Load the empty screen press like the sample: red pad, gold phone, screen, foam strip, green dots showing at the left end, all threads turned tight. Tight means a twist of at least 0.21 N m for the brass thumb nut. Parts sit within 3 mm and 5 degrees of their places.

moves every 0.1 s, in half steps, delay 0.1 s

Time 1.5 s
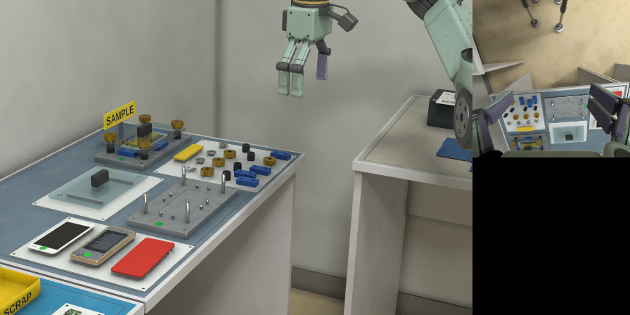C521 R530592582500600500450500413120e597558636

hold
B505500500
B517501500
B533502500
B546502500
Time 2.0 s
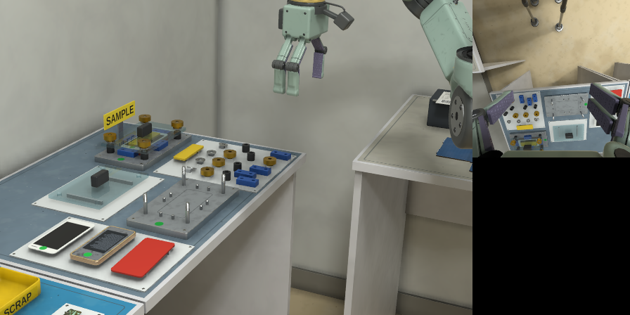C521 R524592585500600500450500413120e591558639

B554502500
B555503500
B551503500
B539502500
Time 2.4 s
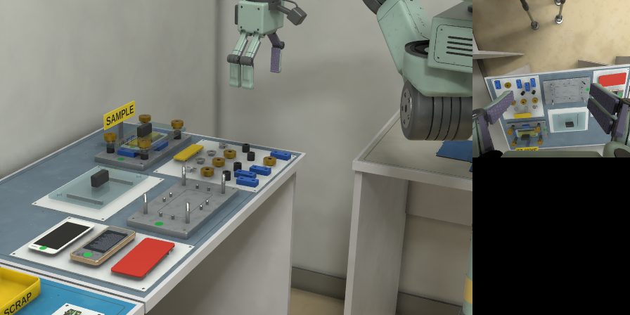C521 R504593596500600500450500413120e571558649

B524501500
hold
hold
hold
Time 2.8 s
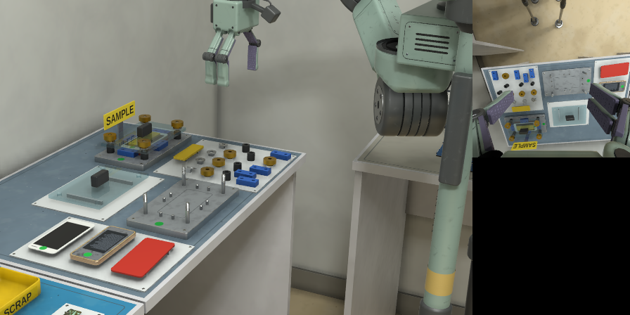C521 R499592598500600500450500413120e566558652

hold
hold
hold
hold
R501496508500504500460
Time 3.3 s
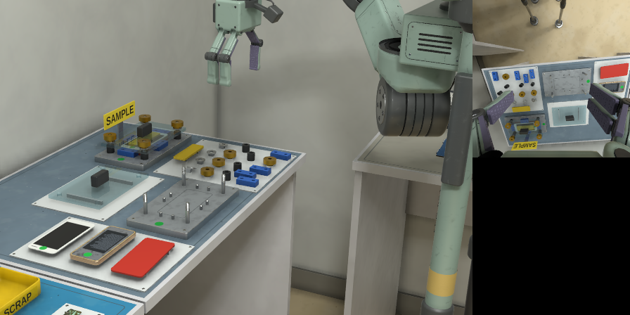C521 R499592598500600500450500413120e566558652

R506490519500512500460
R514488542500524500460
R519496564500534500460
R520522576500548500460
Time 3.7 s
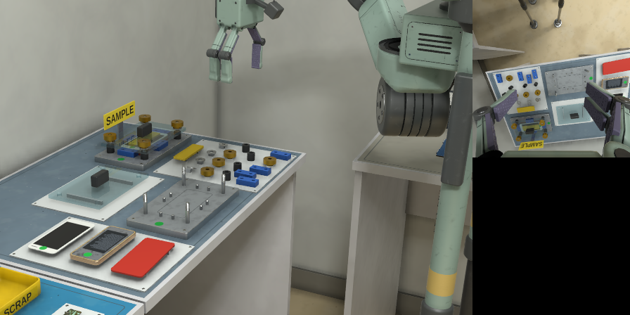C521 R500591602500600500443500418107e570558652

R520550572500558500460e569512503
R516574552500564500464
R510586533500566500500
R504594520502566499500
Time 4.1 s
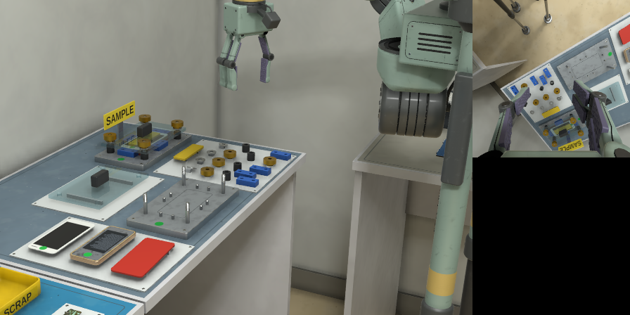C521 R504600617500600499415500447071e583561653

R504596514502564499500
R504598509501564502500
R503596507501564502500e508540514
R502594506501560502500e503548516
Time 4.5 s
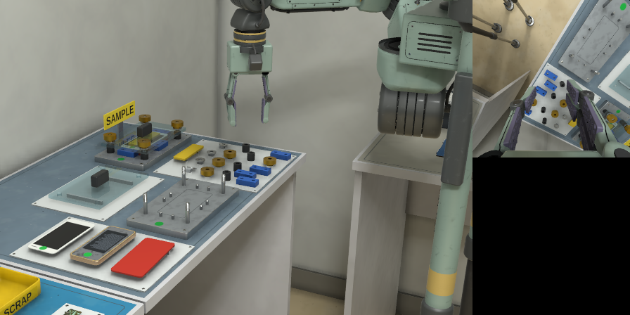C521 R505623620500600500400500498054e588566655

R499588503501552502500
R501576502500542500500
R500558500500530500500
R500538500500520500500
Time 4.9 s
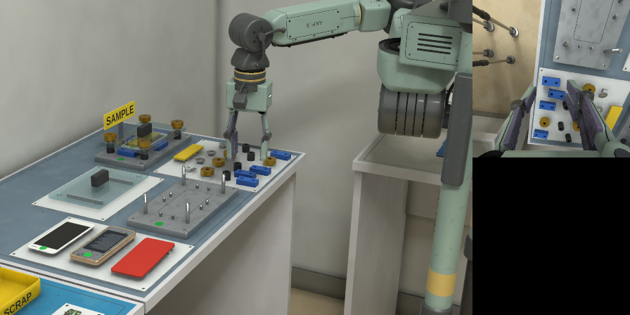C521 R505640621501600500406501533054e587572656

R500520500501510502500
R500508500501504502500
R500504500
R500502500
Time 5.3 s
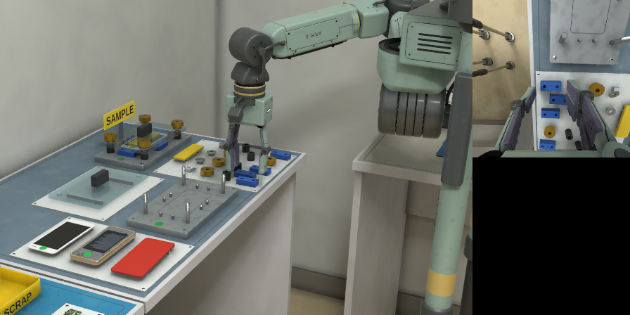C521 R505645621500600500408500540054e587572657

hold
hold
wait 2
R500508500
R500518500
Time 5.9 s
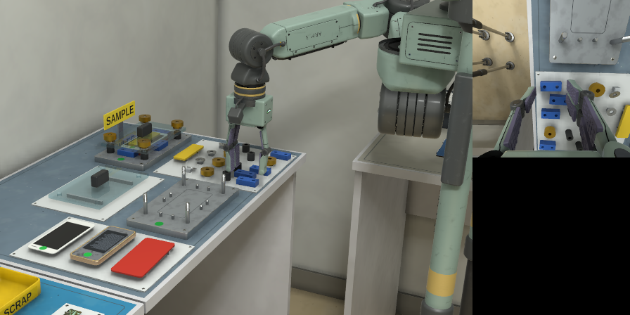C521 R505645621500600500408500540054e587573657

R502526499
R502526499
R502520499
R500514500
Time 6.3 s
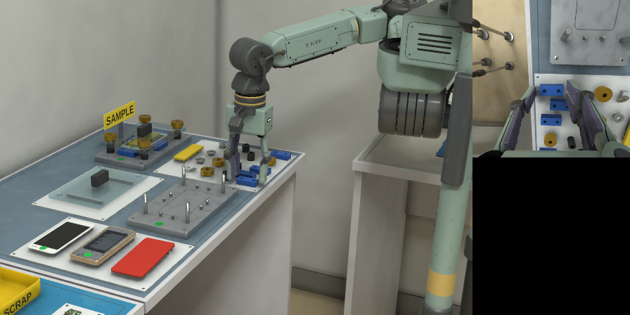C521 R505650621500600500408500539054e587575657

hold
hold
hold
R500500500500498500481
hold
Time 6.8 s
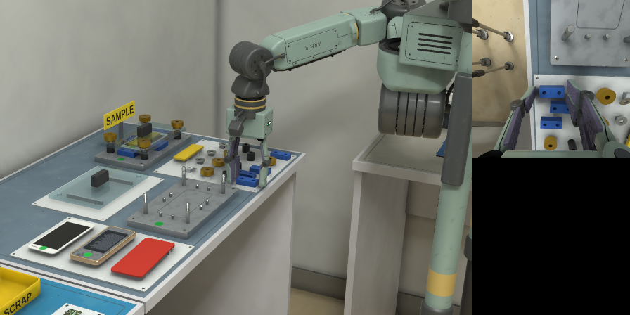C521 R505651621500600500408500539054e587575658

hold
hold
hold
hold
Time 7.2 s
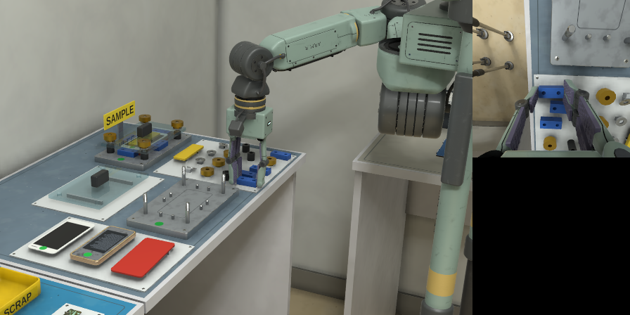C521 R505651621500600500408500539043e587576658

R498492501
R498480501
R499460498
R494436492
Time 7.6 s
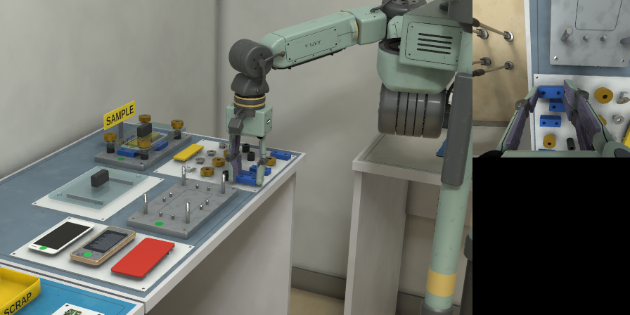C521 R505649621500600500408500539043e587575657

R477426473499502498500
R457438445
R439460424
R431480414e386498499
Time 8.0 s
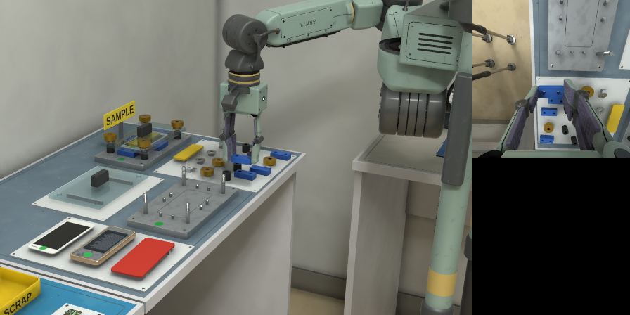C521 R499635613501600500408500540043e575566655

R427492410499502503500e378518495
R428500409e380514484
R428502409
R429502411500502500500
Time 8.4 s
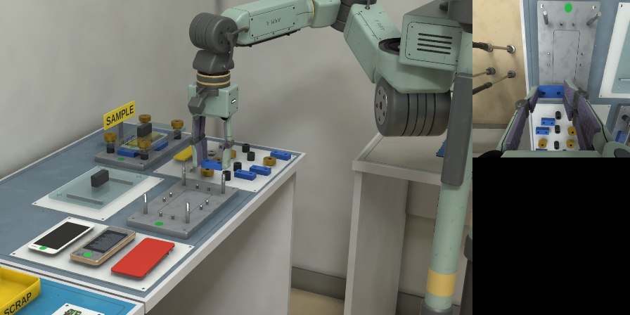C521 R484633594500600500409500540043e549567652

R428504413
R432512418
R448526435
R471542462499500503500
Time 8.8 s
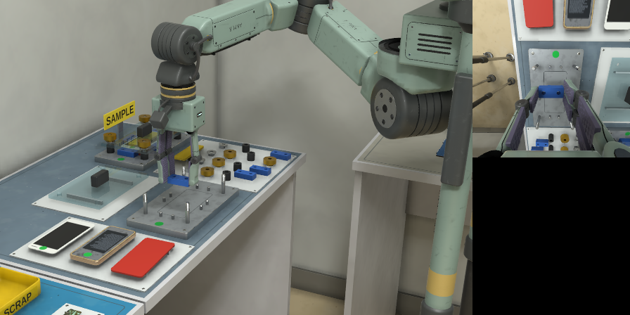C521 R469635576501600500409501541043e528567642

R488544488
R497532499
R501518502
R501510502
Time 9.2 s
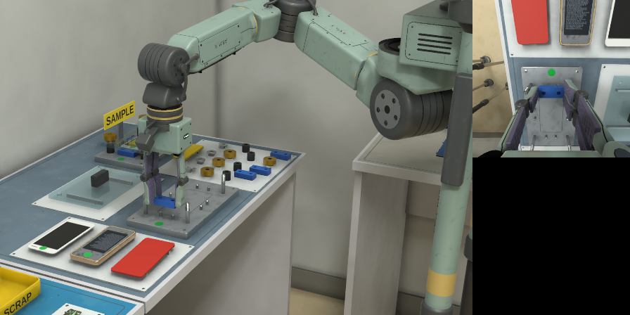C521 R467643573500600500409500541043e525571641

hold
hold
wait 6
R500502500
R500506500
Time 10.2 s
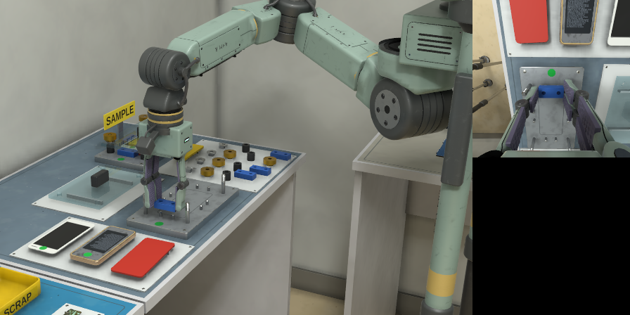C521 R467644573500600500409500541043e525571641

R499510498
R499510498
R500510500
R501508502
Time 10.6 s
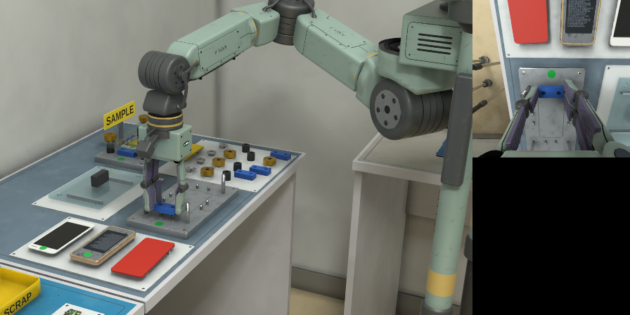C521 R467646573500600500409500541043e525572641

R501508502
R500508500
R500510500
R500510500
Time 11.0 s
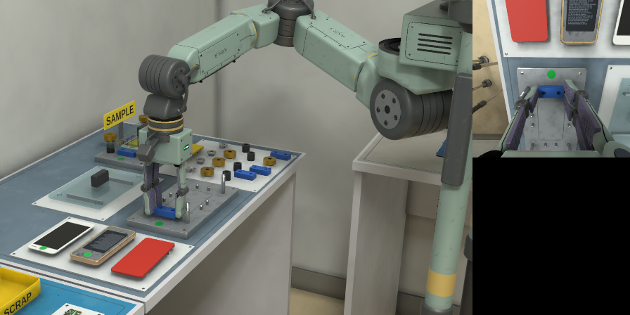C521 R467648573500600500409500541043e524573641

R500506500
hold
hold
R500500500500502500510
R500500500500502500507
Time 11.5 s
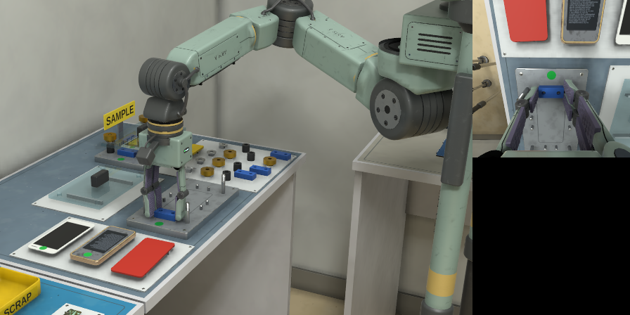C521 R467648573500600500409500541043e524573641

R500500500500500500500
hold
R502498499
R502488499
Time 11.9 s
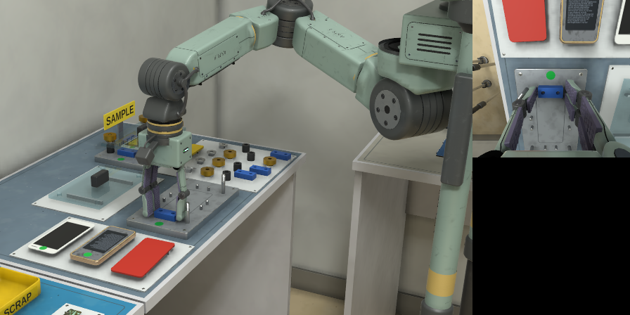C521 R467648573500600500409500542049e524573641

R502474499500500500478
R503448503500504500500
R507432512500510500500
R526442541500530500500
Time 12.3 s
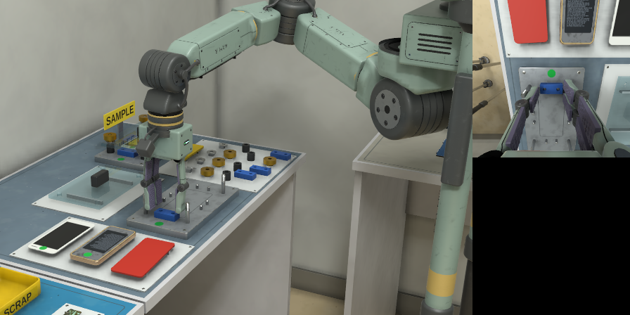C521 R467641573500600500410500543035e527568642

R549464573500550500500e580494544
R558486590499562498500e595516555
R558496590499568498500e598512547
R557502587499570498500
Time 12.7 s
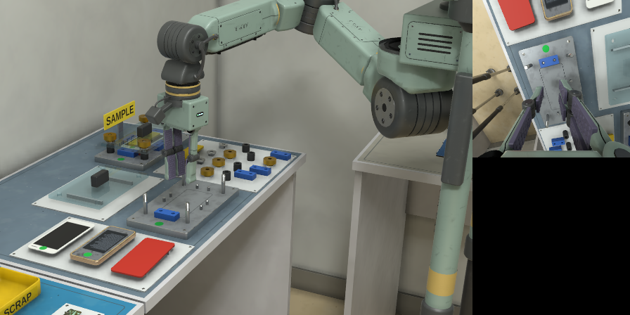C521 R477634588500600500431500573027e546568651

R552500582500568500500
R553500584502570499500
R553500584501570497500
R554502581499570498500e596496507
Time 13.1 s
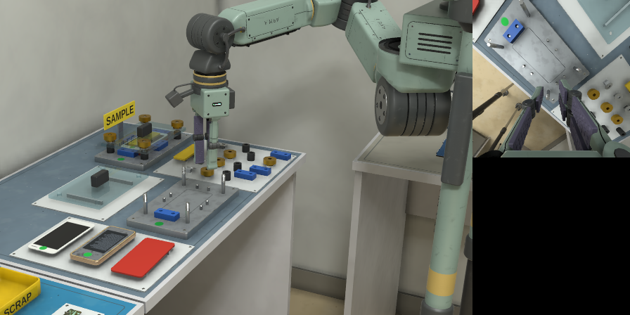C521 R488634606500600500476500597027e567566655

R555504583500568500500e593524510
R552512582502564499500e584532508
R549526579502560499500
R538538558500548500500
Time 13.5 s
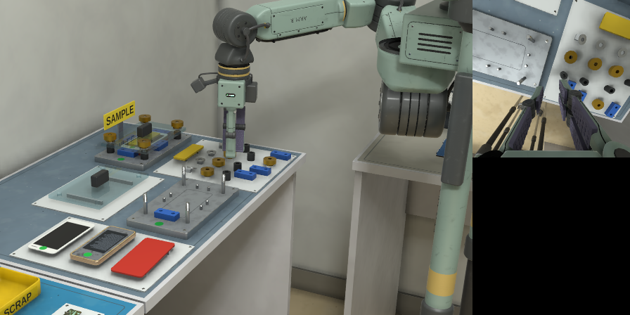C521 R500636623500600500524500597027e586570656

R523542534500534500500
R512536517501522497500
R502522506502512499500
R500510500500506500500
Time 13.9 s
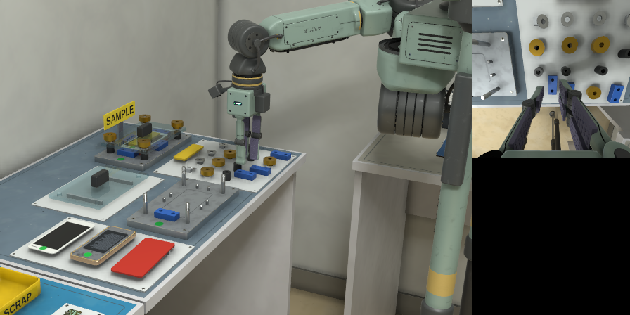C521 R504643630500600499545500589027e590572656

R500506500500502500500
hold
hold
hold
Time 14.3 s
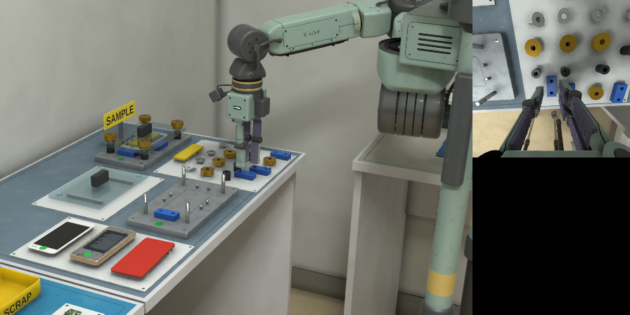C521 R504645630500600500547500588027e590573656

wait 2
R502508499
R502518499
R502526499500498500500
R500526500
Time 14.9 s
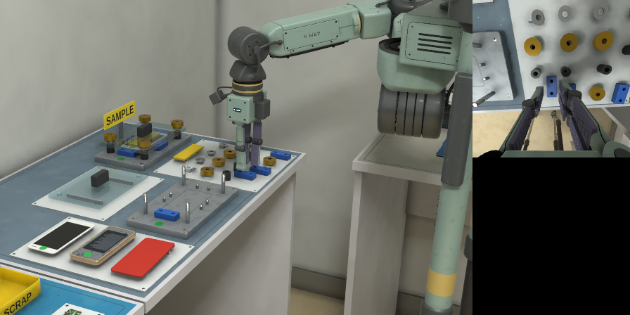C521 R504647630500600500547500588027e590574657

R500522500500498500500
R500514500
hold
hold
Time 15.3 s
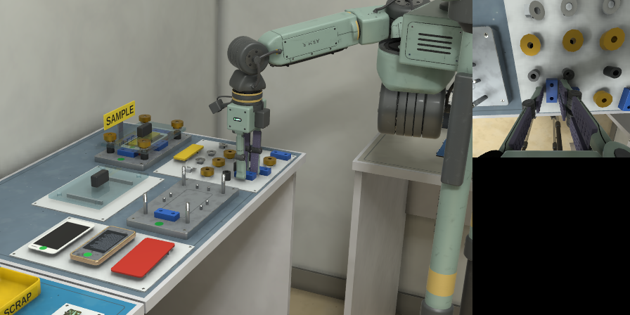C521 R504651630500600500546500589027e589576657

R500500500500500500483
hold
hold
hold
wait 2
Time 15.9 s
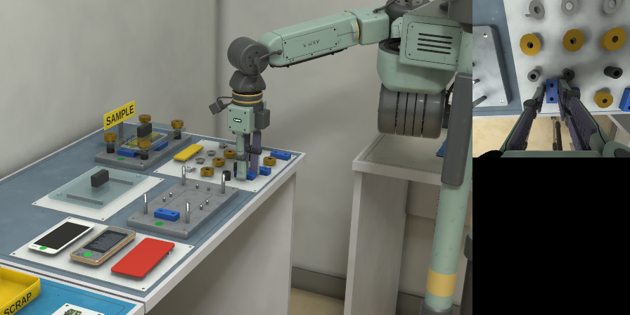C521 R504651630500600500546500589020e589576657

hold
hold
R500498500
R500490500
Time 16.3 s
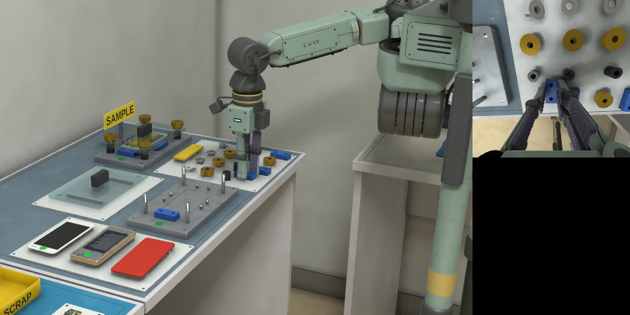C521 R504651630500600500546500589019e589576657

R500476500
R498450496
R492432491500498500500
R470430470
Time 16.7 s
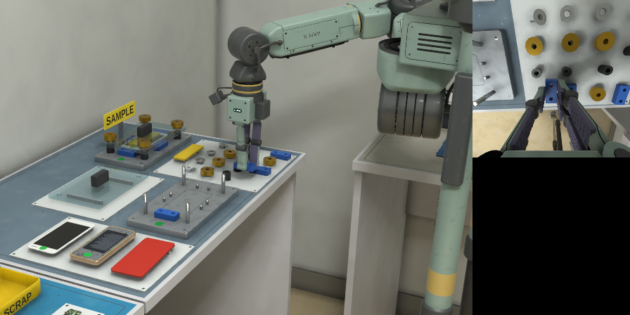C521 R504642629500600500545500589019e589571656

R449442448500496500500
R435466430
R428486422500496500500
R432508427500496500500
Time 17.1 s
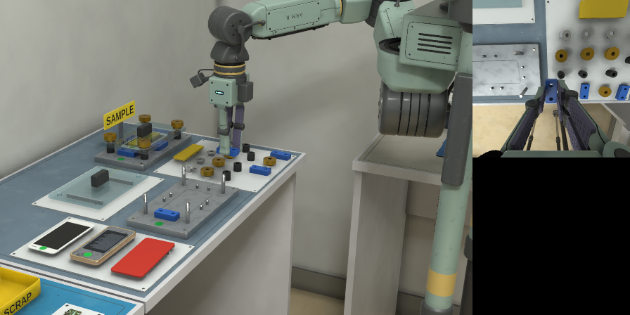C521 R491634616501600500543499590019e572565655

R438522437
R461536460498498501500
R485544485
R498538496
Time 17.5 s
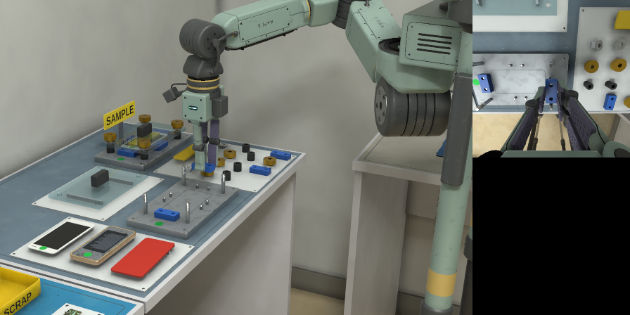C521 R482640607501600500542500591019e558567654

R500526500501500502500
R500512500
hold
R500502500
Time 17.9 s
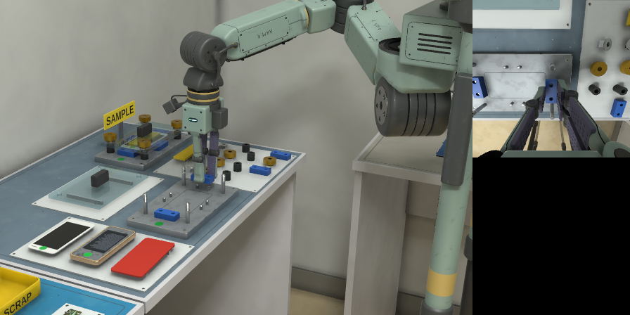C521 R482644607500600500542500591019e558568655

hold
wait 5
R500502500
R502504499
R502508499
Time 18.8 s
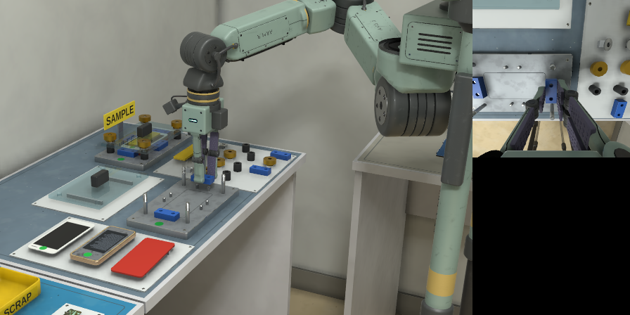C521 R482644607500600500542500591019e558568655

R502508499
R500508500
R500508500
R500510500
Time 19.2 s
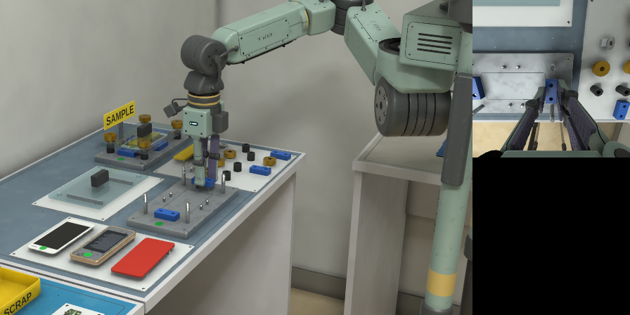C521 R483646607500600500542500591019e557569655

R500510500
R500510500
R500508500
R500506500
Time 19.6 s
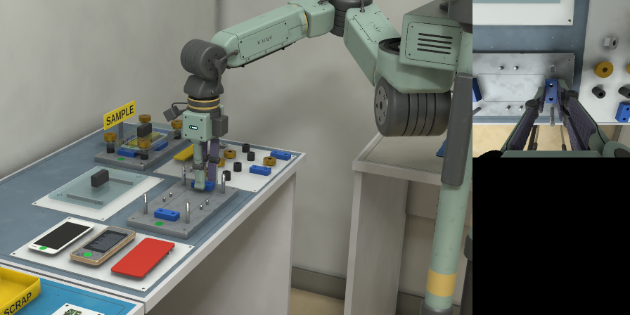C521 R483648607500600500542500591019e557570655

hold
hold
R500500500500500500510
R500500500500500500506
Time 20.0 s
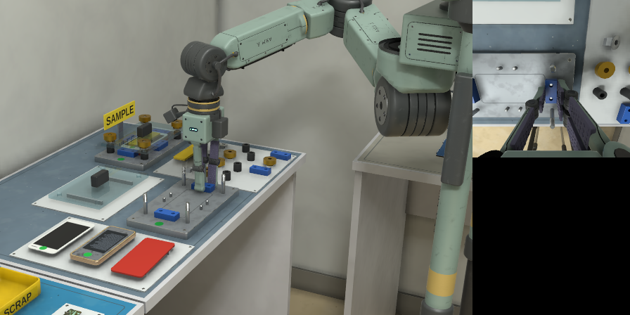C521 R483648607500600500542500591019e557570655

hold
hold
hold
R500490500
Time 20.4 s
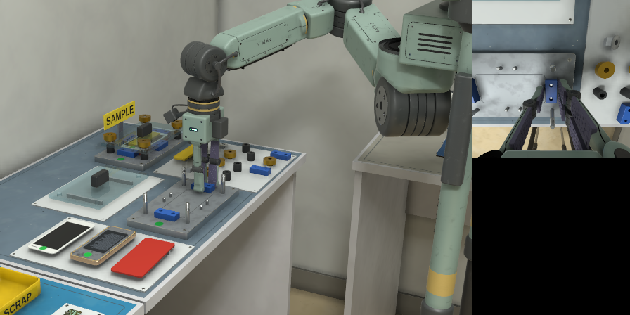C521 R483648607500600500542500591025e557570655

R500476500500500500504
R500454500e507486497
R504440505
R526442526
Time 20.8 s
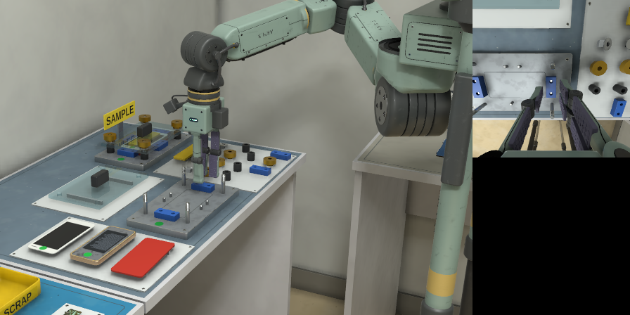C521 R483640607500600500542500591029e559567654

R551460552
R567478569500502500500
R573492573
R571500574499504498500
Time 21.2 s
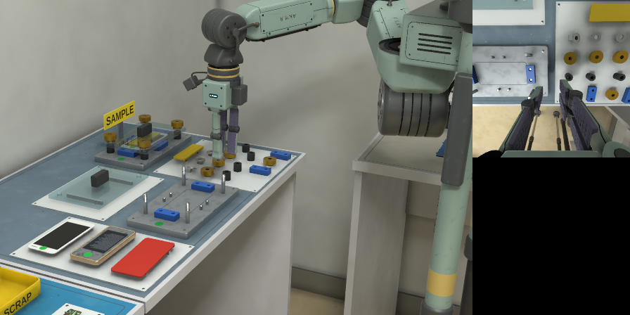C521 R495634620499600500543500590029e578566655

R571506574
R566518568
R557528556500502500500
R539538540
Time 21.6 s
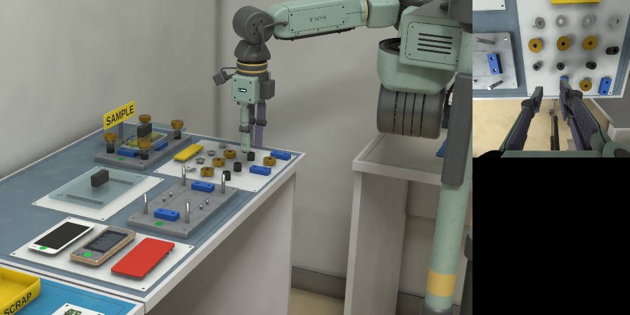C521 R509637634500600499544501590029e597570654

R524540525502502499500
R509532511
R504520505
R500510500
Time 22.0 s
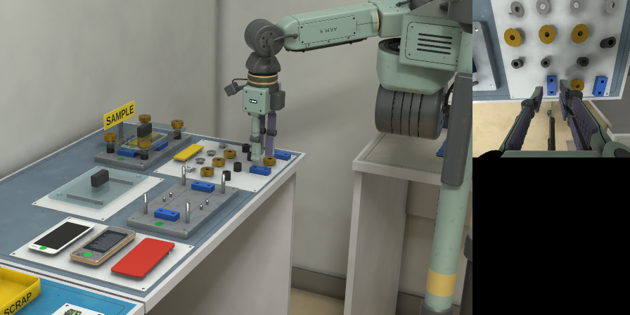C521 R512644637500600500545500589029e600573654

hold
R500502500
hold
R500500500
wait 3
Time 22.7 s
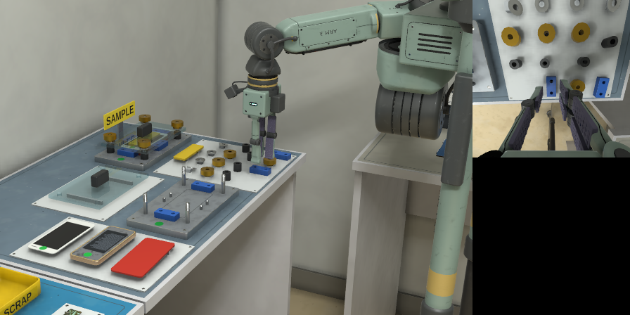C521 R512645637500600500545500589029e600573654

R500508500
R500518500
R500526500500498500500
R502528499e498522505
R501522497500498500500e500518504
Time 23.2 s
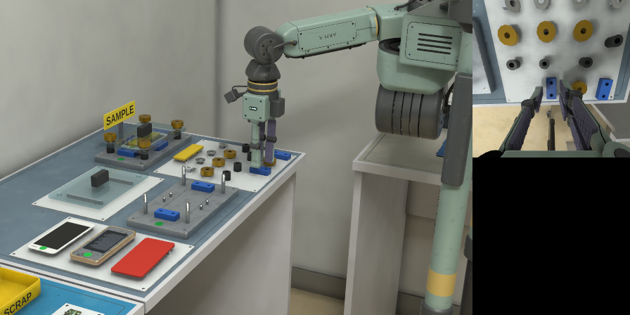C521 R512649637500600500544500590029e600576655

R499514498
hold
R500502500500500500481
hold
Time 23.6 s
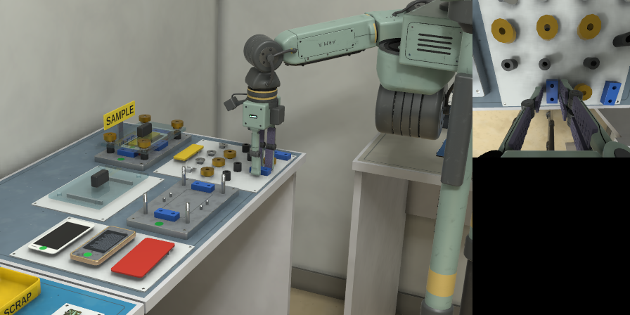C521 R512651637500600500544500590029e600577655

hold
hold
hold
hold
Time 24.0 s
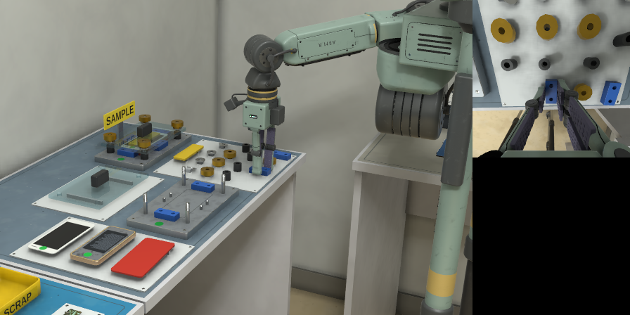C521 R512651637500600500544500590019e600577655

R500498500
R500488500
R500474500500498500500
R498450496500488500500
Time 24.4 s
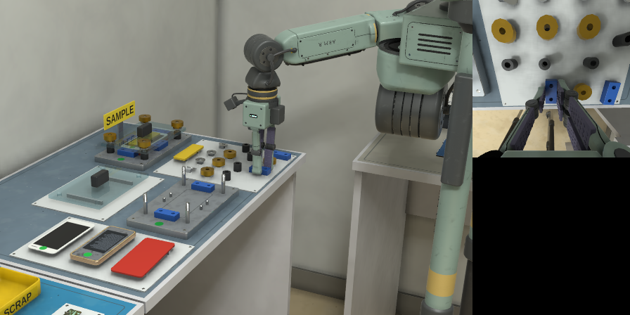C521 R512650637500600500544500590019e600576655

R493432488500474500500
R480430463500454500500
R465446439499440498500
R457468425499434498500
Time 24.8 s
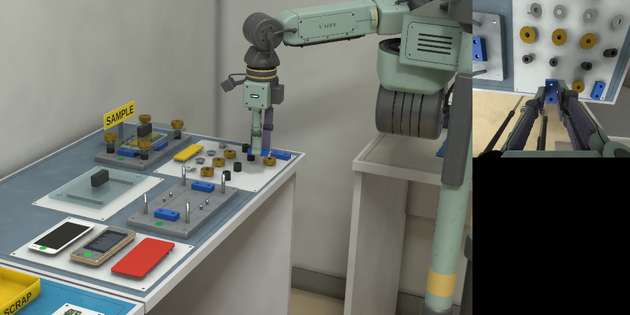C521 R509637632500600500521500598019e595571655

R455484421500430500500
R458496422498432501500
R458500422498432501500
R456502423498432501500
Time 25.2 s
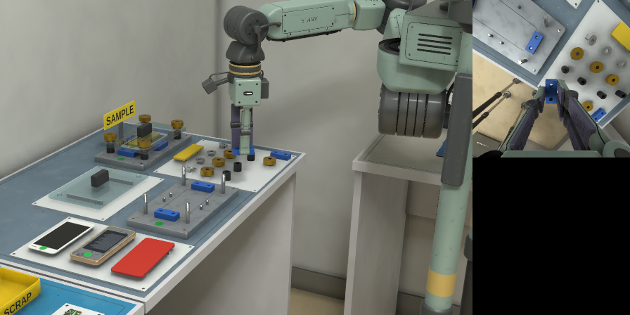C521 R500633615500600500471500596019e578572657

R457500425500432500500
R455500421500432500500
R454504418498434501500
R455512419498438501500
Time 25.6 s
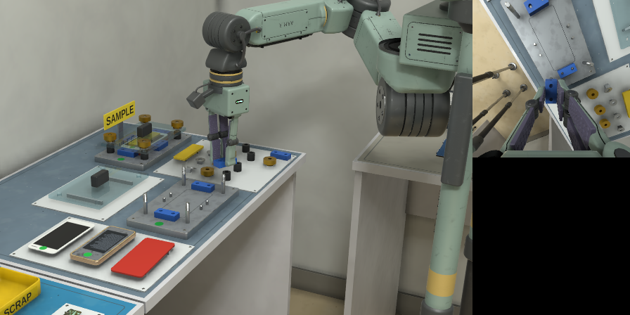C521 R491633599501600501429500571019e558573656

R459520424498444501500
R472534449501462502500
R488544477501482502500
R498538494498494501500
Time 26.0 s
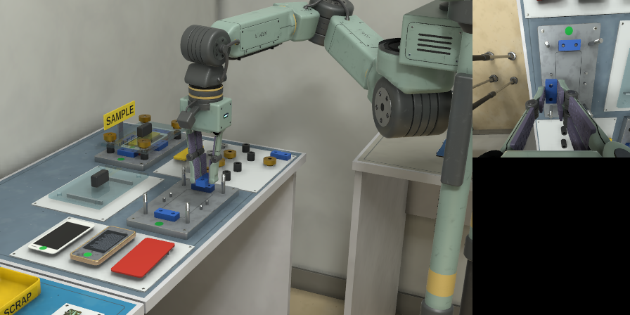C521 R484639586500600501409500542019e544577653

R500522500
R501512502
hold
R500502500
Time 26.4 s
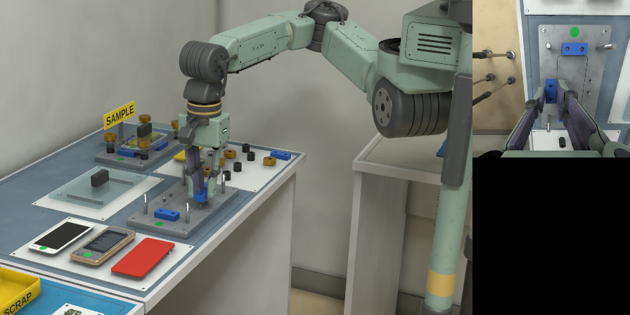C521 R484644586500600500409500541019e544579653

hold
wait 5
R500502500
R499506503
R499508503
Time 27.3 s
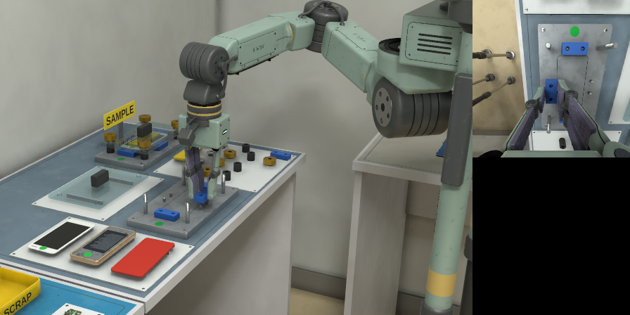C521 R484644586500600500409500542019e544579653

R500508500
R500508500
R500510500
R500510500
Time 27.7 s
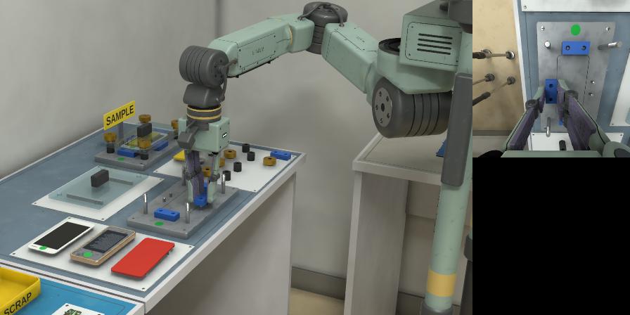C521 R484646586500600500409500542019e544580653

R500508500
R500508500
R500508500
R500508500
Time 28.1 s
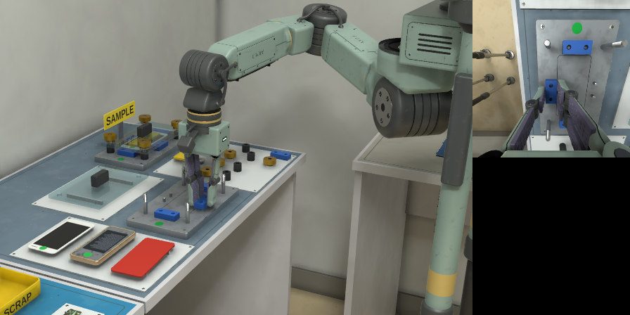C521 R484648586500600500409500542019e543581654

hold
hold
hold
R500500500500500500510
R500500500500500500506
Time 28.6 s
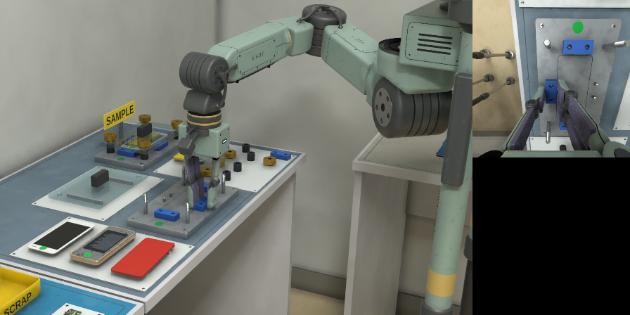C521 R484648586500600500409500542019e543581654

hold
hold
R500494500
R500482500
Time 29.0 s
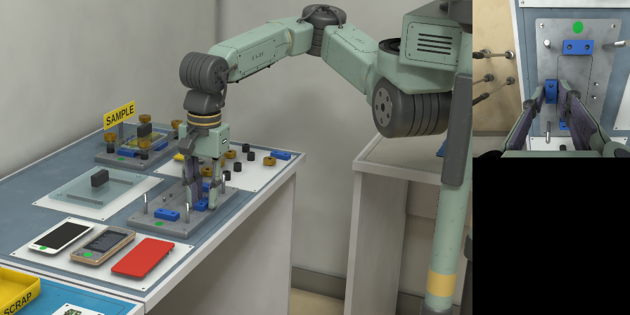C521 R484648586500600500409500542025e543581654

R501462502500502500504e504488498
R502436504500504500500e507476497
R514434527500514500500
R535454561500532500500
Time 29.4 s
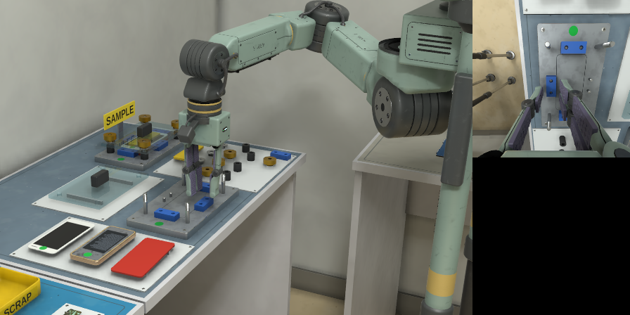C521 R484639587500600500410500544029e547576654

R549476588500546500500
R552492597500554500500
R555500598499558498500
R555500598501562497500
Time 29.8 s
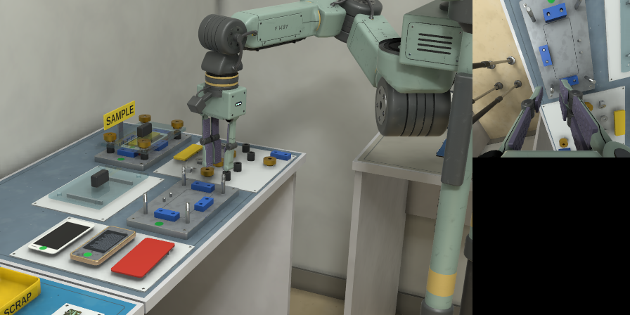C521 R493634602499600500426500568029e565575657

R554500601502564499500
R553500599502566499500
R552500597500566500500
R554500596500564500500
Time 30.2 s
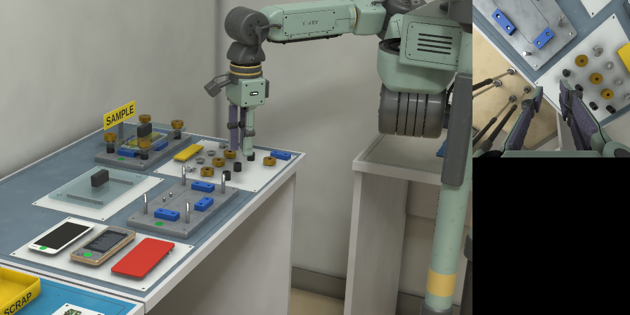C521 R504634623500600500465500594029e588574657

R555500598502564499500
R553500599501564497500
R551508594502558499500
R548520586502552499500e549514483
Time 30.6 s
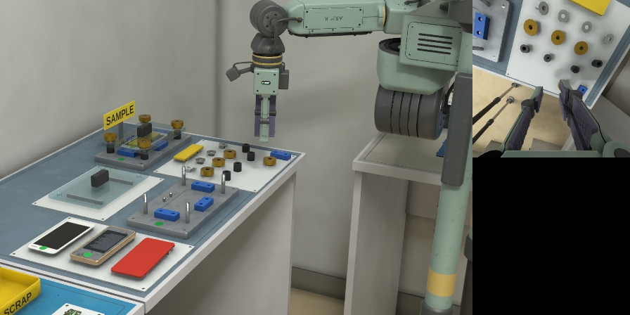C521 R517634646500600499517501599029e608574651

R539532570500542500500e535520490
R525540548500532500500e522520495
R514540527502522499500
R505528511502514499500
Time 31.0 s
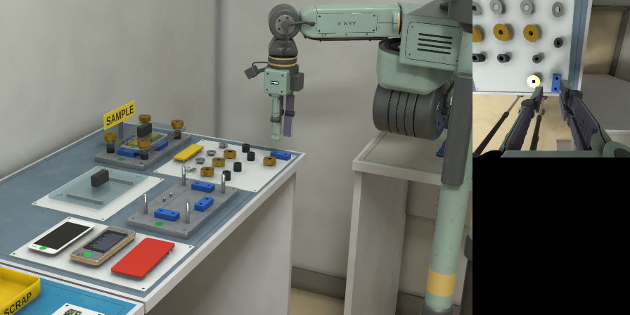C521 R524641660500600499545501590029e614578650

R499516503
R499508498500502500500
hold
R500502500
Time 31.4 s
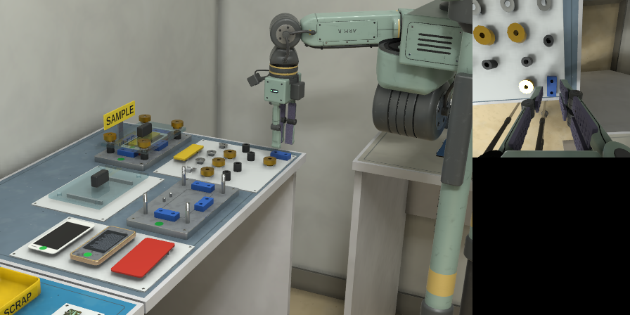C521 R524645660500600500549500587029e614579650

hold
R500500500
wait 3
R500508500
R500518500
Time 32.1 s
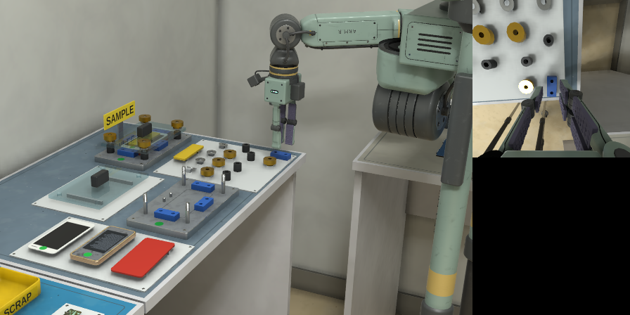C521 R524645660500600500549500587029e614579650

R500526500
R503528501
R502522499500502500500
R500514500
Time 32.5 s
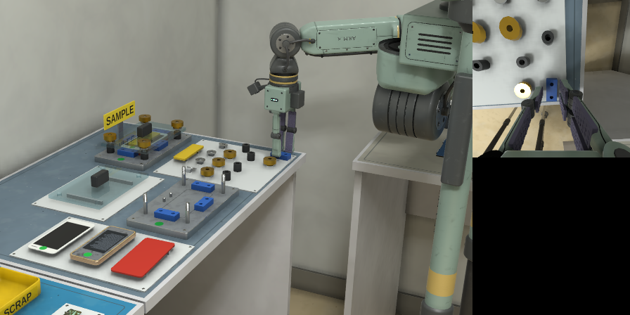C521 R525650660500600500549500587029e614581650

R500506500
R500502500500500500481
hold
hold
hold
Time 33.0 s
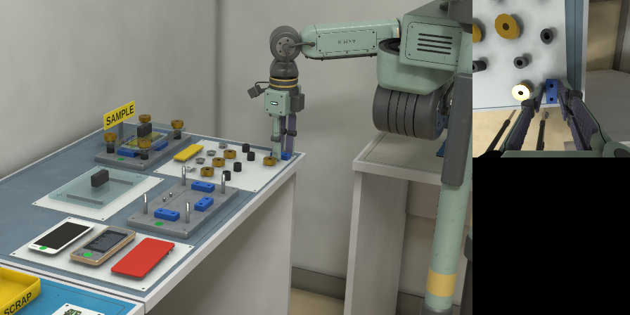C521 R525651660500600500549500587029e614582651

hold
hold
hold
hold
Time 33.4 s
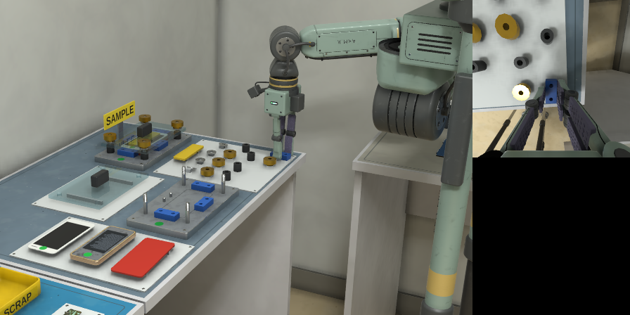C521 R525651660500600500549500587019e614582651

R500498500
R500488500
R500476500500498500500
R497452499500492500500
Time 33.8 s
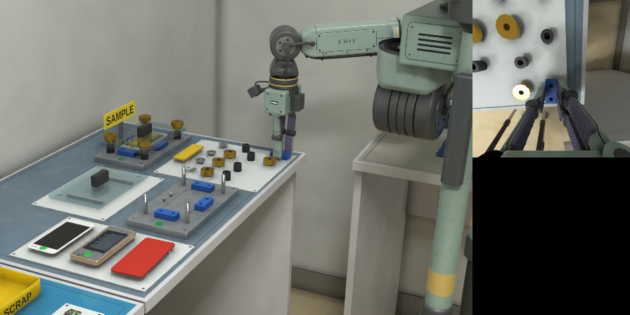C521 R524650660500600500549500587019e614581650

R492434491500484500500
R471430469500470500500
R450444445500458500500
R437466429500450500500
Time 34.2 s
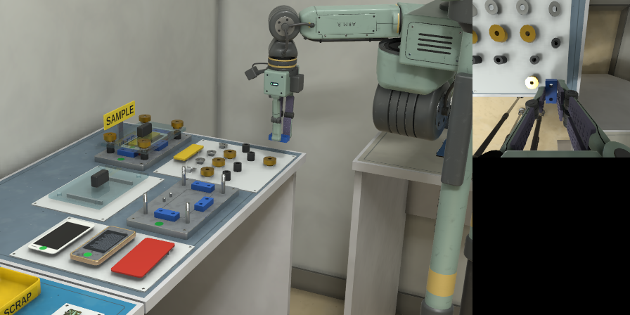C521 R521637656500600500535500594019e609575651

R429484421500446500500
R427496420500444500500
R426500419500442500500
R428500418500440500500
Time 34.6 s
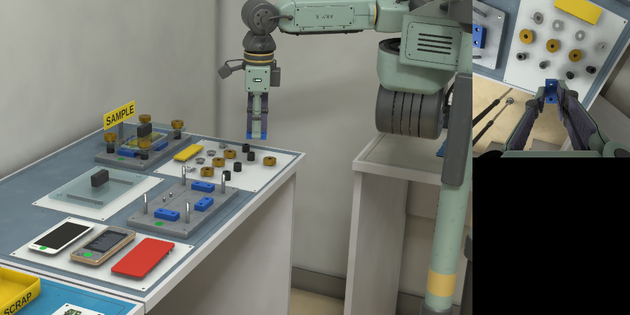C521 R508633642500600500501500600019e597573655

R428500418498438501500
R426500419498438501500
R426500419498440501500
R429500420500442500500
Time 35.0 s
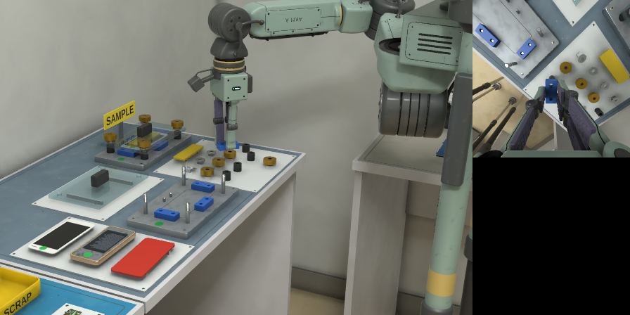C521 R493633625501600500458500591019e576574658

R426500419501442502500
R426502419499446503500
R429504421498450501500
R436510427498456501500
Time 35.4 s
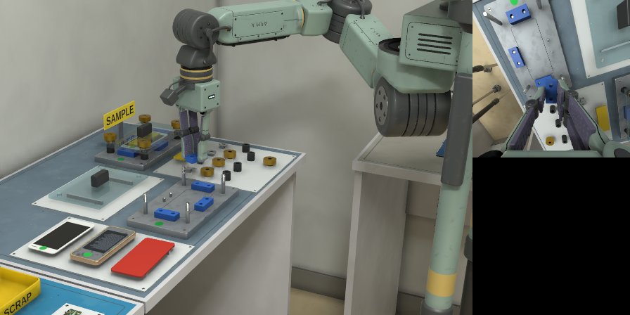C521 R475634605501600500422500562019e548575654

R442520436501462502500
R463536459501476502500
R485544485499490503500e482532499
R499538498498498501500
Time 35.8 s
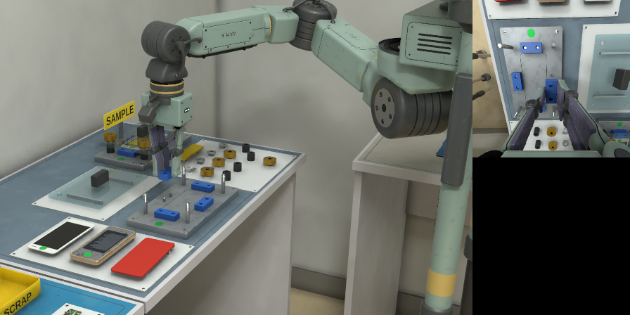C521 R466638594501600501410500543019e536577650

R501524502
R500512500
R500504500
hold
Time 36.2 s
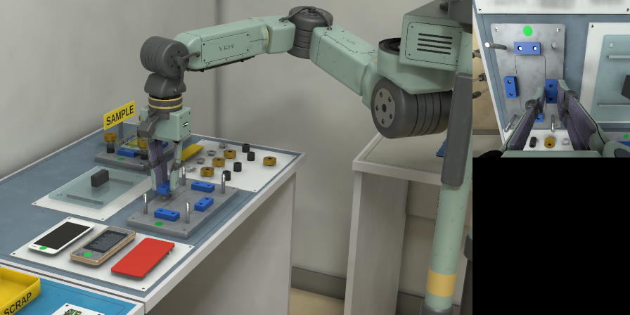C521 R465644594500600500409500542019e536582650

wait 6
R500502500
R500506500500498500500
R500508500
R500510500
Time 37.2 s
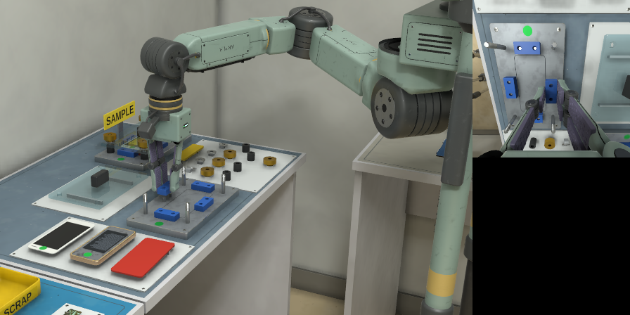C521 R465645594500600500409500541019e536582650

R501510502
R501508502
R500508500
R500508500
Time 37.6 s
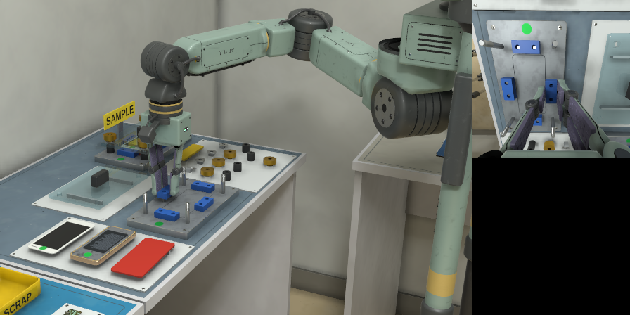C521 R465646594500600500409500541019e536583651

R500510500
R500510500
R500508500
hold
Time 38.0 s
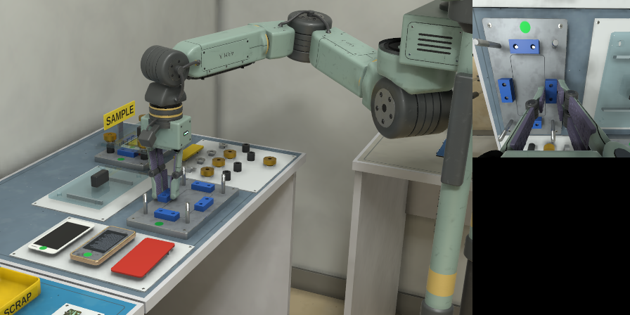C521 R465648594500600500409500541019e536584651

hold
R500500500500500500510
R500500500500500500506
hold
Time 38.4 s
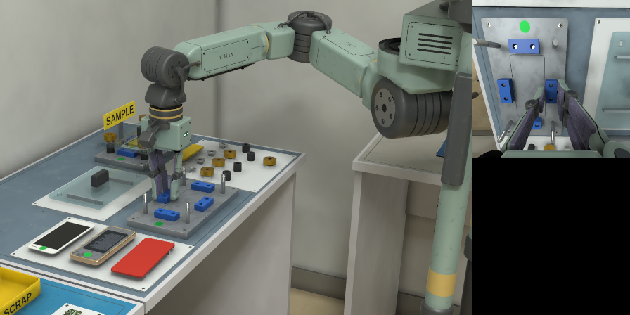C521 R465648594500600500409500541023e536584651

hold
R500494500
R500484500
R500462500500500500540
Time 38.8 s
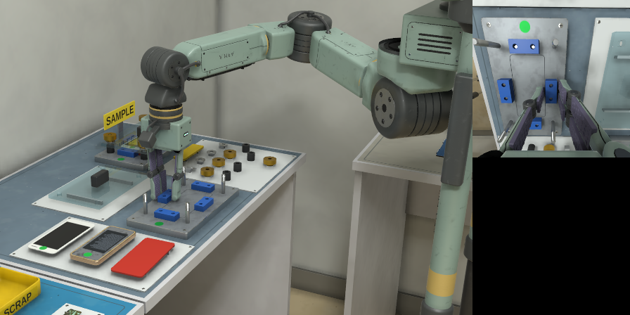C521 R465648594500600500409500541025e536583651

R499438498
R497436473
R491452434
R487474403500498500500
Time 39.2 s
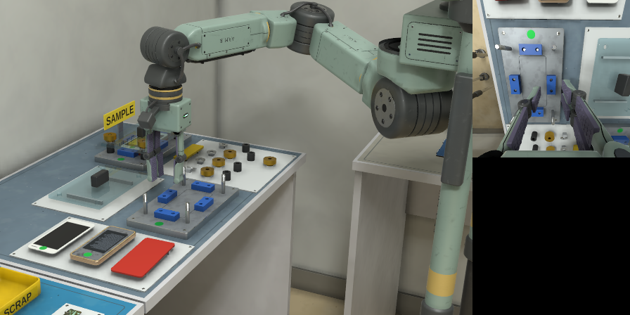C521 R465636591500600500409500541046e532577648

R485490393
R484498392500498500500
R484500392500498500500
R485500389
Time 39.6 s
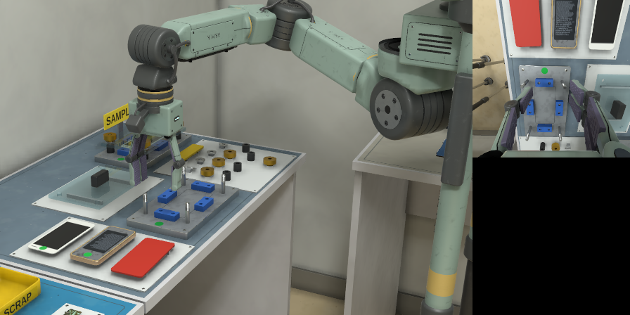C521 R462634568500600500408500540065e517574636

R487500393498498501500
R486502391498496501500
R485502393
R486508395
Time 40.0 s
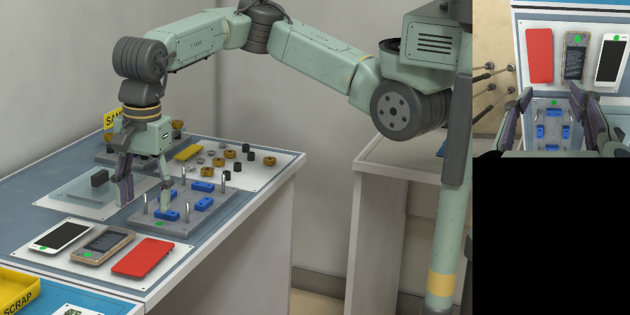C521 R459634545500600500408500538065e503573620

R487520403500498500500
R489532424
R494542450
R497538473
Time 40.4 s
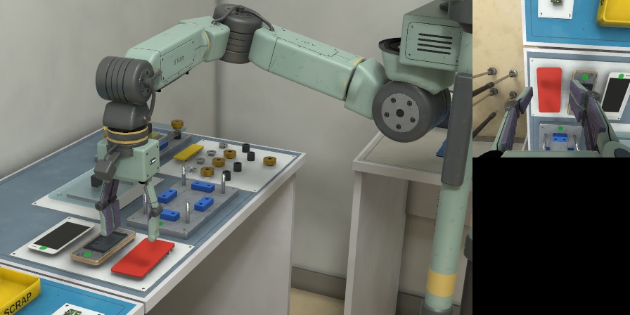C521 R456639527501600501407501537065e495576607

R498528490
R498516496
hold
R500504500
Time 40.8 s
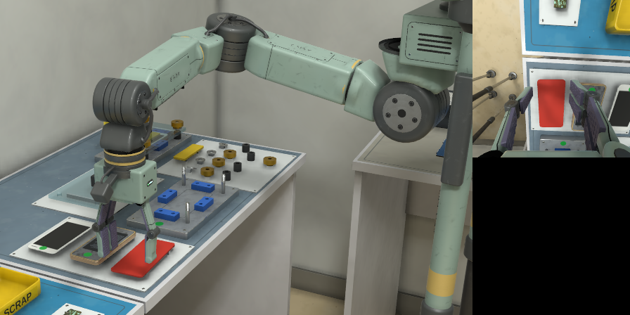C521 R456644524501600500407500537065e494578606

hold
hold
hold
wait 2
R501510502
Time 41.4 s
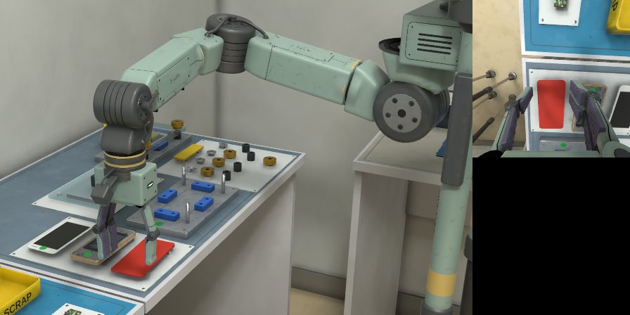C521 R456645524500600500407500537065e494578606

R502522504
R501524502
R500520500
R500514500
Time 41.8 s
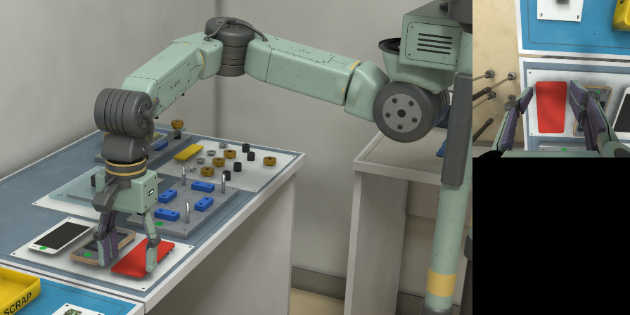C521 R456649525500600500407500537065e494580606

R500512500
R500506500
hold
hold
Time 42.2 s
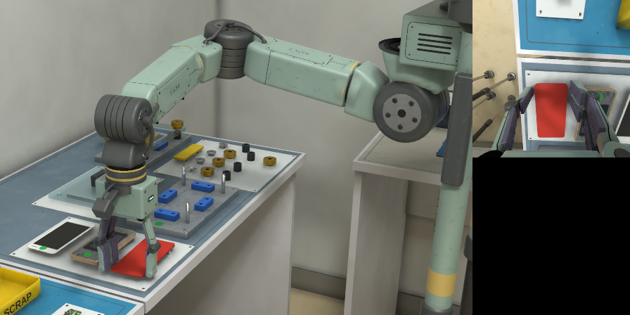C521 R456651525500600500407500537065e493581606

R500500500498500501488
hold
hold
hold
hold
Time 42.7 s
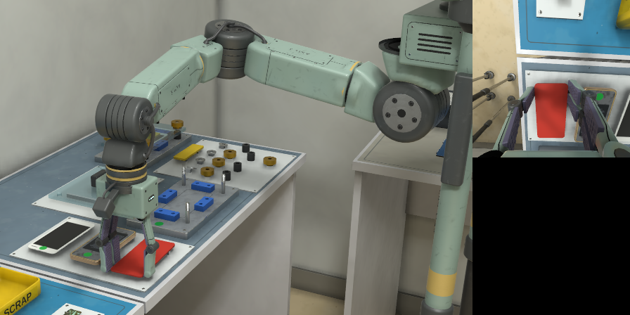C521 R456651525500600500407500537058e494581607

hold
R500494500
R500484500
R502464504
R503442512
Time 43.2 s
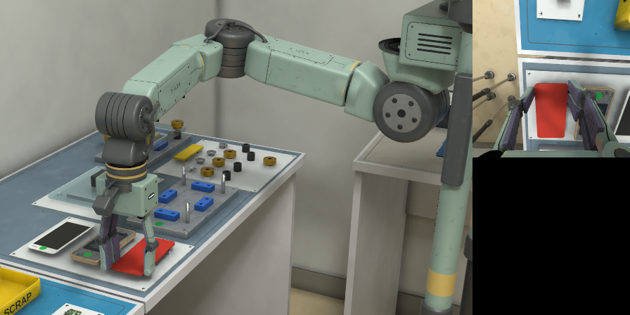C521 R456648525500600499407500537058e494579607

R508432534
R516438563502502499500e533476551
R523458588e547486574
R525480600500502500500
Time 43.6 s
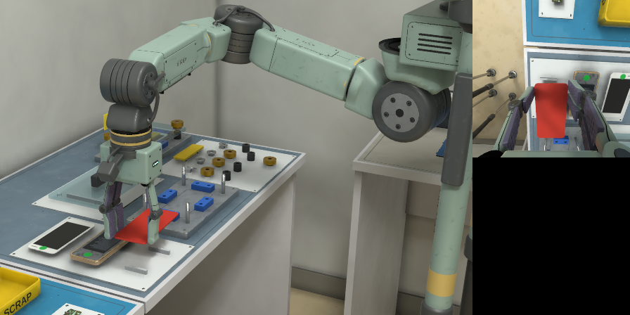C521 R459635534500600500407500538058e501574617

R526494606500504500500
R527500608
R526502606501502497500
R527502604501502497500
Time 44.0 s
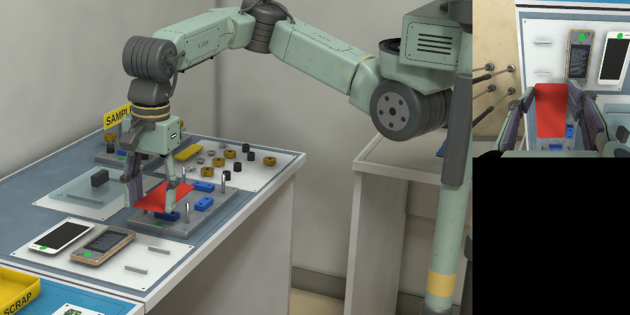C521 R464634556499600499408499540058e515574634

R525508600
R523516595502502499500
R517530569502502499500
R509544535
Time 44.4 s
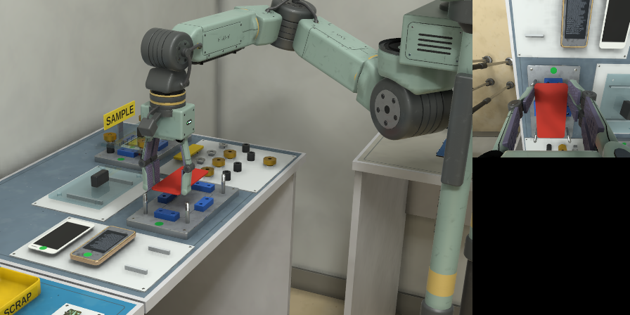C521 R469636577500600500409500541058e529577646

R502544510
R500530500
R500516500
R500508500
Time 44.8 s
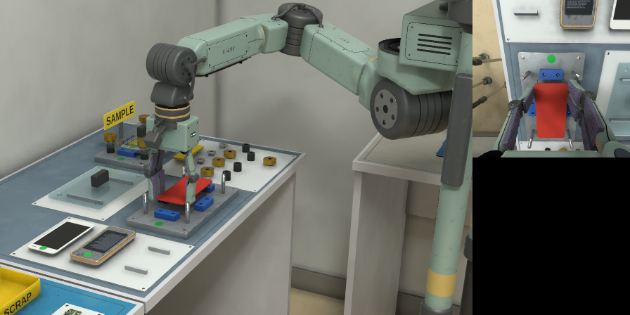C521 R470644579500600500409500541058e530580647

hold
hold
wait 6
R500502500
R500504500
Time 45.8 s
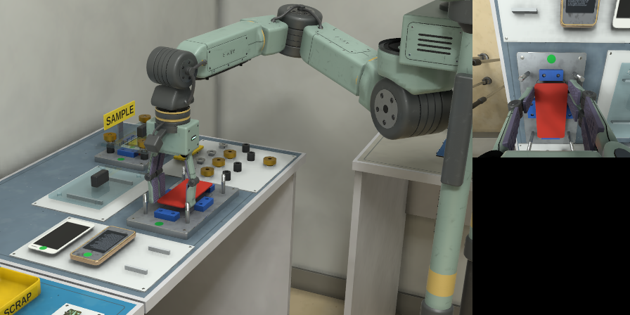C521 R470645579500600500409500541058e530580647

R500508500
R500510500
R500510500
R500510500
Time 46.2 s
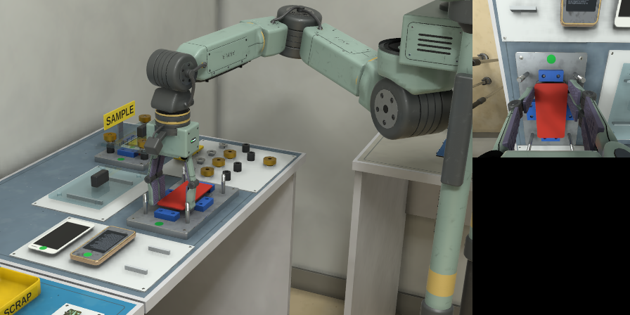C521 R470646579500600500409500541058e529581647

R500510500
R500510500
R500508500
R500510500
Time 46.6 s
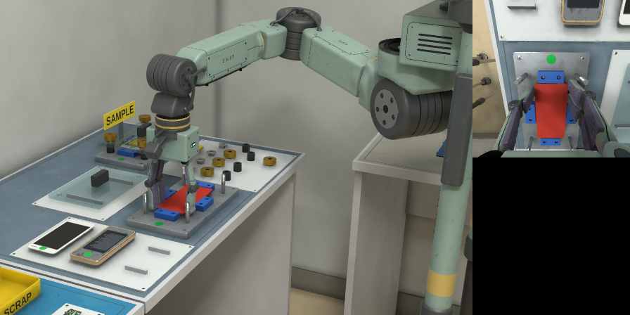C521 R470648579500600500409500541058e529582647

R500508500
hold
hold
hold
R500502500500500500510
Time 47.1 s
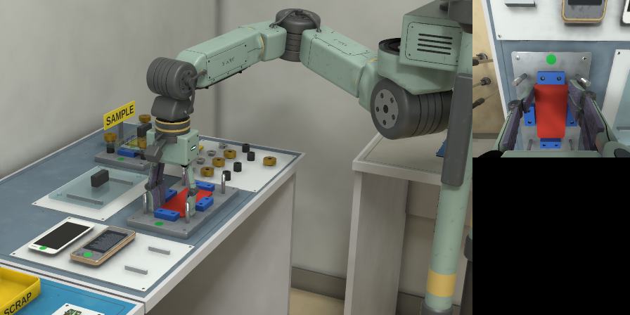C521 R470650579500600500409500541058e529582647

R500502500500500500506
hold
R500500500
R500498500
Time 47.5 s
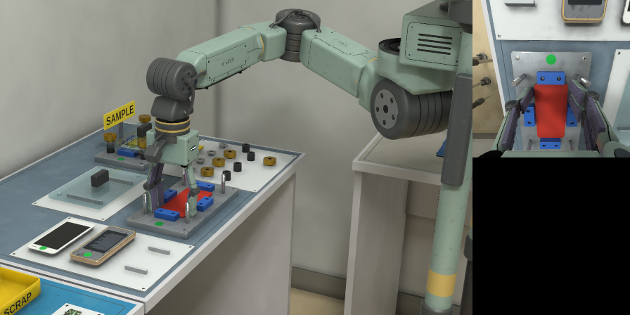C521 R470650579500600500409500541064e529582647

R500488500
R500474500
R500452500
R496434495
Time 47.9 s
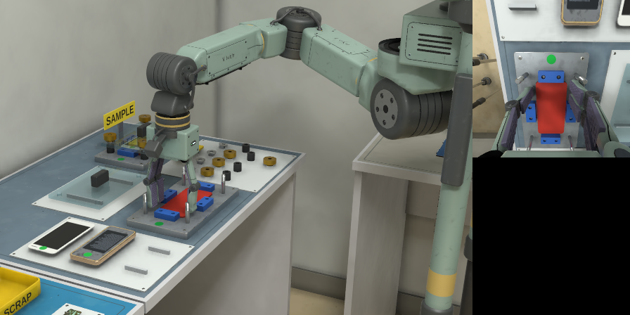C521 R470644579500600500409500541064e530580647

R478438470
R458456442
R442476420
R437490414
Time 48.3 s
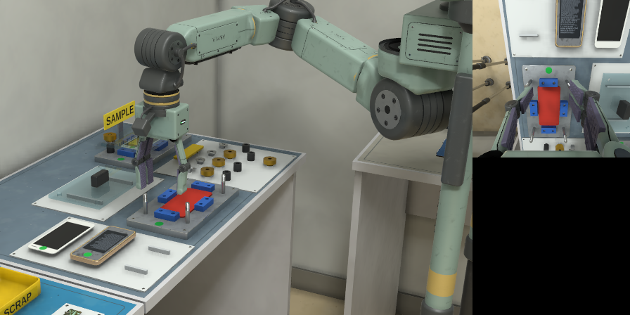C521 R462634569500600500409500541064e520574638

R436498412
R436500412
R435502410
R436506412
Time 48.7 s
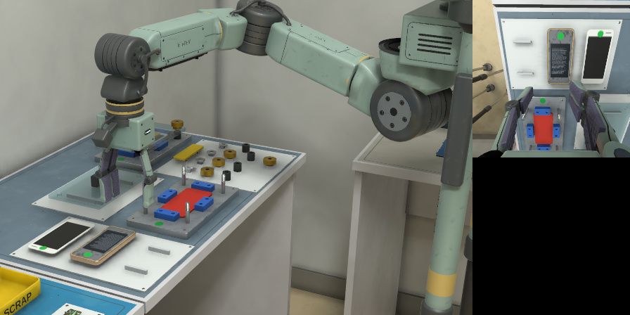C521 R449634551501600500409501541064e504574622

R441516419
R450528430
R463538449
R477544471
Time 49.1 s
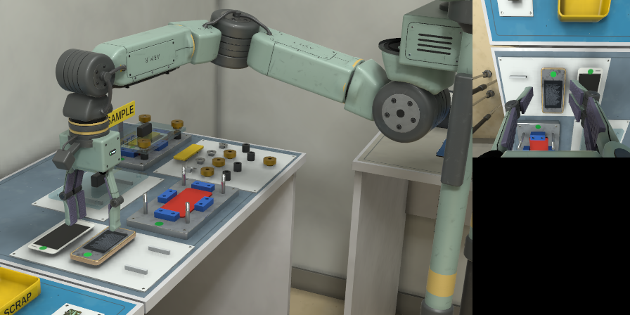C521 R438639536501600500409501541064e494578606

R488536488
R494524496
R499510498
R500506500
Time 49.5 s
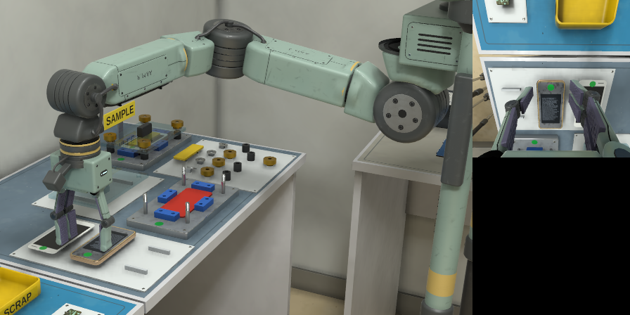C521 R437644534500600500409500541064e493580604

hold
hold
hold
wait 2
R503506501
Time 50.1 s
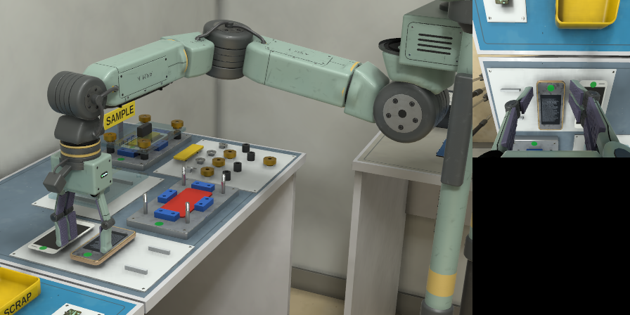C521 R437645534500600500409500541064e493581605

R503514503
R502520504
R501520502
R500516500
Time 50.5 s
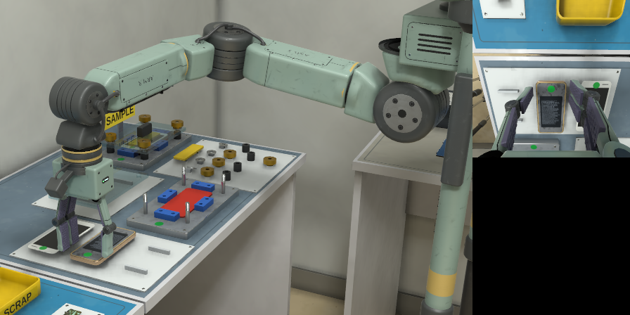C521 R437648534500600500409500541064e493582605

R500512500
R500508500
hold
hold
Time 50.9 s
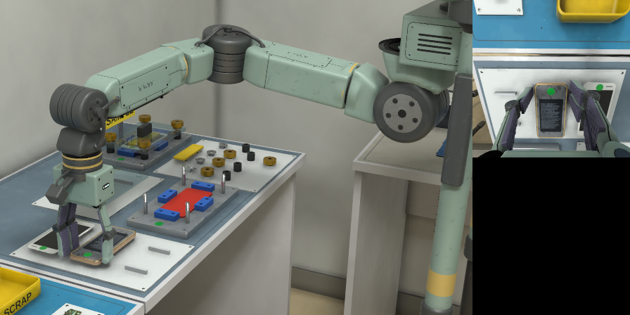C521 R437650534500600500409500541064e493583605

R500498500500500500485
hold
hold
hold
hold
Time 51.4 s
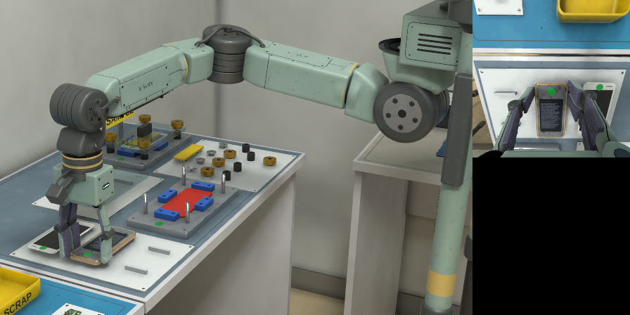C521 R437650534500600500409500541058e493583605

hold
hold
R500490500
R500476500
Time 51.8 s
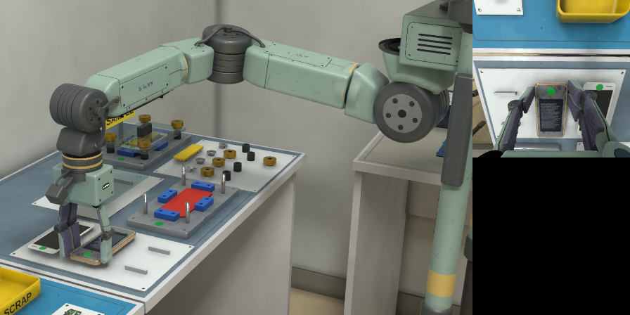C521 R437649534500600500409500541058e493583605

R505452507
R512436517
R528438540
R547450565e539480566
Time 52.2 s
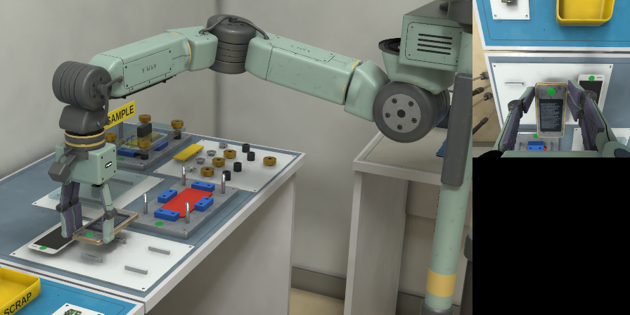C521 R440638538500600500409500541058e496577610

R558472580e550490581
R563488586e561490587
R563498586e566492583
R563500586e568500578
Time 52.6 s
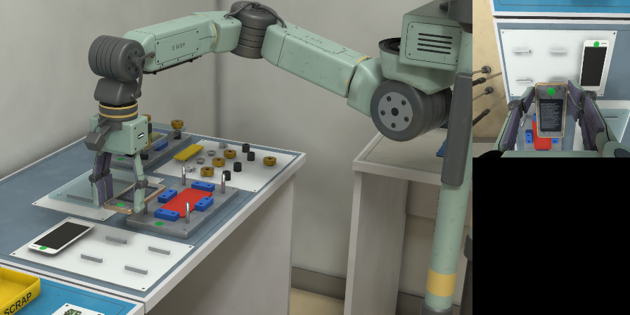C521 R451634553499600500409499541058e505575623

R561500587e573502573
R561504587
R558510580
R551520569
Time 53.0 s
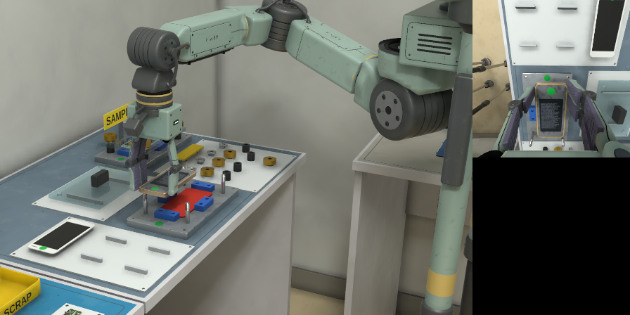C521 R464634571499600500409499541058e520575639

R532534545
R512544519
R502538504
R500524500
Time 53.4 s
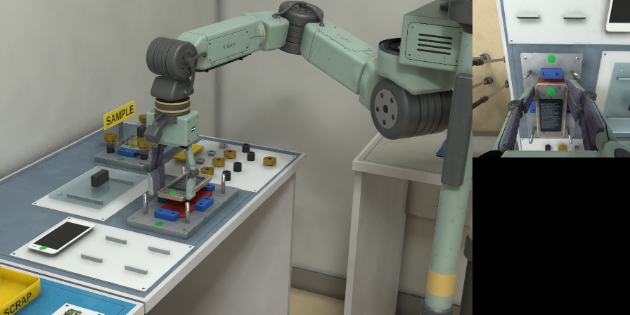C521 R470642579500600500409500541058e530579647

R500510500
R500504500
hold
R500500500
hold
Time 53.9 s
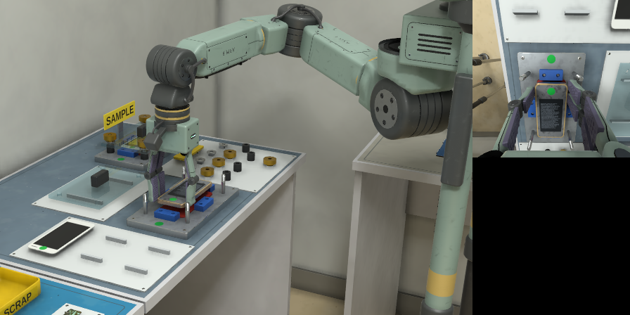C521 R470644579500600500409500541058e530580647

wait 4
R500502500
R501506502
R501508502
R501510502
R500510500
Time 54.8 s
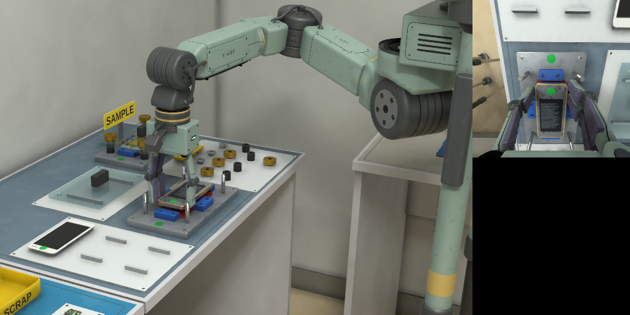C521 R470645579500600500409500541058e530580647

R500510500
R500510500
R500510500
R500508500
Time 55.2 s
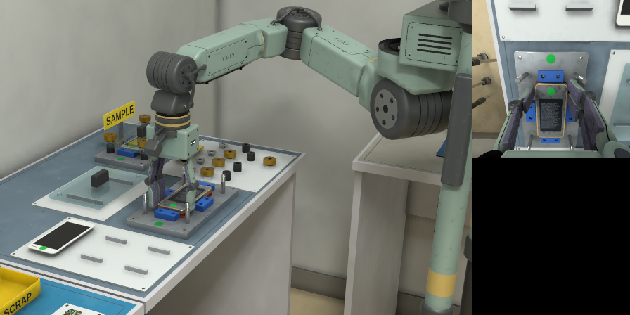C521 R470648579500600500409500541058e529582647

hold
hold
R500502500500500500510
R500502500500500500506
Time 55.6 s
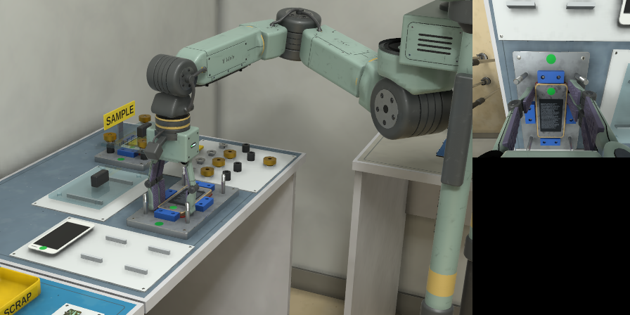C521 R470648579500600500409500541058e529582647

hold
hold
R500496500
R500486500
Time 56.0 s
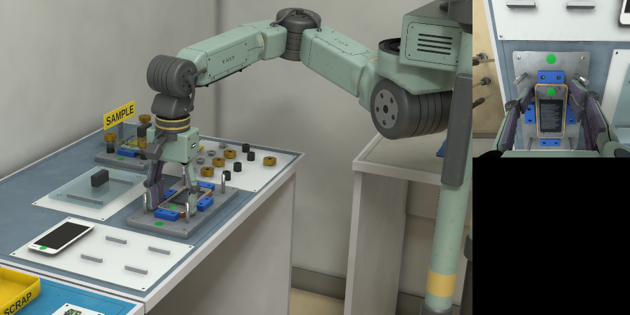C521 R470649579500600500409500541064e529582647

R500472500
R497448497
R487432490
R456440469
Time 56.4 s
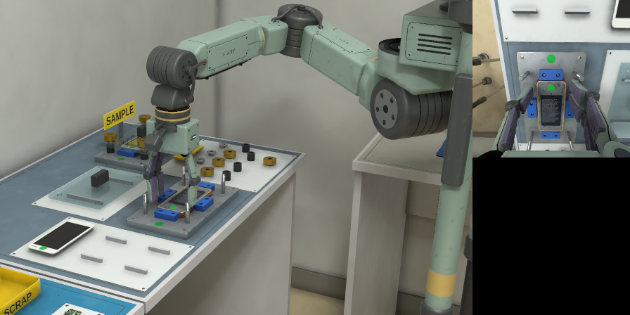C521 R469640579500600500409500541064e529577646

R425468447
R407490435
R404498434
R404498434
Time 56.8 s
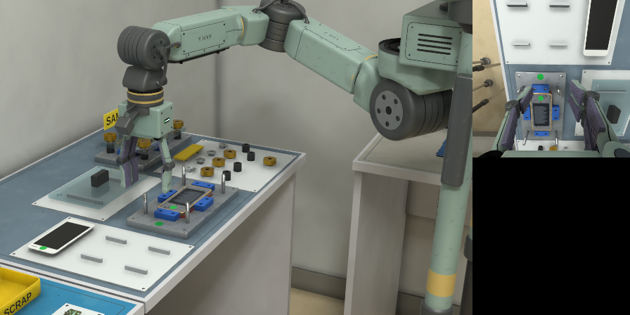C521 R454634568501600500409501541064e512575632

R404500434
R404502434
R404506434
R410514438
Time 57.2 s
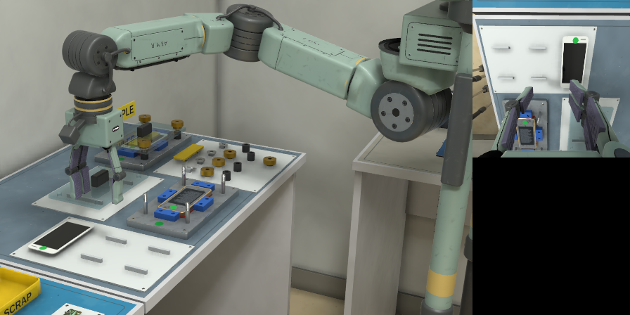C521 R434634554501600500409501541064e498577613

R417526444
R437538460
R459546474
R479540487
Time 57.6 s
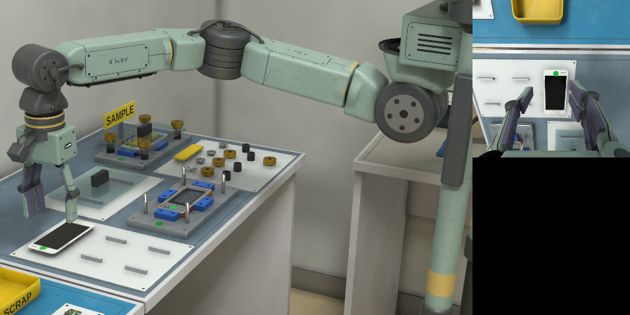C521 R419639544501600500409501541064e490582597

R492526497
R498514501
hold
R500502500
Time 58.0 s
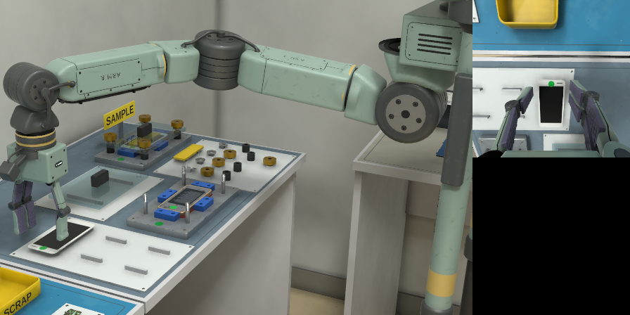C521 R417644543500600500409500541064e489584597

hold
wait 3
R501514502
R502526504
R501528502
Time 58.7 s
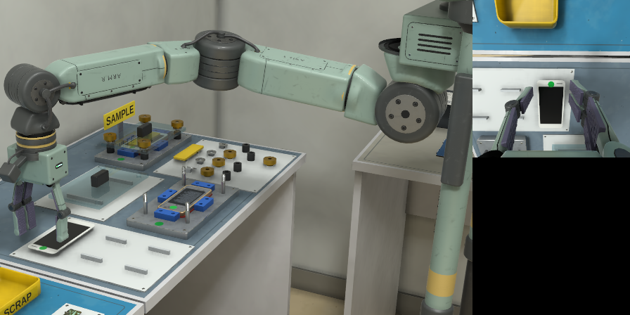C521 R417645543500600500409500541064e489584597

R500520500
R500514500
R500510500
R500506500
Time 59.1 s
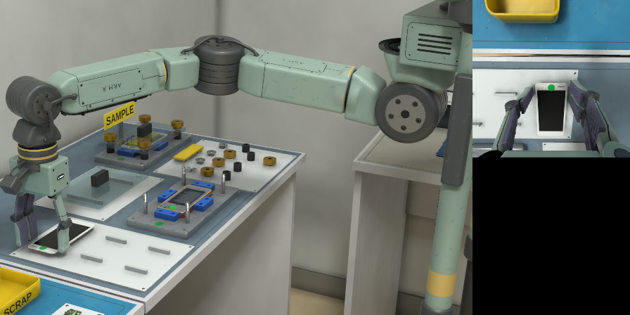C521 R417650543500600500409500541064e489587598

hold
hold
R500500500500502500491
hold
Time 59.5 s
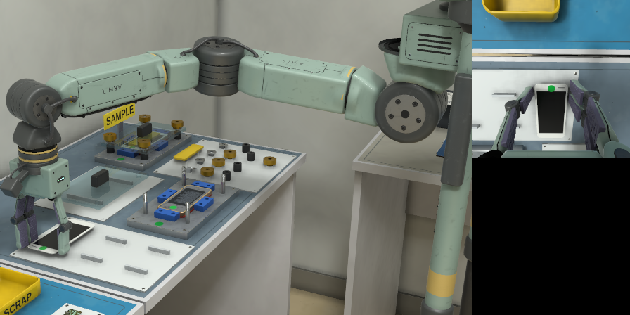C521 R417651543500600500409500542063e489587598

R500500500500500500500
hold
R500494500
R500484500500500500496
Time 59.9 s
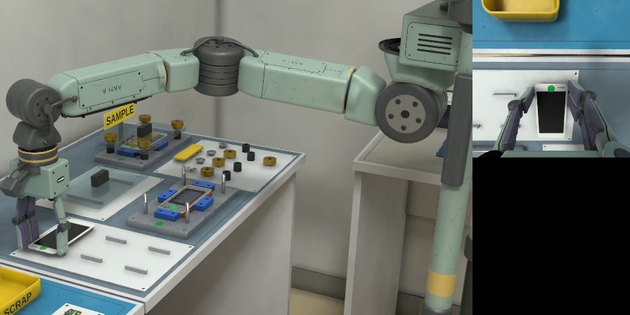C521 R417651543500600500409500542058e489587598

R503464501
R507444506
R522434517
R549436533
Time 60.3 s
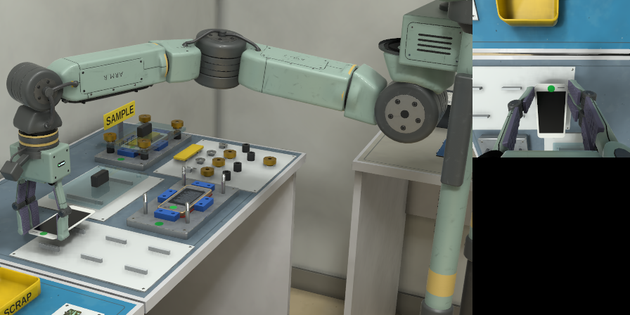C521 R419640545500600500409500542058e491581600

R571454548
R583476556
R586492559
R586500559
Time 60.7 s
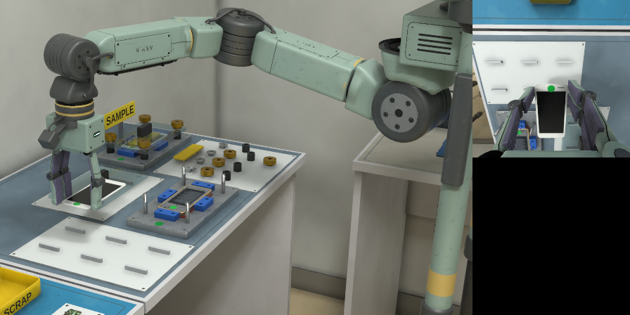C521 R435634556499600500409499542058e501576618

R589500560
R589500560
R590502562e571502574
R589502560
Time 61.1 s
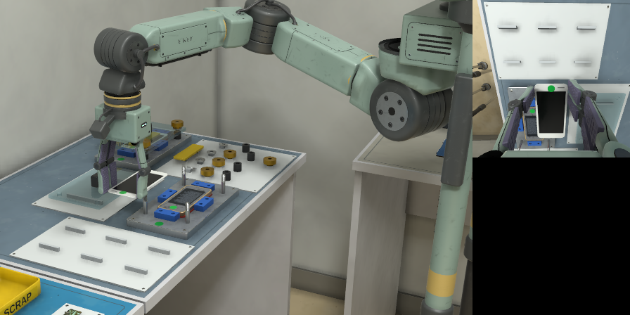C521 R451634567499600500409499542058e511574631

R583510558
R574520551
R553534536
R528544519
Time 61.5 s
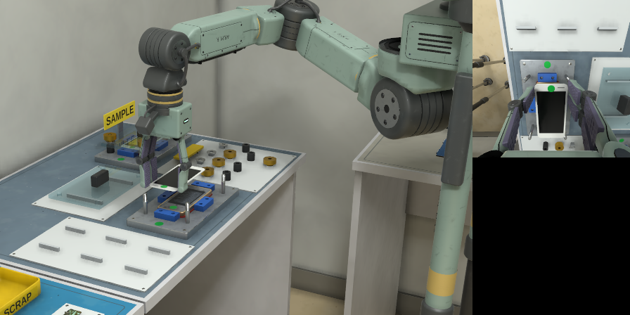C521 R469638579499600500409499542058e529576646

R508542503
R500528500
R500516500
R500508500
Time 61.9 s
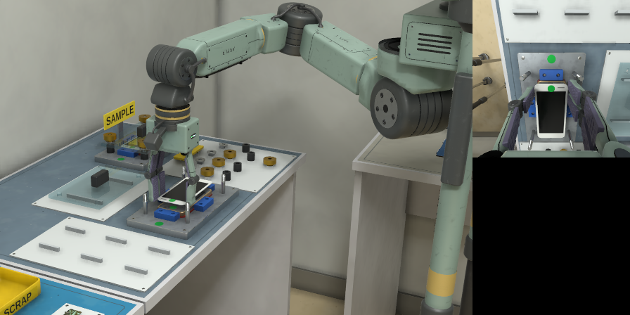C521 R470644579500600500409500542058e530579647

hold
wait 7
R498502501
R498508501
R500510500
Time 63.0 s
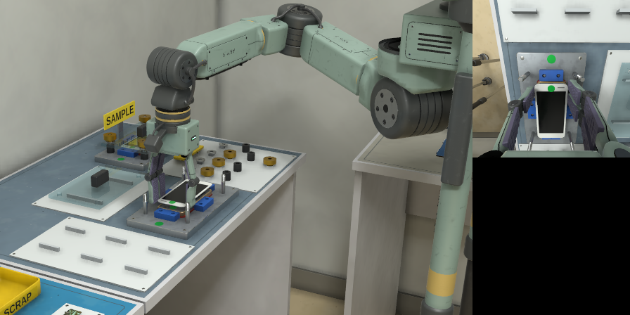C521 R470645579500600500409500542058e529580647

R500510500
R500508500
R500508500
hold
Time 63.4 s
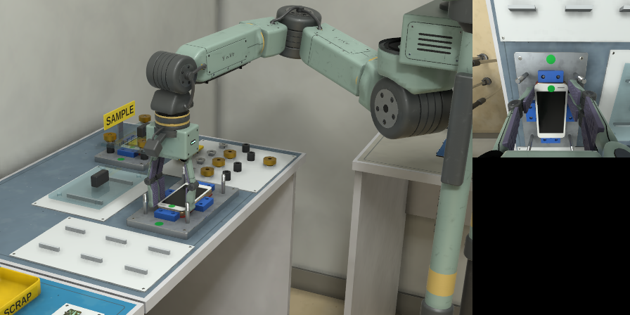C521 R470647579500600500409500542058e529581647

R500502500
R500500500
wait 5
R502500499500500500510
R502500499500500500506
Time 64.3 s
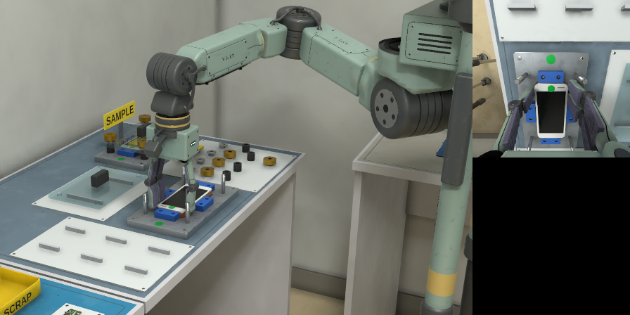C521 R470647579500600500409500542058e529581647

hold
hold
R500494500
R500484500
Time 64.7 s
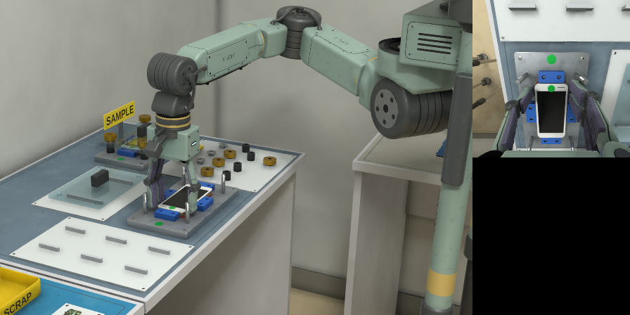C521 R470647579500600500409500542064e529581647

R499464503500500500474
R500442504
R501440528
R503456568
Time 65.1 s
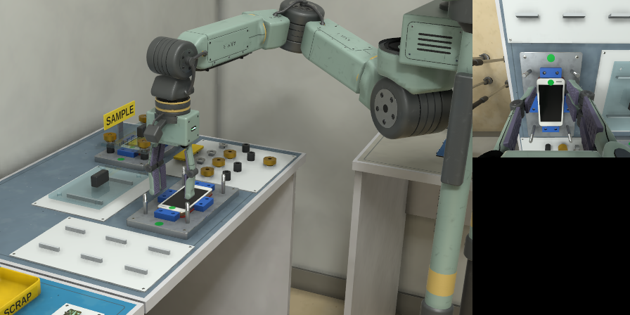C521 R470637581500600500409500542046e532576647

R503478599
R502492606
R503498608
R503500608
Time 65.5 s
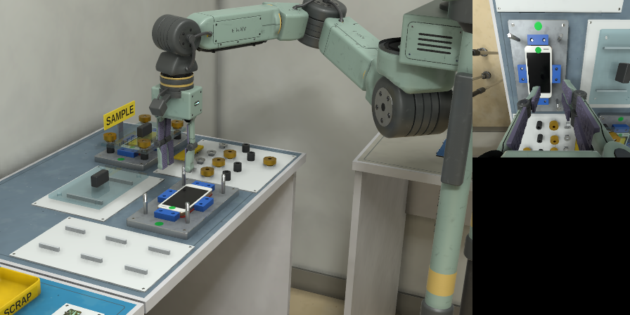C521 R470634603500600500409500542038e545577653

R503500610
R503502608
R503502608
R503500608
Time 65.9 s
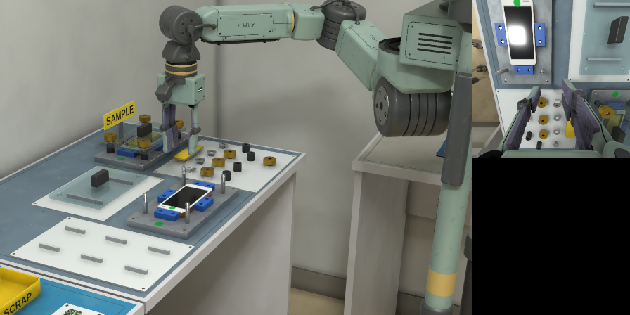C521 R471634626500600499409500542038e556579657

R504500607
R503502610
R502508601
R503520592
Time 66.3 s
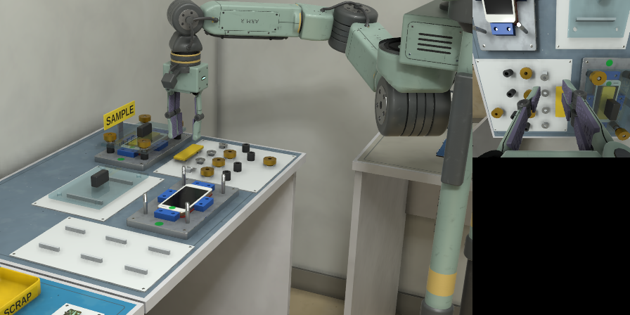C521 R471634646500600499409500542038e560580658

R503532573
R501542548
R500540526
R500528511
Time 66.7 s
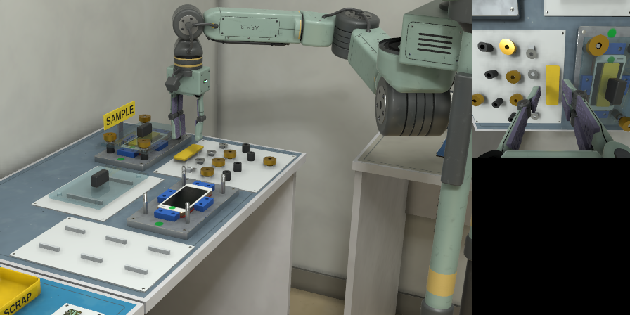C521 R472642660500600500409500542038e562585659

R499514503
R500506500
R500504500
R500502500
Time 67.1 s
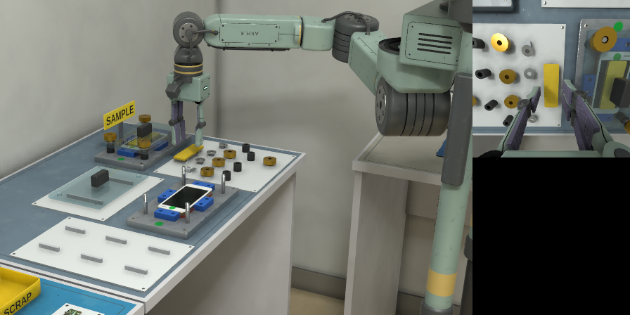C521 R472645660500600500409500542038e562586659

hold
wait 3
R500512500
R500524500
R500526500
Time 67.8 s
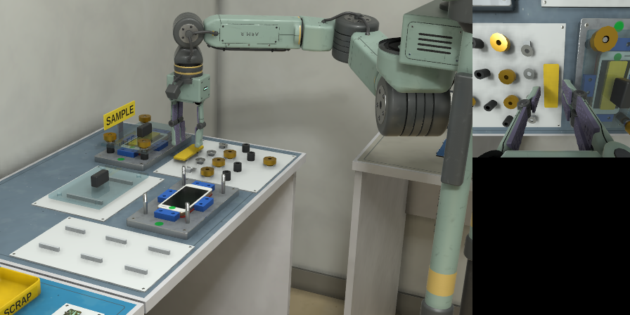C521 R472646660500600500409500542038e562587659

R500520500
R500510500
hold
hold
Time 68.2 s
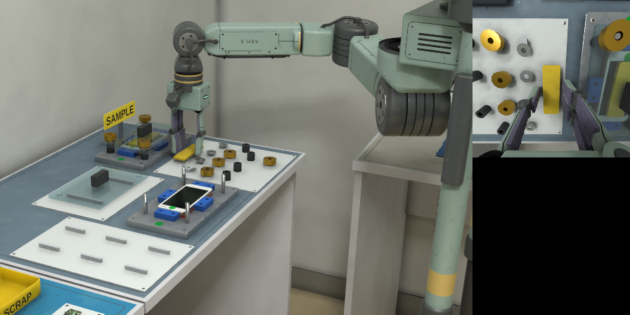C521 R472650660500600500409500542038e562589659

R500500500500500500488
hold
hold
hold
hold
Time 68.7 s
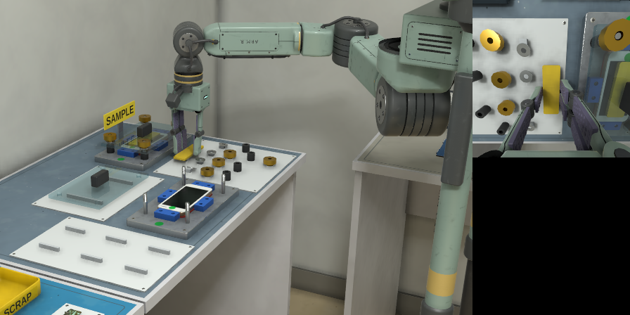C521 R472650660500600500409500542029e562589659

hold
R500494500
R500484500
R500464496
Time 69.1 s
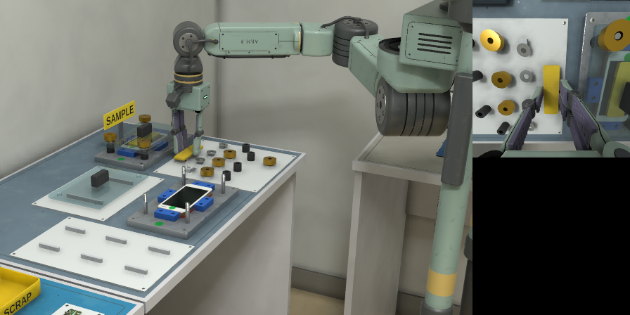C521 R472649660500600500409500542027e562588659

R501440487
R501434462
R502442429e496472495
R502464403e489484496
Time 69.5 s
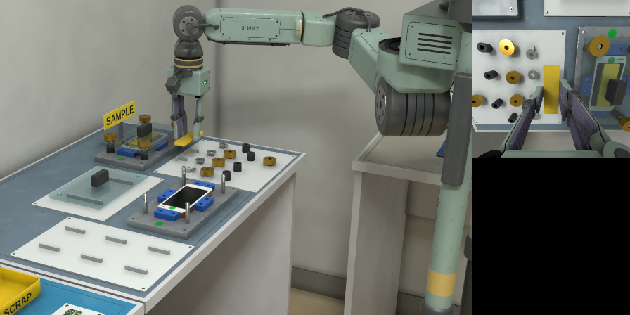C521 R472637655500600500409500542027e562582659

R505482394
R505496394
R504500392
R503500390
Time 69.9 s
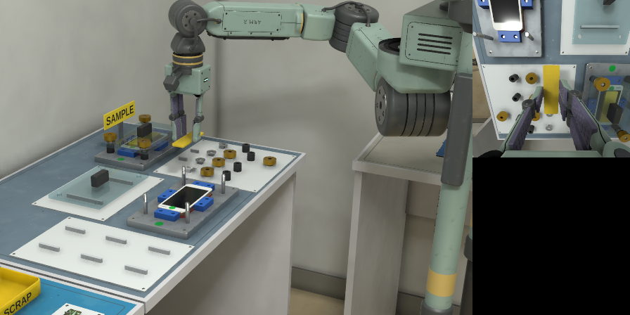C521 R473634633500600501409499542027e559579658

R505500389
R504500392
R503502390
R504506392
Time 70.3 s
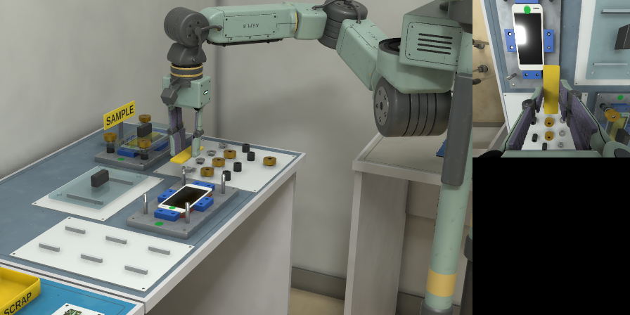C521 R474634609500600501409500542027e550577655

R504512403
R504524422
R501538456
R501540482
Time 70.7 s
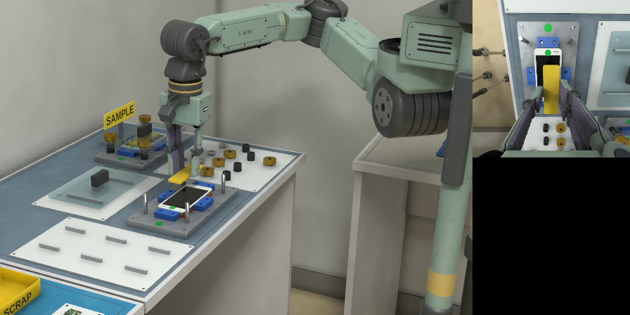C521 R475638591500600501409500542027e541577652

R499528494
R500516500
R500508500
hold
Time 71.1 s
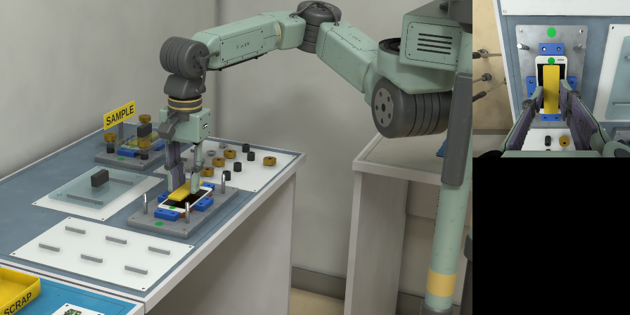C521 R475643590500600500409500542027e540579652

hold
hold
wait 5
R500504500
R500508500
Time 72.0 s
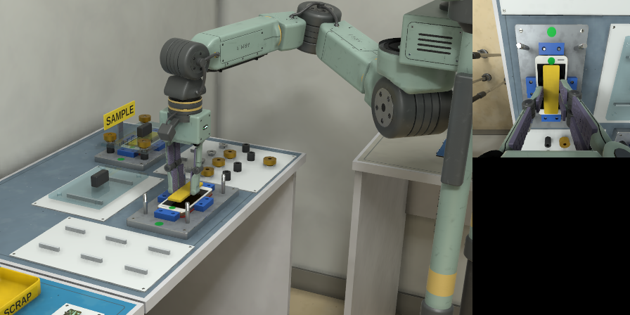C521 R475643590500600500409500542027e540579652

R500510500
R498508501
R498506501
R500506500
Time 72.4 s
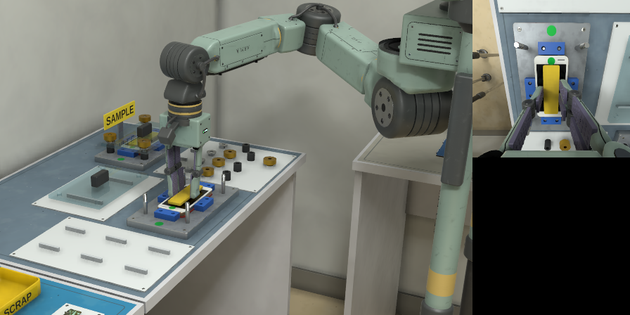C521 R475645590500600500409500542027e540580652

R500506500
hold
hold
hold
R500500500500500500508
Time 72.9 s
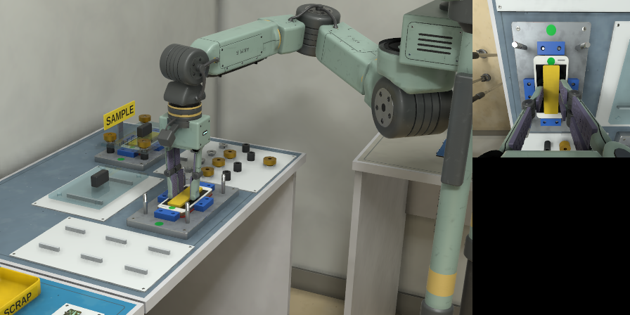C521 R474646590500600500409500542027e540580652

hold
hold
hold
R500494500
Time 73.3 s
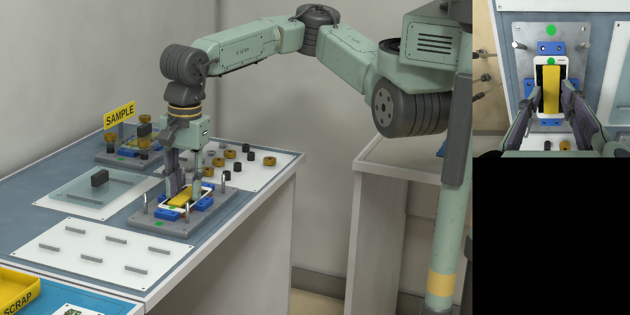C521 R474646590500600500409500542035e540580652

R500482500
R505464507500500500491
R510444518
R523446543
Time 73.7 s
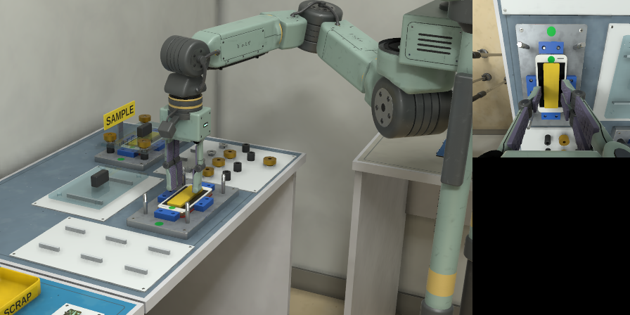C521 R475639591500600500409500542032e542577652

R539466575
R550488596
R555496603
R553506599
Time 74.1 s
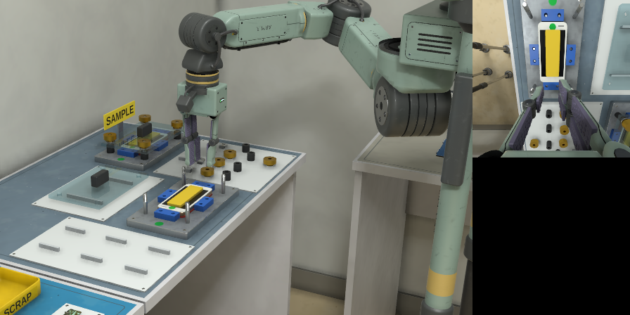C521 R485634609500600500409500542026e561577658

R548516592
R539530577e567534508
R527542554e546534506
R514542529
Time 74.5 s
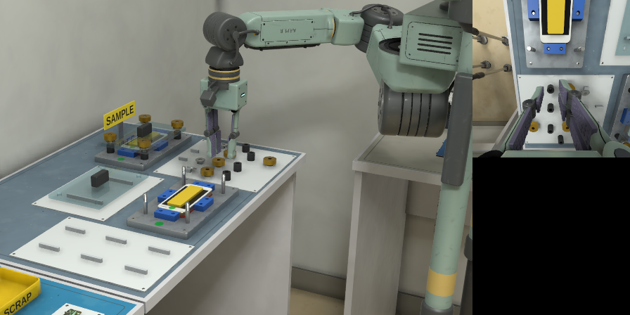C521 R493640625500600499409500542026e577583660

R506530513
R502518504
R500508500
hold
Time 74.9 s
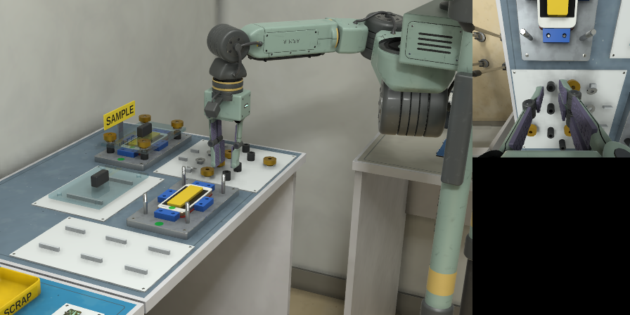C521 R494644627500600500409500542026e578585660

hold
R500500500
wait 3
R500512500
R502520499
R502522499
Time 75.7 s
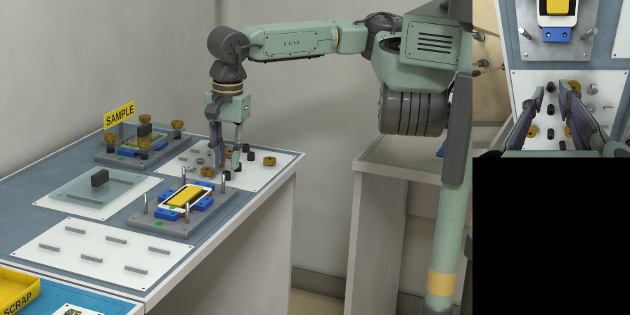C521 R494647627500600500409500542026e578586660

R500516500
R500510500
hold
hold
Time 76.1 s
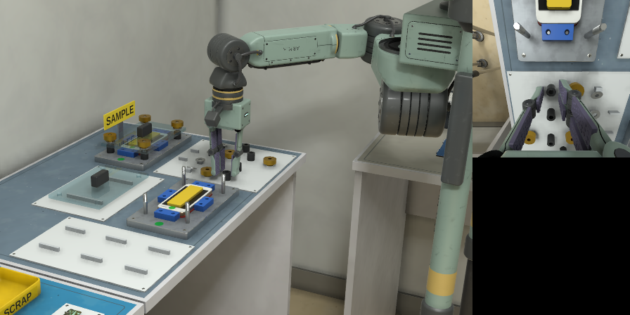C521 R494649627500600500409500542026e578587660

R500500500500500500483
hold
hold
hold
hold
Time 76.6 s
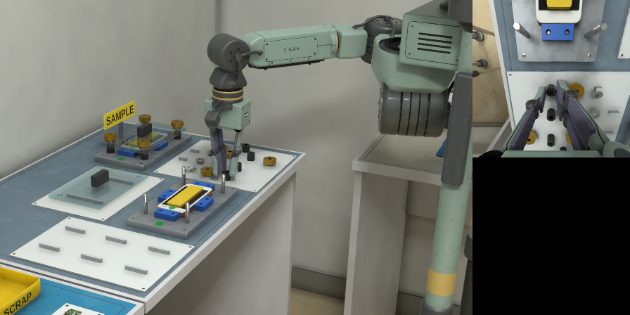C521 R494649627500600500409500542016e578587660

hold
R500498500
R500488500
R500474500
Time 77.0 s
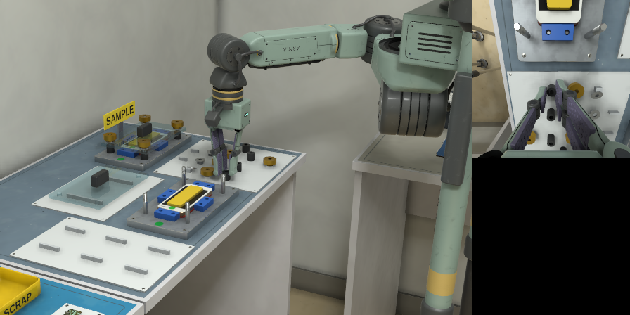C521 R494648627500600500409500542015e578587660

R498452496
R496434486
R489432459
R479442431
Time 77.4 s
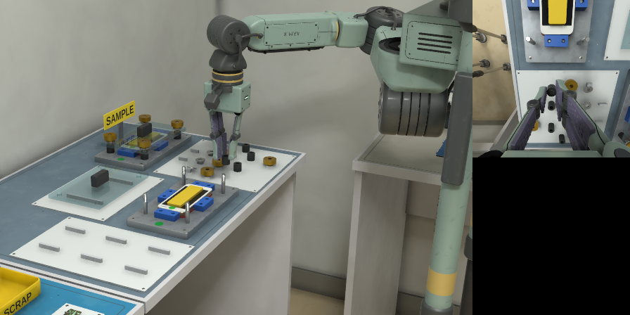C521 R493636623500600500409500542015e576581659

R471464408
R470484400
R470496395
R469500396
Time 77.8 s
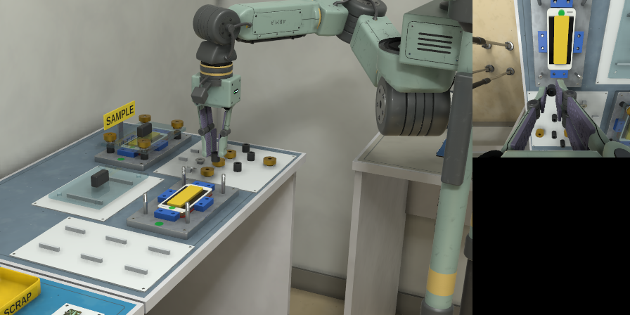C521 R487631603500600501409500542015e559574657

R469502398
R470500400
R472500403
R475504411
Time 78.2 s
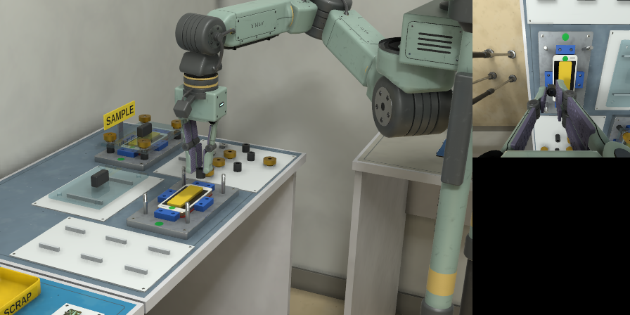C521 R482631584500600501409500542015e544571652

R479506426
R485508444
R490510465
R495510483
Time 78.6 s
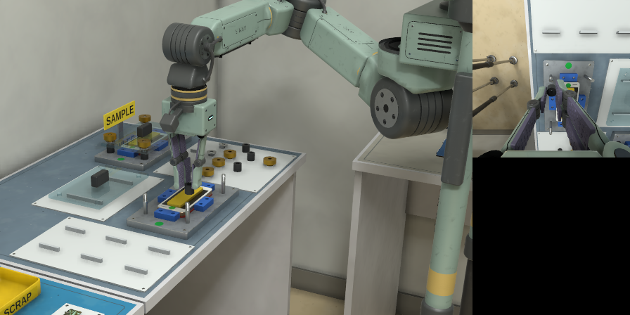C521 R477633569500600501409500542015e528569643

R497506493
hold
R499502498
hold
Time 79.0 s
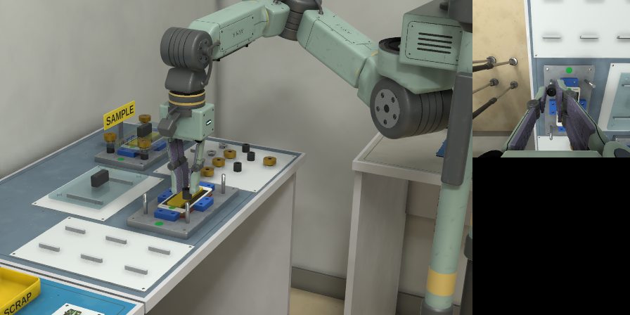C521 R477634568500600500409500542015e527570643

R500500500
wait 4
R500502500
R500506500
R502510499
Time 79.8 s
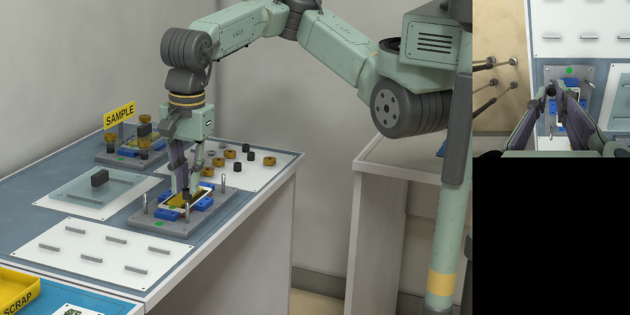C521 R477634568500600500409500542015e527570643

R502510499
R500508500
R500508500
R500508500
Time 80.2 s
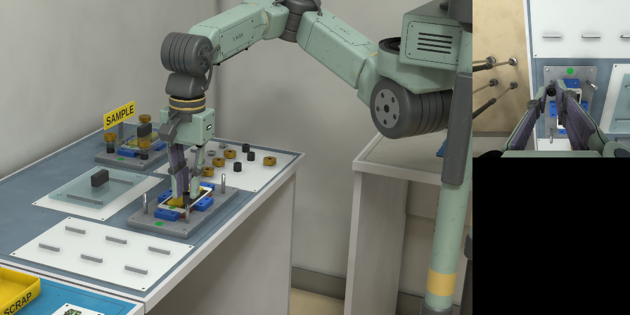C521 R477636568500600500409500542015e527571643

hold
hold
hold
R500512500
R500524500
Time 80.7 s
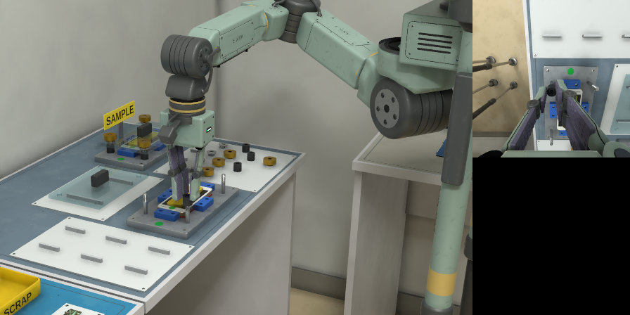C521 R477637568500600500409500542015e527571643

R500536500
R500540500
R500534500
R500522500500500500510
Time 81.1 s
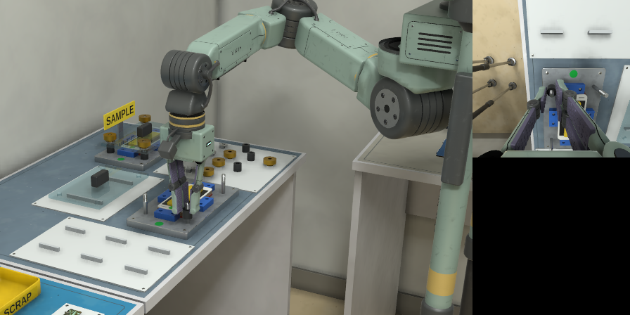C521 R477645568500600500409500542015e526575643

R500508500500500500508
R500502500
hold
R500498500
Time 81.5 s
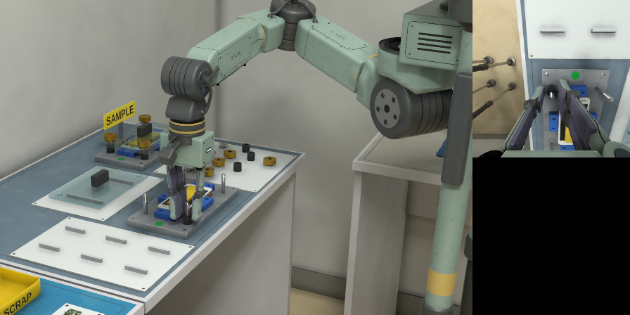C521 R477646568500600500409500542024e526575643

R500488500
R501474502500500500503
R503454512
R509442527
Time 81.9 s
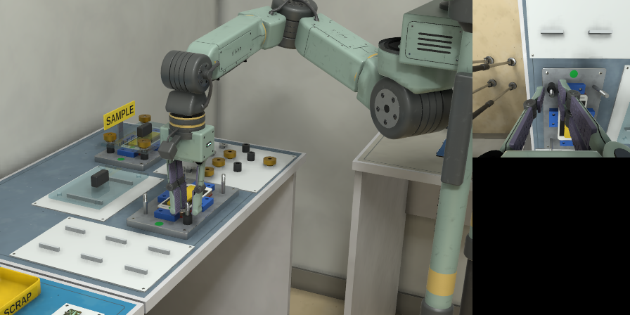C521 R477641569500600500409500542027e527573644

R518452558
R527474589
R532492606e597520550
R536498609e601522544
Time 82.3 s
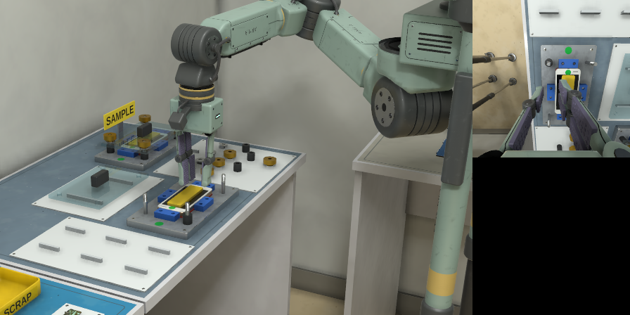C521 R482634585500600500409500542027e544572652

R534502605
R534500605
R533500608
R534500610
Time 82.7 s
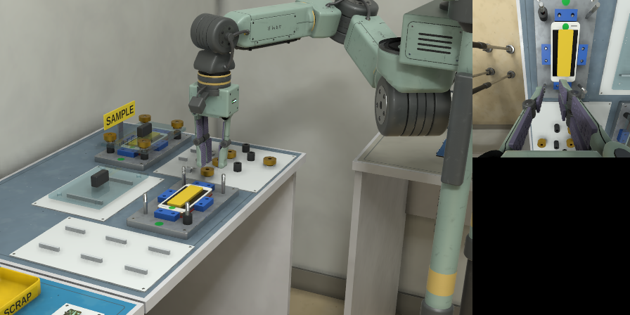C521 R490634608500600499409500541027e565576658

R533502608
R533504603
R532514600
R529524588
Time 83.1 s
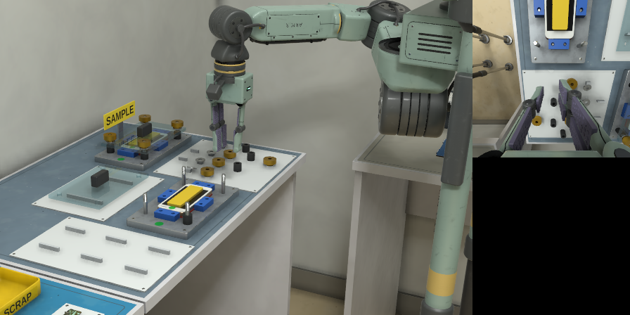C521 R497635629500600499409500541027e582580659

R521536565
R514542542
R504534520
R501524506
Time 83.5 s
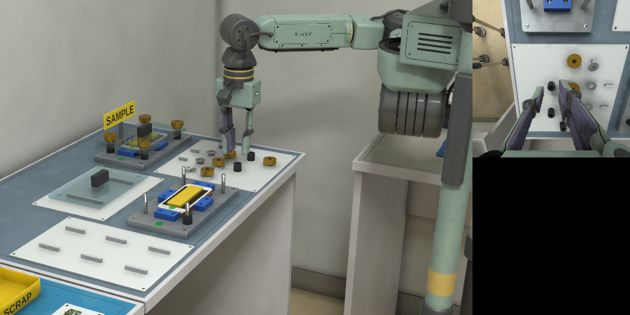C521 R500643640500600499409500541027e588585659

R500512500
hold
R500502500
hold
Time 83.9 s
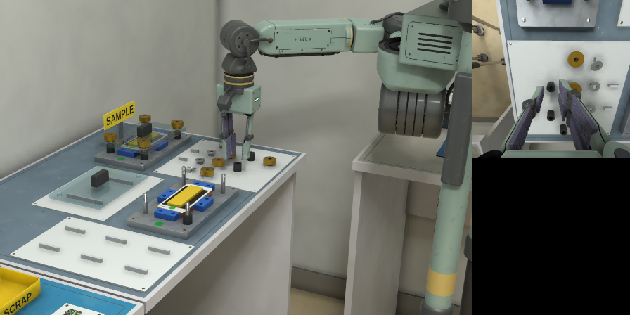C521 R500644640500600500409500541027e588586659

hold
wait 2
R500510500
R500518500
R502520499
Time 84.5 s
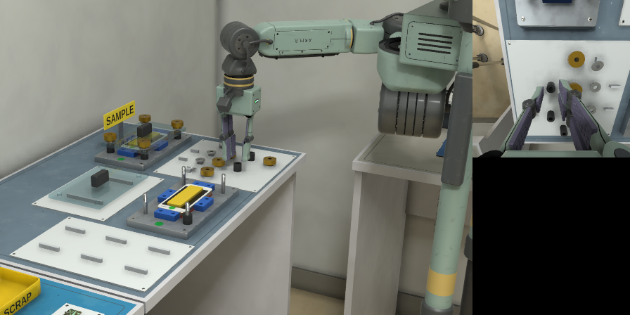C521 R500646640500600500409500541027e588587659

R500516500
R500510500
R500504500
hold
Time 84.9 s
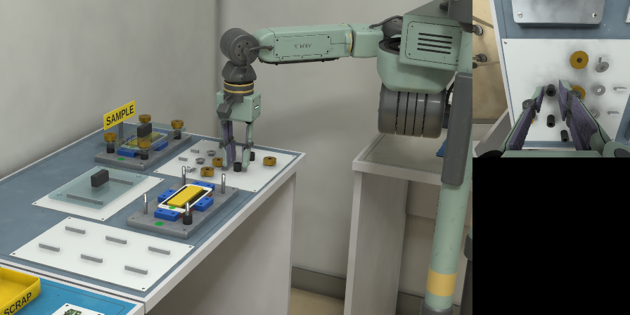C521 R500649640500600500409500542027e588588659

R500500500500500500483
R500500500
hold
hold
hold
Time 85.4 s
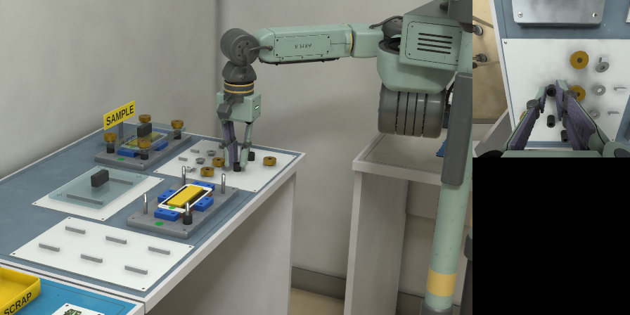C521 R500649640500600500409500541016e588588659

hold
R500494500
R500482500
R499462498
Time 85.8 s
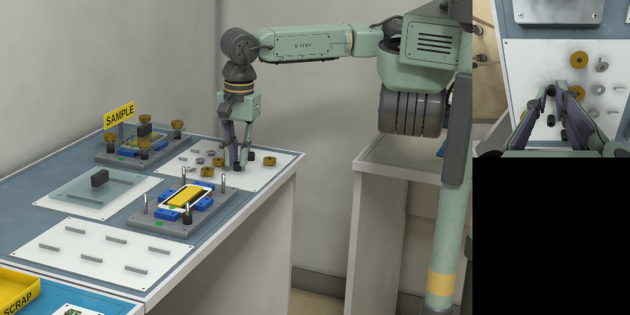C521 R500647640500600500409500541016e588587659

R496440495
R481430480
R458436457
R438454437
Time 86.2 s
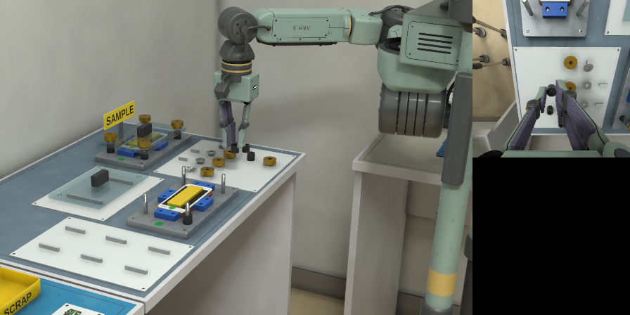C521 R496634635500600500409500542016e583580659

R427474427
R427492427
R428502429
R439506439
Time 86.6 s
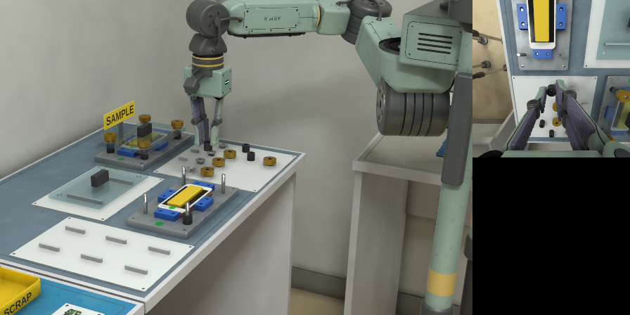C521 R481631620501600500409501541016e562576657

R450508450
R465508465
R481508480
R492508492
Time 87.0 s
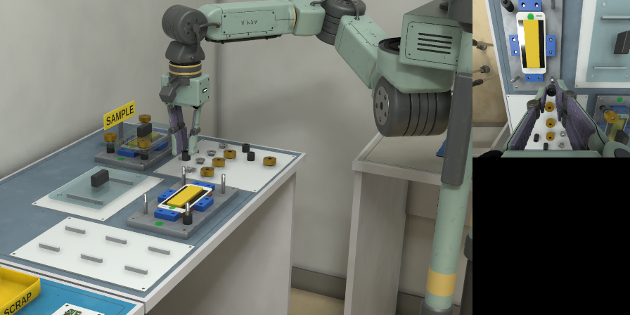C521 R473633612500600500409500542016e552575655

R497506497
hold
hold
R500500500
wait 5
R500502500
R500506500
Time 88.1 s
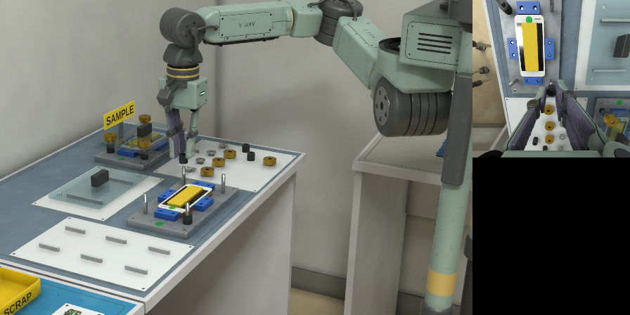C521 R472633612500600500409500541016e551576655

R501510497
R501510497
R500510500
R498510501
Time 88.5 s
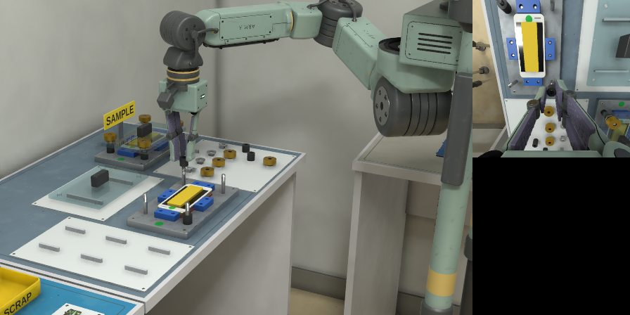C521 R472635611500600500409500541016e551577655

R500508500
hold
hold
hold
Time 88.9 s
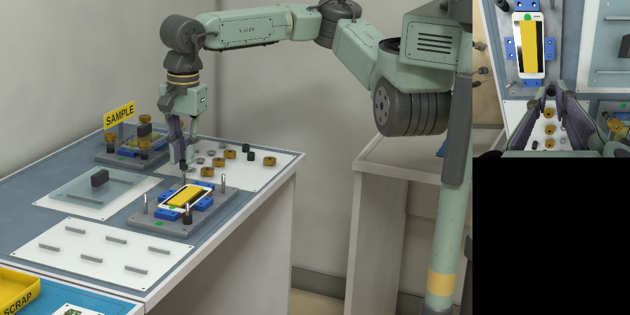C521 R472637611500600500409500541016e551577655

R500512500
R500524500
R500536500
R500540500
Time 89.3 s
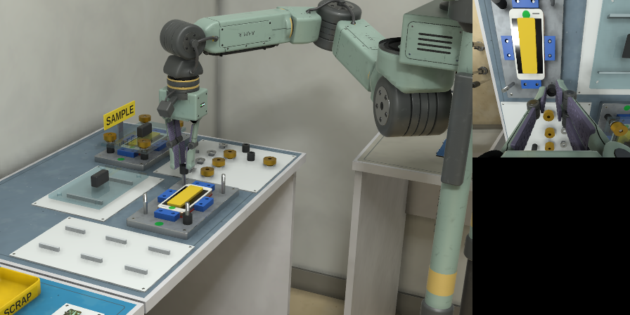C521 R472641612500600500409500542016e551579656

R500534500e500524504
R500522500500500500510
R500510500500500500508
R500502500
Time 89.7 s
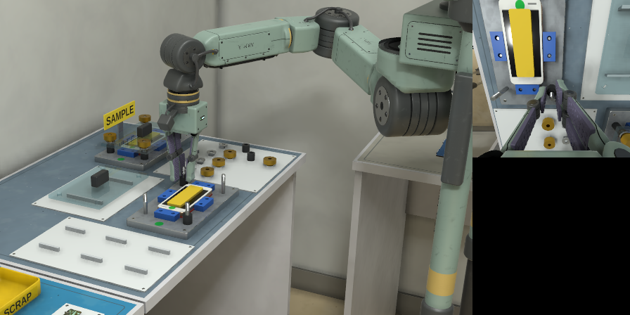C521 R472646611500600500409500542019e551583656

hold
R500498500
R500490500
R501476502500500500503
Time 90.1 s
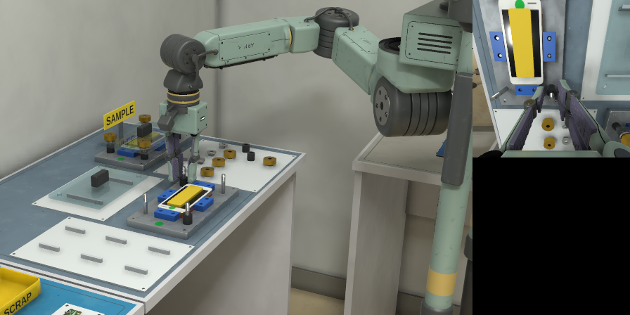C521 R472645611500600500409500541024e551582656

R504456505
R510442513
R530452539
R550472566
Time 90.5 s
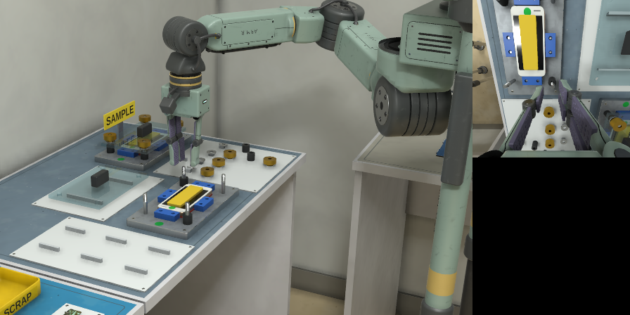C521 R474636614500600500409500541027e553579656

R563488582
R565496581
R566500583
R563502582
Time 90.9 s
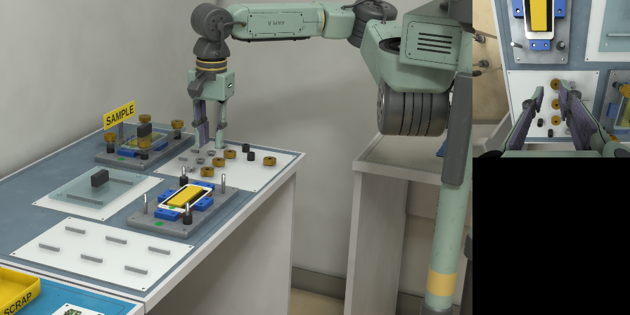C521 R489634632500600500409500541027e575579659

R566502583
R562506580
R558516575
R552528567
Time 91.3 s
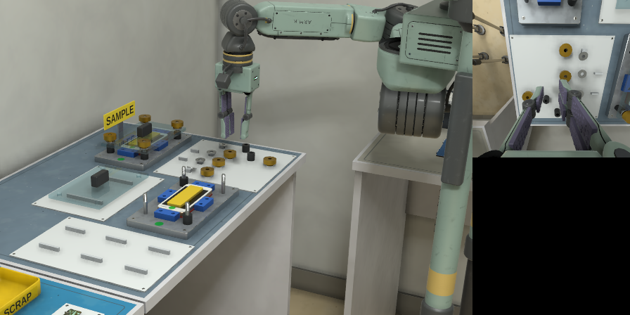C521 R502635649500600500409500541027e592582658

R535536546
R520540526
R509532511
R504520505
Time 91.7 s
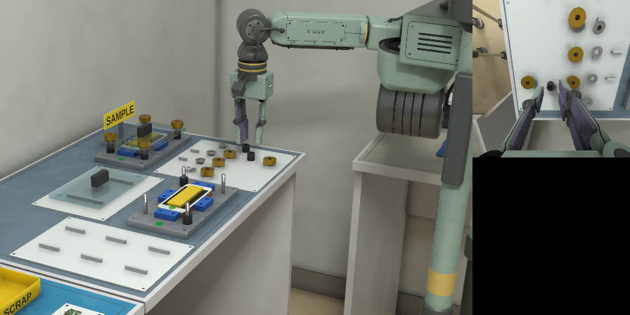C521 R507643656500600500409500541027e597586657

R500510500
hold
R500502500
hold
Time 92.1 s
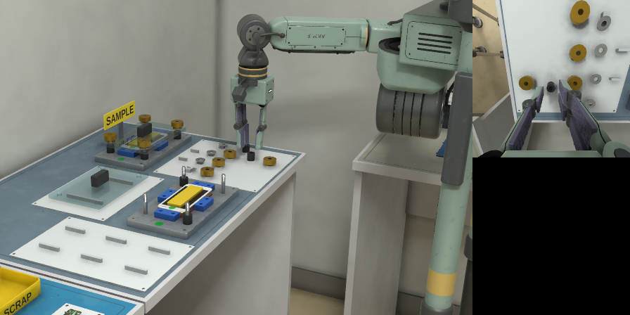C521 R507644656500600500409500541027e598587657

R500500500
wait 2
R500510500
R500520500
R502522499
R503516501
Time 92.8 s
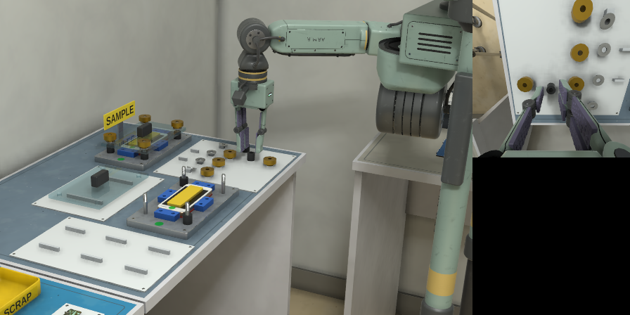C521 R507648656500600500409500541027e598588657

R501508502
hold
hold
R500500500500500500483
hold
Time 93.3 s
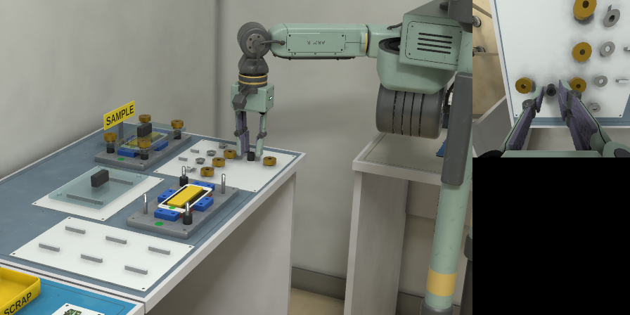C521 R507649656500600500409500541027e598589657

hold
hold
hold
hold
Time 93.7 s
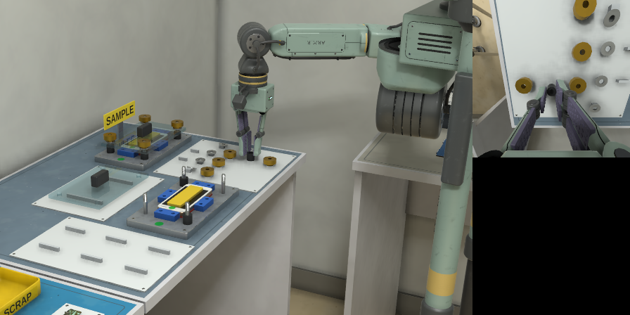C521 R508649656500600500409500541016e598589657

R500498500
R500488500
R499472498
R499448492
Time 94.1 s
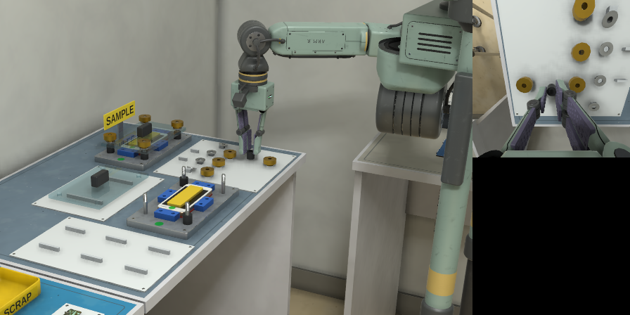C521 R507646656500600500409500541015e598587657

R496428480e493472499
R487430449e480466500
R476446419e467470503
R470472400e454472504
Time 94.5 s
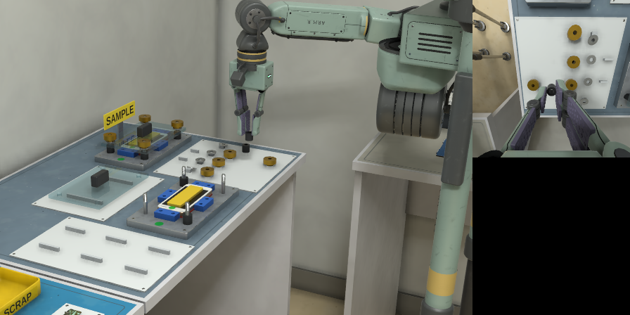C521 R505632647500600500409500542015e594581657

R470488389e446480506
R470498389
R471500391
R470502393
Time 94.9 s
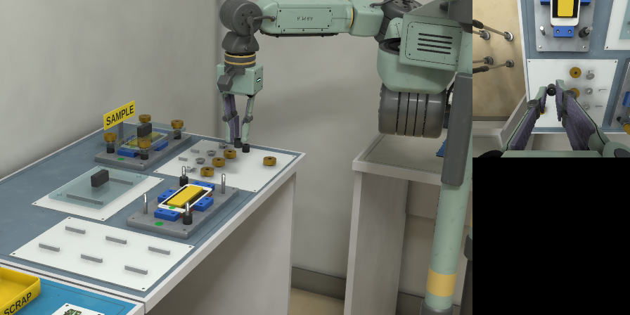C521 R499631623500600501409500542015e581576658

R472504399
R477506416
R483508435
R490510461
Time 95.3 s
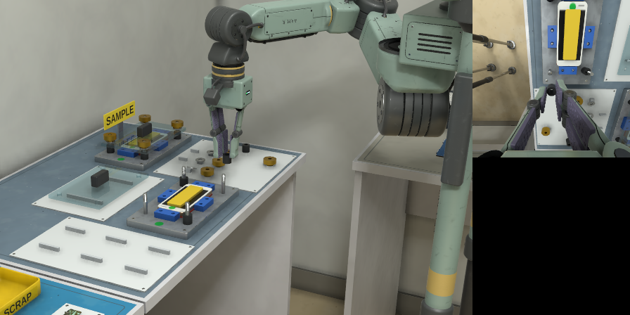C521 R494632606500600501409500542015e567573657

R493510479
R496508491
hold
hold
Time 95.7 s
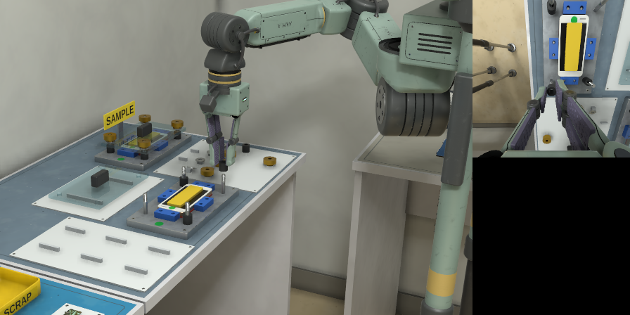C521 R493634602500600500409500542015e565573657

hold
R500500500
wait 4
R500502500
R500506500
R502510499
R502510499
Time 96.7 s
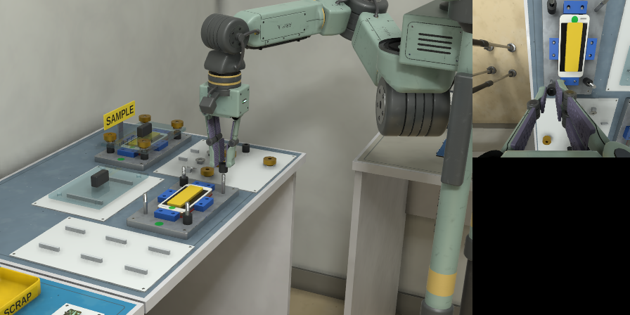C521 R493635602500600500409500541015e564574657

R500508500
R500508500
R500508500
hold
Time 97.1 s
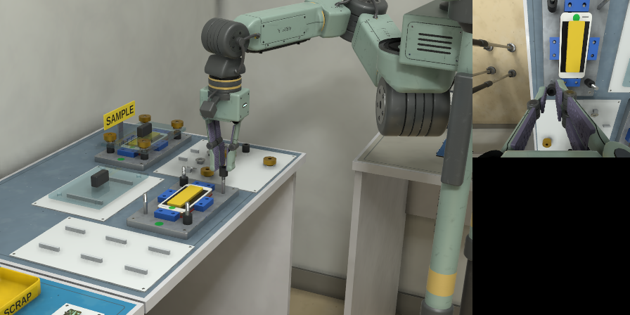C521 R493637602500600500409500541015e564575657

hold
hold
R500512500
R500524500
R500536500
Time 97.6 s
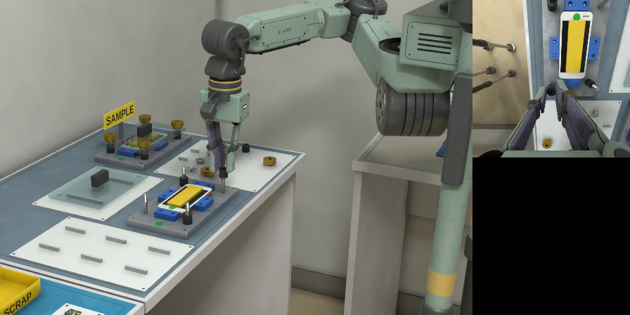C521 R493638602500600500409500542015e564576658

R500540500
R500534500
R500520500501500502510
R500508500500500500508
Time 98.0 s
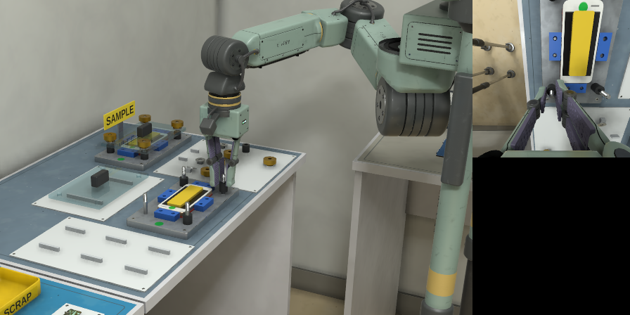C521 R493646602500600500409500542015e564579658

R500502500500500500500
hold
R500498500
R500490500
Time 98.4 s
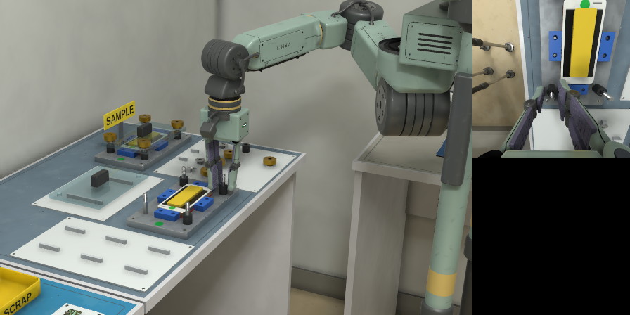C521 R493646602500600500409500542024e564579658

R501478502500500500503
R501456506
R503442516
R509452551
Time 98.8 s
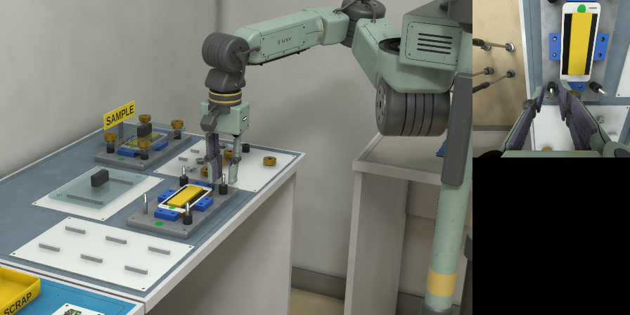C521 R493640603500600500409500542027e566575658

R516472582
R517490601
R519496605
R520500607
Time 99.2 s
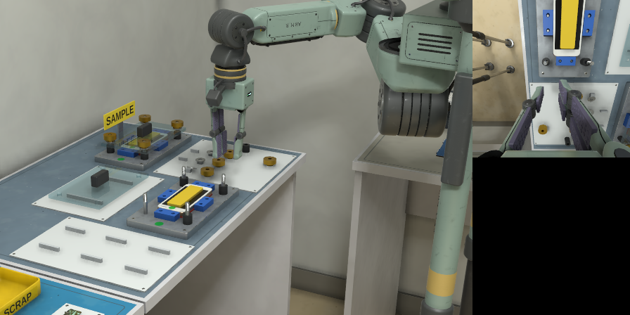C521 R496634620500600500409500542027e580577658

R518500603
R519500605
R517500601
R518502603
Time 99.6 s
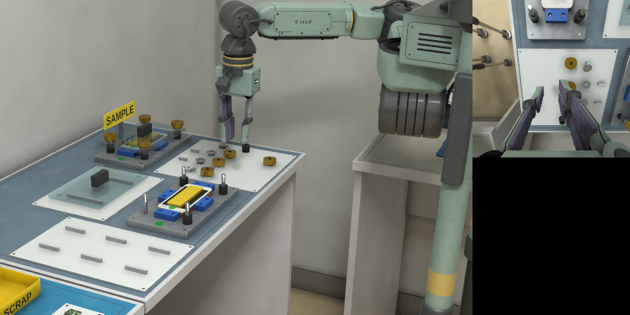C521 R500634643500600499409500542027e590580658

R517506601
R516516593
R515528581
R509536557
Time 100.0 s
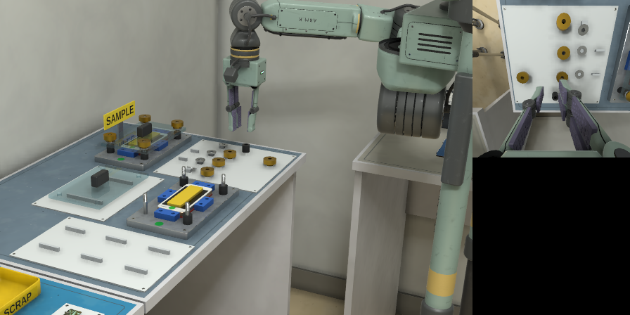C521 R503636663500600499409500542027e594583658

R506540534
R502532514
R500522504
R498510501
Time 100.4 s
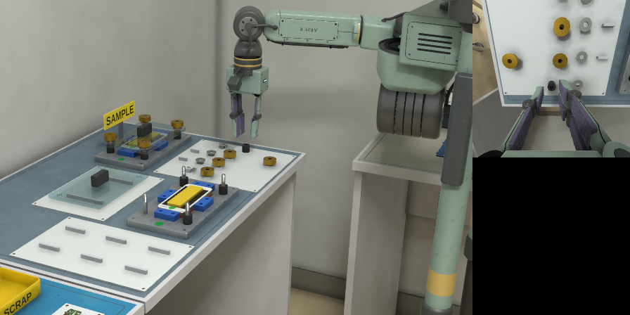C521 R505643670500600500409500541027e594586658

hold
R500502500
hold
hold
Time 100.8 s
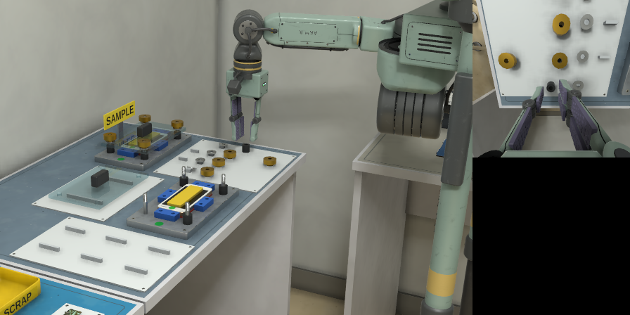C521 R505644670500600500409500541027e594586658

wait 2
R500510500
R500520500
R502522499
R500516500
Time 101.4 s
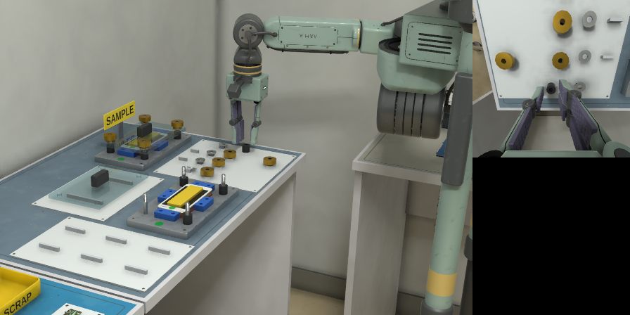C521 R505648670500600500409500541027e594588658

R500508500
hold
hold
R500500500500500500483
hold
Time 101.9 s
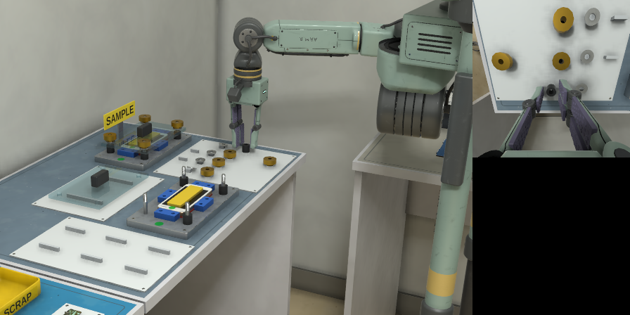C521 R505649670500600500409500542026e594589658

hold
hold
hold
hold
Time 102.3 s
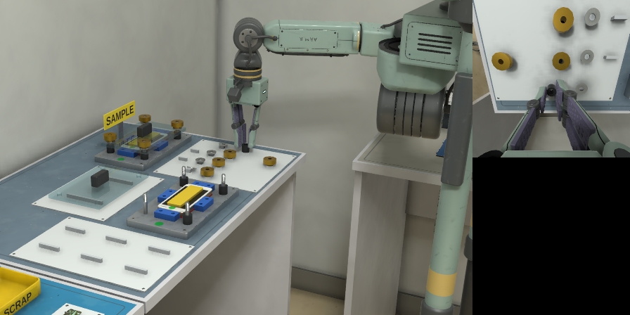C521 R505649670500600500409500541016e594589658

R500492500
R500482500
R498460496
R495434489
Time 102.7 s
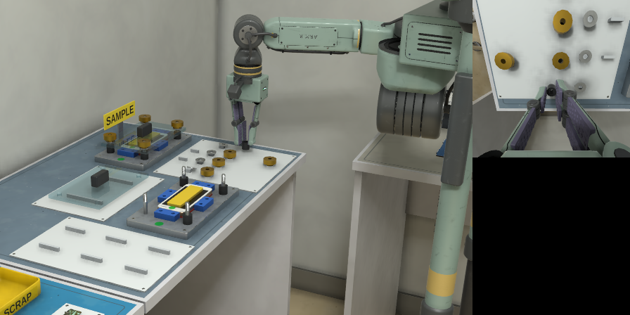C521 R505645669500600500409500542015e594587658

R485424470
R468436440
R454460413
R448482403
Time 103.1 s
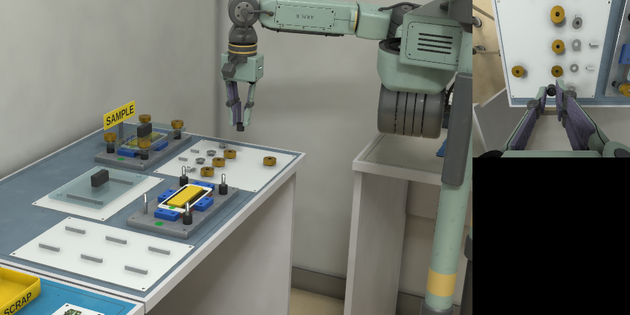C521 R499632658500600500409500542015e589579658

R446494399
R447500396e434496504
R448500398
R445500397
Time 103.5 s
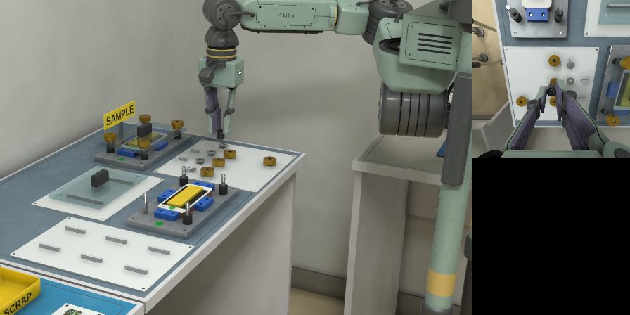C521 R487631636500600500409500542015e574577659

R447500401
R448500398
R448500398
R446500399
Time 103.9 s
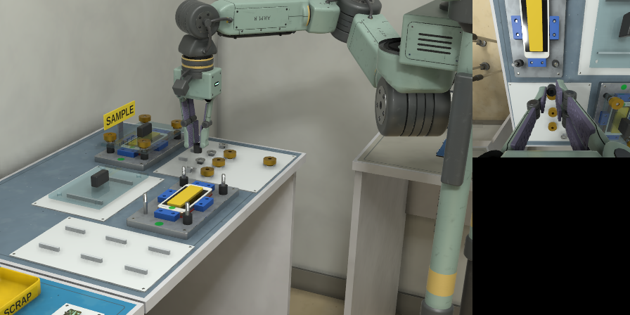C521 R476631615500600500409500542015e556574656

R446500399
R446500399
R449502400
R450502404
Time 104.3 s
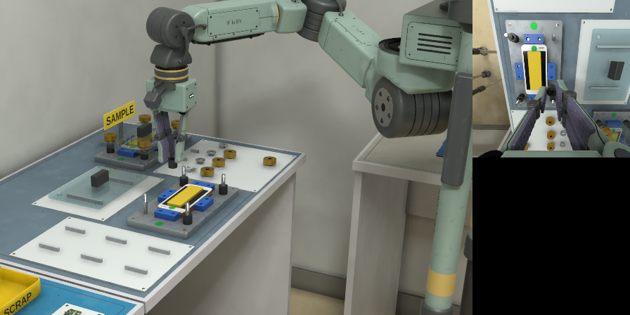C521 R467631597501600500409500542015e542572651

R457504414
R465506434
R476508454
R486510473
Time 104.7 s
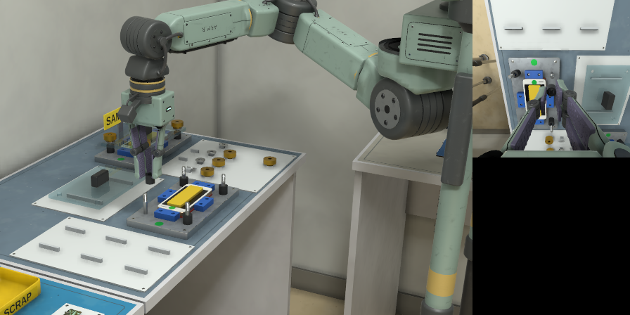C521 R458632579500600500409500542015e523571640

R493508488
R496506495
hold
hold
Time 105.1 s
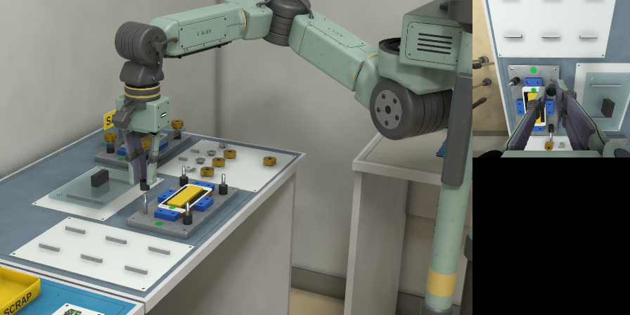C521 R457634577500600500409500542015e522572639

R500500500
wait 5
R500502500
R500504500
R500508500
R500510500
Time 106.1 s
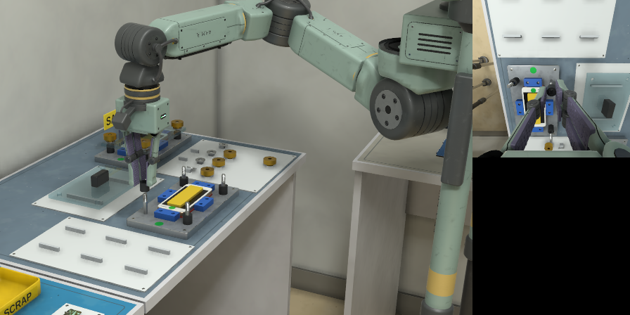C521 R456635577500600500409500542015e522572639

R502510499
R502510499
hold
R500504500
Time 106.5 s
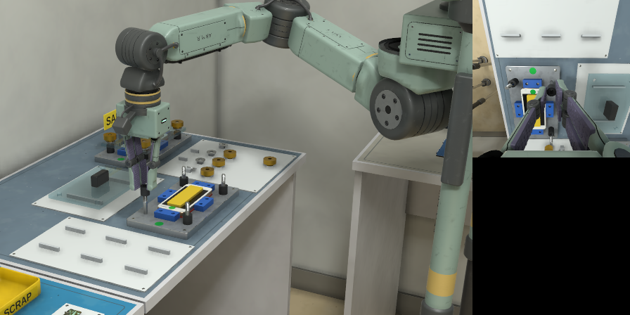C521 R457636577500600500409500542015e522573640

hold
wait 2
R500512500
R500524500
R500536500
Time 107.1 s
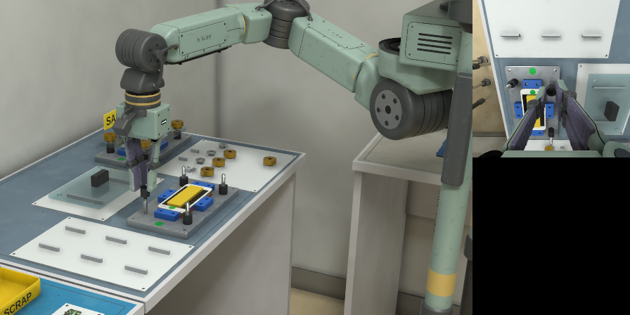C521 R457638577500600500409500542015e521574640

R500540500
R500534500
R500520500500500500510
R500508500500500500508
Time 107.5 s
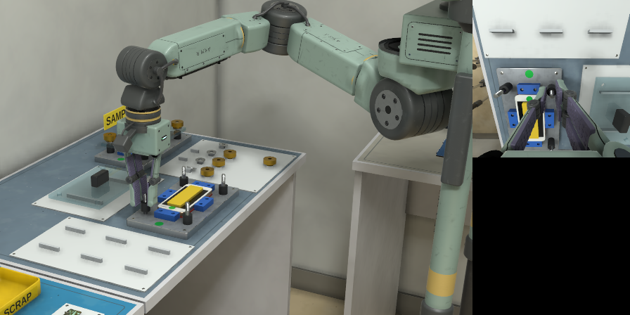C521 R457645577500600500409500542016e521578640

hold
hold
hold
R500490500
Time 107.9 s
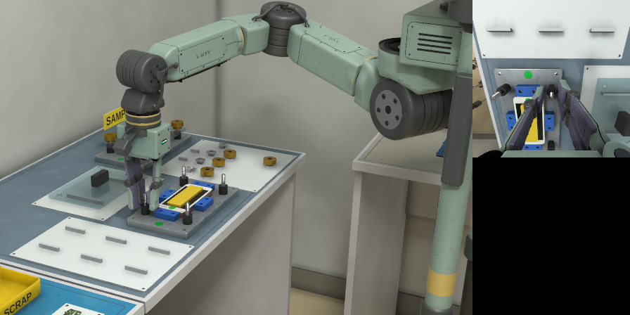C521 R457646577500600500409500541024e521578640

R498476501500500500504
R494454507
R486442517
R462452544
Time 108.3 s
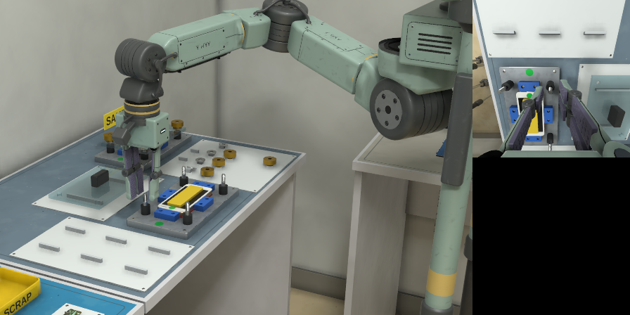C521 R455638579500600500409500541028e522574640

R440472569
R432492581
R431500582
R434504580
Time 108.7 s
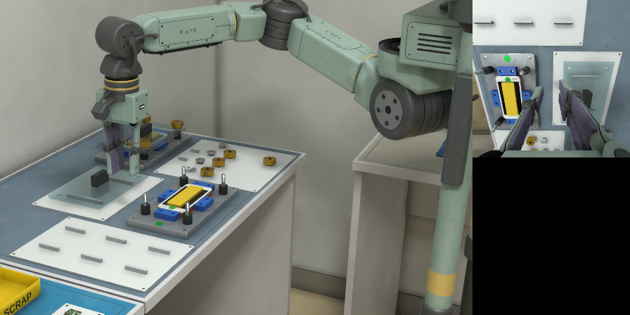C521 R442634594501600500409501542028e520575639

R438508574
R448514561
R461520545
R478520525
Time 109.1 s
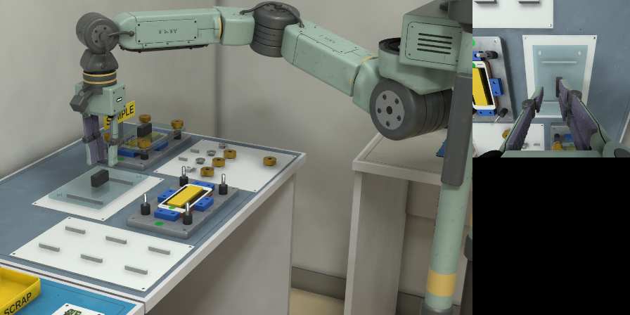C521 R431637607501600499409501542028e516578637

R489516511
R496510502
R498506501
hold
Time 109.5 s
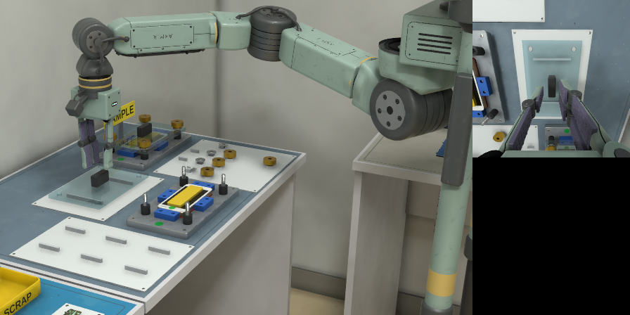C521 R430639609500600500409500541028e516579636

hold
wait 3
R500508500
R500520500
R500530500
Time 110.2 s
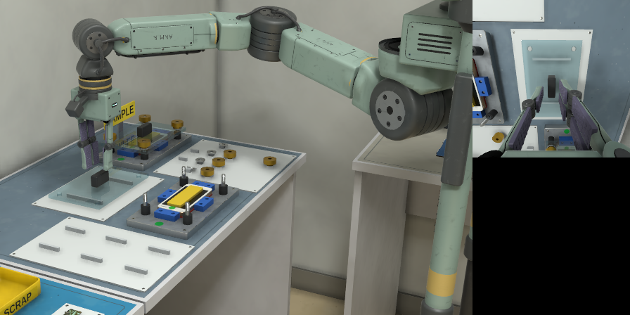C521 R430640609500600500409500541028e516580637

R500530500
R498522501
R498514501
R500508500
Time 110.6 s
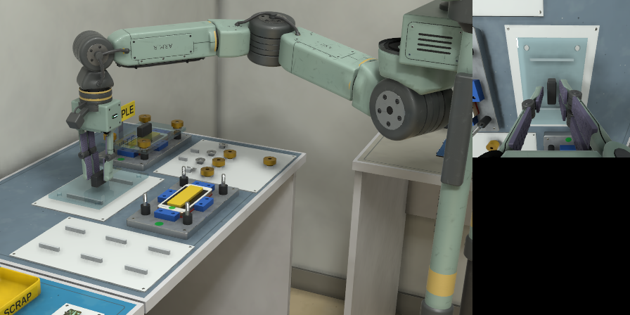C521 R430645609500600500409500541028e515583637

hold
hold
R500500500500500500480
hold
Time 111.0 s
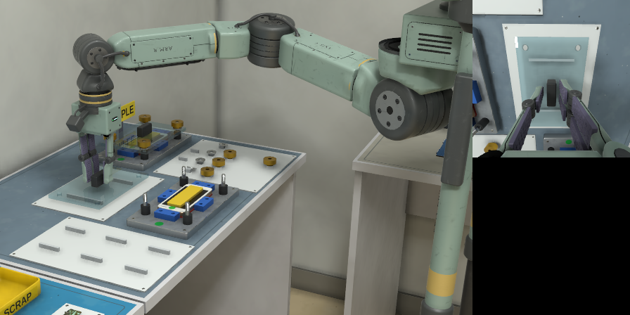C521 R430646609500600500409500541028e515583637

hold
hold
hold
hold
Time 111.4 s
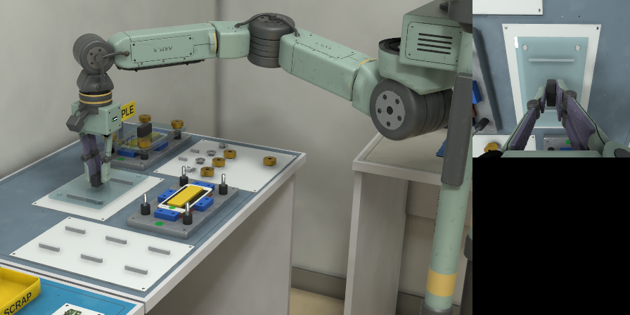C521 R430646609500600500409500541016e515583637

R500498500
R500490500
R500476500
R502450499
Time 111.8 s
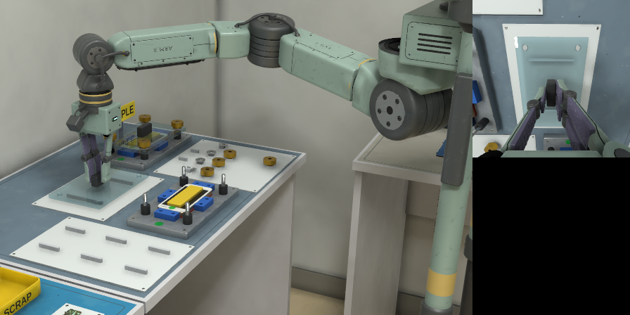C521 R430645609500600500409500541015e516582637

R509432496
R537432484
R568450471
R589470464
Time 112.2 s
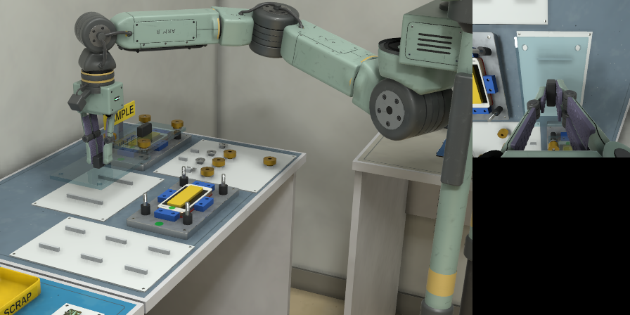C521 R433634607500600500409500541015e518577638

R596488459
R599496458
R596498459
R590500461e548498525
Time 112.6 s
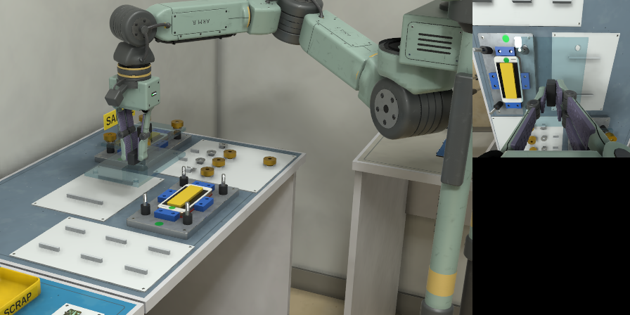C521 R455630598499600501409499541015e533571646

R585504464
R572508469
R555508476
R535508485
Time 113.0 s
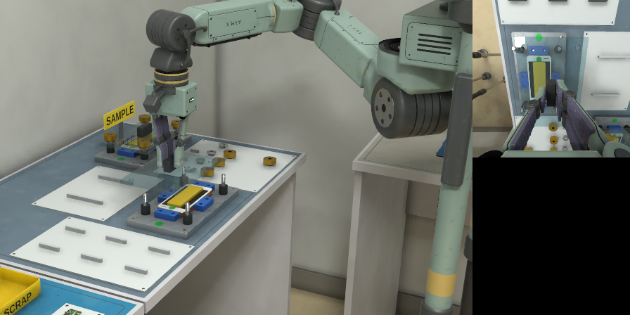C521 R471631591500600501409499541015e541571650

R517508493
R507506497
hold
R500500500
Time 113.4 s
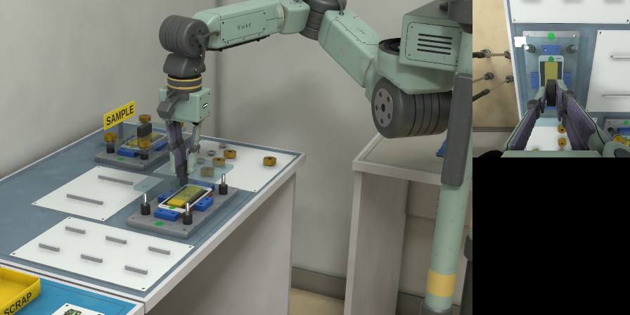C521 R475633590500600500409500541015e542571650

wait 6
R500500500
R499504498
R499508498
R500508500
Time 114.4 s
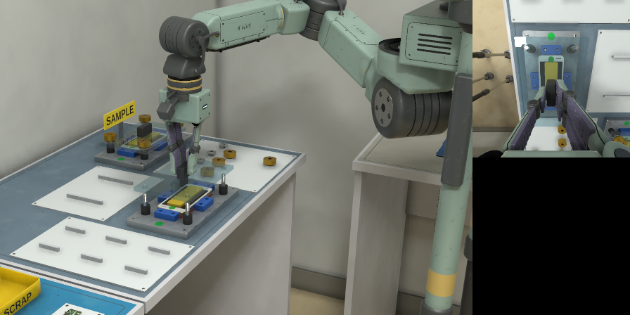C521 R474634590500600500409500541015e541571650

R500508500
R500508500
R500506500
hold
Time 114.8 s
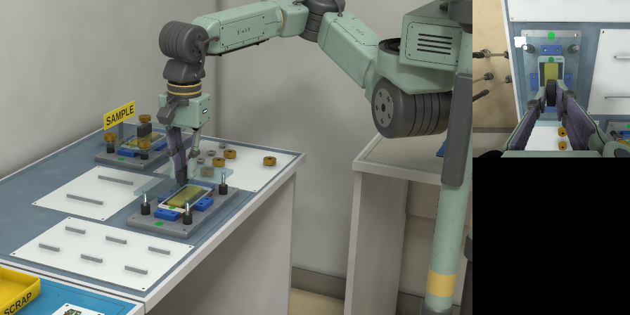C521 R474636590500600500409500541015e541572651

hold
hold
R502506499
R502512499
R500518500
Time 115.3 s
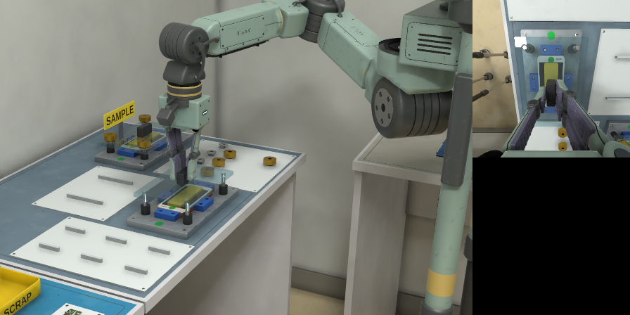C521 R475637590500600500409500541015e541573651

R500520500
R500516500
R500510500500500500510
R500506500500500500506
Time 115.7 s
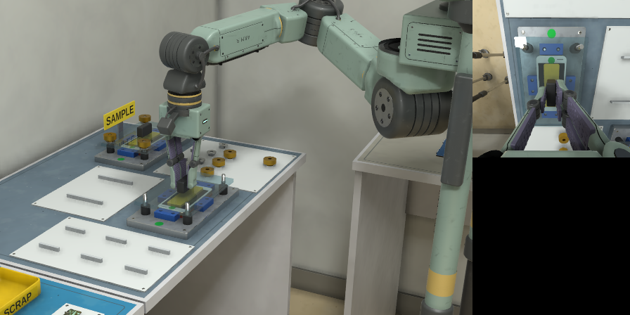C521 R474641590500600500409500541015e541575651

hold
hold
R500498500
R500488500
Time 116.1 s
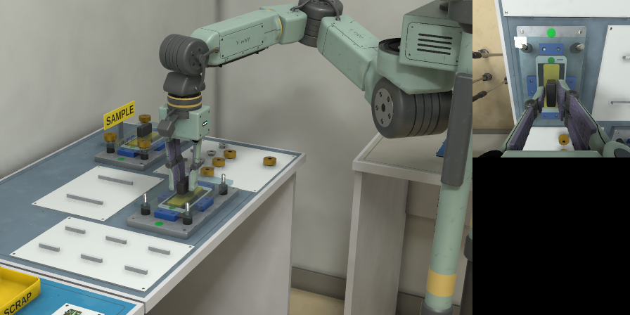C521 R475641590500600500409500541022e540575651

R502476504500500500508
R501466523500502500500
R501460548500504500500
R501468578500506500500
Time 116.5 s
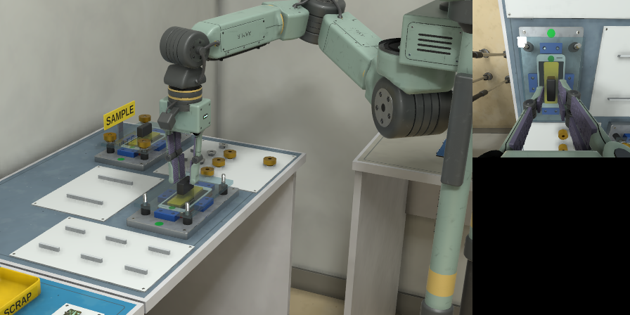C521 R475636593500600500409500542030e544572652

R501482600500506500500
R503496608500506500500
R503500608500508500500
R503504608502508499500
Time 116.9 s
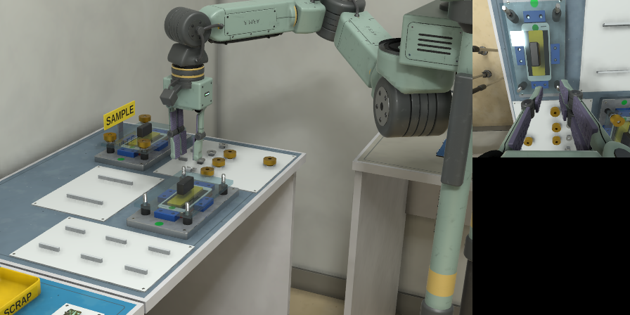C521 R475633613500600500411500546030e556574656

R503508608502508499500
R502522597500506500500
R502536582500506500500
R501548554
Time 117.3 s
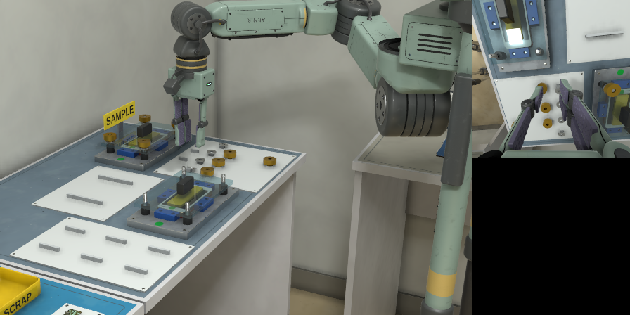C521 R476636635500600499414501551030e563578658

R499548529503504501500
R501538513
R500522504
R500510500
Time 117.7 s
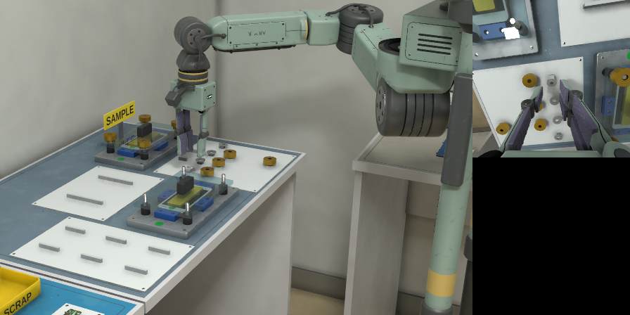C521 R476644641500600500415500553030e564582659

hold
R500502500
hold
R500500500
hold
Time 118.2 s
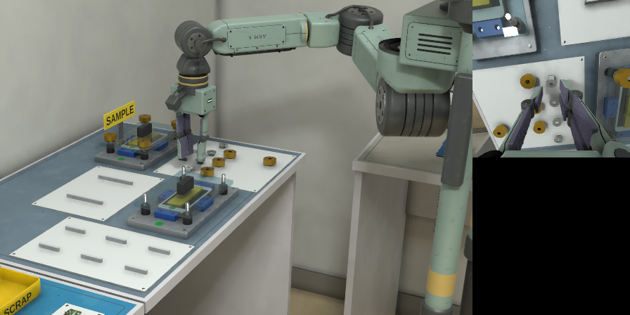C521 R476645641500600500415500553030e564582659

hold
R500508500
R500516500
R500524500
R500526500
R500522500
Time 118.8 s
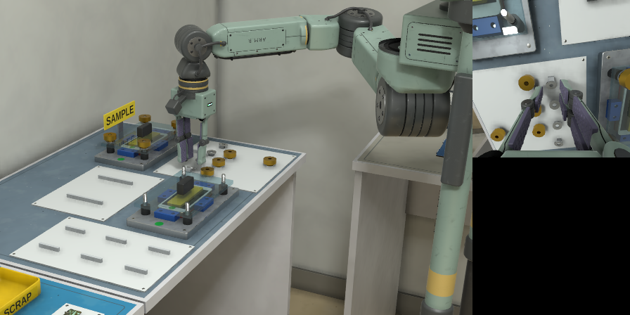C521 R476649641500600500415500553030e564584659

R500514500
hold
hold
R500500500500502500488
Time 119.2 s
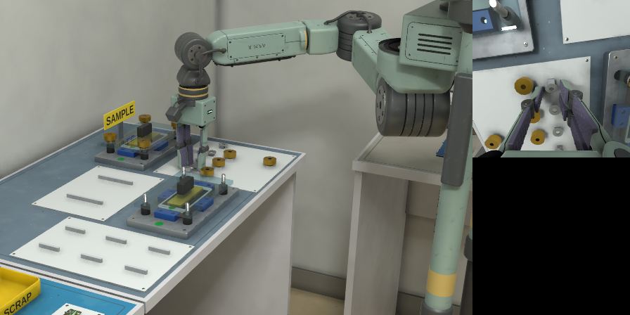C521 R476652641500600500415500553030e564585659

hold
R500500500500500500500
hold
hold
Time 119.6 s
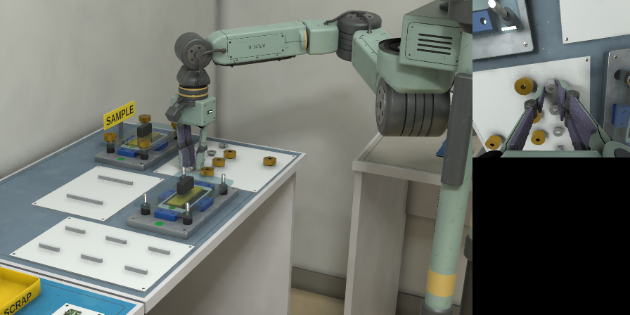C521 R476652641500600500415500553021e564585659

hold
R500498500
R500488500
R500474500
R501448497502500499500
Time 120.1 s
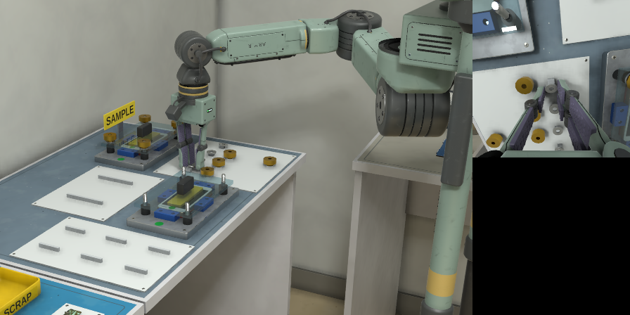C521 R476649641500600500415500553021e564584659

R500428489504500498500
R499422463509500496500
R500430435512500493500
R501456410514500492500
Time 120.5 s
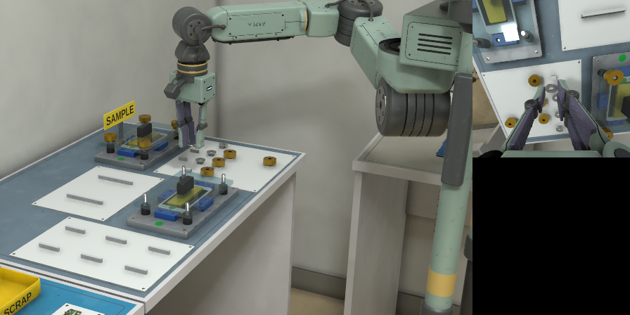C521 R476634633502600506415499553021e561573657

R502478397514500492500
R501492391517500493500
R502498388517500493500
R502500388516500491500
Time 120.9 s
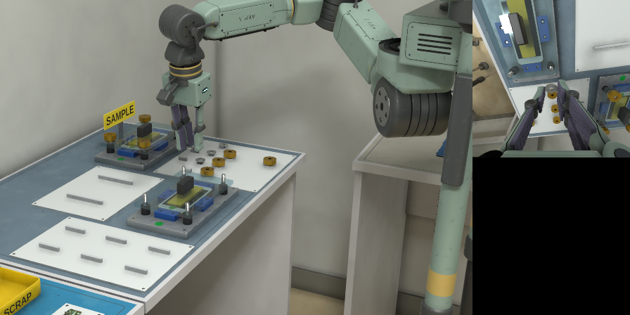C521 R476631614507598517415497553021e551567652

R501502391516500491500
R502500388516500491500
R501500391515500494500
R502500399513500494500
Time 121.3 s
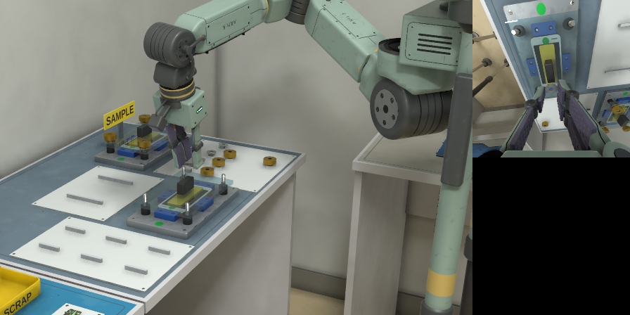C521 R477631588513595530415495553021e527559637

R502502403511500495500
R501504421508500494500
R501506436507500495500
R501508461504500498500
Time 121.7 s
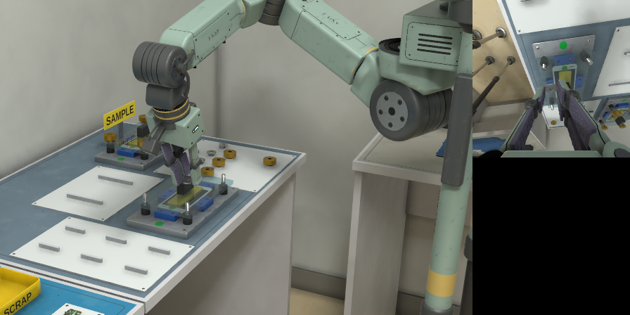C521 R477632571517591537415494552021e513558624

R500508480
R501506491500500500500
R500504496
hold
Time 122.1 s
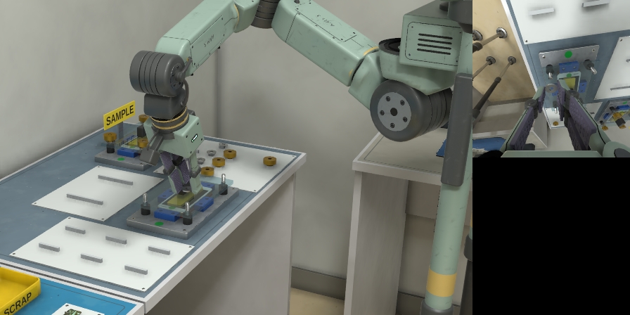C521 R477633568517591538415494552021e510559621

hold
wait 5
R500510500
R499518503
R499522503
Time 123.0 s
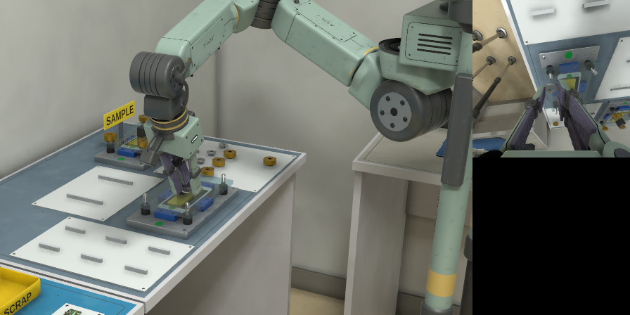C521 R477634568517591538415494552021e510560621

R500522500
R499520498
R500516500
R500510500
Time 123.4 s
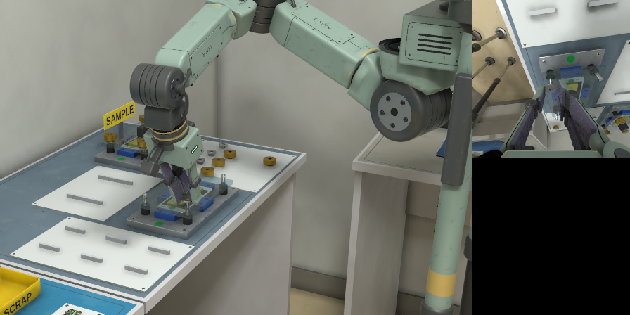C521 R477639568517591538415494552021e509562621

R500506500
hold
hold
hold
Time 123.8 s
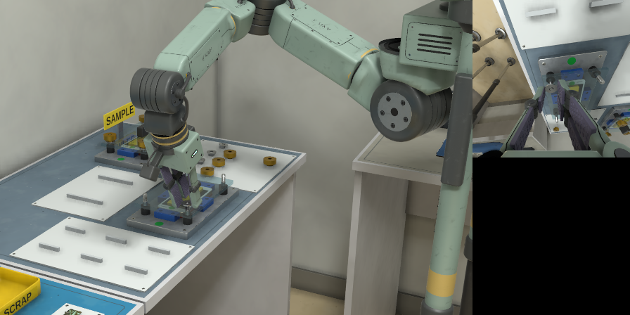C521 R477640568517591538415494552021e509562621

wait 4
R501504502
R501508502500500500510
R500508500500500500506
hold
hold
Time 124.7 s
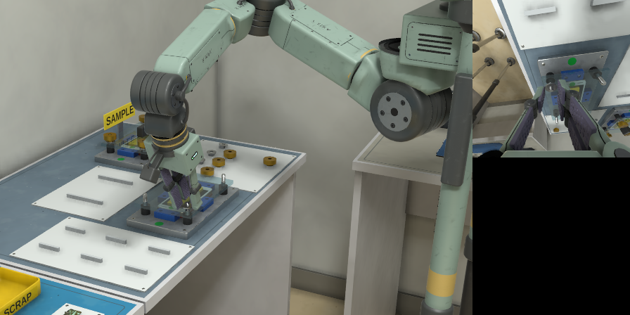C521 R477641568517591538415494552027e508563622

R500496500
R500488500
R501476502
R501460513498504501500
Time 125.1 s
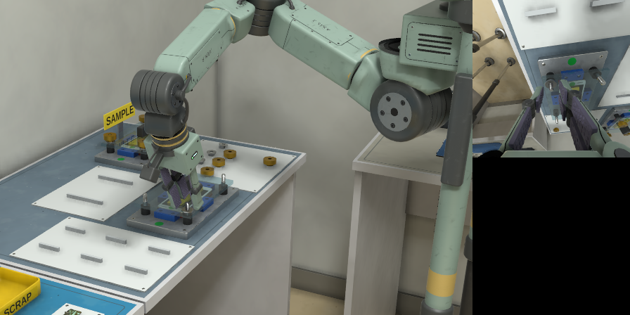C521 R477640568517591538415494552027e509561622

R500452530496508502500
R503466562494516502500
R502484591491524504500
R504496607488532507500
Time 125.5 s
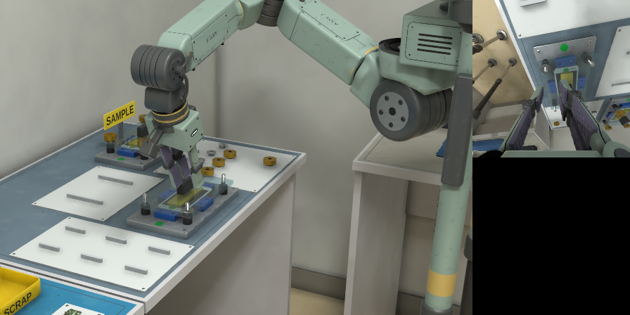C521 R477632574518592535418494557027e516558627

R504500607489534509500
R504500605489536509500
R502500606489536509500
R502500610489538511500
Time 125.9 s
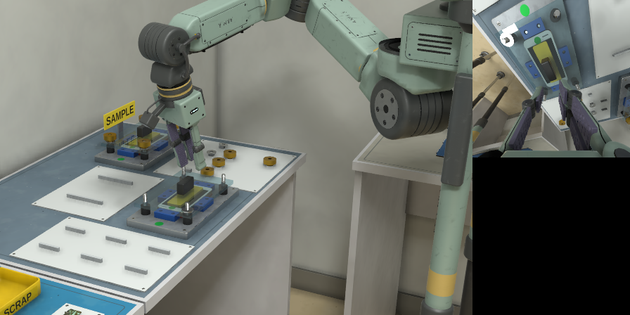C521 R478631599519596520438496578027e539560645

R503500608490538513500
R503500608491538515500
R503502610493538514500
R503504608493536514500
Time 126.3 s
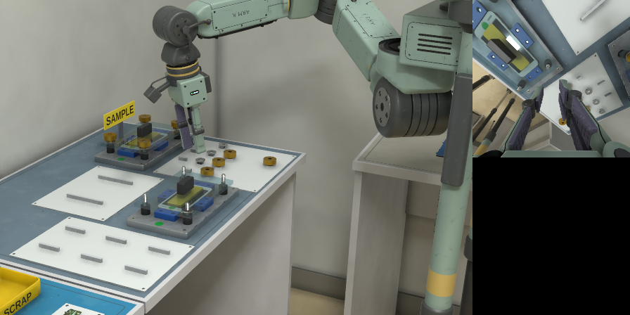C521 R478631622513599508462498592027e555563652

R501508604495534513500
R501522593497532514500
R502538582498528512500
R501548554498520510500e526538515
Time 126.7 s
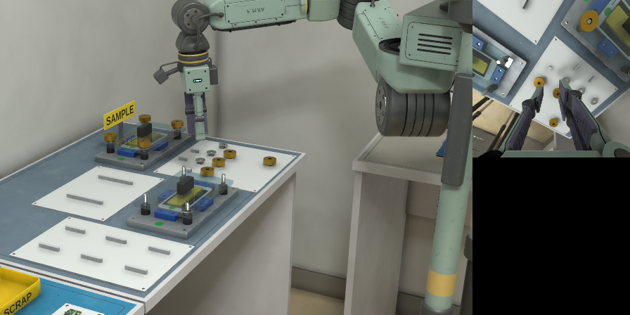C521 R479635643505600501486499599027e566569656

R500550530499516507500
R500538511500510504500
R499522503502506504500
R500510500
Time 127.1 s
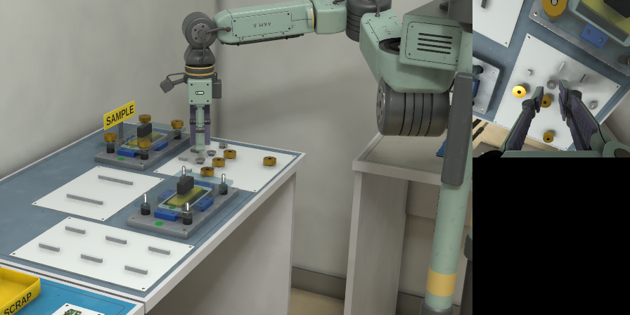C521 R479643649500600500496500600027e568574658

hold
R500502500
hold
hold
hold
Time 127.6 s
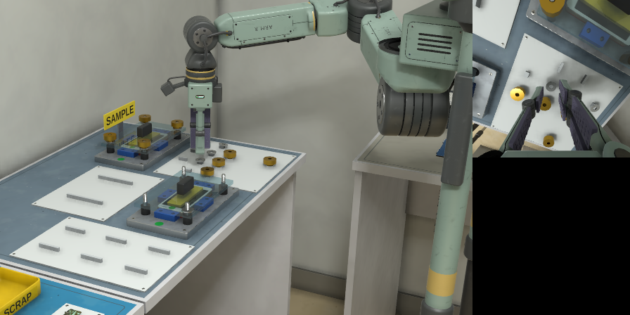C521 R479645649500600500497500600027e569574658

hold
R499512498500510500500
R499524498500518500500
R502526499500514500500
R500520500
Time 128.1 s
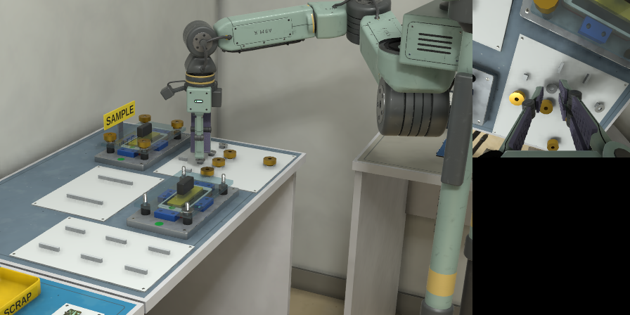C521 R479648649500600500505500600027e568575658

R500514500
R500510500
R500506500
hold
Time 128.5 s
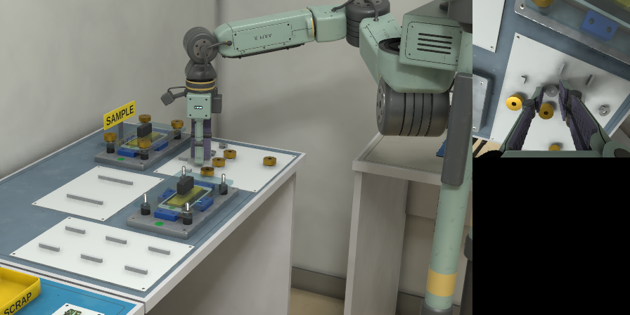C521 R479651649500600500505500600027e568576658

R500500500
R500500500500500500489
hold
hold
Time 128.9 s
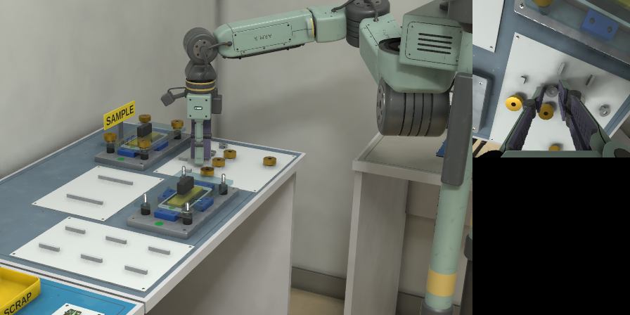C521 R479651649500600500505500600020e568577658

hold
R500498500
R500488500
R500474500
R501450497
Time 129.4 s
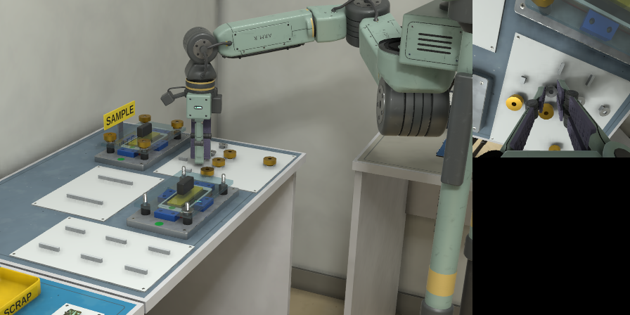C521 R479649649500600500505500600020e568575658

R498430490
R493420464
R488424437
R485448413
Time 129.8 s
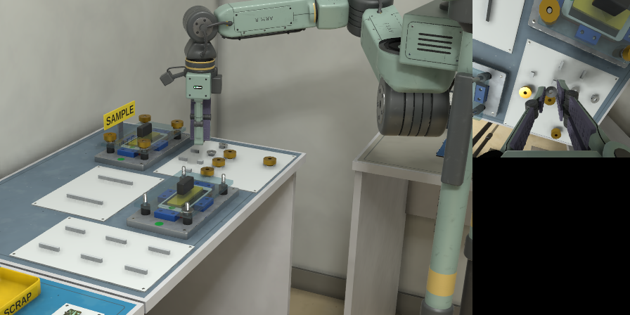C521 R478634644499600500505500600020e567567656

R482476403e461498495
R480492398e452520501
R482500403e451516497
R487506423
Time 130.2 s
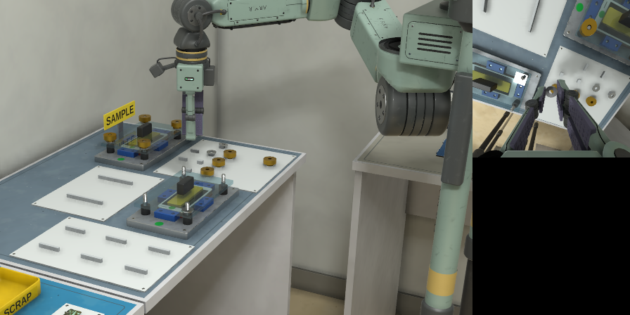C521 R475629626500600501505499600020e561567655

R489508439
R494508461
R497506477
R498504490
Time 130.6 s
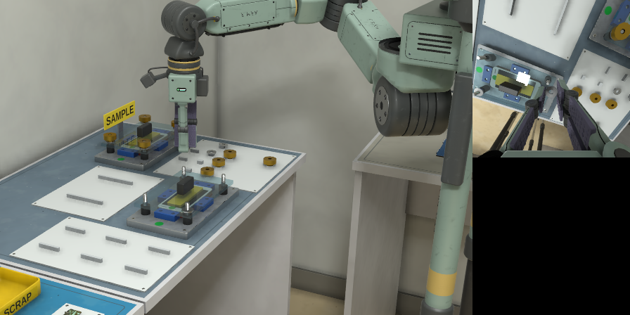C521 R473631613500600501505499600020e553567653

R498504496
hold
hold
hold
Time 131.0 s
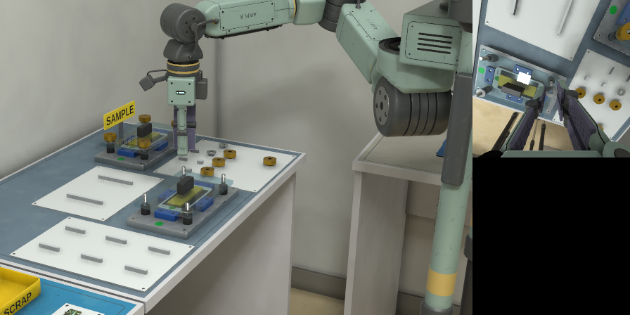C521 R472631612500600500505500600020e553567653

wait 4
R500508500
R500518500
R500524500
R500526500
R500524500
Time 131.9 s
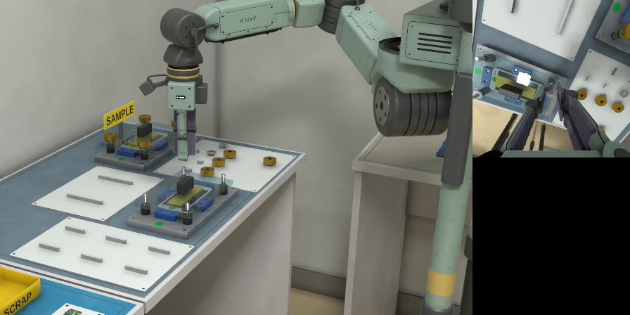C521 R472635612500600500505500600020e552569654

R499522498
R500518500
R500512500
R500508500
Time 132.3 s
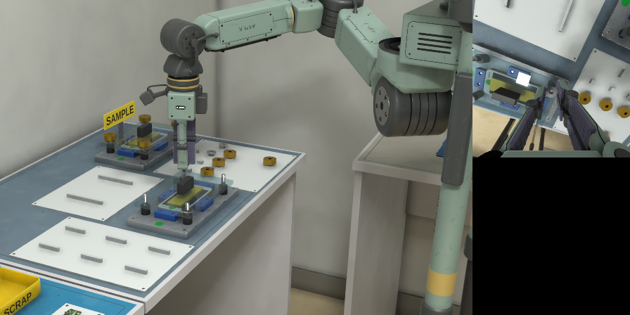C521 R472639612500600500505500600020e552571654

hold
R500504500
hold
R500500500
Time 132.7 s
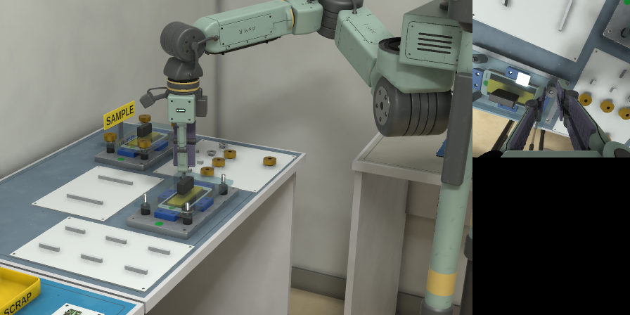C521 R472640612500600500505500600020e552571654

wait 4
R500504500
R500510500
R500512500
R500510500500500500510
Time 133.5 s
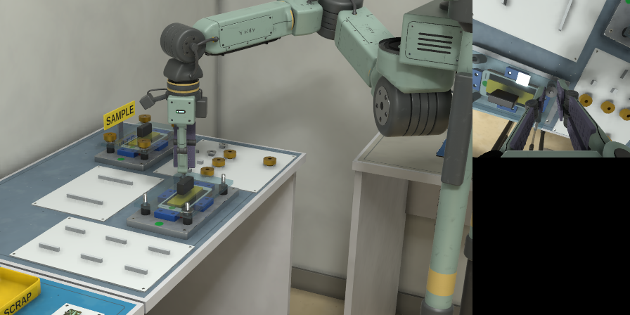C521 R472641612500600500505500600020e552572654

R500506500500500500507
hold
hold
R500496500
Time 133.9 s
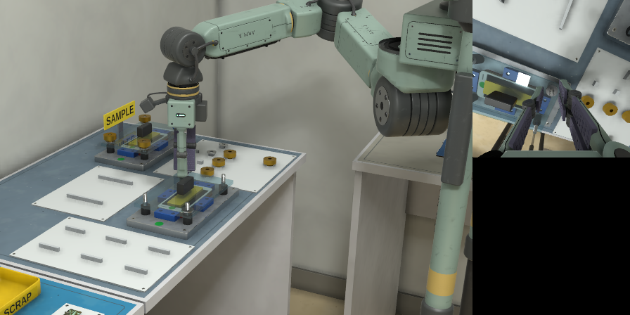C521 R472643612500600500505500600027e551572654

R500488500
R502476504
R504462520500500500503
R511452541
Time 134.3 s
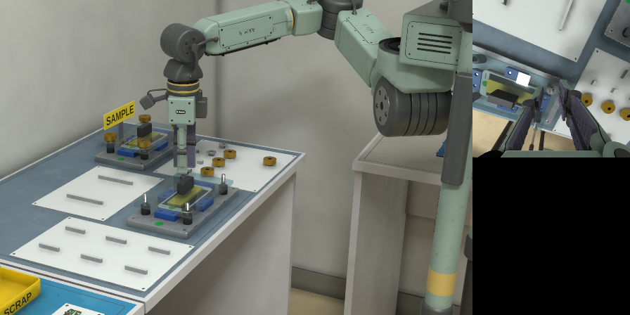C521 R472639612500600500505500600027e553570654

R517462571
R523480595
R527494608
R526500606
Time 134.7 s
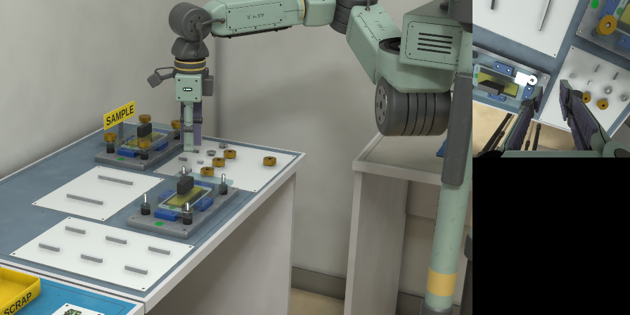C521 R476632628500600500505500600030e564570656

R527502608
R527506604
R525518598
R522532586
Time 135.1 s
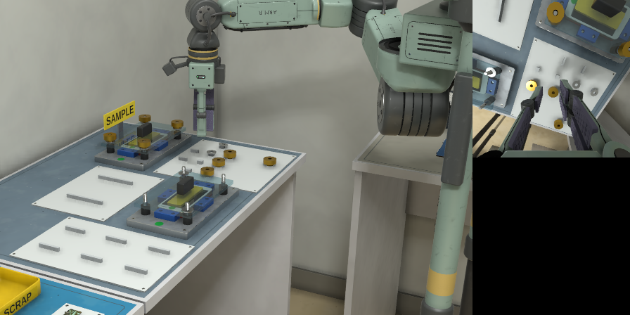C521 R482633651500600500505500600030e573573658

R515544561
R508548534
R504536514
R502524504
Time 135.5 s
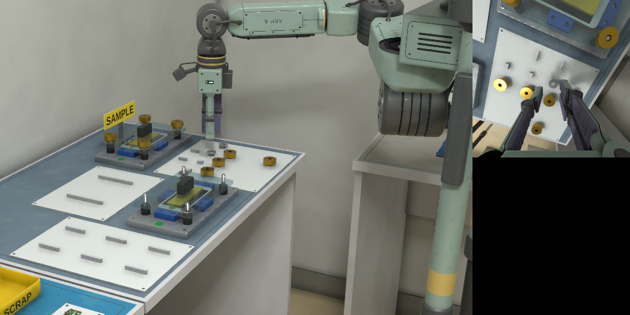C521 R485642662500600500505500600030e575578659

R500510500
hold
R500502500
hold
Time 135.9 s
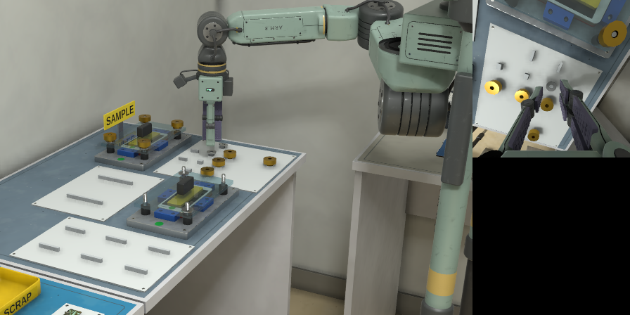C521 R485644662500600500505500600030e575579659

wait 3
R500508500
R500516500
R500524500
R500526500
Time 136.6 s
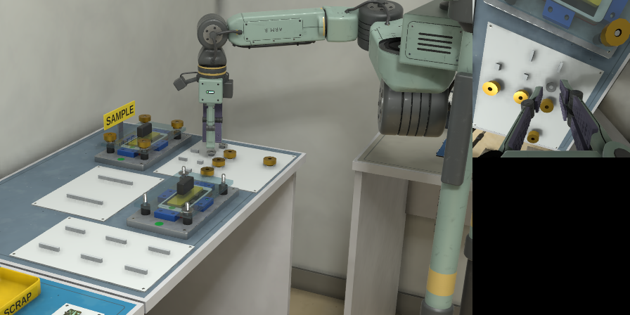C521 R485646662500600500505500600030e575579659

R499520498
R500512500
R500506500
hold
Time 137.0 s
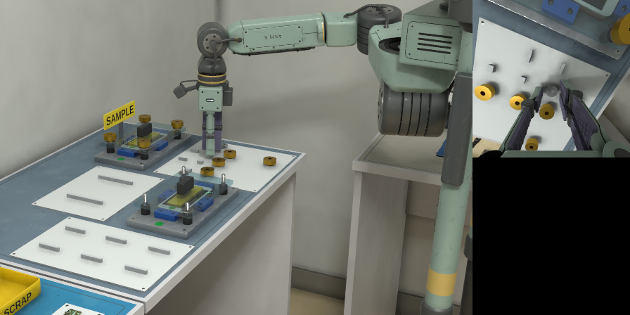C521 R485650662500600500505500600030e575581660

hold
R500500500500500500487
hold
hold
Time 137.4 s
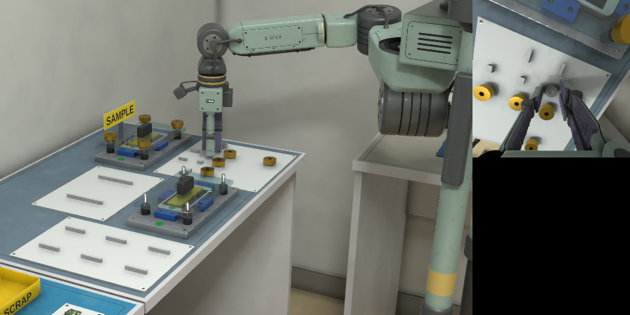C521 R485651662500600500505500600026e575582660

hold
R500498500
R500488500
R500474500
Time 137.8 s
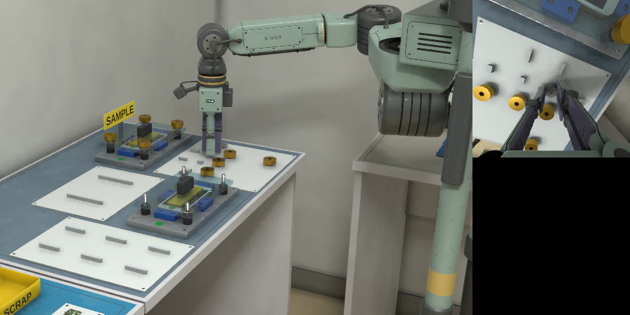C521 R485650662500600500505500600020e575581659

R501452497
R502430488
R505420465
R507424440
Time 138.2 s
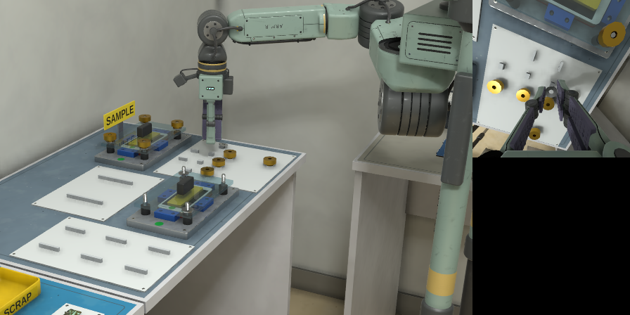C521 R485639660499600500505500600020e576574658

R510450417499500498500
R514472400e504480494
R513490394
R513498392
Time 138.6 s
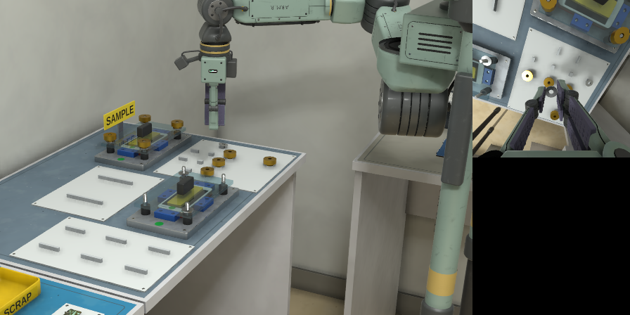C521 R487629642500600501505499600020e577569656

R513500388
R514502390
R514502396
R511504404e468504501
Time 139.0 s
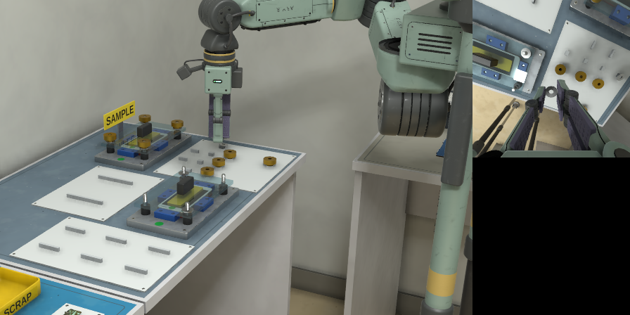C521 R490629620500600501505499600020e572565655

R509506420e465528509
R507506440e471526508
R506508463
R504508479
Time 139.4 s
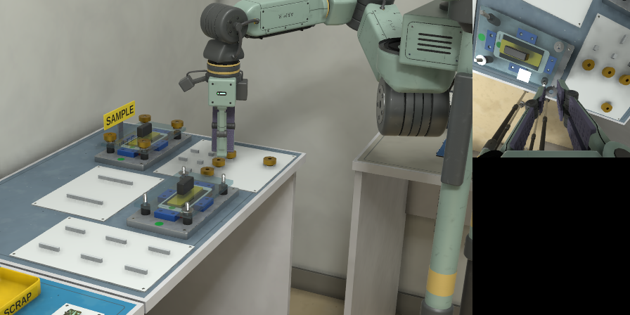C521 R492630604500600500505500600020e566568656

R501506491
hold
R499500498
hold
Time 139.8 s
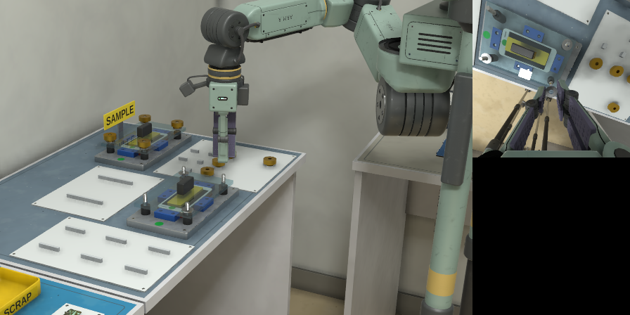C521 R493631603500600500505500600020e565568656

hold
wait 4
R500510500
R500518500
R500526500
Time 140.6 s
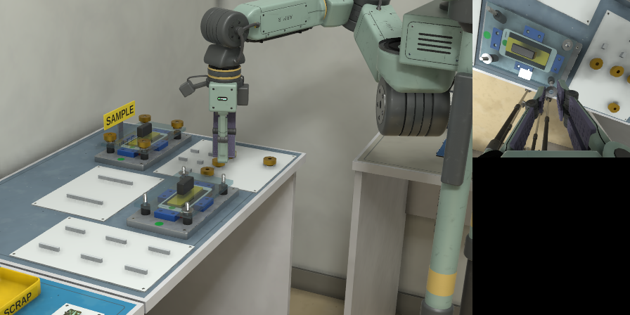C521 R493632602500600500505500600020e565569656

R500526500
R500524500
R500520500
R500516500
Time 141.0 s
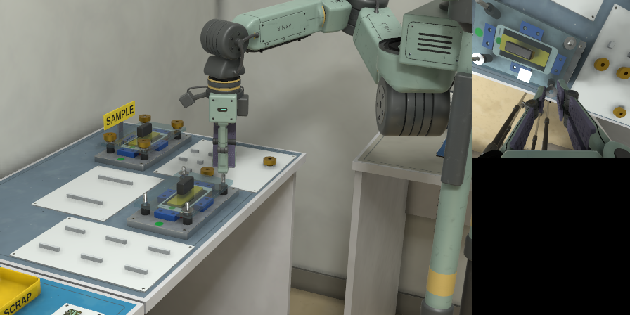C521 R493638602500600500505500600020e564571657

R500514500
R500508500
R500504500
hold
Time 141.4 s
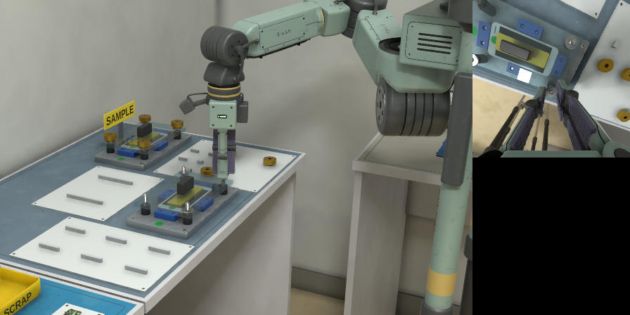C521 R493640602500600500505500600020e564572657

hold
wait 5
R500506500
R500512500
R500512500
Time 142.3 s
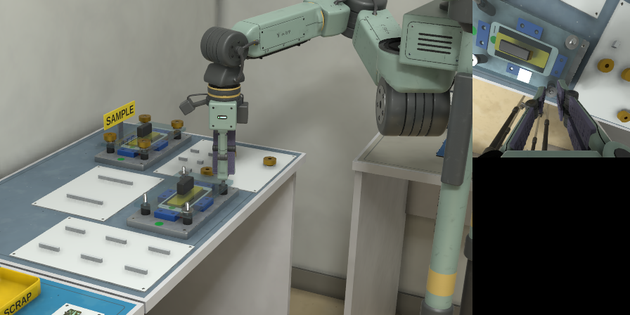C521 R493641602500600500505500600020e564572657

R500508500500500500510
R500504500500500500507
hold
hold
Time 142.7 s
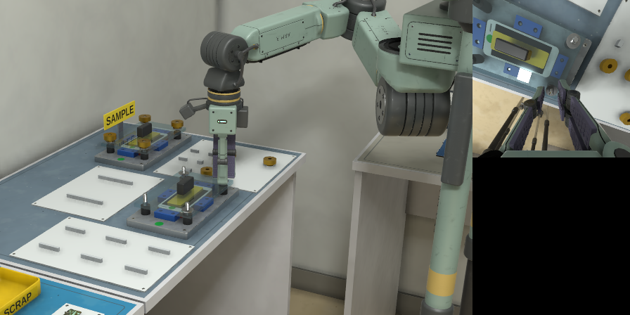C521 R493643602501600500505500600027e564573657

R500498500
R500488500
R500476504500498500503
R500460520500494500500
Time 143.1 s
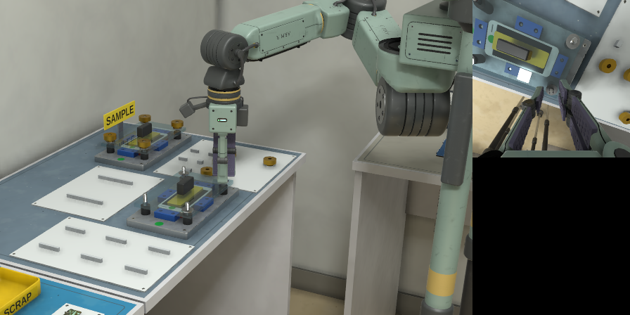C521 R493641602500600500505500600027e564572657

R501454543500488500500
R499464574500480500500
R499480598500474500500
R500494611500470500500
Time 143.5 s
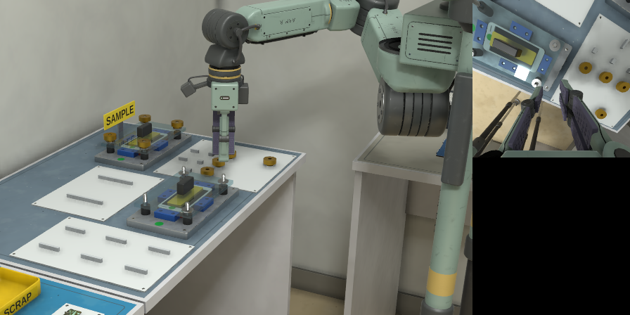C521 R492633617500600500491500600030e573572657

R499498609500468500500
R500500611502466499500
R499502609502464499500
R499502614502464499500
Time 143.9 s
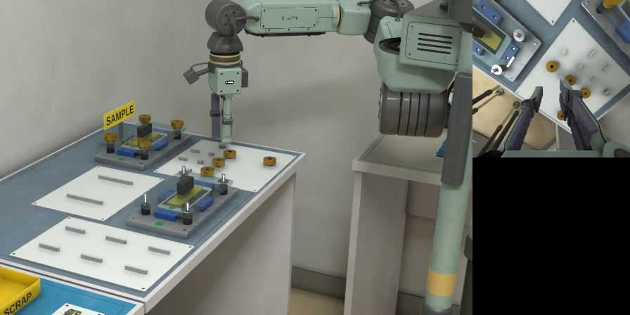C521 R492632640500600500467501595030e580577659

R499500609501464502500
R498502612503464501500
R498508607503466501500
R497522599502470499500
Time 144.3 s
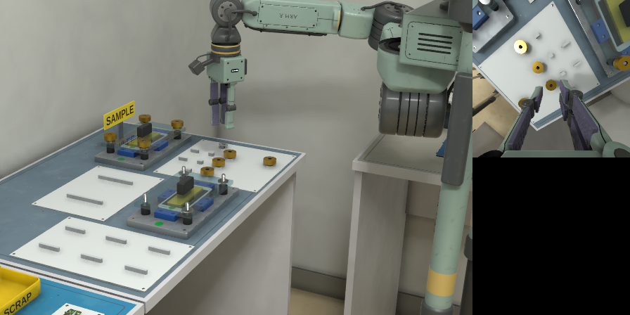C521 R492633661500600500447500585030e582580659

R499538583502474499500
R499550559502478499500
R499552533503484501500
R498538512501490502500
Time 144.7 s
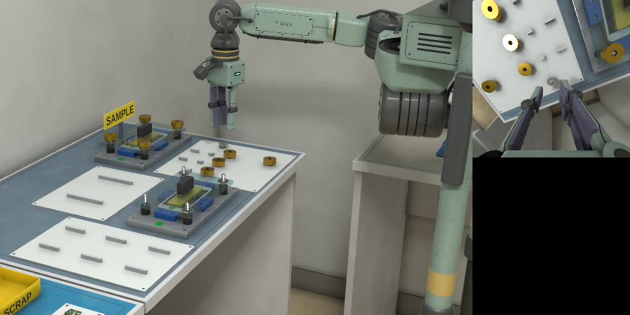C521 R492642677500600499432501574030e580587660

R499522503501494502500
R497512499
R499506498
R500502500
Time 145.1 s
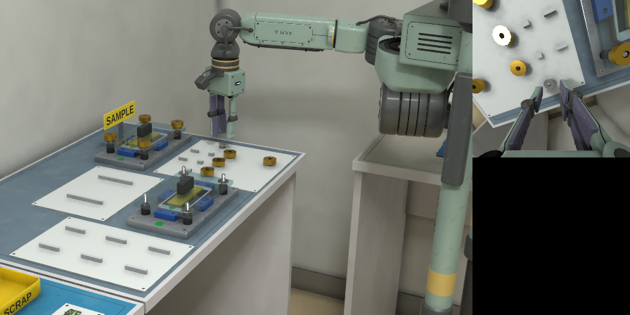C521 R492646677500600500430500572030e581588660

hold
hold
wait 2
R500490500500500500540
R500476500500500500540
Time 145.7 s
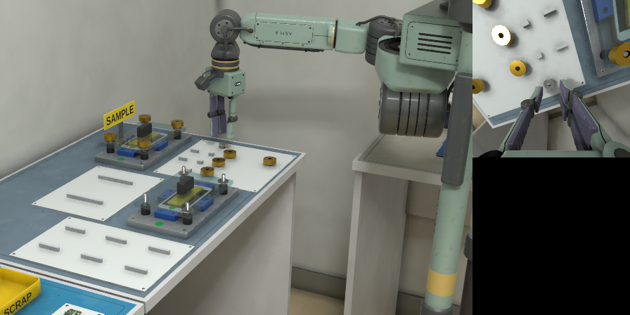C521 R492645677500600500430500572030e581588660

R500454500500500500540
R499440498500500500540
R500438500502500499540
R500446500499500498540
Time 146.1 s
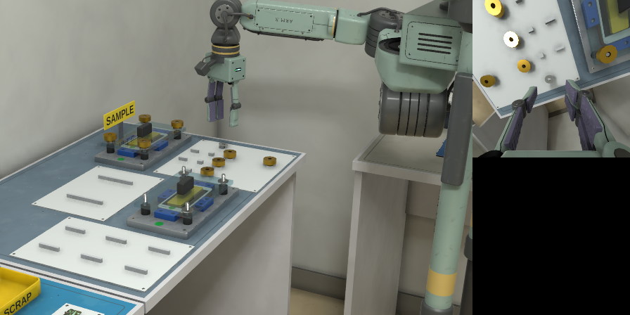C521 R492634677500600500430499572059e580582659

R500462500499500498540
R499478498500500500540
R500492500500500500533
R501496502e496506502
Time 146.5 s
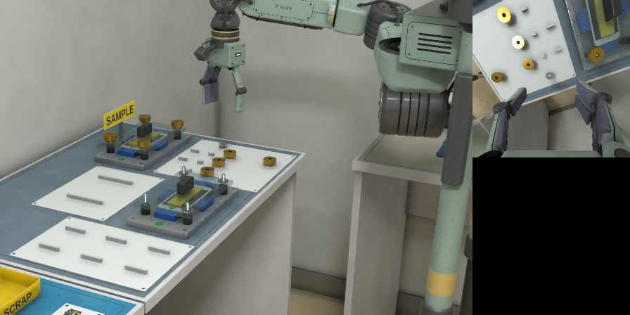C521 R492628677500600500430500572094e579579659

hold
hold
hold
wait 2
R500490500
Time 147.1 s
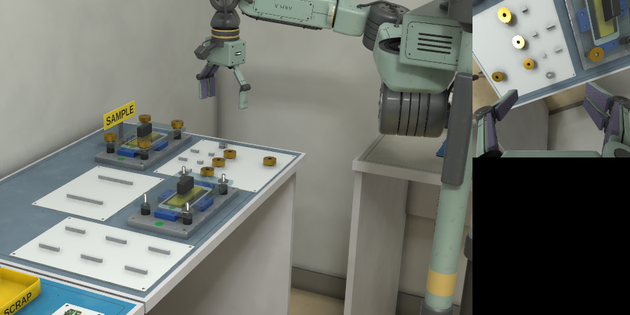C521 R492628677500600500430500572110e579580659

R500476500
R500454500
R500440500
R499438498
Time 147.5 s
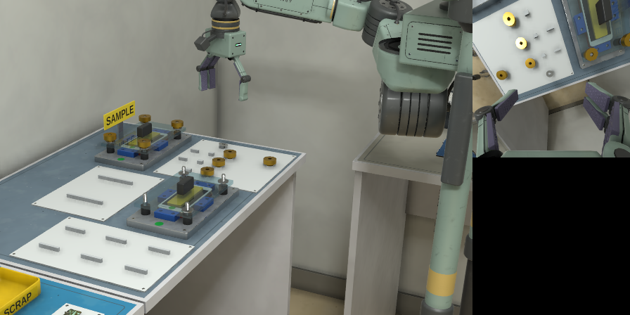C521 R492620677500600500430500572110e578576658

R500446500
R500464500
R500478500
R500492500
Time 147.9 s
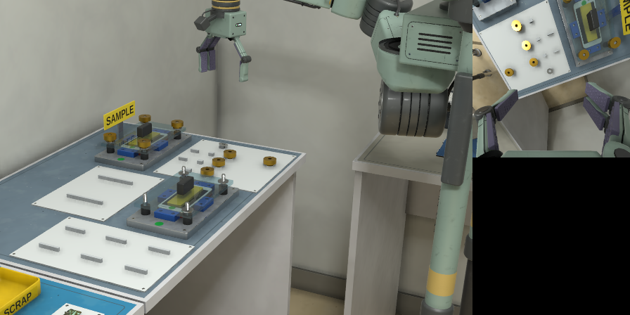C521 R492612677500600500430500572110e577572657

R500496500
hold
hold
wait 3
R501494497500502500460
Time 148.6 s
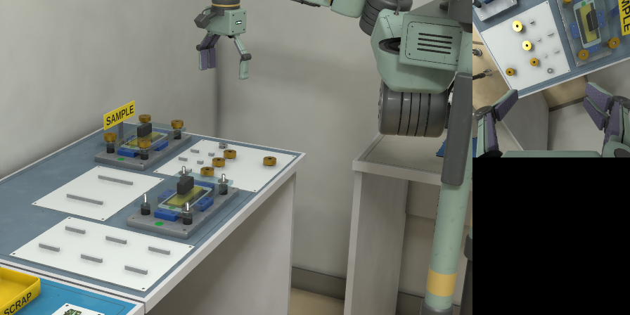C521 R492611677500600500430500572110e577572657

R504492494500504500460
R504520494500510500460
R503556497500516500460
R502588499500522500460
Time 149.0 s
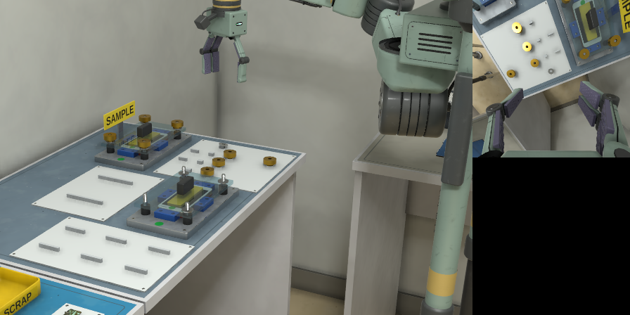C521 R492615676500600500435500576087e579573658

R502598499500526500460
R501598497500526500460
R501588497500524500461
R500572500500520500500
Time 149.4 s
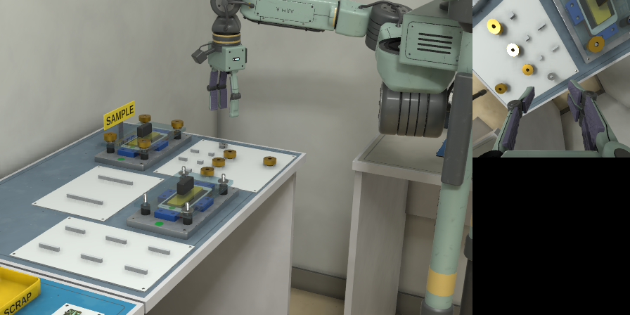C521 R493635676500600500450500587050e581582659

R500558500501514502500
R500536500501508502500
R503520501500504500500
R501508502500502500500
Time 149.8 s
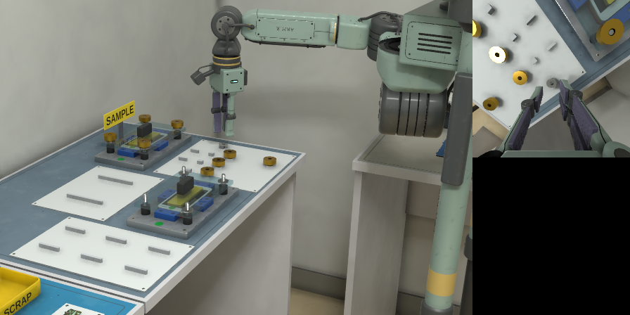C521 R493644676500600500457500590030e582586660

R500504500
R500502500
hold
hold
hold
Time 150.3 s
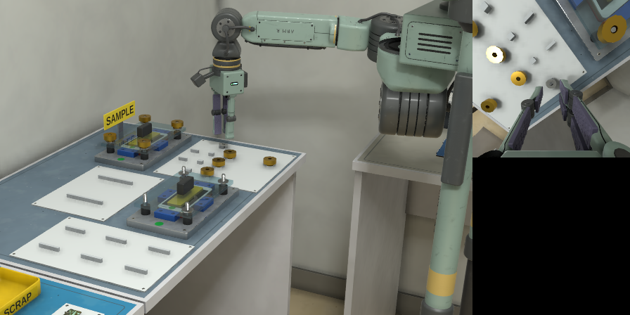C521 R493645676500600500457500590030e582587660

hold
R500514500
R500528500
R500532500
R500524500
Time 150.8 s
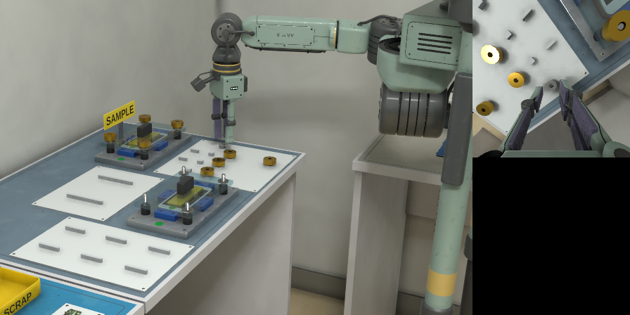C521 R493648676500600500457500590030e582588660

R500512500
hold
hold
R500500500500500500488
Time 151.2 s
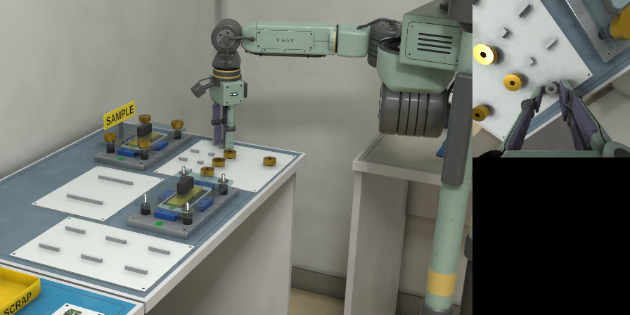C521 R493651676500600500457500590029e582590660

hold
hold
hold
hold
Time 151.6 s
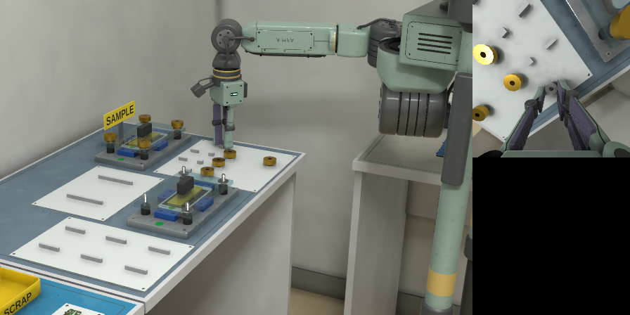C521 R493651676500600500457500590021e582590660

hold
R500498500
R500486500
R499470498
R498444494
R496426485501500497500
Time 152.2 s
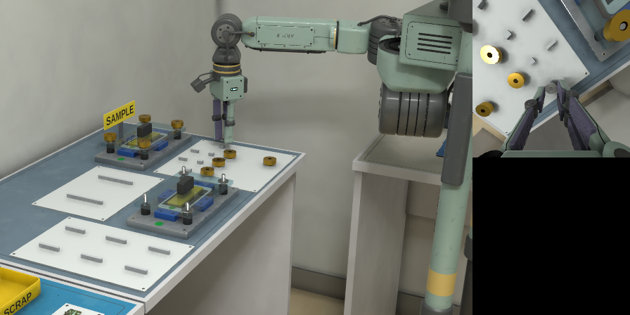C521 R493645675500600500457500590021e582586660

R485424454
R472438425502500495500
R464464405504500494500
R460486395502500495500
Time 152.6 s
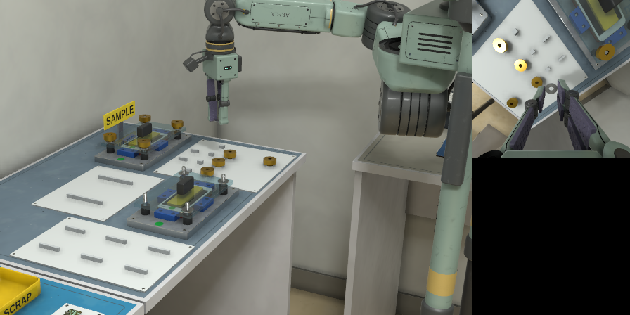C521 R488632662503600503458499591021e576578659

R461498393502500495500e446492497
R461500393502500495500
R460500391502500495500
R461500393502500495500
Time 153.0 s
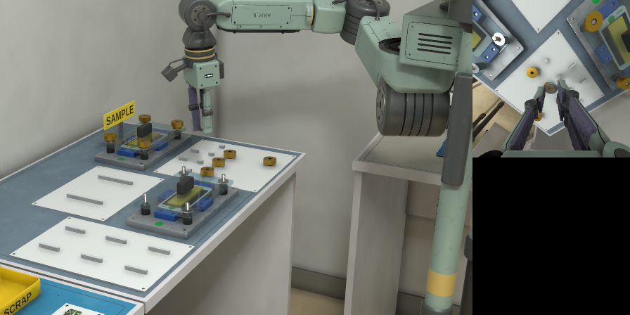C521 R479631639507600505458499591021e563575657

R460500391502500495500
R459500389502500495500
R461500393502500495500
R461500395503500497500
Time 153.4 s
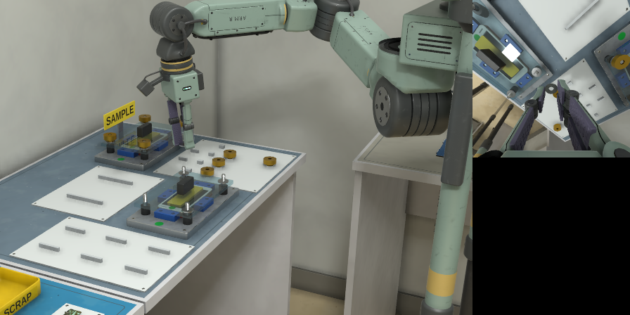C521 R471631616511599507457498590021e545572652

R460500391503500497500
R461500393503500497500
R463502398502500495500
R465502402
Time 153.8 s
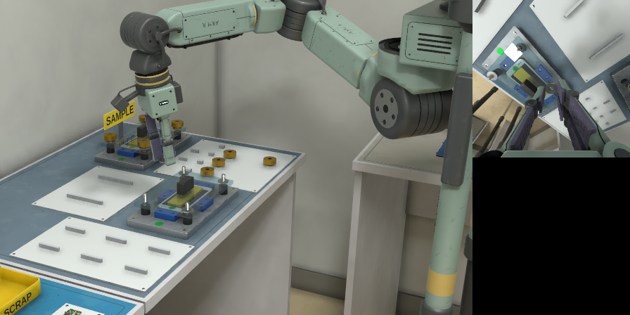C521 R463631593515598510457497590021e526570641

R471504417501500497500
R476506434
R485506461
R491508480
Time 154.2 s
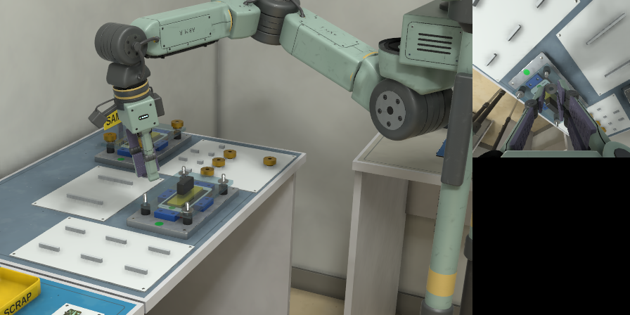C521 R458632579516598511457497590021e515570633

R496506491
hold
hold
R500500500
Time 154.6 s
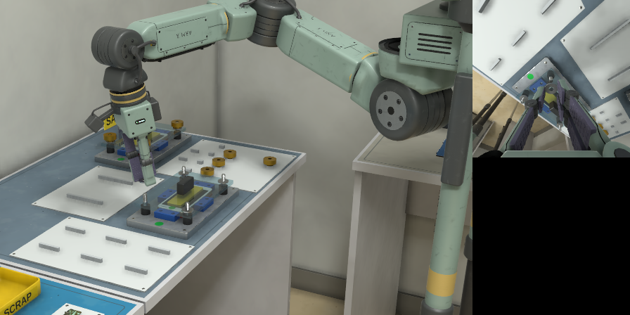C521 R457633578516598510457497590021e514571632

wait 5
R500510500
R500518500
R500524500
R500524500
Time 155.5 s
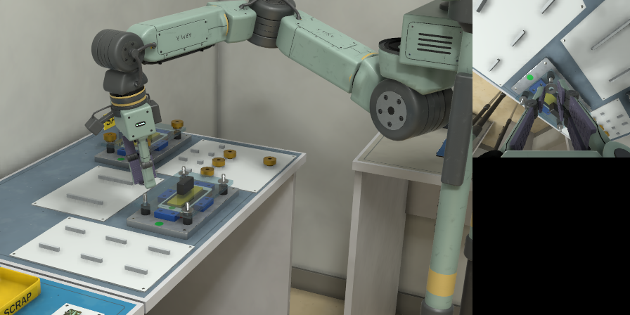C521 R457636578516598510457497590021e514572632

R500520500
R500516500
R500510500
R500506500
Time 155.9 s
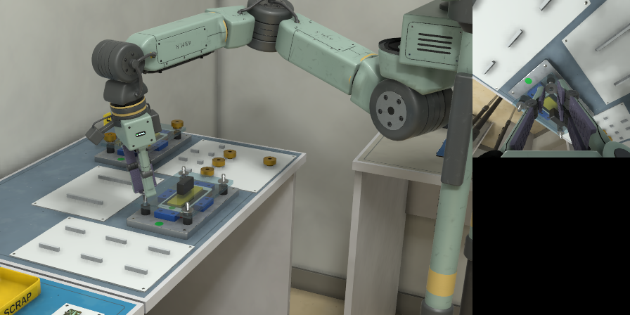C521 R457640578516598510457497590021e513574633

hold
hold
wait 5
R500504500
R500508500
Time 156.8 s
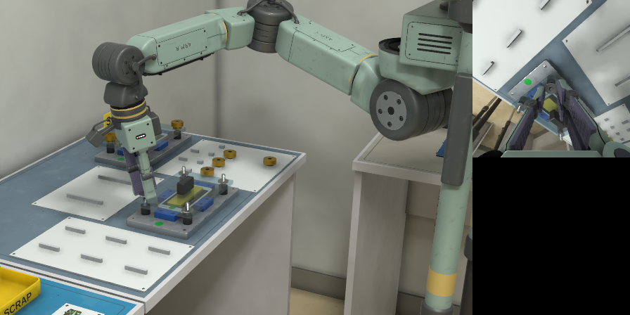C521 R457640578516598510457497590021e513574633

R500510500
R500506500500500500510
R500502500500500500507
hold
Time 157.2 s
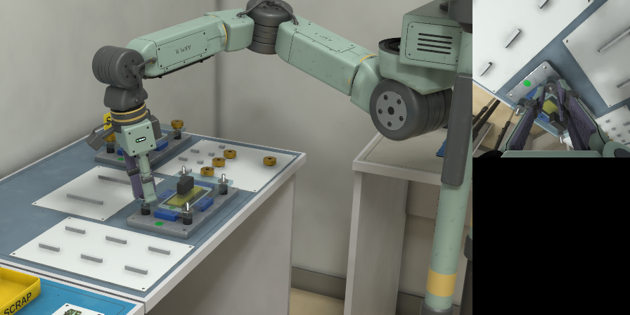C521 R457642578516598510457497590024e513575633

hold
hold
R500490500
R502476504500498500512
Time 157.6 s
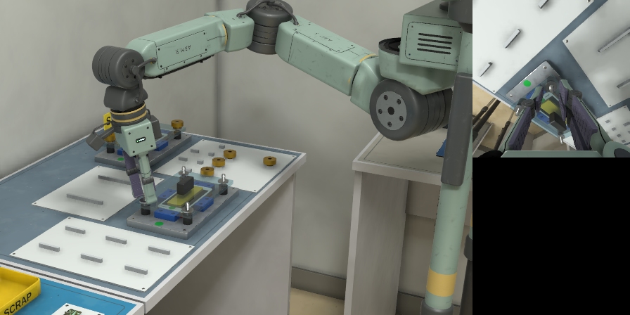C521 R457641578516598510457497590028e513574633

R509462520498486501500
R520458542499470503500
R532466569496454506500
R541482587493444505500e585508566
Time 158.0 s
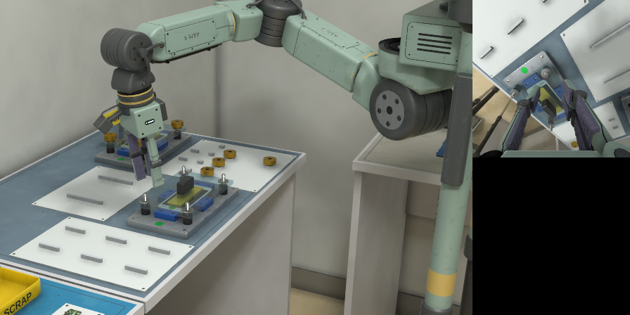C521 R461633586511599512440497580040e521571639

R545494596493436503500e592522567
R544500592493434503500
R544500592493432503500
R545500590493432503500
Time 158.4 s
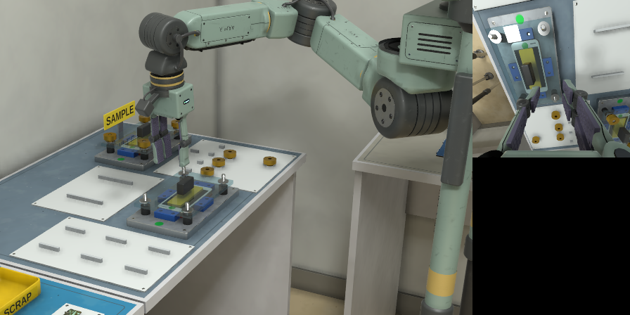C521 R470632605503600509410499545040e542576652

R545502590492432501500
R543506590491434499500
R541520587493438499500
R537534576495444498500
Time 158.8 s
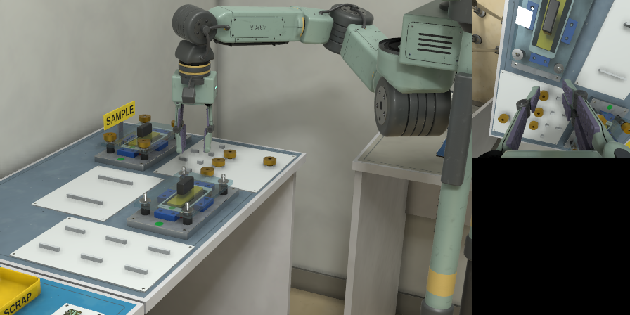C521 R479634624499600503400499499040e562584659

R526544550497456497500
R514546529497468497500
R507536512497478499500
R502522506499488498500
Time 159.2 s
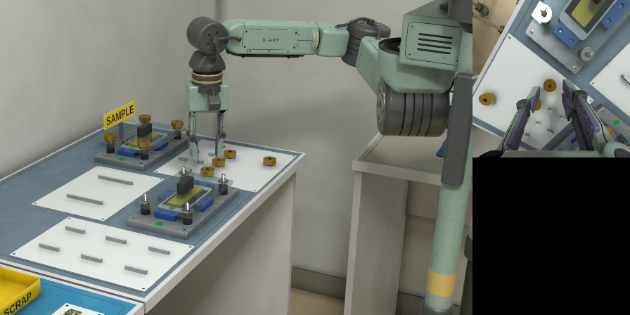C521 R483643632500600500404500473040e569590660

R500510500
R499506498
R500502500
hold
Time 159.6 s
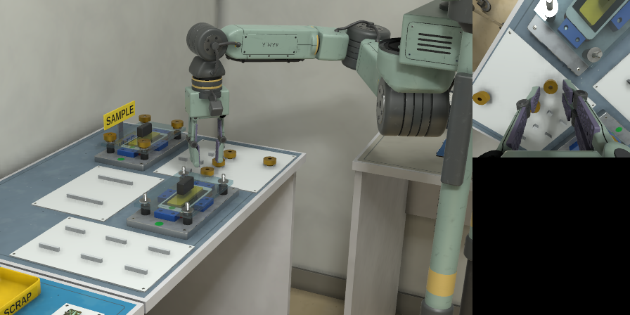C521 R483645632500600500404500472040e569591660

hold
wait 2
R500508500500492500500
R500516500500486500500
R500520500
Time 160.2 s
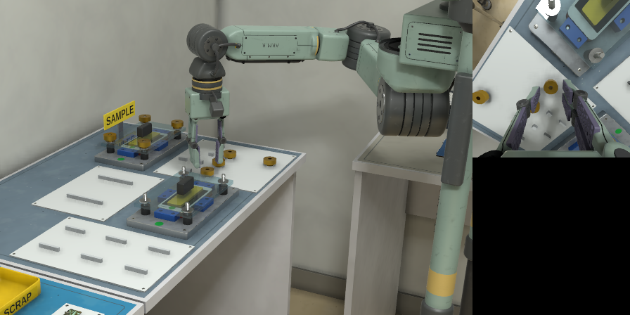C521 R483646632500600500406500467040e569592660

R500520500
R500518500
R500516500
hold
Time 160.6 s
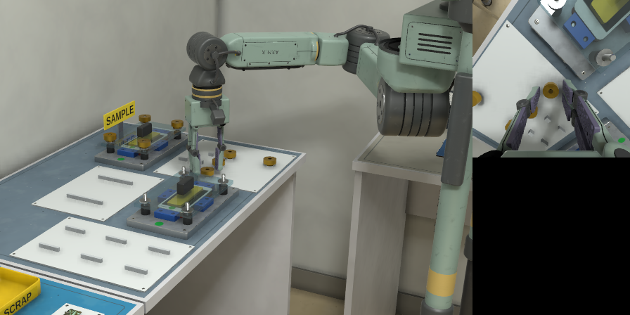C521 R483650632500600500406500466040e569594660

R500502500500498500478
hold
hold
hold
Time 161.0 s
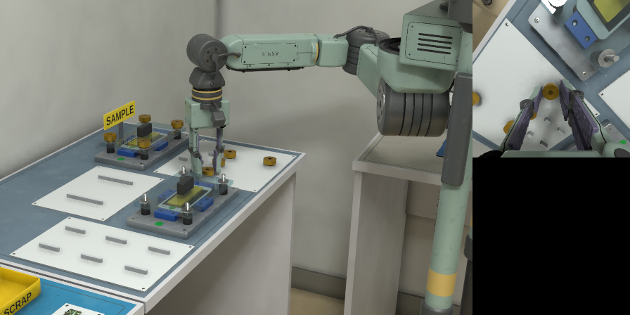C521 R483650632500600500406500465028e569594660

hold
hold
R500498500
R500488500
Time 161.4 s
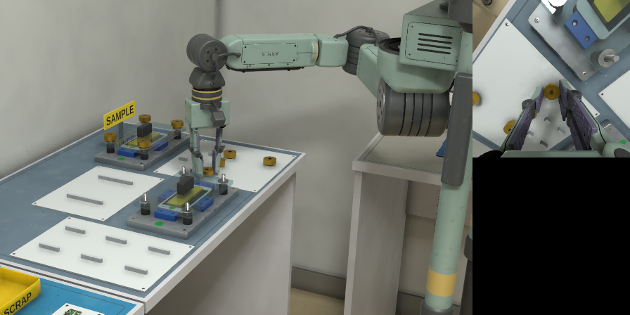C521 R483650632500600500406500465027e569594660

R502474499
R500448496500488500500
R498428486500472500500e493474499
R493426459500454500500
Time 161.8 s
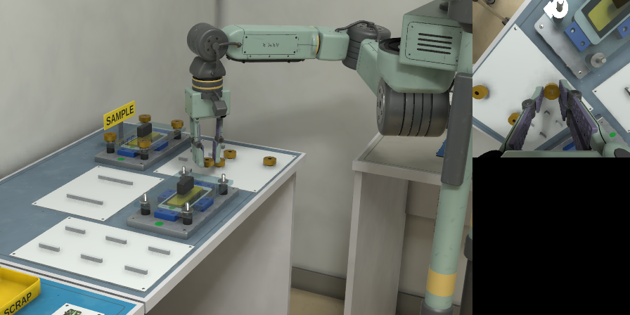C521 R483640631500600500410500457027e568590660

R493436433500438500500
R492460416500432500500e460450489
R490480411500430500500e456458488
R490496411499432498500e447482488
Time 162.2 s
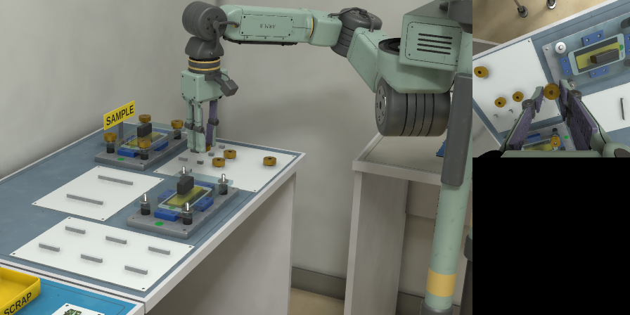C521 R482631615500600501440501420027e560581658

R490500411497432499500
R491500413498432501500
R492500414500432500500
R491500413500432500500
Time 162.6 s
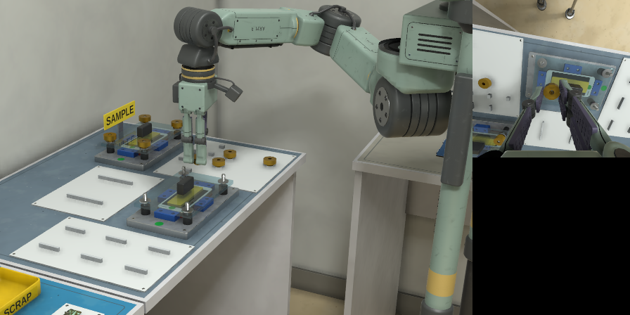C521 R480631596500600501486501401027e547582655

R488500411500432500500
R489502409498434501500
R489506409498438501500
R492510421498448501500
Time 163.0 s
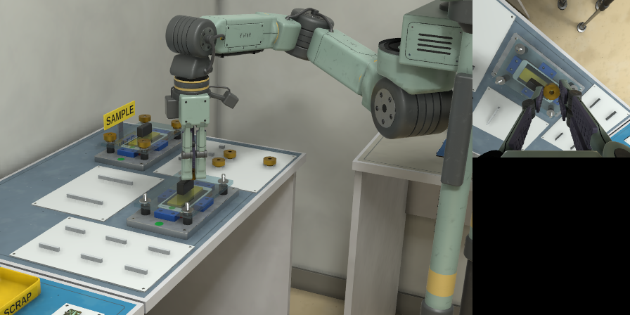C521 R478632577500600500533500406027e532583648

R495514437500462500500
R498516464500476500500
R497514484500486500500
R498508496
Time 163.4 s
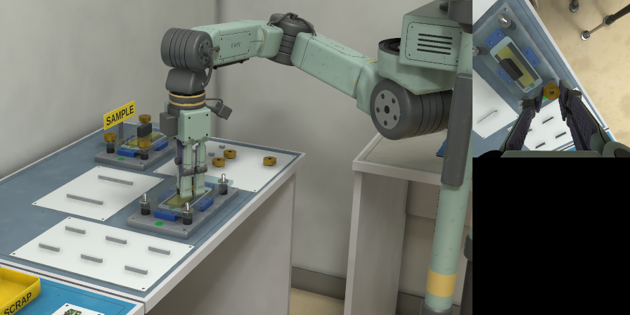C521 R477635568500600501552501415027e524585644

R499504498
hold
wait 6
R500502500
R500506500
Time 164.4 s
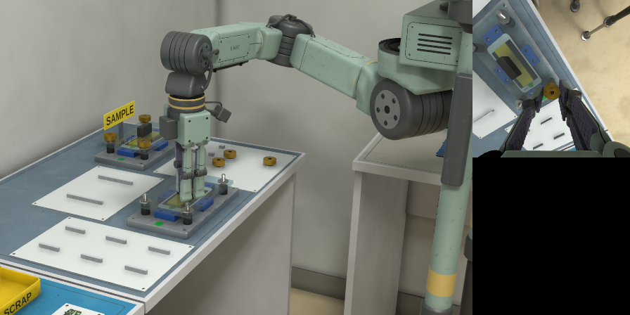C521 R477635568500600500552500415027e524585644

R497510499
R497512499
R500512500
R501510502
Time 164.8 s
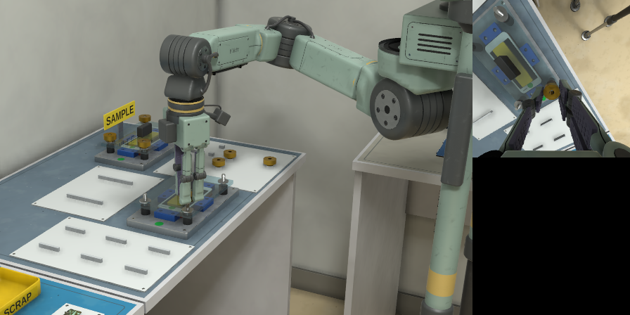C521 R476637568500600500552500415027e524586644

R500500500
hold
hold
hold
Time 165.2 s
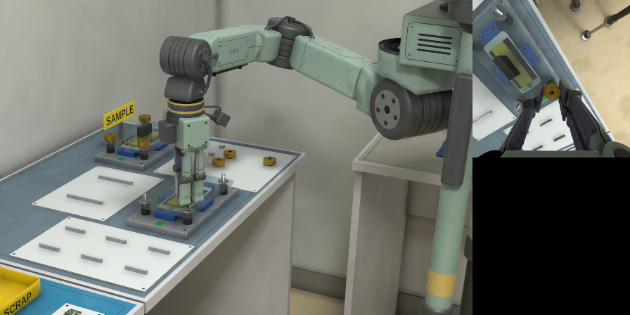C521 R476637568500600500552500415027e524586644

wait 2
R501494502
R501490502
R500490500
R500492500
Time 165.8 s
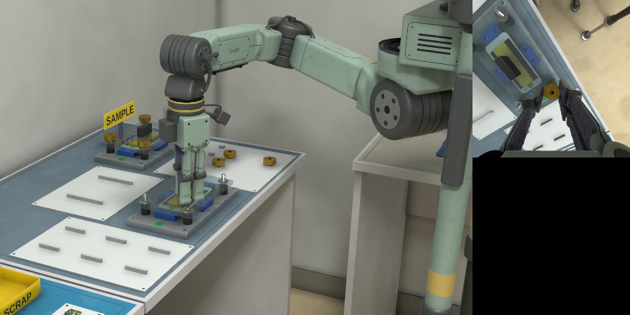C521 R477636568500600500552501415027e524585644

hold
hold
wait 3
R502502499
R502506499497500499500
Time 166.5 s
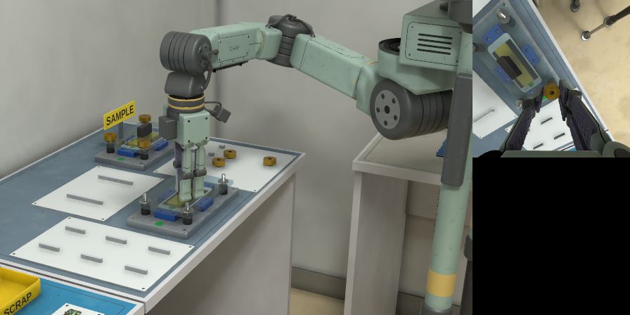C521 R477635568500600500552500415027e524585644

R503510501
R501510502
R500510500
R500510500
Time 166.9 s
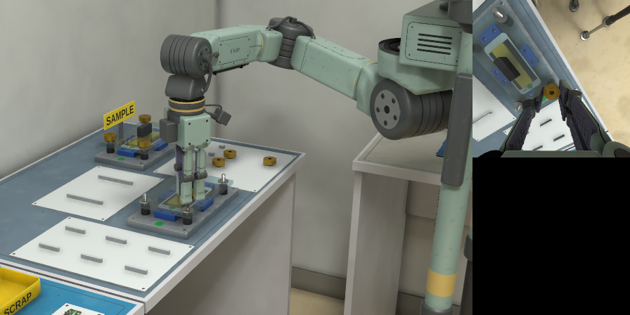C521 R477637568500600499552499415027e524587645

R500512500
R500512500
R500508500
hold
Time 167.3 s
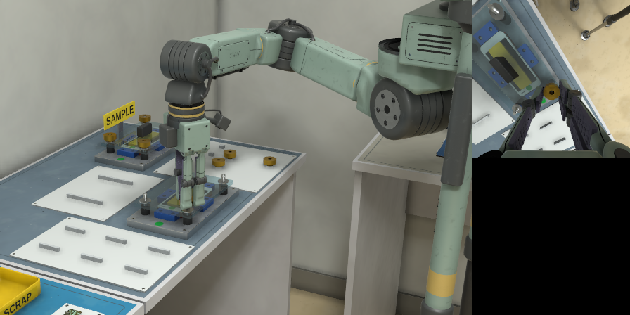C521 R477640568500600499552499415027e524588645

hold
R500500500
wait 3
R500502500500546500507
R500502500500592500500
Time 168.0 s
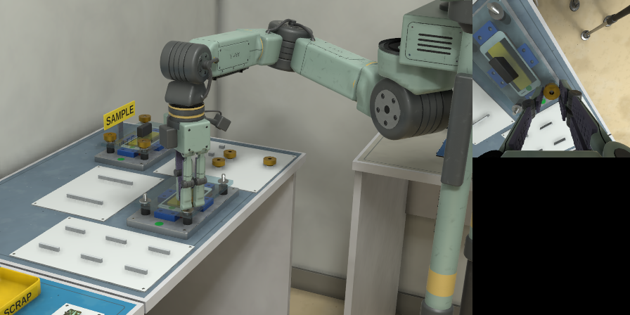C521 R477640568500600499542499409027e525587645

R500502500500612500500
R499502498500616500500
R499502498500618500500
R499502498500618500500
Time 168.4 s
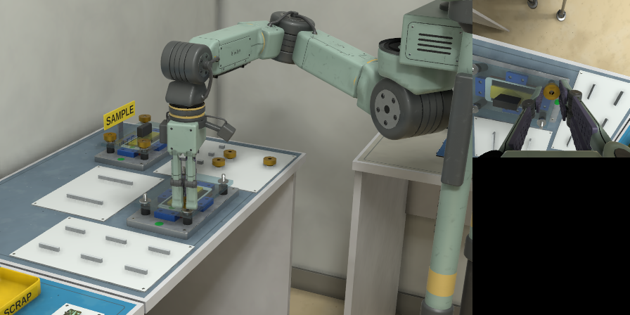C521 R477640568500600500462500407028e525582644

R499502498500618500500
R499502498500616500500
R497502499498614501500
R497502499498618501500
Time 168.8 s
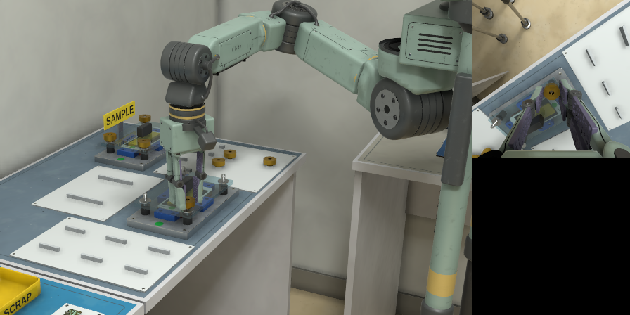C521 R477640568500600500405500467028e526576644

R497502499500616500500
R497502499500618500500
R497502499500618500500
R498502501500614500500
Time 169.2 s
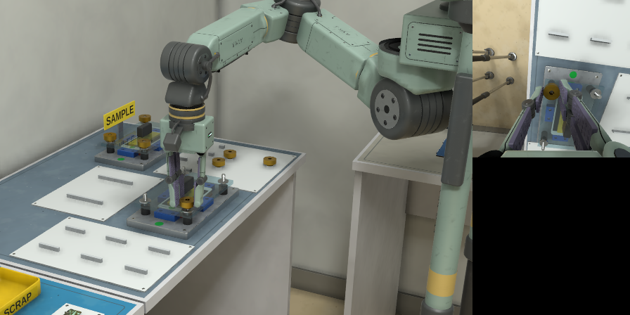C521 R477640568501600499413501549028e528569642

R498502501500616500500e503486497
R498502501500616500500e498506501
R498502501500616500500
R498502501500614500500e498506501
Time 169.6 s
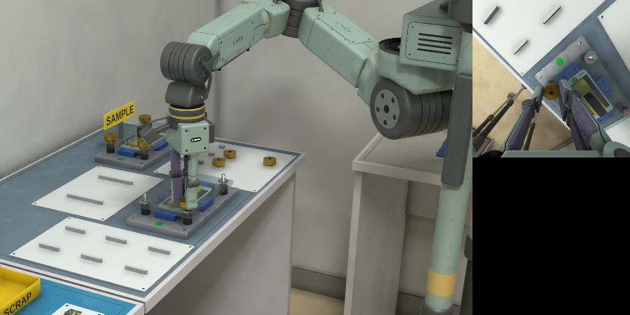C521 R477640568500600499478501598028e528567642

R498502501502616499500e498504501
R499502503502616499500
R501502502500614500500e500504500
R501502502500618500500e499508503
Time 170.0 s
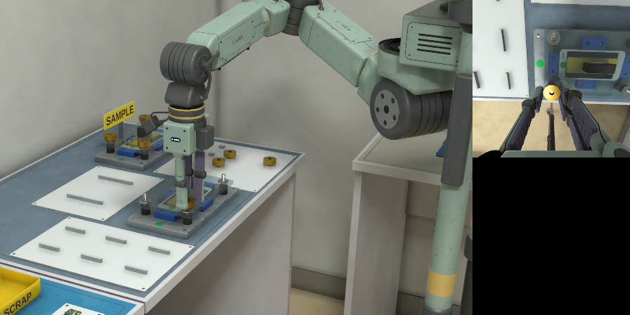C521 R477640568500600499548500588028e528567642

R501502502499618498500e498506501
R500502500501616497500e496506500
R500500500502616499500
R500502500500598500510
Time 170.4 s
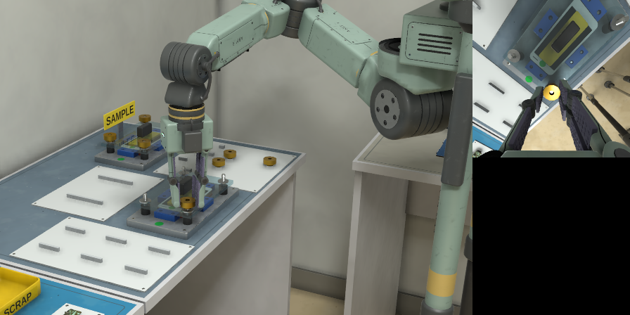C521 R477640568500600500599500511028e528567642

R500502500500520500508e501500502
R500500500500432500500
R500500500500388500500
R500500500500378500500
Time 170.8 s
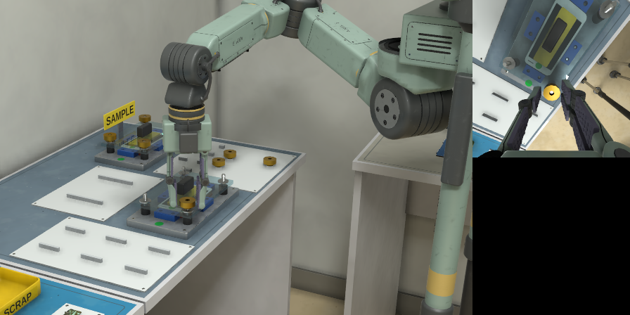C521 R477640568500600499594500535036e528570643

R500500500500376500500
R500500500500378500500e495536509
R500500500501376502500
R500500500501378502500
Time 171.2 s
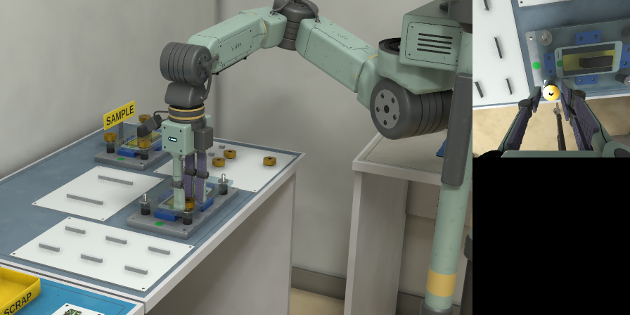C521 R477640568500600500532500595036e526577644

R500500500500376500500
R500500500500380500500
R500500500500380500500e494530502
R502502499500378500500
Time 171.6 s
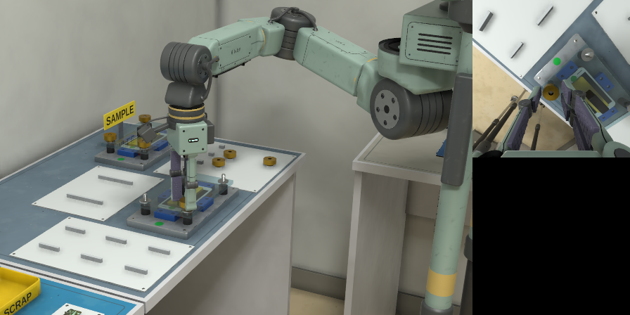C521 R477640568500600500446501584036e525583645

R502502499500380500500
R502500499501378502500
R500500500501376502500
R500502500500380500500e496524500
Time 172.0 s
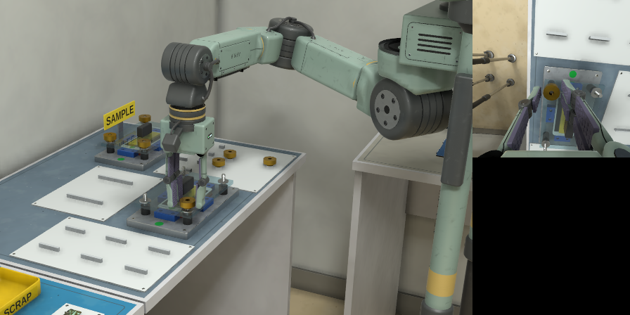C521 R477640568500600500403500523036e525586645

R500502500500378500500
R500500500500376500500
R500498500500380500500
R500500500500378500500
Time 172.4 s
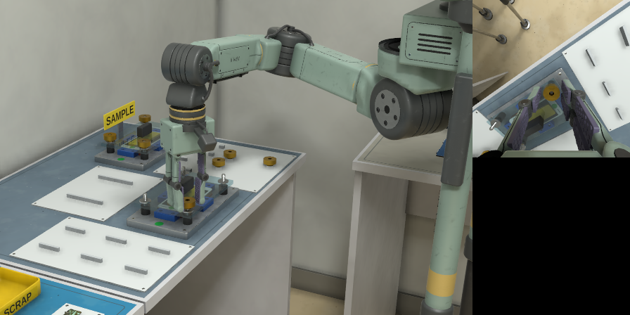C521 R477640568500600499428500430036e524592645

R500500500500378500500e503488503
R500500500501378502500
R500500500501378502500
R500500500500378500500
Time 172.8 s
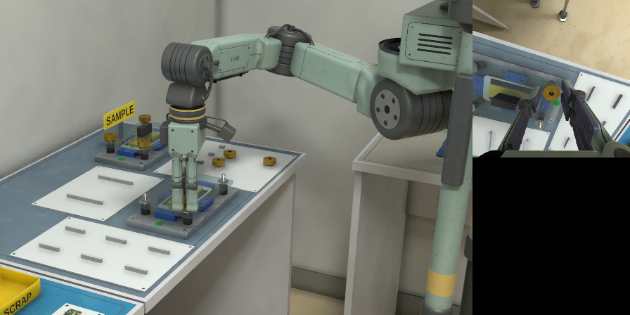C521 R477640568500600500509500400036e524591645

R500500500500378500500
R500500500500384500500
R500500500500428500500
R500500500500470500500
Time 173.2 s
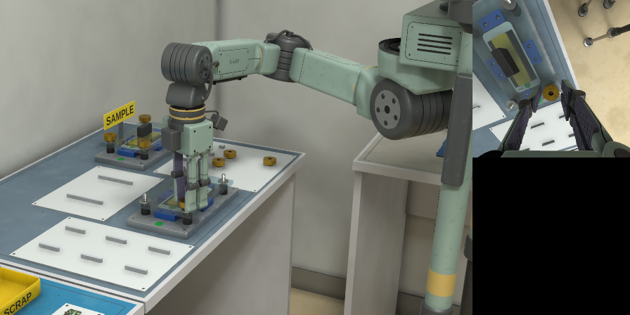C521 R477640568500600499574499433036e523594644

hold
hold
R500500500500550500488
R500500500500600500500
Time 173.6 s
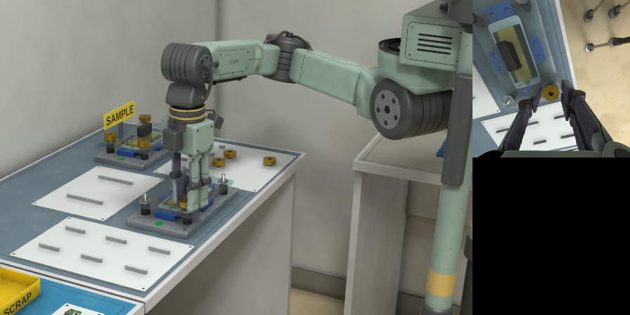C521 R477640568500600499567499426036e523594644

R500500500500622500500
R500500500500624500500
R500502500499622498500e502484499
R500502500499622498500
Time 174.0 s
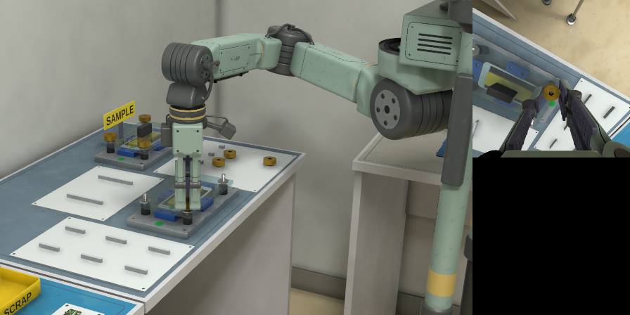C521 R477640568500600500485500401027e524589645

R500502500500622500500
R500502500500622500500
R500500500500622500500e502486499
R500500500499624498500
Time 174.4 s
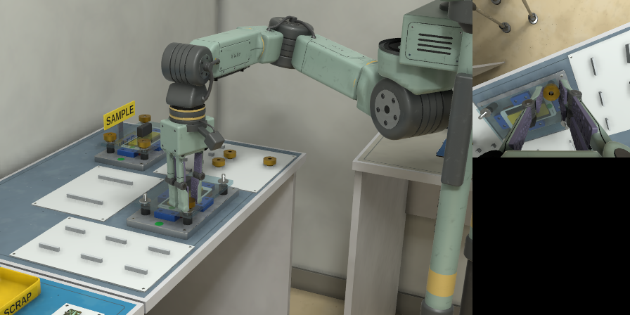C521 R477640568500600500414500449027e525585645

R500500500499622498500
R503500501500620500500
R503500501502622499500
R503500501501624497500
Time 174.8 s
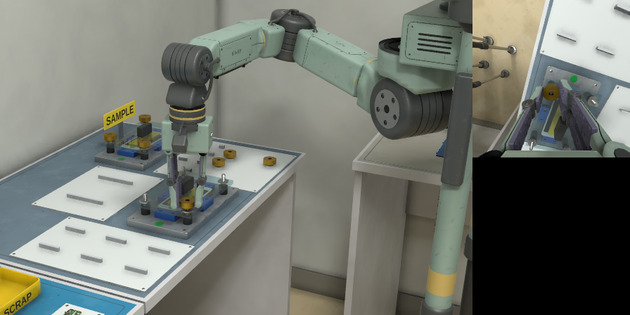C521 R477640568500600499406500535027e526580644

R503500501499622498500
R502500499500620500500
R502500499501622497500
R502500499501622497500
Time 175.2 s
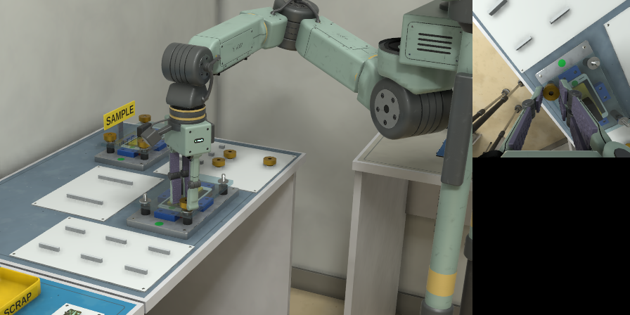C521 R477640568500600500467500594027e527574643

R502500499499624498500
R503500501500622500500
R502500499500622500500e503486497
R502500499499622498500e497506499
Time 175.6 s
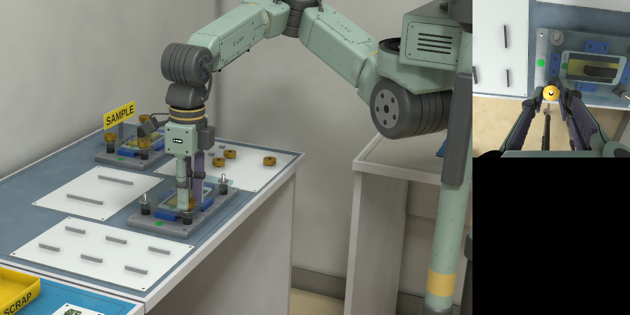C521 R477640568500600500553501585027e528567642

R502500499499622498500
R502500499499622498500e498506501
R502500499500622500500e498506501
R502500499499608498510
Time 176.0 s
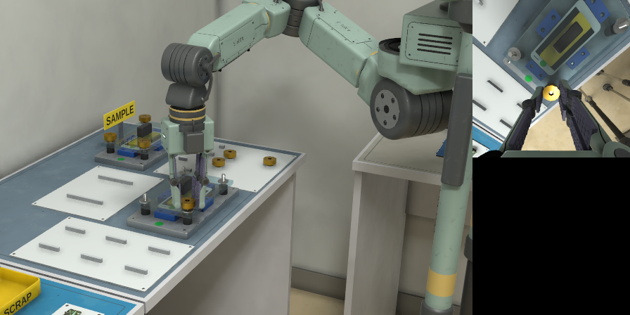C521 R477640568500600500599500513027e528568642

R502500499499524498508
R502500499500434500500
R500500500500388500500
R500500500500380500500e490542507
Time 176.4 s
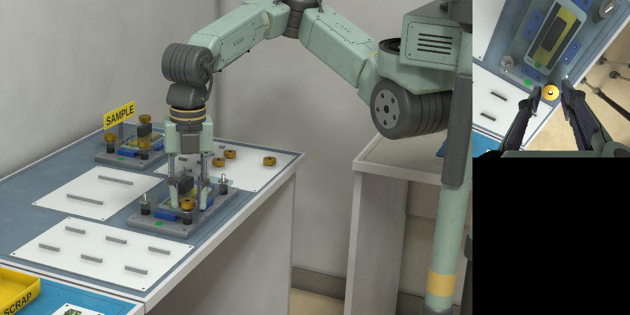C521 R477641568500600499594500535035e528570643

R498500501501376502500
R498502501501378502500
R500500500500380500500
R500500500500378500500
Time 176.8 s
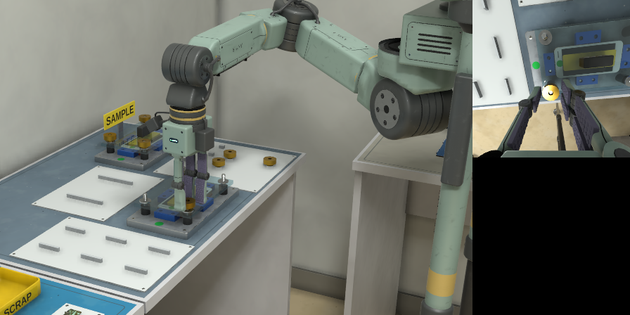C521 R477641568500600500541500591035e527576644

R500500500500378500500
R500500500500378500500e495530504
R500500500501380502500
R500500500500376500500
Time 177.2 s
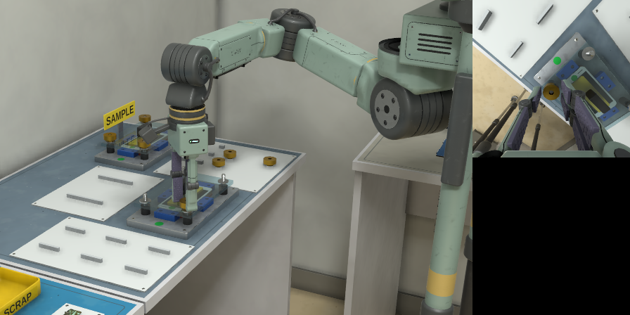C521 R477640568500600499456501590035e526582645

R500500500500378500500
R500500500500380500500
R500500500501378502500e496528502
R500500500500376500500
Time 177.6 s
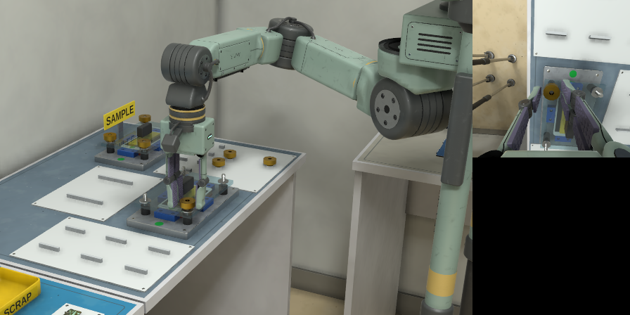C521 R477640568500600500401500512035e524588645

R500502500500376500500
R500500500500378500500
R500500500500378500500
R500500500500378500500
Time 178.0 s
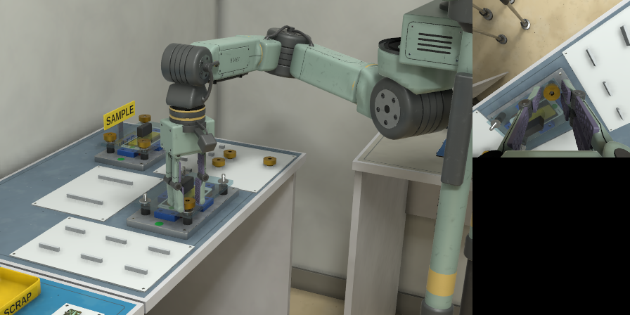C521 R477640568500600500429500430035e524592645

R499500498500380500500e503486503
R499500498501376502500
R500500500501376502500
R500500500500376500500
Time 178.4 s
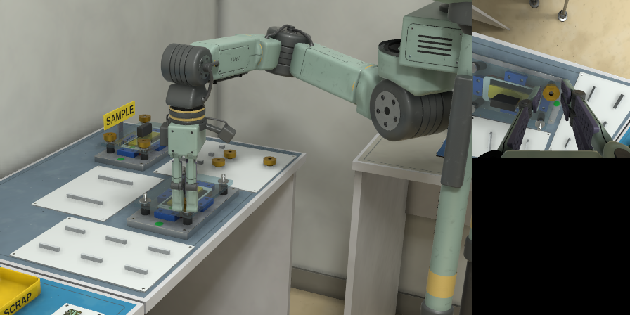C521 R477640568500600500498500400035e524591645

R501500502500380500500
R500500500500384500500
R500500500500428500500
R500500500500472500500
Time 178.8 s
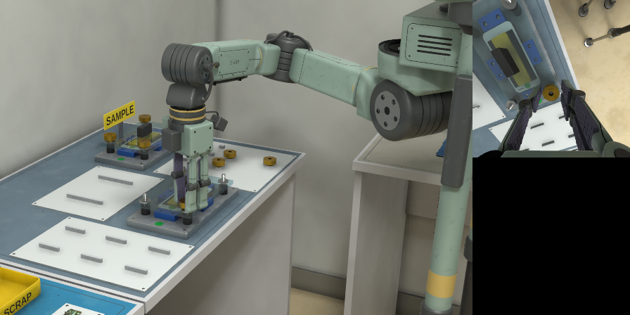C521 R477641568500600500574500433035e523594644

hold
hold
R500500500500550500489
R500500500500598500500
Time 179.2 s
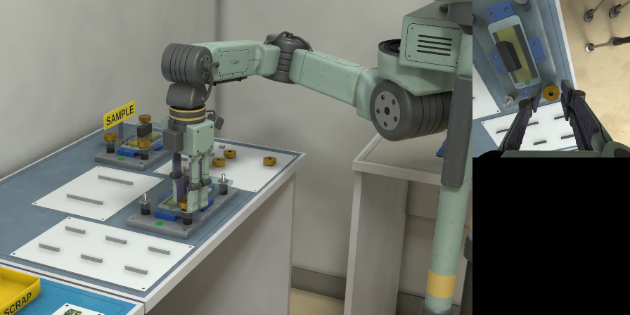C521 R477641568500600499567500426034e524594645

R500500500500622500500
R500500500500622500500
R502500499499620498500
R502500499499622498500
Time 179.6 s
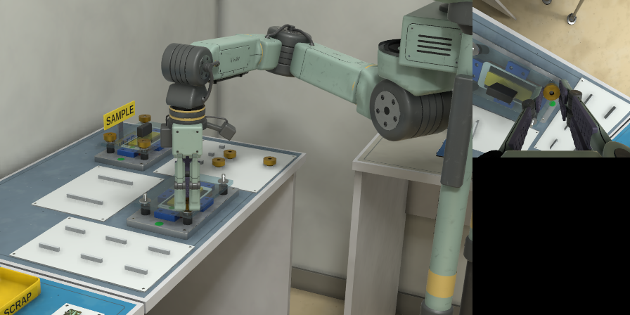C521 R477641568500600500486500401028e524589645

R502500499499624498500e503486501
R502500499500620500500
R502500499500620500500
R502500499500622500500
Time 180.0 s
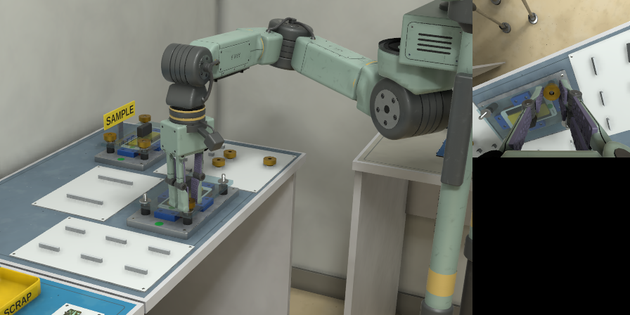C521 R477641568500600500414500449028e525585645

R502500499499622498500
R500500500499622498500
R500500500500624500500
R500500500500620500500
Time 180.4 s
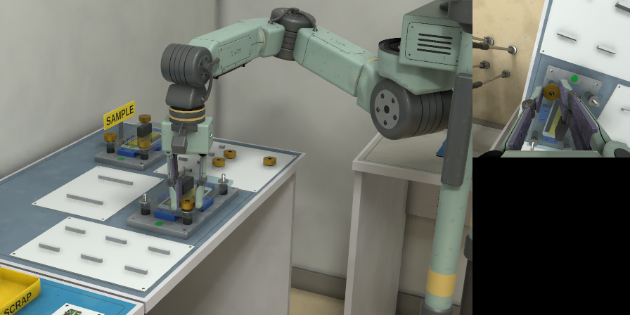C521 R477641568500600500406500533028e526580644

R500500500500624500500e502478495
R500500500500624500500
R500500500500622500500
R500500500499622498500
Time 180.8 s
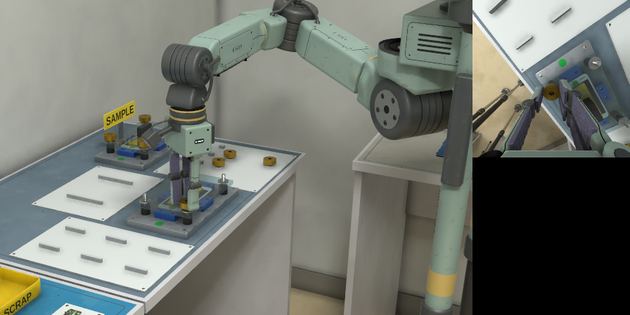C521 R477641568500600499456500590028e527576644

R500500500499624498500
R501500502500622500500
R501500502502622499500e505468491
R501500502501622497500e499496498
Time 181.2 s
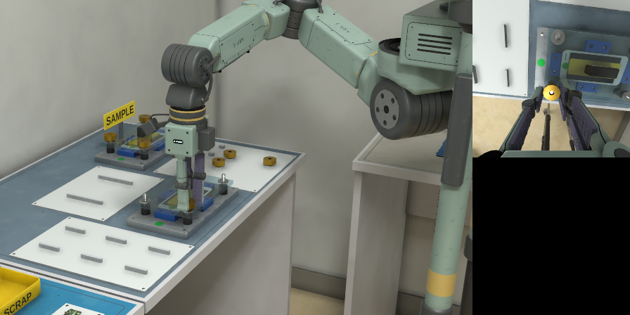C521 R477641568500600499552501585028e528567642

R501500502499622498500e500500500
R503500501500624500500e498506501
R503500501502624499500e498504501
R503500501501604497510
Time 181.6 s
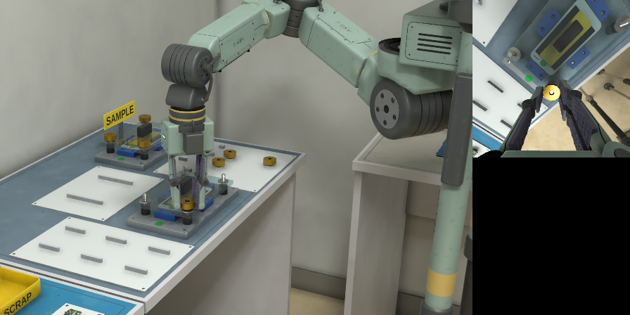C521 R477641568499600499597501524028e528568642

R503500501499524498508
R503500501500434500500
R500500500500386500500e493538509
R500500500500380500500
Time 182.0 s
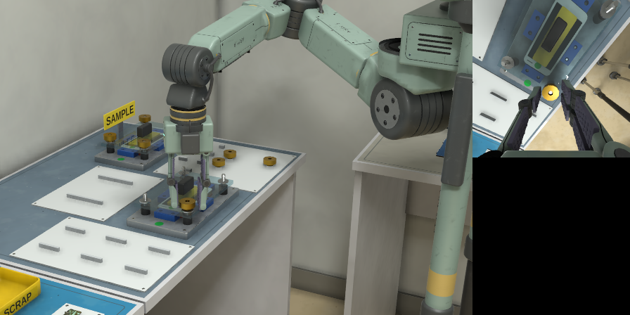C521 R477641568500600499593500536036e528571643

R499500498500376500500
R500500500500376500500
R500500500501378502500
R500500500501378502500e493534503
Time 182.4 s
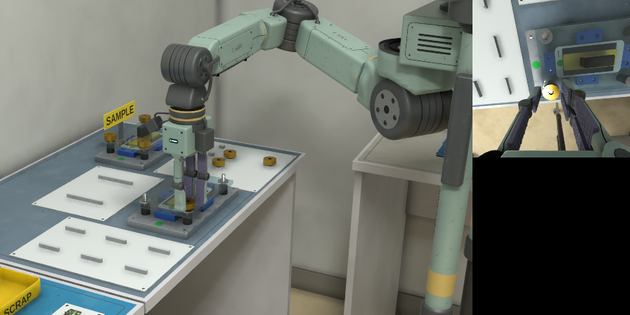C521 R477641568500600499531501595036e526577644

R500500500500378500500
R500502500500380500500
R500500500500380500500
R500500500501378502500
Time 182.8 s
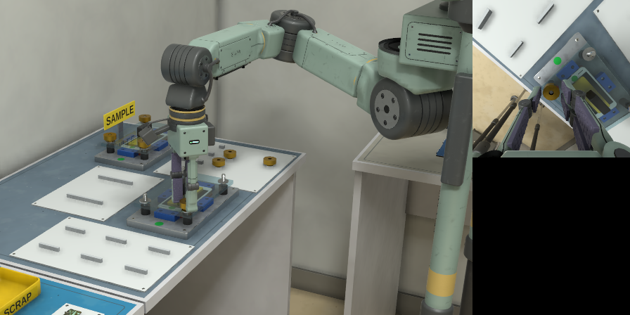C521 R477641568500600499446501584036e525584645

R500500500501378502500
R500500500500380500500e496526502
R500500500500380500500
R500502500500380500500
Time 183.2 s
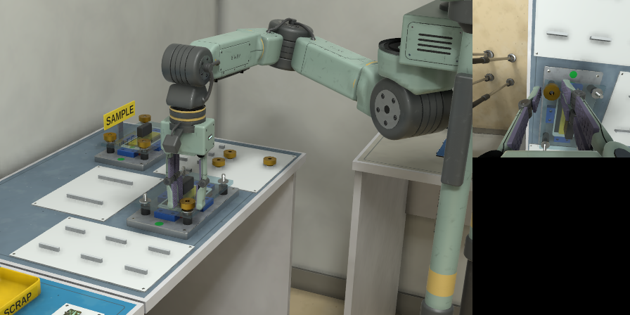C521 R477641568500600499401500511036e524589645

R500500500500378500500
R500500500500378500500
R500500500501380502500
R500500500501378502500
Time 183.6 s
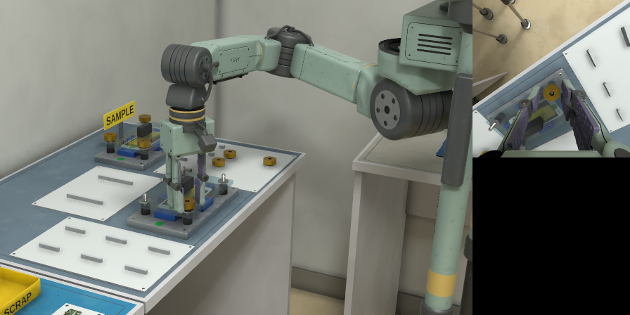C521 R477641568500600499421500439036e524591645

R500500500500376500500e499492498
R500500500500378500500
R500500500500380500500
R500500500500380500500
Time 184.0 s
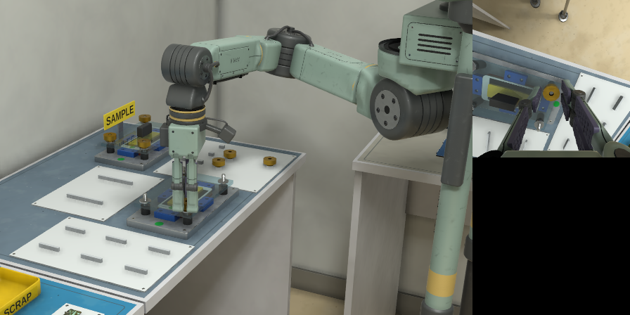C521 R477641568500600499509499400036e524592645

R500500500500378500500
R500500500501386502500
R500500500501426502500
R500500500500470500500
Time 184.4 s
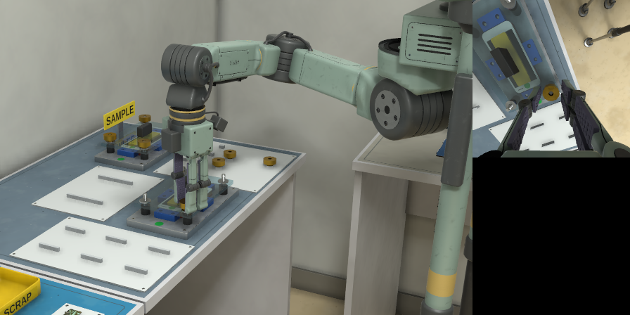C521 R477641568500600500574500433036e523595644

hold
hold
R500500500500550500488
R500500500500600500500
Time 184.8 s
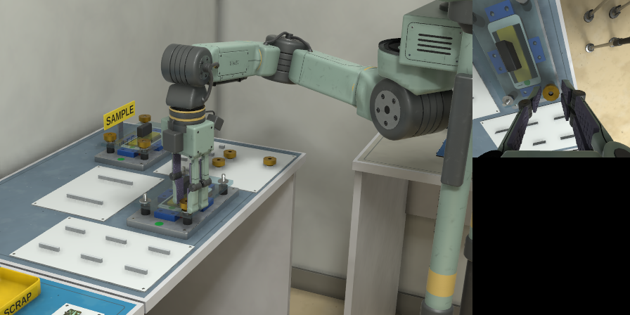C521 R477641568500600499567499426035e523594644

R500500500500622500500
R502500499500622500500
R502500499499624498500
R502500499499622498500
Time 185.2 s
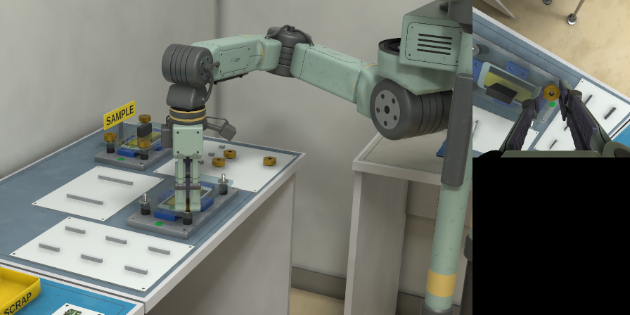C521 R477641568500600500486500401028e524590645

R499500498500624500500
R500500500500620500500
R500500500500624500500
R500500500500624500500e505482502
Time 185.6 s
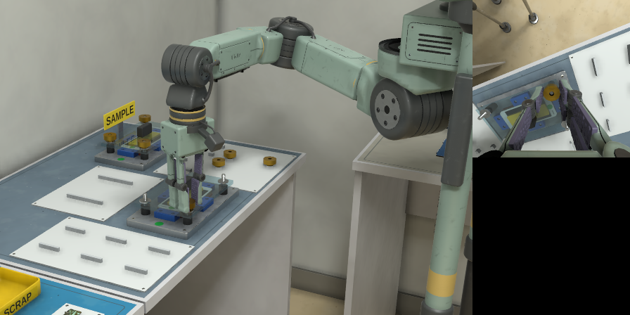C521 R477641568500600500414500449028e525585645

R500500500500622500500
R500500500500620500500
R500500500500624500500
R501500502499620498500
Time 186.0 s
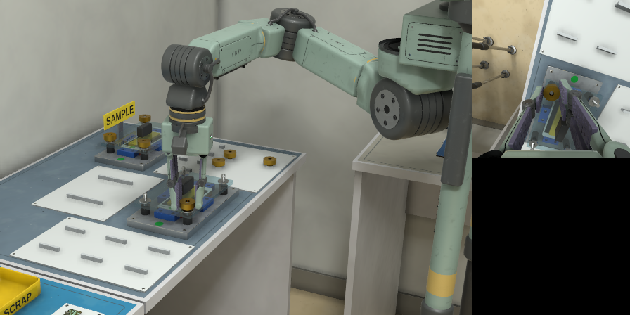C521 R477641568500600500406500534027e526580644

R501500502499624498500
R501500502500624500500
R501500502502622499500e505470496
R503500501501624497500
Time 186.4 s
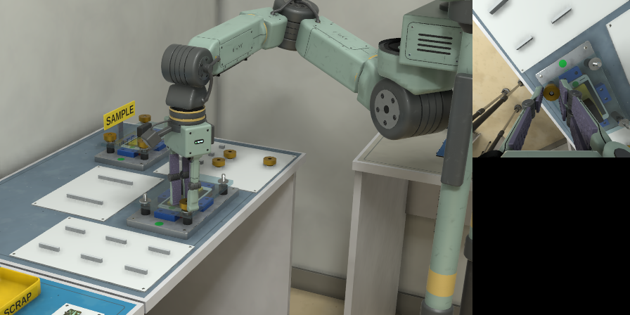C521 R477641568500600499467501594028e527574644

R503500501501622497500
R503500501501620497500
R503500501499624498500e506472493
R503500501500624500500e500502500
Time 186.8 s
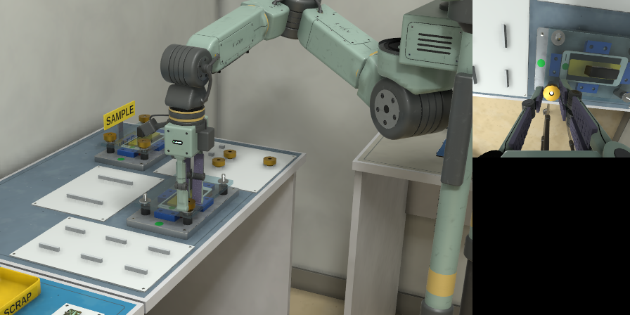C521 R477641568500600499553501585028e528567642

R503500501501622497500
R504500498499620498500e502484495
R504500498499620498500e500500500
R504500498499608498510e498508501
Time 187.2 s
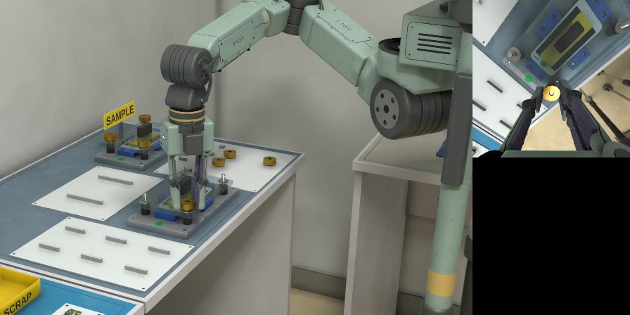C521 R477641568499600500599501514028e528567642

R504500498499524498508
R502500499500434500500
R500500500500388500500
R498500501500380500500e492536508
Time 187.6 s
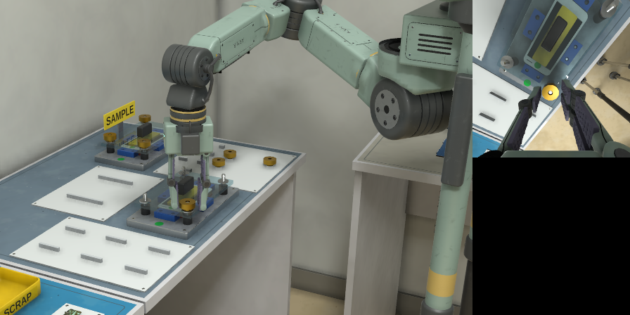C521 R477641568500600499593500536036e528571643

R500500500500378500500
R500500500501378502500
R500500500501378502500
R500500500500378500500e493534503
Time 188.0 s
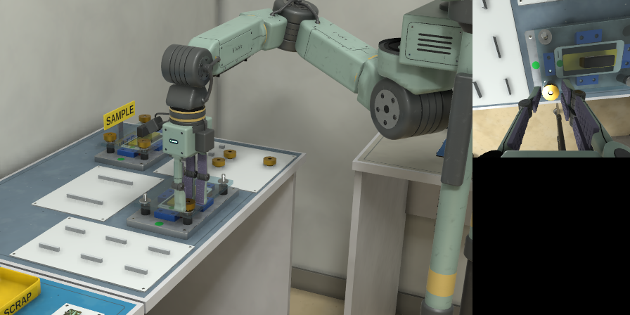C521 R477641568500600500531500595036e526577644

R499502498500378500500
R500502500500378500500
R500500500501378502500
R500498500501378502500
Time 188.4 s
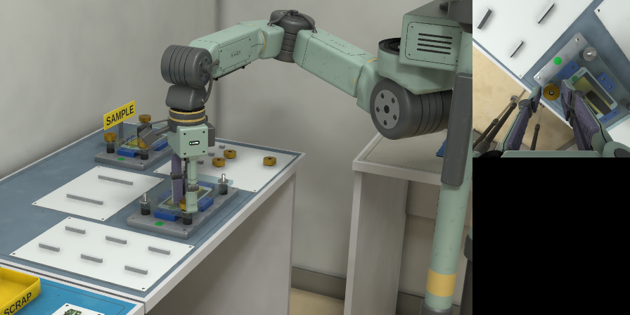C521 R477641568500600499455501589036e525582645

R500500500500380500500e496524502
R500500500500380500500
R500500500500376500500
R500500500500378500500
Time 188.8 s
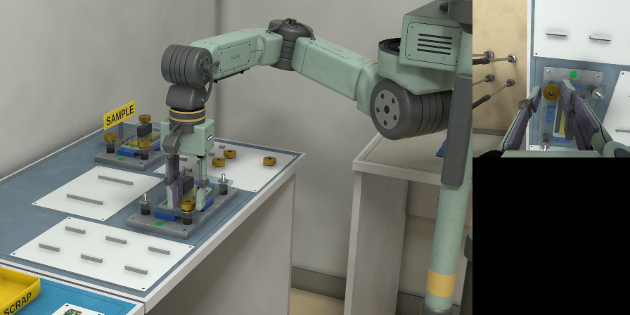C521 R477641568500600499402500522036e525587645

R500500500500380500500e496526500
R500500500501380502500
R500502500501378502500
R500500500500376500500
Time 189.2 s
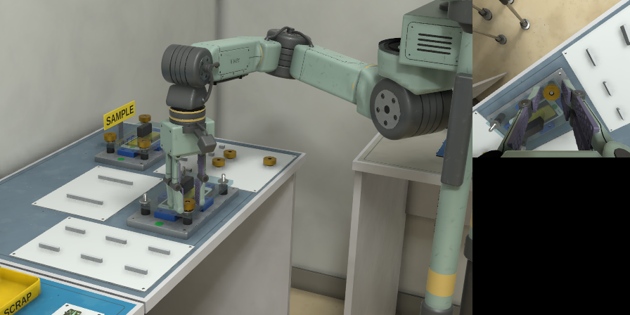C521 R477641568500600500429500430036e524593645

R500500500500378500500e500500500
R500500500500378500500e503482501
R500500500501380502500
R500500500500380500500
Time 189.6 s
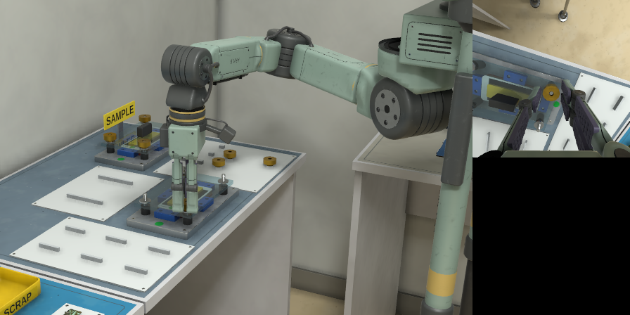C521 R477641568500600500508500400036e524591645

R500500500500378500500
R500500500500392500483
R500500500500476500500
R500500500500564500500
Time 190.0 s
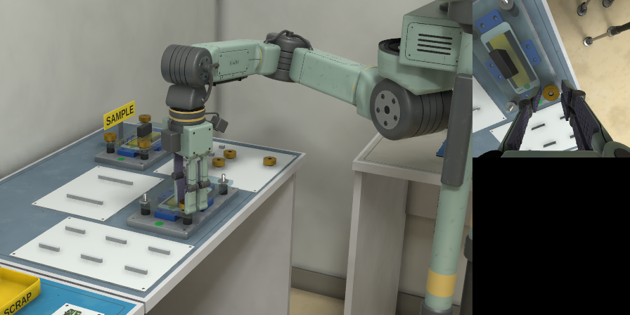C521 R477641568500600499564499423031e524594645

R500500500500614500500
R500500500500626500500
R500500500500626500500
R500500500500624500500
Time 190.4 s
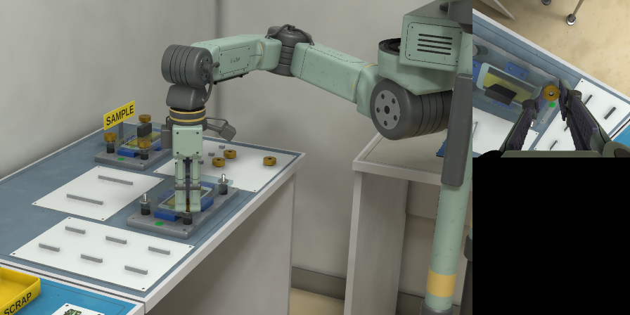C521 R477641568500600499495499400027e524591645

R500500500500624500500e502484499
R500500500499624498500
R500500500499624498500
R501500502499622498500
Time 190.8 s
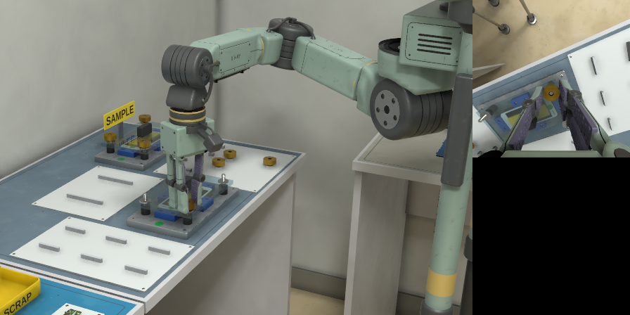C521 R477641568500600499413500450027e525585645

R501500502500624500500
R501500502502622499500
R501500502501626497500
R503500501499624498500
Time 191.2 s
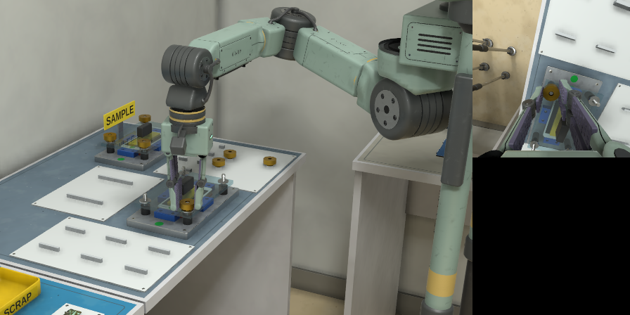C521 R477641568500600499407500537027e526579644

R503500501499624498500e506476498
R503500501501624497500
R503500501501622497500
R503500501499626498500
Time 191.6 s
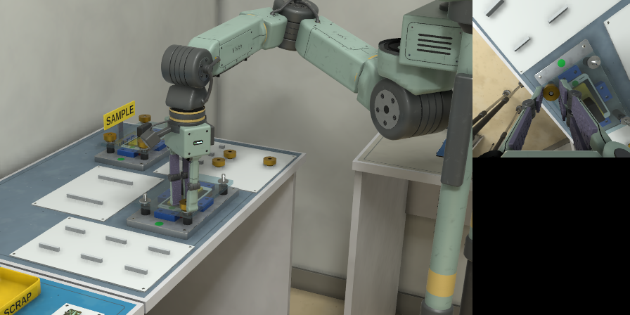C521 R477641568500600500472500596027e527573643

R503500501499622498500
R502500499499614498500
R502500499499576498500e502484495
hold
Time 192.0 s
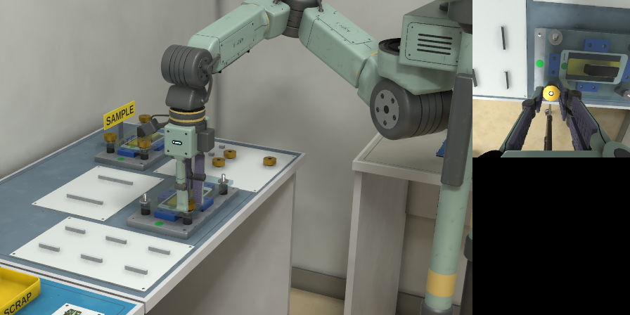C521 R477641568500600499544501590027e528567642

R502500499500506500500
hold
hold
R502500499499502498510
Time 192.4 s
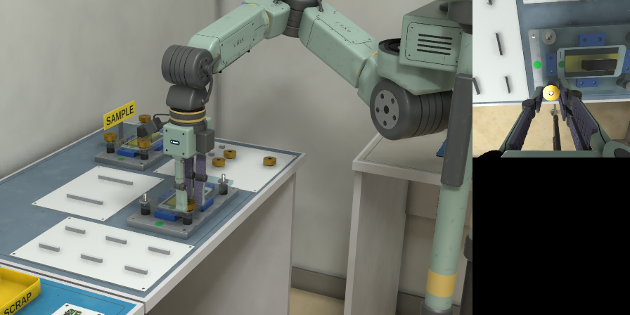C521 R477641568500600500546501589027e528568642

R502500499499502498508
hold
hold
R498498501
R500490500
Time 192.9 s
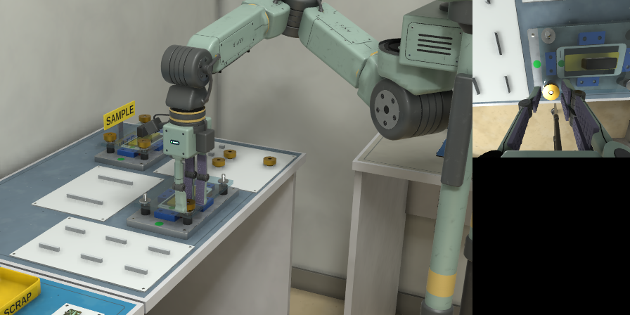C521 R477641568500600499547500588036e528568642

R502478504500498500504
R503466523501486502500
R505458548501470502500
R513468575500454500500
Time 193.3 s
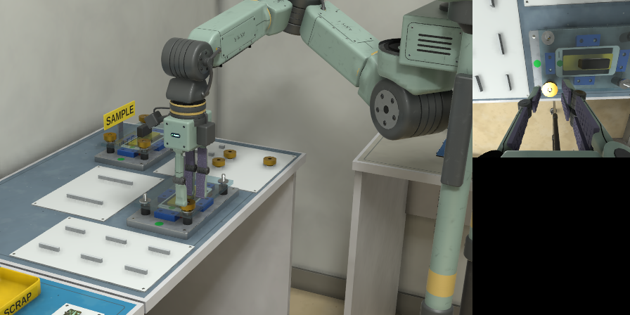C521 R478636571500600500541501591040e533566644

R516484593502444499500
R516494604502436499500
R515500602500434500500
R515502596500434500500
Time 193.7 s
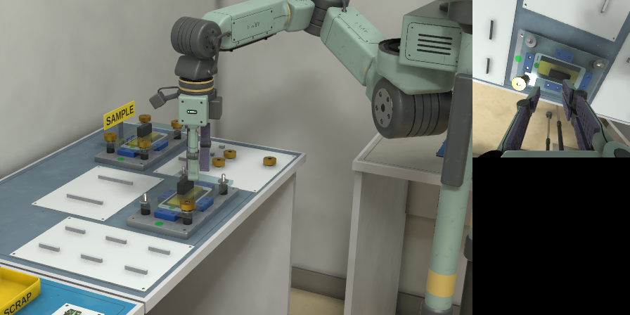C521 R481632591500600499500501600040e549572654

R514500594502434499500
R515500591502434499500
R515500591502432499500
R515502591502434499500
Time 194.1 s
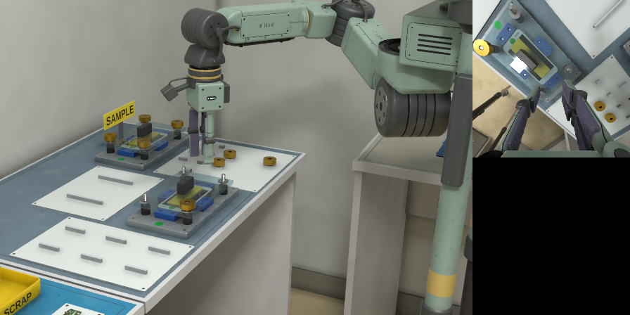C521 R484632608500600499459501591040e559578657

R514500594502434499500
R515502596500434500500
R516506598500434500500
R515520591503438501500
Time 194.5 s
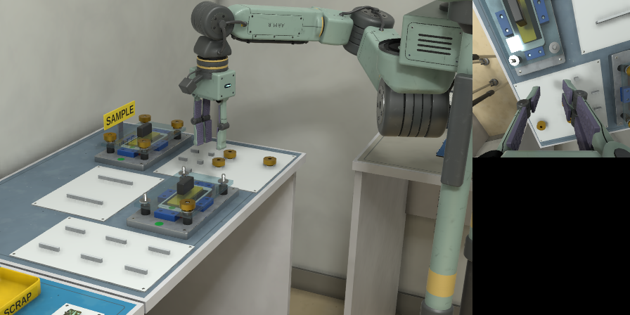C521 R487633628500600499421501562040e570584660

R512534580503446501500
R508544553502458499500
R504546531502468499500
R501536513500478500500e503526501
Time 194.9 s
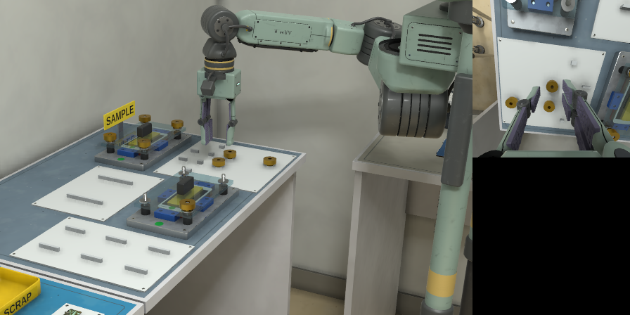C521 R489640645500600499403500524040e578591660

R502520504500488500500e503520501
R500510500
hold
R500504500
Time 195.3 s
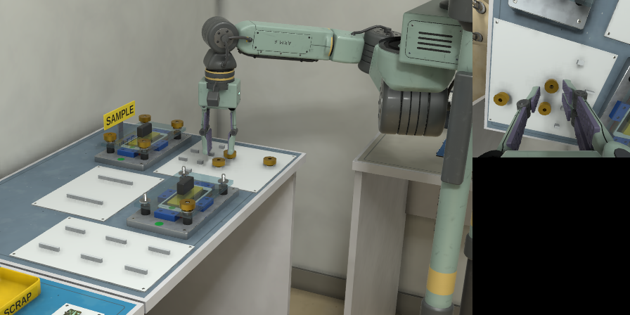C521 R490644646500600500401500517040e578594661

hold
hold
hold
hold
R500506500500490500500
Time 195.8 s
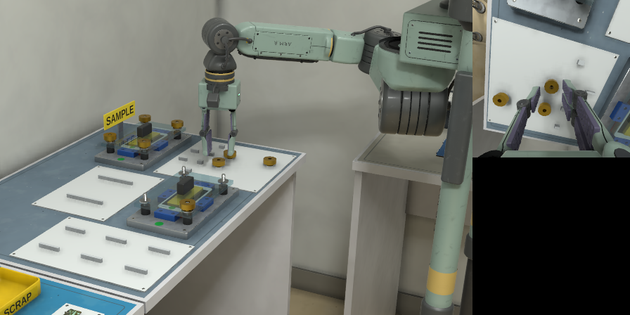C521 R490645646500600500401500517040e578594661

R500514500500484500500
R500520500500488500500
R500522500
R500518500
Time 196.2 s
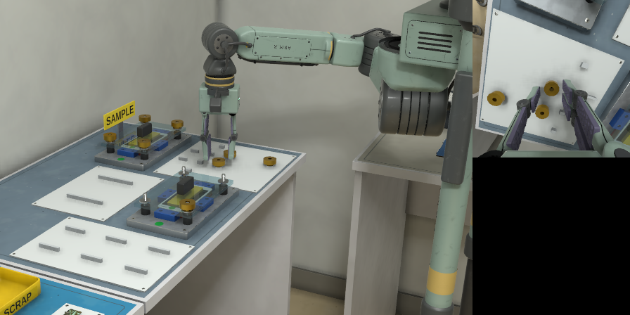C521 R490648646500600500400500509040e578596661

R500514500
hold
R500502500500500500479
R500500500
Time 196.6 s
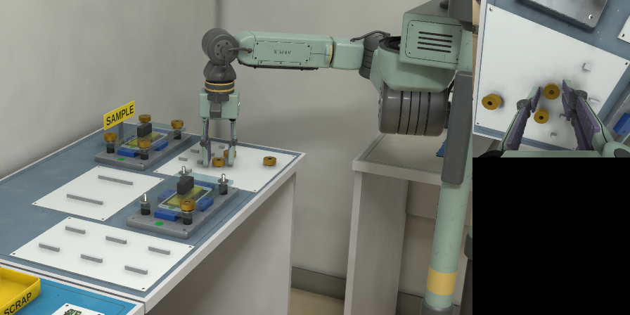C521 R489650646500600500400500509040e578597661

hold
hold
hold
hold
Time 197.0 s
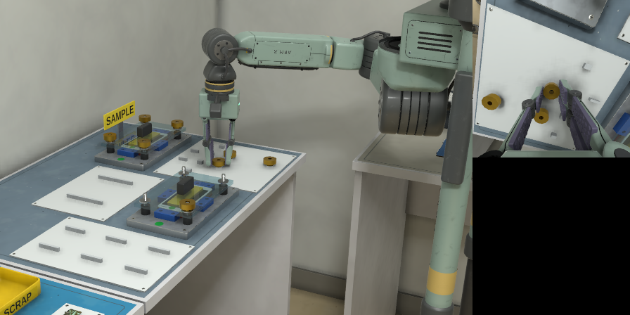C521 R489650646500600500400500509027e578597661

R500498500
R500488500
R500472500500496500500
R498450496500480500500
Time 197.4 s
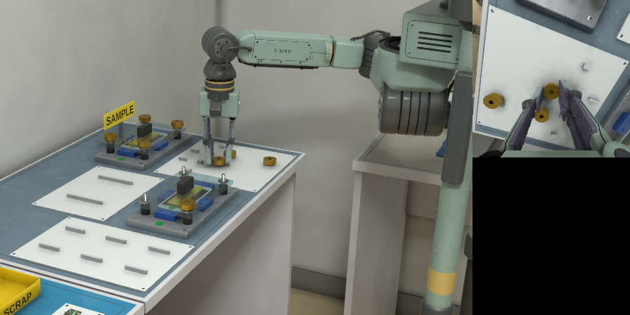C521 R490648646500600500400500508027e578596661

R496434491500464500500
R489434479500446500500
R483446466500436500500e479448496
R477462456500430500500e467452494
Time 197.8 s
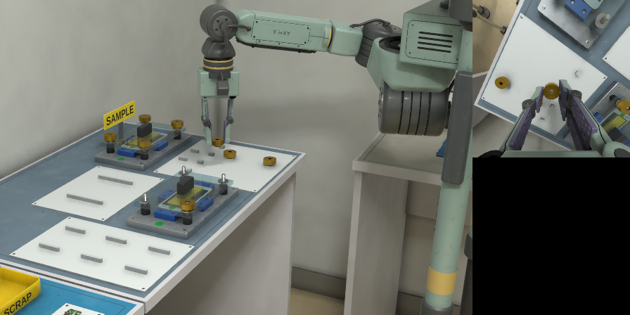C521 R487635642500600500404500472027e575587660

R476474449500430500500
R473486446500428500500
R474494448500430500500
R474498448500430500500
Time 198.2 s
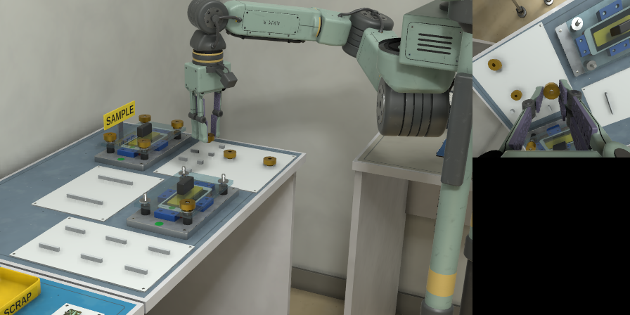C521 R482631631500600500430500428027e566584659

R474500448500430500500
R472502445500430500500
R471504443498432501500
R472510445498436501500
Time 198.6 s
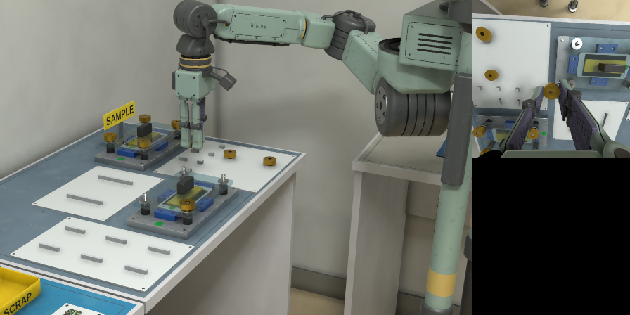C521 R477631621500600500468500405027e559585659

R475514447500442500500
R484516468500460500500
R493514483500478500500
R498508494498490501500
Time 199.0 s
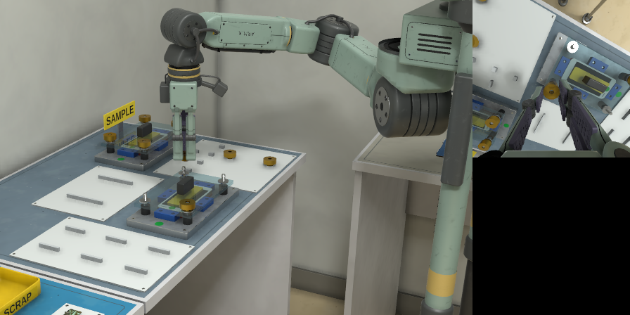C521 R473635612500600500505500400027e550588657

R498504496
hold
hold
hold
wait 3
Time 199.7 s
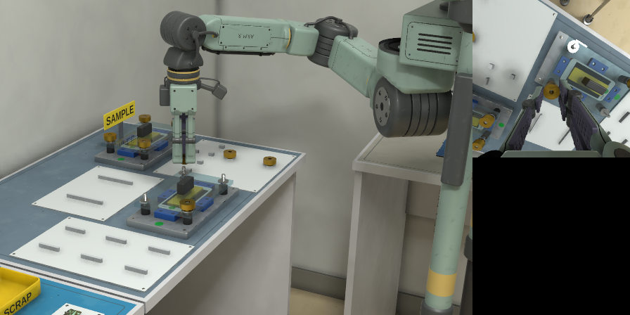C521 R472635612500600500506500400027e550589657

hold
R500502500
R498506501
R496510502
R498512501
R499512498
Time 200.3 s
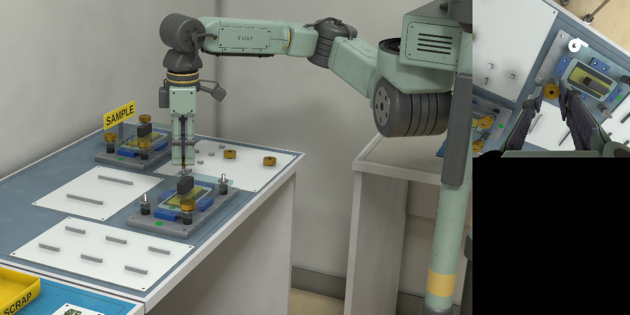C521 R472637612500600500506500400027e549589657

R499510498
R500510500
R500510500
R500508500
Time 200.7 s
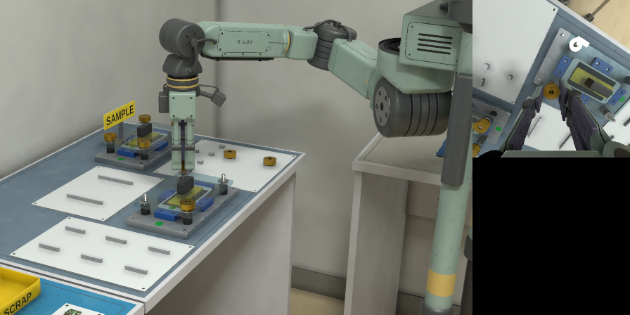C521 R472639612500600500506500400027e549591657

hold
hold
R500500500
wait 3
R500502500500546500507
R500502500500594500500
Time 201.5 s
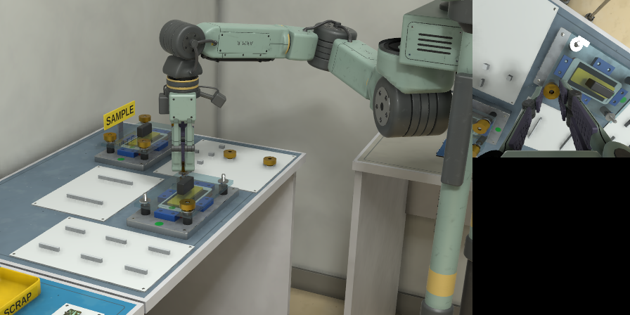C521 R472639612500600500504500400027e550590657

R500504500500616500500
R499504498500614500500
R499504498500614500500
R499504498500616500500
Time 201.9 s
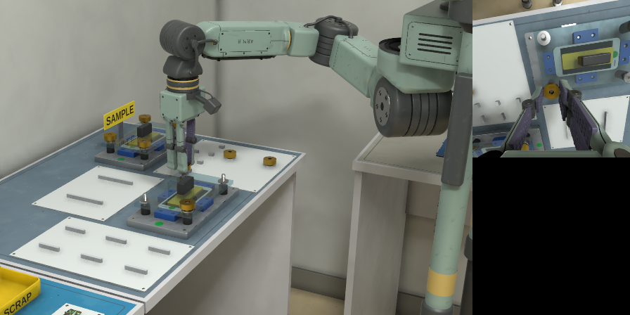C521 R472639612500600500430500429027e550587657

R499502498500618500500
R499502498500618500500e502488499
R497502499499616503500
R497502499499618503500
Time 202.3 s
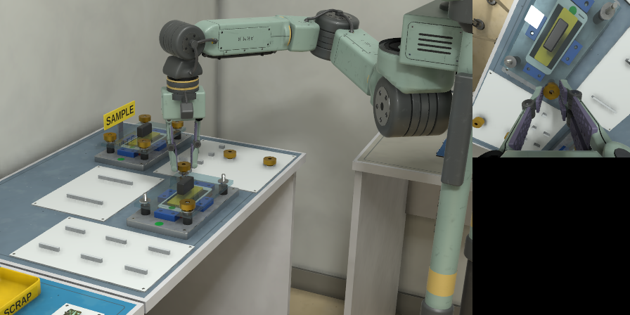C521 R472640612501600500400501506027e551583656

R497502499501614502500
R497502499500614500500
R496502500500618500500
R496502500499616503500
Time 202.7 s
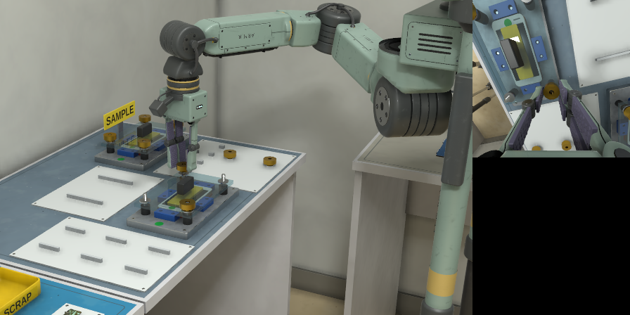C521 R473640612501600500430500571027e551580656

R496502500501616502500
R496502502501616502500e503482497
R496502502501618502500
R496502502501614502500
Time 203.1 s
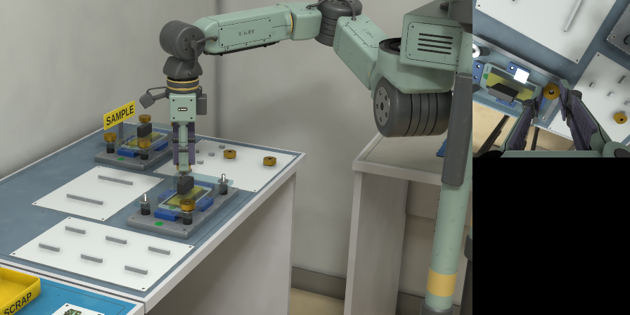C521 R472640612501600500516500599028e551574655

R496502502501616502500
R496502502500618500500
R498502501500616500500
R498502501501614502500e501474491
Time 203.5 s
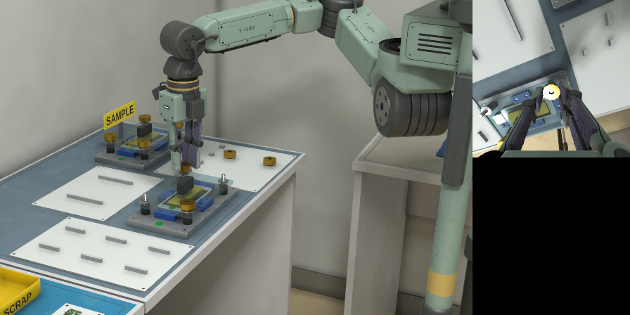C521 R472640612501600500584500554028e552568653

R498502501501618502500e501504502
R499502503500618500500
R499502503500616500500
R498502501500600500510e501478493
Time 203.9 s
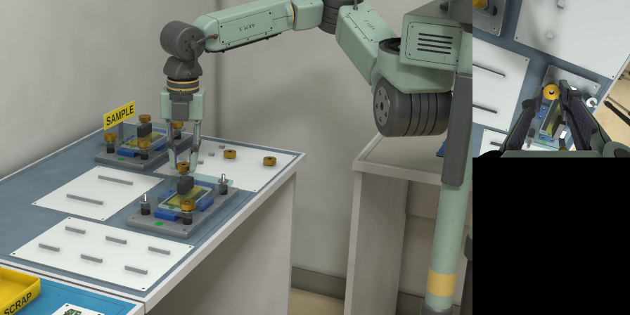C521 R472640612500600500596500474028e552566652

R500502500500522500508
R500502500500432500500
R500500500500388500500
R500500500500378500500
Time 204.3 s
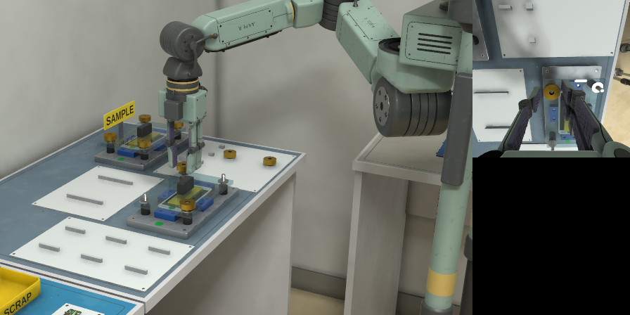C521 R472640612500600500597500477036e552568653

R500500500500378500500
R501500502502378499500e498536510
R500500500500378500500
R500500500500378500500
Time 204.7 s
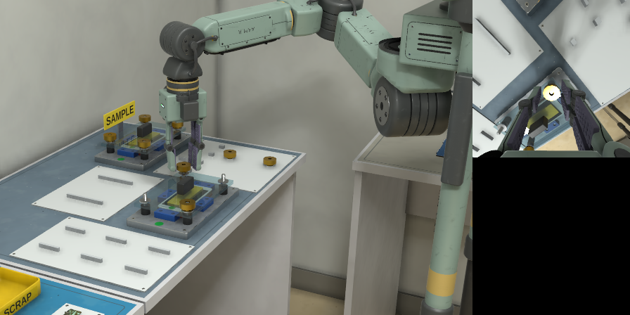C521 R472640612500600500580500561036e551576655

R500500500500378500500
R500500500500376500500
R500500500500378500500
R500500500500378500500
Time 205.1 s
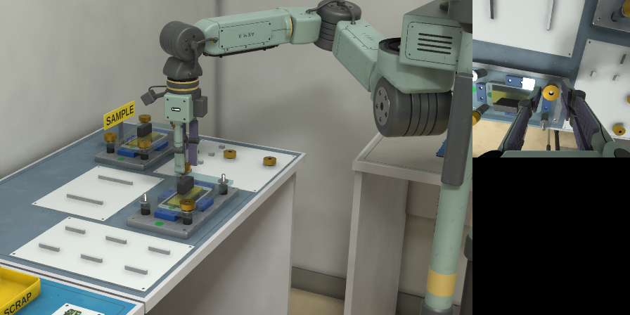C521 R472640612500600500503500600036e551580656

R502500499500380500500
R502502499500380500500
R502502499500380500500
R502500499500378500500
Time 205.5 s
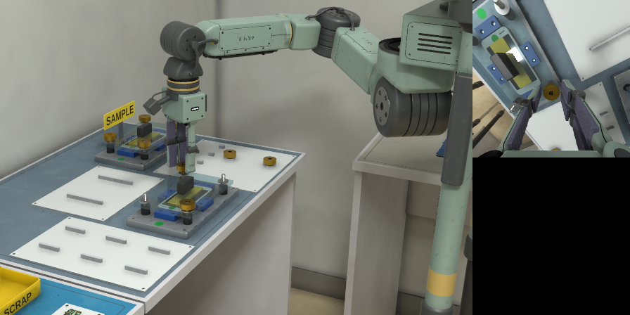C521 R472640612500600500432500574036e551583656

R500500500500378500500
R500500500500376500500e496522502
R500500500500378500500
R500500500500378500500
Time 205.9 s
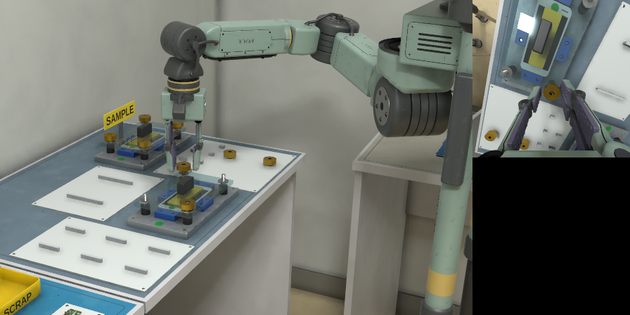C521 R472640612500600500401500483036e550588657

R500500500502378499500
R500500500500378500500
R500500500500378500500
R501500502500380500500
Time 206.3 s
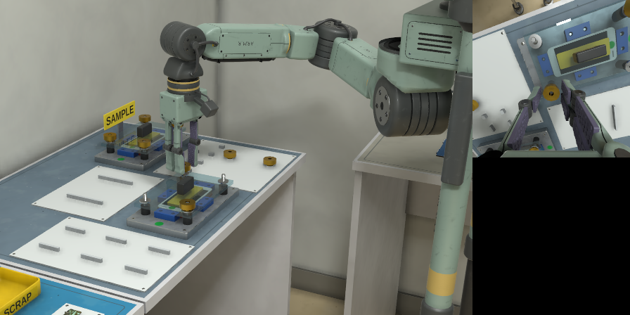C521 R473640612500600500451500413036e550591657

R500500500500380500500e498518501
R500502500500384500500
R499502498500428500500
R500500500
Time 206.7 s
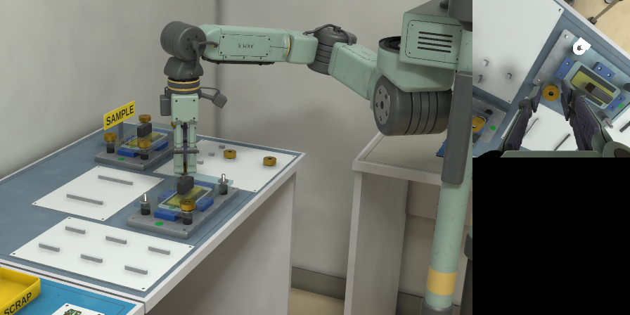C521 R473640612500600500523500403036e550593657

R500498500500496500500
hold
R500500500500508500489
R500502500500548500500
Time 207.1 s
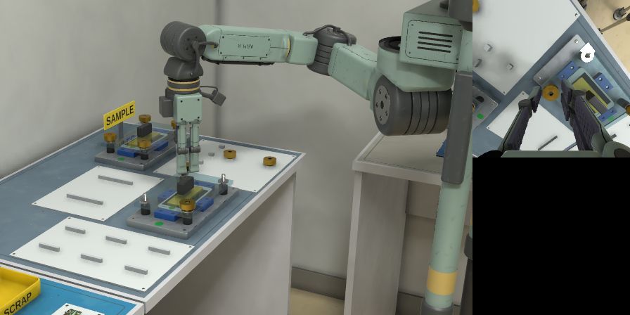C521 R473640612500600500535500406036e549593657

R500502500500594500500
R500500500500616500500
R500500500500622500500
R502500499500622500500
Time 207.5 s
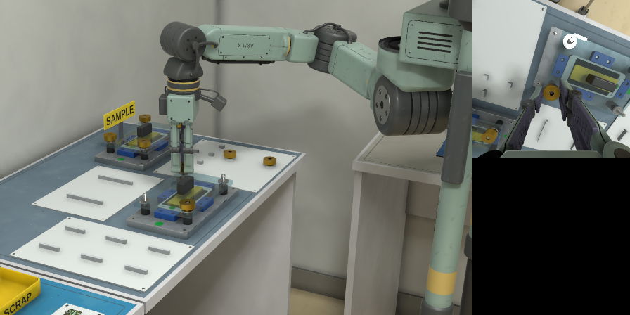C521 R472640612500600500469500405028e550591657

R502500499500622500500
R501500497500622500500e499490498
R501500497500624500500
R500500500498622501500
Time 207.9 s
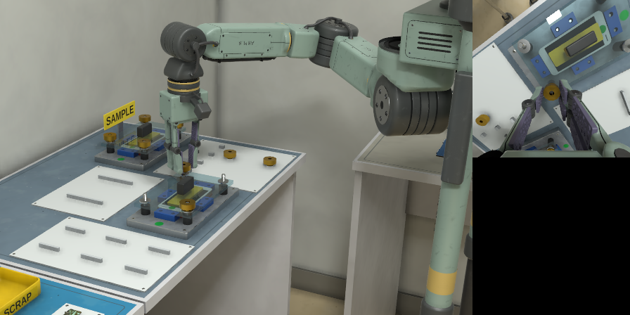C521 R472640612500600501407500464028e550588657

R500500500498620501500
R500500500500620500500
R500500500500624500500
R500500500500622500500e502486499
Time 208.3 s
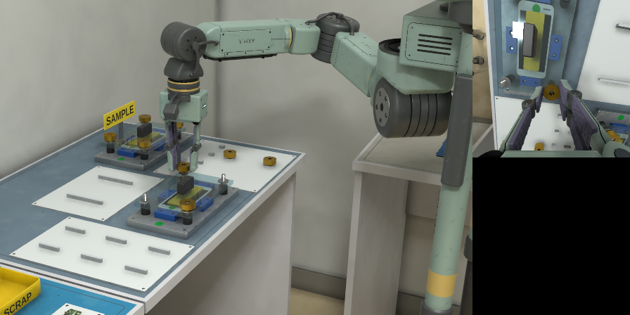C521 R472640612500600500412500548028e551584656

R500500500500622500500
R500500500500622500500
R500500500500624500500
R501500502500622500500
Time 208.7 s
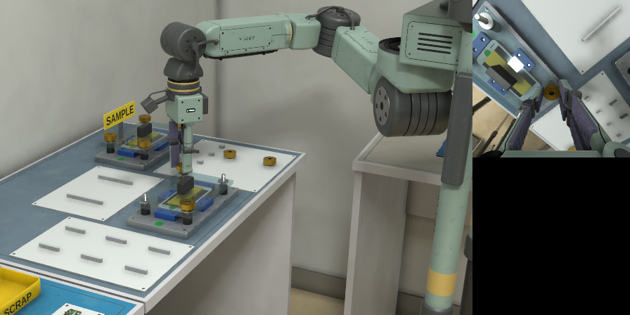C521 R472640612500600500483500599028e551580656

R501500502500620500500
R501500502500624500500
R503500501500624500500e499478494
R503500501500622500500
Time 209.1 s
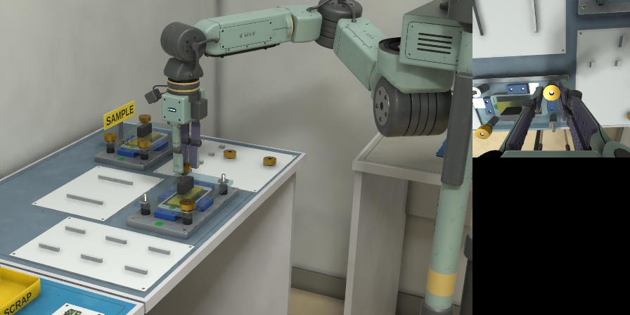C521 R472640612499600500565500576028e552575655

R503500501499620498500
R503500501499620498500
R503500501499622498500
R503500501499622498500
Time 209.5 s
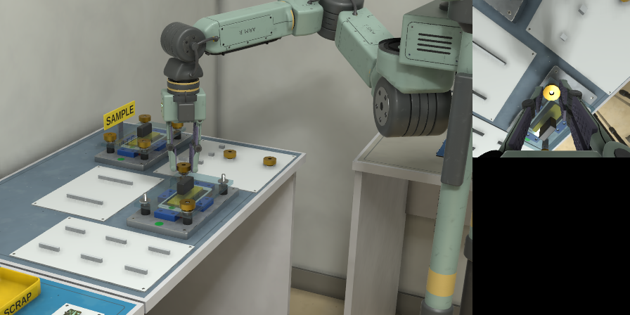C521 R472641612499600500600501498028e552569654

R502500499501606497510e499474492
R502498499502526499508
R502498499502434499500
R500500500500386500500
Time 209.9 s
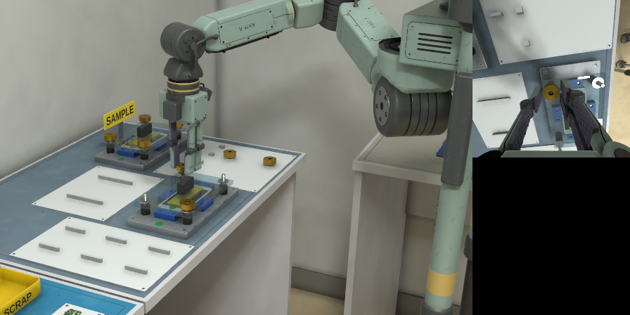C521 R472640612500600500590500457036e552568653

R500502500500378500500
R500500500500376500500
R500500500500380500500e497534508
R500500500500378500500
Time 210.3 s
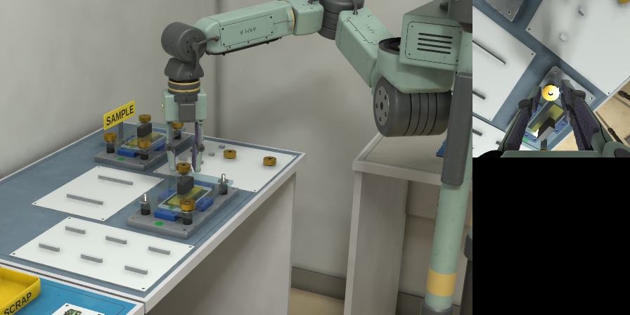C521 R473640612500600500591500542036e552574655

R500502500502378499500
R500500500502378499500
R499500498500376500500
R500500500500380500500
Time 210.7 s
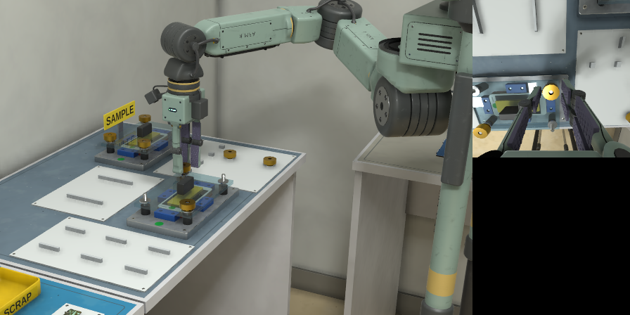C521 R472640612500600500525500597036e551579656

R500500500500378500500
R500500500500380500500e497526503
R500500500500380500500
R500500500502380499500
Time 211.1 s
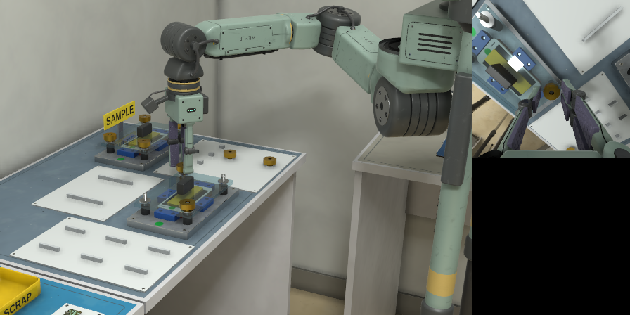C521 R472640612500600500449500586036e551583656

R500500500502378499500
R500500500500380500500
R501500502500376500500
R500500500500378500500
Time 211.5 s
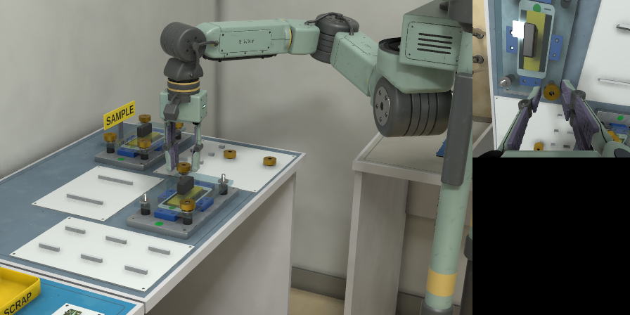C521 R472640612500600500400500505036e551587657

R500500500500378500500e496518500
R500500500500380500500
R500500500502378499500
R500500500502380499500
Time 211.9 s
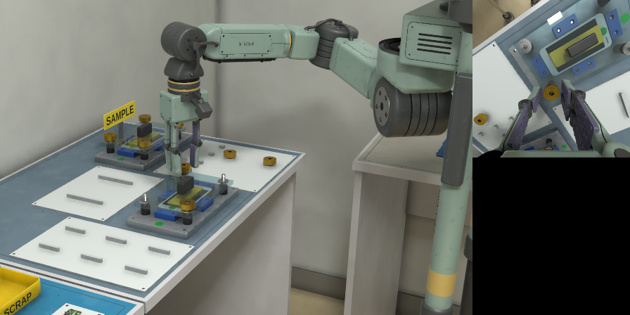C521 R473640612500600500433500426036e550590657

R500500500500378500500
R500502500500380500500
R500502500500386500500e495514498
R500500500500428500500
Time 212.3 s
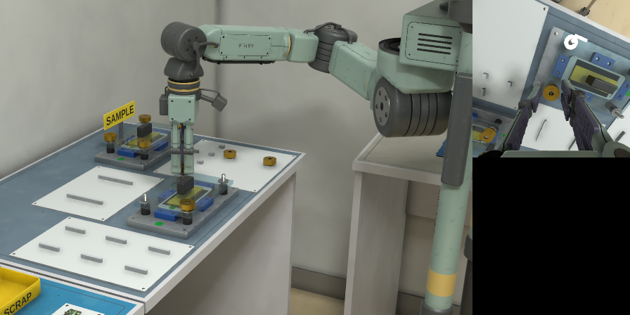C521 R473641612500600500515500401036e550593657

R500498500500472500500
R500498500
hold
hold
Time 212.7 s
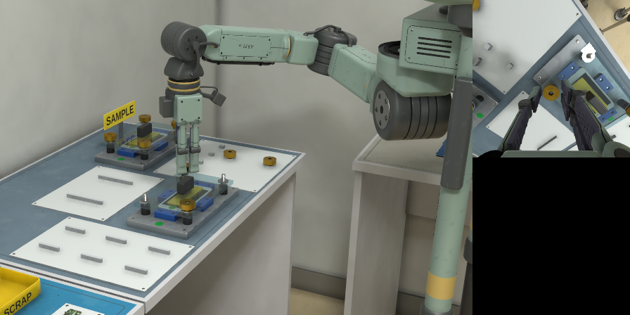C521 R473640612500600500536500407036e550593657

hold
R500500500500550500488
R500500500500598500500
R500500500500622500500
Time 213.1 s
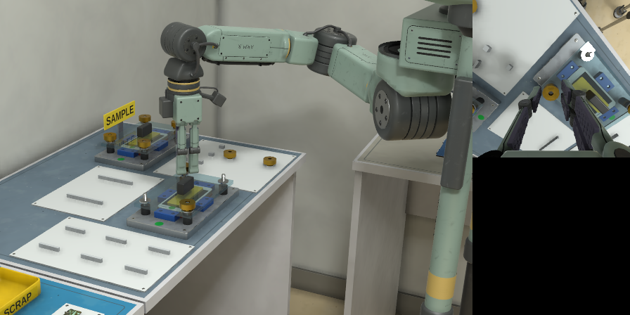C521 R472640612500600500514500401035e550592657

R500500500500622500500
R500500500500624500500
R500500500500624500500
R500500500500622500500
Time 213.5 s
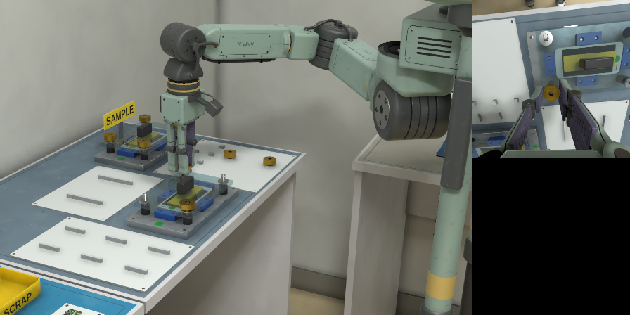C521 R472641612500600500432500426027e550588657

R501500502500622500500
R501500502500622500500e504488500
R501500502500622500500
R501500502500624500500
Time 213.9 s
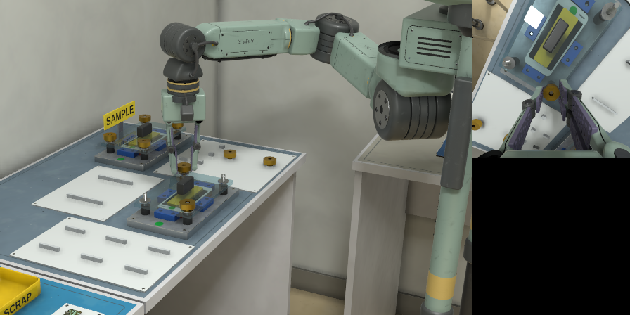C521 R472641612500600500400500506027e551585656

R503500501500624500500
R503500501500624500500
R503500501500622500500
R503500501502622499500
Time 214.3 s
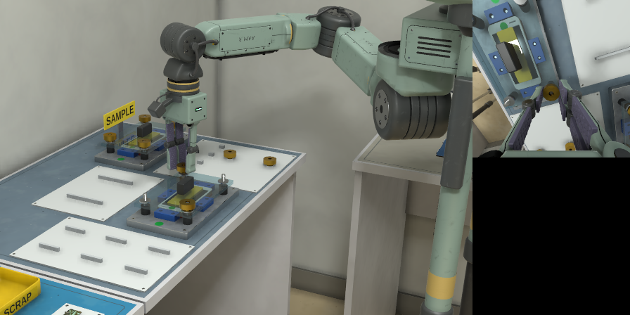C521 R472641612500600500433500575027e551582656

R503500501501622497500
R502500499499624498500
R502500499500624500500e502478495
R502500499500622500500
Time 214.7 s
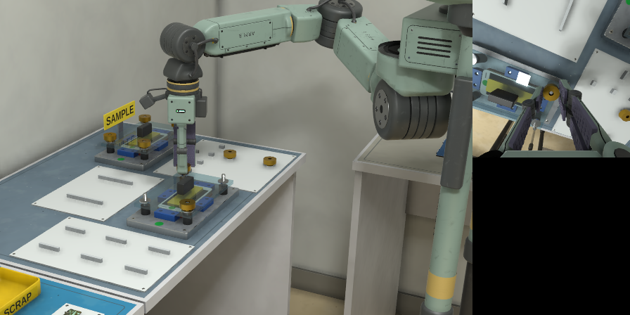C521 R472641612500600500526500596027e552575655

R502500499500622500500
R502500499500622500500
R502500499499622498500
R502500499499624498500e500498500
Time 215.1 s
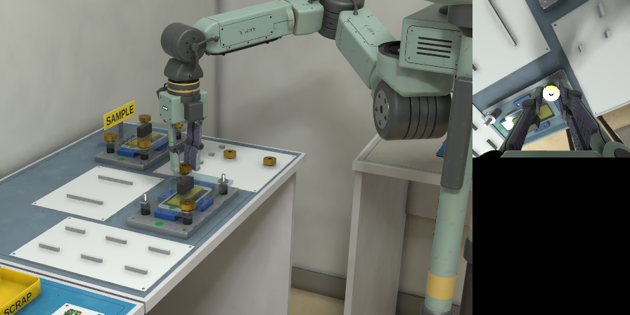C521 R472641612500600500592500540027e552568653

R502500499500622500500e501506502
R502500499500620500500
R502500499500606500510
R502500499500526500508
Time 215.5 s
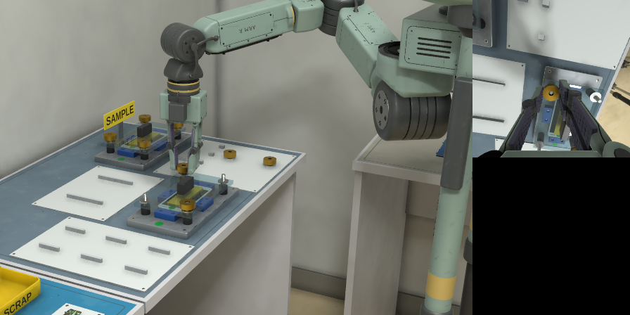C521 R472641612500600500590500456028e552566652

R500500500500436500500
R500500500500386500500
R498500501500376500500
R499500498500376500500e496538511
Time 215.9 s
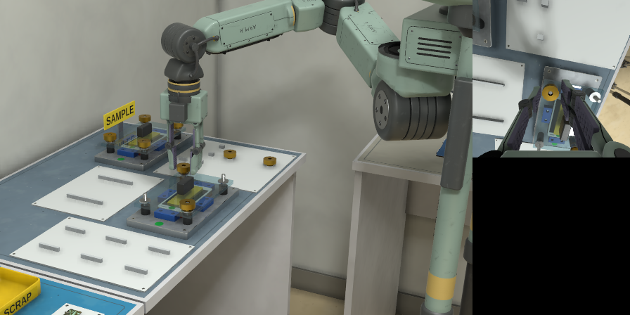C521 R473641612500600500600500498035e552571654

R499500498500378500500
R500500500500376500500
R500500500502376499500
R500500500502376499500
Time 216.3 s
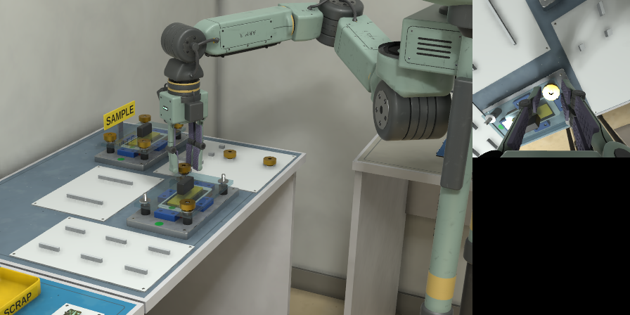C521 R473641612500600500565500576035e552578655

R500500500500378500500
R501500502500378500500
R500500500500376500500
R500500500500378500500e494526502
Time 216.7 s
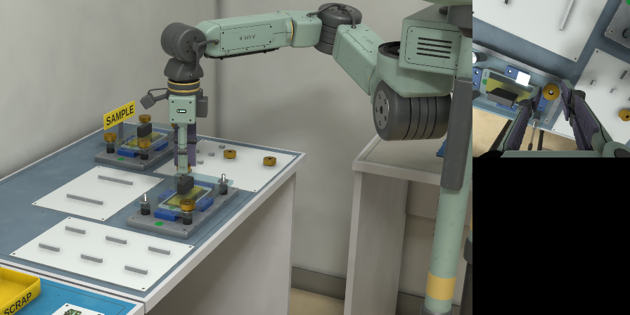C521 R473641612500600500481500598035e551582656

R500500500500380500500
R500500500500378500500
R500500500502376499500
R500502500502376499500
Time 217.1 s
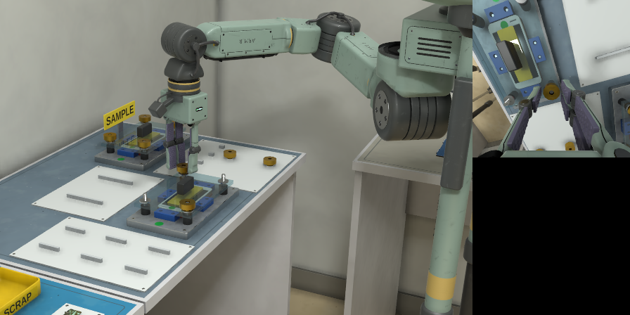C521 R472641612500600500412500547035e551587657

R500500500500380500500
R500500500500380500500
R500500500500378500500e496524502
R500500500500376500500
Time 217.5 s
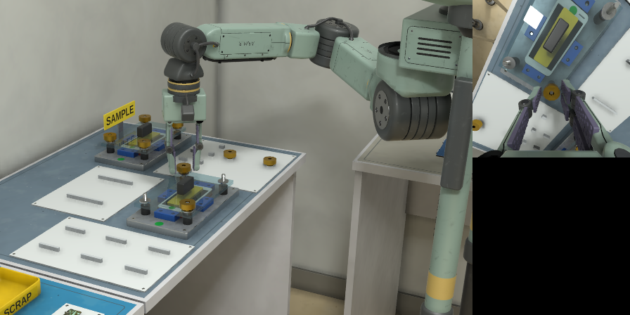C521 R473641612500600500407500463035e550591657

R500500500500378500500
R500500500502378499500
R500500500502378499500
R500500500500378500500
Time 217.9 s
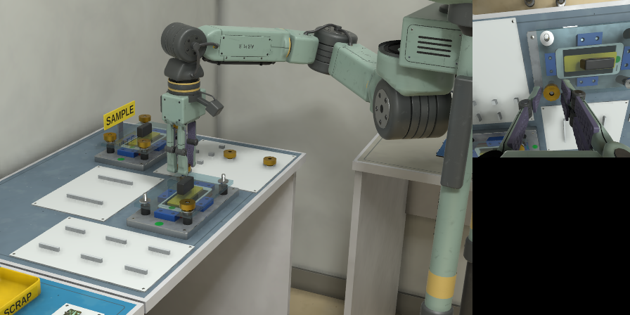C521 R473641612500600500471500404035e550593657

R500500500500386500500
R500500500500430500500
R500500500500472500500
hold
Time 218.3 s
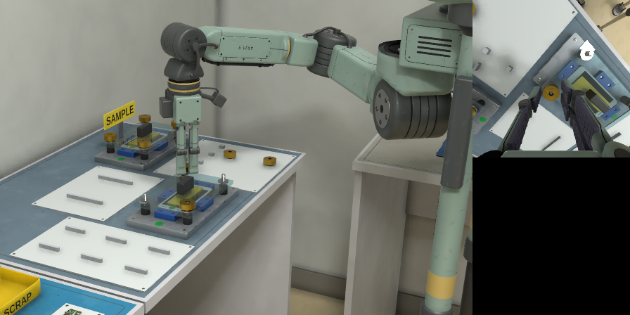C521 R473641612500600500535500406035e550594657

hold
R500500500500550500489e497504499
R500502500500600500500
R499502498500620500500
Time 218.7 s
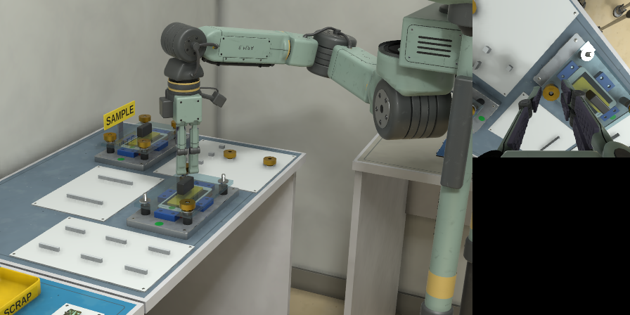C521 R473641612500600500523500403035e549595657

R500500500500620500500
R502500499500624500500
R502500499500624500500
R500500500500622500500
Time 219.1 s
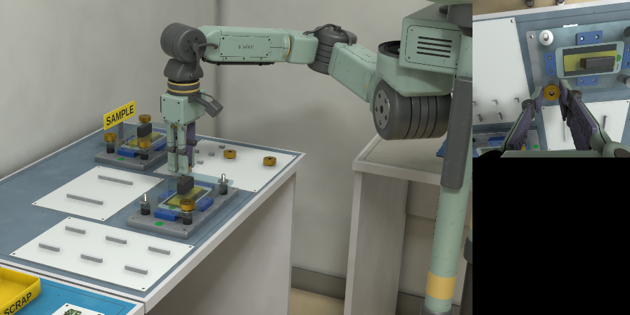C521 R472641612500600500431500427028e550591657

R500500500498620501500
R500500500498624501500
R500500500500622500500
R500500500500622500500
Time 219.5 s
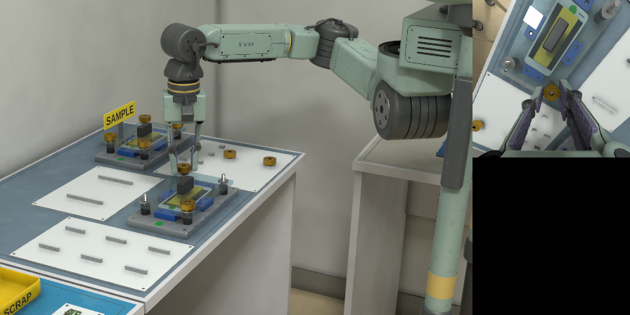C521 R472641612500600500400500506028e550588657

R500500500500624500500e502488499
R500500500500622500500
R500500500500620500500
R501500502500624500500
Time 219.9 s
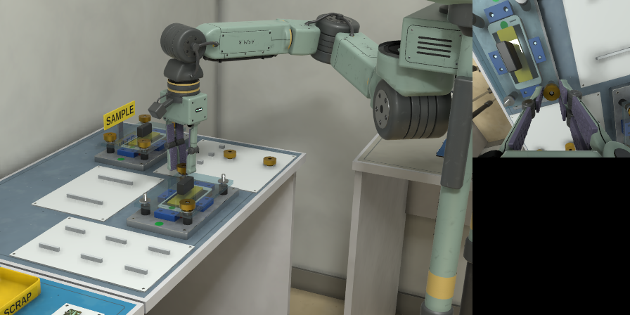C521 R472641612500600500442500582028e551584656

R501500502500622500500
R501500502500624500500
R501500502500620500500
R501500502500624500500
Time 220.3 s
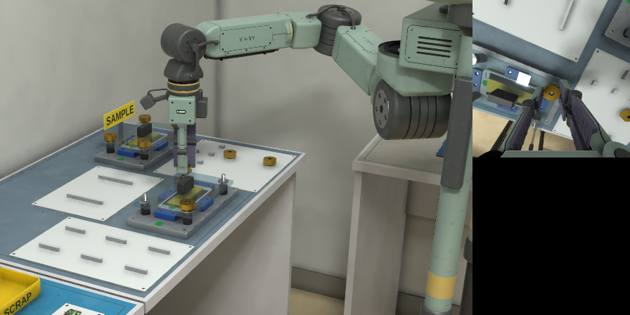C521 R472641612499600500526500597028e552579656

R503500501499624498500
R503500501499620498500e499478494
R503500501499620498500
R503500501502624499500
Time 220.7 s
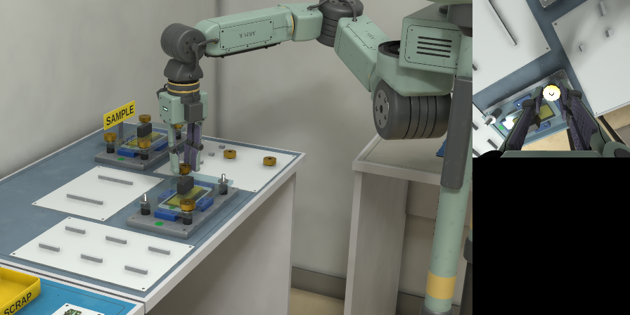C521 R472641612499600500591501541028e552574655

R503500501501624497500
R502498499499620498500
R502498499500606500510e501474491
R504498498500526500508
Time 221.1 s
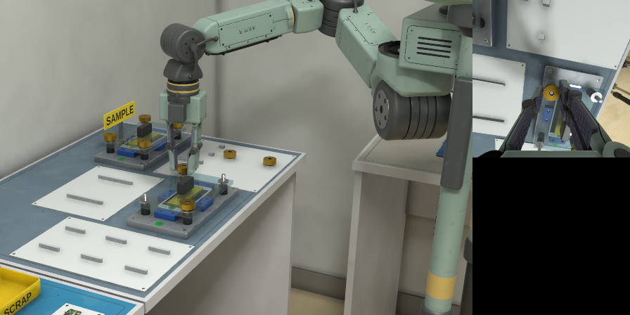C521 R472641612500600500590500456028e552567652

R502500499500436500500
R500502500500388500500
R500500500502380499500
R500500500502378499500
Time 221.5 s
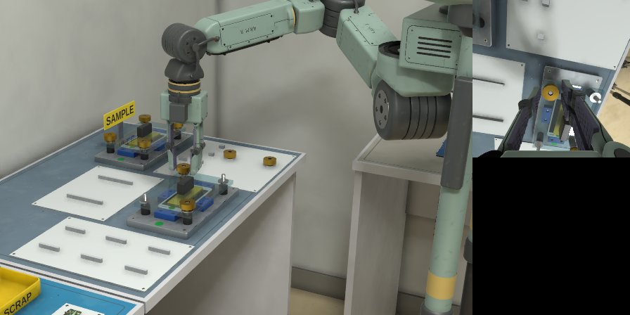C521 R473641612500600500600500498036e552572654

R497500499500378500500
R500500500499376498500e497534508
R500500500500376500500
R500500500500378500500
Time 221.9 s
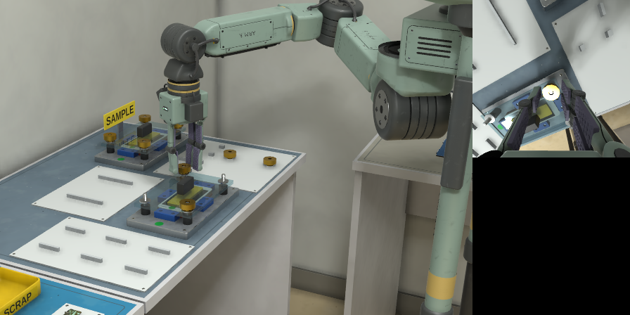C521 R473641612500600500564500577036e552579656

R500500500502380499500
R500500500500378500500
R500500500500378500500
R500500500500380500500
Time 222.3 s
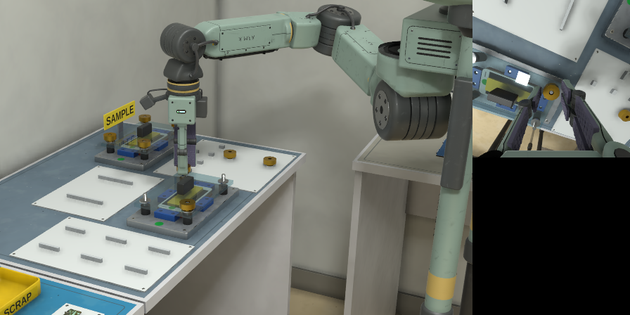C521 R472641612500600500492500600036e551582656

R500500500500376500500
R500500500500378500500
R500500500500380500500e496522502
R500502500500378500500
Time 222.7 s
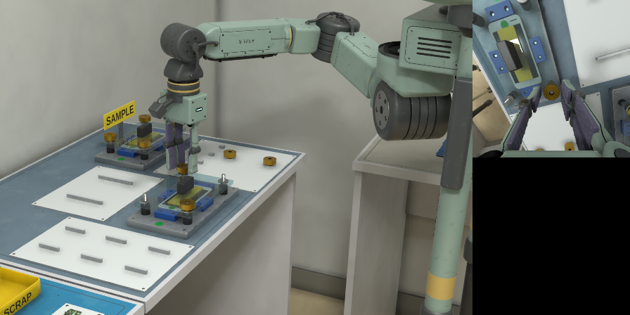C521 R472641612500600500418500557036e551586657

R500502500500376500500
R500500500500378500500
R500500500502380499500
R500500500500378500500
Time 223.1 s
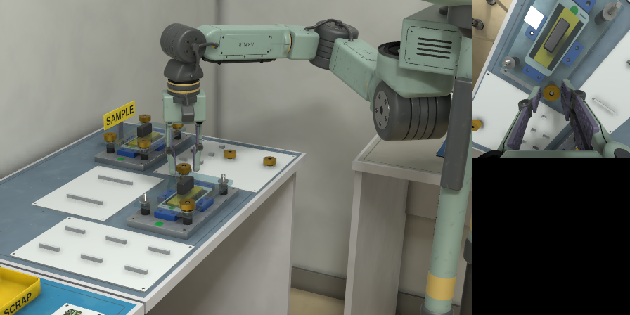C521 R473641612500600500407500462036e550591657

R500500500500378500500
R501500502500378500500
R500500500500380500500e496520500
R500500500500380500500
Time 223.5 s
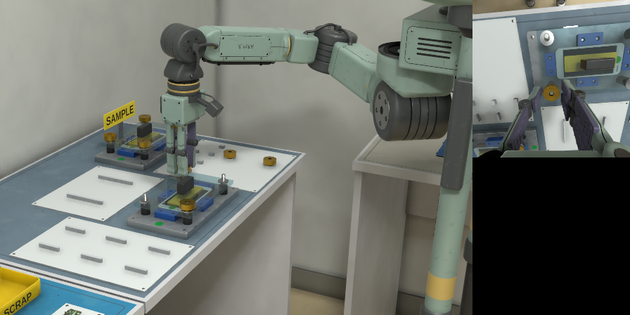C521 R473641612500600500472500404036e550594657

R500500500500396500482
R500500500500476500500
R499500498500566500500
R499500498500614500500
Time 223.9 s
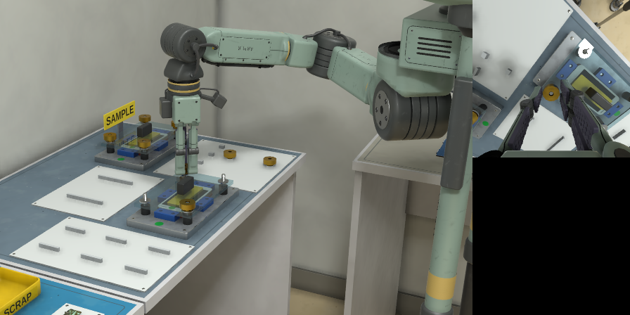C521 R472641612500600500520500402029e549595657

R499500498500624500500
R500500500500622500500
R500500500500626500500e503494501
R500500500500626500500
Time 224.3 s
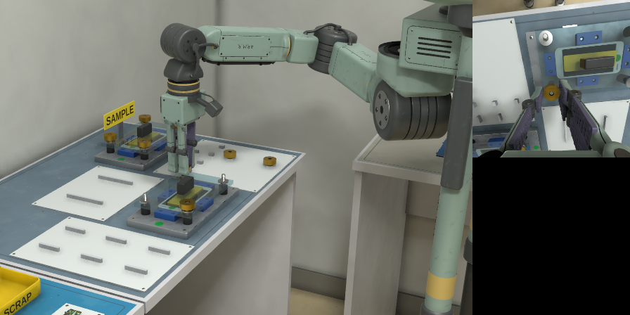C521 R473641612500600500431500428027e550592657

R500500500500624500500
R500500500500622500500
R500500500500622500500
R500500500500622500500
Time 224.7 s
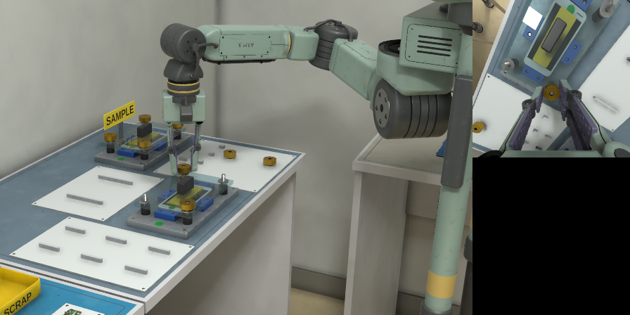C521 R472641612500600500400500509027e550589657

R501500502500626500500
R501500502500624500500
R501500502500622500500
R501500502500626500500
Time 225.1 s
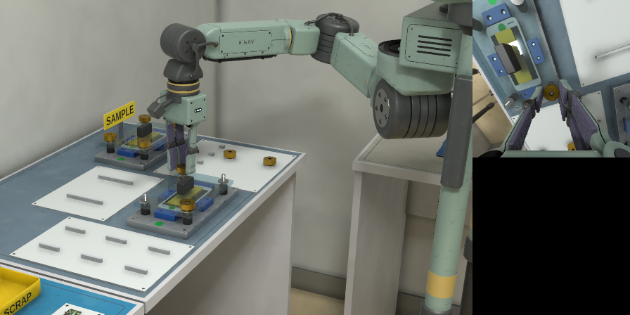C521 R472641612500600500444500583027e551584656

R503500501500626500500
R503500501500624500500
R503500501499624498500e500482496
R503500501499622498500
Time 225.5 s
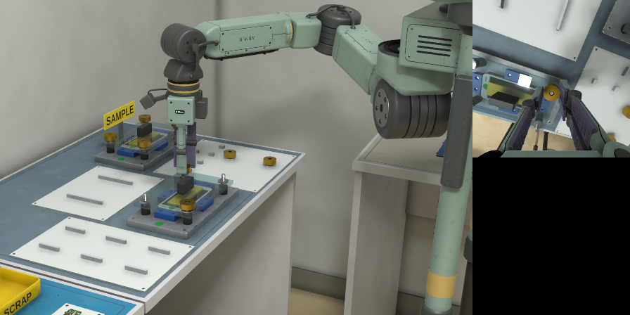C521 R472641612499600500521500598027e551581656

R503500501499616498500
R504500500500576500500
R504500498500530500500
R503500497499506498500
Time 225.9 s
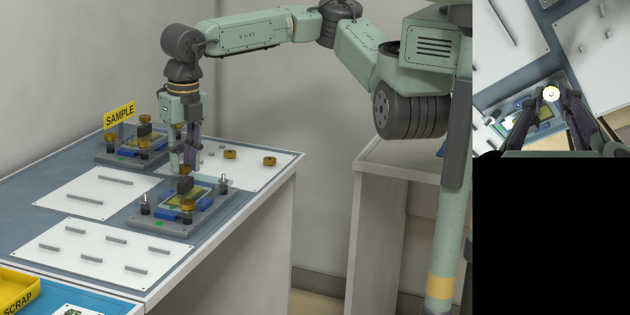C521 R472641612499600500583501556027e552576655

hold
R503500497499504498500
R503500497499520498500
R503500497499534498500
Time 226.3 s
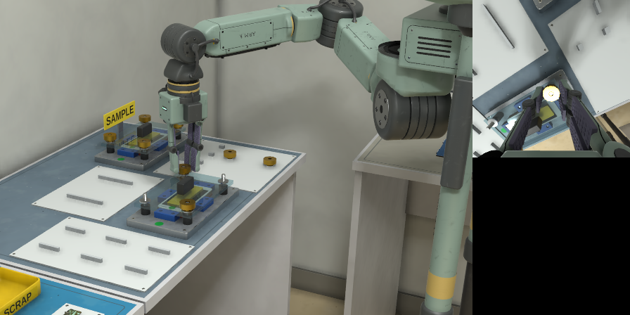C521 R472641612499600500585500553027e552576655

R503500497499526498500
hold
hold
R500500500500500500500
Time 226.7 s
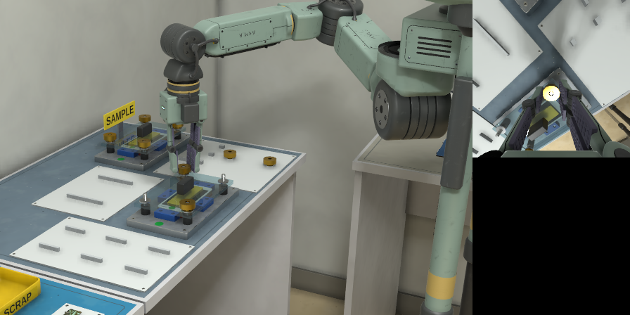C521 R472641612500600500591500541027e552575655

hold
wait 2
R500500500500500500510
R500500500500500500508
hold
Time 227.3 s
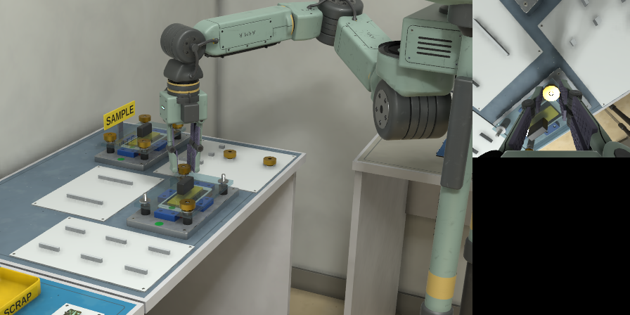C521 R472641612500600500591500541034e552575655

hold
hold
R502490499
R502478499500500500504
R509468516500480500500
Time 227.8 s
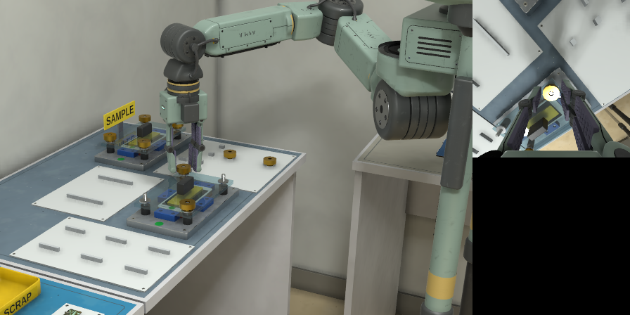C521 R472640612500600500591500541035e552574655

R518462536499454498500
R526470550499438498500
R529482557500432500500
R530494559500430500500
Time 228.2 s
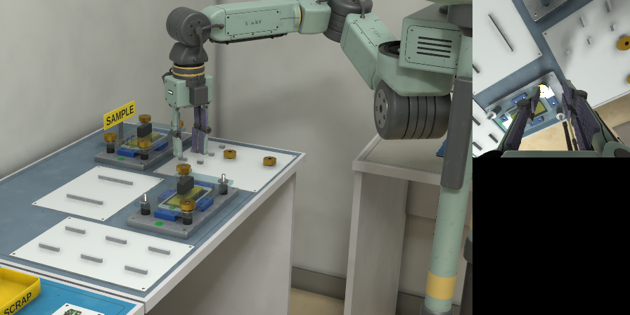C521 R476633620500600500573500569039e560575657

R527498558500430500500
R525498554502430499500
R527500554502428499500
R526500550500430500500
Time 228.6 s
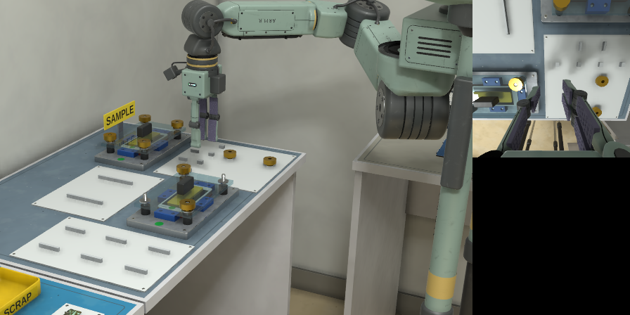C521 R482632632500600500530500595039e569579659

R525502553500430500500
R525500553500428500500e530526504
R526500550502430499500
R525504553502430499500
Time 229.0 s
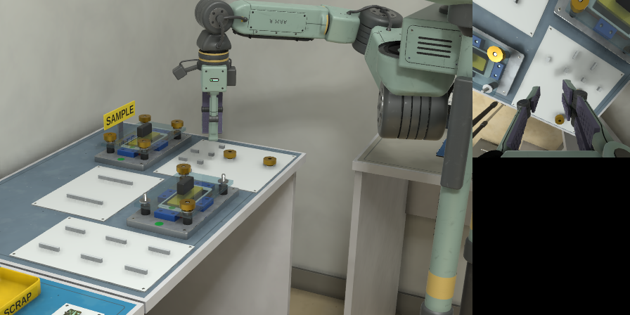C521 R487633643499600500479500598039e576585660

R525508554502430499500
R525516553500430500500
R526524550500430500500
R523538543502434499500
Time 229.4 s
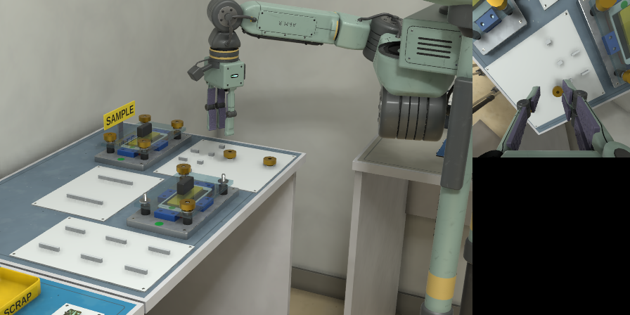C521 R493635654499600500434500575039e583589660

R516546532502442499500
R507540517500458500500
R503526507500474500500
R501514502502488499500
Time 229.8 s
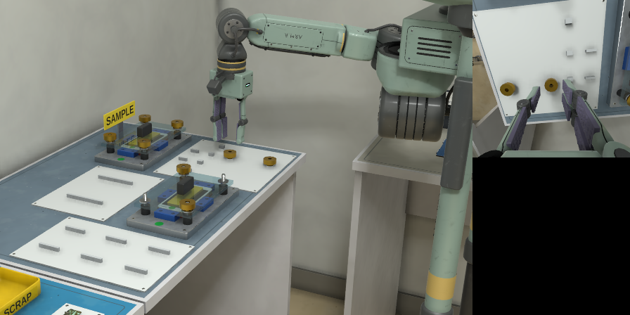C521 R496643660500600500411500546039e585594660

R500506500
R499502498500498500500
hold
hold
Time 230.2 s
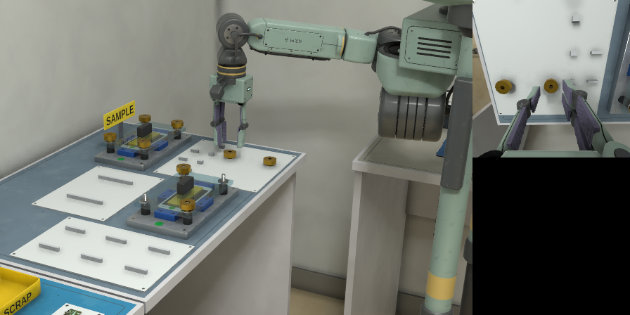C521 R496645660500600500409500542039e585594660

hold
hold
R500508500500484500500
R499516498500470500500
R501522497500476500500
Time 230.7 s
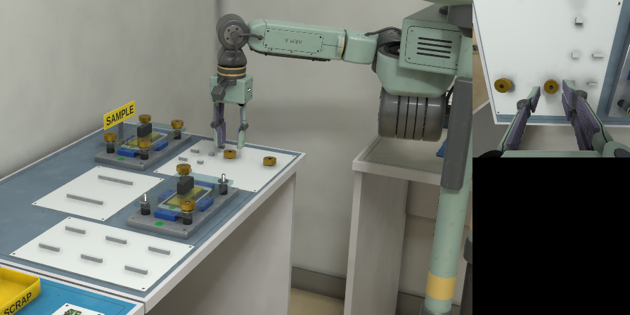C521 R496646659500600500405500533039e585595660

R500520500500490500500
R500518500
R500514500
R500508500
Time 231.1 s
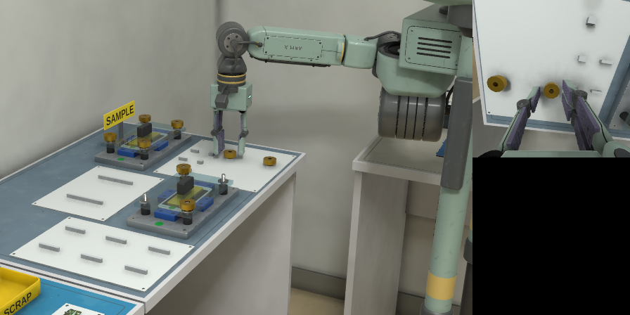C521 R496650659500600500404500528039e586597660

R500502500500500500479
hold
hold
hold
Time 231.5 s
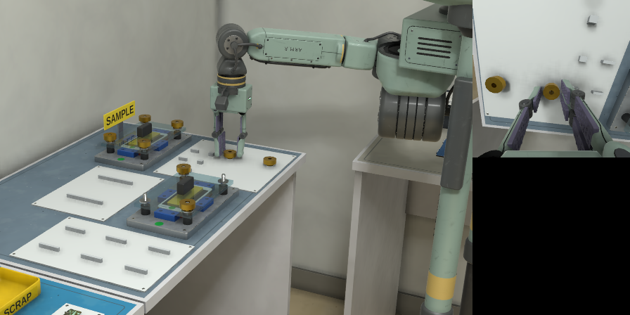C521 R496650659500600500404500528028e586597660

hold
hold
hold
R500490500
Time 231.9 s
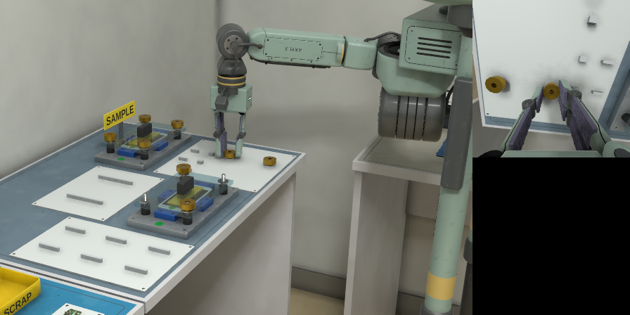C521 R496650659500600500404500528027e586597660

R500474500500498500500
R500450496500484500500
R500432489500468500500
R499428472500450500500e492446497
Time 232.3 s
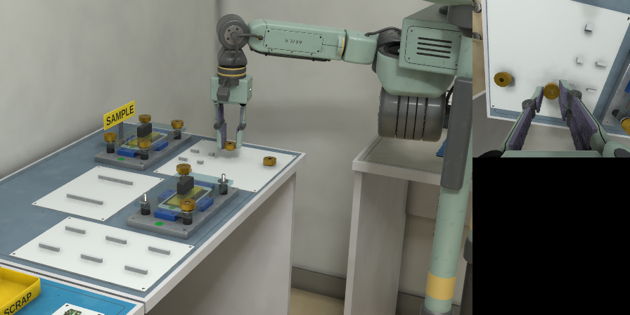C521 R496641658500600500402500517027e585593660

R497440453500438500500e494448496
R496458441500432500500e490468498
R497478436499434498500
R496490434499434498500e487482499
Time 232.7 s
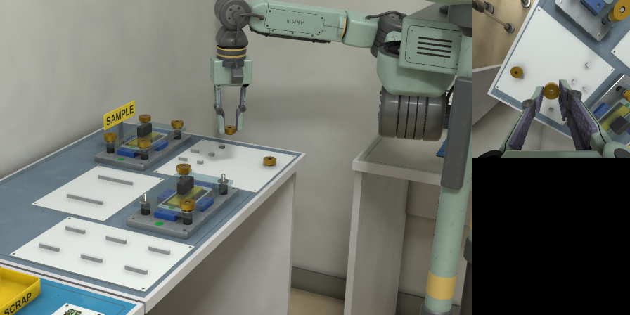C521 R495632647500600500404500471027e583585659

R496496434500432500500e488472497
R496498434500432500500e484482498
R497500436499434498500
R498500434497432499500
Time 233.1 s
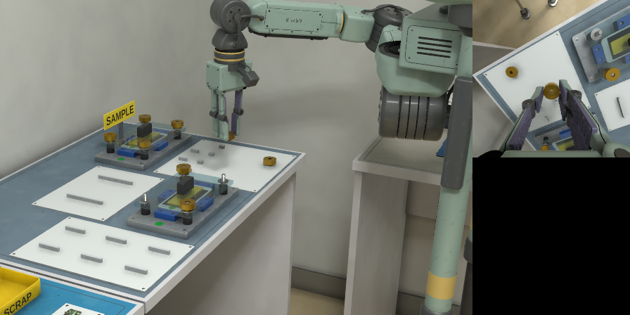C521 R494631635500600501426501433027e581582659

R497500436498434501500
R496500434500432500500
R496500430500432500500
R497502427500432500500
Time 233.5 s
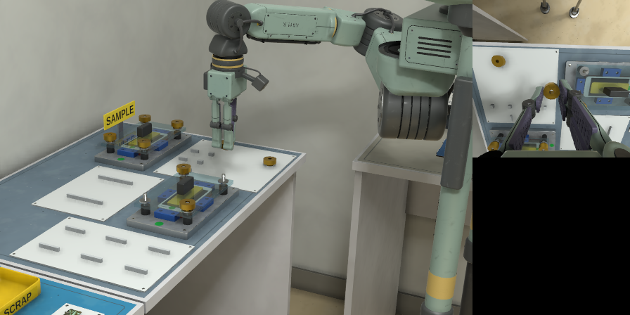C521 R494631619500600501472501404027e573584660

R496504425500434500500
R497510432499442498500
R497514442497452499500
R498516466498468501500
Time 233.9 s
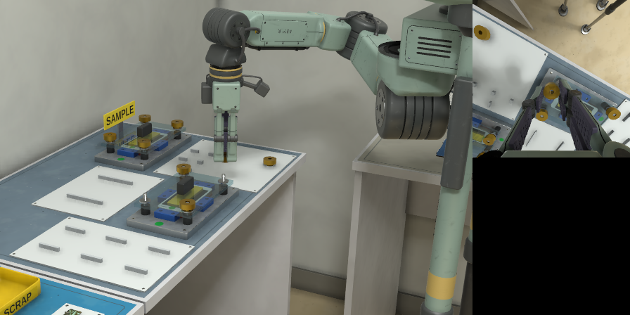C521 R493633606500600501511501401027e565586659

R498514486500482500500
R499510494
hold
hold
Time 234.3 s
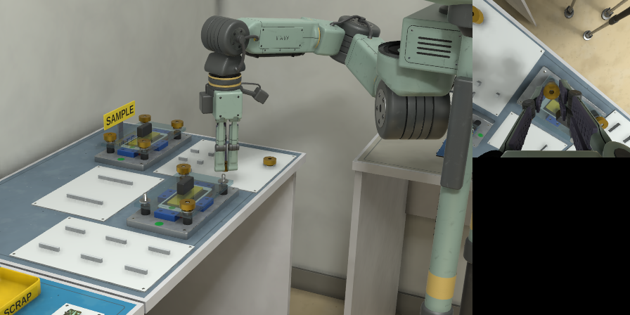C521 R493635602500600500523500403027e562588659

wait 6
R498502501
R497506499
R497510499
R498512501
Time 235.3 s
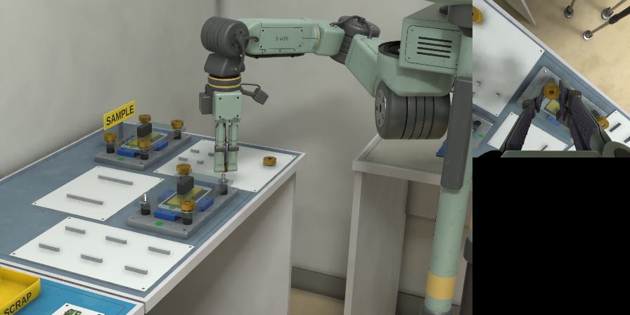C521 R493636602500600500523500403027e561588659

R500510500
R500510500
R500510500
R500510500
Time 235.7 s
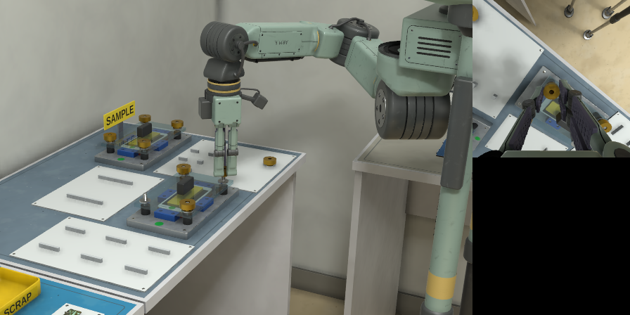C521 R492638602500600500523500403027e561589659

R500508500
hold
R500504500
hold
R500500500
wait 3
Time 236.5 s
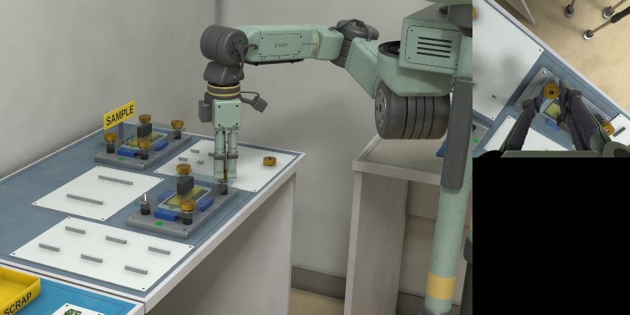C521 R492639603500600500523500403027e561590659

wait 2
R500500500500506500507
R500500500498546501500
R500500500498590501500
R500500500500612500500
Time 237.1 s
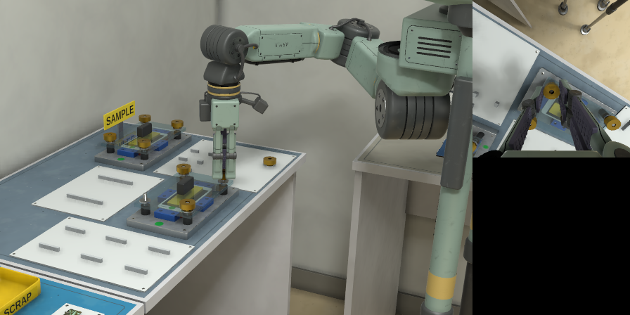C521 R493639603500600500501500400027e562589659

R499500498500614500500
R499500498500614500500
R499500498500618500500
R499500498500616500500
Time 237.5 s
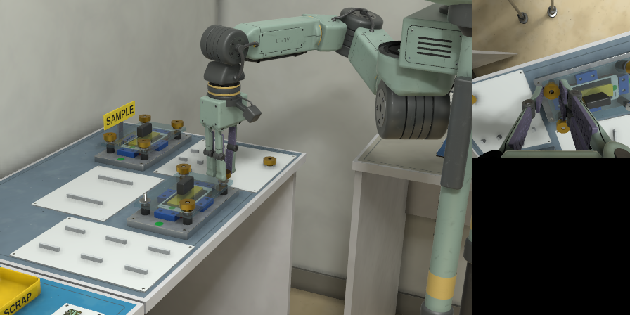C521 R493639603501600500420501440027e563582659

R497500499501618502500
R497500499501616502500
R497500499499614503500
R497500499499616503500
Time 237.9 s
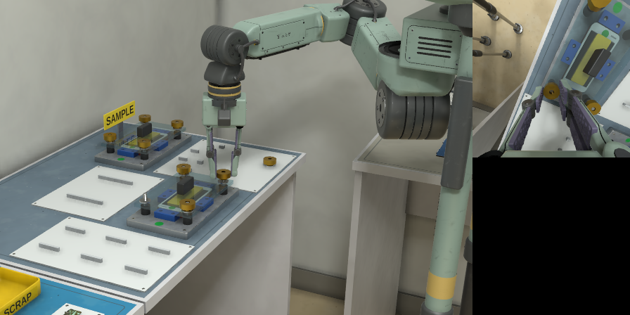C521 R493640603501600500402500519028e565575657

R496500500501616502500
R496500500500616500500
R496500500501614502500e499494498
R496500500501616502500e501502502
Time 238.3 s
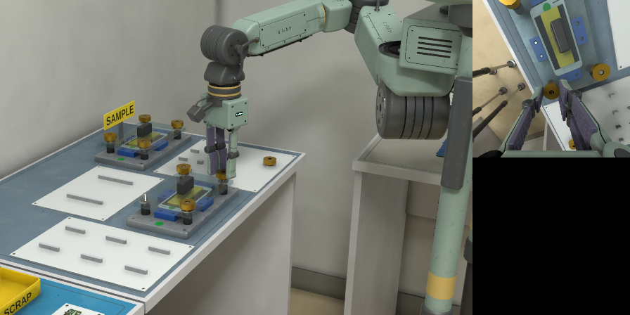C521 R493640603501600500449500586028e565569655

R496500500501618502500e500496500
R496500500501616502500e501502502
R496500502501614502500
R496500502501616502500e501504502
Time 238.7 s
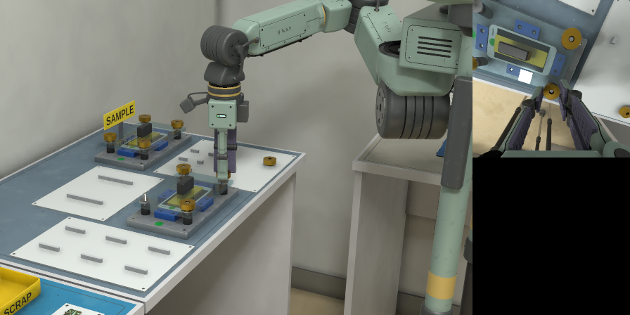C521 R493640602501600500531500595028e565568655

R496500502501616502500e501506502
R496500502501616502500e501492497
R496500502501616502500e498504501
R498500501500616500500
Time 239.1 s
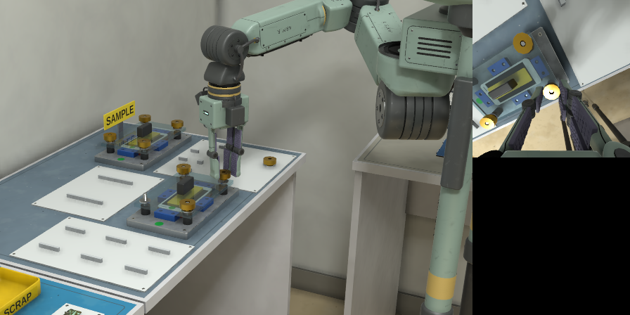C521 R493640602500600500592500540028e565569655

R498500501500614500500e501492497
R498500501501616502500e503500501
R498500501500602500510e501502502
R498500501500522500508
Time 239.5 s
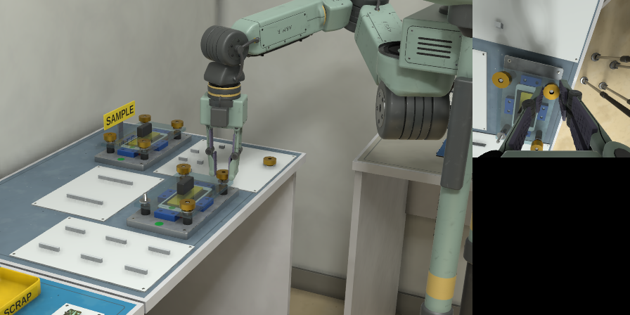C521 R493640602500600500593500464028e565568655

R498500501500436500500
R500500500500388500500
R500500500500378500500e497544512
R502500499500376500500
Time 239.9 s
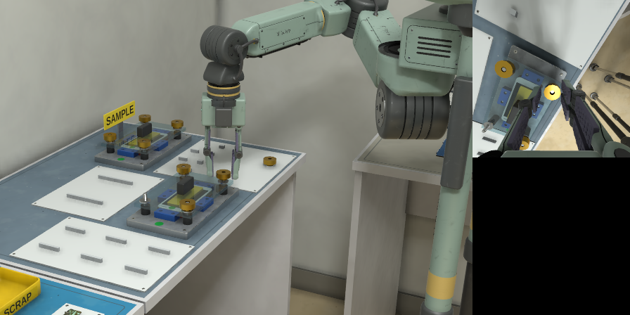C521 R492640603500600500597500526036e564574657

R500502500500378500500
R500500500500378500500
R500500500500380500500
R500500500500378500500
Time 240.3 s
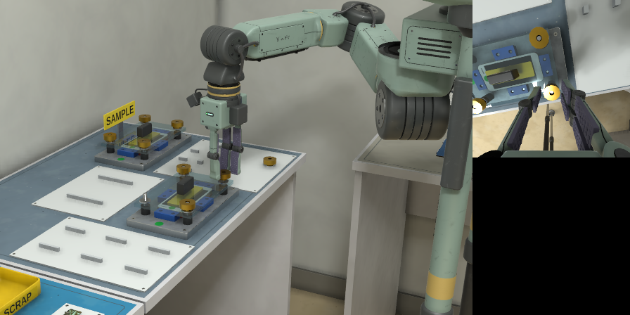C521 R492640603500600500551500586036e564580658

R500500500500378500500e491536504
R500500500500378500500
R500502500500378500500
R502502499501376502500
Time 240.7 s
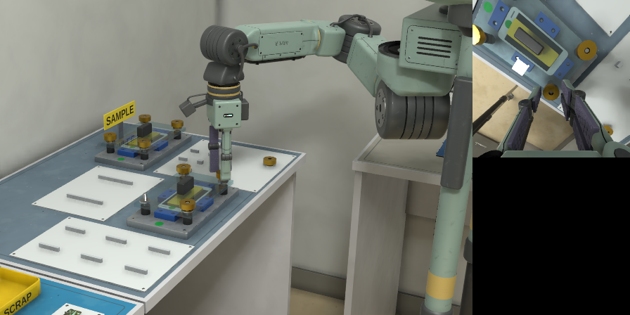C521 R492640603500600500456500590036e562588659

R504502500501376502500
R503502501500380500500e500508500
R500502500502378499500e500492500
R500500500502378499500
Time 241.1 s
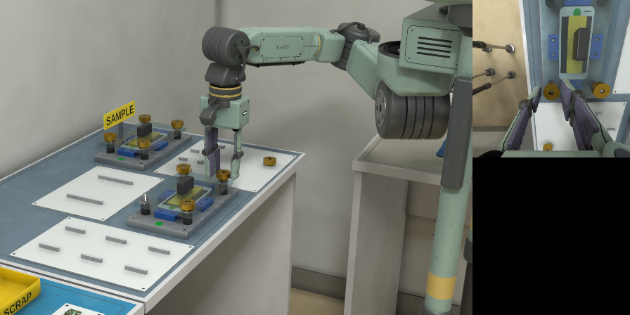C521 R493640603500600500402500522036e562591659

R500500500500378500500
R500500500500378500500e500502500
R500500500500380500500e501480497
R502500499500378500500
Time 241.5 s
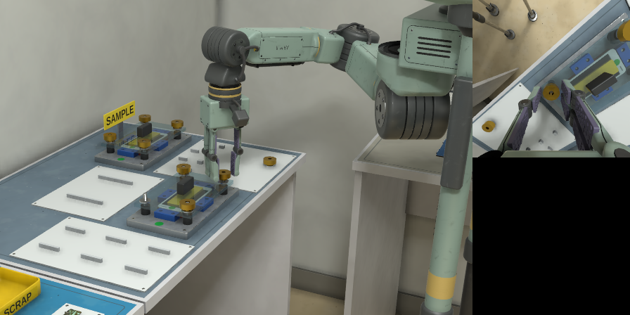C521 R493640603500600500415500447036e562592660

R500500500500378500500
R500500500500378500500e495506498
R500500500502378499500e503486501
R500500500500376500500
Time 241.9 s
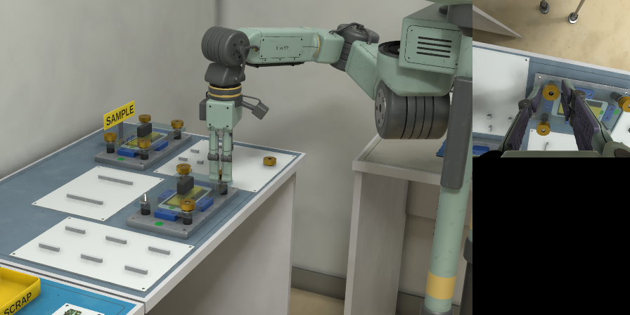C521 R493640602500600500498500400036e562591659

R500500500500386500500
R500500500500426500500
R500500500500472500500
hold
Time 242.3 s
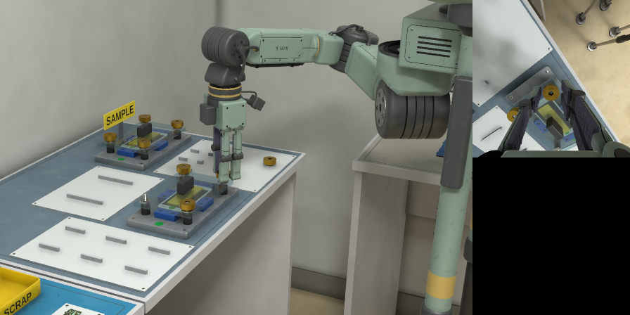C521 R493640602500600500550500414036e562593660

hold
R500500500500550500489
R500500500500600500500
R500500500500622500500
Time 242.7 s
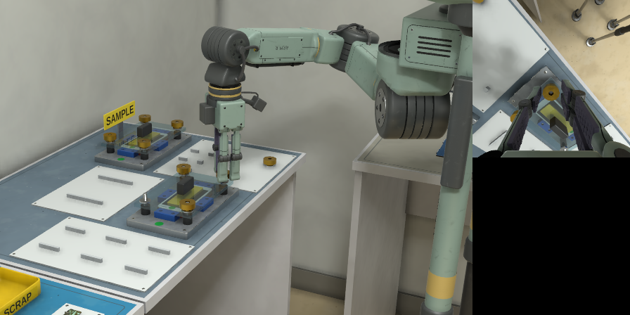C521 R493640602500600500519500402032e562591659

R500500500500622500500
R499500498500622500500
R500500500500624500500
R500500500500622500500
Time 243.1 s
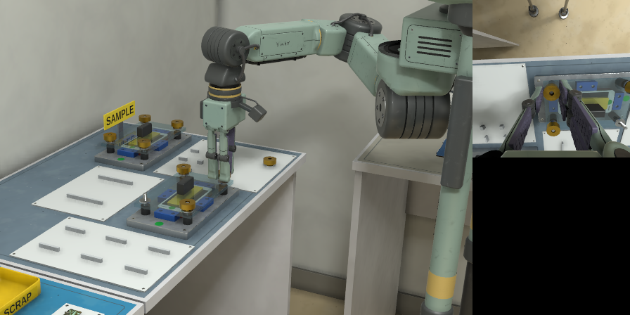C521 R493640603500600500435500424028e563585659

R500500500500620500500
R500500500500622500500
R500500500500624500500
R500500500500624500500
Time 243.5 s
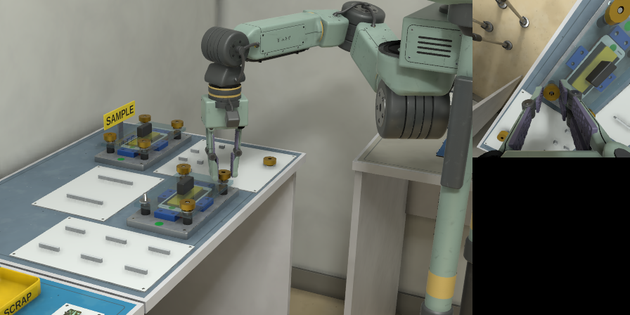C521 R493640602500600500400500502028e564578658

R500500500500622500500
R501500502500622500500
R501500502502622499500
R501500502502620499500e502470490
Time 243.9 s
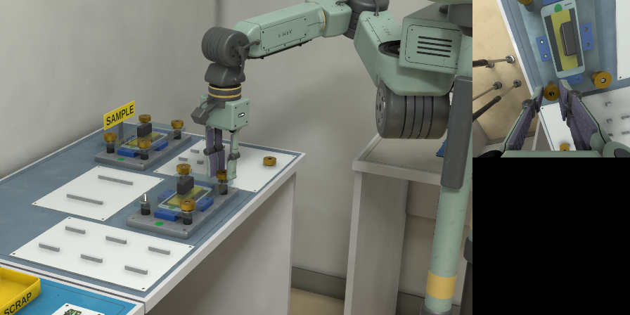C521 R493640602500600500438500579028e565570656

R501500502500620500500e500492496
R501500502500624500500e504492498
R503500501500626500500e498506501
R503500501502622499500
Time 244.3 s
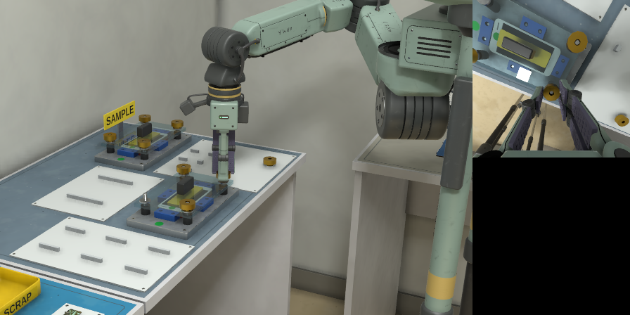C521 R493640602499600500521500598028e566569655

R503500501499622498500e498504501
R503500501499624498500e499506503
R503500501500620500500e500502500
R502500499500624500500e498504501
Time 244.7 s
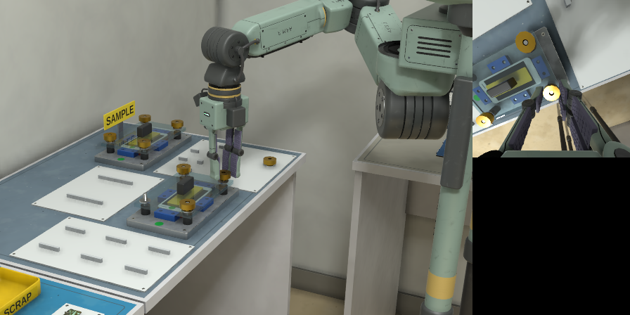C521 R493640603500600500589500546028e566569655

R502500499500624500500
R502500499499624498500e501476491
R502500499499606498510
R502500499500526500508
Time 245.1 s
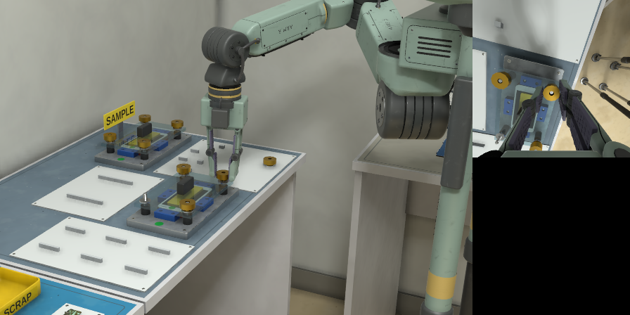C521 R493640603500600500593500463028e566565654

R502500499500434500500
R500500500500386500500
R499500498500378500500e493546514
R500500500502378499500
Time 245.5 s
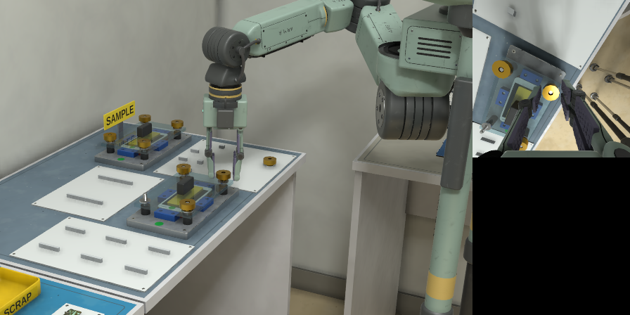C521 R493640603500600500597500525036e565571656

R500500500502378499500
R500500500500378500500
R500500500500376500500
R500500500500376500500
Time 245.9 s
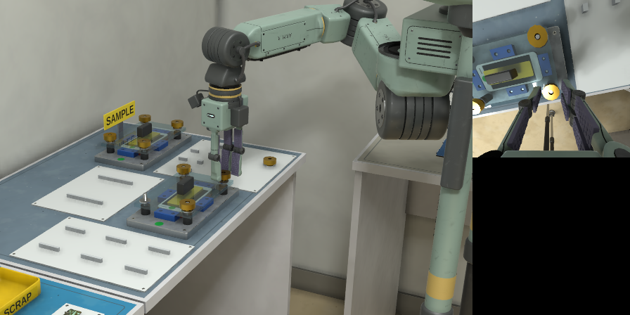C521 R493640602500600500541500591036e564579658

R500500500502380499500e492540508
R500502500502380499500
R500502500500378500500
R500500500500378500500
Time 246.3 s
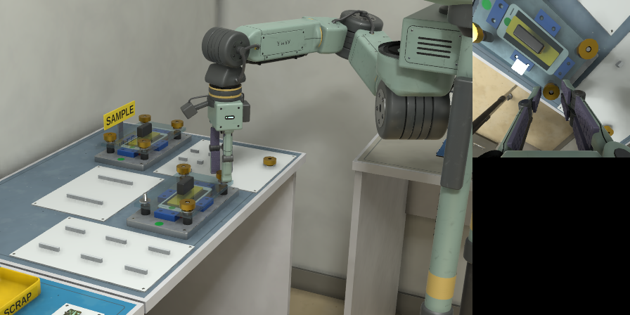C521 R493641603500600500456500590036e563586659

R500500500500376500500
R500500500500378500500
R500500500502380499500
R500500500502376499500
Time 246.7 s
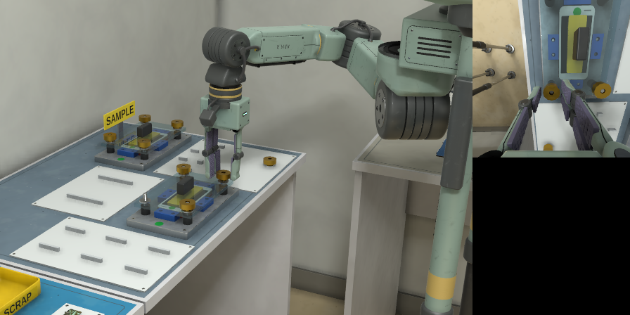C521 R493640603500600500403500523036e562591660

R500500500500376500500e499494498
R500500500500378500500
R500500500502378499500
R500500500500380500500e498512501
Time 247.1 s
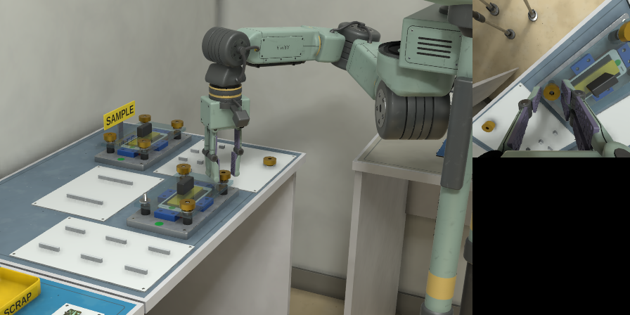C521 R493640602500600500421500439036e562592660

R500500500500378500500e501484497
R500500500500378500500
R500500500502378499500
R498500501500378500500
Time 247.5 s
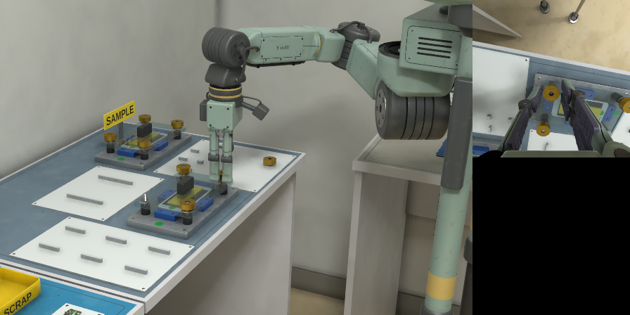C521 R493640602500600500498500400036e562592660

R500500500500388500500
R500500500500426500500
R500500500502472499500
hold
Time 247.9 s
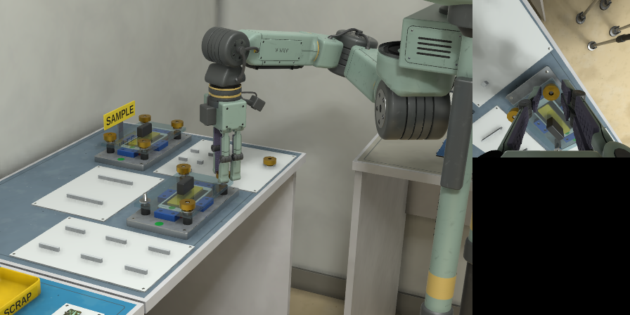C521 R493640603500600500550500413036e561595660

R500500500500500500500
hold
R500500500500508500489
R500500500500550500500
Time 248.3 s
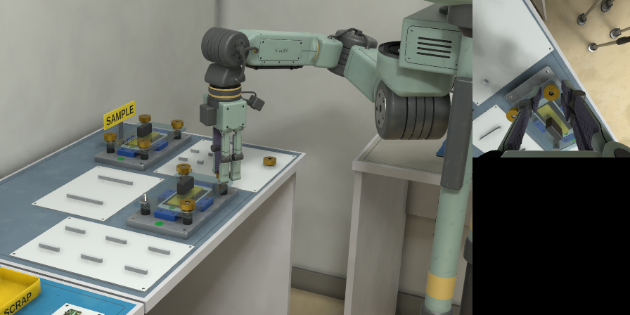C521 R493640603500600500548500413034e561595660

R500500500500594500500
R502500499500616500500
R500500500498620501500
R500500500498622501500
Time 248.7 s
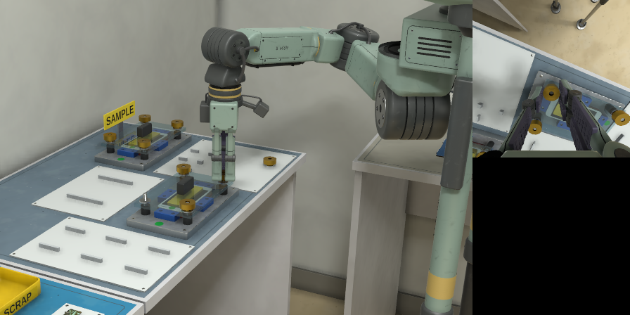C521 R493640603500600500486500401028e562592659

R498500501500624500500
R498500501500620500500
R498500501500620500500
R498500501501622502500
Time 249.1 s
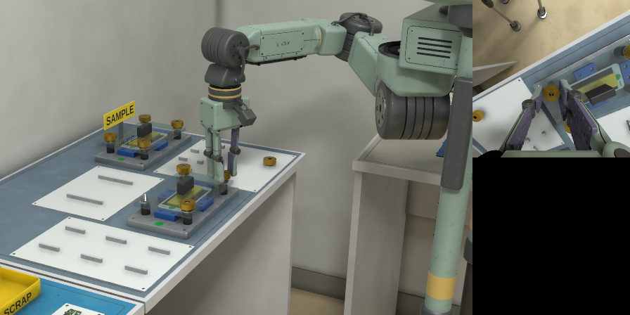C521 R493641602500600500409500458027e563584659

R499500503500622500500
R501500502500622500500
R501500502502622499500
R501500502502622499500
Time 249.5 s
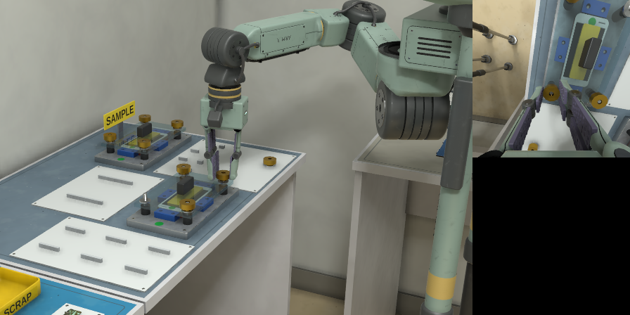C521 R493641602500600499406500534027e564579658

R501500502500622500500
R503500503500622500500
R503500501500624500500
R503500501501620497500e502476495
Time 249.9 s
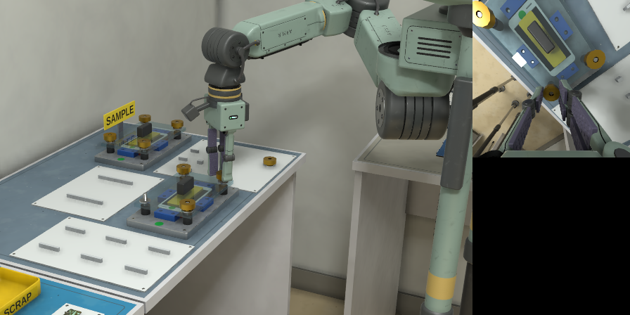C521 R492641602499600500478500598027e566569656

R503500501499620498500e500498500
R504500500499622498500e500500500
R504500500500622500500e498508501
R504500498501624497500
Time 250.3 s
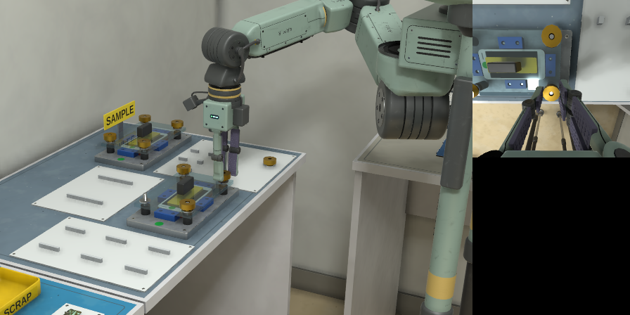C521 R493641603499600500561501579027e566569656

R504500498499622498500e497500499
R504500498499620498500e499506503
R504500498500622500500
R501500497500624500500e500486496
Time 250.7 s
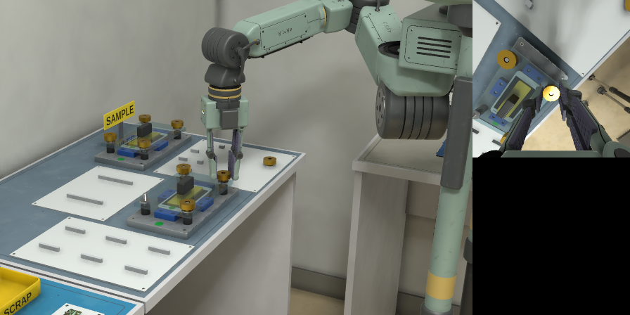C521 R493641603500600500599500514027e566569655

R501500497500606500508e499506503
R501500497497522499500
R499500498499434498500
R500500500500388500500e494544511
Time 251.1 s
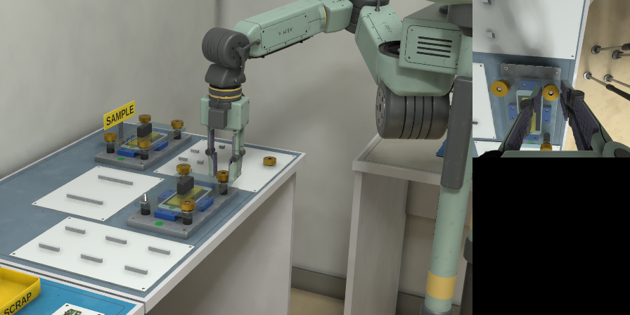C521 R493641603500600500599500483035e565570656

R500500500500380500500
R500500500500378500500
R500500500500378500500
R500500500500376500500
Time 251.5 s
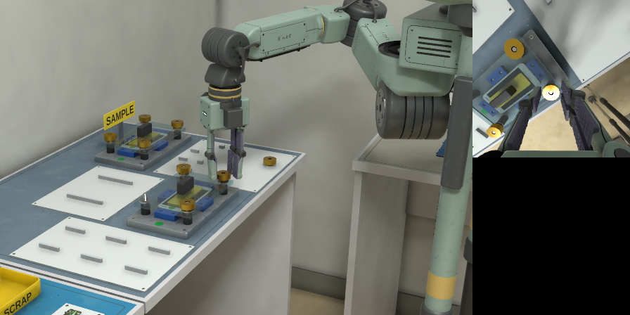C521 R493641602500600500576500566035e564579658

R500500500502380499500
R500500500502378499500e494536507
R500500500500378500500
R500502500500376500500
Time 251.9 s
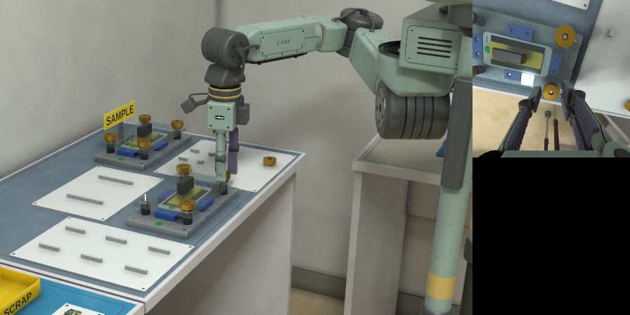C521 R493641603500600500509500600035e563584659

R500500500500378500500
R500500500500380500500
R500500500500378500500
R500500500502378499500
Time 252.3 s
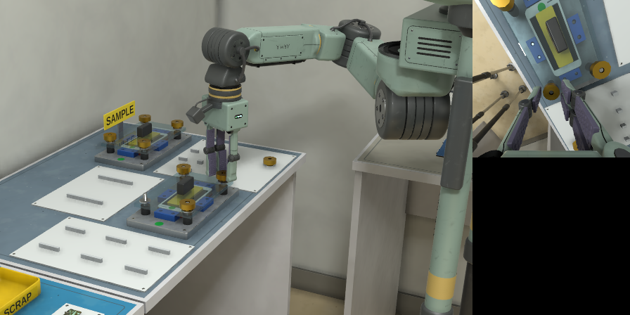C521 R493641603500600500421500561035e562591660

R500500500502378499500e497494499
R500500500500378500500
R500500500500378500500
R500500500500380500500
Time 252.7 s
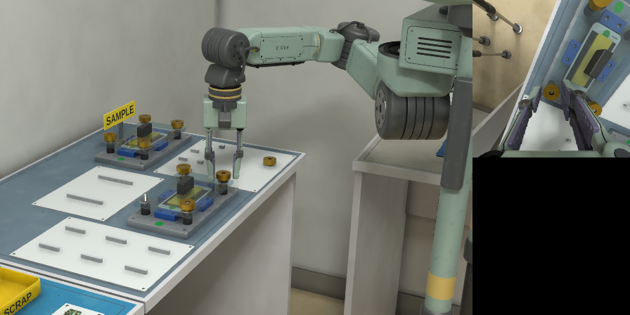C521 R493641603500600500402500479035e562592660

R500500500500376500500e501482497
R500500500500380500500
R501500502502378499500
R500502500500378500500
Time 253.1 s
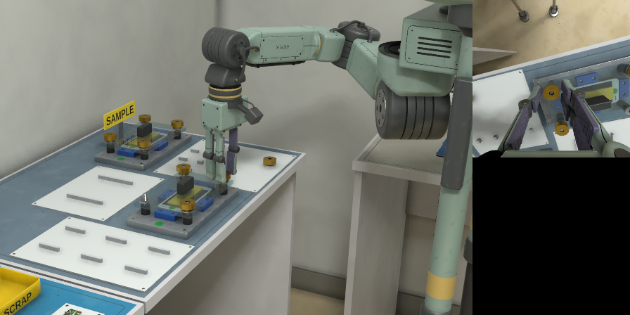C521 R493641603500600500454500411035e562592660

R500500500500376500500
R500500500500378500500
R500500500502388499500
R499500498500424500500
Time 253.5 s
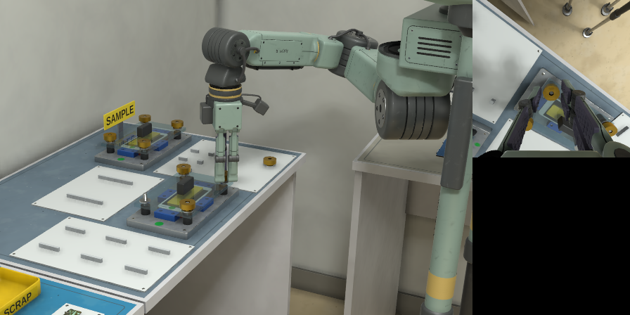C521 R493641603500600500539500408035e561596660

R500500500500472500500
hold
hold
R500500500500550500489
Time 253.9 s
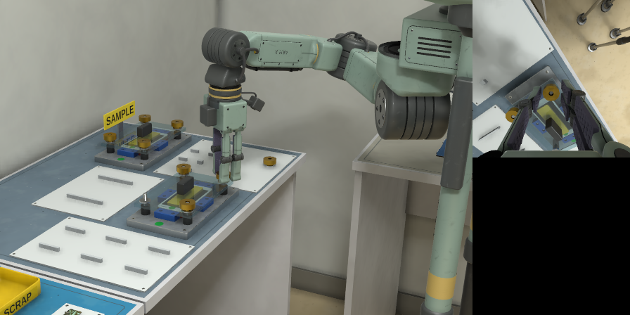C521 R493641603500600500551500414035e561597660

R500500500500598500500
R500500500500622500500
R499500498500624500500
R502500499500622500500
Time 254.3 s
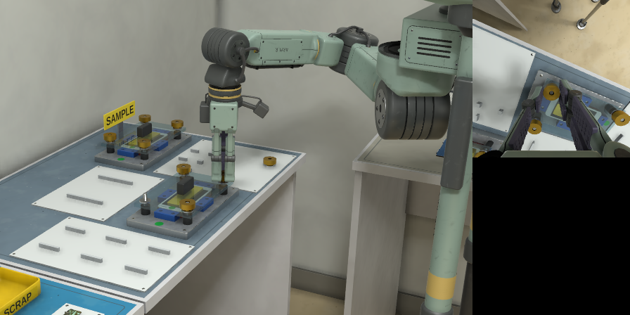C521 R493641603500600500475500403028e562592660

R502500499500622500500
R502500499500620500500
R500500500498622501500
R500500500498620501500
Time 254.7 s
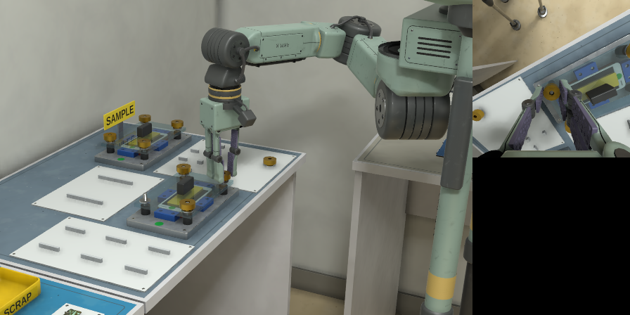C521 R493641603500600500410500457028e563587659

R500500500500624500500
R500500500500622500500
R500500500500622500500
R500500500500624500500
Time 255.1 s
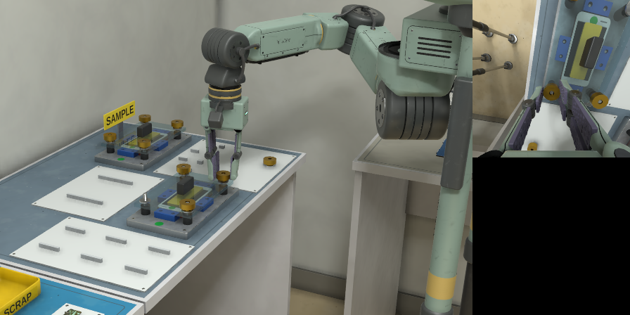C521 R493641602500600500410500543028e564580658

R500500500500624500500e504470494
R500500500500620500500
R500500500500624500500
R500500500500624500500
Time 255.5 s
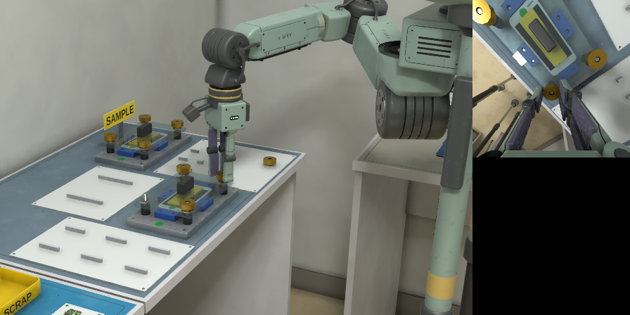C521 R493641602500600500477500597028e565573657

R501500502500622500500
R501500502500624500500e500488496
R501500502500622500500e497502499
R501500502499620498500e498492496
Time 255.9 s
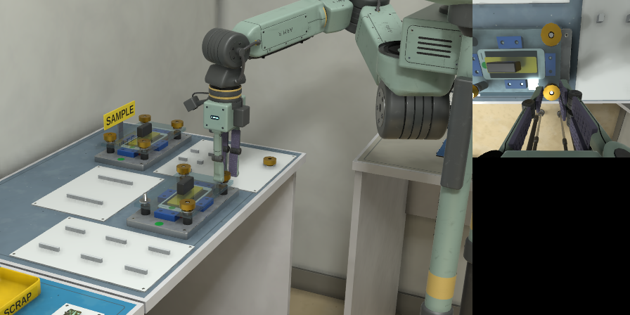C521 R493641602499600500561501579028e566569656

R501500502499620498500e498502501
R503500501500622500500e499498498
R503500501502620499500e497510503
R503500501499622498500e498504501
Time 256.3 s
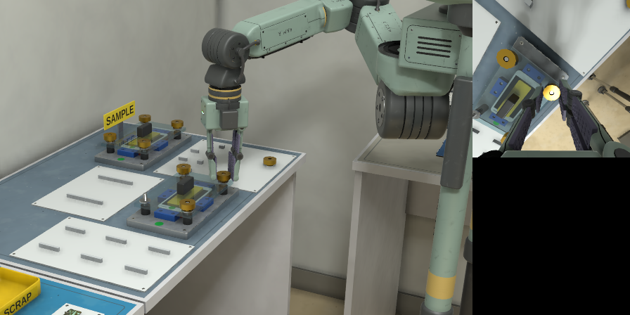C521 R493641602499600500599501514028e566568655

R503500501499606498510
R502500499500526500508
R502500499502434499500e497526508
R500500500502388499500
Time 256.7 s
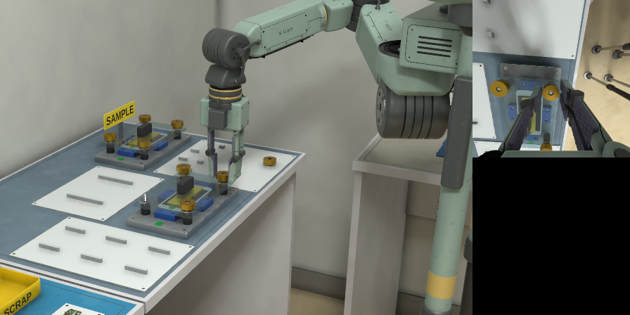C521 R493641603500600500598501483036e565570656

R500500500499378498500
R500500500500380500500
R500500500500378500500
R500500500502376499500e492538508
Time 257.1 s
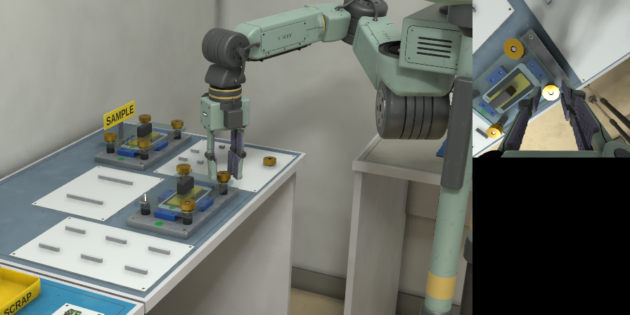C521 R493641603500600500576500566036e565577658

R500500500500380500500
R500500500500378500500
R500500500500376500500
R500500500500376500500
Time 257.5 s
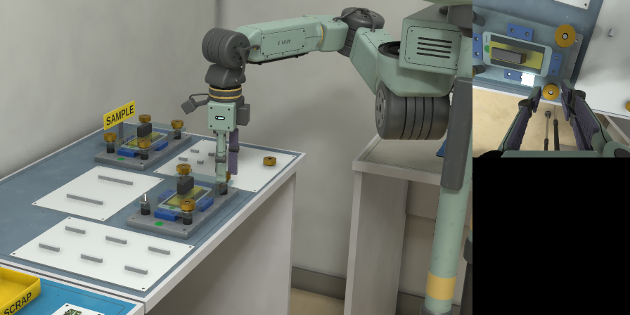C521 R493641602500600500498500600036e564585659

R500500500502376499500
R500500500502378499500
R500500500500376500500e492534501
R500502500500378500500
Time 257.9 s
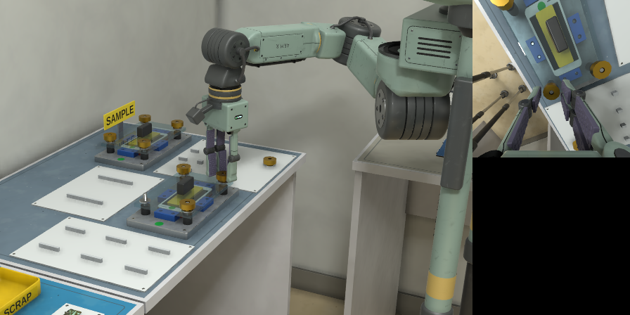C521 R493641603500600500421500561036e562590659

R500502500500378500500
R500500500500378500500e502490499
R500500500500378500500
R500500500502378499500
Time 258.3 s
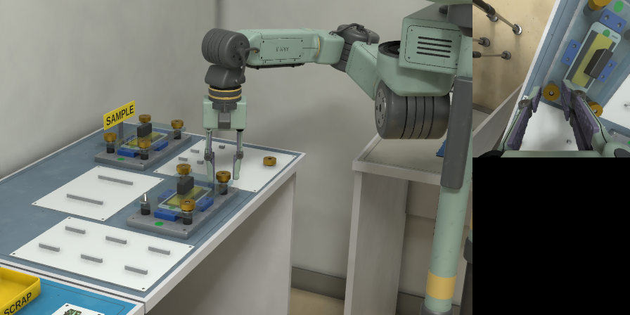C521 R493641603500600500402500478036e562592660

R499500498500378500500
R500500500500378500500e504480498
R501500502500380500500
R501498502502376499500
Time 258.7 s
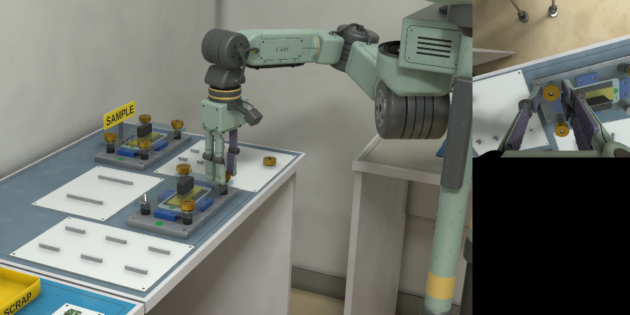C521 R493641603500600500455500411036e562591660

R499500498500376500500
R500500500500378500500
R500500500500396500482
R500500500500476500500
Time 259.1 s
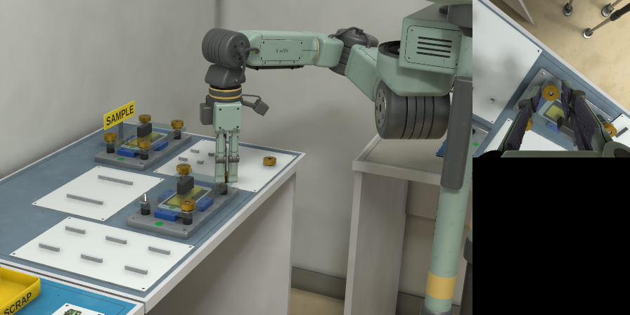C521 R493641603500600500530500405036e562594660

R500502500500568500500
R500500500500614500500
R502500499500624500500
R502500499500624500500
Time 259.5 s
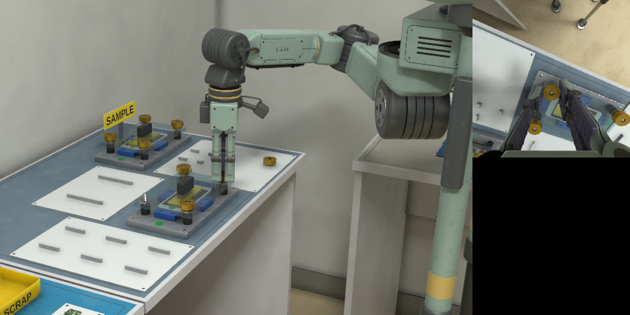C521 R493641603500600500475500403027e562591660

R502500499500626500500
R499500498500622500500
R499500498498624501500
R500500500498624501500
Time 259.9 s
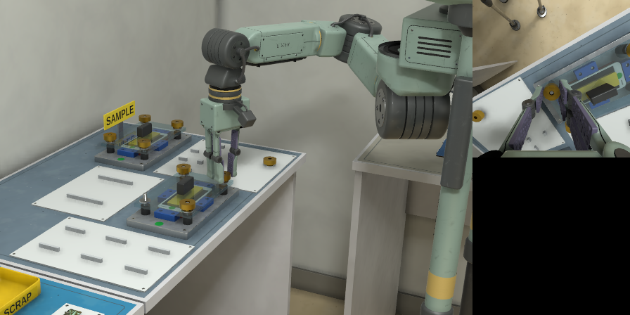C521 R493641603500600500409500460027e563585659

R500500500498624501500
R500500500500624500500
R500500500500622500500
R500500500500626500500
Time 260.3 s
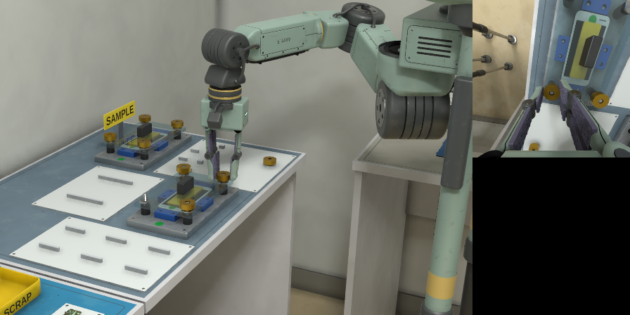C521 R493641602500600500411500545027e564579658

R500500500500626500500
R500500500500626500500
R500500500500626500500
R501500502500626500500e504466489
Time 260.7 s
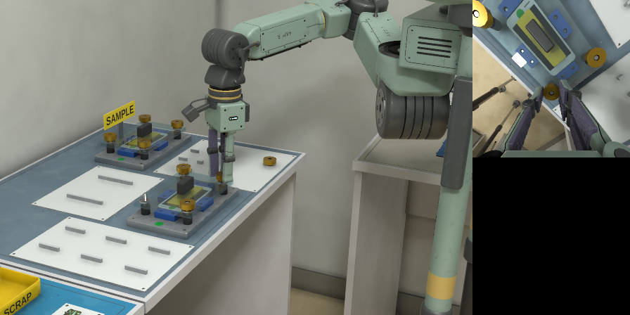C521 R493641602500600500482500598027e565571656

R501500502500622500500e500490496
R501500502500622500500e500502500
R501500502500614500500
R503500501500576500500
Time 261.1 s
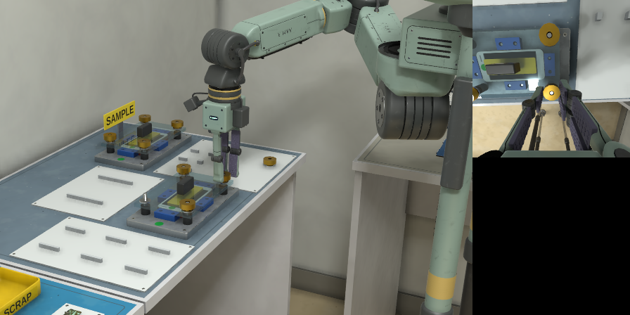C521 R493641603500600500563500578028e565568655

R502500499500530500500
R504500498
hold
R504500498499504498500
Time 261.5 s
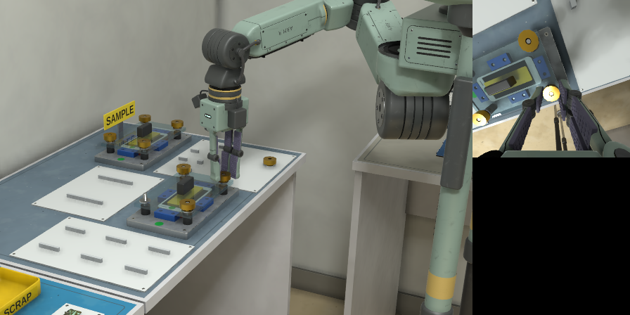C521 R493641603499600500573501569027e566567655

R504500498499524498500e497510503
R504500498499540498500e495528509
R503500497499532498500
hold
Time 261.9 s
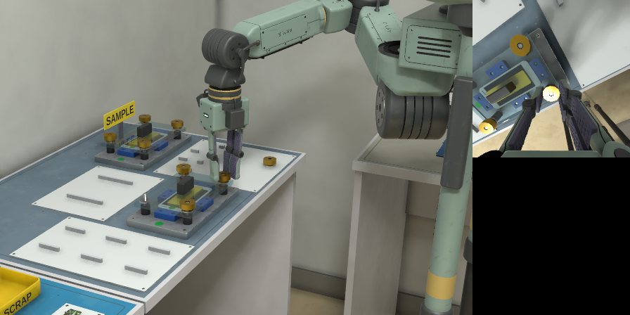C521 R493641603500600500584500554027e565570656

hold
hold
R500500500500500500500
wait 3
R500500500500500500510
R500500500500500500509
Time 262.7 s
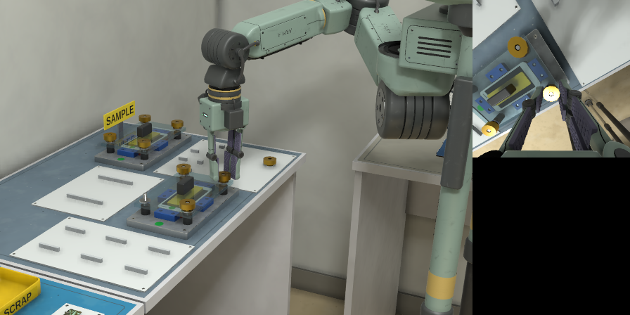C521 R493641603500600500585500553027e565570656

hold
hold
R500496500500500500504
R501484497
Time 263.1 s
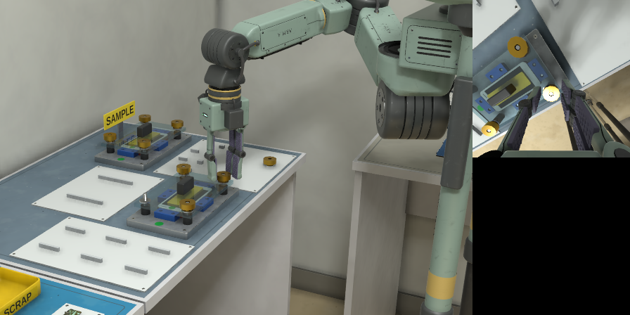C521 R493641603500600500585500553037e565570656

R506472504500492500500
R517462523499466498500
R525464544499444498500
R531476556500432500500
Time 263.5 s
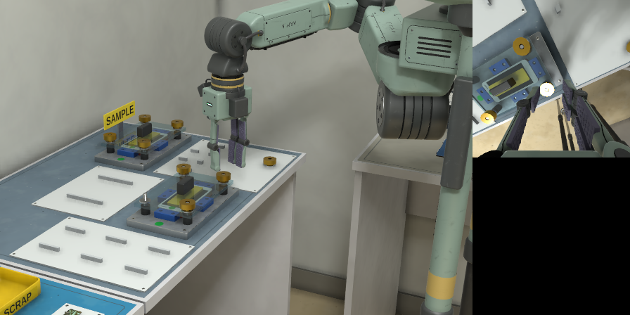C521 R496634607500600500572500570040e571570656

R530488559500430500500
R529496557500430500500
R528500555500428500500
R528502551502428499500
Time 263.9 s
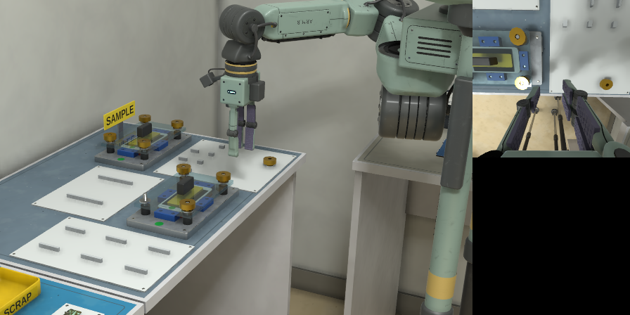C521 R501632618500600500534501594040e581575658

R528500551502428499500
R528500549502430499500e539538501
R528500551502428499500e539536499
R526500550502430499500e544502492
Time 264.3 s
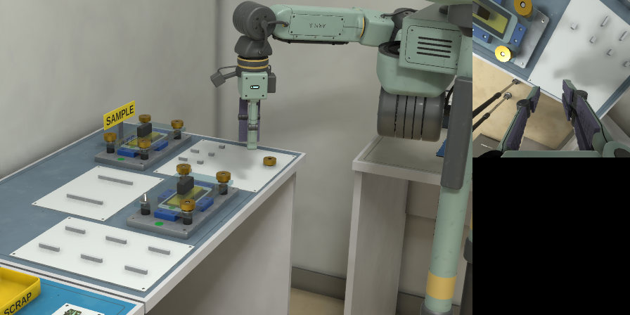C521 R508633630500600500476500597040e593585658

R526502550499430498500e541492489
R528504551499430498500e537506491
R528512551500428500500
R528520551502428499500e541506489
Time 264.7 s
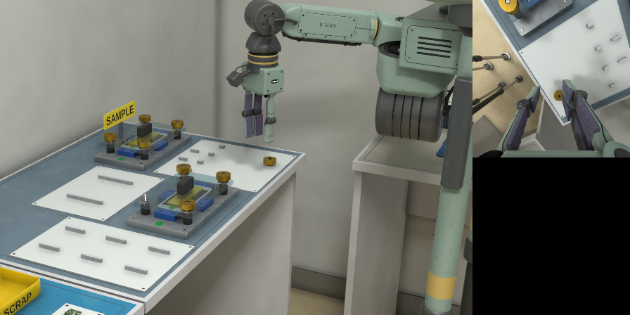C521 R513633640500600499437501577040e599585656

R524530546502432499500e537502489
R518542538502436499500e527516493
R513546525500446500500
R507534512500464500500
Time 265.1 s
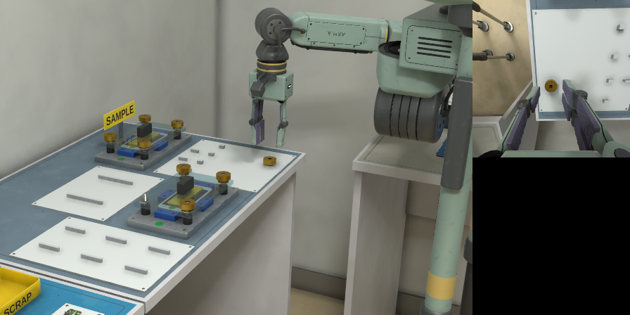C521 R517641648500600500408500539040e606588655

R502518504500480500500
R500510500
hold
hold
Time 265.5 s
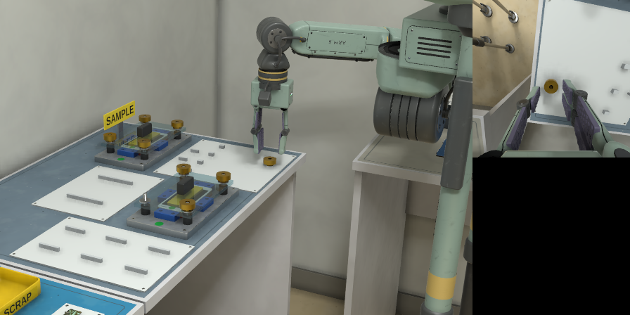C521 R518645649500600500404500527040e608592654

hold
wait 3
R500514500
R500528500
R501530497500498500500
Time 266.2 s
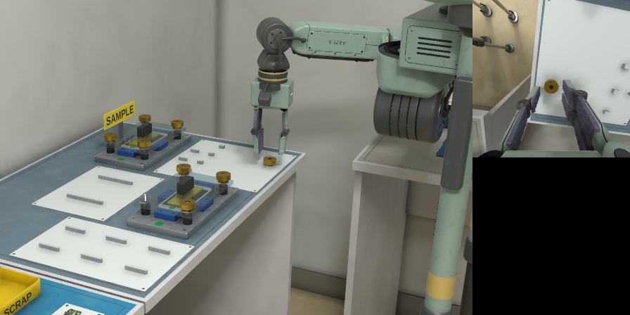C521 R518645649500600500404500527040e608592654

R501522497
R500512500
R500504500501500502478
R500500500
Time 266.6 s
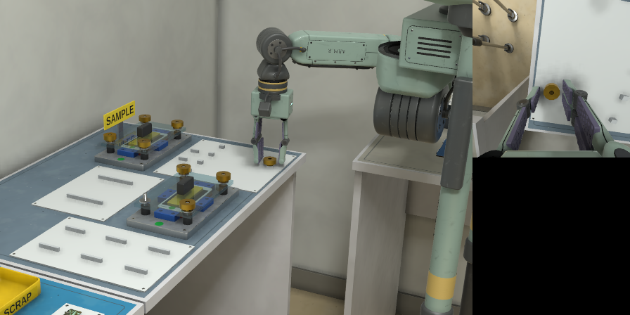C521 R518650649500600500403500526040e608595654

hold
hold
hold
hold
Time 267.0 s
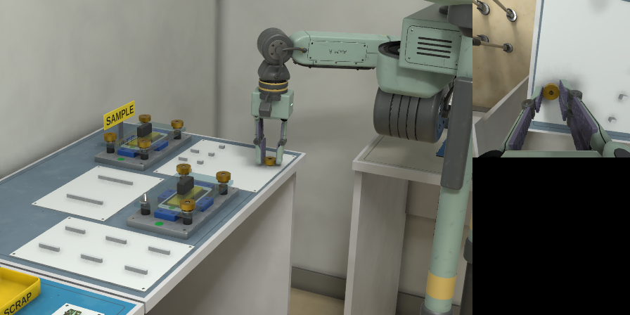C521 R518650649499600500403499526028e608595654

hold
R500490500
R500474500499498498500
R497448497500490500500
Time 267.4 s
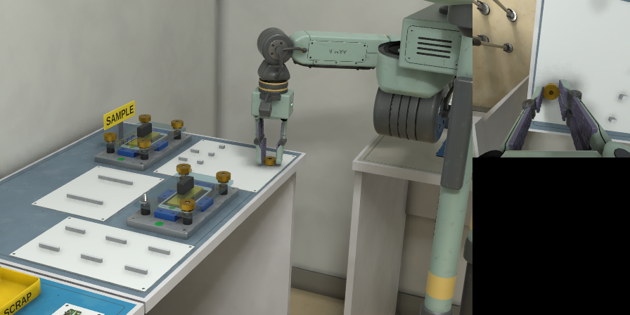C521 R518649649500600500403500526027e608593654

R491428489500478500500
R471424469502460499500
R450434445500446500500
R436460427499438498500
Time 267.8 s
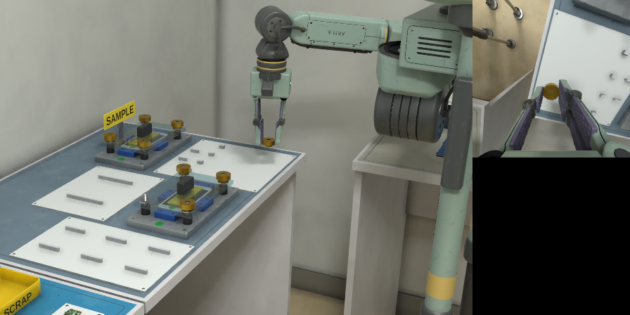C521 R514635645500600501400500505027e601586656

R431482421500434500500
R430496417500432500500
R433500420498432501500
R434500422498432501500
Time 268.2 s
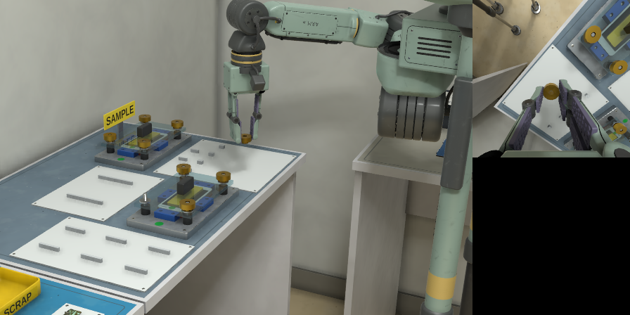C521 R500631628500600501409501458027e580585660

R432500422498432501500e407476496
R433502424500432500500e407470490
R435500425501432502500e405488486
R435500424499432503500e401504482
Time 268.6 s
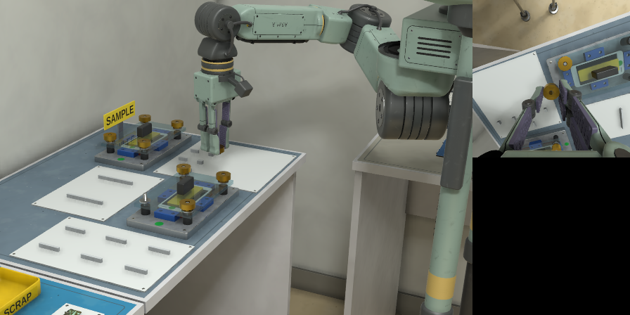C521 R486631611501600500441501419027e559581658

R434500422498432501500
R431500421500432500500
R430500419501434502500
R431502421501440502500
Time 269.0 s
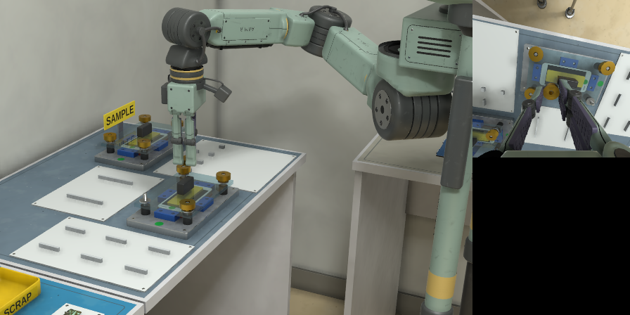C521 R473631597501600500482500402027e542582653

R435504424498444501500
R446510436498456501500
R461514454501468502500
R476516473501480502500
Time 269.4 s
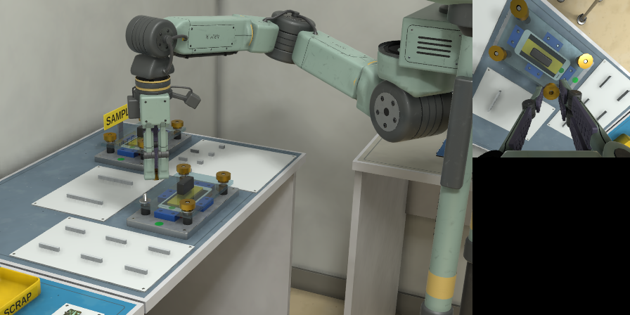C521 R459633580501600500524500403027e522584642

R488514488498488501500
R497510497
hold
R500500500501500502500
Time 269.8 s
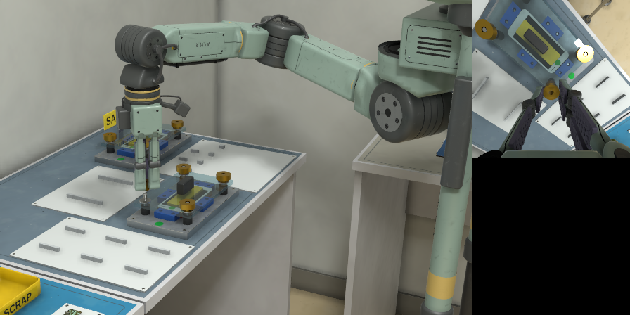C521 R457635577500600500532500405027e520585641

hold
R500500500
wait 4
R500502500
R497506499
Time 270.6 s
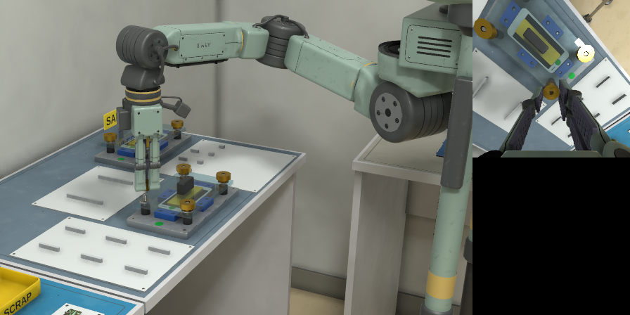C521 R457635577500600500532500405027e520585641

R497510499
R500512500
R500510500
R500510500
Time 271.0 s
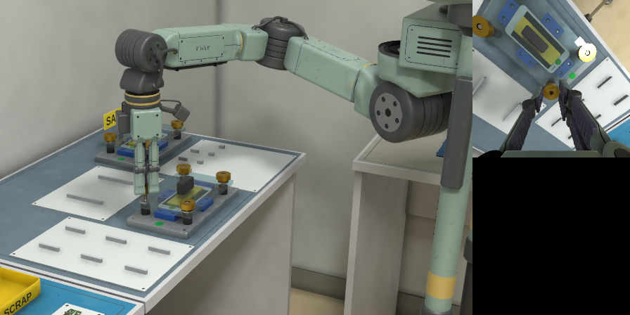C521 R456637577500600500532500405027e520586641

R500510500
R500510500
R500508500
hold
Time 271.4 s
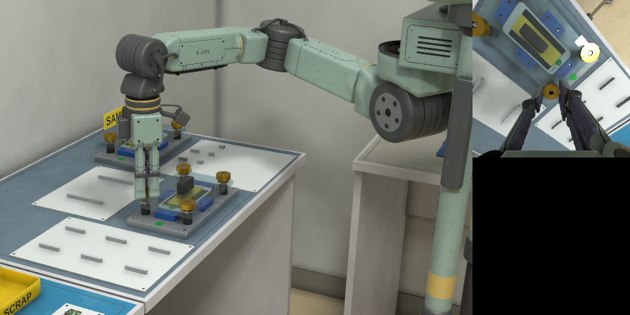C521 R456639577500600500532500405027e520587641

hold
R500500500
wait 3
R500502500500546500507
R500504500500594500500
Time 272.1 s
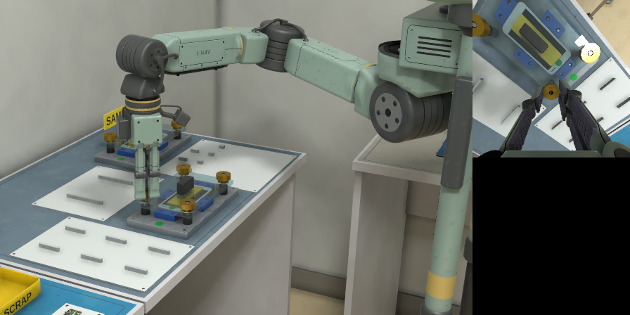C521 R456639577500600500529500404027e520586641

R500504500500614500500
R500504500499616498500
R500504500497614499500
R500504500500616500500
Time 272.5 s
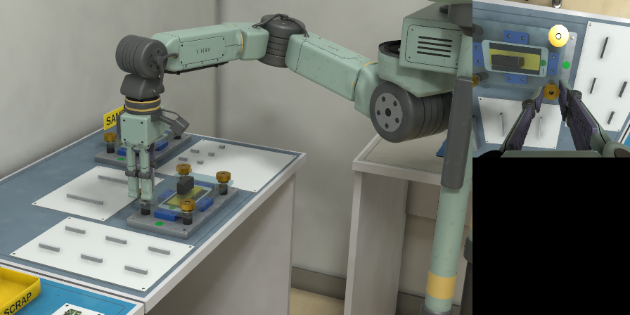C521 R456639577500600500460500409027e520584641

R500504500500614500500
R500502500500618500500
R500502500500618500500
R500502500500614500500
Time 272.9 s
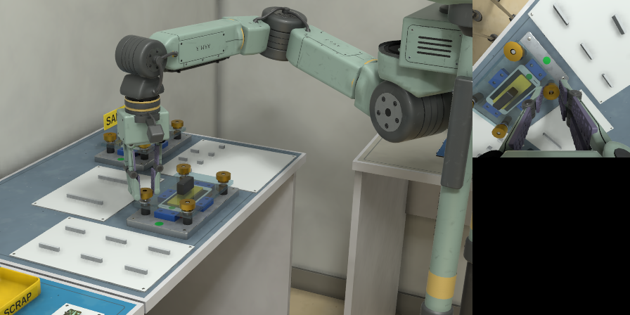C521 R456640577500600500402500479027e521579640

R499502498500616500500
R499502498500618500500
R500502500500616500500
R500502500500616500500
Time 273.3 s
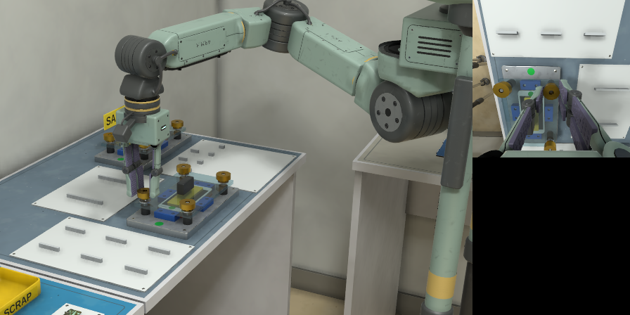C521 R456640577500600500419500559027e522573639

R500502500500614500500
R499502498500618500500
R499502498500616500500e505480496
R499502498500616500500e499506503
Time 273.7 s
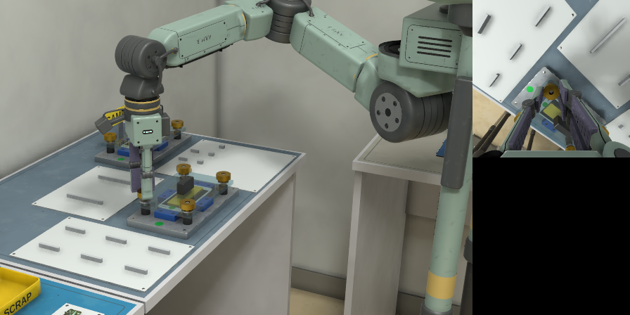C521 R456640577500600500491500600027e523568638

R500502500500614500500e499508503
R500502500500618500500
R500502500500616500500e501504502
R499502498500614500500e499508503
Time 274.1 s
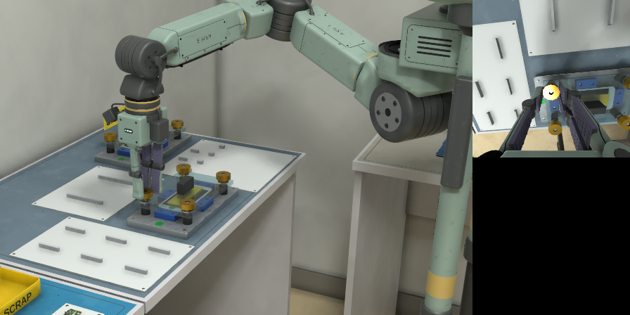C521 R456640577500600500568500574027e523569638

R499502498500614500500
R499502498500616500500e498504501
R500502500500616500500e499510503
R500502500498600501510
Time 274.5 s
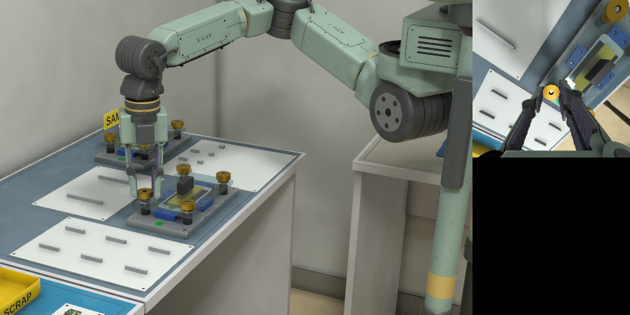C521 R456640577500600500600500509027e522568638

R500502500500520500508
R500502500500432500500
R500500500500386500500
R500500500500380500500
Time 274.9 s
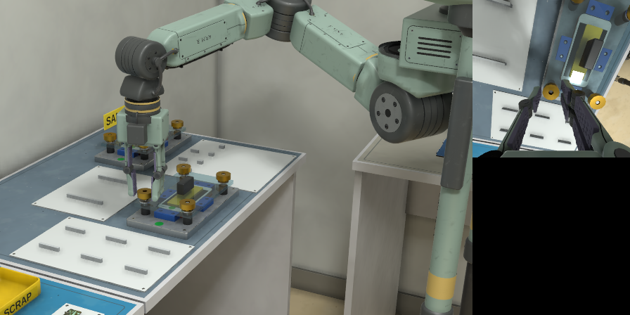C521 R456640577500600500600500502035e522571639

R499500498500376500500
R498500501500378500500
R500500500500376500500
R500500500500378500500e496530506
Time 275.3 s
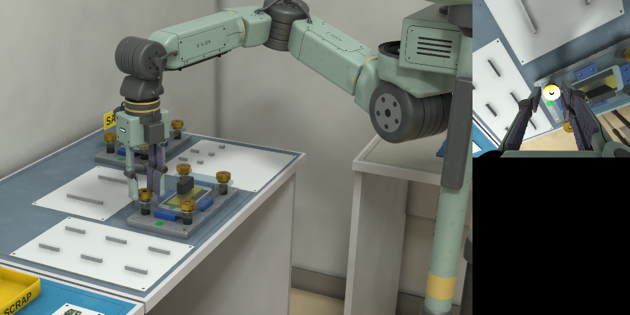C521 R456640577500600500561500579035e521576640

R500500500500376500500
R500502500500378500500
R500500500501378502500
R500500500500378500500
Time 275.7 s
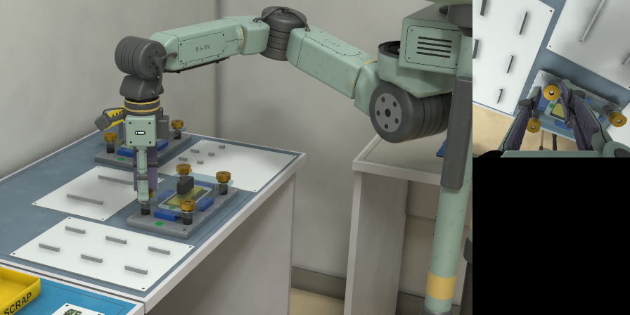C521 R456640577500600500477500597035e521582641

R501500502500378500500
R501502502500376500500
R503502501500378500500
R502500499500378500500
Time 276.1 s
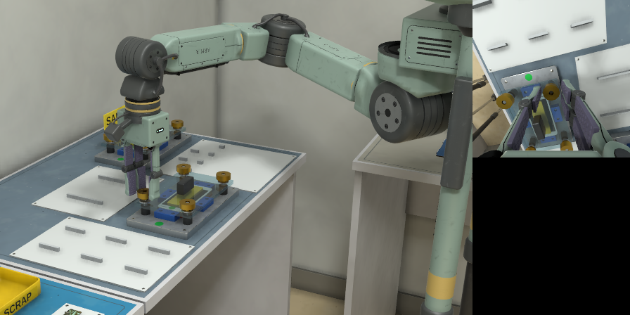C521 R457640578500600500410500544035e520585641

R500500500500376500500
R500500500500378500500e496520500
R500500500500376500500
R500500500500378500500
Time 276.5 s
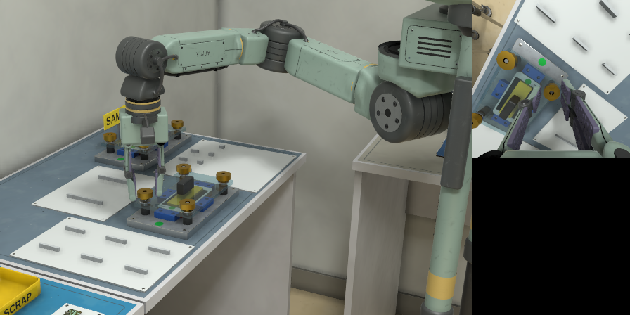C521 R457640578500600500405500469035e520588641

R500500500501378502500
R499500498501380502500
R500500500502378499500
R500500500502378499500
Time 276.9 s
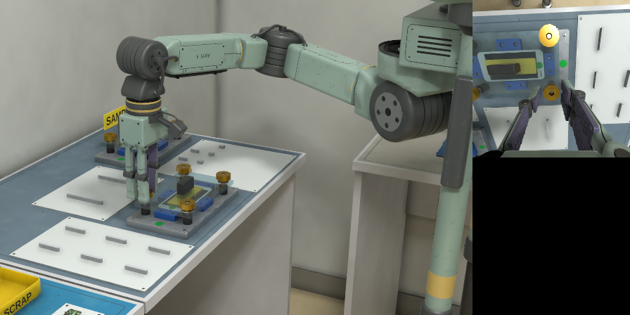C521 R457640577500600500474500403035e519591641

R500500500500376500500e497516499
R500502500500386500500
R500502500500428500500
hold
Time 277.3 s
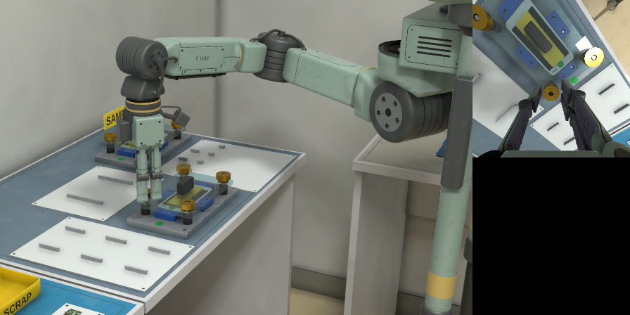C521 R457640578500600500554500416035e519593641

R500498500500496500500
hold
R500500500500508500489
R500500500500550500500
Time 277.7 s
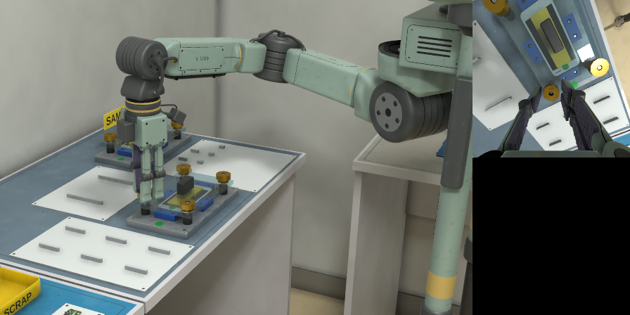C521 R457640577500600500559500419035e519593641

R500500500500594500500
R500500500500616500500
R500500500500622500500
R500500500500624500500e499492498
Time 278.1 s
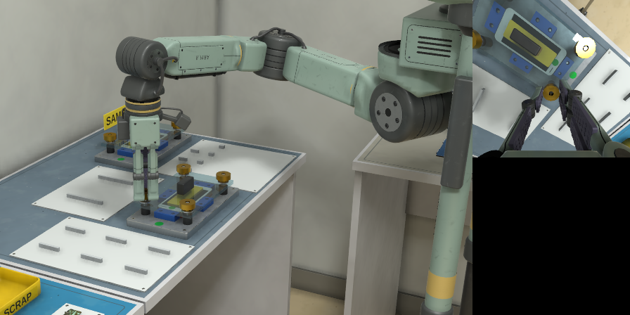C521 R457640577500600500496500400028e519591641

R500500500500620500500
R500500500500622500500
R500500500500622500500
R501500502500624500500
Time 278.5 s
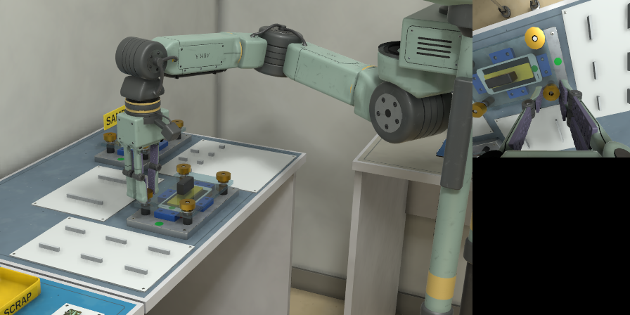C521 R457640577500600500420500440028e520588641

R501500502500624500500e503492501
R501500502500622500500
R500500500500622500500
R500500500500620500500
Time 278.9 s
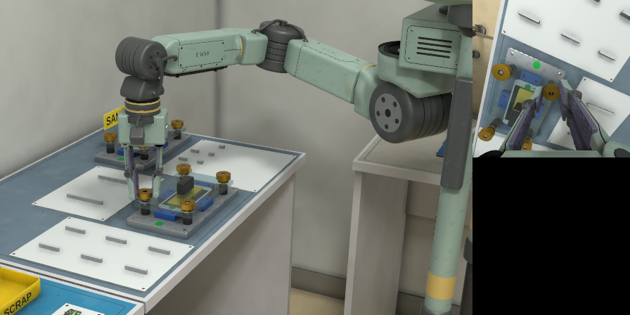C521 R456640577500600500401500514027e520587641

R500500500500624500500
R500500500500624500500
R500500500500624500500
R500500500500624500500e501484497
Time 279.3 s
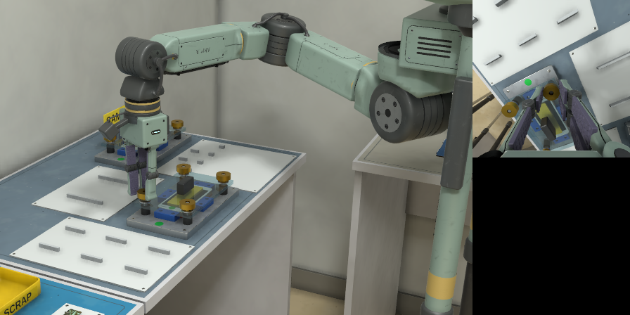C521 R457640577500600500457500591027e521582641

R500500500500622500500
R500500500500622500500
R500500500500620500500
R500500500500620500500
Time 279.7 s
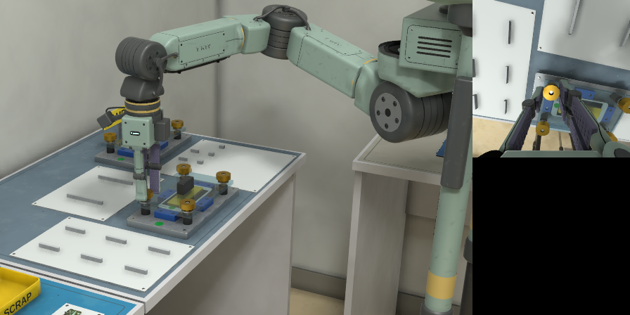C521 R457640577500600500543500590027e521577640

R500500500500622500500
R500500500500624500500e506478498
R500500500500622500500
R500500500500622500500
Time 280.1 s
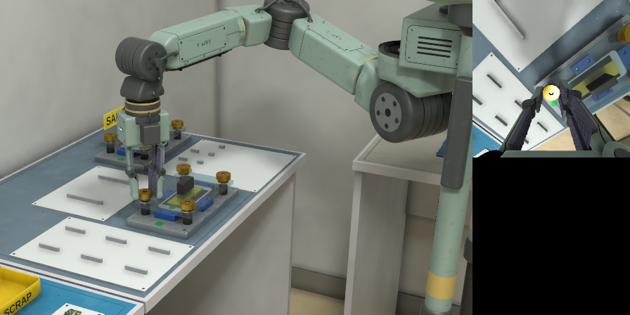C521 R457640577500600500597500524027e522572639

R500500500500604500510
R500500500500526500508
R500500500500436500500
R500500500500388500500
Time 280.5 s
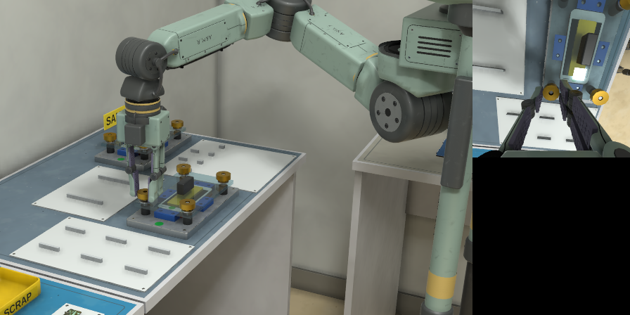C521 R457640577500600500598500483034e522570639

R501500502502380499500e495534509
R500500500500378500500
R500502500500376500500
R500500500500378500500
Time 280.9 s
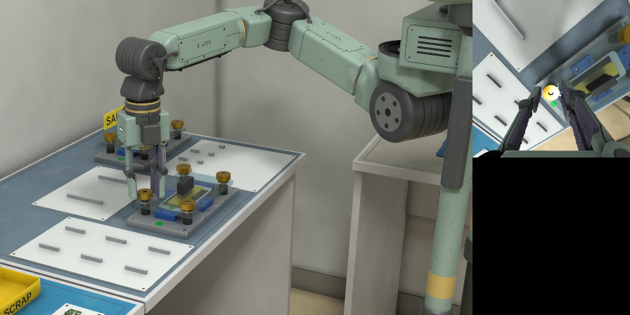C521 R457641577500600500577500564035e521577640

R500500500500378500500
R500500500500376500500
R500500500501378502500
R500500500500376500500
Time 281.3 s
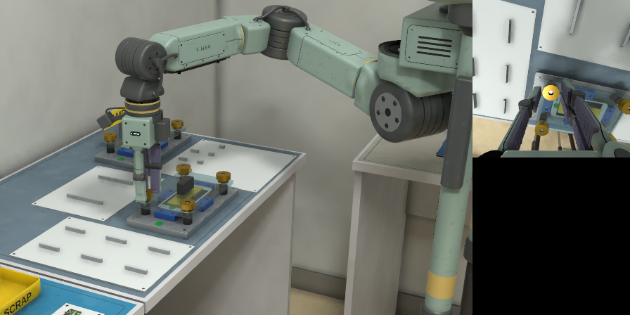C521 R456640578500600500499500600035e521581641

R500500500500378500500
R499500498500376500500e496524502
R500500500500376500500
R500500500500378500500
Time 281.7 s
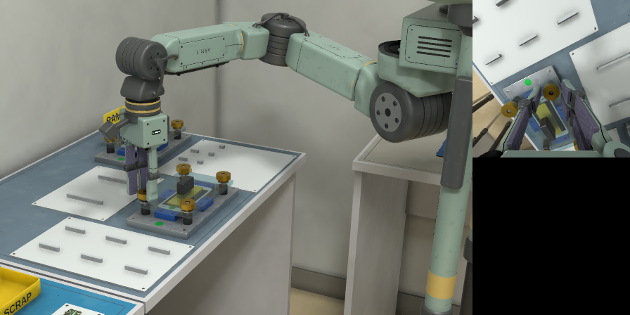C521 R457640577500600500429500570035e520584641

R500500500500380500500
R500500500502378499500
R500500500502378499500
R500500500500376500500
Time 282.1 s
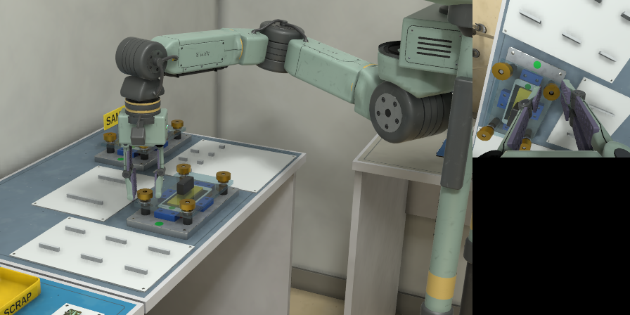C521 R456640577500600500402500479035e520588641

R500502500500376500500
R500500500500376500500
R500500500500378500500e498520501
R500500500500378500500
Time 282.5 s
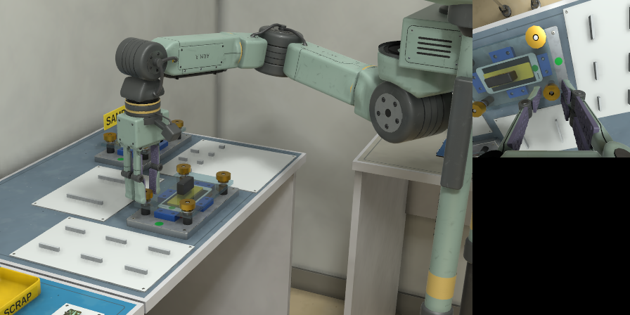C521 R457640577500600500455500411035e519591641

R500502500500378500500
R499500498500378500500
R500500500500388500500
R500500500500430500500
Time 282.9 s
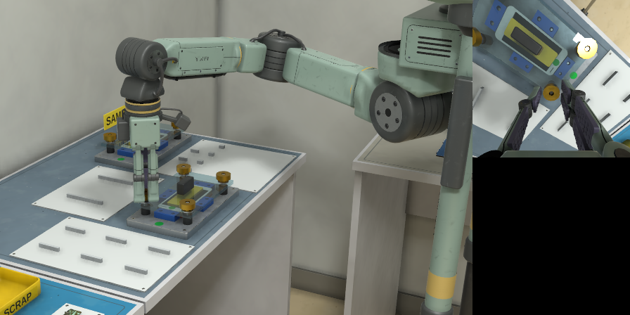C521 R457641577500600500541500409035e519593641

R500500500500472500500
hold
hold
R500500500500550500489
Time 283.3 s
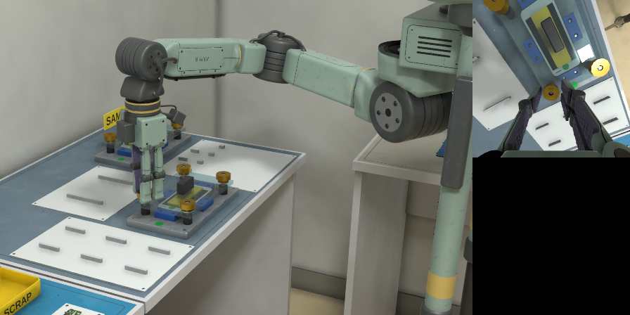C521 R457641577500600500559500420035e519593641

R500500500500600500500
R500500500500622500500
R500500500500622500500e499492498
R502500499500620500500
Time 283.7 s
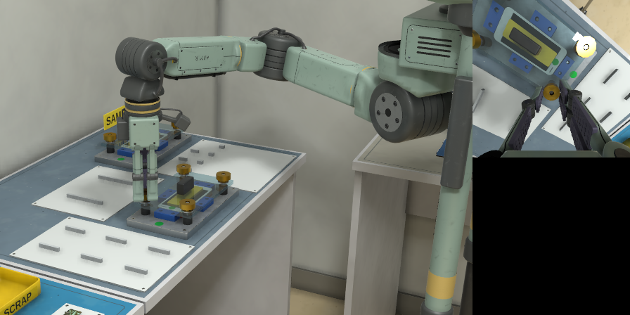C521 R456641578500600500496500400028e519591641

R502500499500622500500
R502500499500622500500
R502500499500624500500e499490498
R499500498500622500500
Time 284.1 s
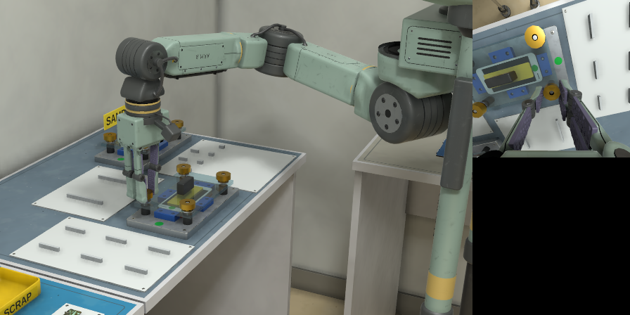C521 R457641578500600500420500440028e520589641

R499500498498624501500
R500500500498622501500
R500500500500622500500
R500500500500622500500e503490501
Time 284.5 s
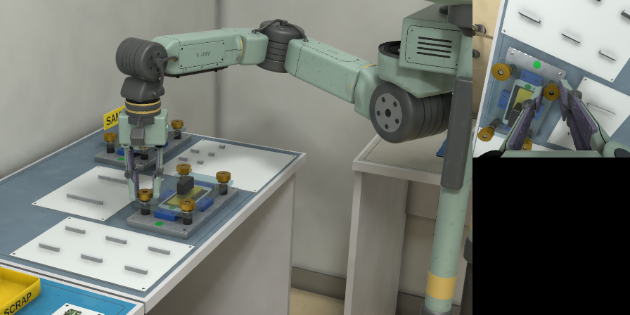C521 R457641577500600500403500525028e520586641

R500500500500622500500
R500500500500624500500
R500500500500620500500
R500500500500620500500
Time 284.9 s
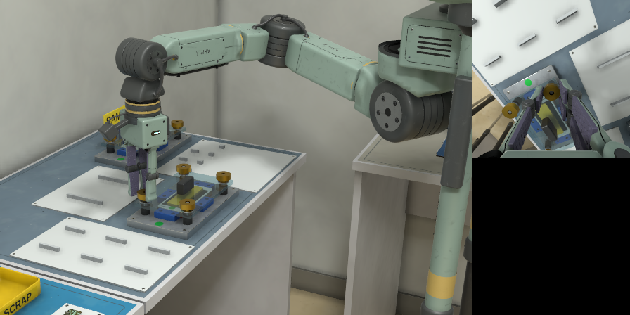C521 R457641577500600500457500590028e521583641

R500500500500624500500
R500500500500622500500
R501500502500622500500
R501500502500624500500e503482497
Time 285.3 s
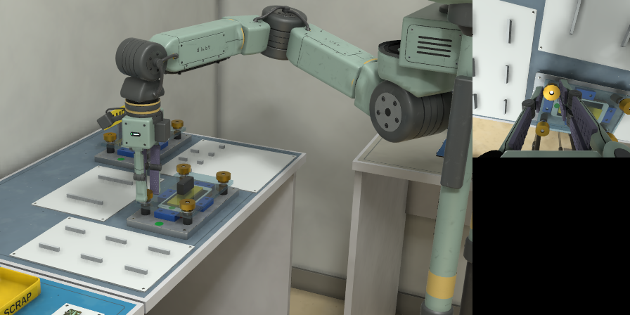C521 R457641577500600500543500591028e521578640

R501500502500624500500
R501500502500622500500
R501500502500620500500
R503500501500622500500
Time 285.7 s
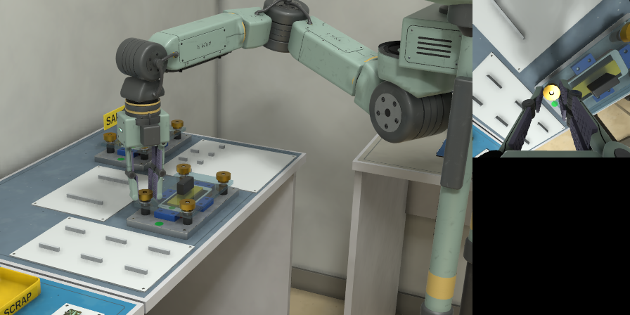C521 R456641577500600500597501524028e522573639

R503500501499608498510
R503500501501526497508
R503500501502434499500e495520504
R500500500500388500500
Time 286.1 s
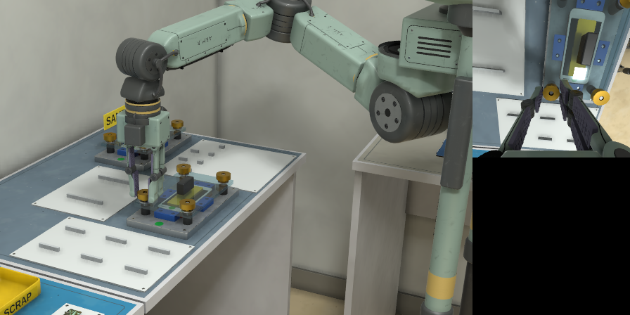C521 R457641577500600500598500482035e522571639

R500500500500378500500
R500500500500378500500
R499500498500378500500
R500500500500378500500
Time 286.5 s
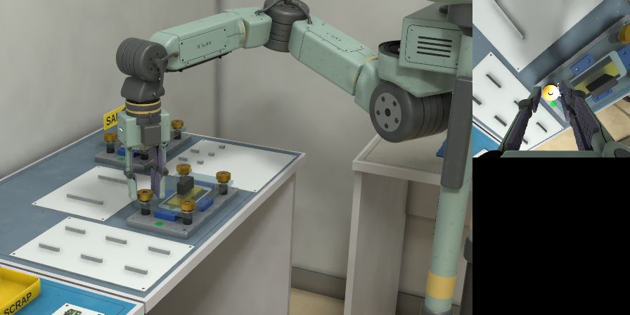C521 R457641577500600500577500564036e522577640

R500500500500378500500
R500500500500376500500e494528502
R498500501500376500500
R500500500500376500500
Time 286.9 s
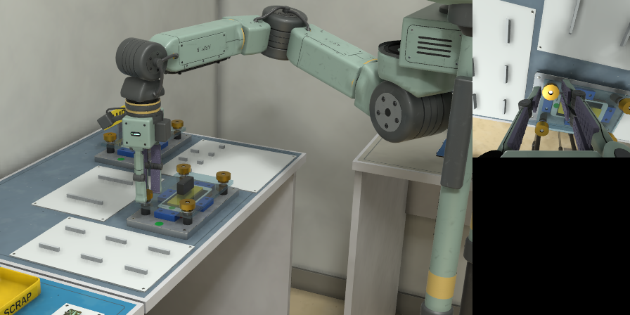C521 R457641577500600500499500600036e521582641

R500500500501378502500
R500500500500380500500
R500500500500378500500
R500500500500378500500
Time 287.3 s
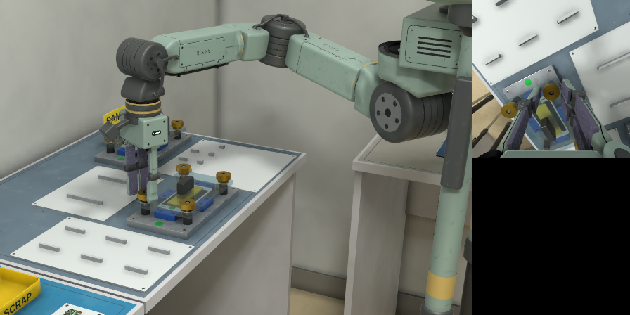C521 R457641578500600500422500563036e520585641

R500500500500378500500
R500500500500380500500
R500500500500380500500
R500502500500376500500e495518498
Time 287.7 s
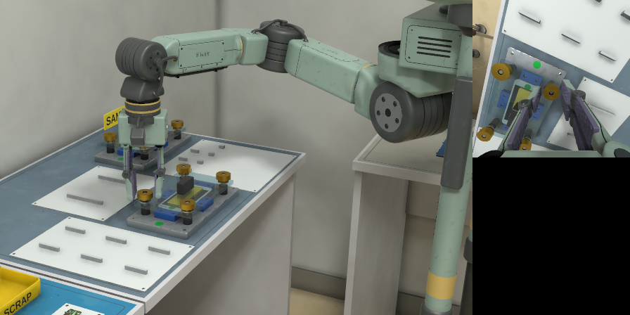C521 R457641577500600500402500479036e520588641

R500502500500378500500
R500500500501378502500
R500498500501380502500
R500500500502380499500
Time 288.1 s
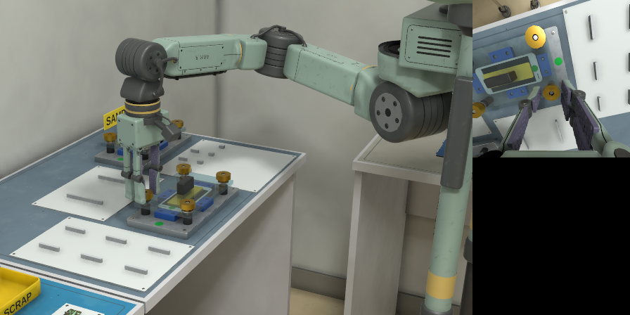C521 R457641577500600500454500411036e520591642

R500502500502376499500
R500500500500378500500e497516499
R500500500500384500500
R499500498500428500500
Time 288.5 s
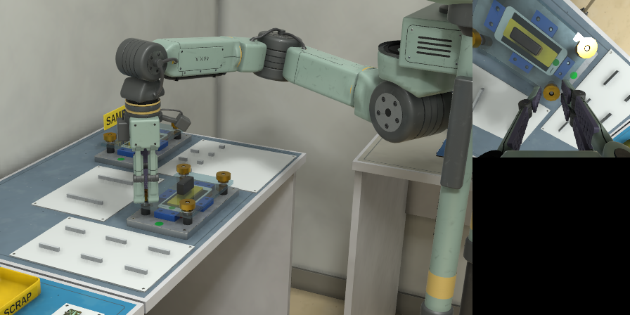C521 R457641578500600500539500408036e519594641

R499500498500470500500
hold
hold
R501500502500550500488
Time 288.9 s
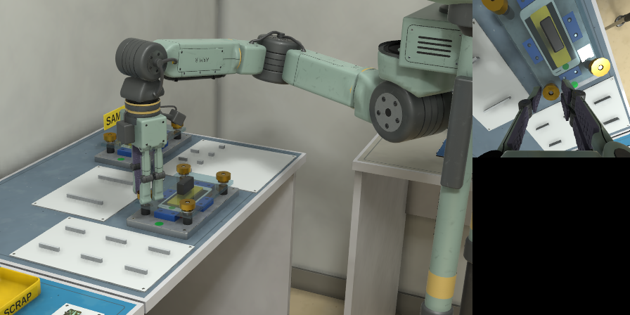C521 R456641577500600500559500419036e519594641

R501500502500598500500
R500500500500622500500
R499500498500624500500
R499500498500622500500e500496500
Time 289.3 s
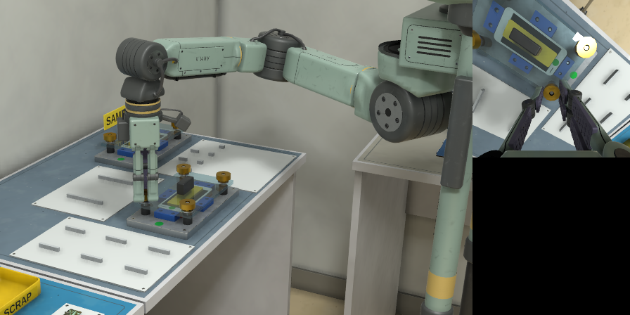C521 R457641578500600500496500400028e519591641

R500500500500624500500
R500500500500622500500
R500500500500620500500
R500500500500622500500
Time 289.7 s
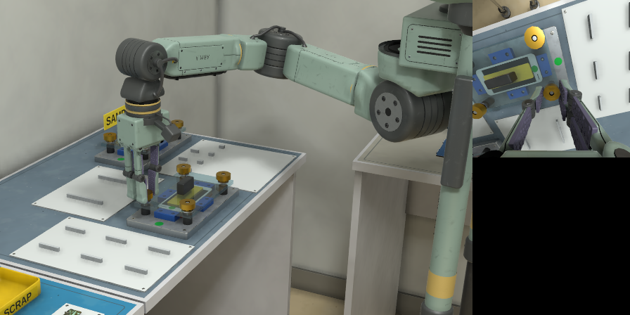C521 R457641577500600500420500440028e520590641

R500500500500624500500
R500500500500622500500
R500500500500620500500
R500500500500622500500e502488499
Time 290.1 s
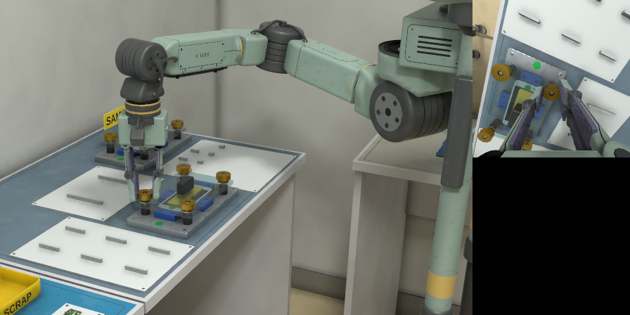C521 R457641577500600500403500525028e520586641

R501500502500622500500
R501500502500622500500
R501500502500622500500
R501500502502622499500
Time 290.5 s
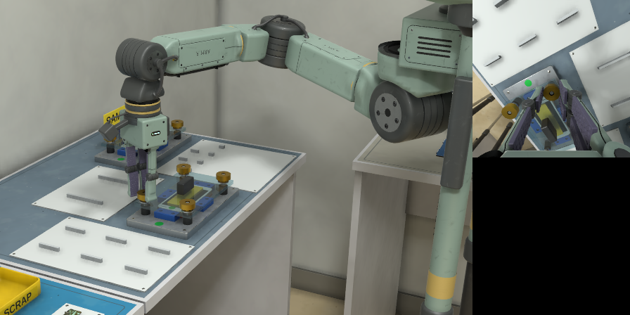C521 R456641577500600499457500590028e521583641

R501500502502624499500e501484497
R501500502500624500500
R503500501500622500500
R503500501500624500500
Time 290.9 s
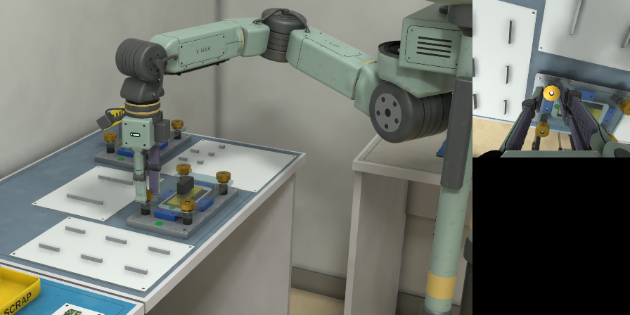C521 R456641577499600500543500590028e521579641

R503500501499622498500
R503500501499622498500
R503500501499620498500
R502500499500622500500e501476493
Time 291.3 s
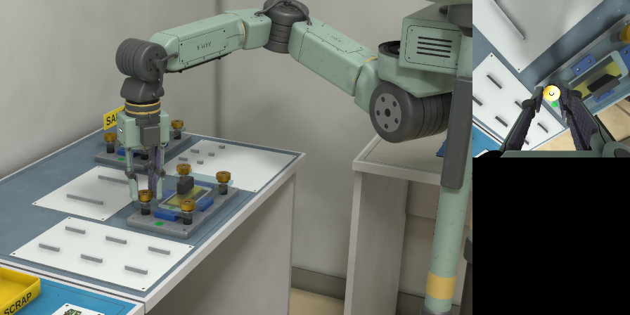C521 R456641577500600500597500524028e522574640

R502500499500606500510
R502500499500524500508
R502500499499436498500
R500500500502388499500
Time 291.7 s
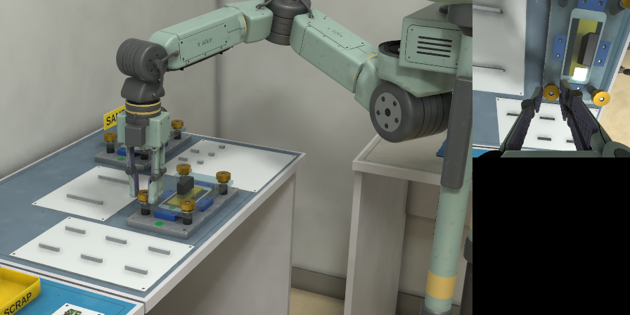C521 R457641577499600500597501475032e522571639

R500500500500380500500
R500500500500378500500
R500500500500380500500e496530506
R500500500500378500500
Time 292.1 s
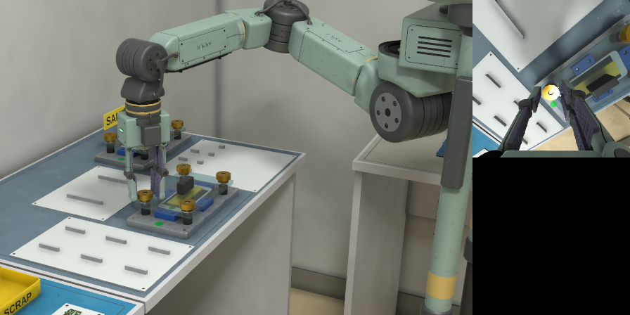C521 R457641578500600500577500564036e521578640

R500502500500378500500
R500500500500378500500
R500500500500376500500
R500500500501380502500
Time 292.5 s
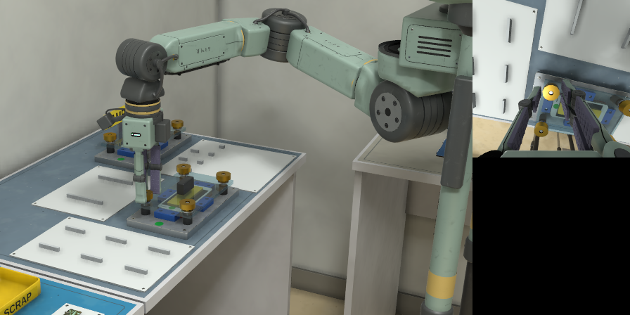C521 R457641577500600500499500600036e521582641

R500500500501378502500
R500500500502378499500e496524502
R500500500502376499500
R500502500500378500500
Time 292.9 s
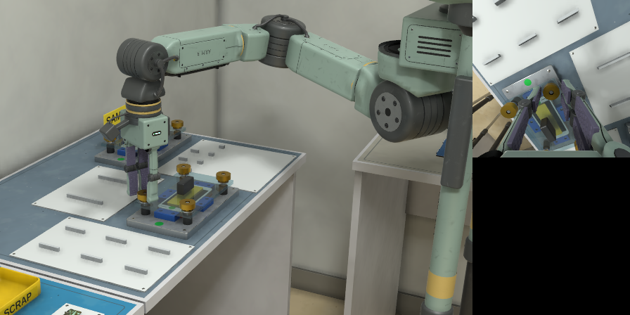C521 R457641577500600500422500562036e520587641

R500500500500378500500
R500500500500376500500
R500500500500380500500
R500500500502378499500
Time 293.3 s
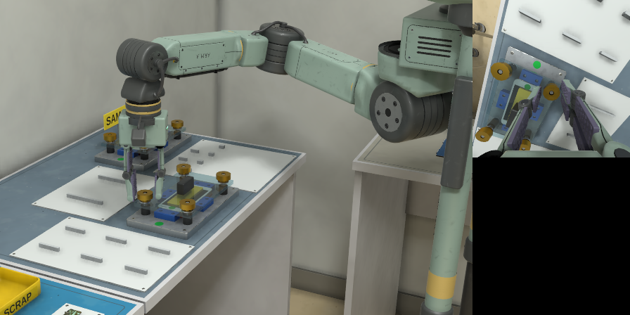C521 R457641577500600500402500479036e520589642

R500500500502376499500
R500500500500380500500
R500500500500376500500e497516499
R500500500500378500500
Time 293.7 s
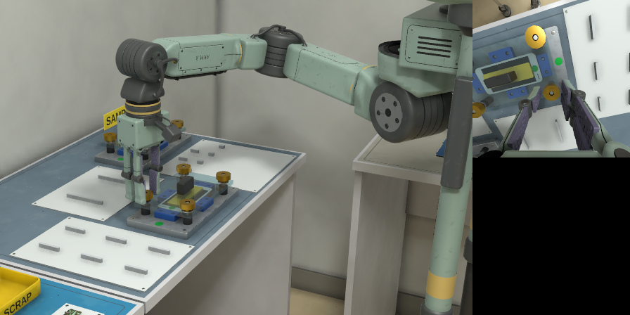C521 R457641578500600500454500411036e520591641

R499500498500378500500
R500500500500378500500
R500500500500392500483
R500500500500478500500
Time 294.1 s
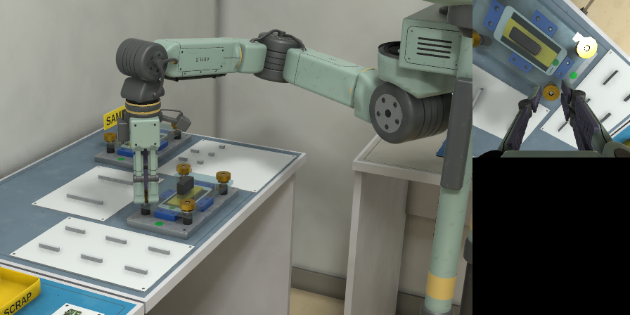C521 R457641577500600500530500405036e519593641

R500500500500566500500
R500500500500614500500e500498500
R500500500500622500500
R497500499500624500500
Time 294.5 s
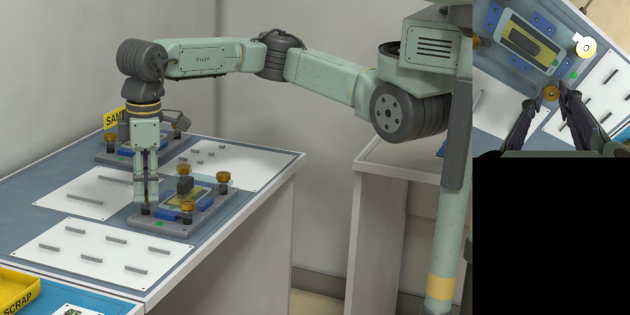C521 R457641577500600500495500400027e519593641

R498500501500626500500
R498500501500624500500
R498500501500622500500
R499500503500626500500
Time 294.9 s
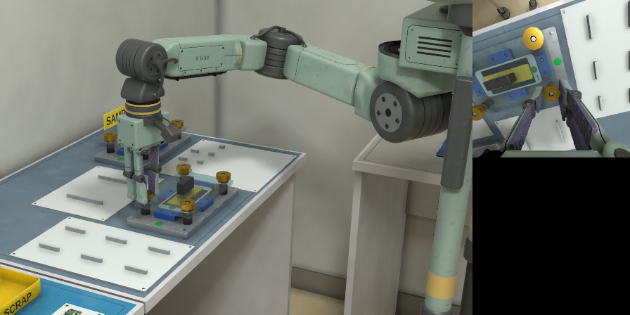C521 R457641577500600500419500442027e520590641

R499500503500624500500
R499500503500626500500e503490501
R501500502500624500500
R501500502500622500500
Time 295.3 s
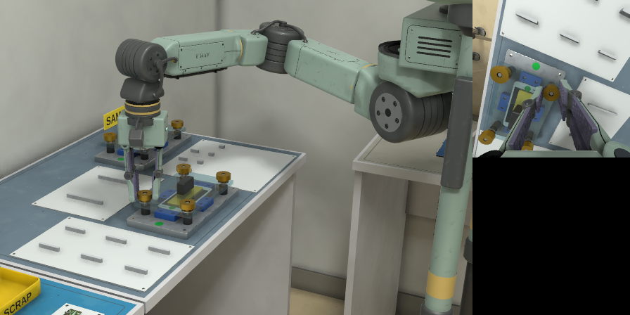C521 R456641577500600500404500527027e520587641

R501500502502624499500
R501500502502626499500
R503500501500624500500e501484497
R503500501500622500500
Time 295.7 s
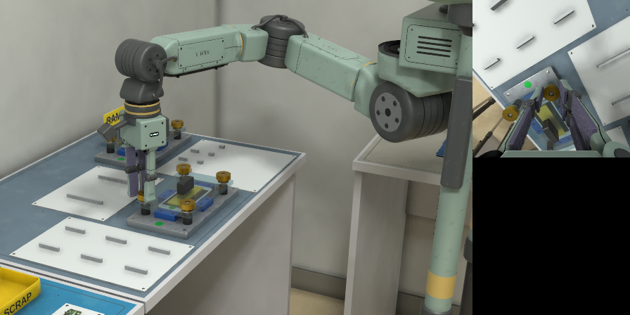C521 R456641577500600500461500592027e520583641

R503500501500626500500
R503500501500626500500
R504500500499614498500
R504500498499576498500
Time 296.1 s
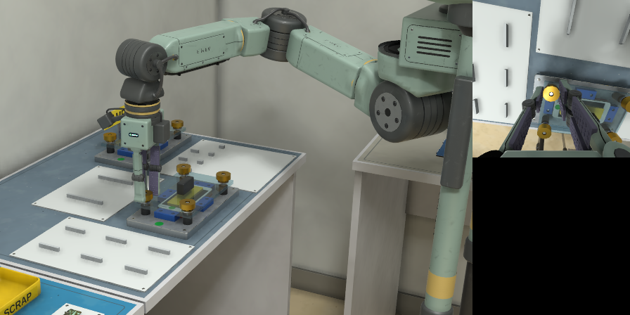C521 R456641578499600500546500589028e521579641

R502500499
hold
hold
R501500502500526500500e500502500
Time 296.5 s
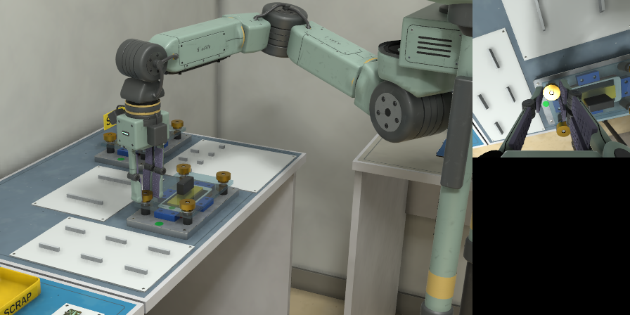C521 R456641577500600500565500576027e521578640

R501500502500546500500
R501500502500536500500
hold
hold
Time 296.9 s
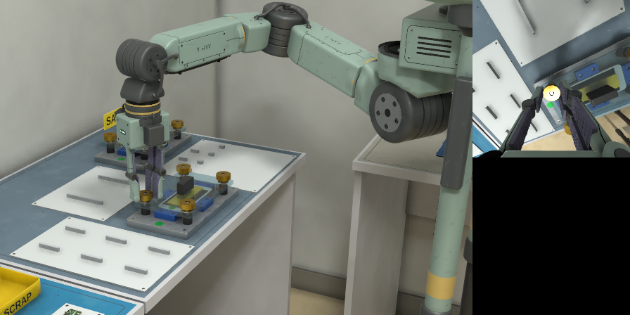C521 R456641577499600500580501560027e521578640

hold
R502500499499528498500
R502500499499548498500
R502500499500538500500
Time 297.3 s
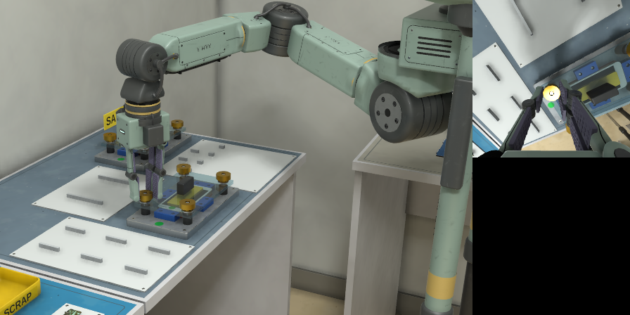C521 R456641578500600500587500549028e522577640

R504500498500516500500
hold
hold
R503500497499524498500
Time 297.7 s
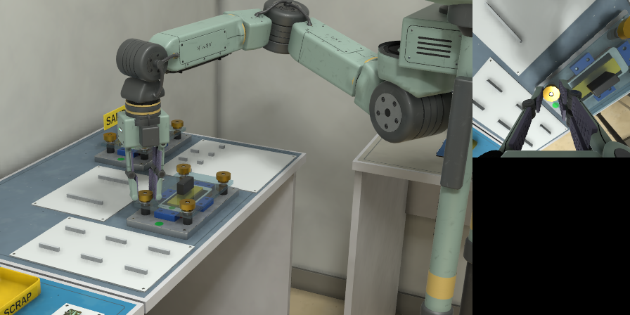C521 R456641578499600500592501539027e522576640

R503500497499544498500
R501500497499536498500
R502500499500516500500
hold
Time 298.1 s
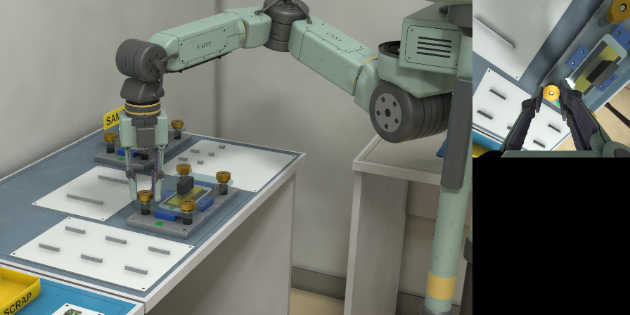C521 R456641577500600500598500519027e522575640

hold
R501500502500526500500
R501500502500546500500
R503500501500536500500
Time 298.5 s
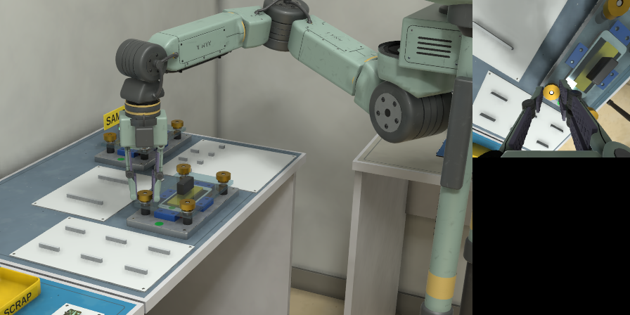C521 R456641577500600500600500507028e522574640

hold
hold
hold
R502500499499524498500
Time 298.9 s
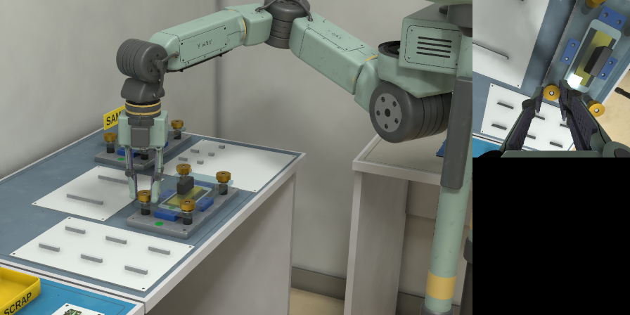C521 R456641577499600500600501496027e522573639

R502500499499544498500e499496498
R502500499499536498500
hold
hold
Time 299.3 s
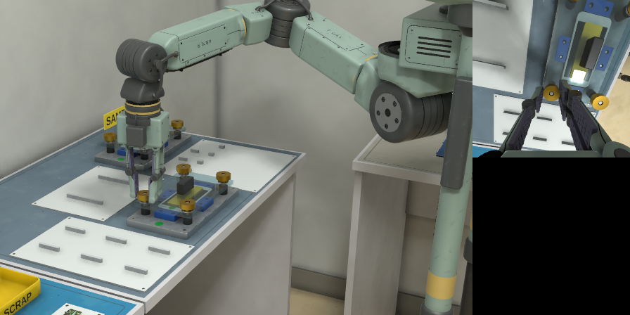C521 R456641578500600500597500475027e522572639

R501500497500458500510
R501500497500416500509
R501500497500396500500
R500500500500396500500
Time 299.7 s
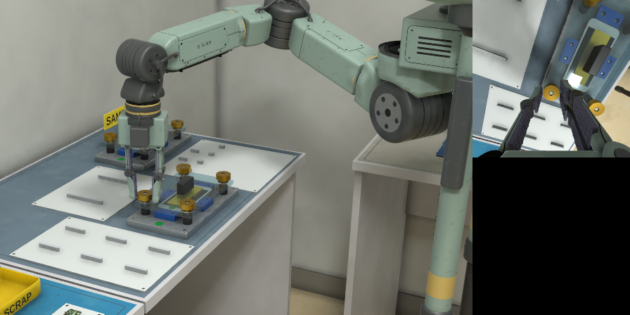C521 R457641577500600500599500513036e522575640

R500500500500396500500
R500500500500396500500
R500500500500396500500e495528504
R500502500500396500500
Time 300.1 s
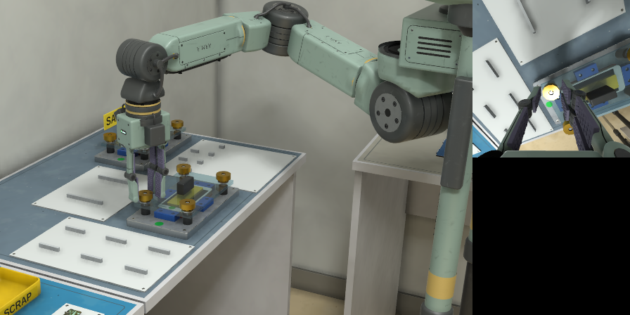C521 R457641577500600500563500577036e521580641

R500500500500396500500
R500500500502410499482
R500500500500484500500
R500500500500558500500
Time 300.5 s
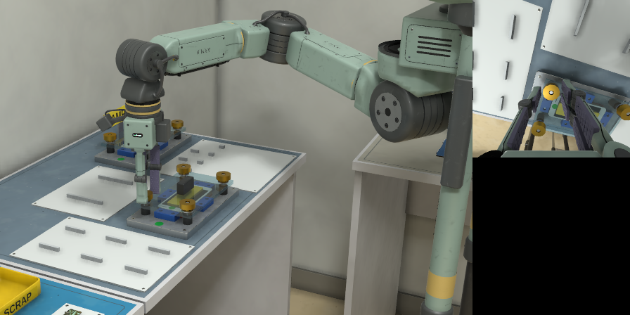C521 R457641577500600500504500600032e521582641

R501500502500564500500
hold
hold
hold
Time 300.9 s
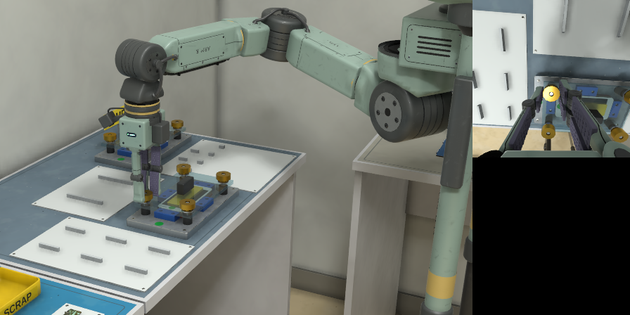C521 R456641577500600500536500593027e521581641

R504500498500524500500
R504500498500544500500
R504500498499536498500
R502500499499516498500
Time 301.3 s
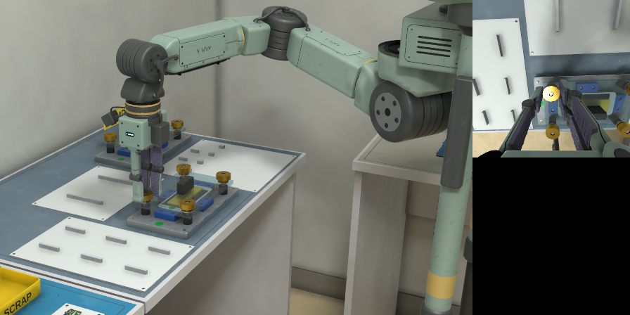C521 R456641578499600500549500587028e521580641

hold
hold
R501500502500520500500
R499500503500538500500
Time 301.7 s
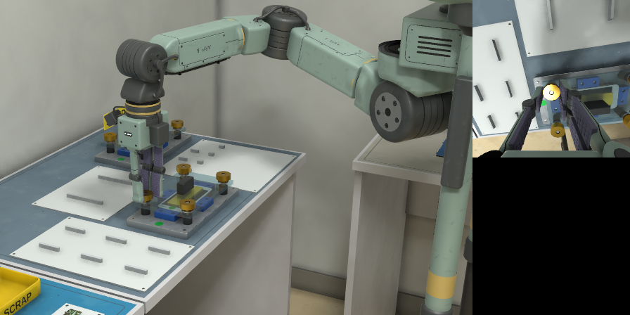C521 R457641577500600500556500583027e521579641

R501500502502530499500
hold
hold
R501500502500524500500
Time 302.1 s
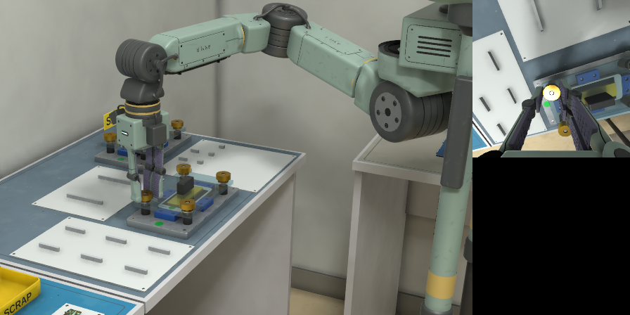C521 R456641577500600500568500573027e521578640

R501500502500542500500
R503500501500532500500
hold
R503500501501504497500
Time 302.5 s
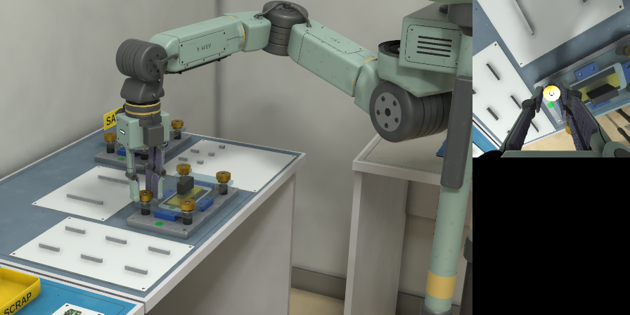C521 R456641577499600500581501559027e522577640

hold
hold
R502500499500530500500e500500500
R502500499500554500500
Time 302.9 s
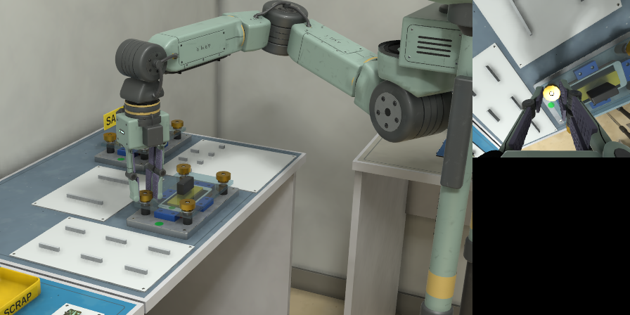C521 R456641577500600500583500556027e521577640

R504500498500544500500
hold
hold
hold
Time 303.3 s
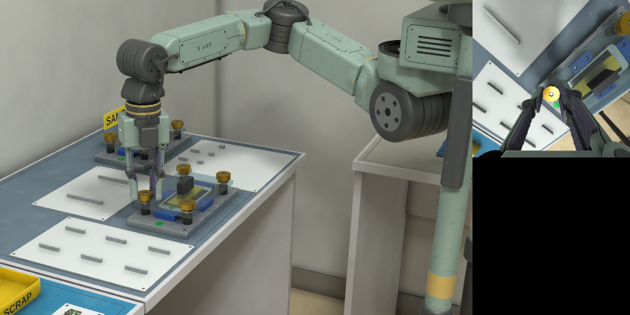C521 R456641578499600501594501535027e522576640

R501500497499520498500
R501500497499536498500
R501500497499530498500
R500500500500514500500
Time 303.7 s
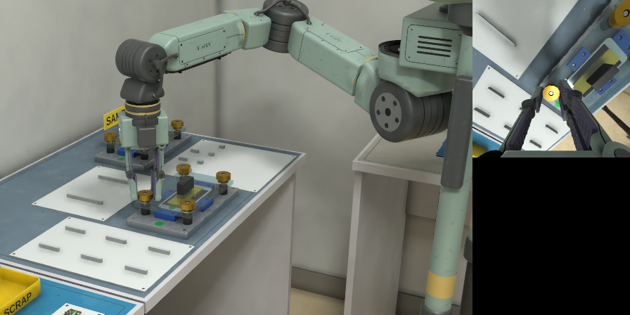C521 R456641577500600500598500520028e521575640

hold
hold
R501500502500520500500
R501500502500536500500
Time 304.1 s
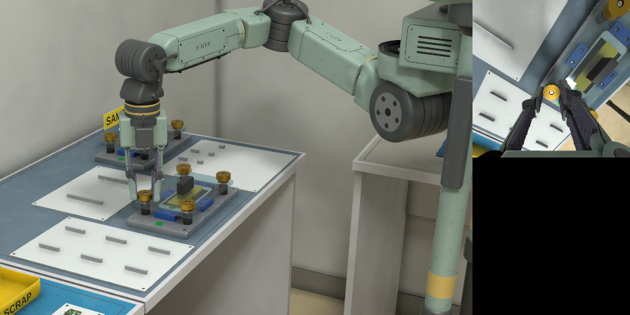C521 R456641577500600500599500516027e521575640

R503500501500530500500
hold
hold
hold
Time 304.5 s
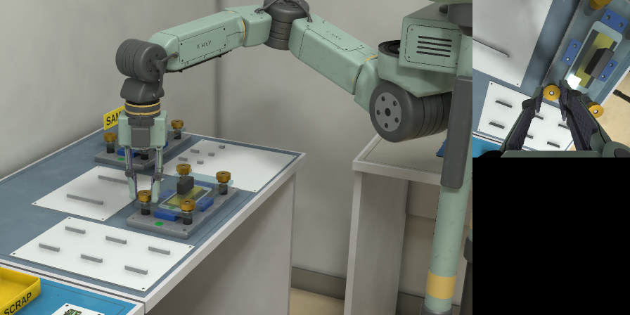C521 R456641577500600500600500500027e522574640

R503500501500522500500
R503500501500540500500
R502500499499534498500
hold
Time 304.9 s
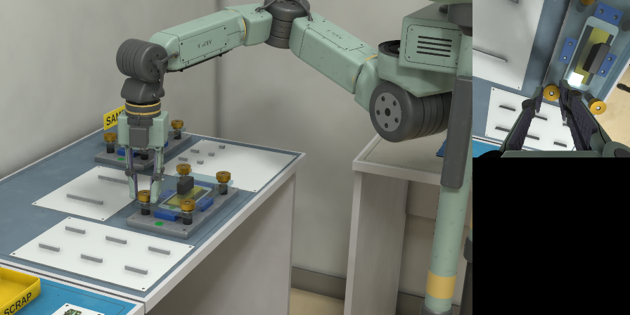C521 R456641578499600500599501483028e522572639

hold
R502500499500528500500
R502500499500550500500
R501500497500538500500e499498498
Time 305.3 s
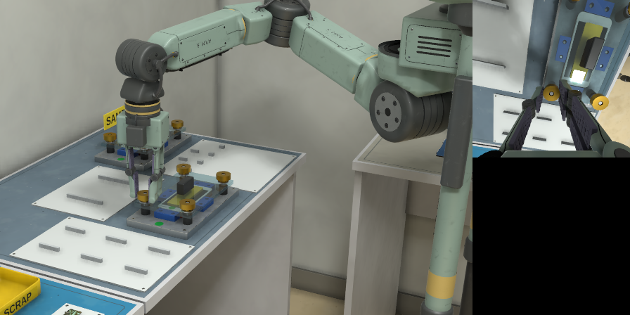C521 R457641578500600500595500468027e522571639

hold
hold
hold
R499500498498458501510
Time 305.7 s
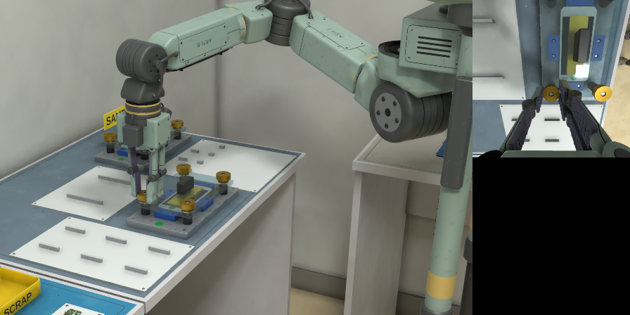C521 R457641578500600501591500458027e522571639

R499500498498414501509
R499500498500392500500
R500500500500390500500
R500500500500390500500
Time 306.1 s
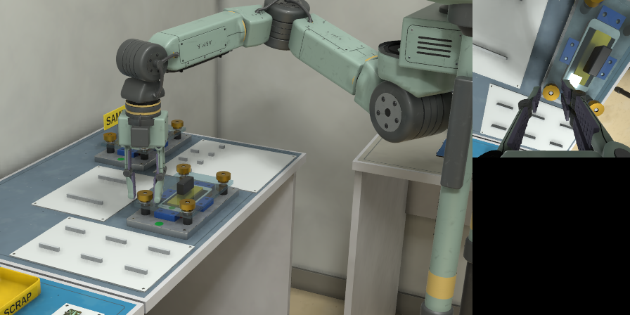C521 R457641577500600500599500516036e522575640

R500500500500392500500
R500500500502392499500
R500500500502392499500e494526502
R500500500500390500500
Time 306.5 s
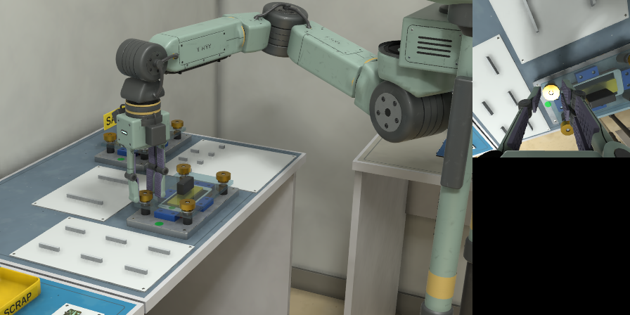C521 R457641577500600500559500581036e521580641

R500500500500402500464
R500500500500472500500
R500500500500542500500
R500500500500550500500
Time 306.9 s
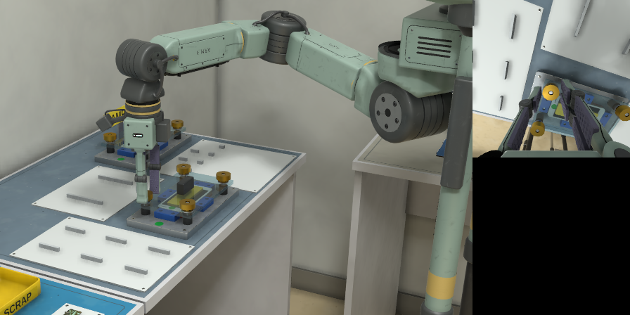C521 R457641577500600500516500599032e521582641

R502500499500522500500
hold
hold
hold
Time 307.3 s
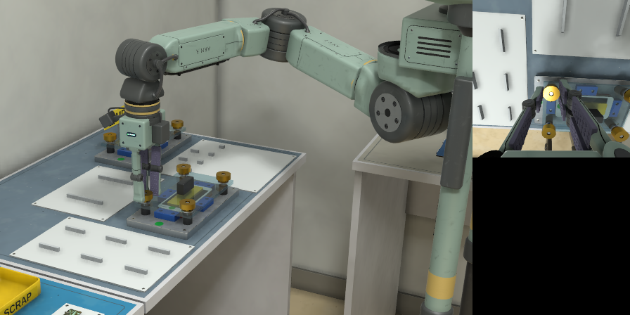C521 R456641577499600500537500593027e521581641

hold
R504500498499534498500
R504500498499562498500
R504500498499552498500
hold
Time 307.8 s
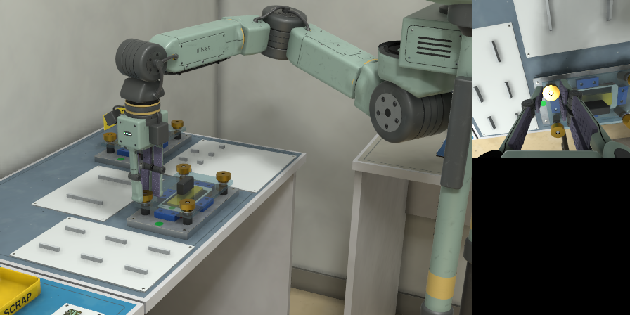C521 R457641577500600500561500579027e521579640

hold
hold
R501500502500522500500
R501500502500540500500
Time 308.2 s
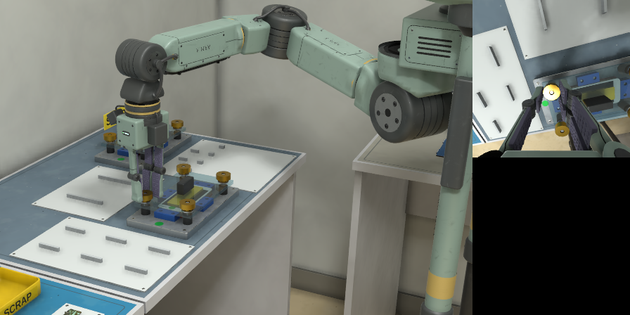C521 R456641577500600500566500575027e521579640

R501500502500532500500
hold
R503500501502504499500
hold
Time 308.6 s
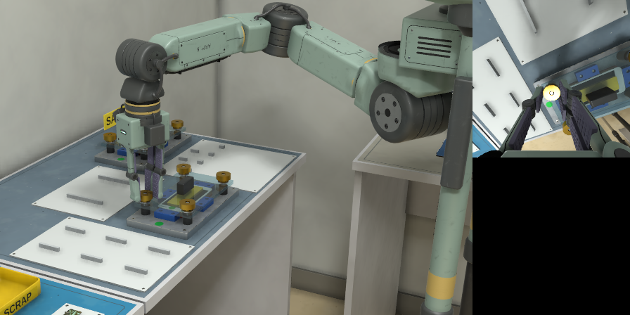C521 R456641577500600500576500565027e521578640

hold
R503500501500524500500
R503500501500542500500
R503500501499534498500
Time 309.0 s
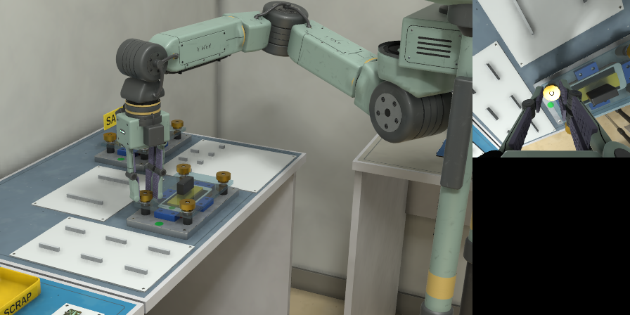C521 R456641577499600500585501553028e522577640

R502502499501514497500
hold
hold
R504500498499532498500e501502502
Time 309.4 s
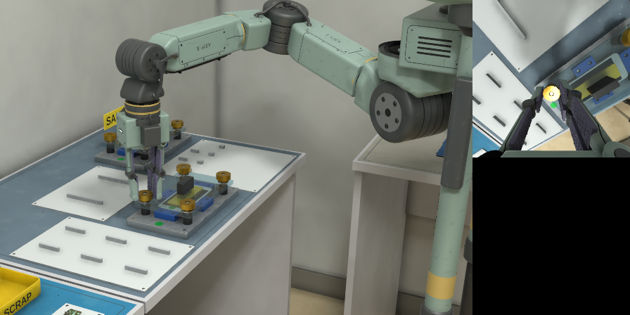C521 R456641578500600500588500547027e521577640

R504500498499560498500
R503500497500548500500
hold
hold
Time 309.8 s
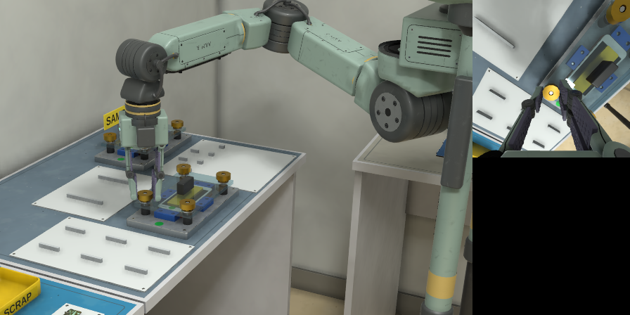C521 R456641577500600500598500520027e521576640

hold
R501500502499524498500
R501500502499544498500
R501500502500534500500
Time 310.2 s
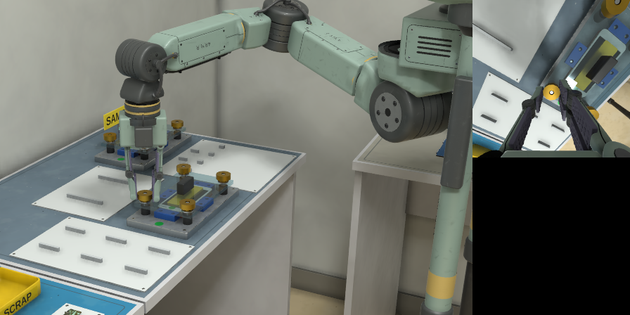C521 R456641577500600500600500510028e521575640

R503500501
R503500501500504500500
hold
hold
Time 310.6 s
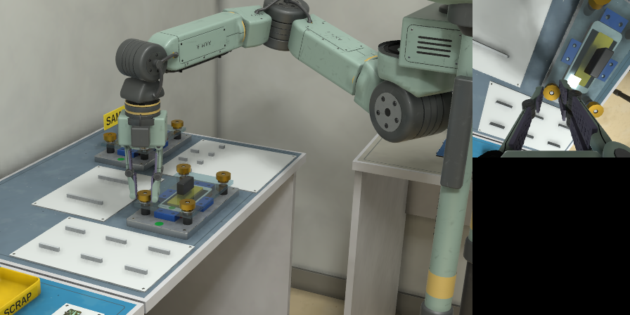C521 R456641577500600500600500499027e522574640

R503500501500520500500
R503500501500536500500
R502500499499528498500
R502500499501512497500
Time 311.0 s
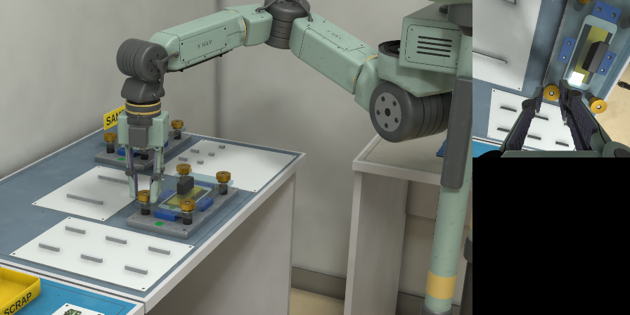C521 R456641578499600500599501483027e522573640

hold
hold
R502500499500530500500
R502500499498552501500
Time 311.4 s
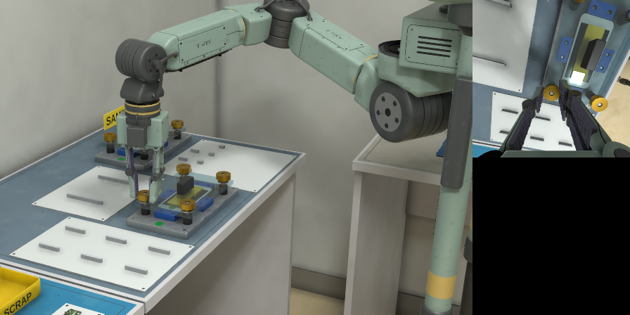C521 R456641578500600501597500475027e522572639

R501500497498542501500
hold
hold
hold
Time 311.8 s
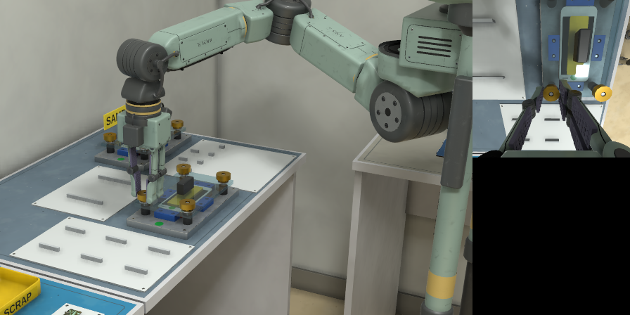C521 R457641578500600500591500458027e522571639

R500500500500500500500
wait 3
R499500498500458500510
R498500496500414500509
R500500496499392498500
R499500498499390498500
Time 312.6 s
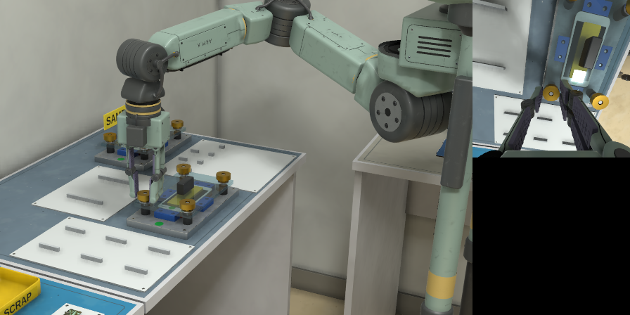C521 R457641577500600500599500486033e522573639

R500500500500388500500
R501502502500392500500
R501500502500392500500e498526505
R500500500500392500500
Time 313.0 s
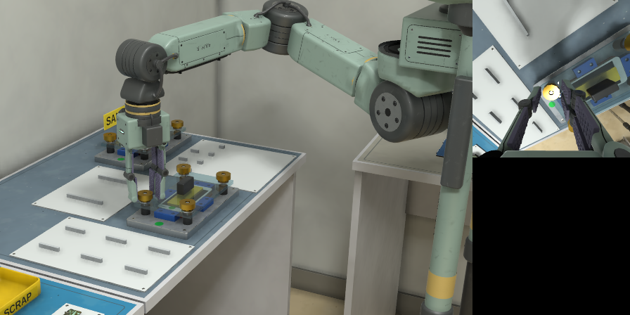C521 R457641577500600500573500569036e521579641

R500500500500392500500
R499500498500404500464
R500500500500474500500
R500500500500542500500
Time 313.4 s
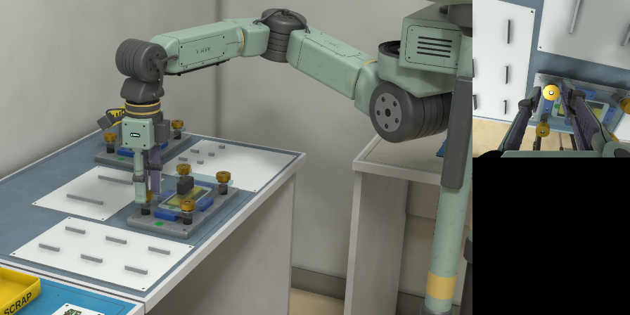C521 R457641577500600500512500599033e521582641

R500500500500550500500
R503500501500522500500
hold
hold
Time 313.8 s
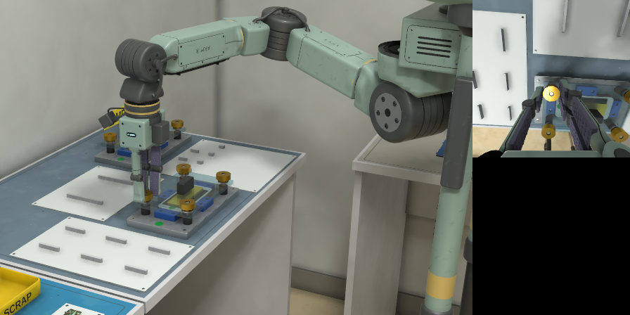C521 R456641577500600500536500593027e521580641

hold
hold
R504500498499534498500
R504500498499560498500
R504500498499550498500e499496498
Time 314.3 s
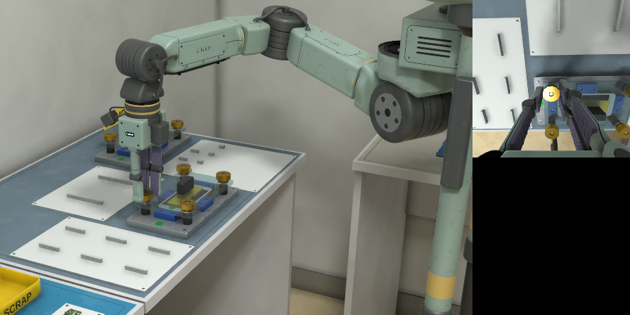C521 R456641578500600500549500587028e521580641

hold
hold
hold
R501500502500534500500
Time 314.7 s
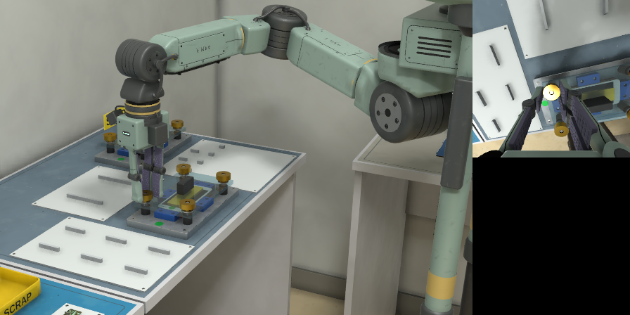C521 R457641577500600500561500579027e521579641

R501500502500568500500
R501500502502582499500
R503500501502578499500
R502500499500550500500
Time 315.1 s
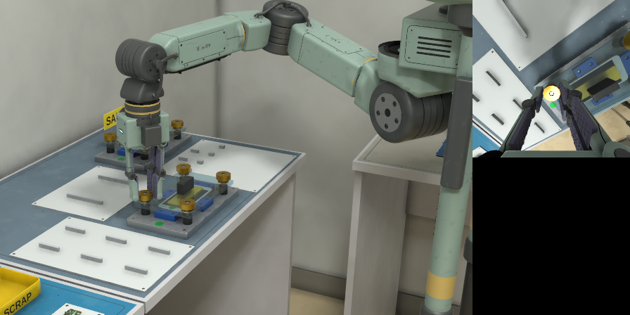C521 R456641578500600500592500539027e522576640

hold
hold
hold
R501500497499502498510
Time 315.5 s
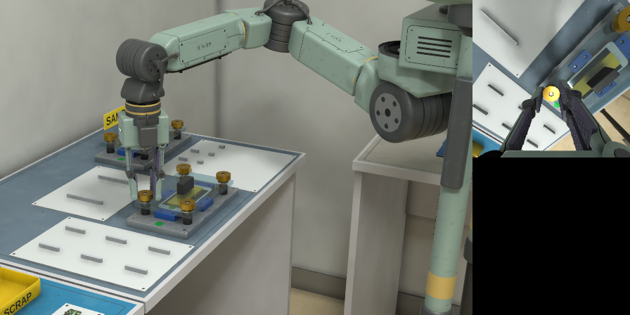C521 R456641578500600500595500531027e522575640

R501500497499502498509
hold
hold
R500494500
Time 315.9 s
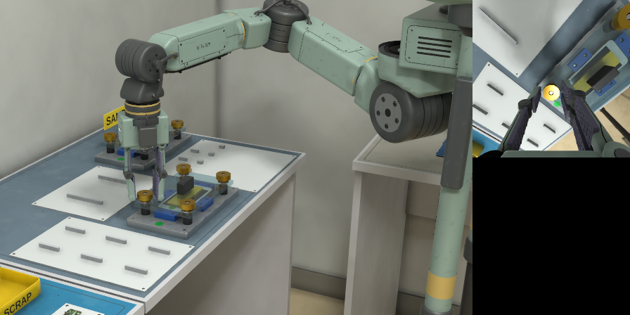C521 R457641577500600500595500531036e522575640

R500482500
R500462500500500500540
R502438499500500500540e505476496
R511418500500500500540e512468497
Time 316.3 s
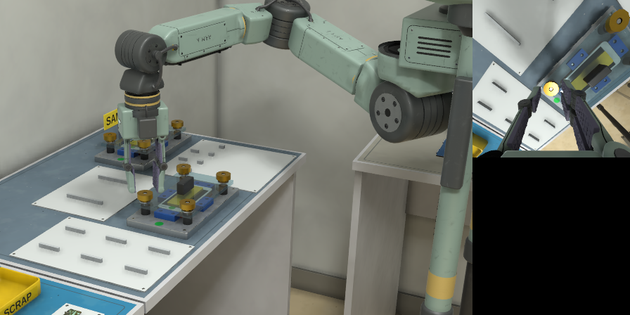C521 R457634577500600500595500531042e522572639

R524402501500500500540
R535402500500500500540
R543408499500500500540
R543424499500500500540
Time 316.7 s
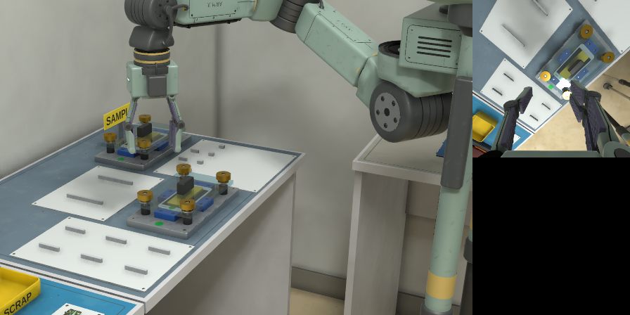C521 R463614577500600500595500531076e528563640

R539438501500500500540
R528458499501500497535
R517474499
R508486499
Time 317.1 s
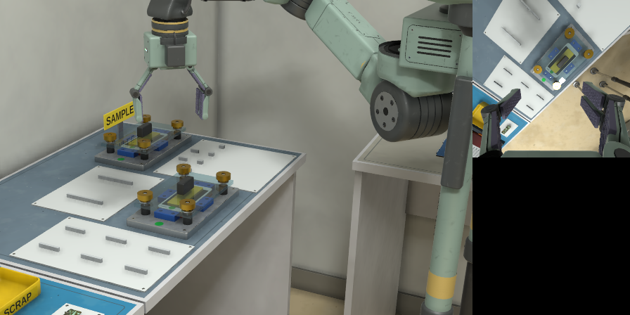C521 R470603577500600500595500531111e533557640

R504494500
hold
hold
R500500500
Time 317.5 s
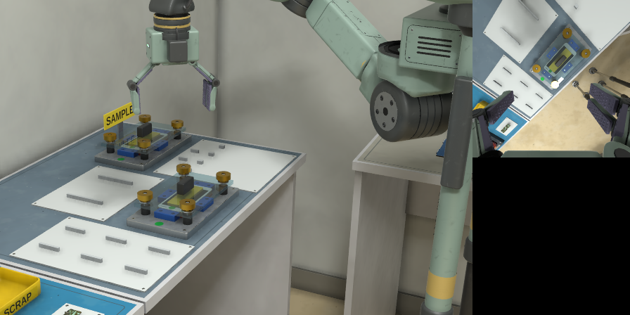C521 R470603577500600500595500530120e533557640

hold
hold
hold
hold
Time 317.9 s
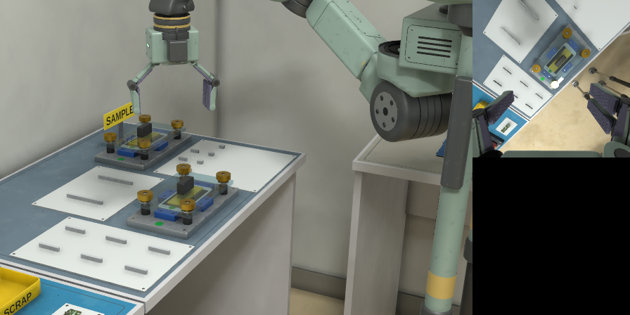C521 R470603577500600500595500530120e533557640

hold
hold
hold
hold
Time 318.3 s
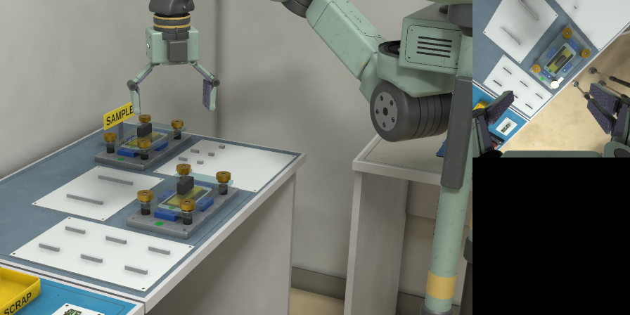C521 R470603577500600500595500530120e533557640

done
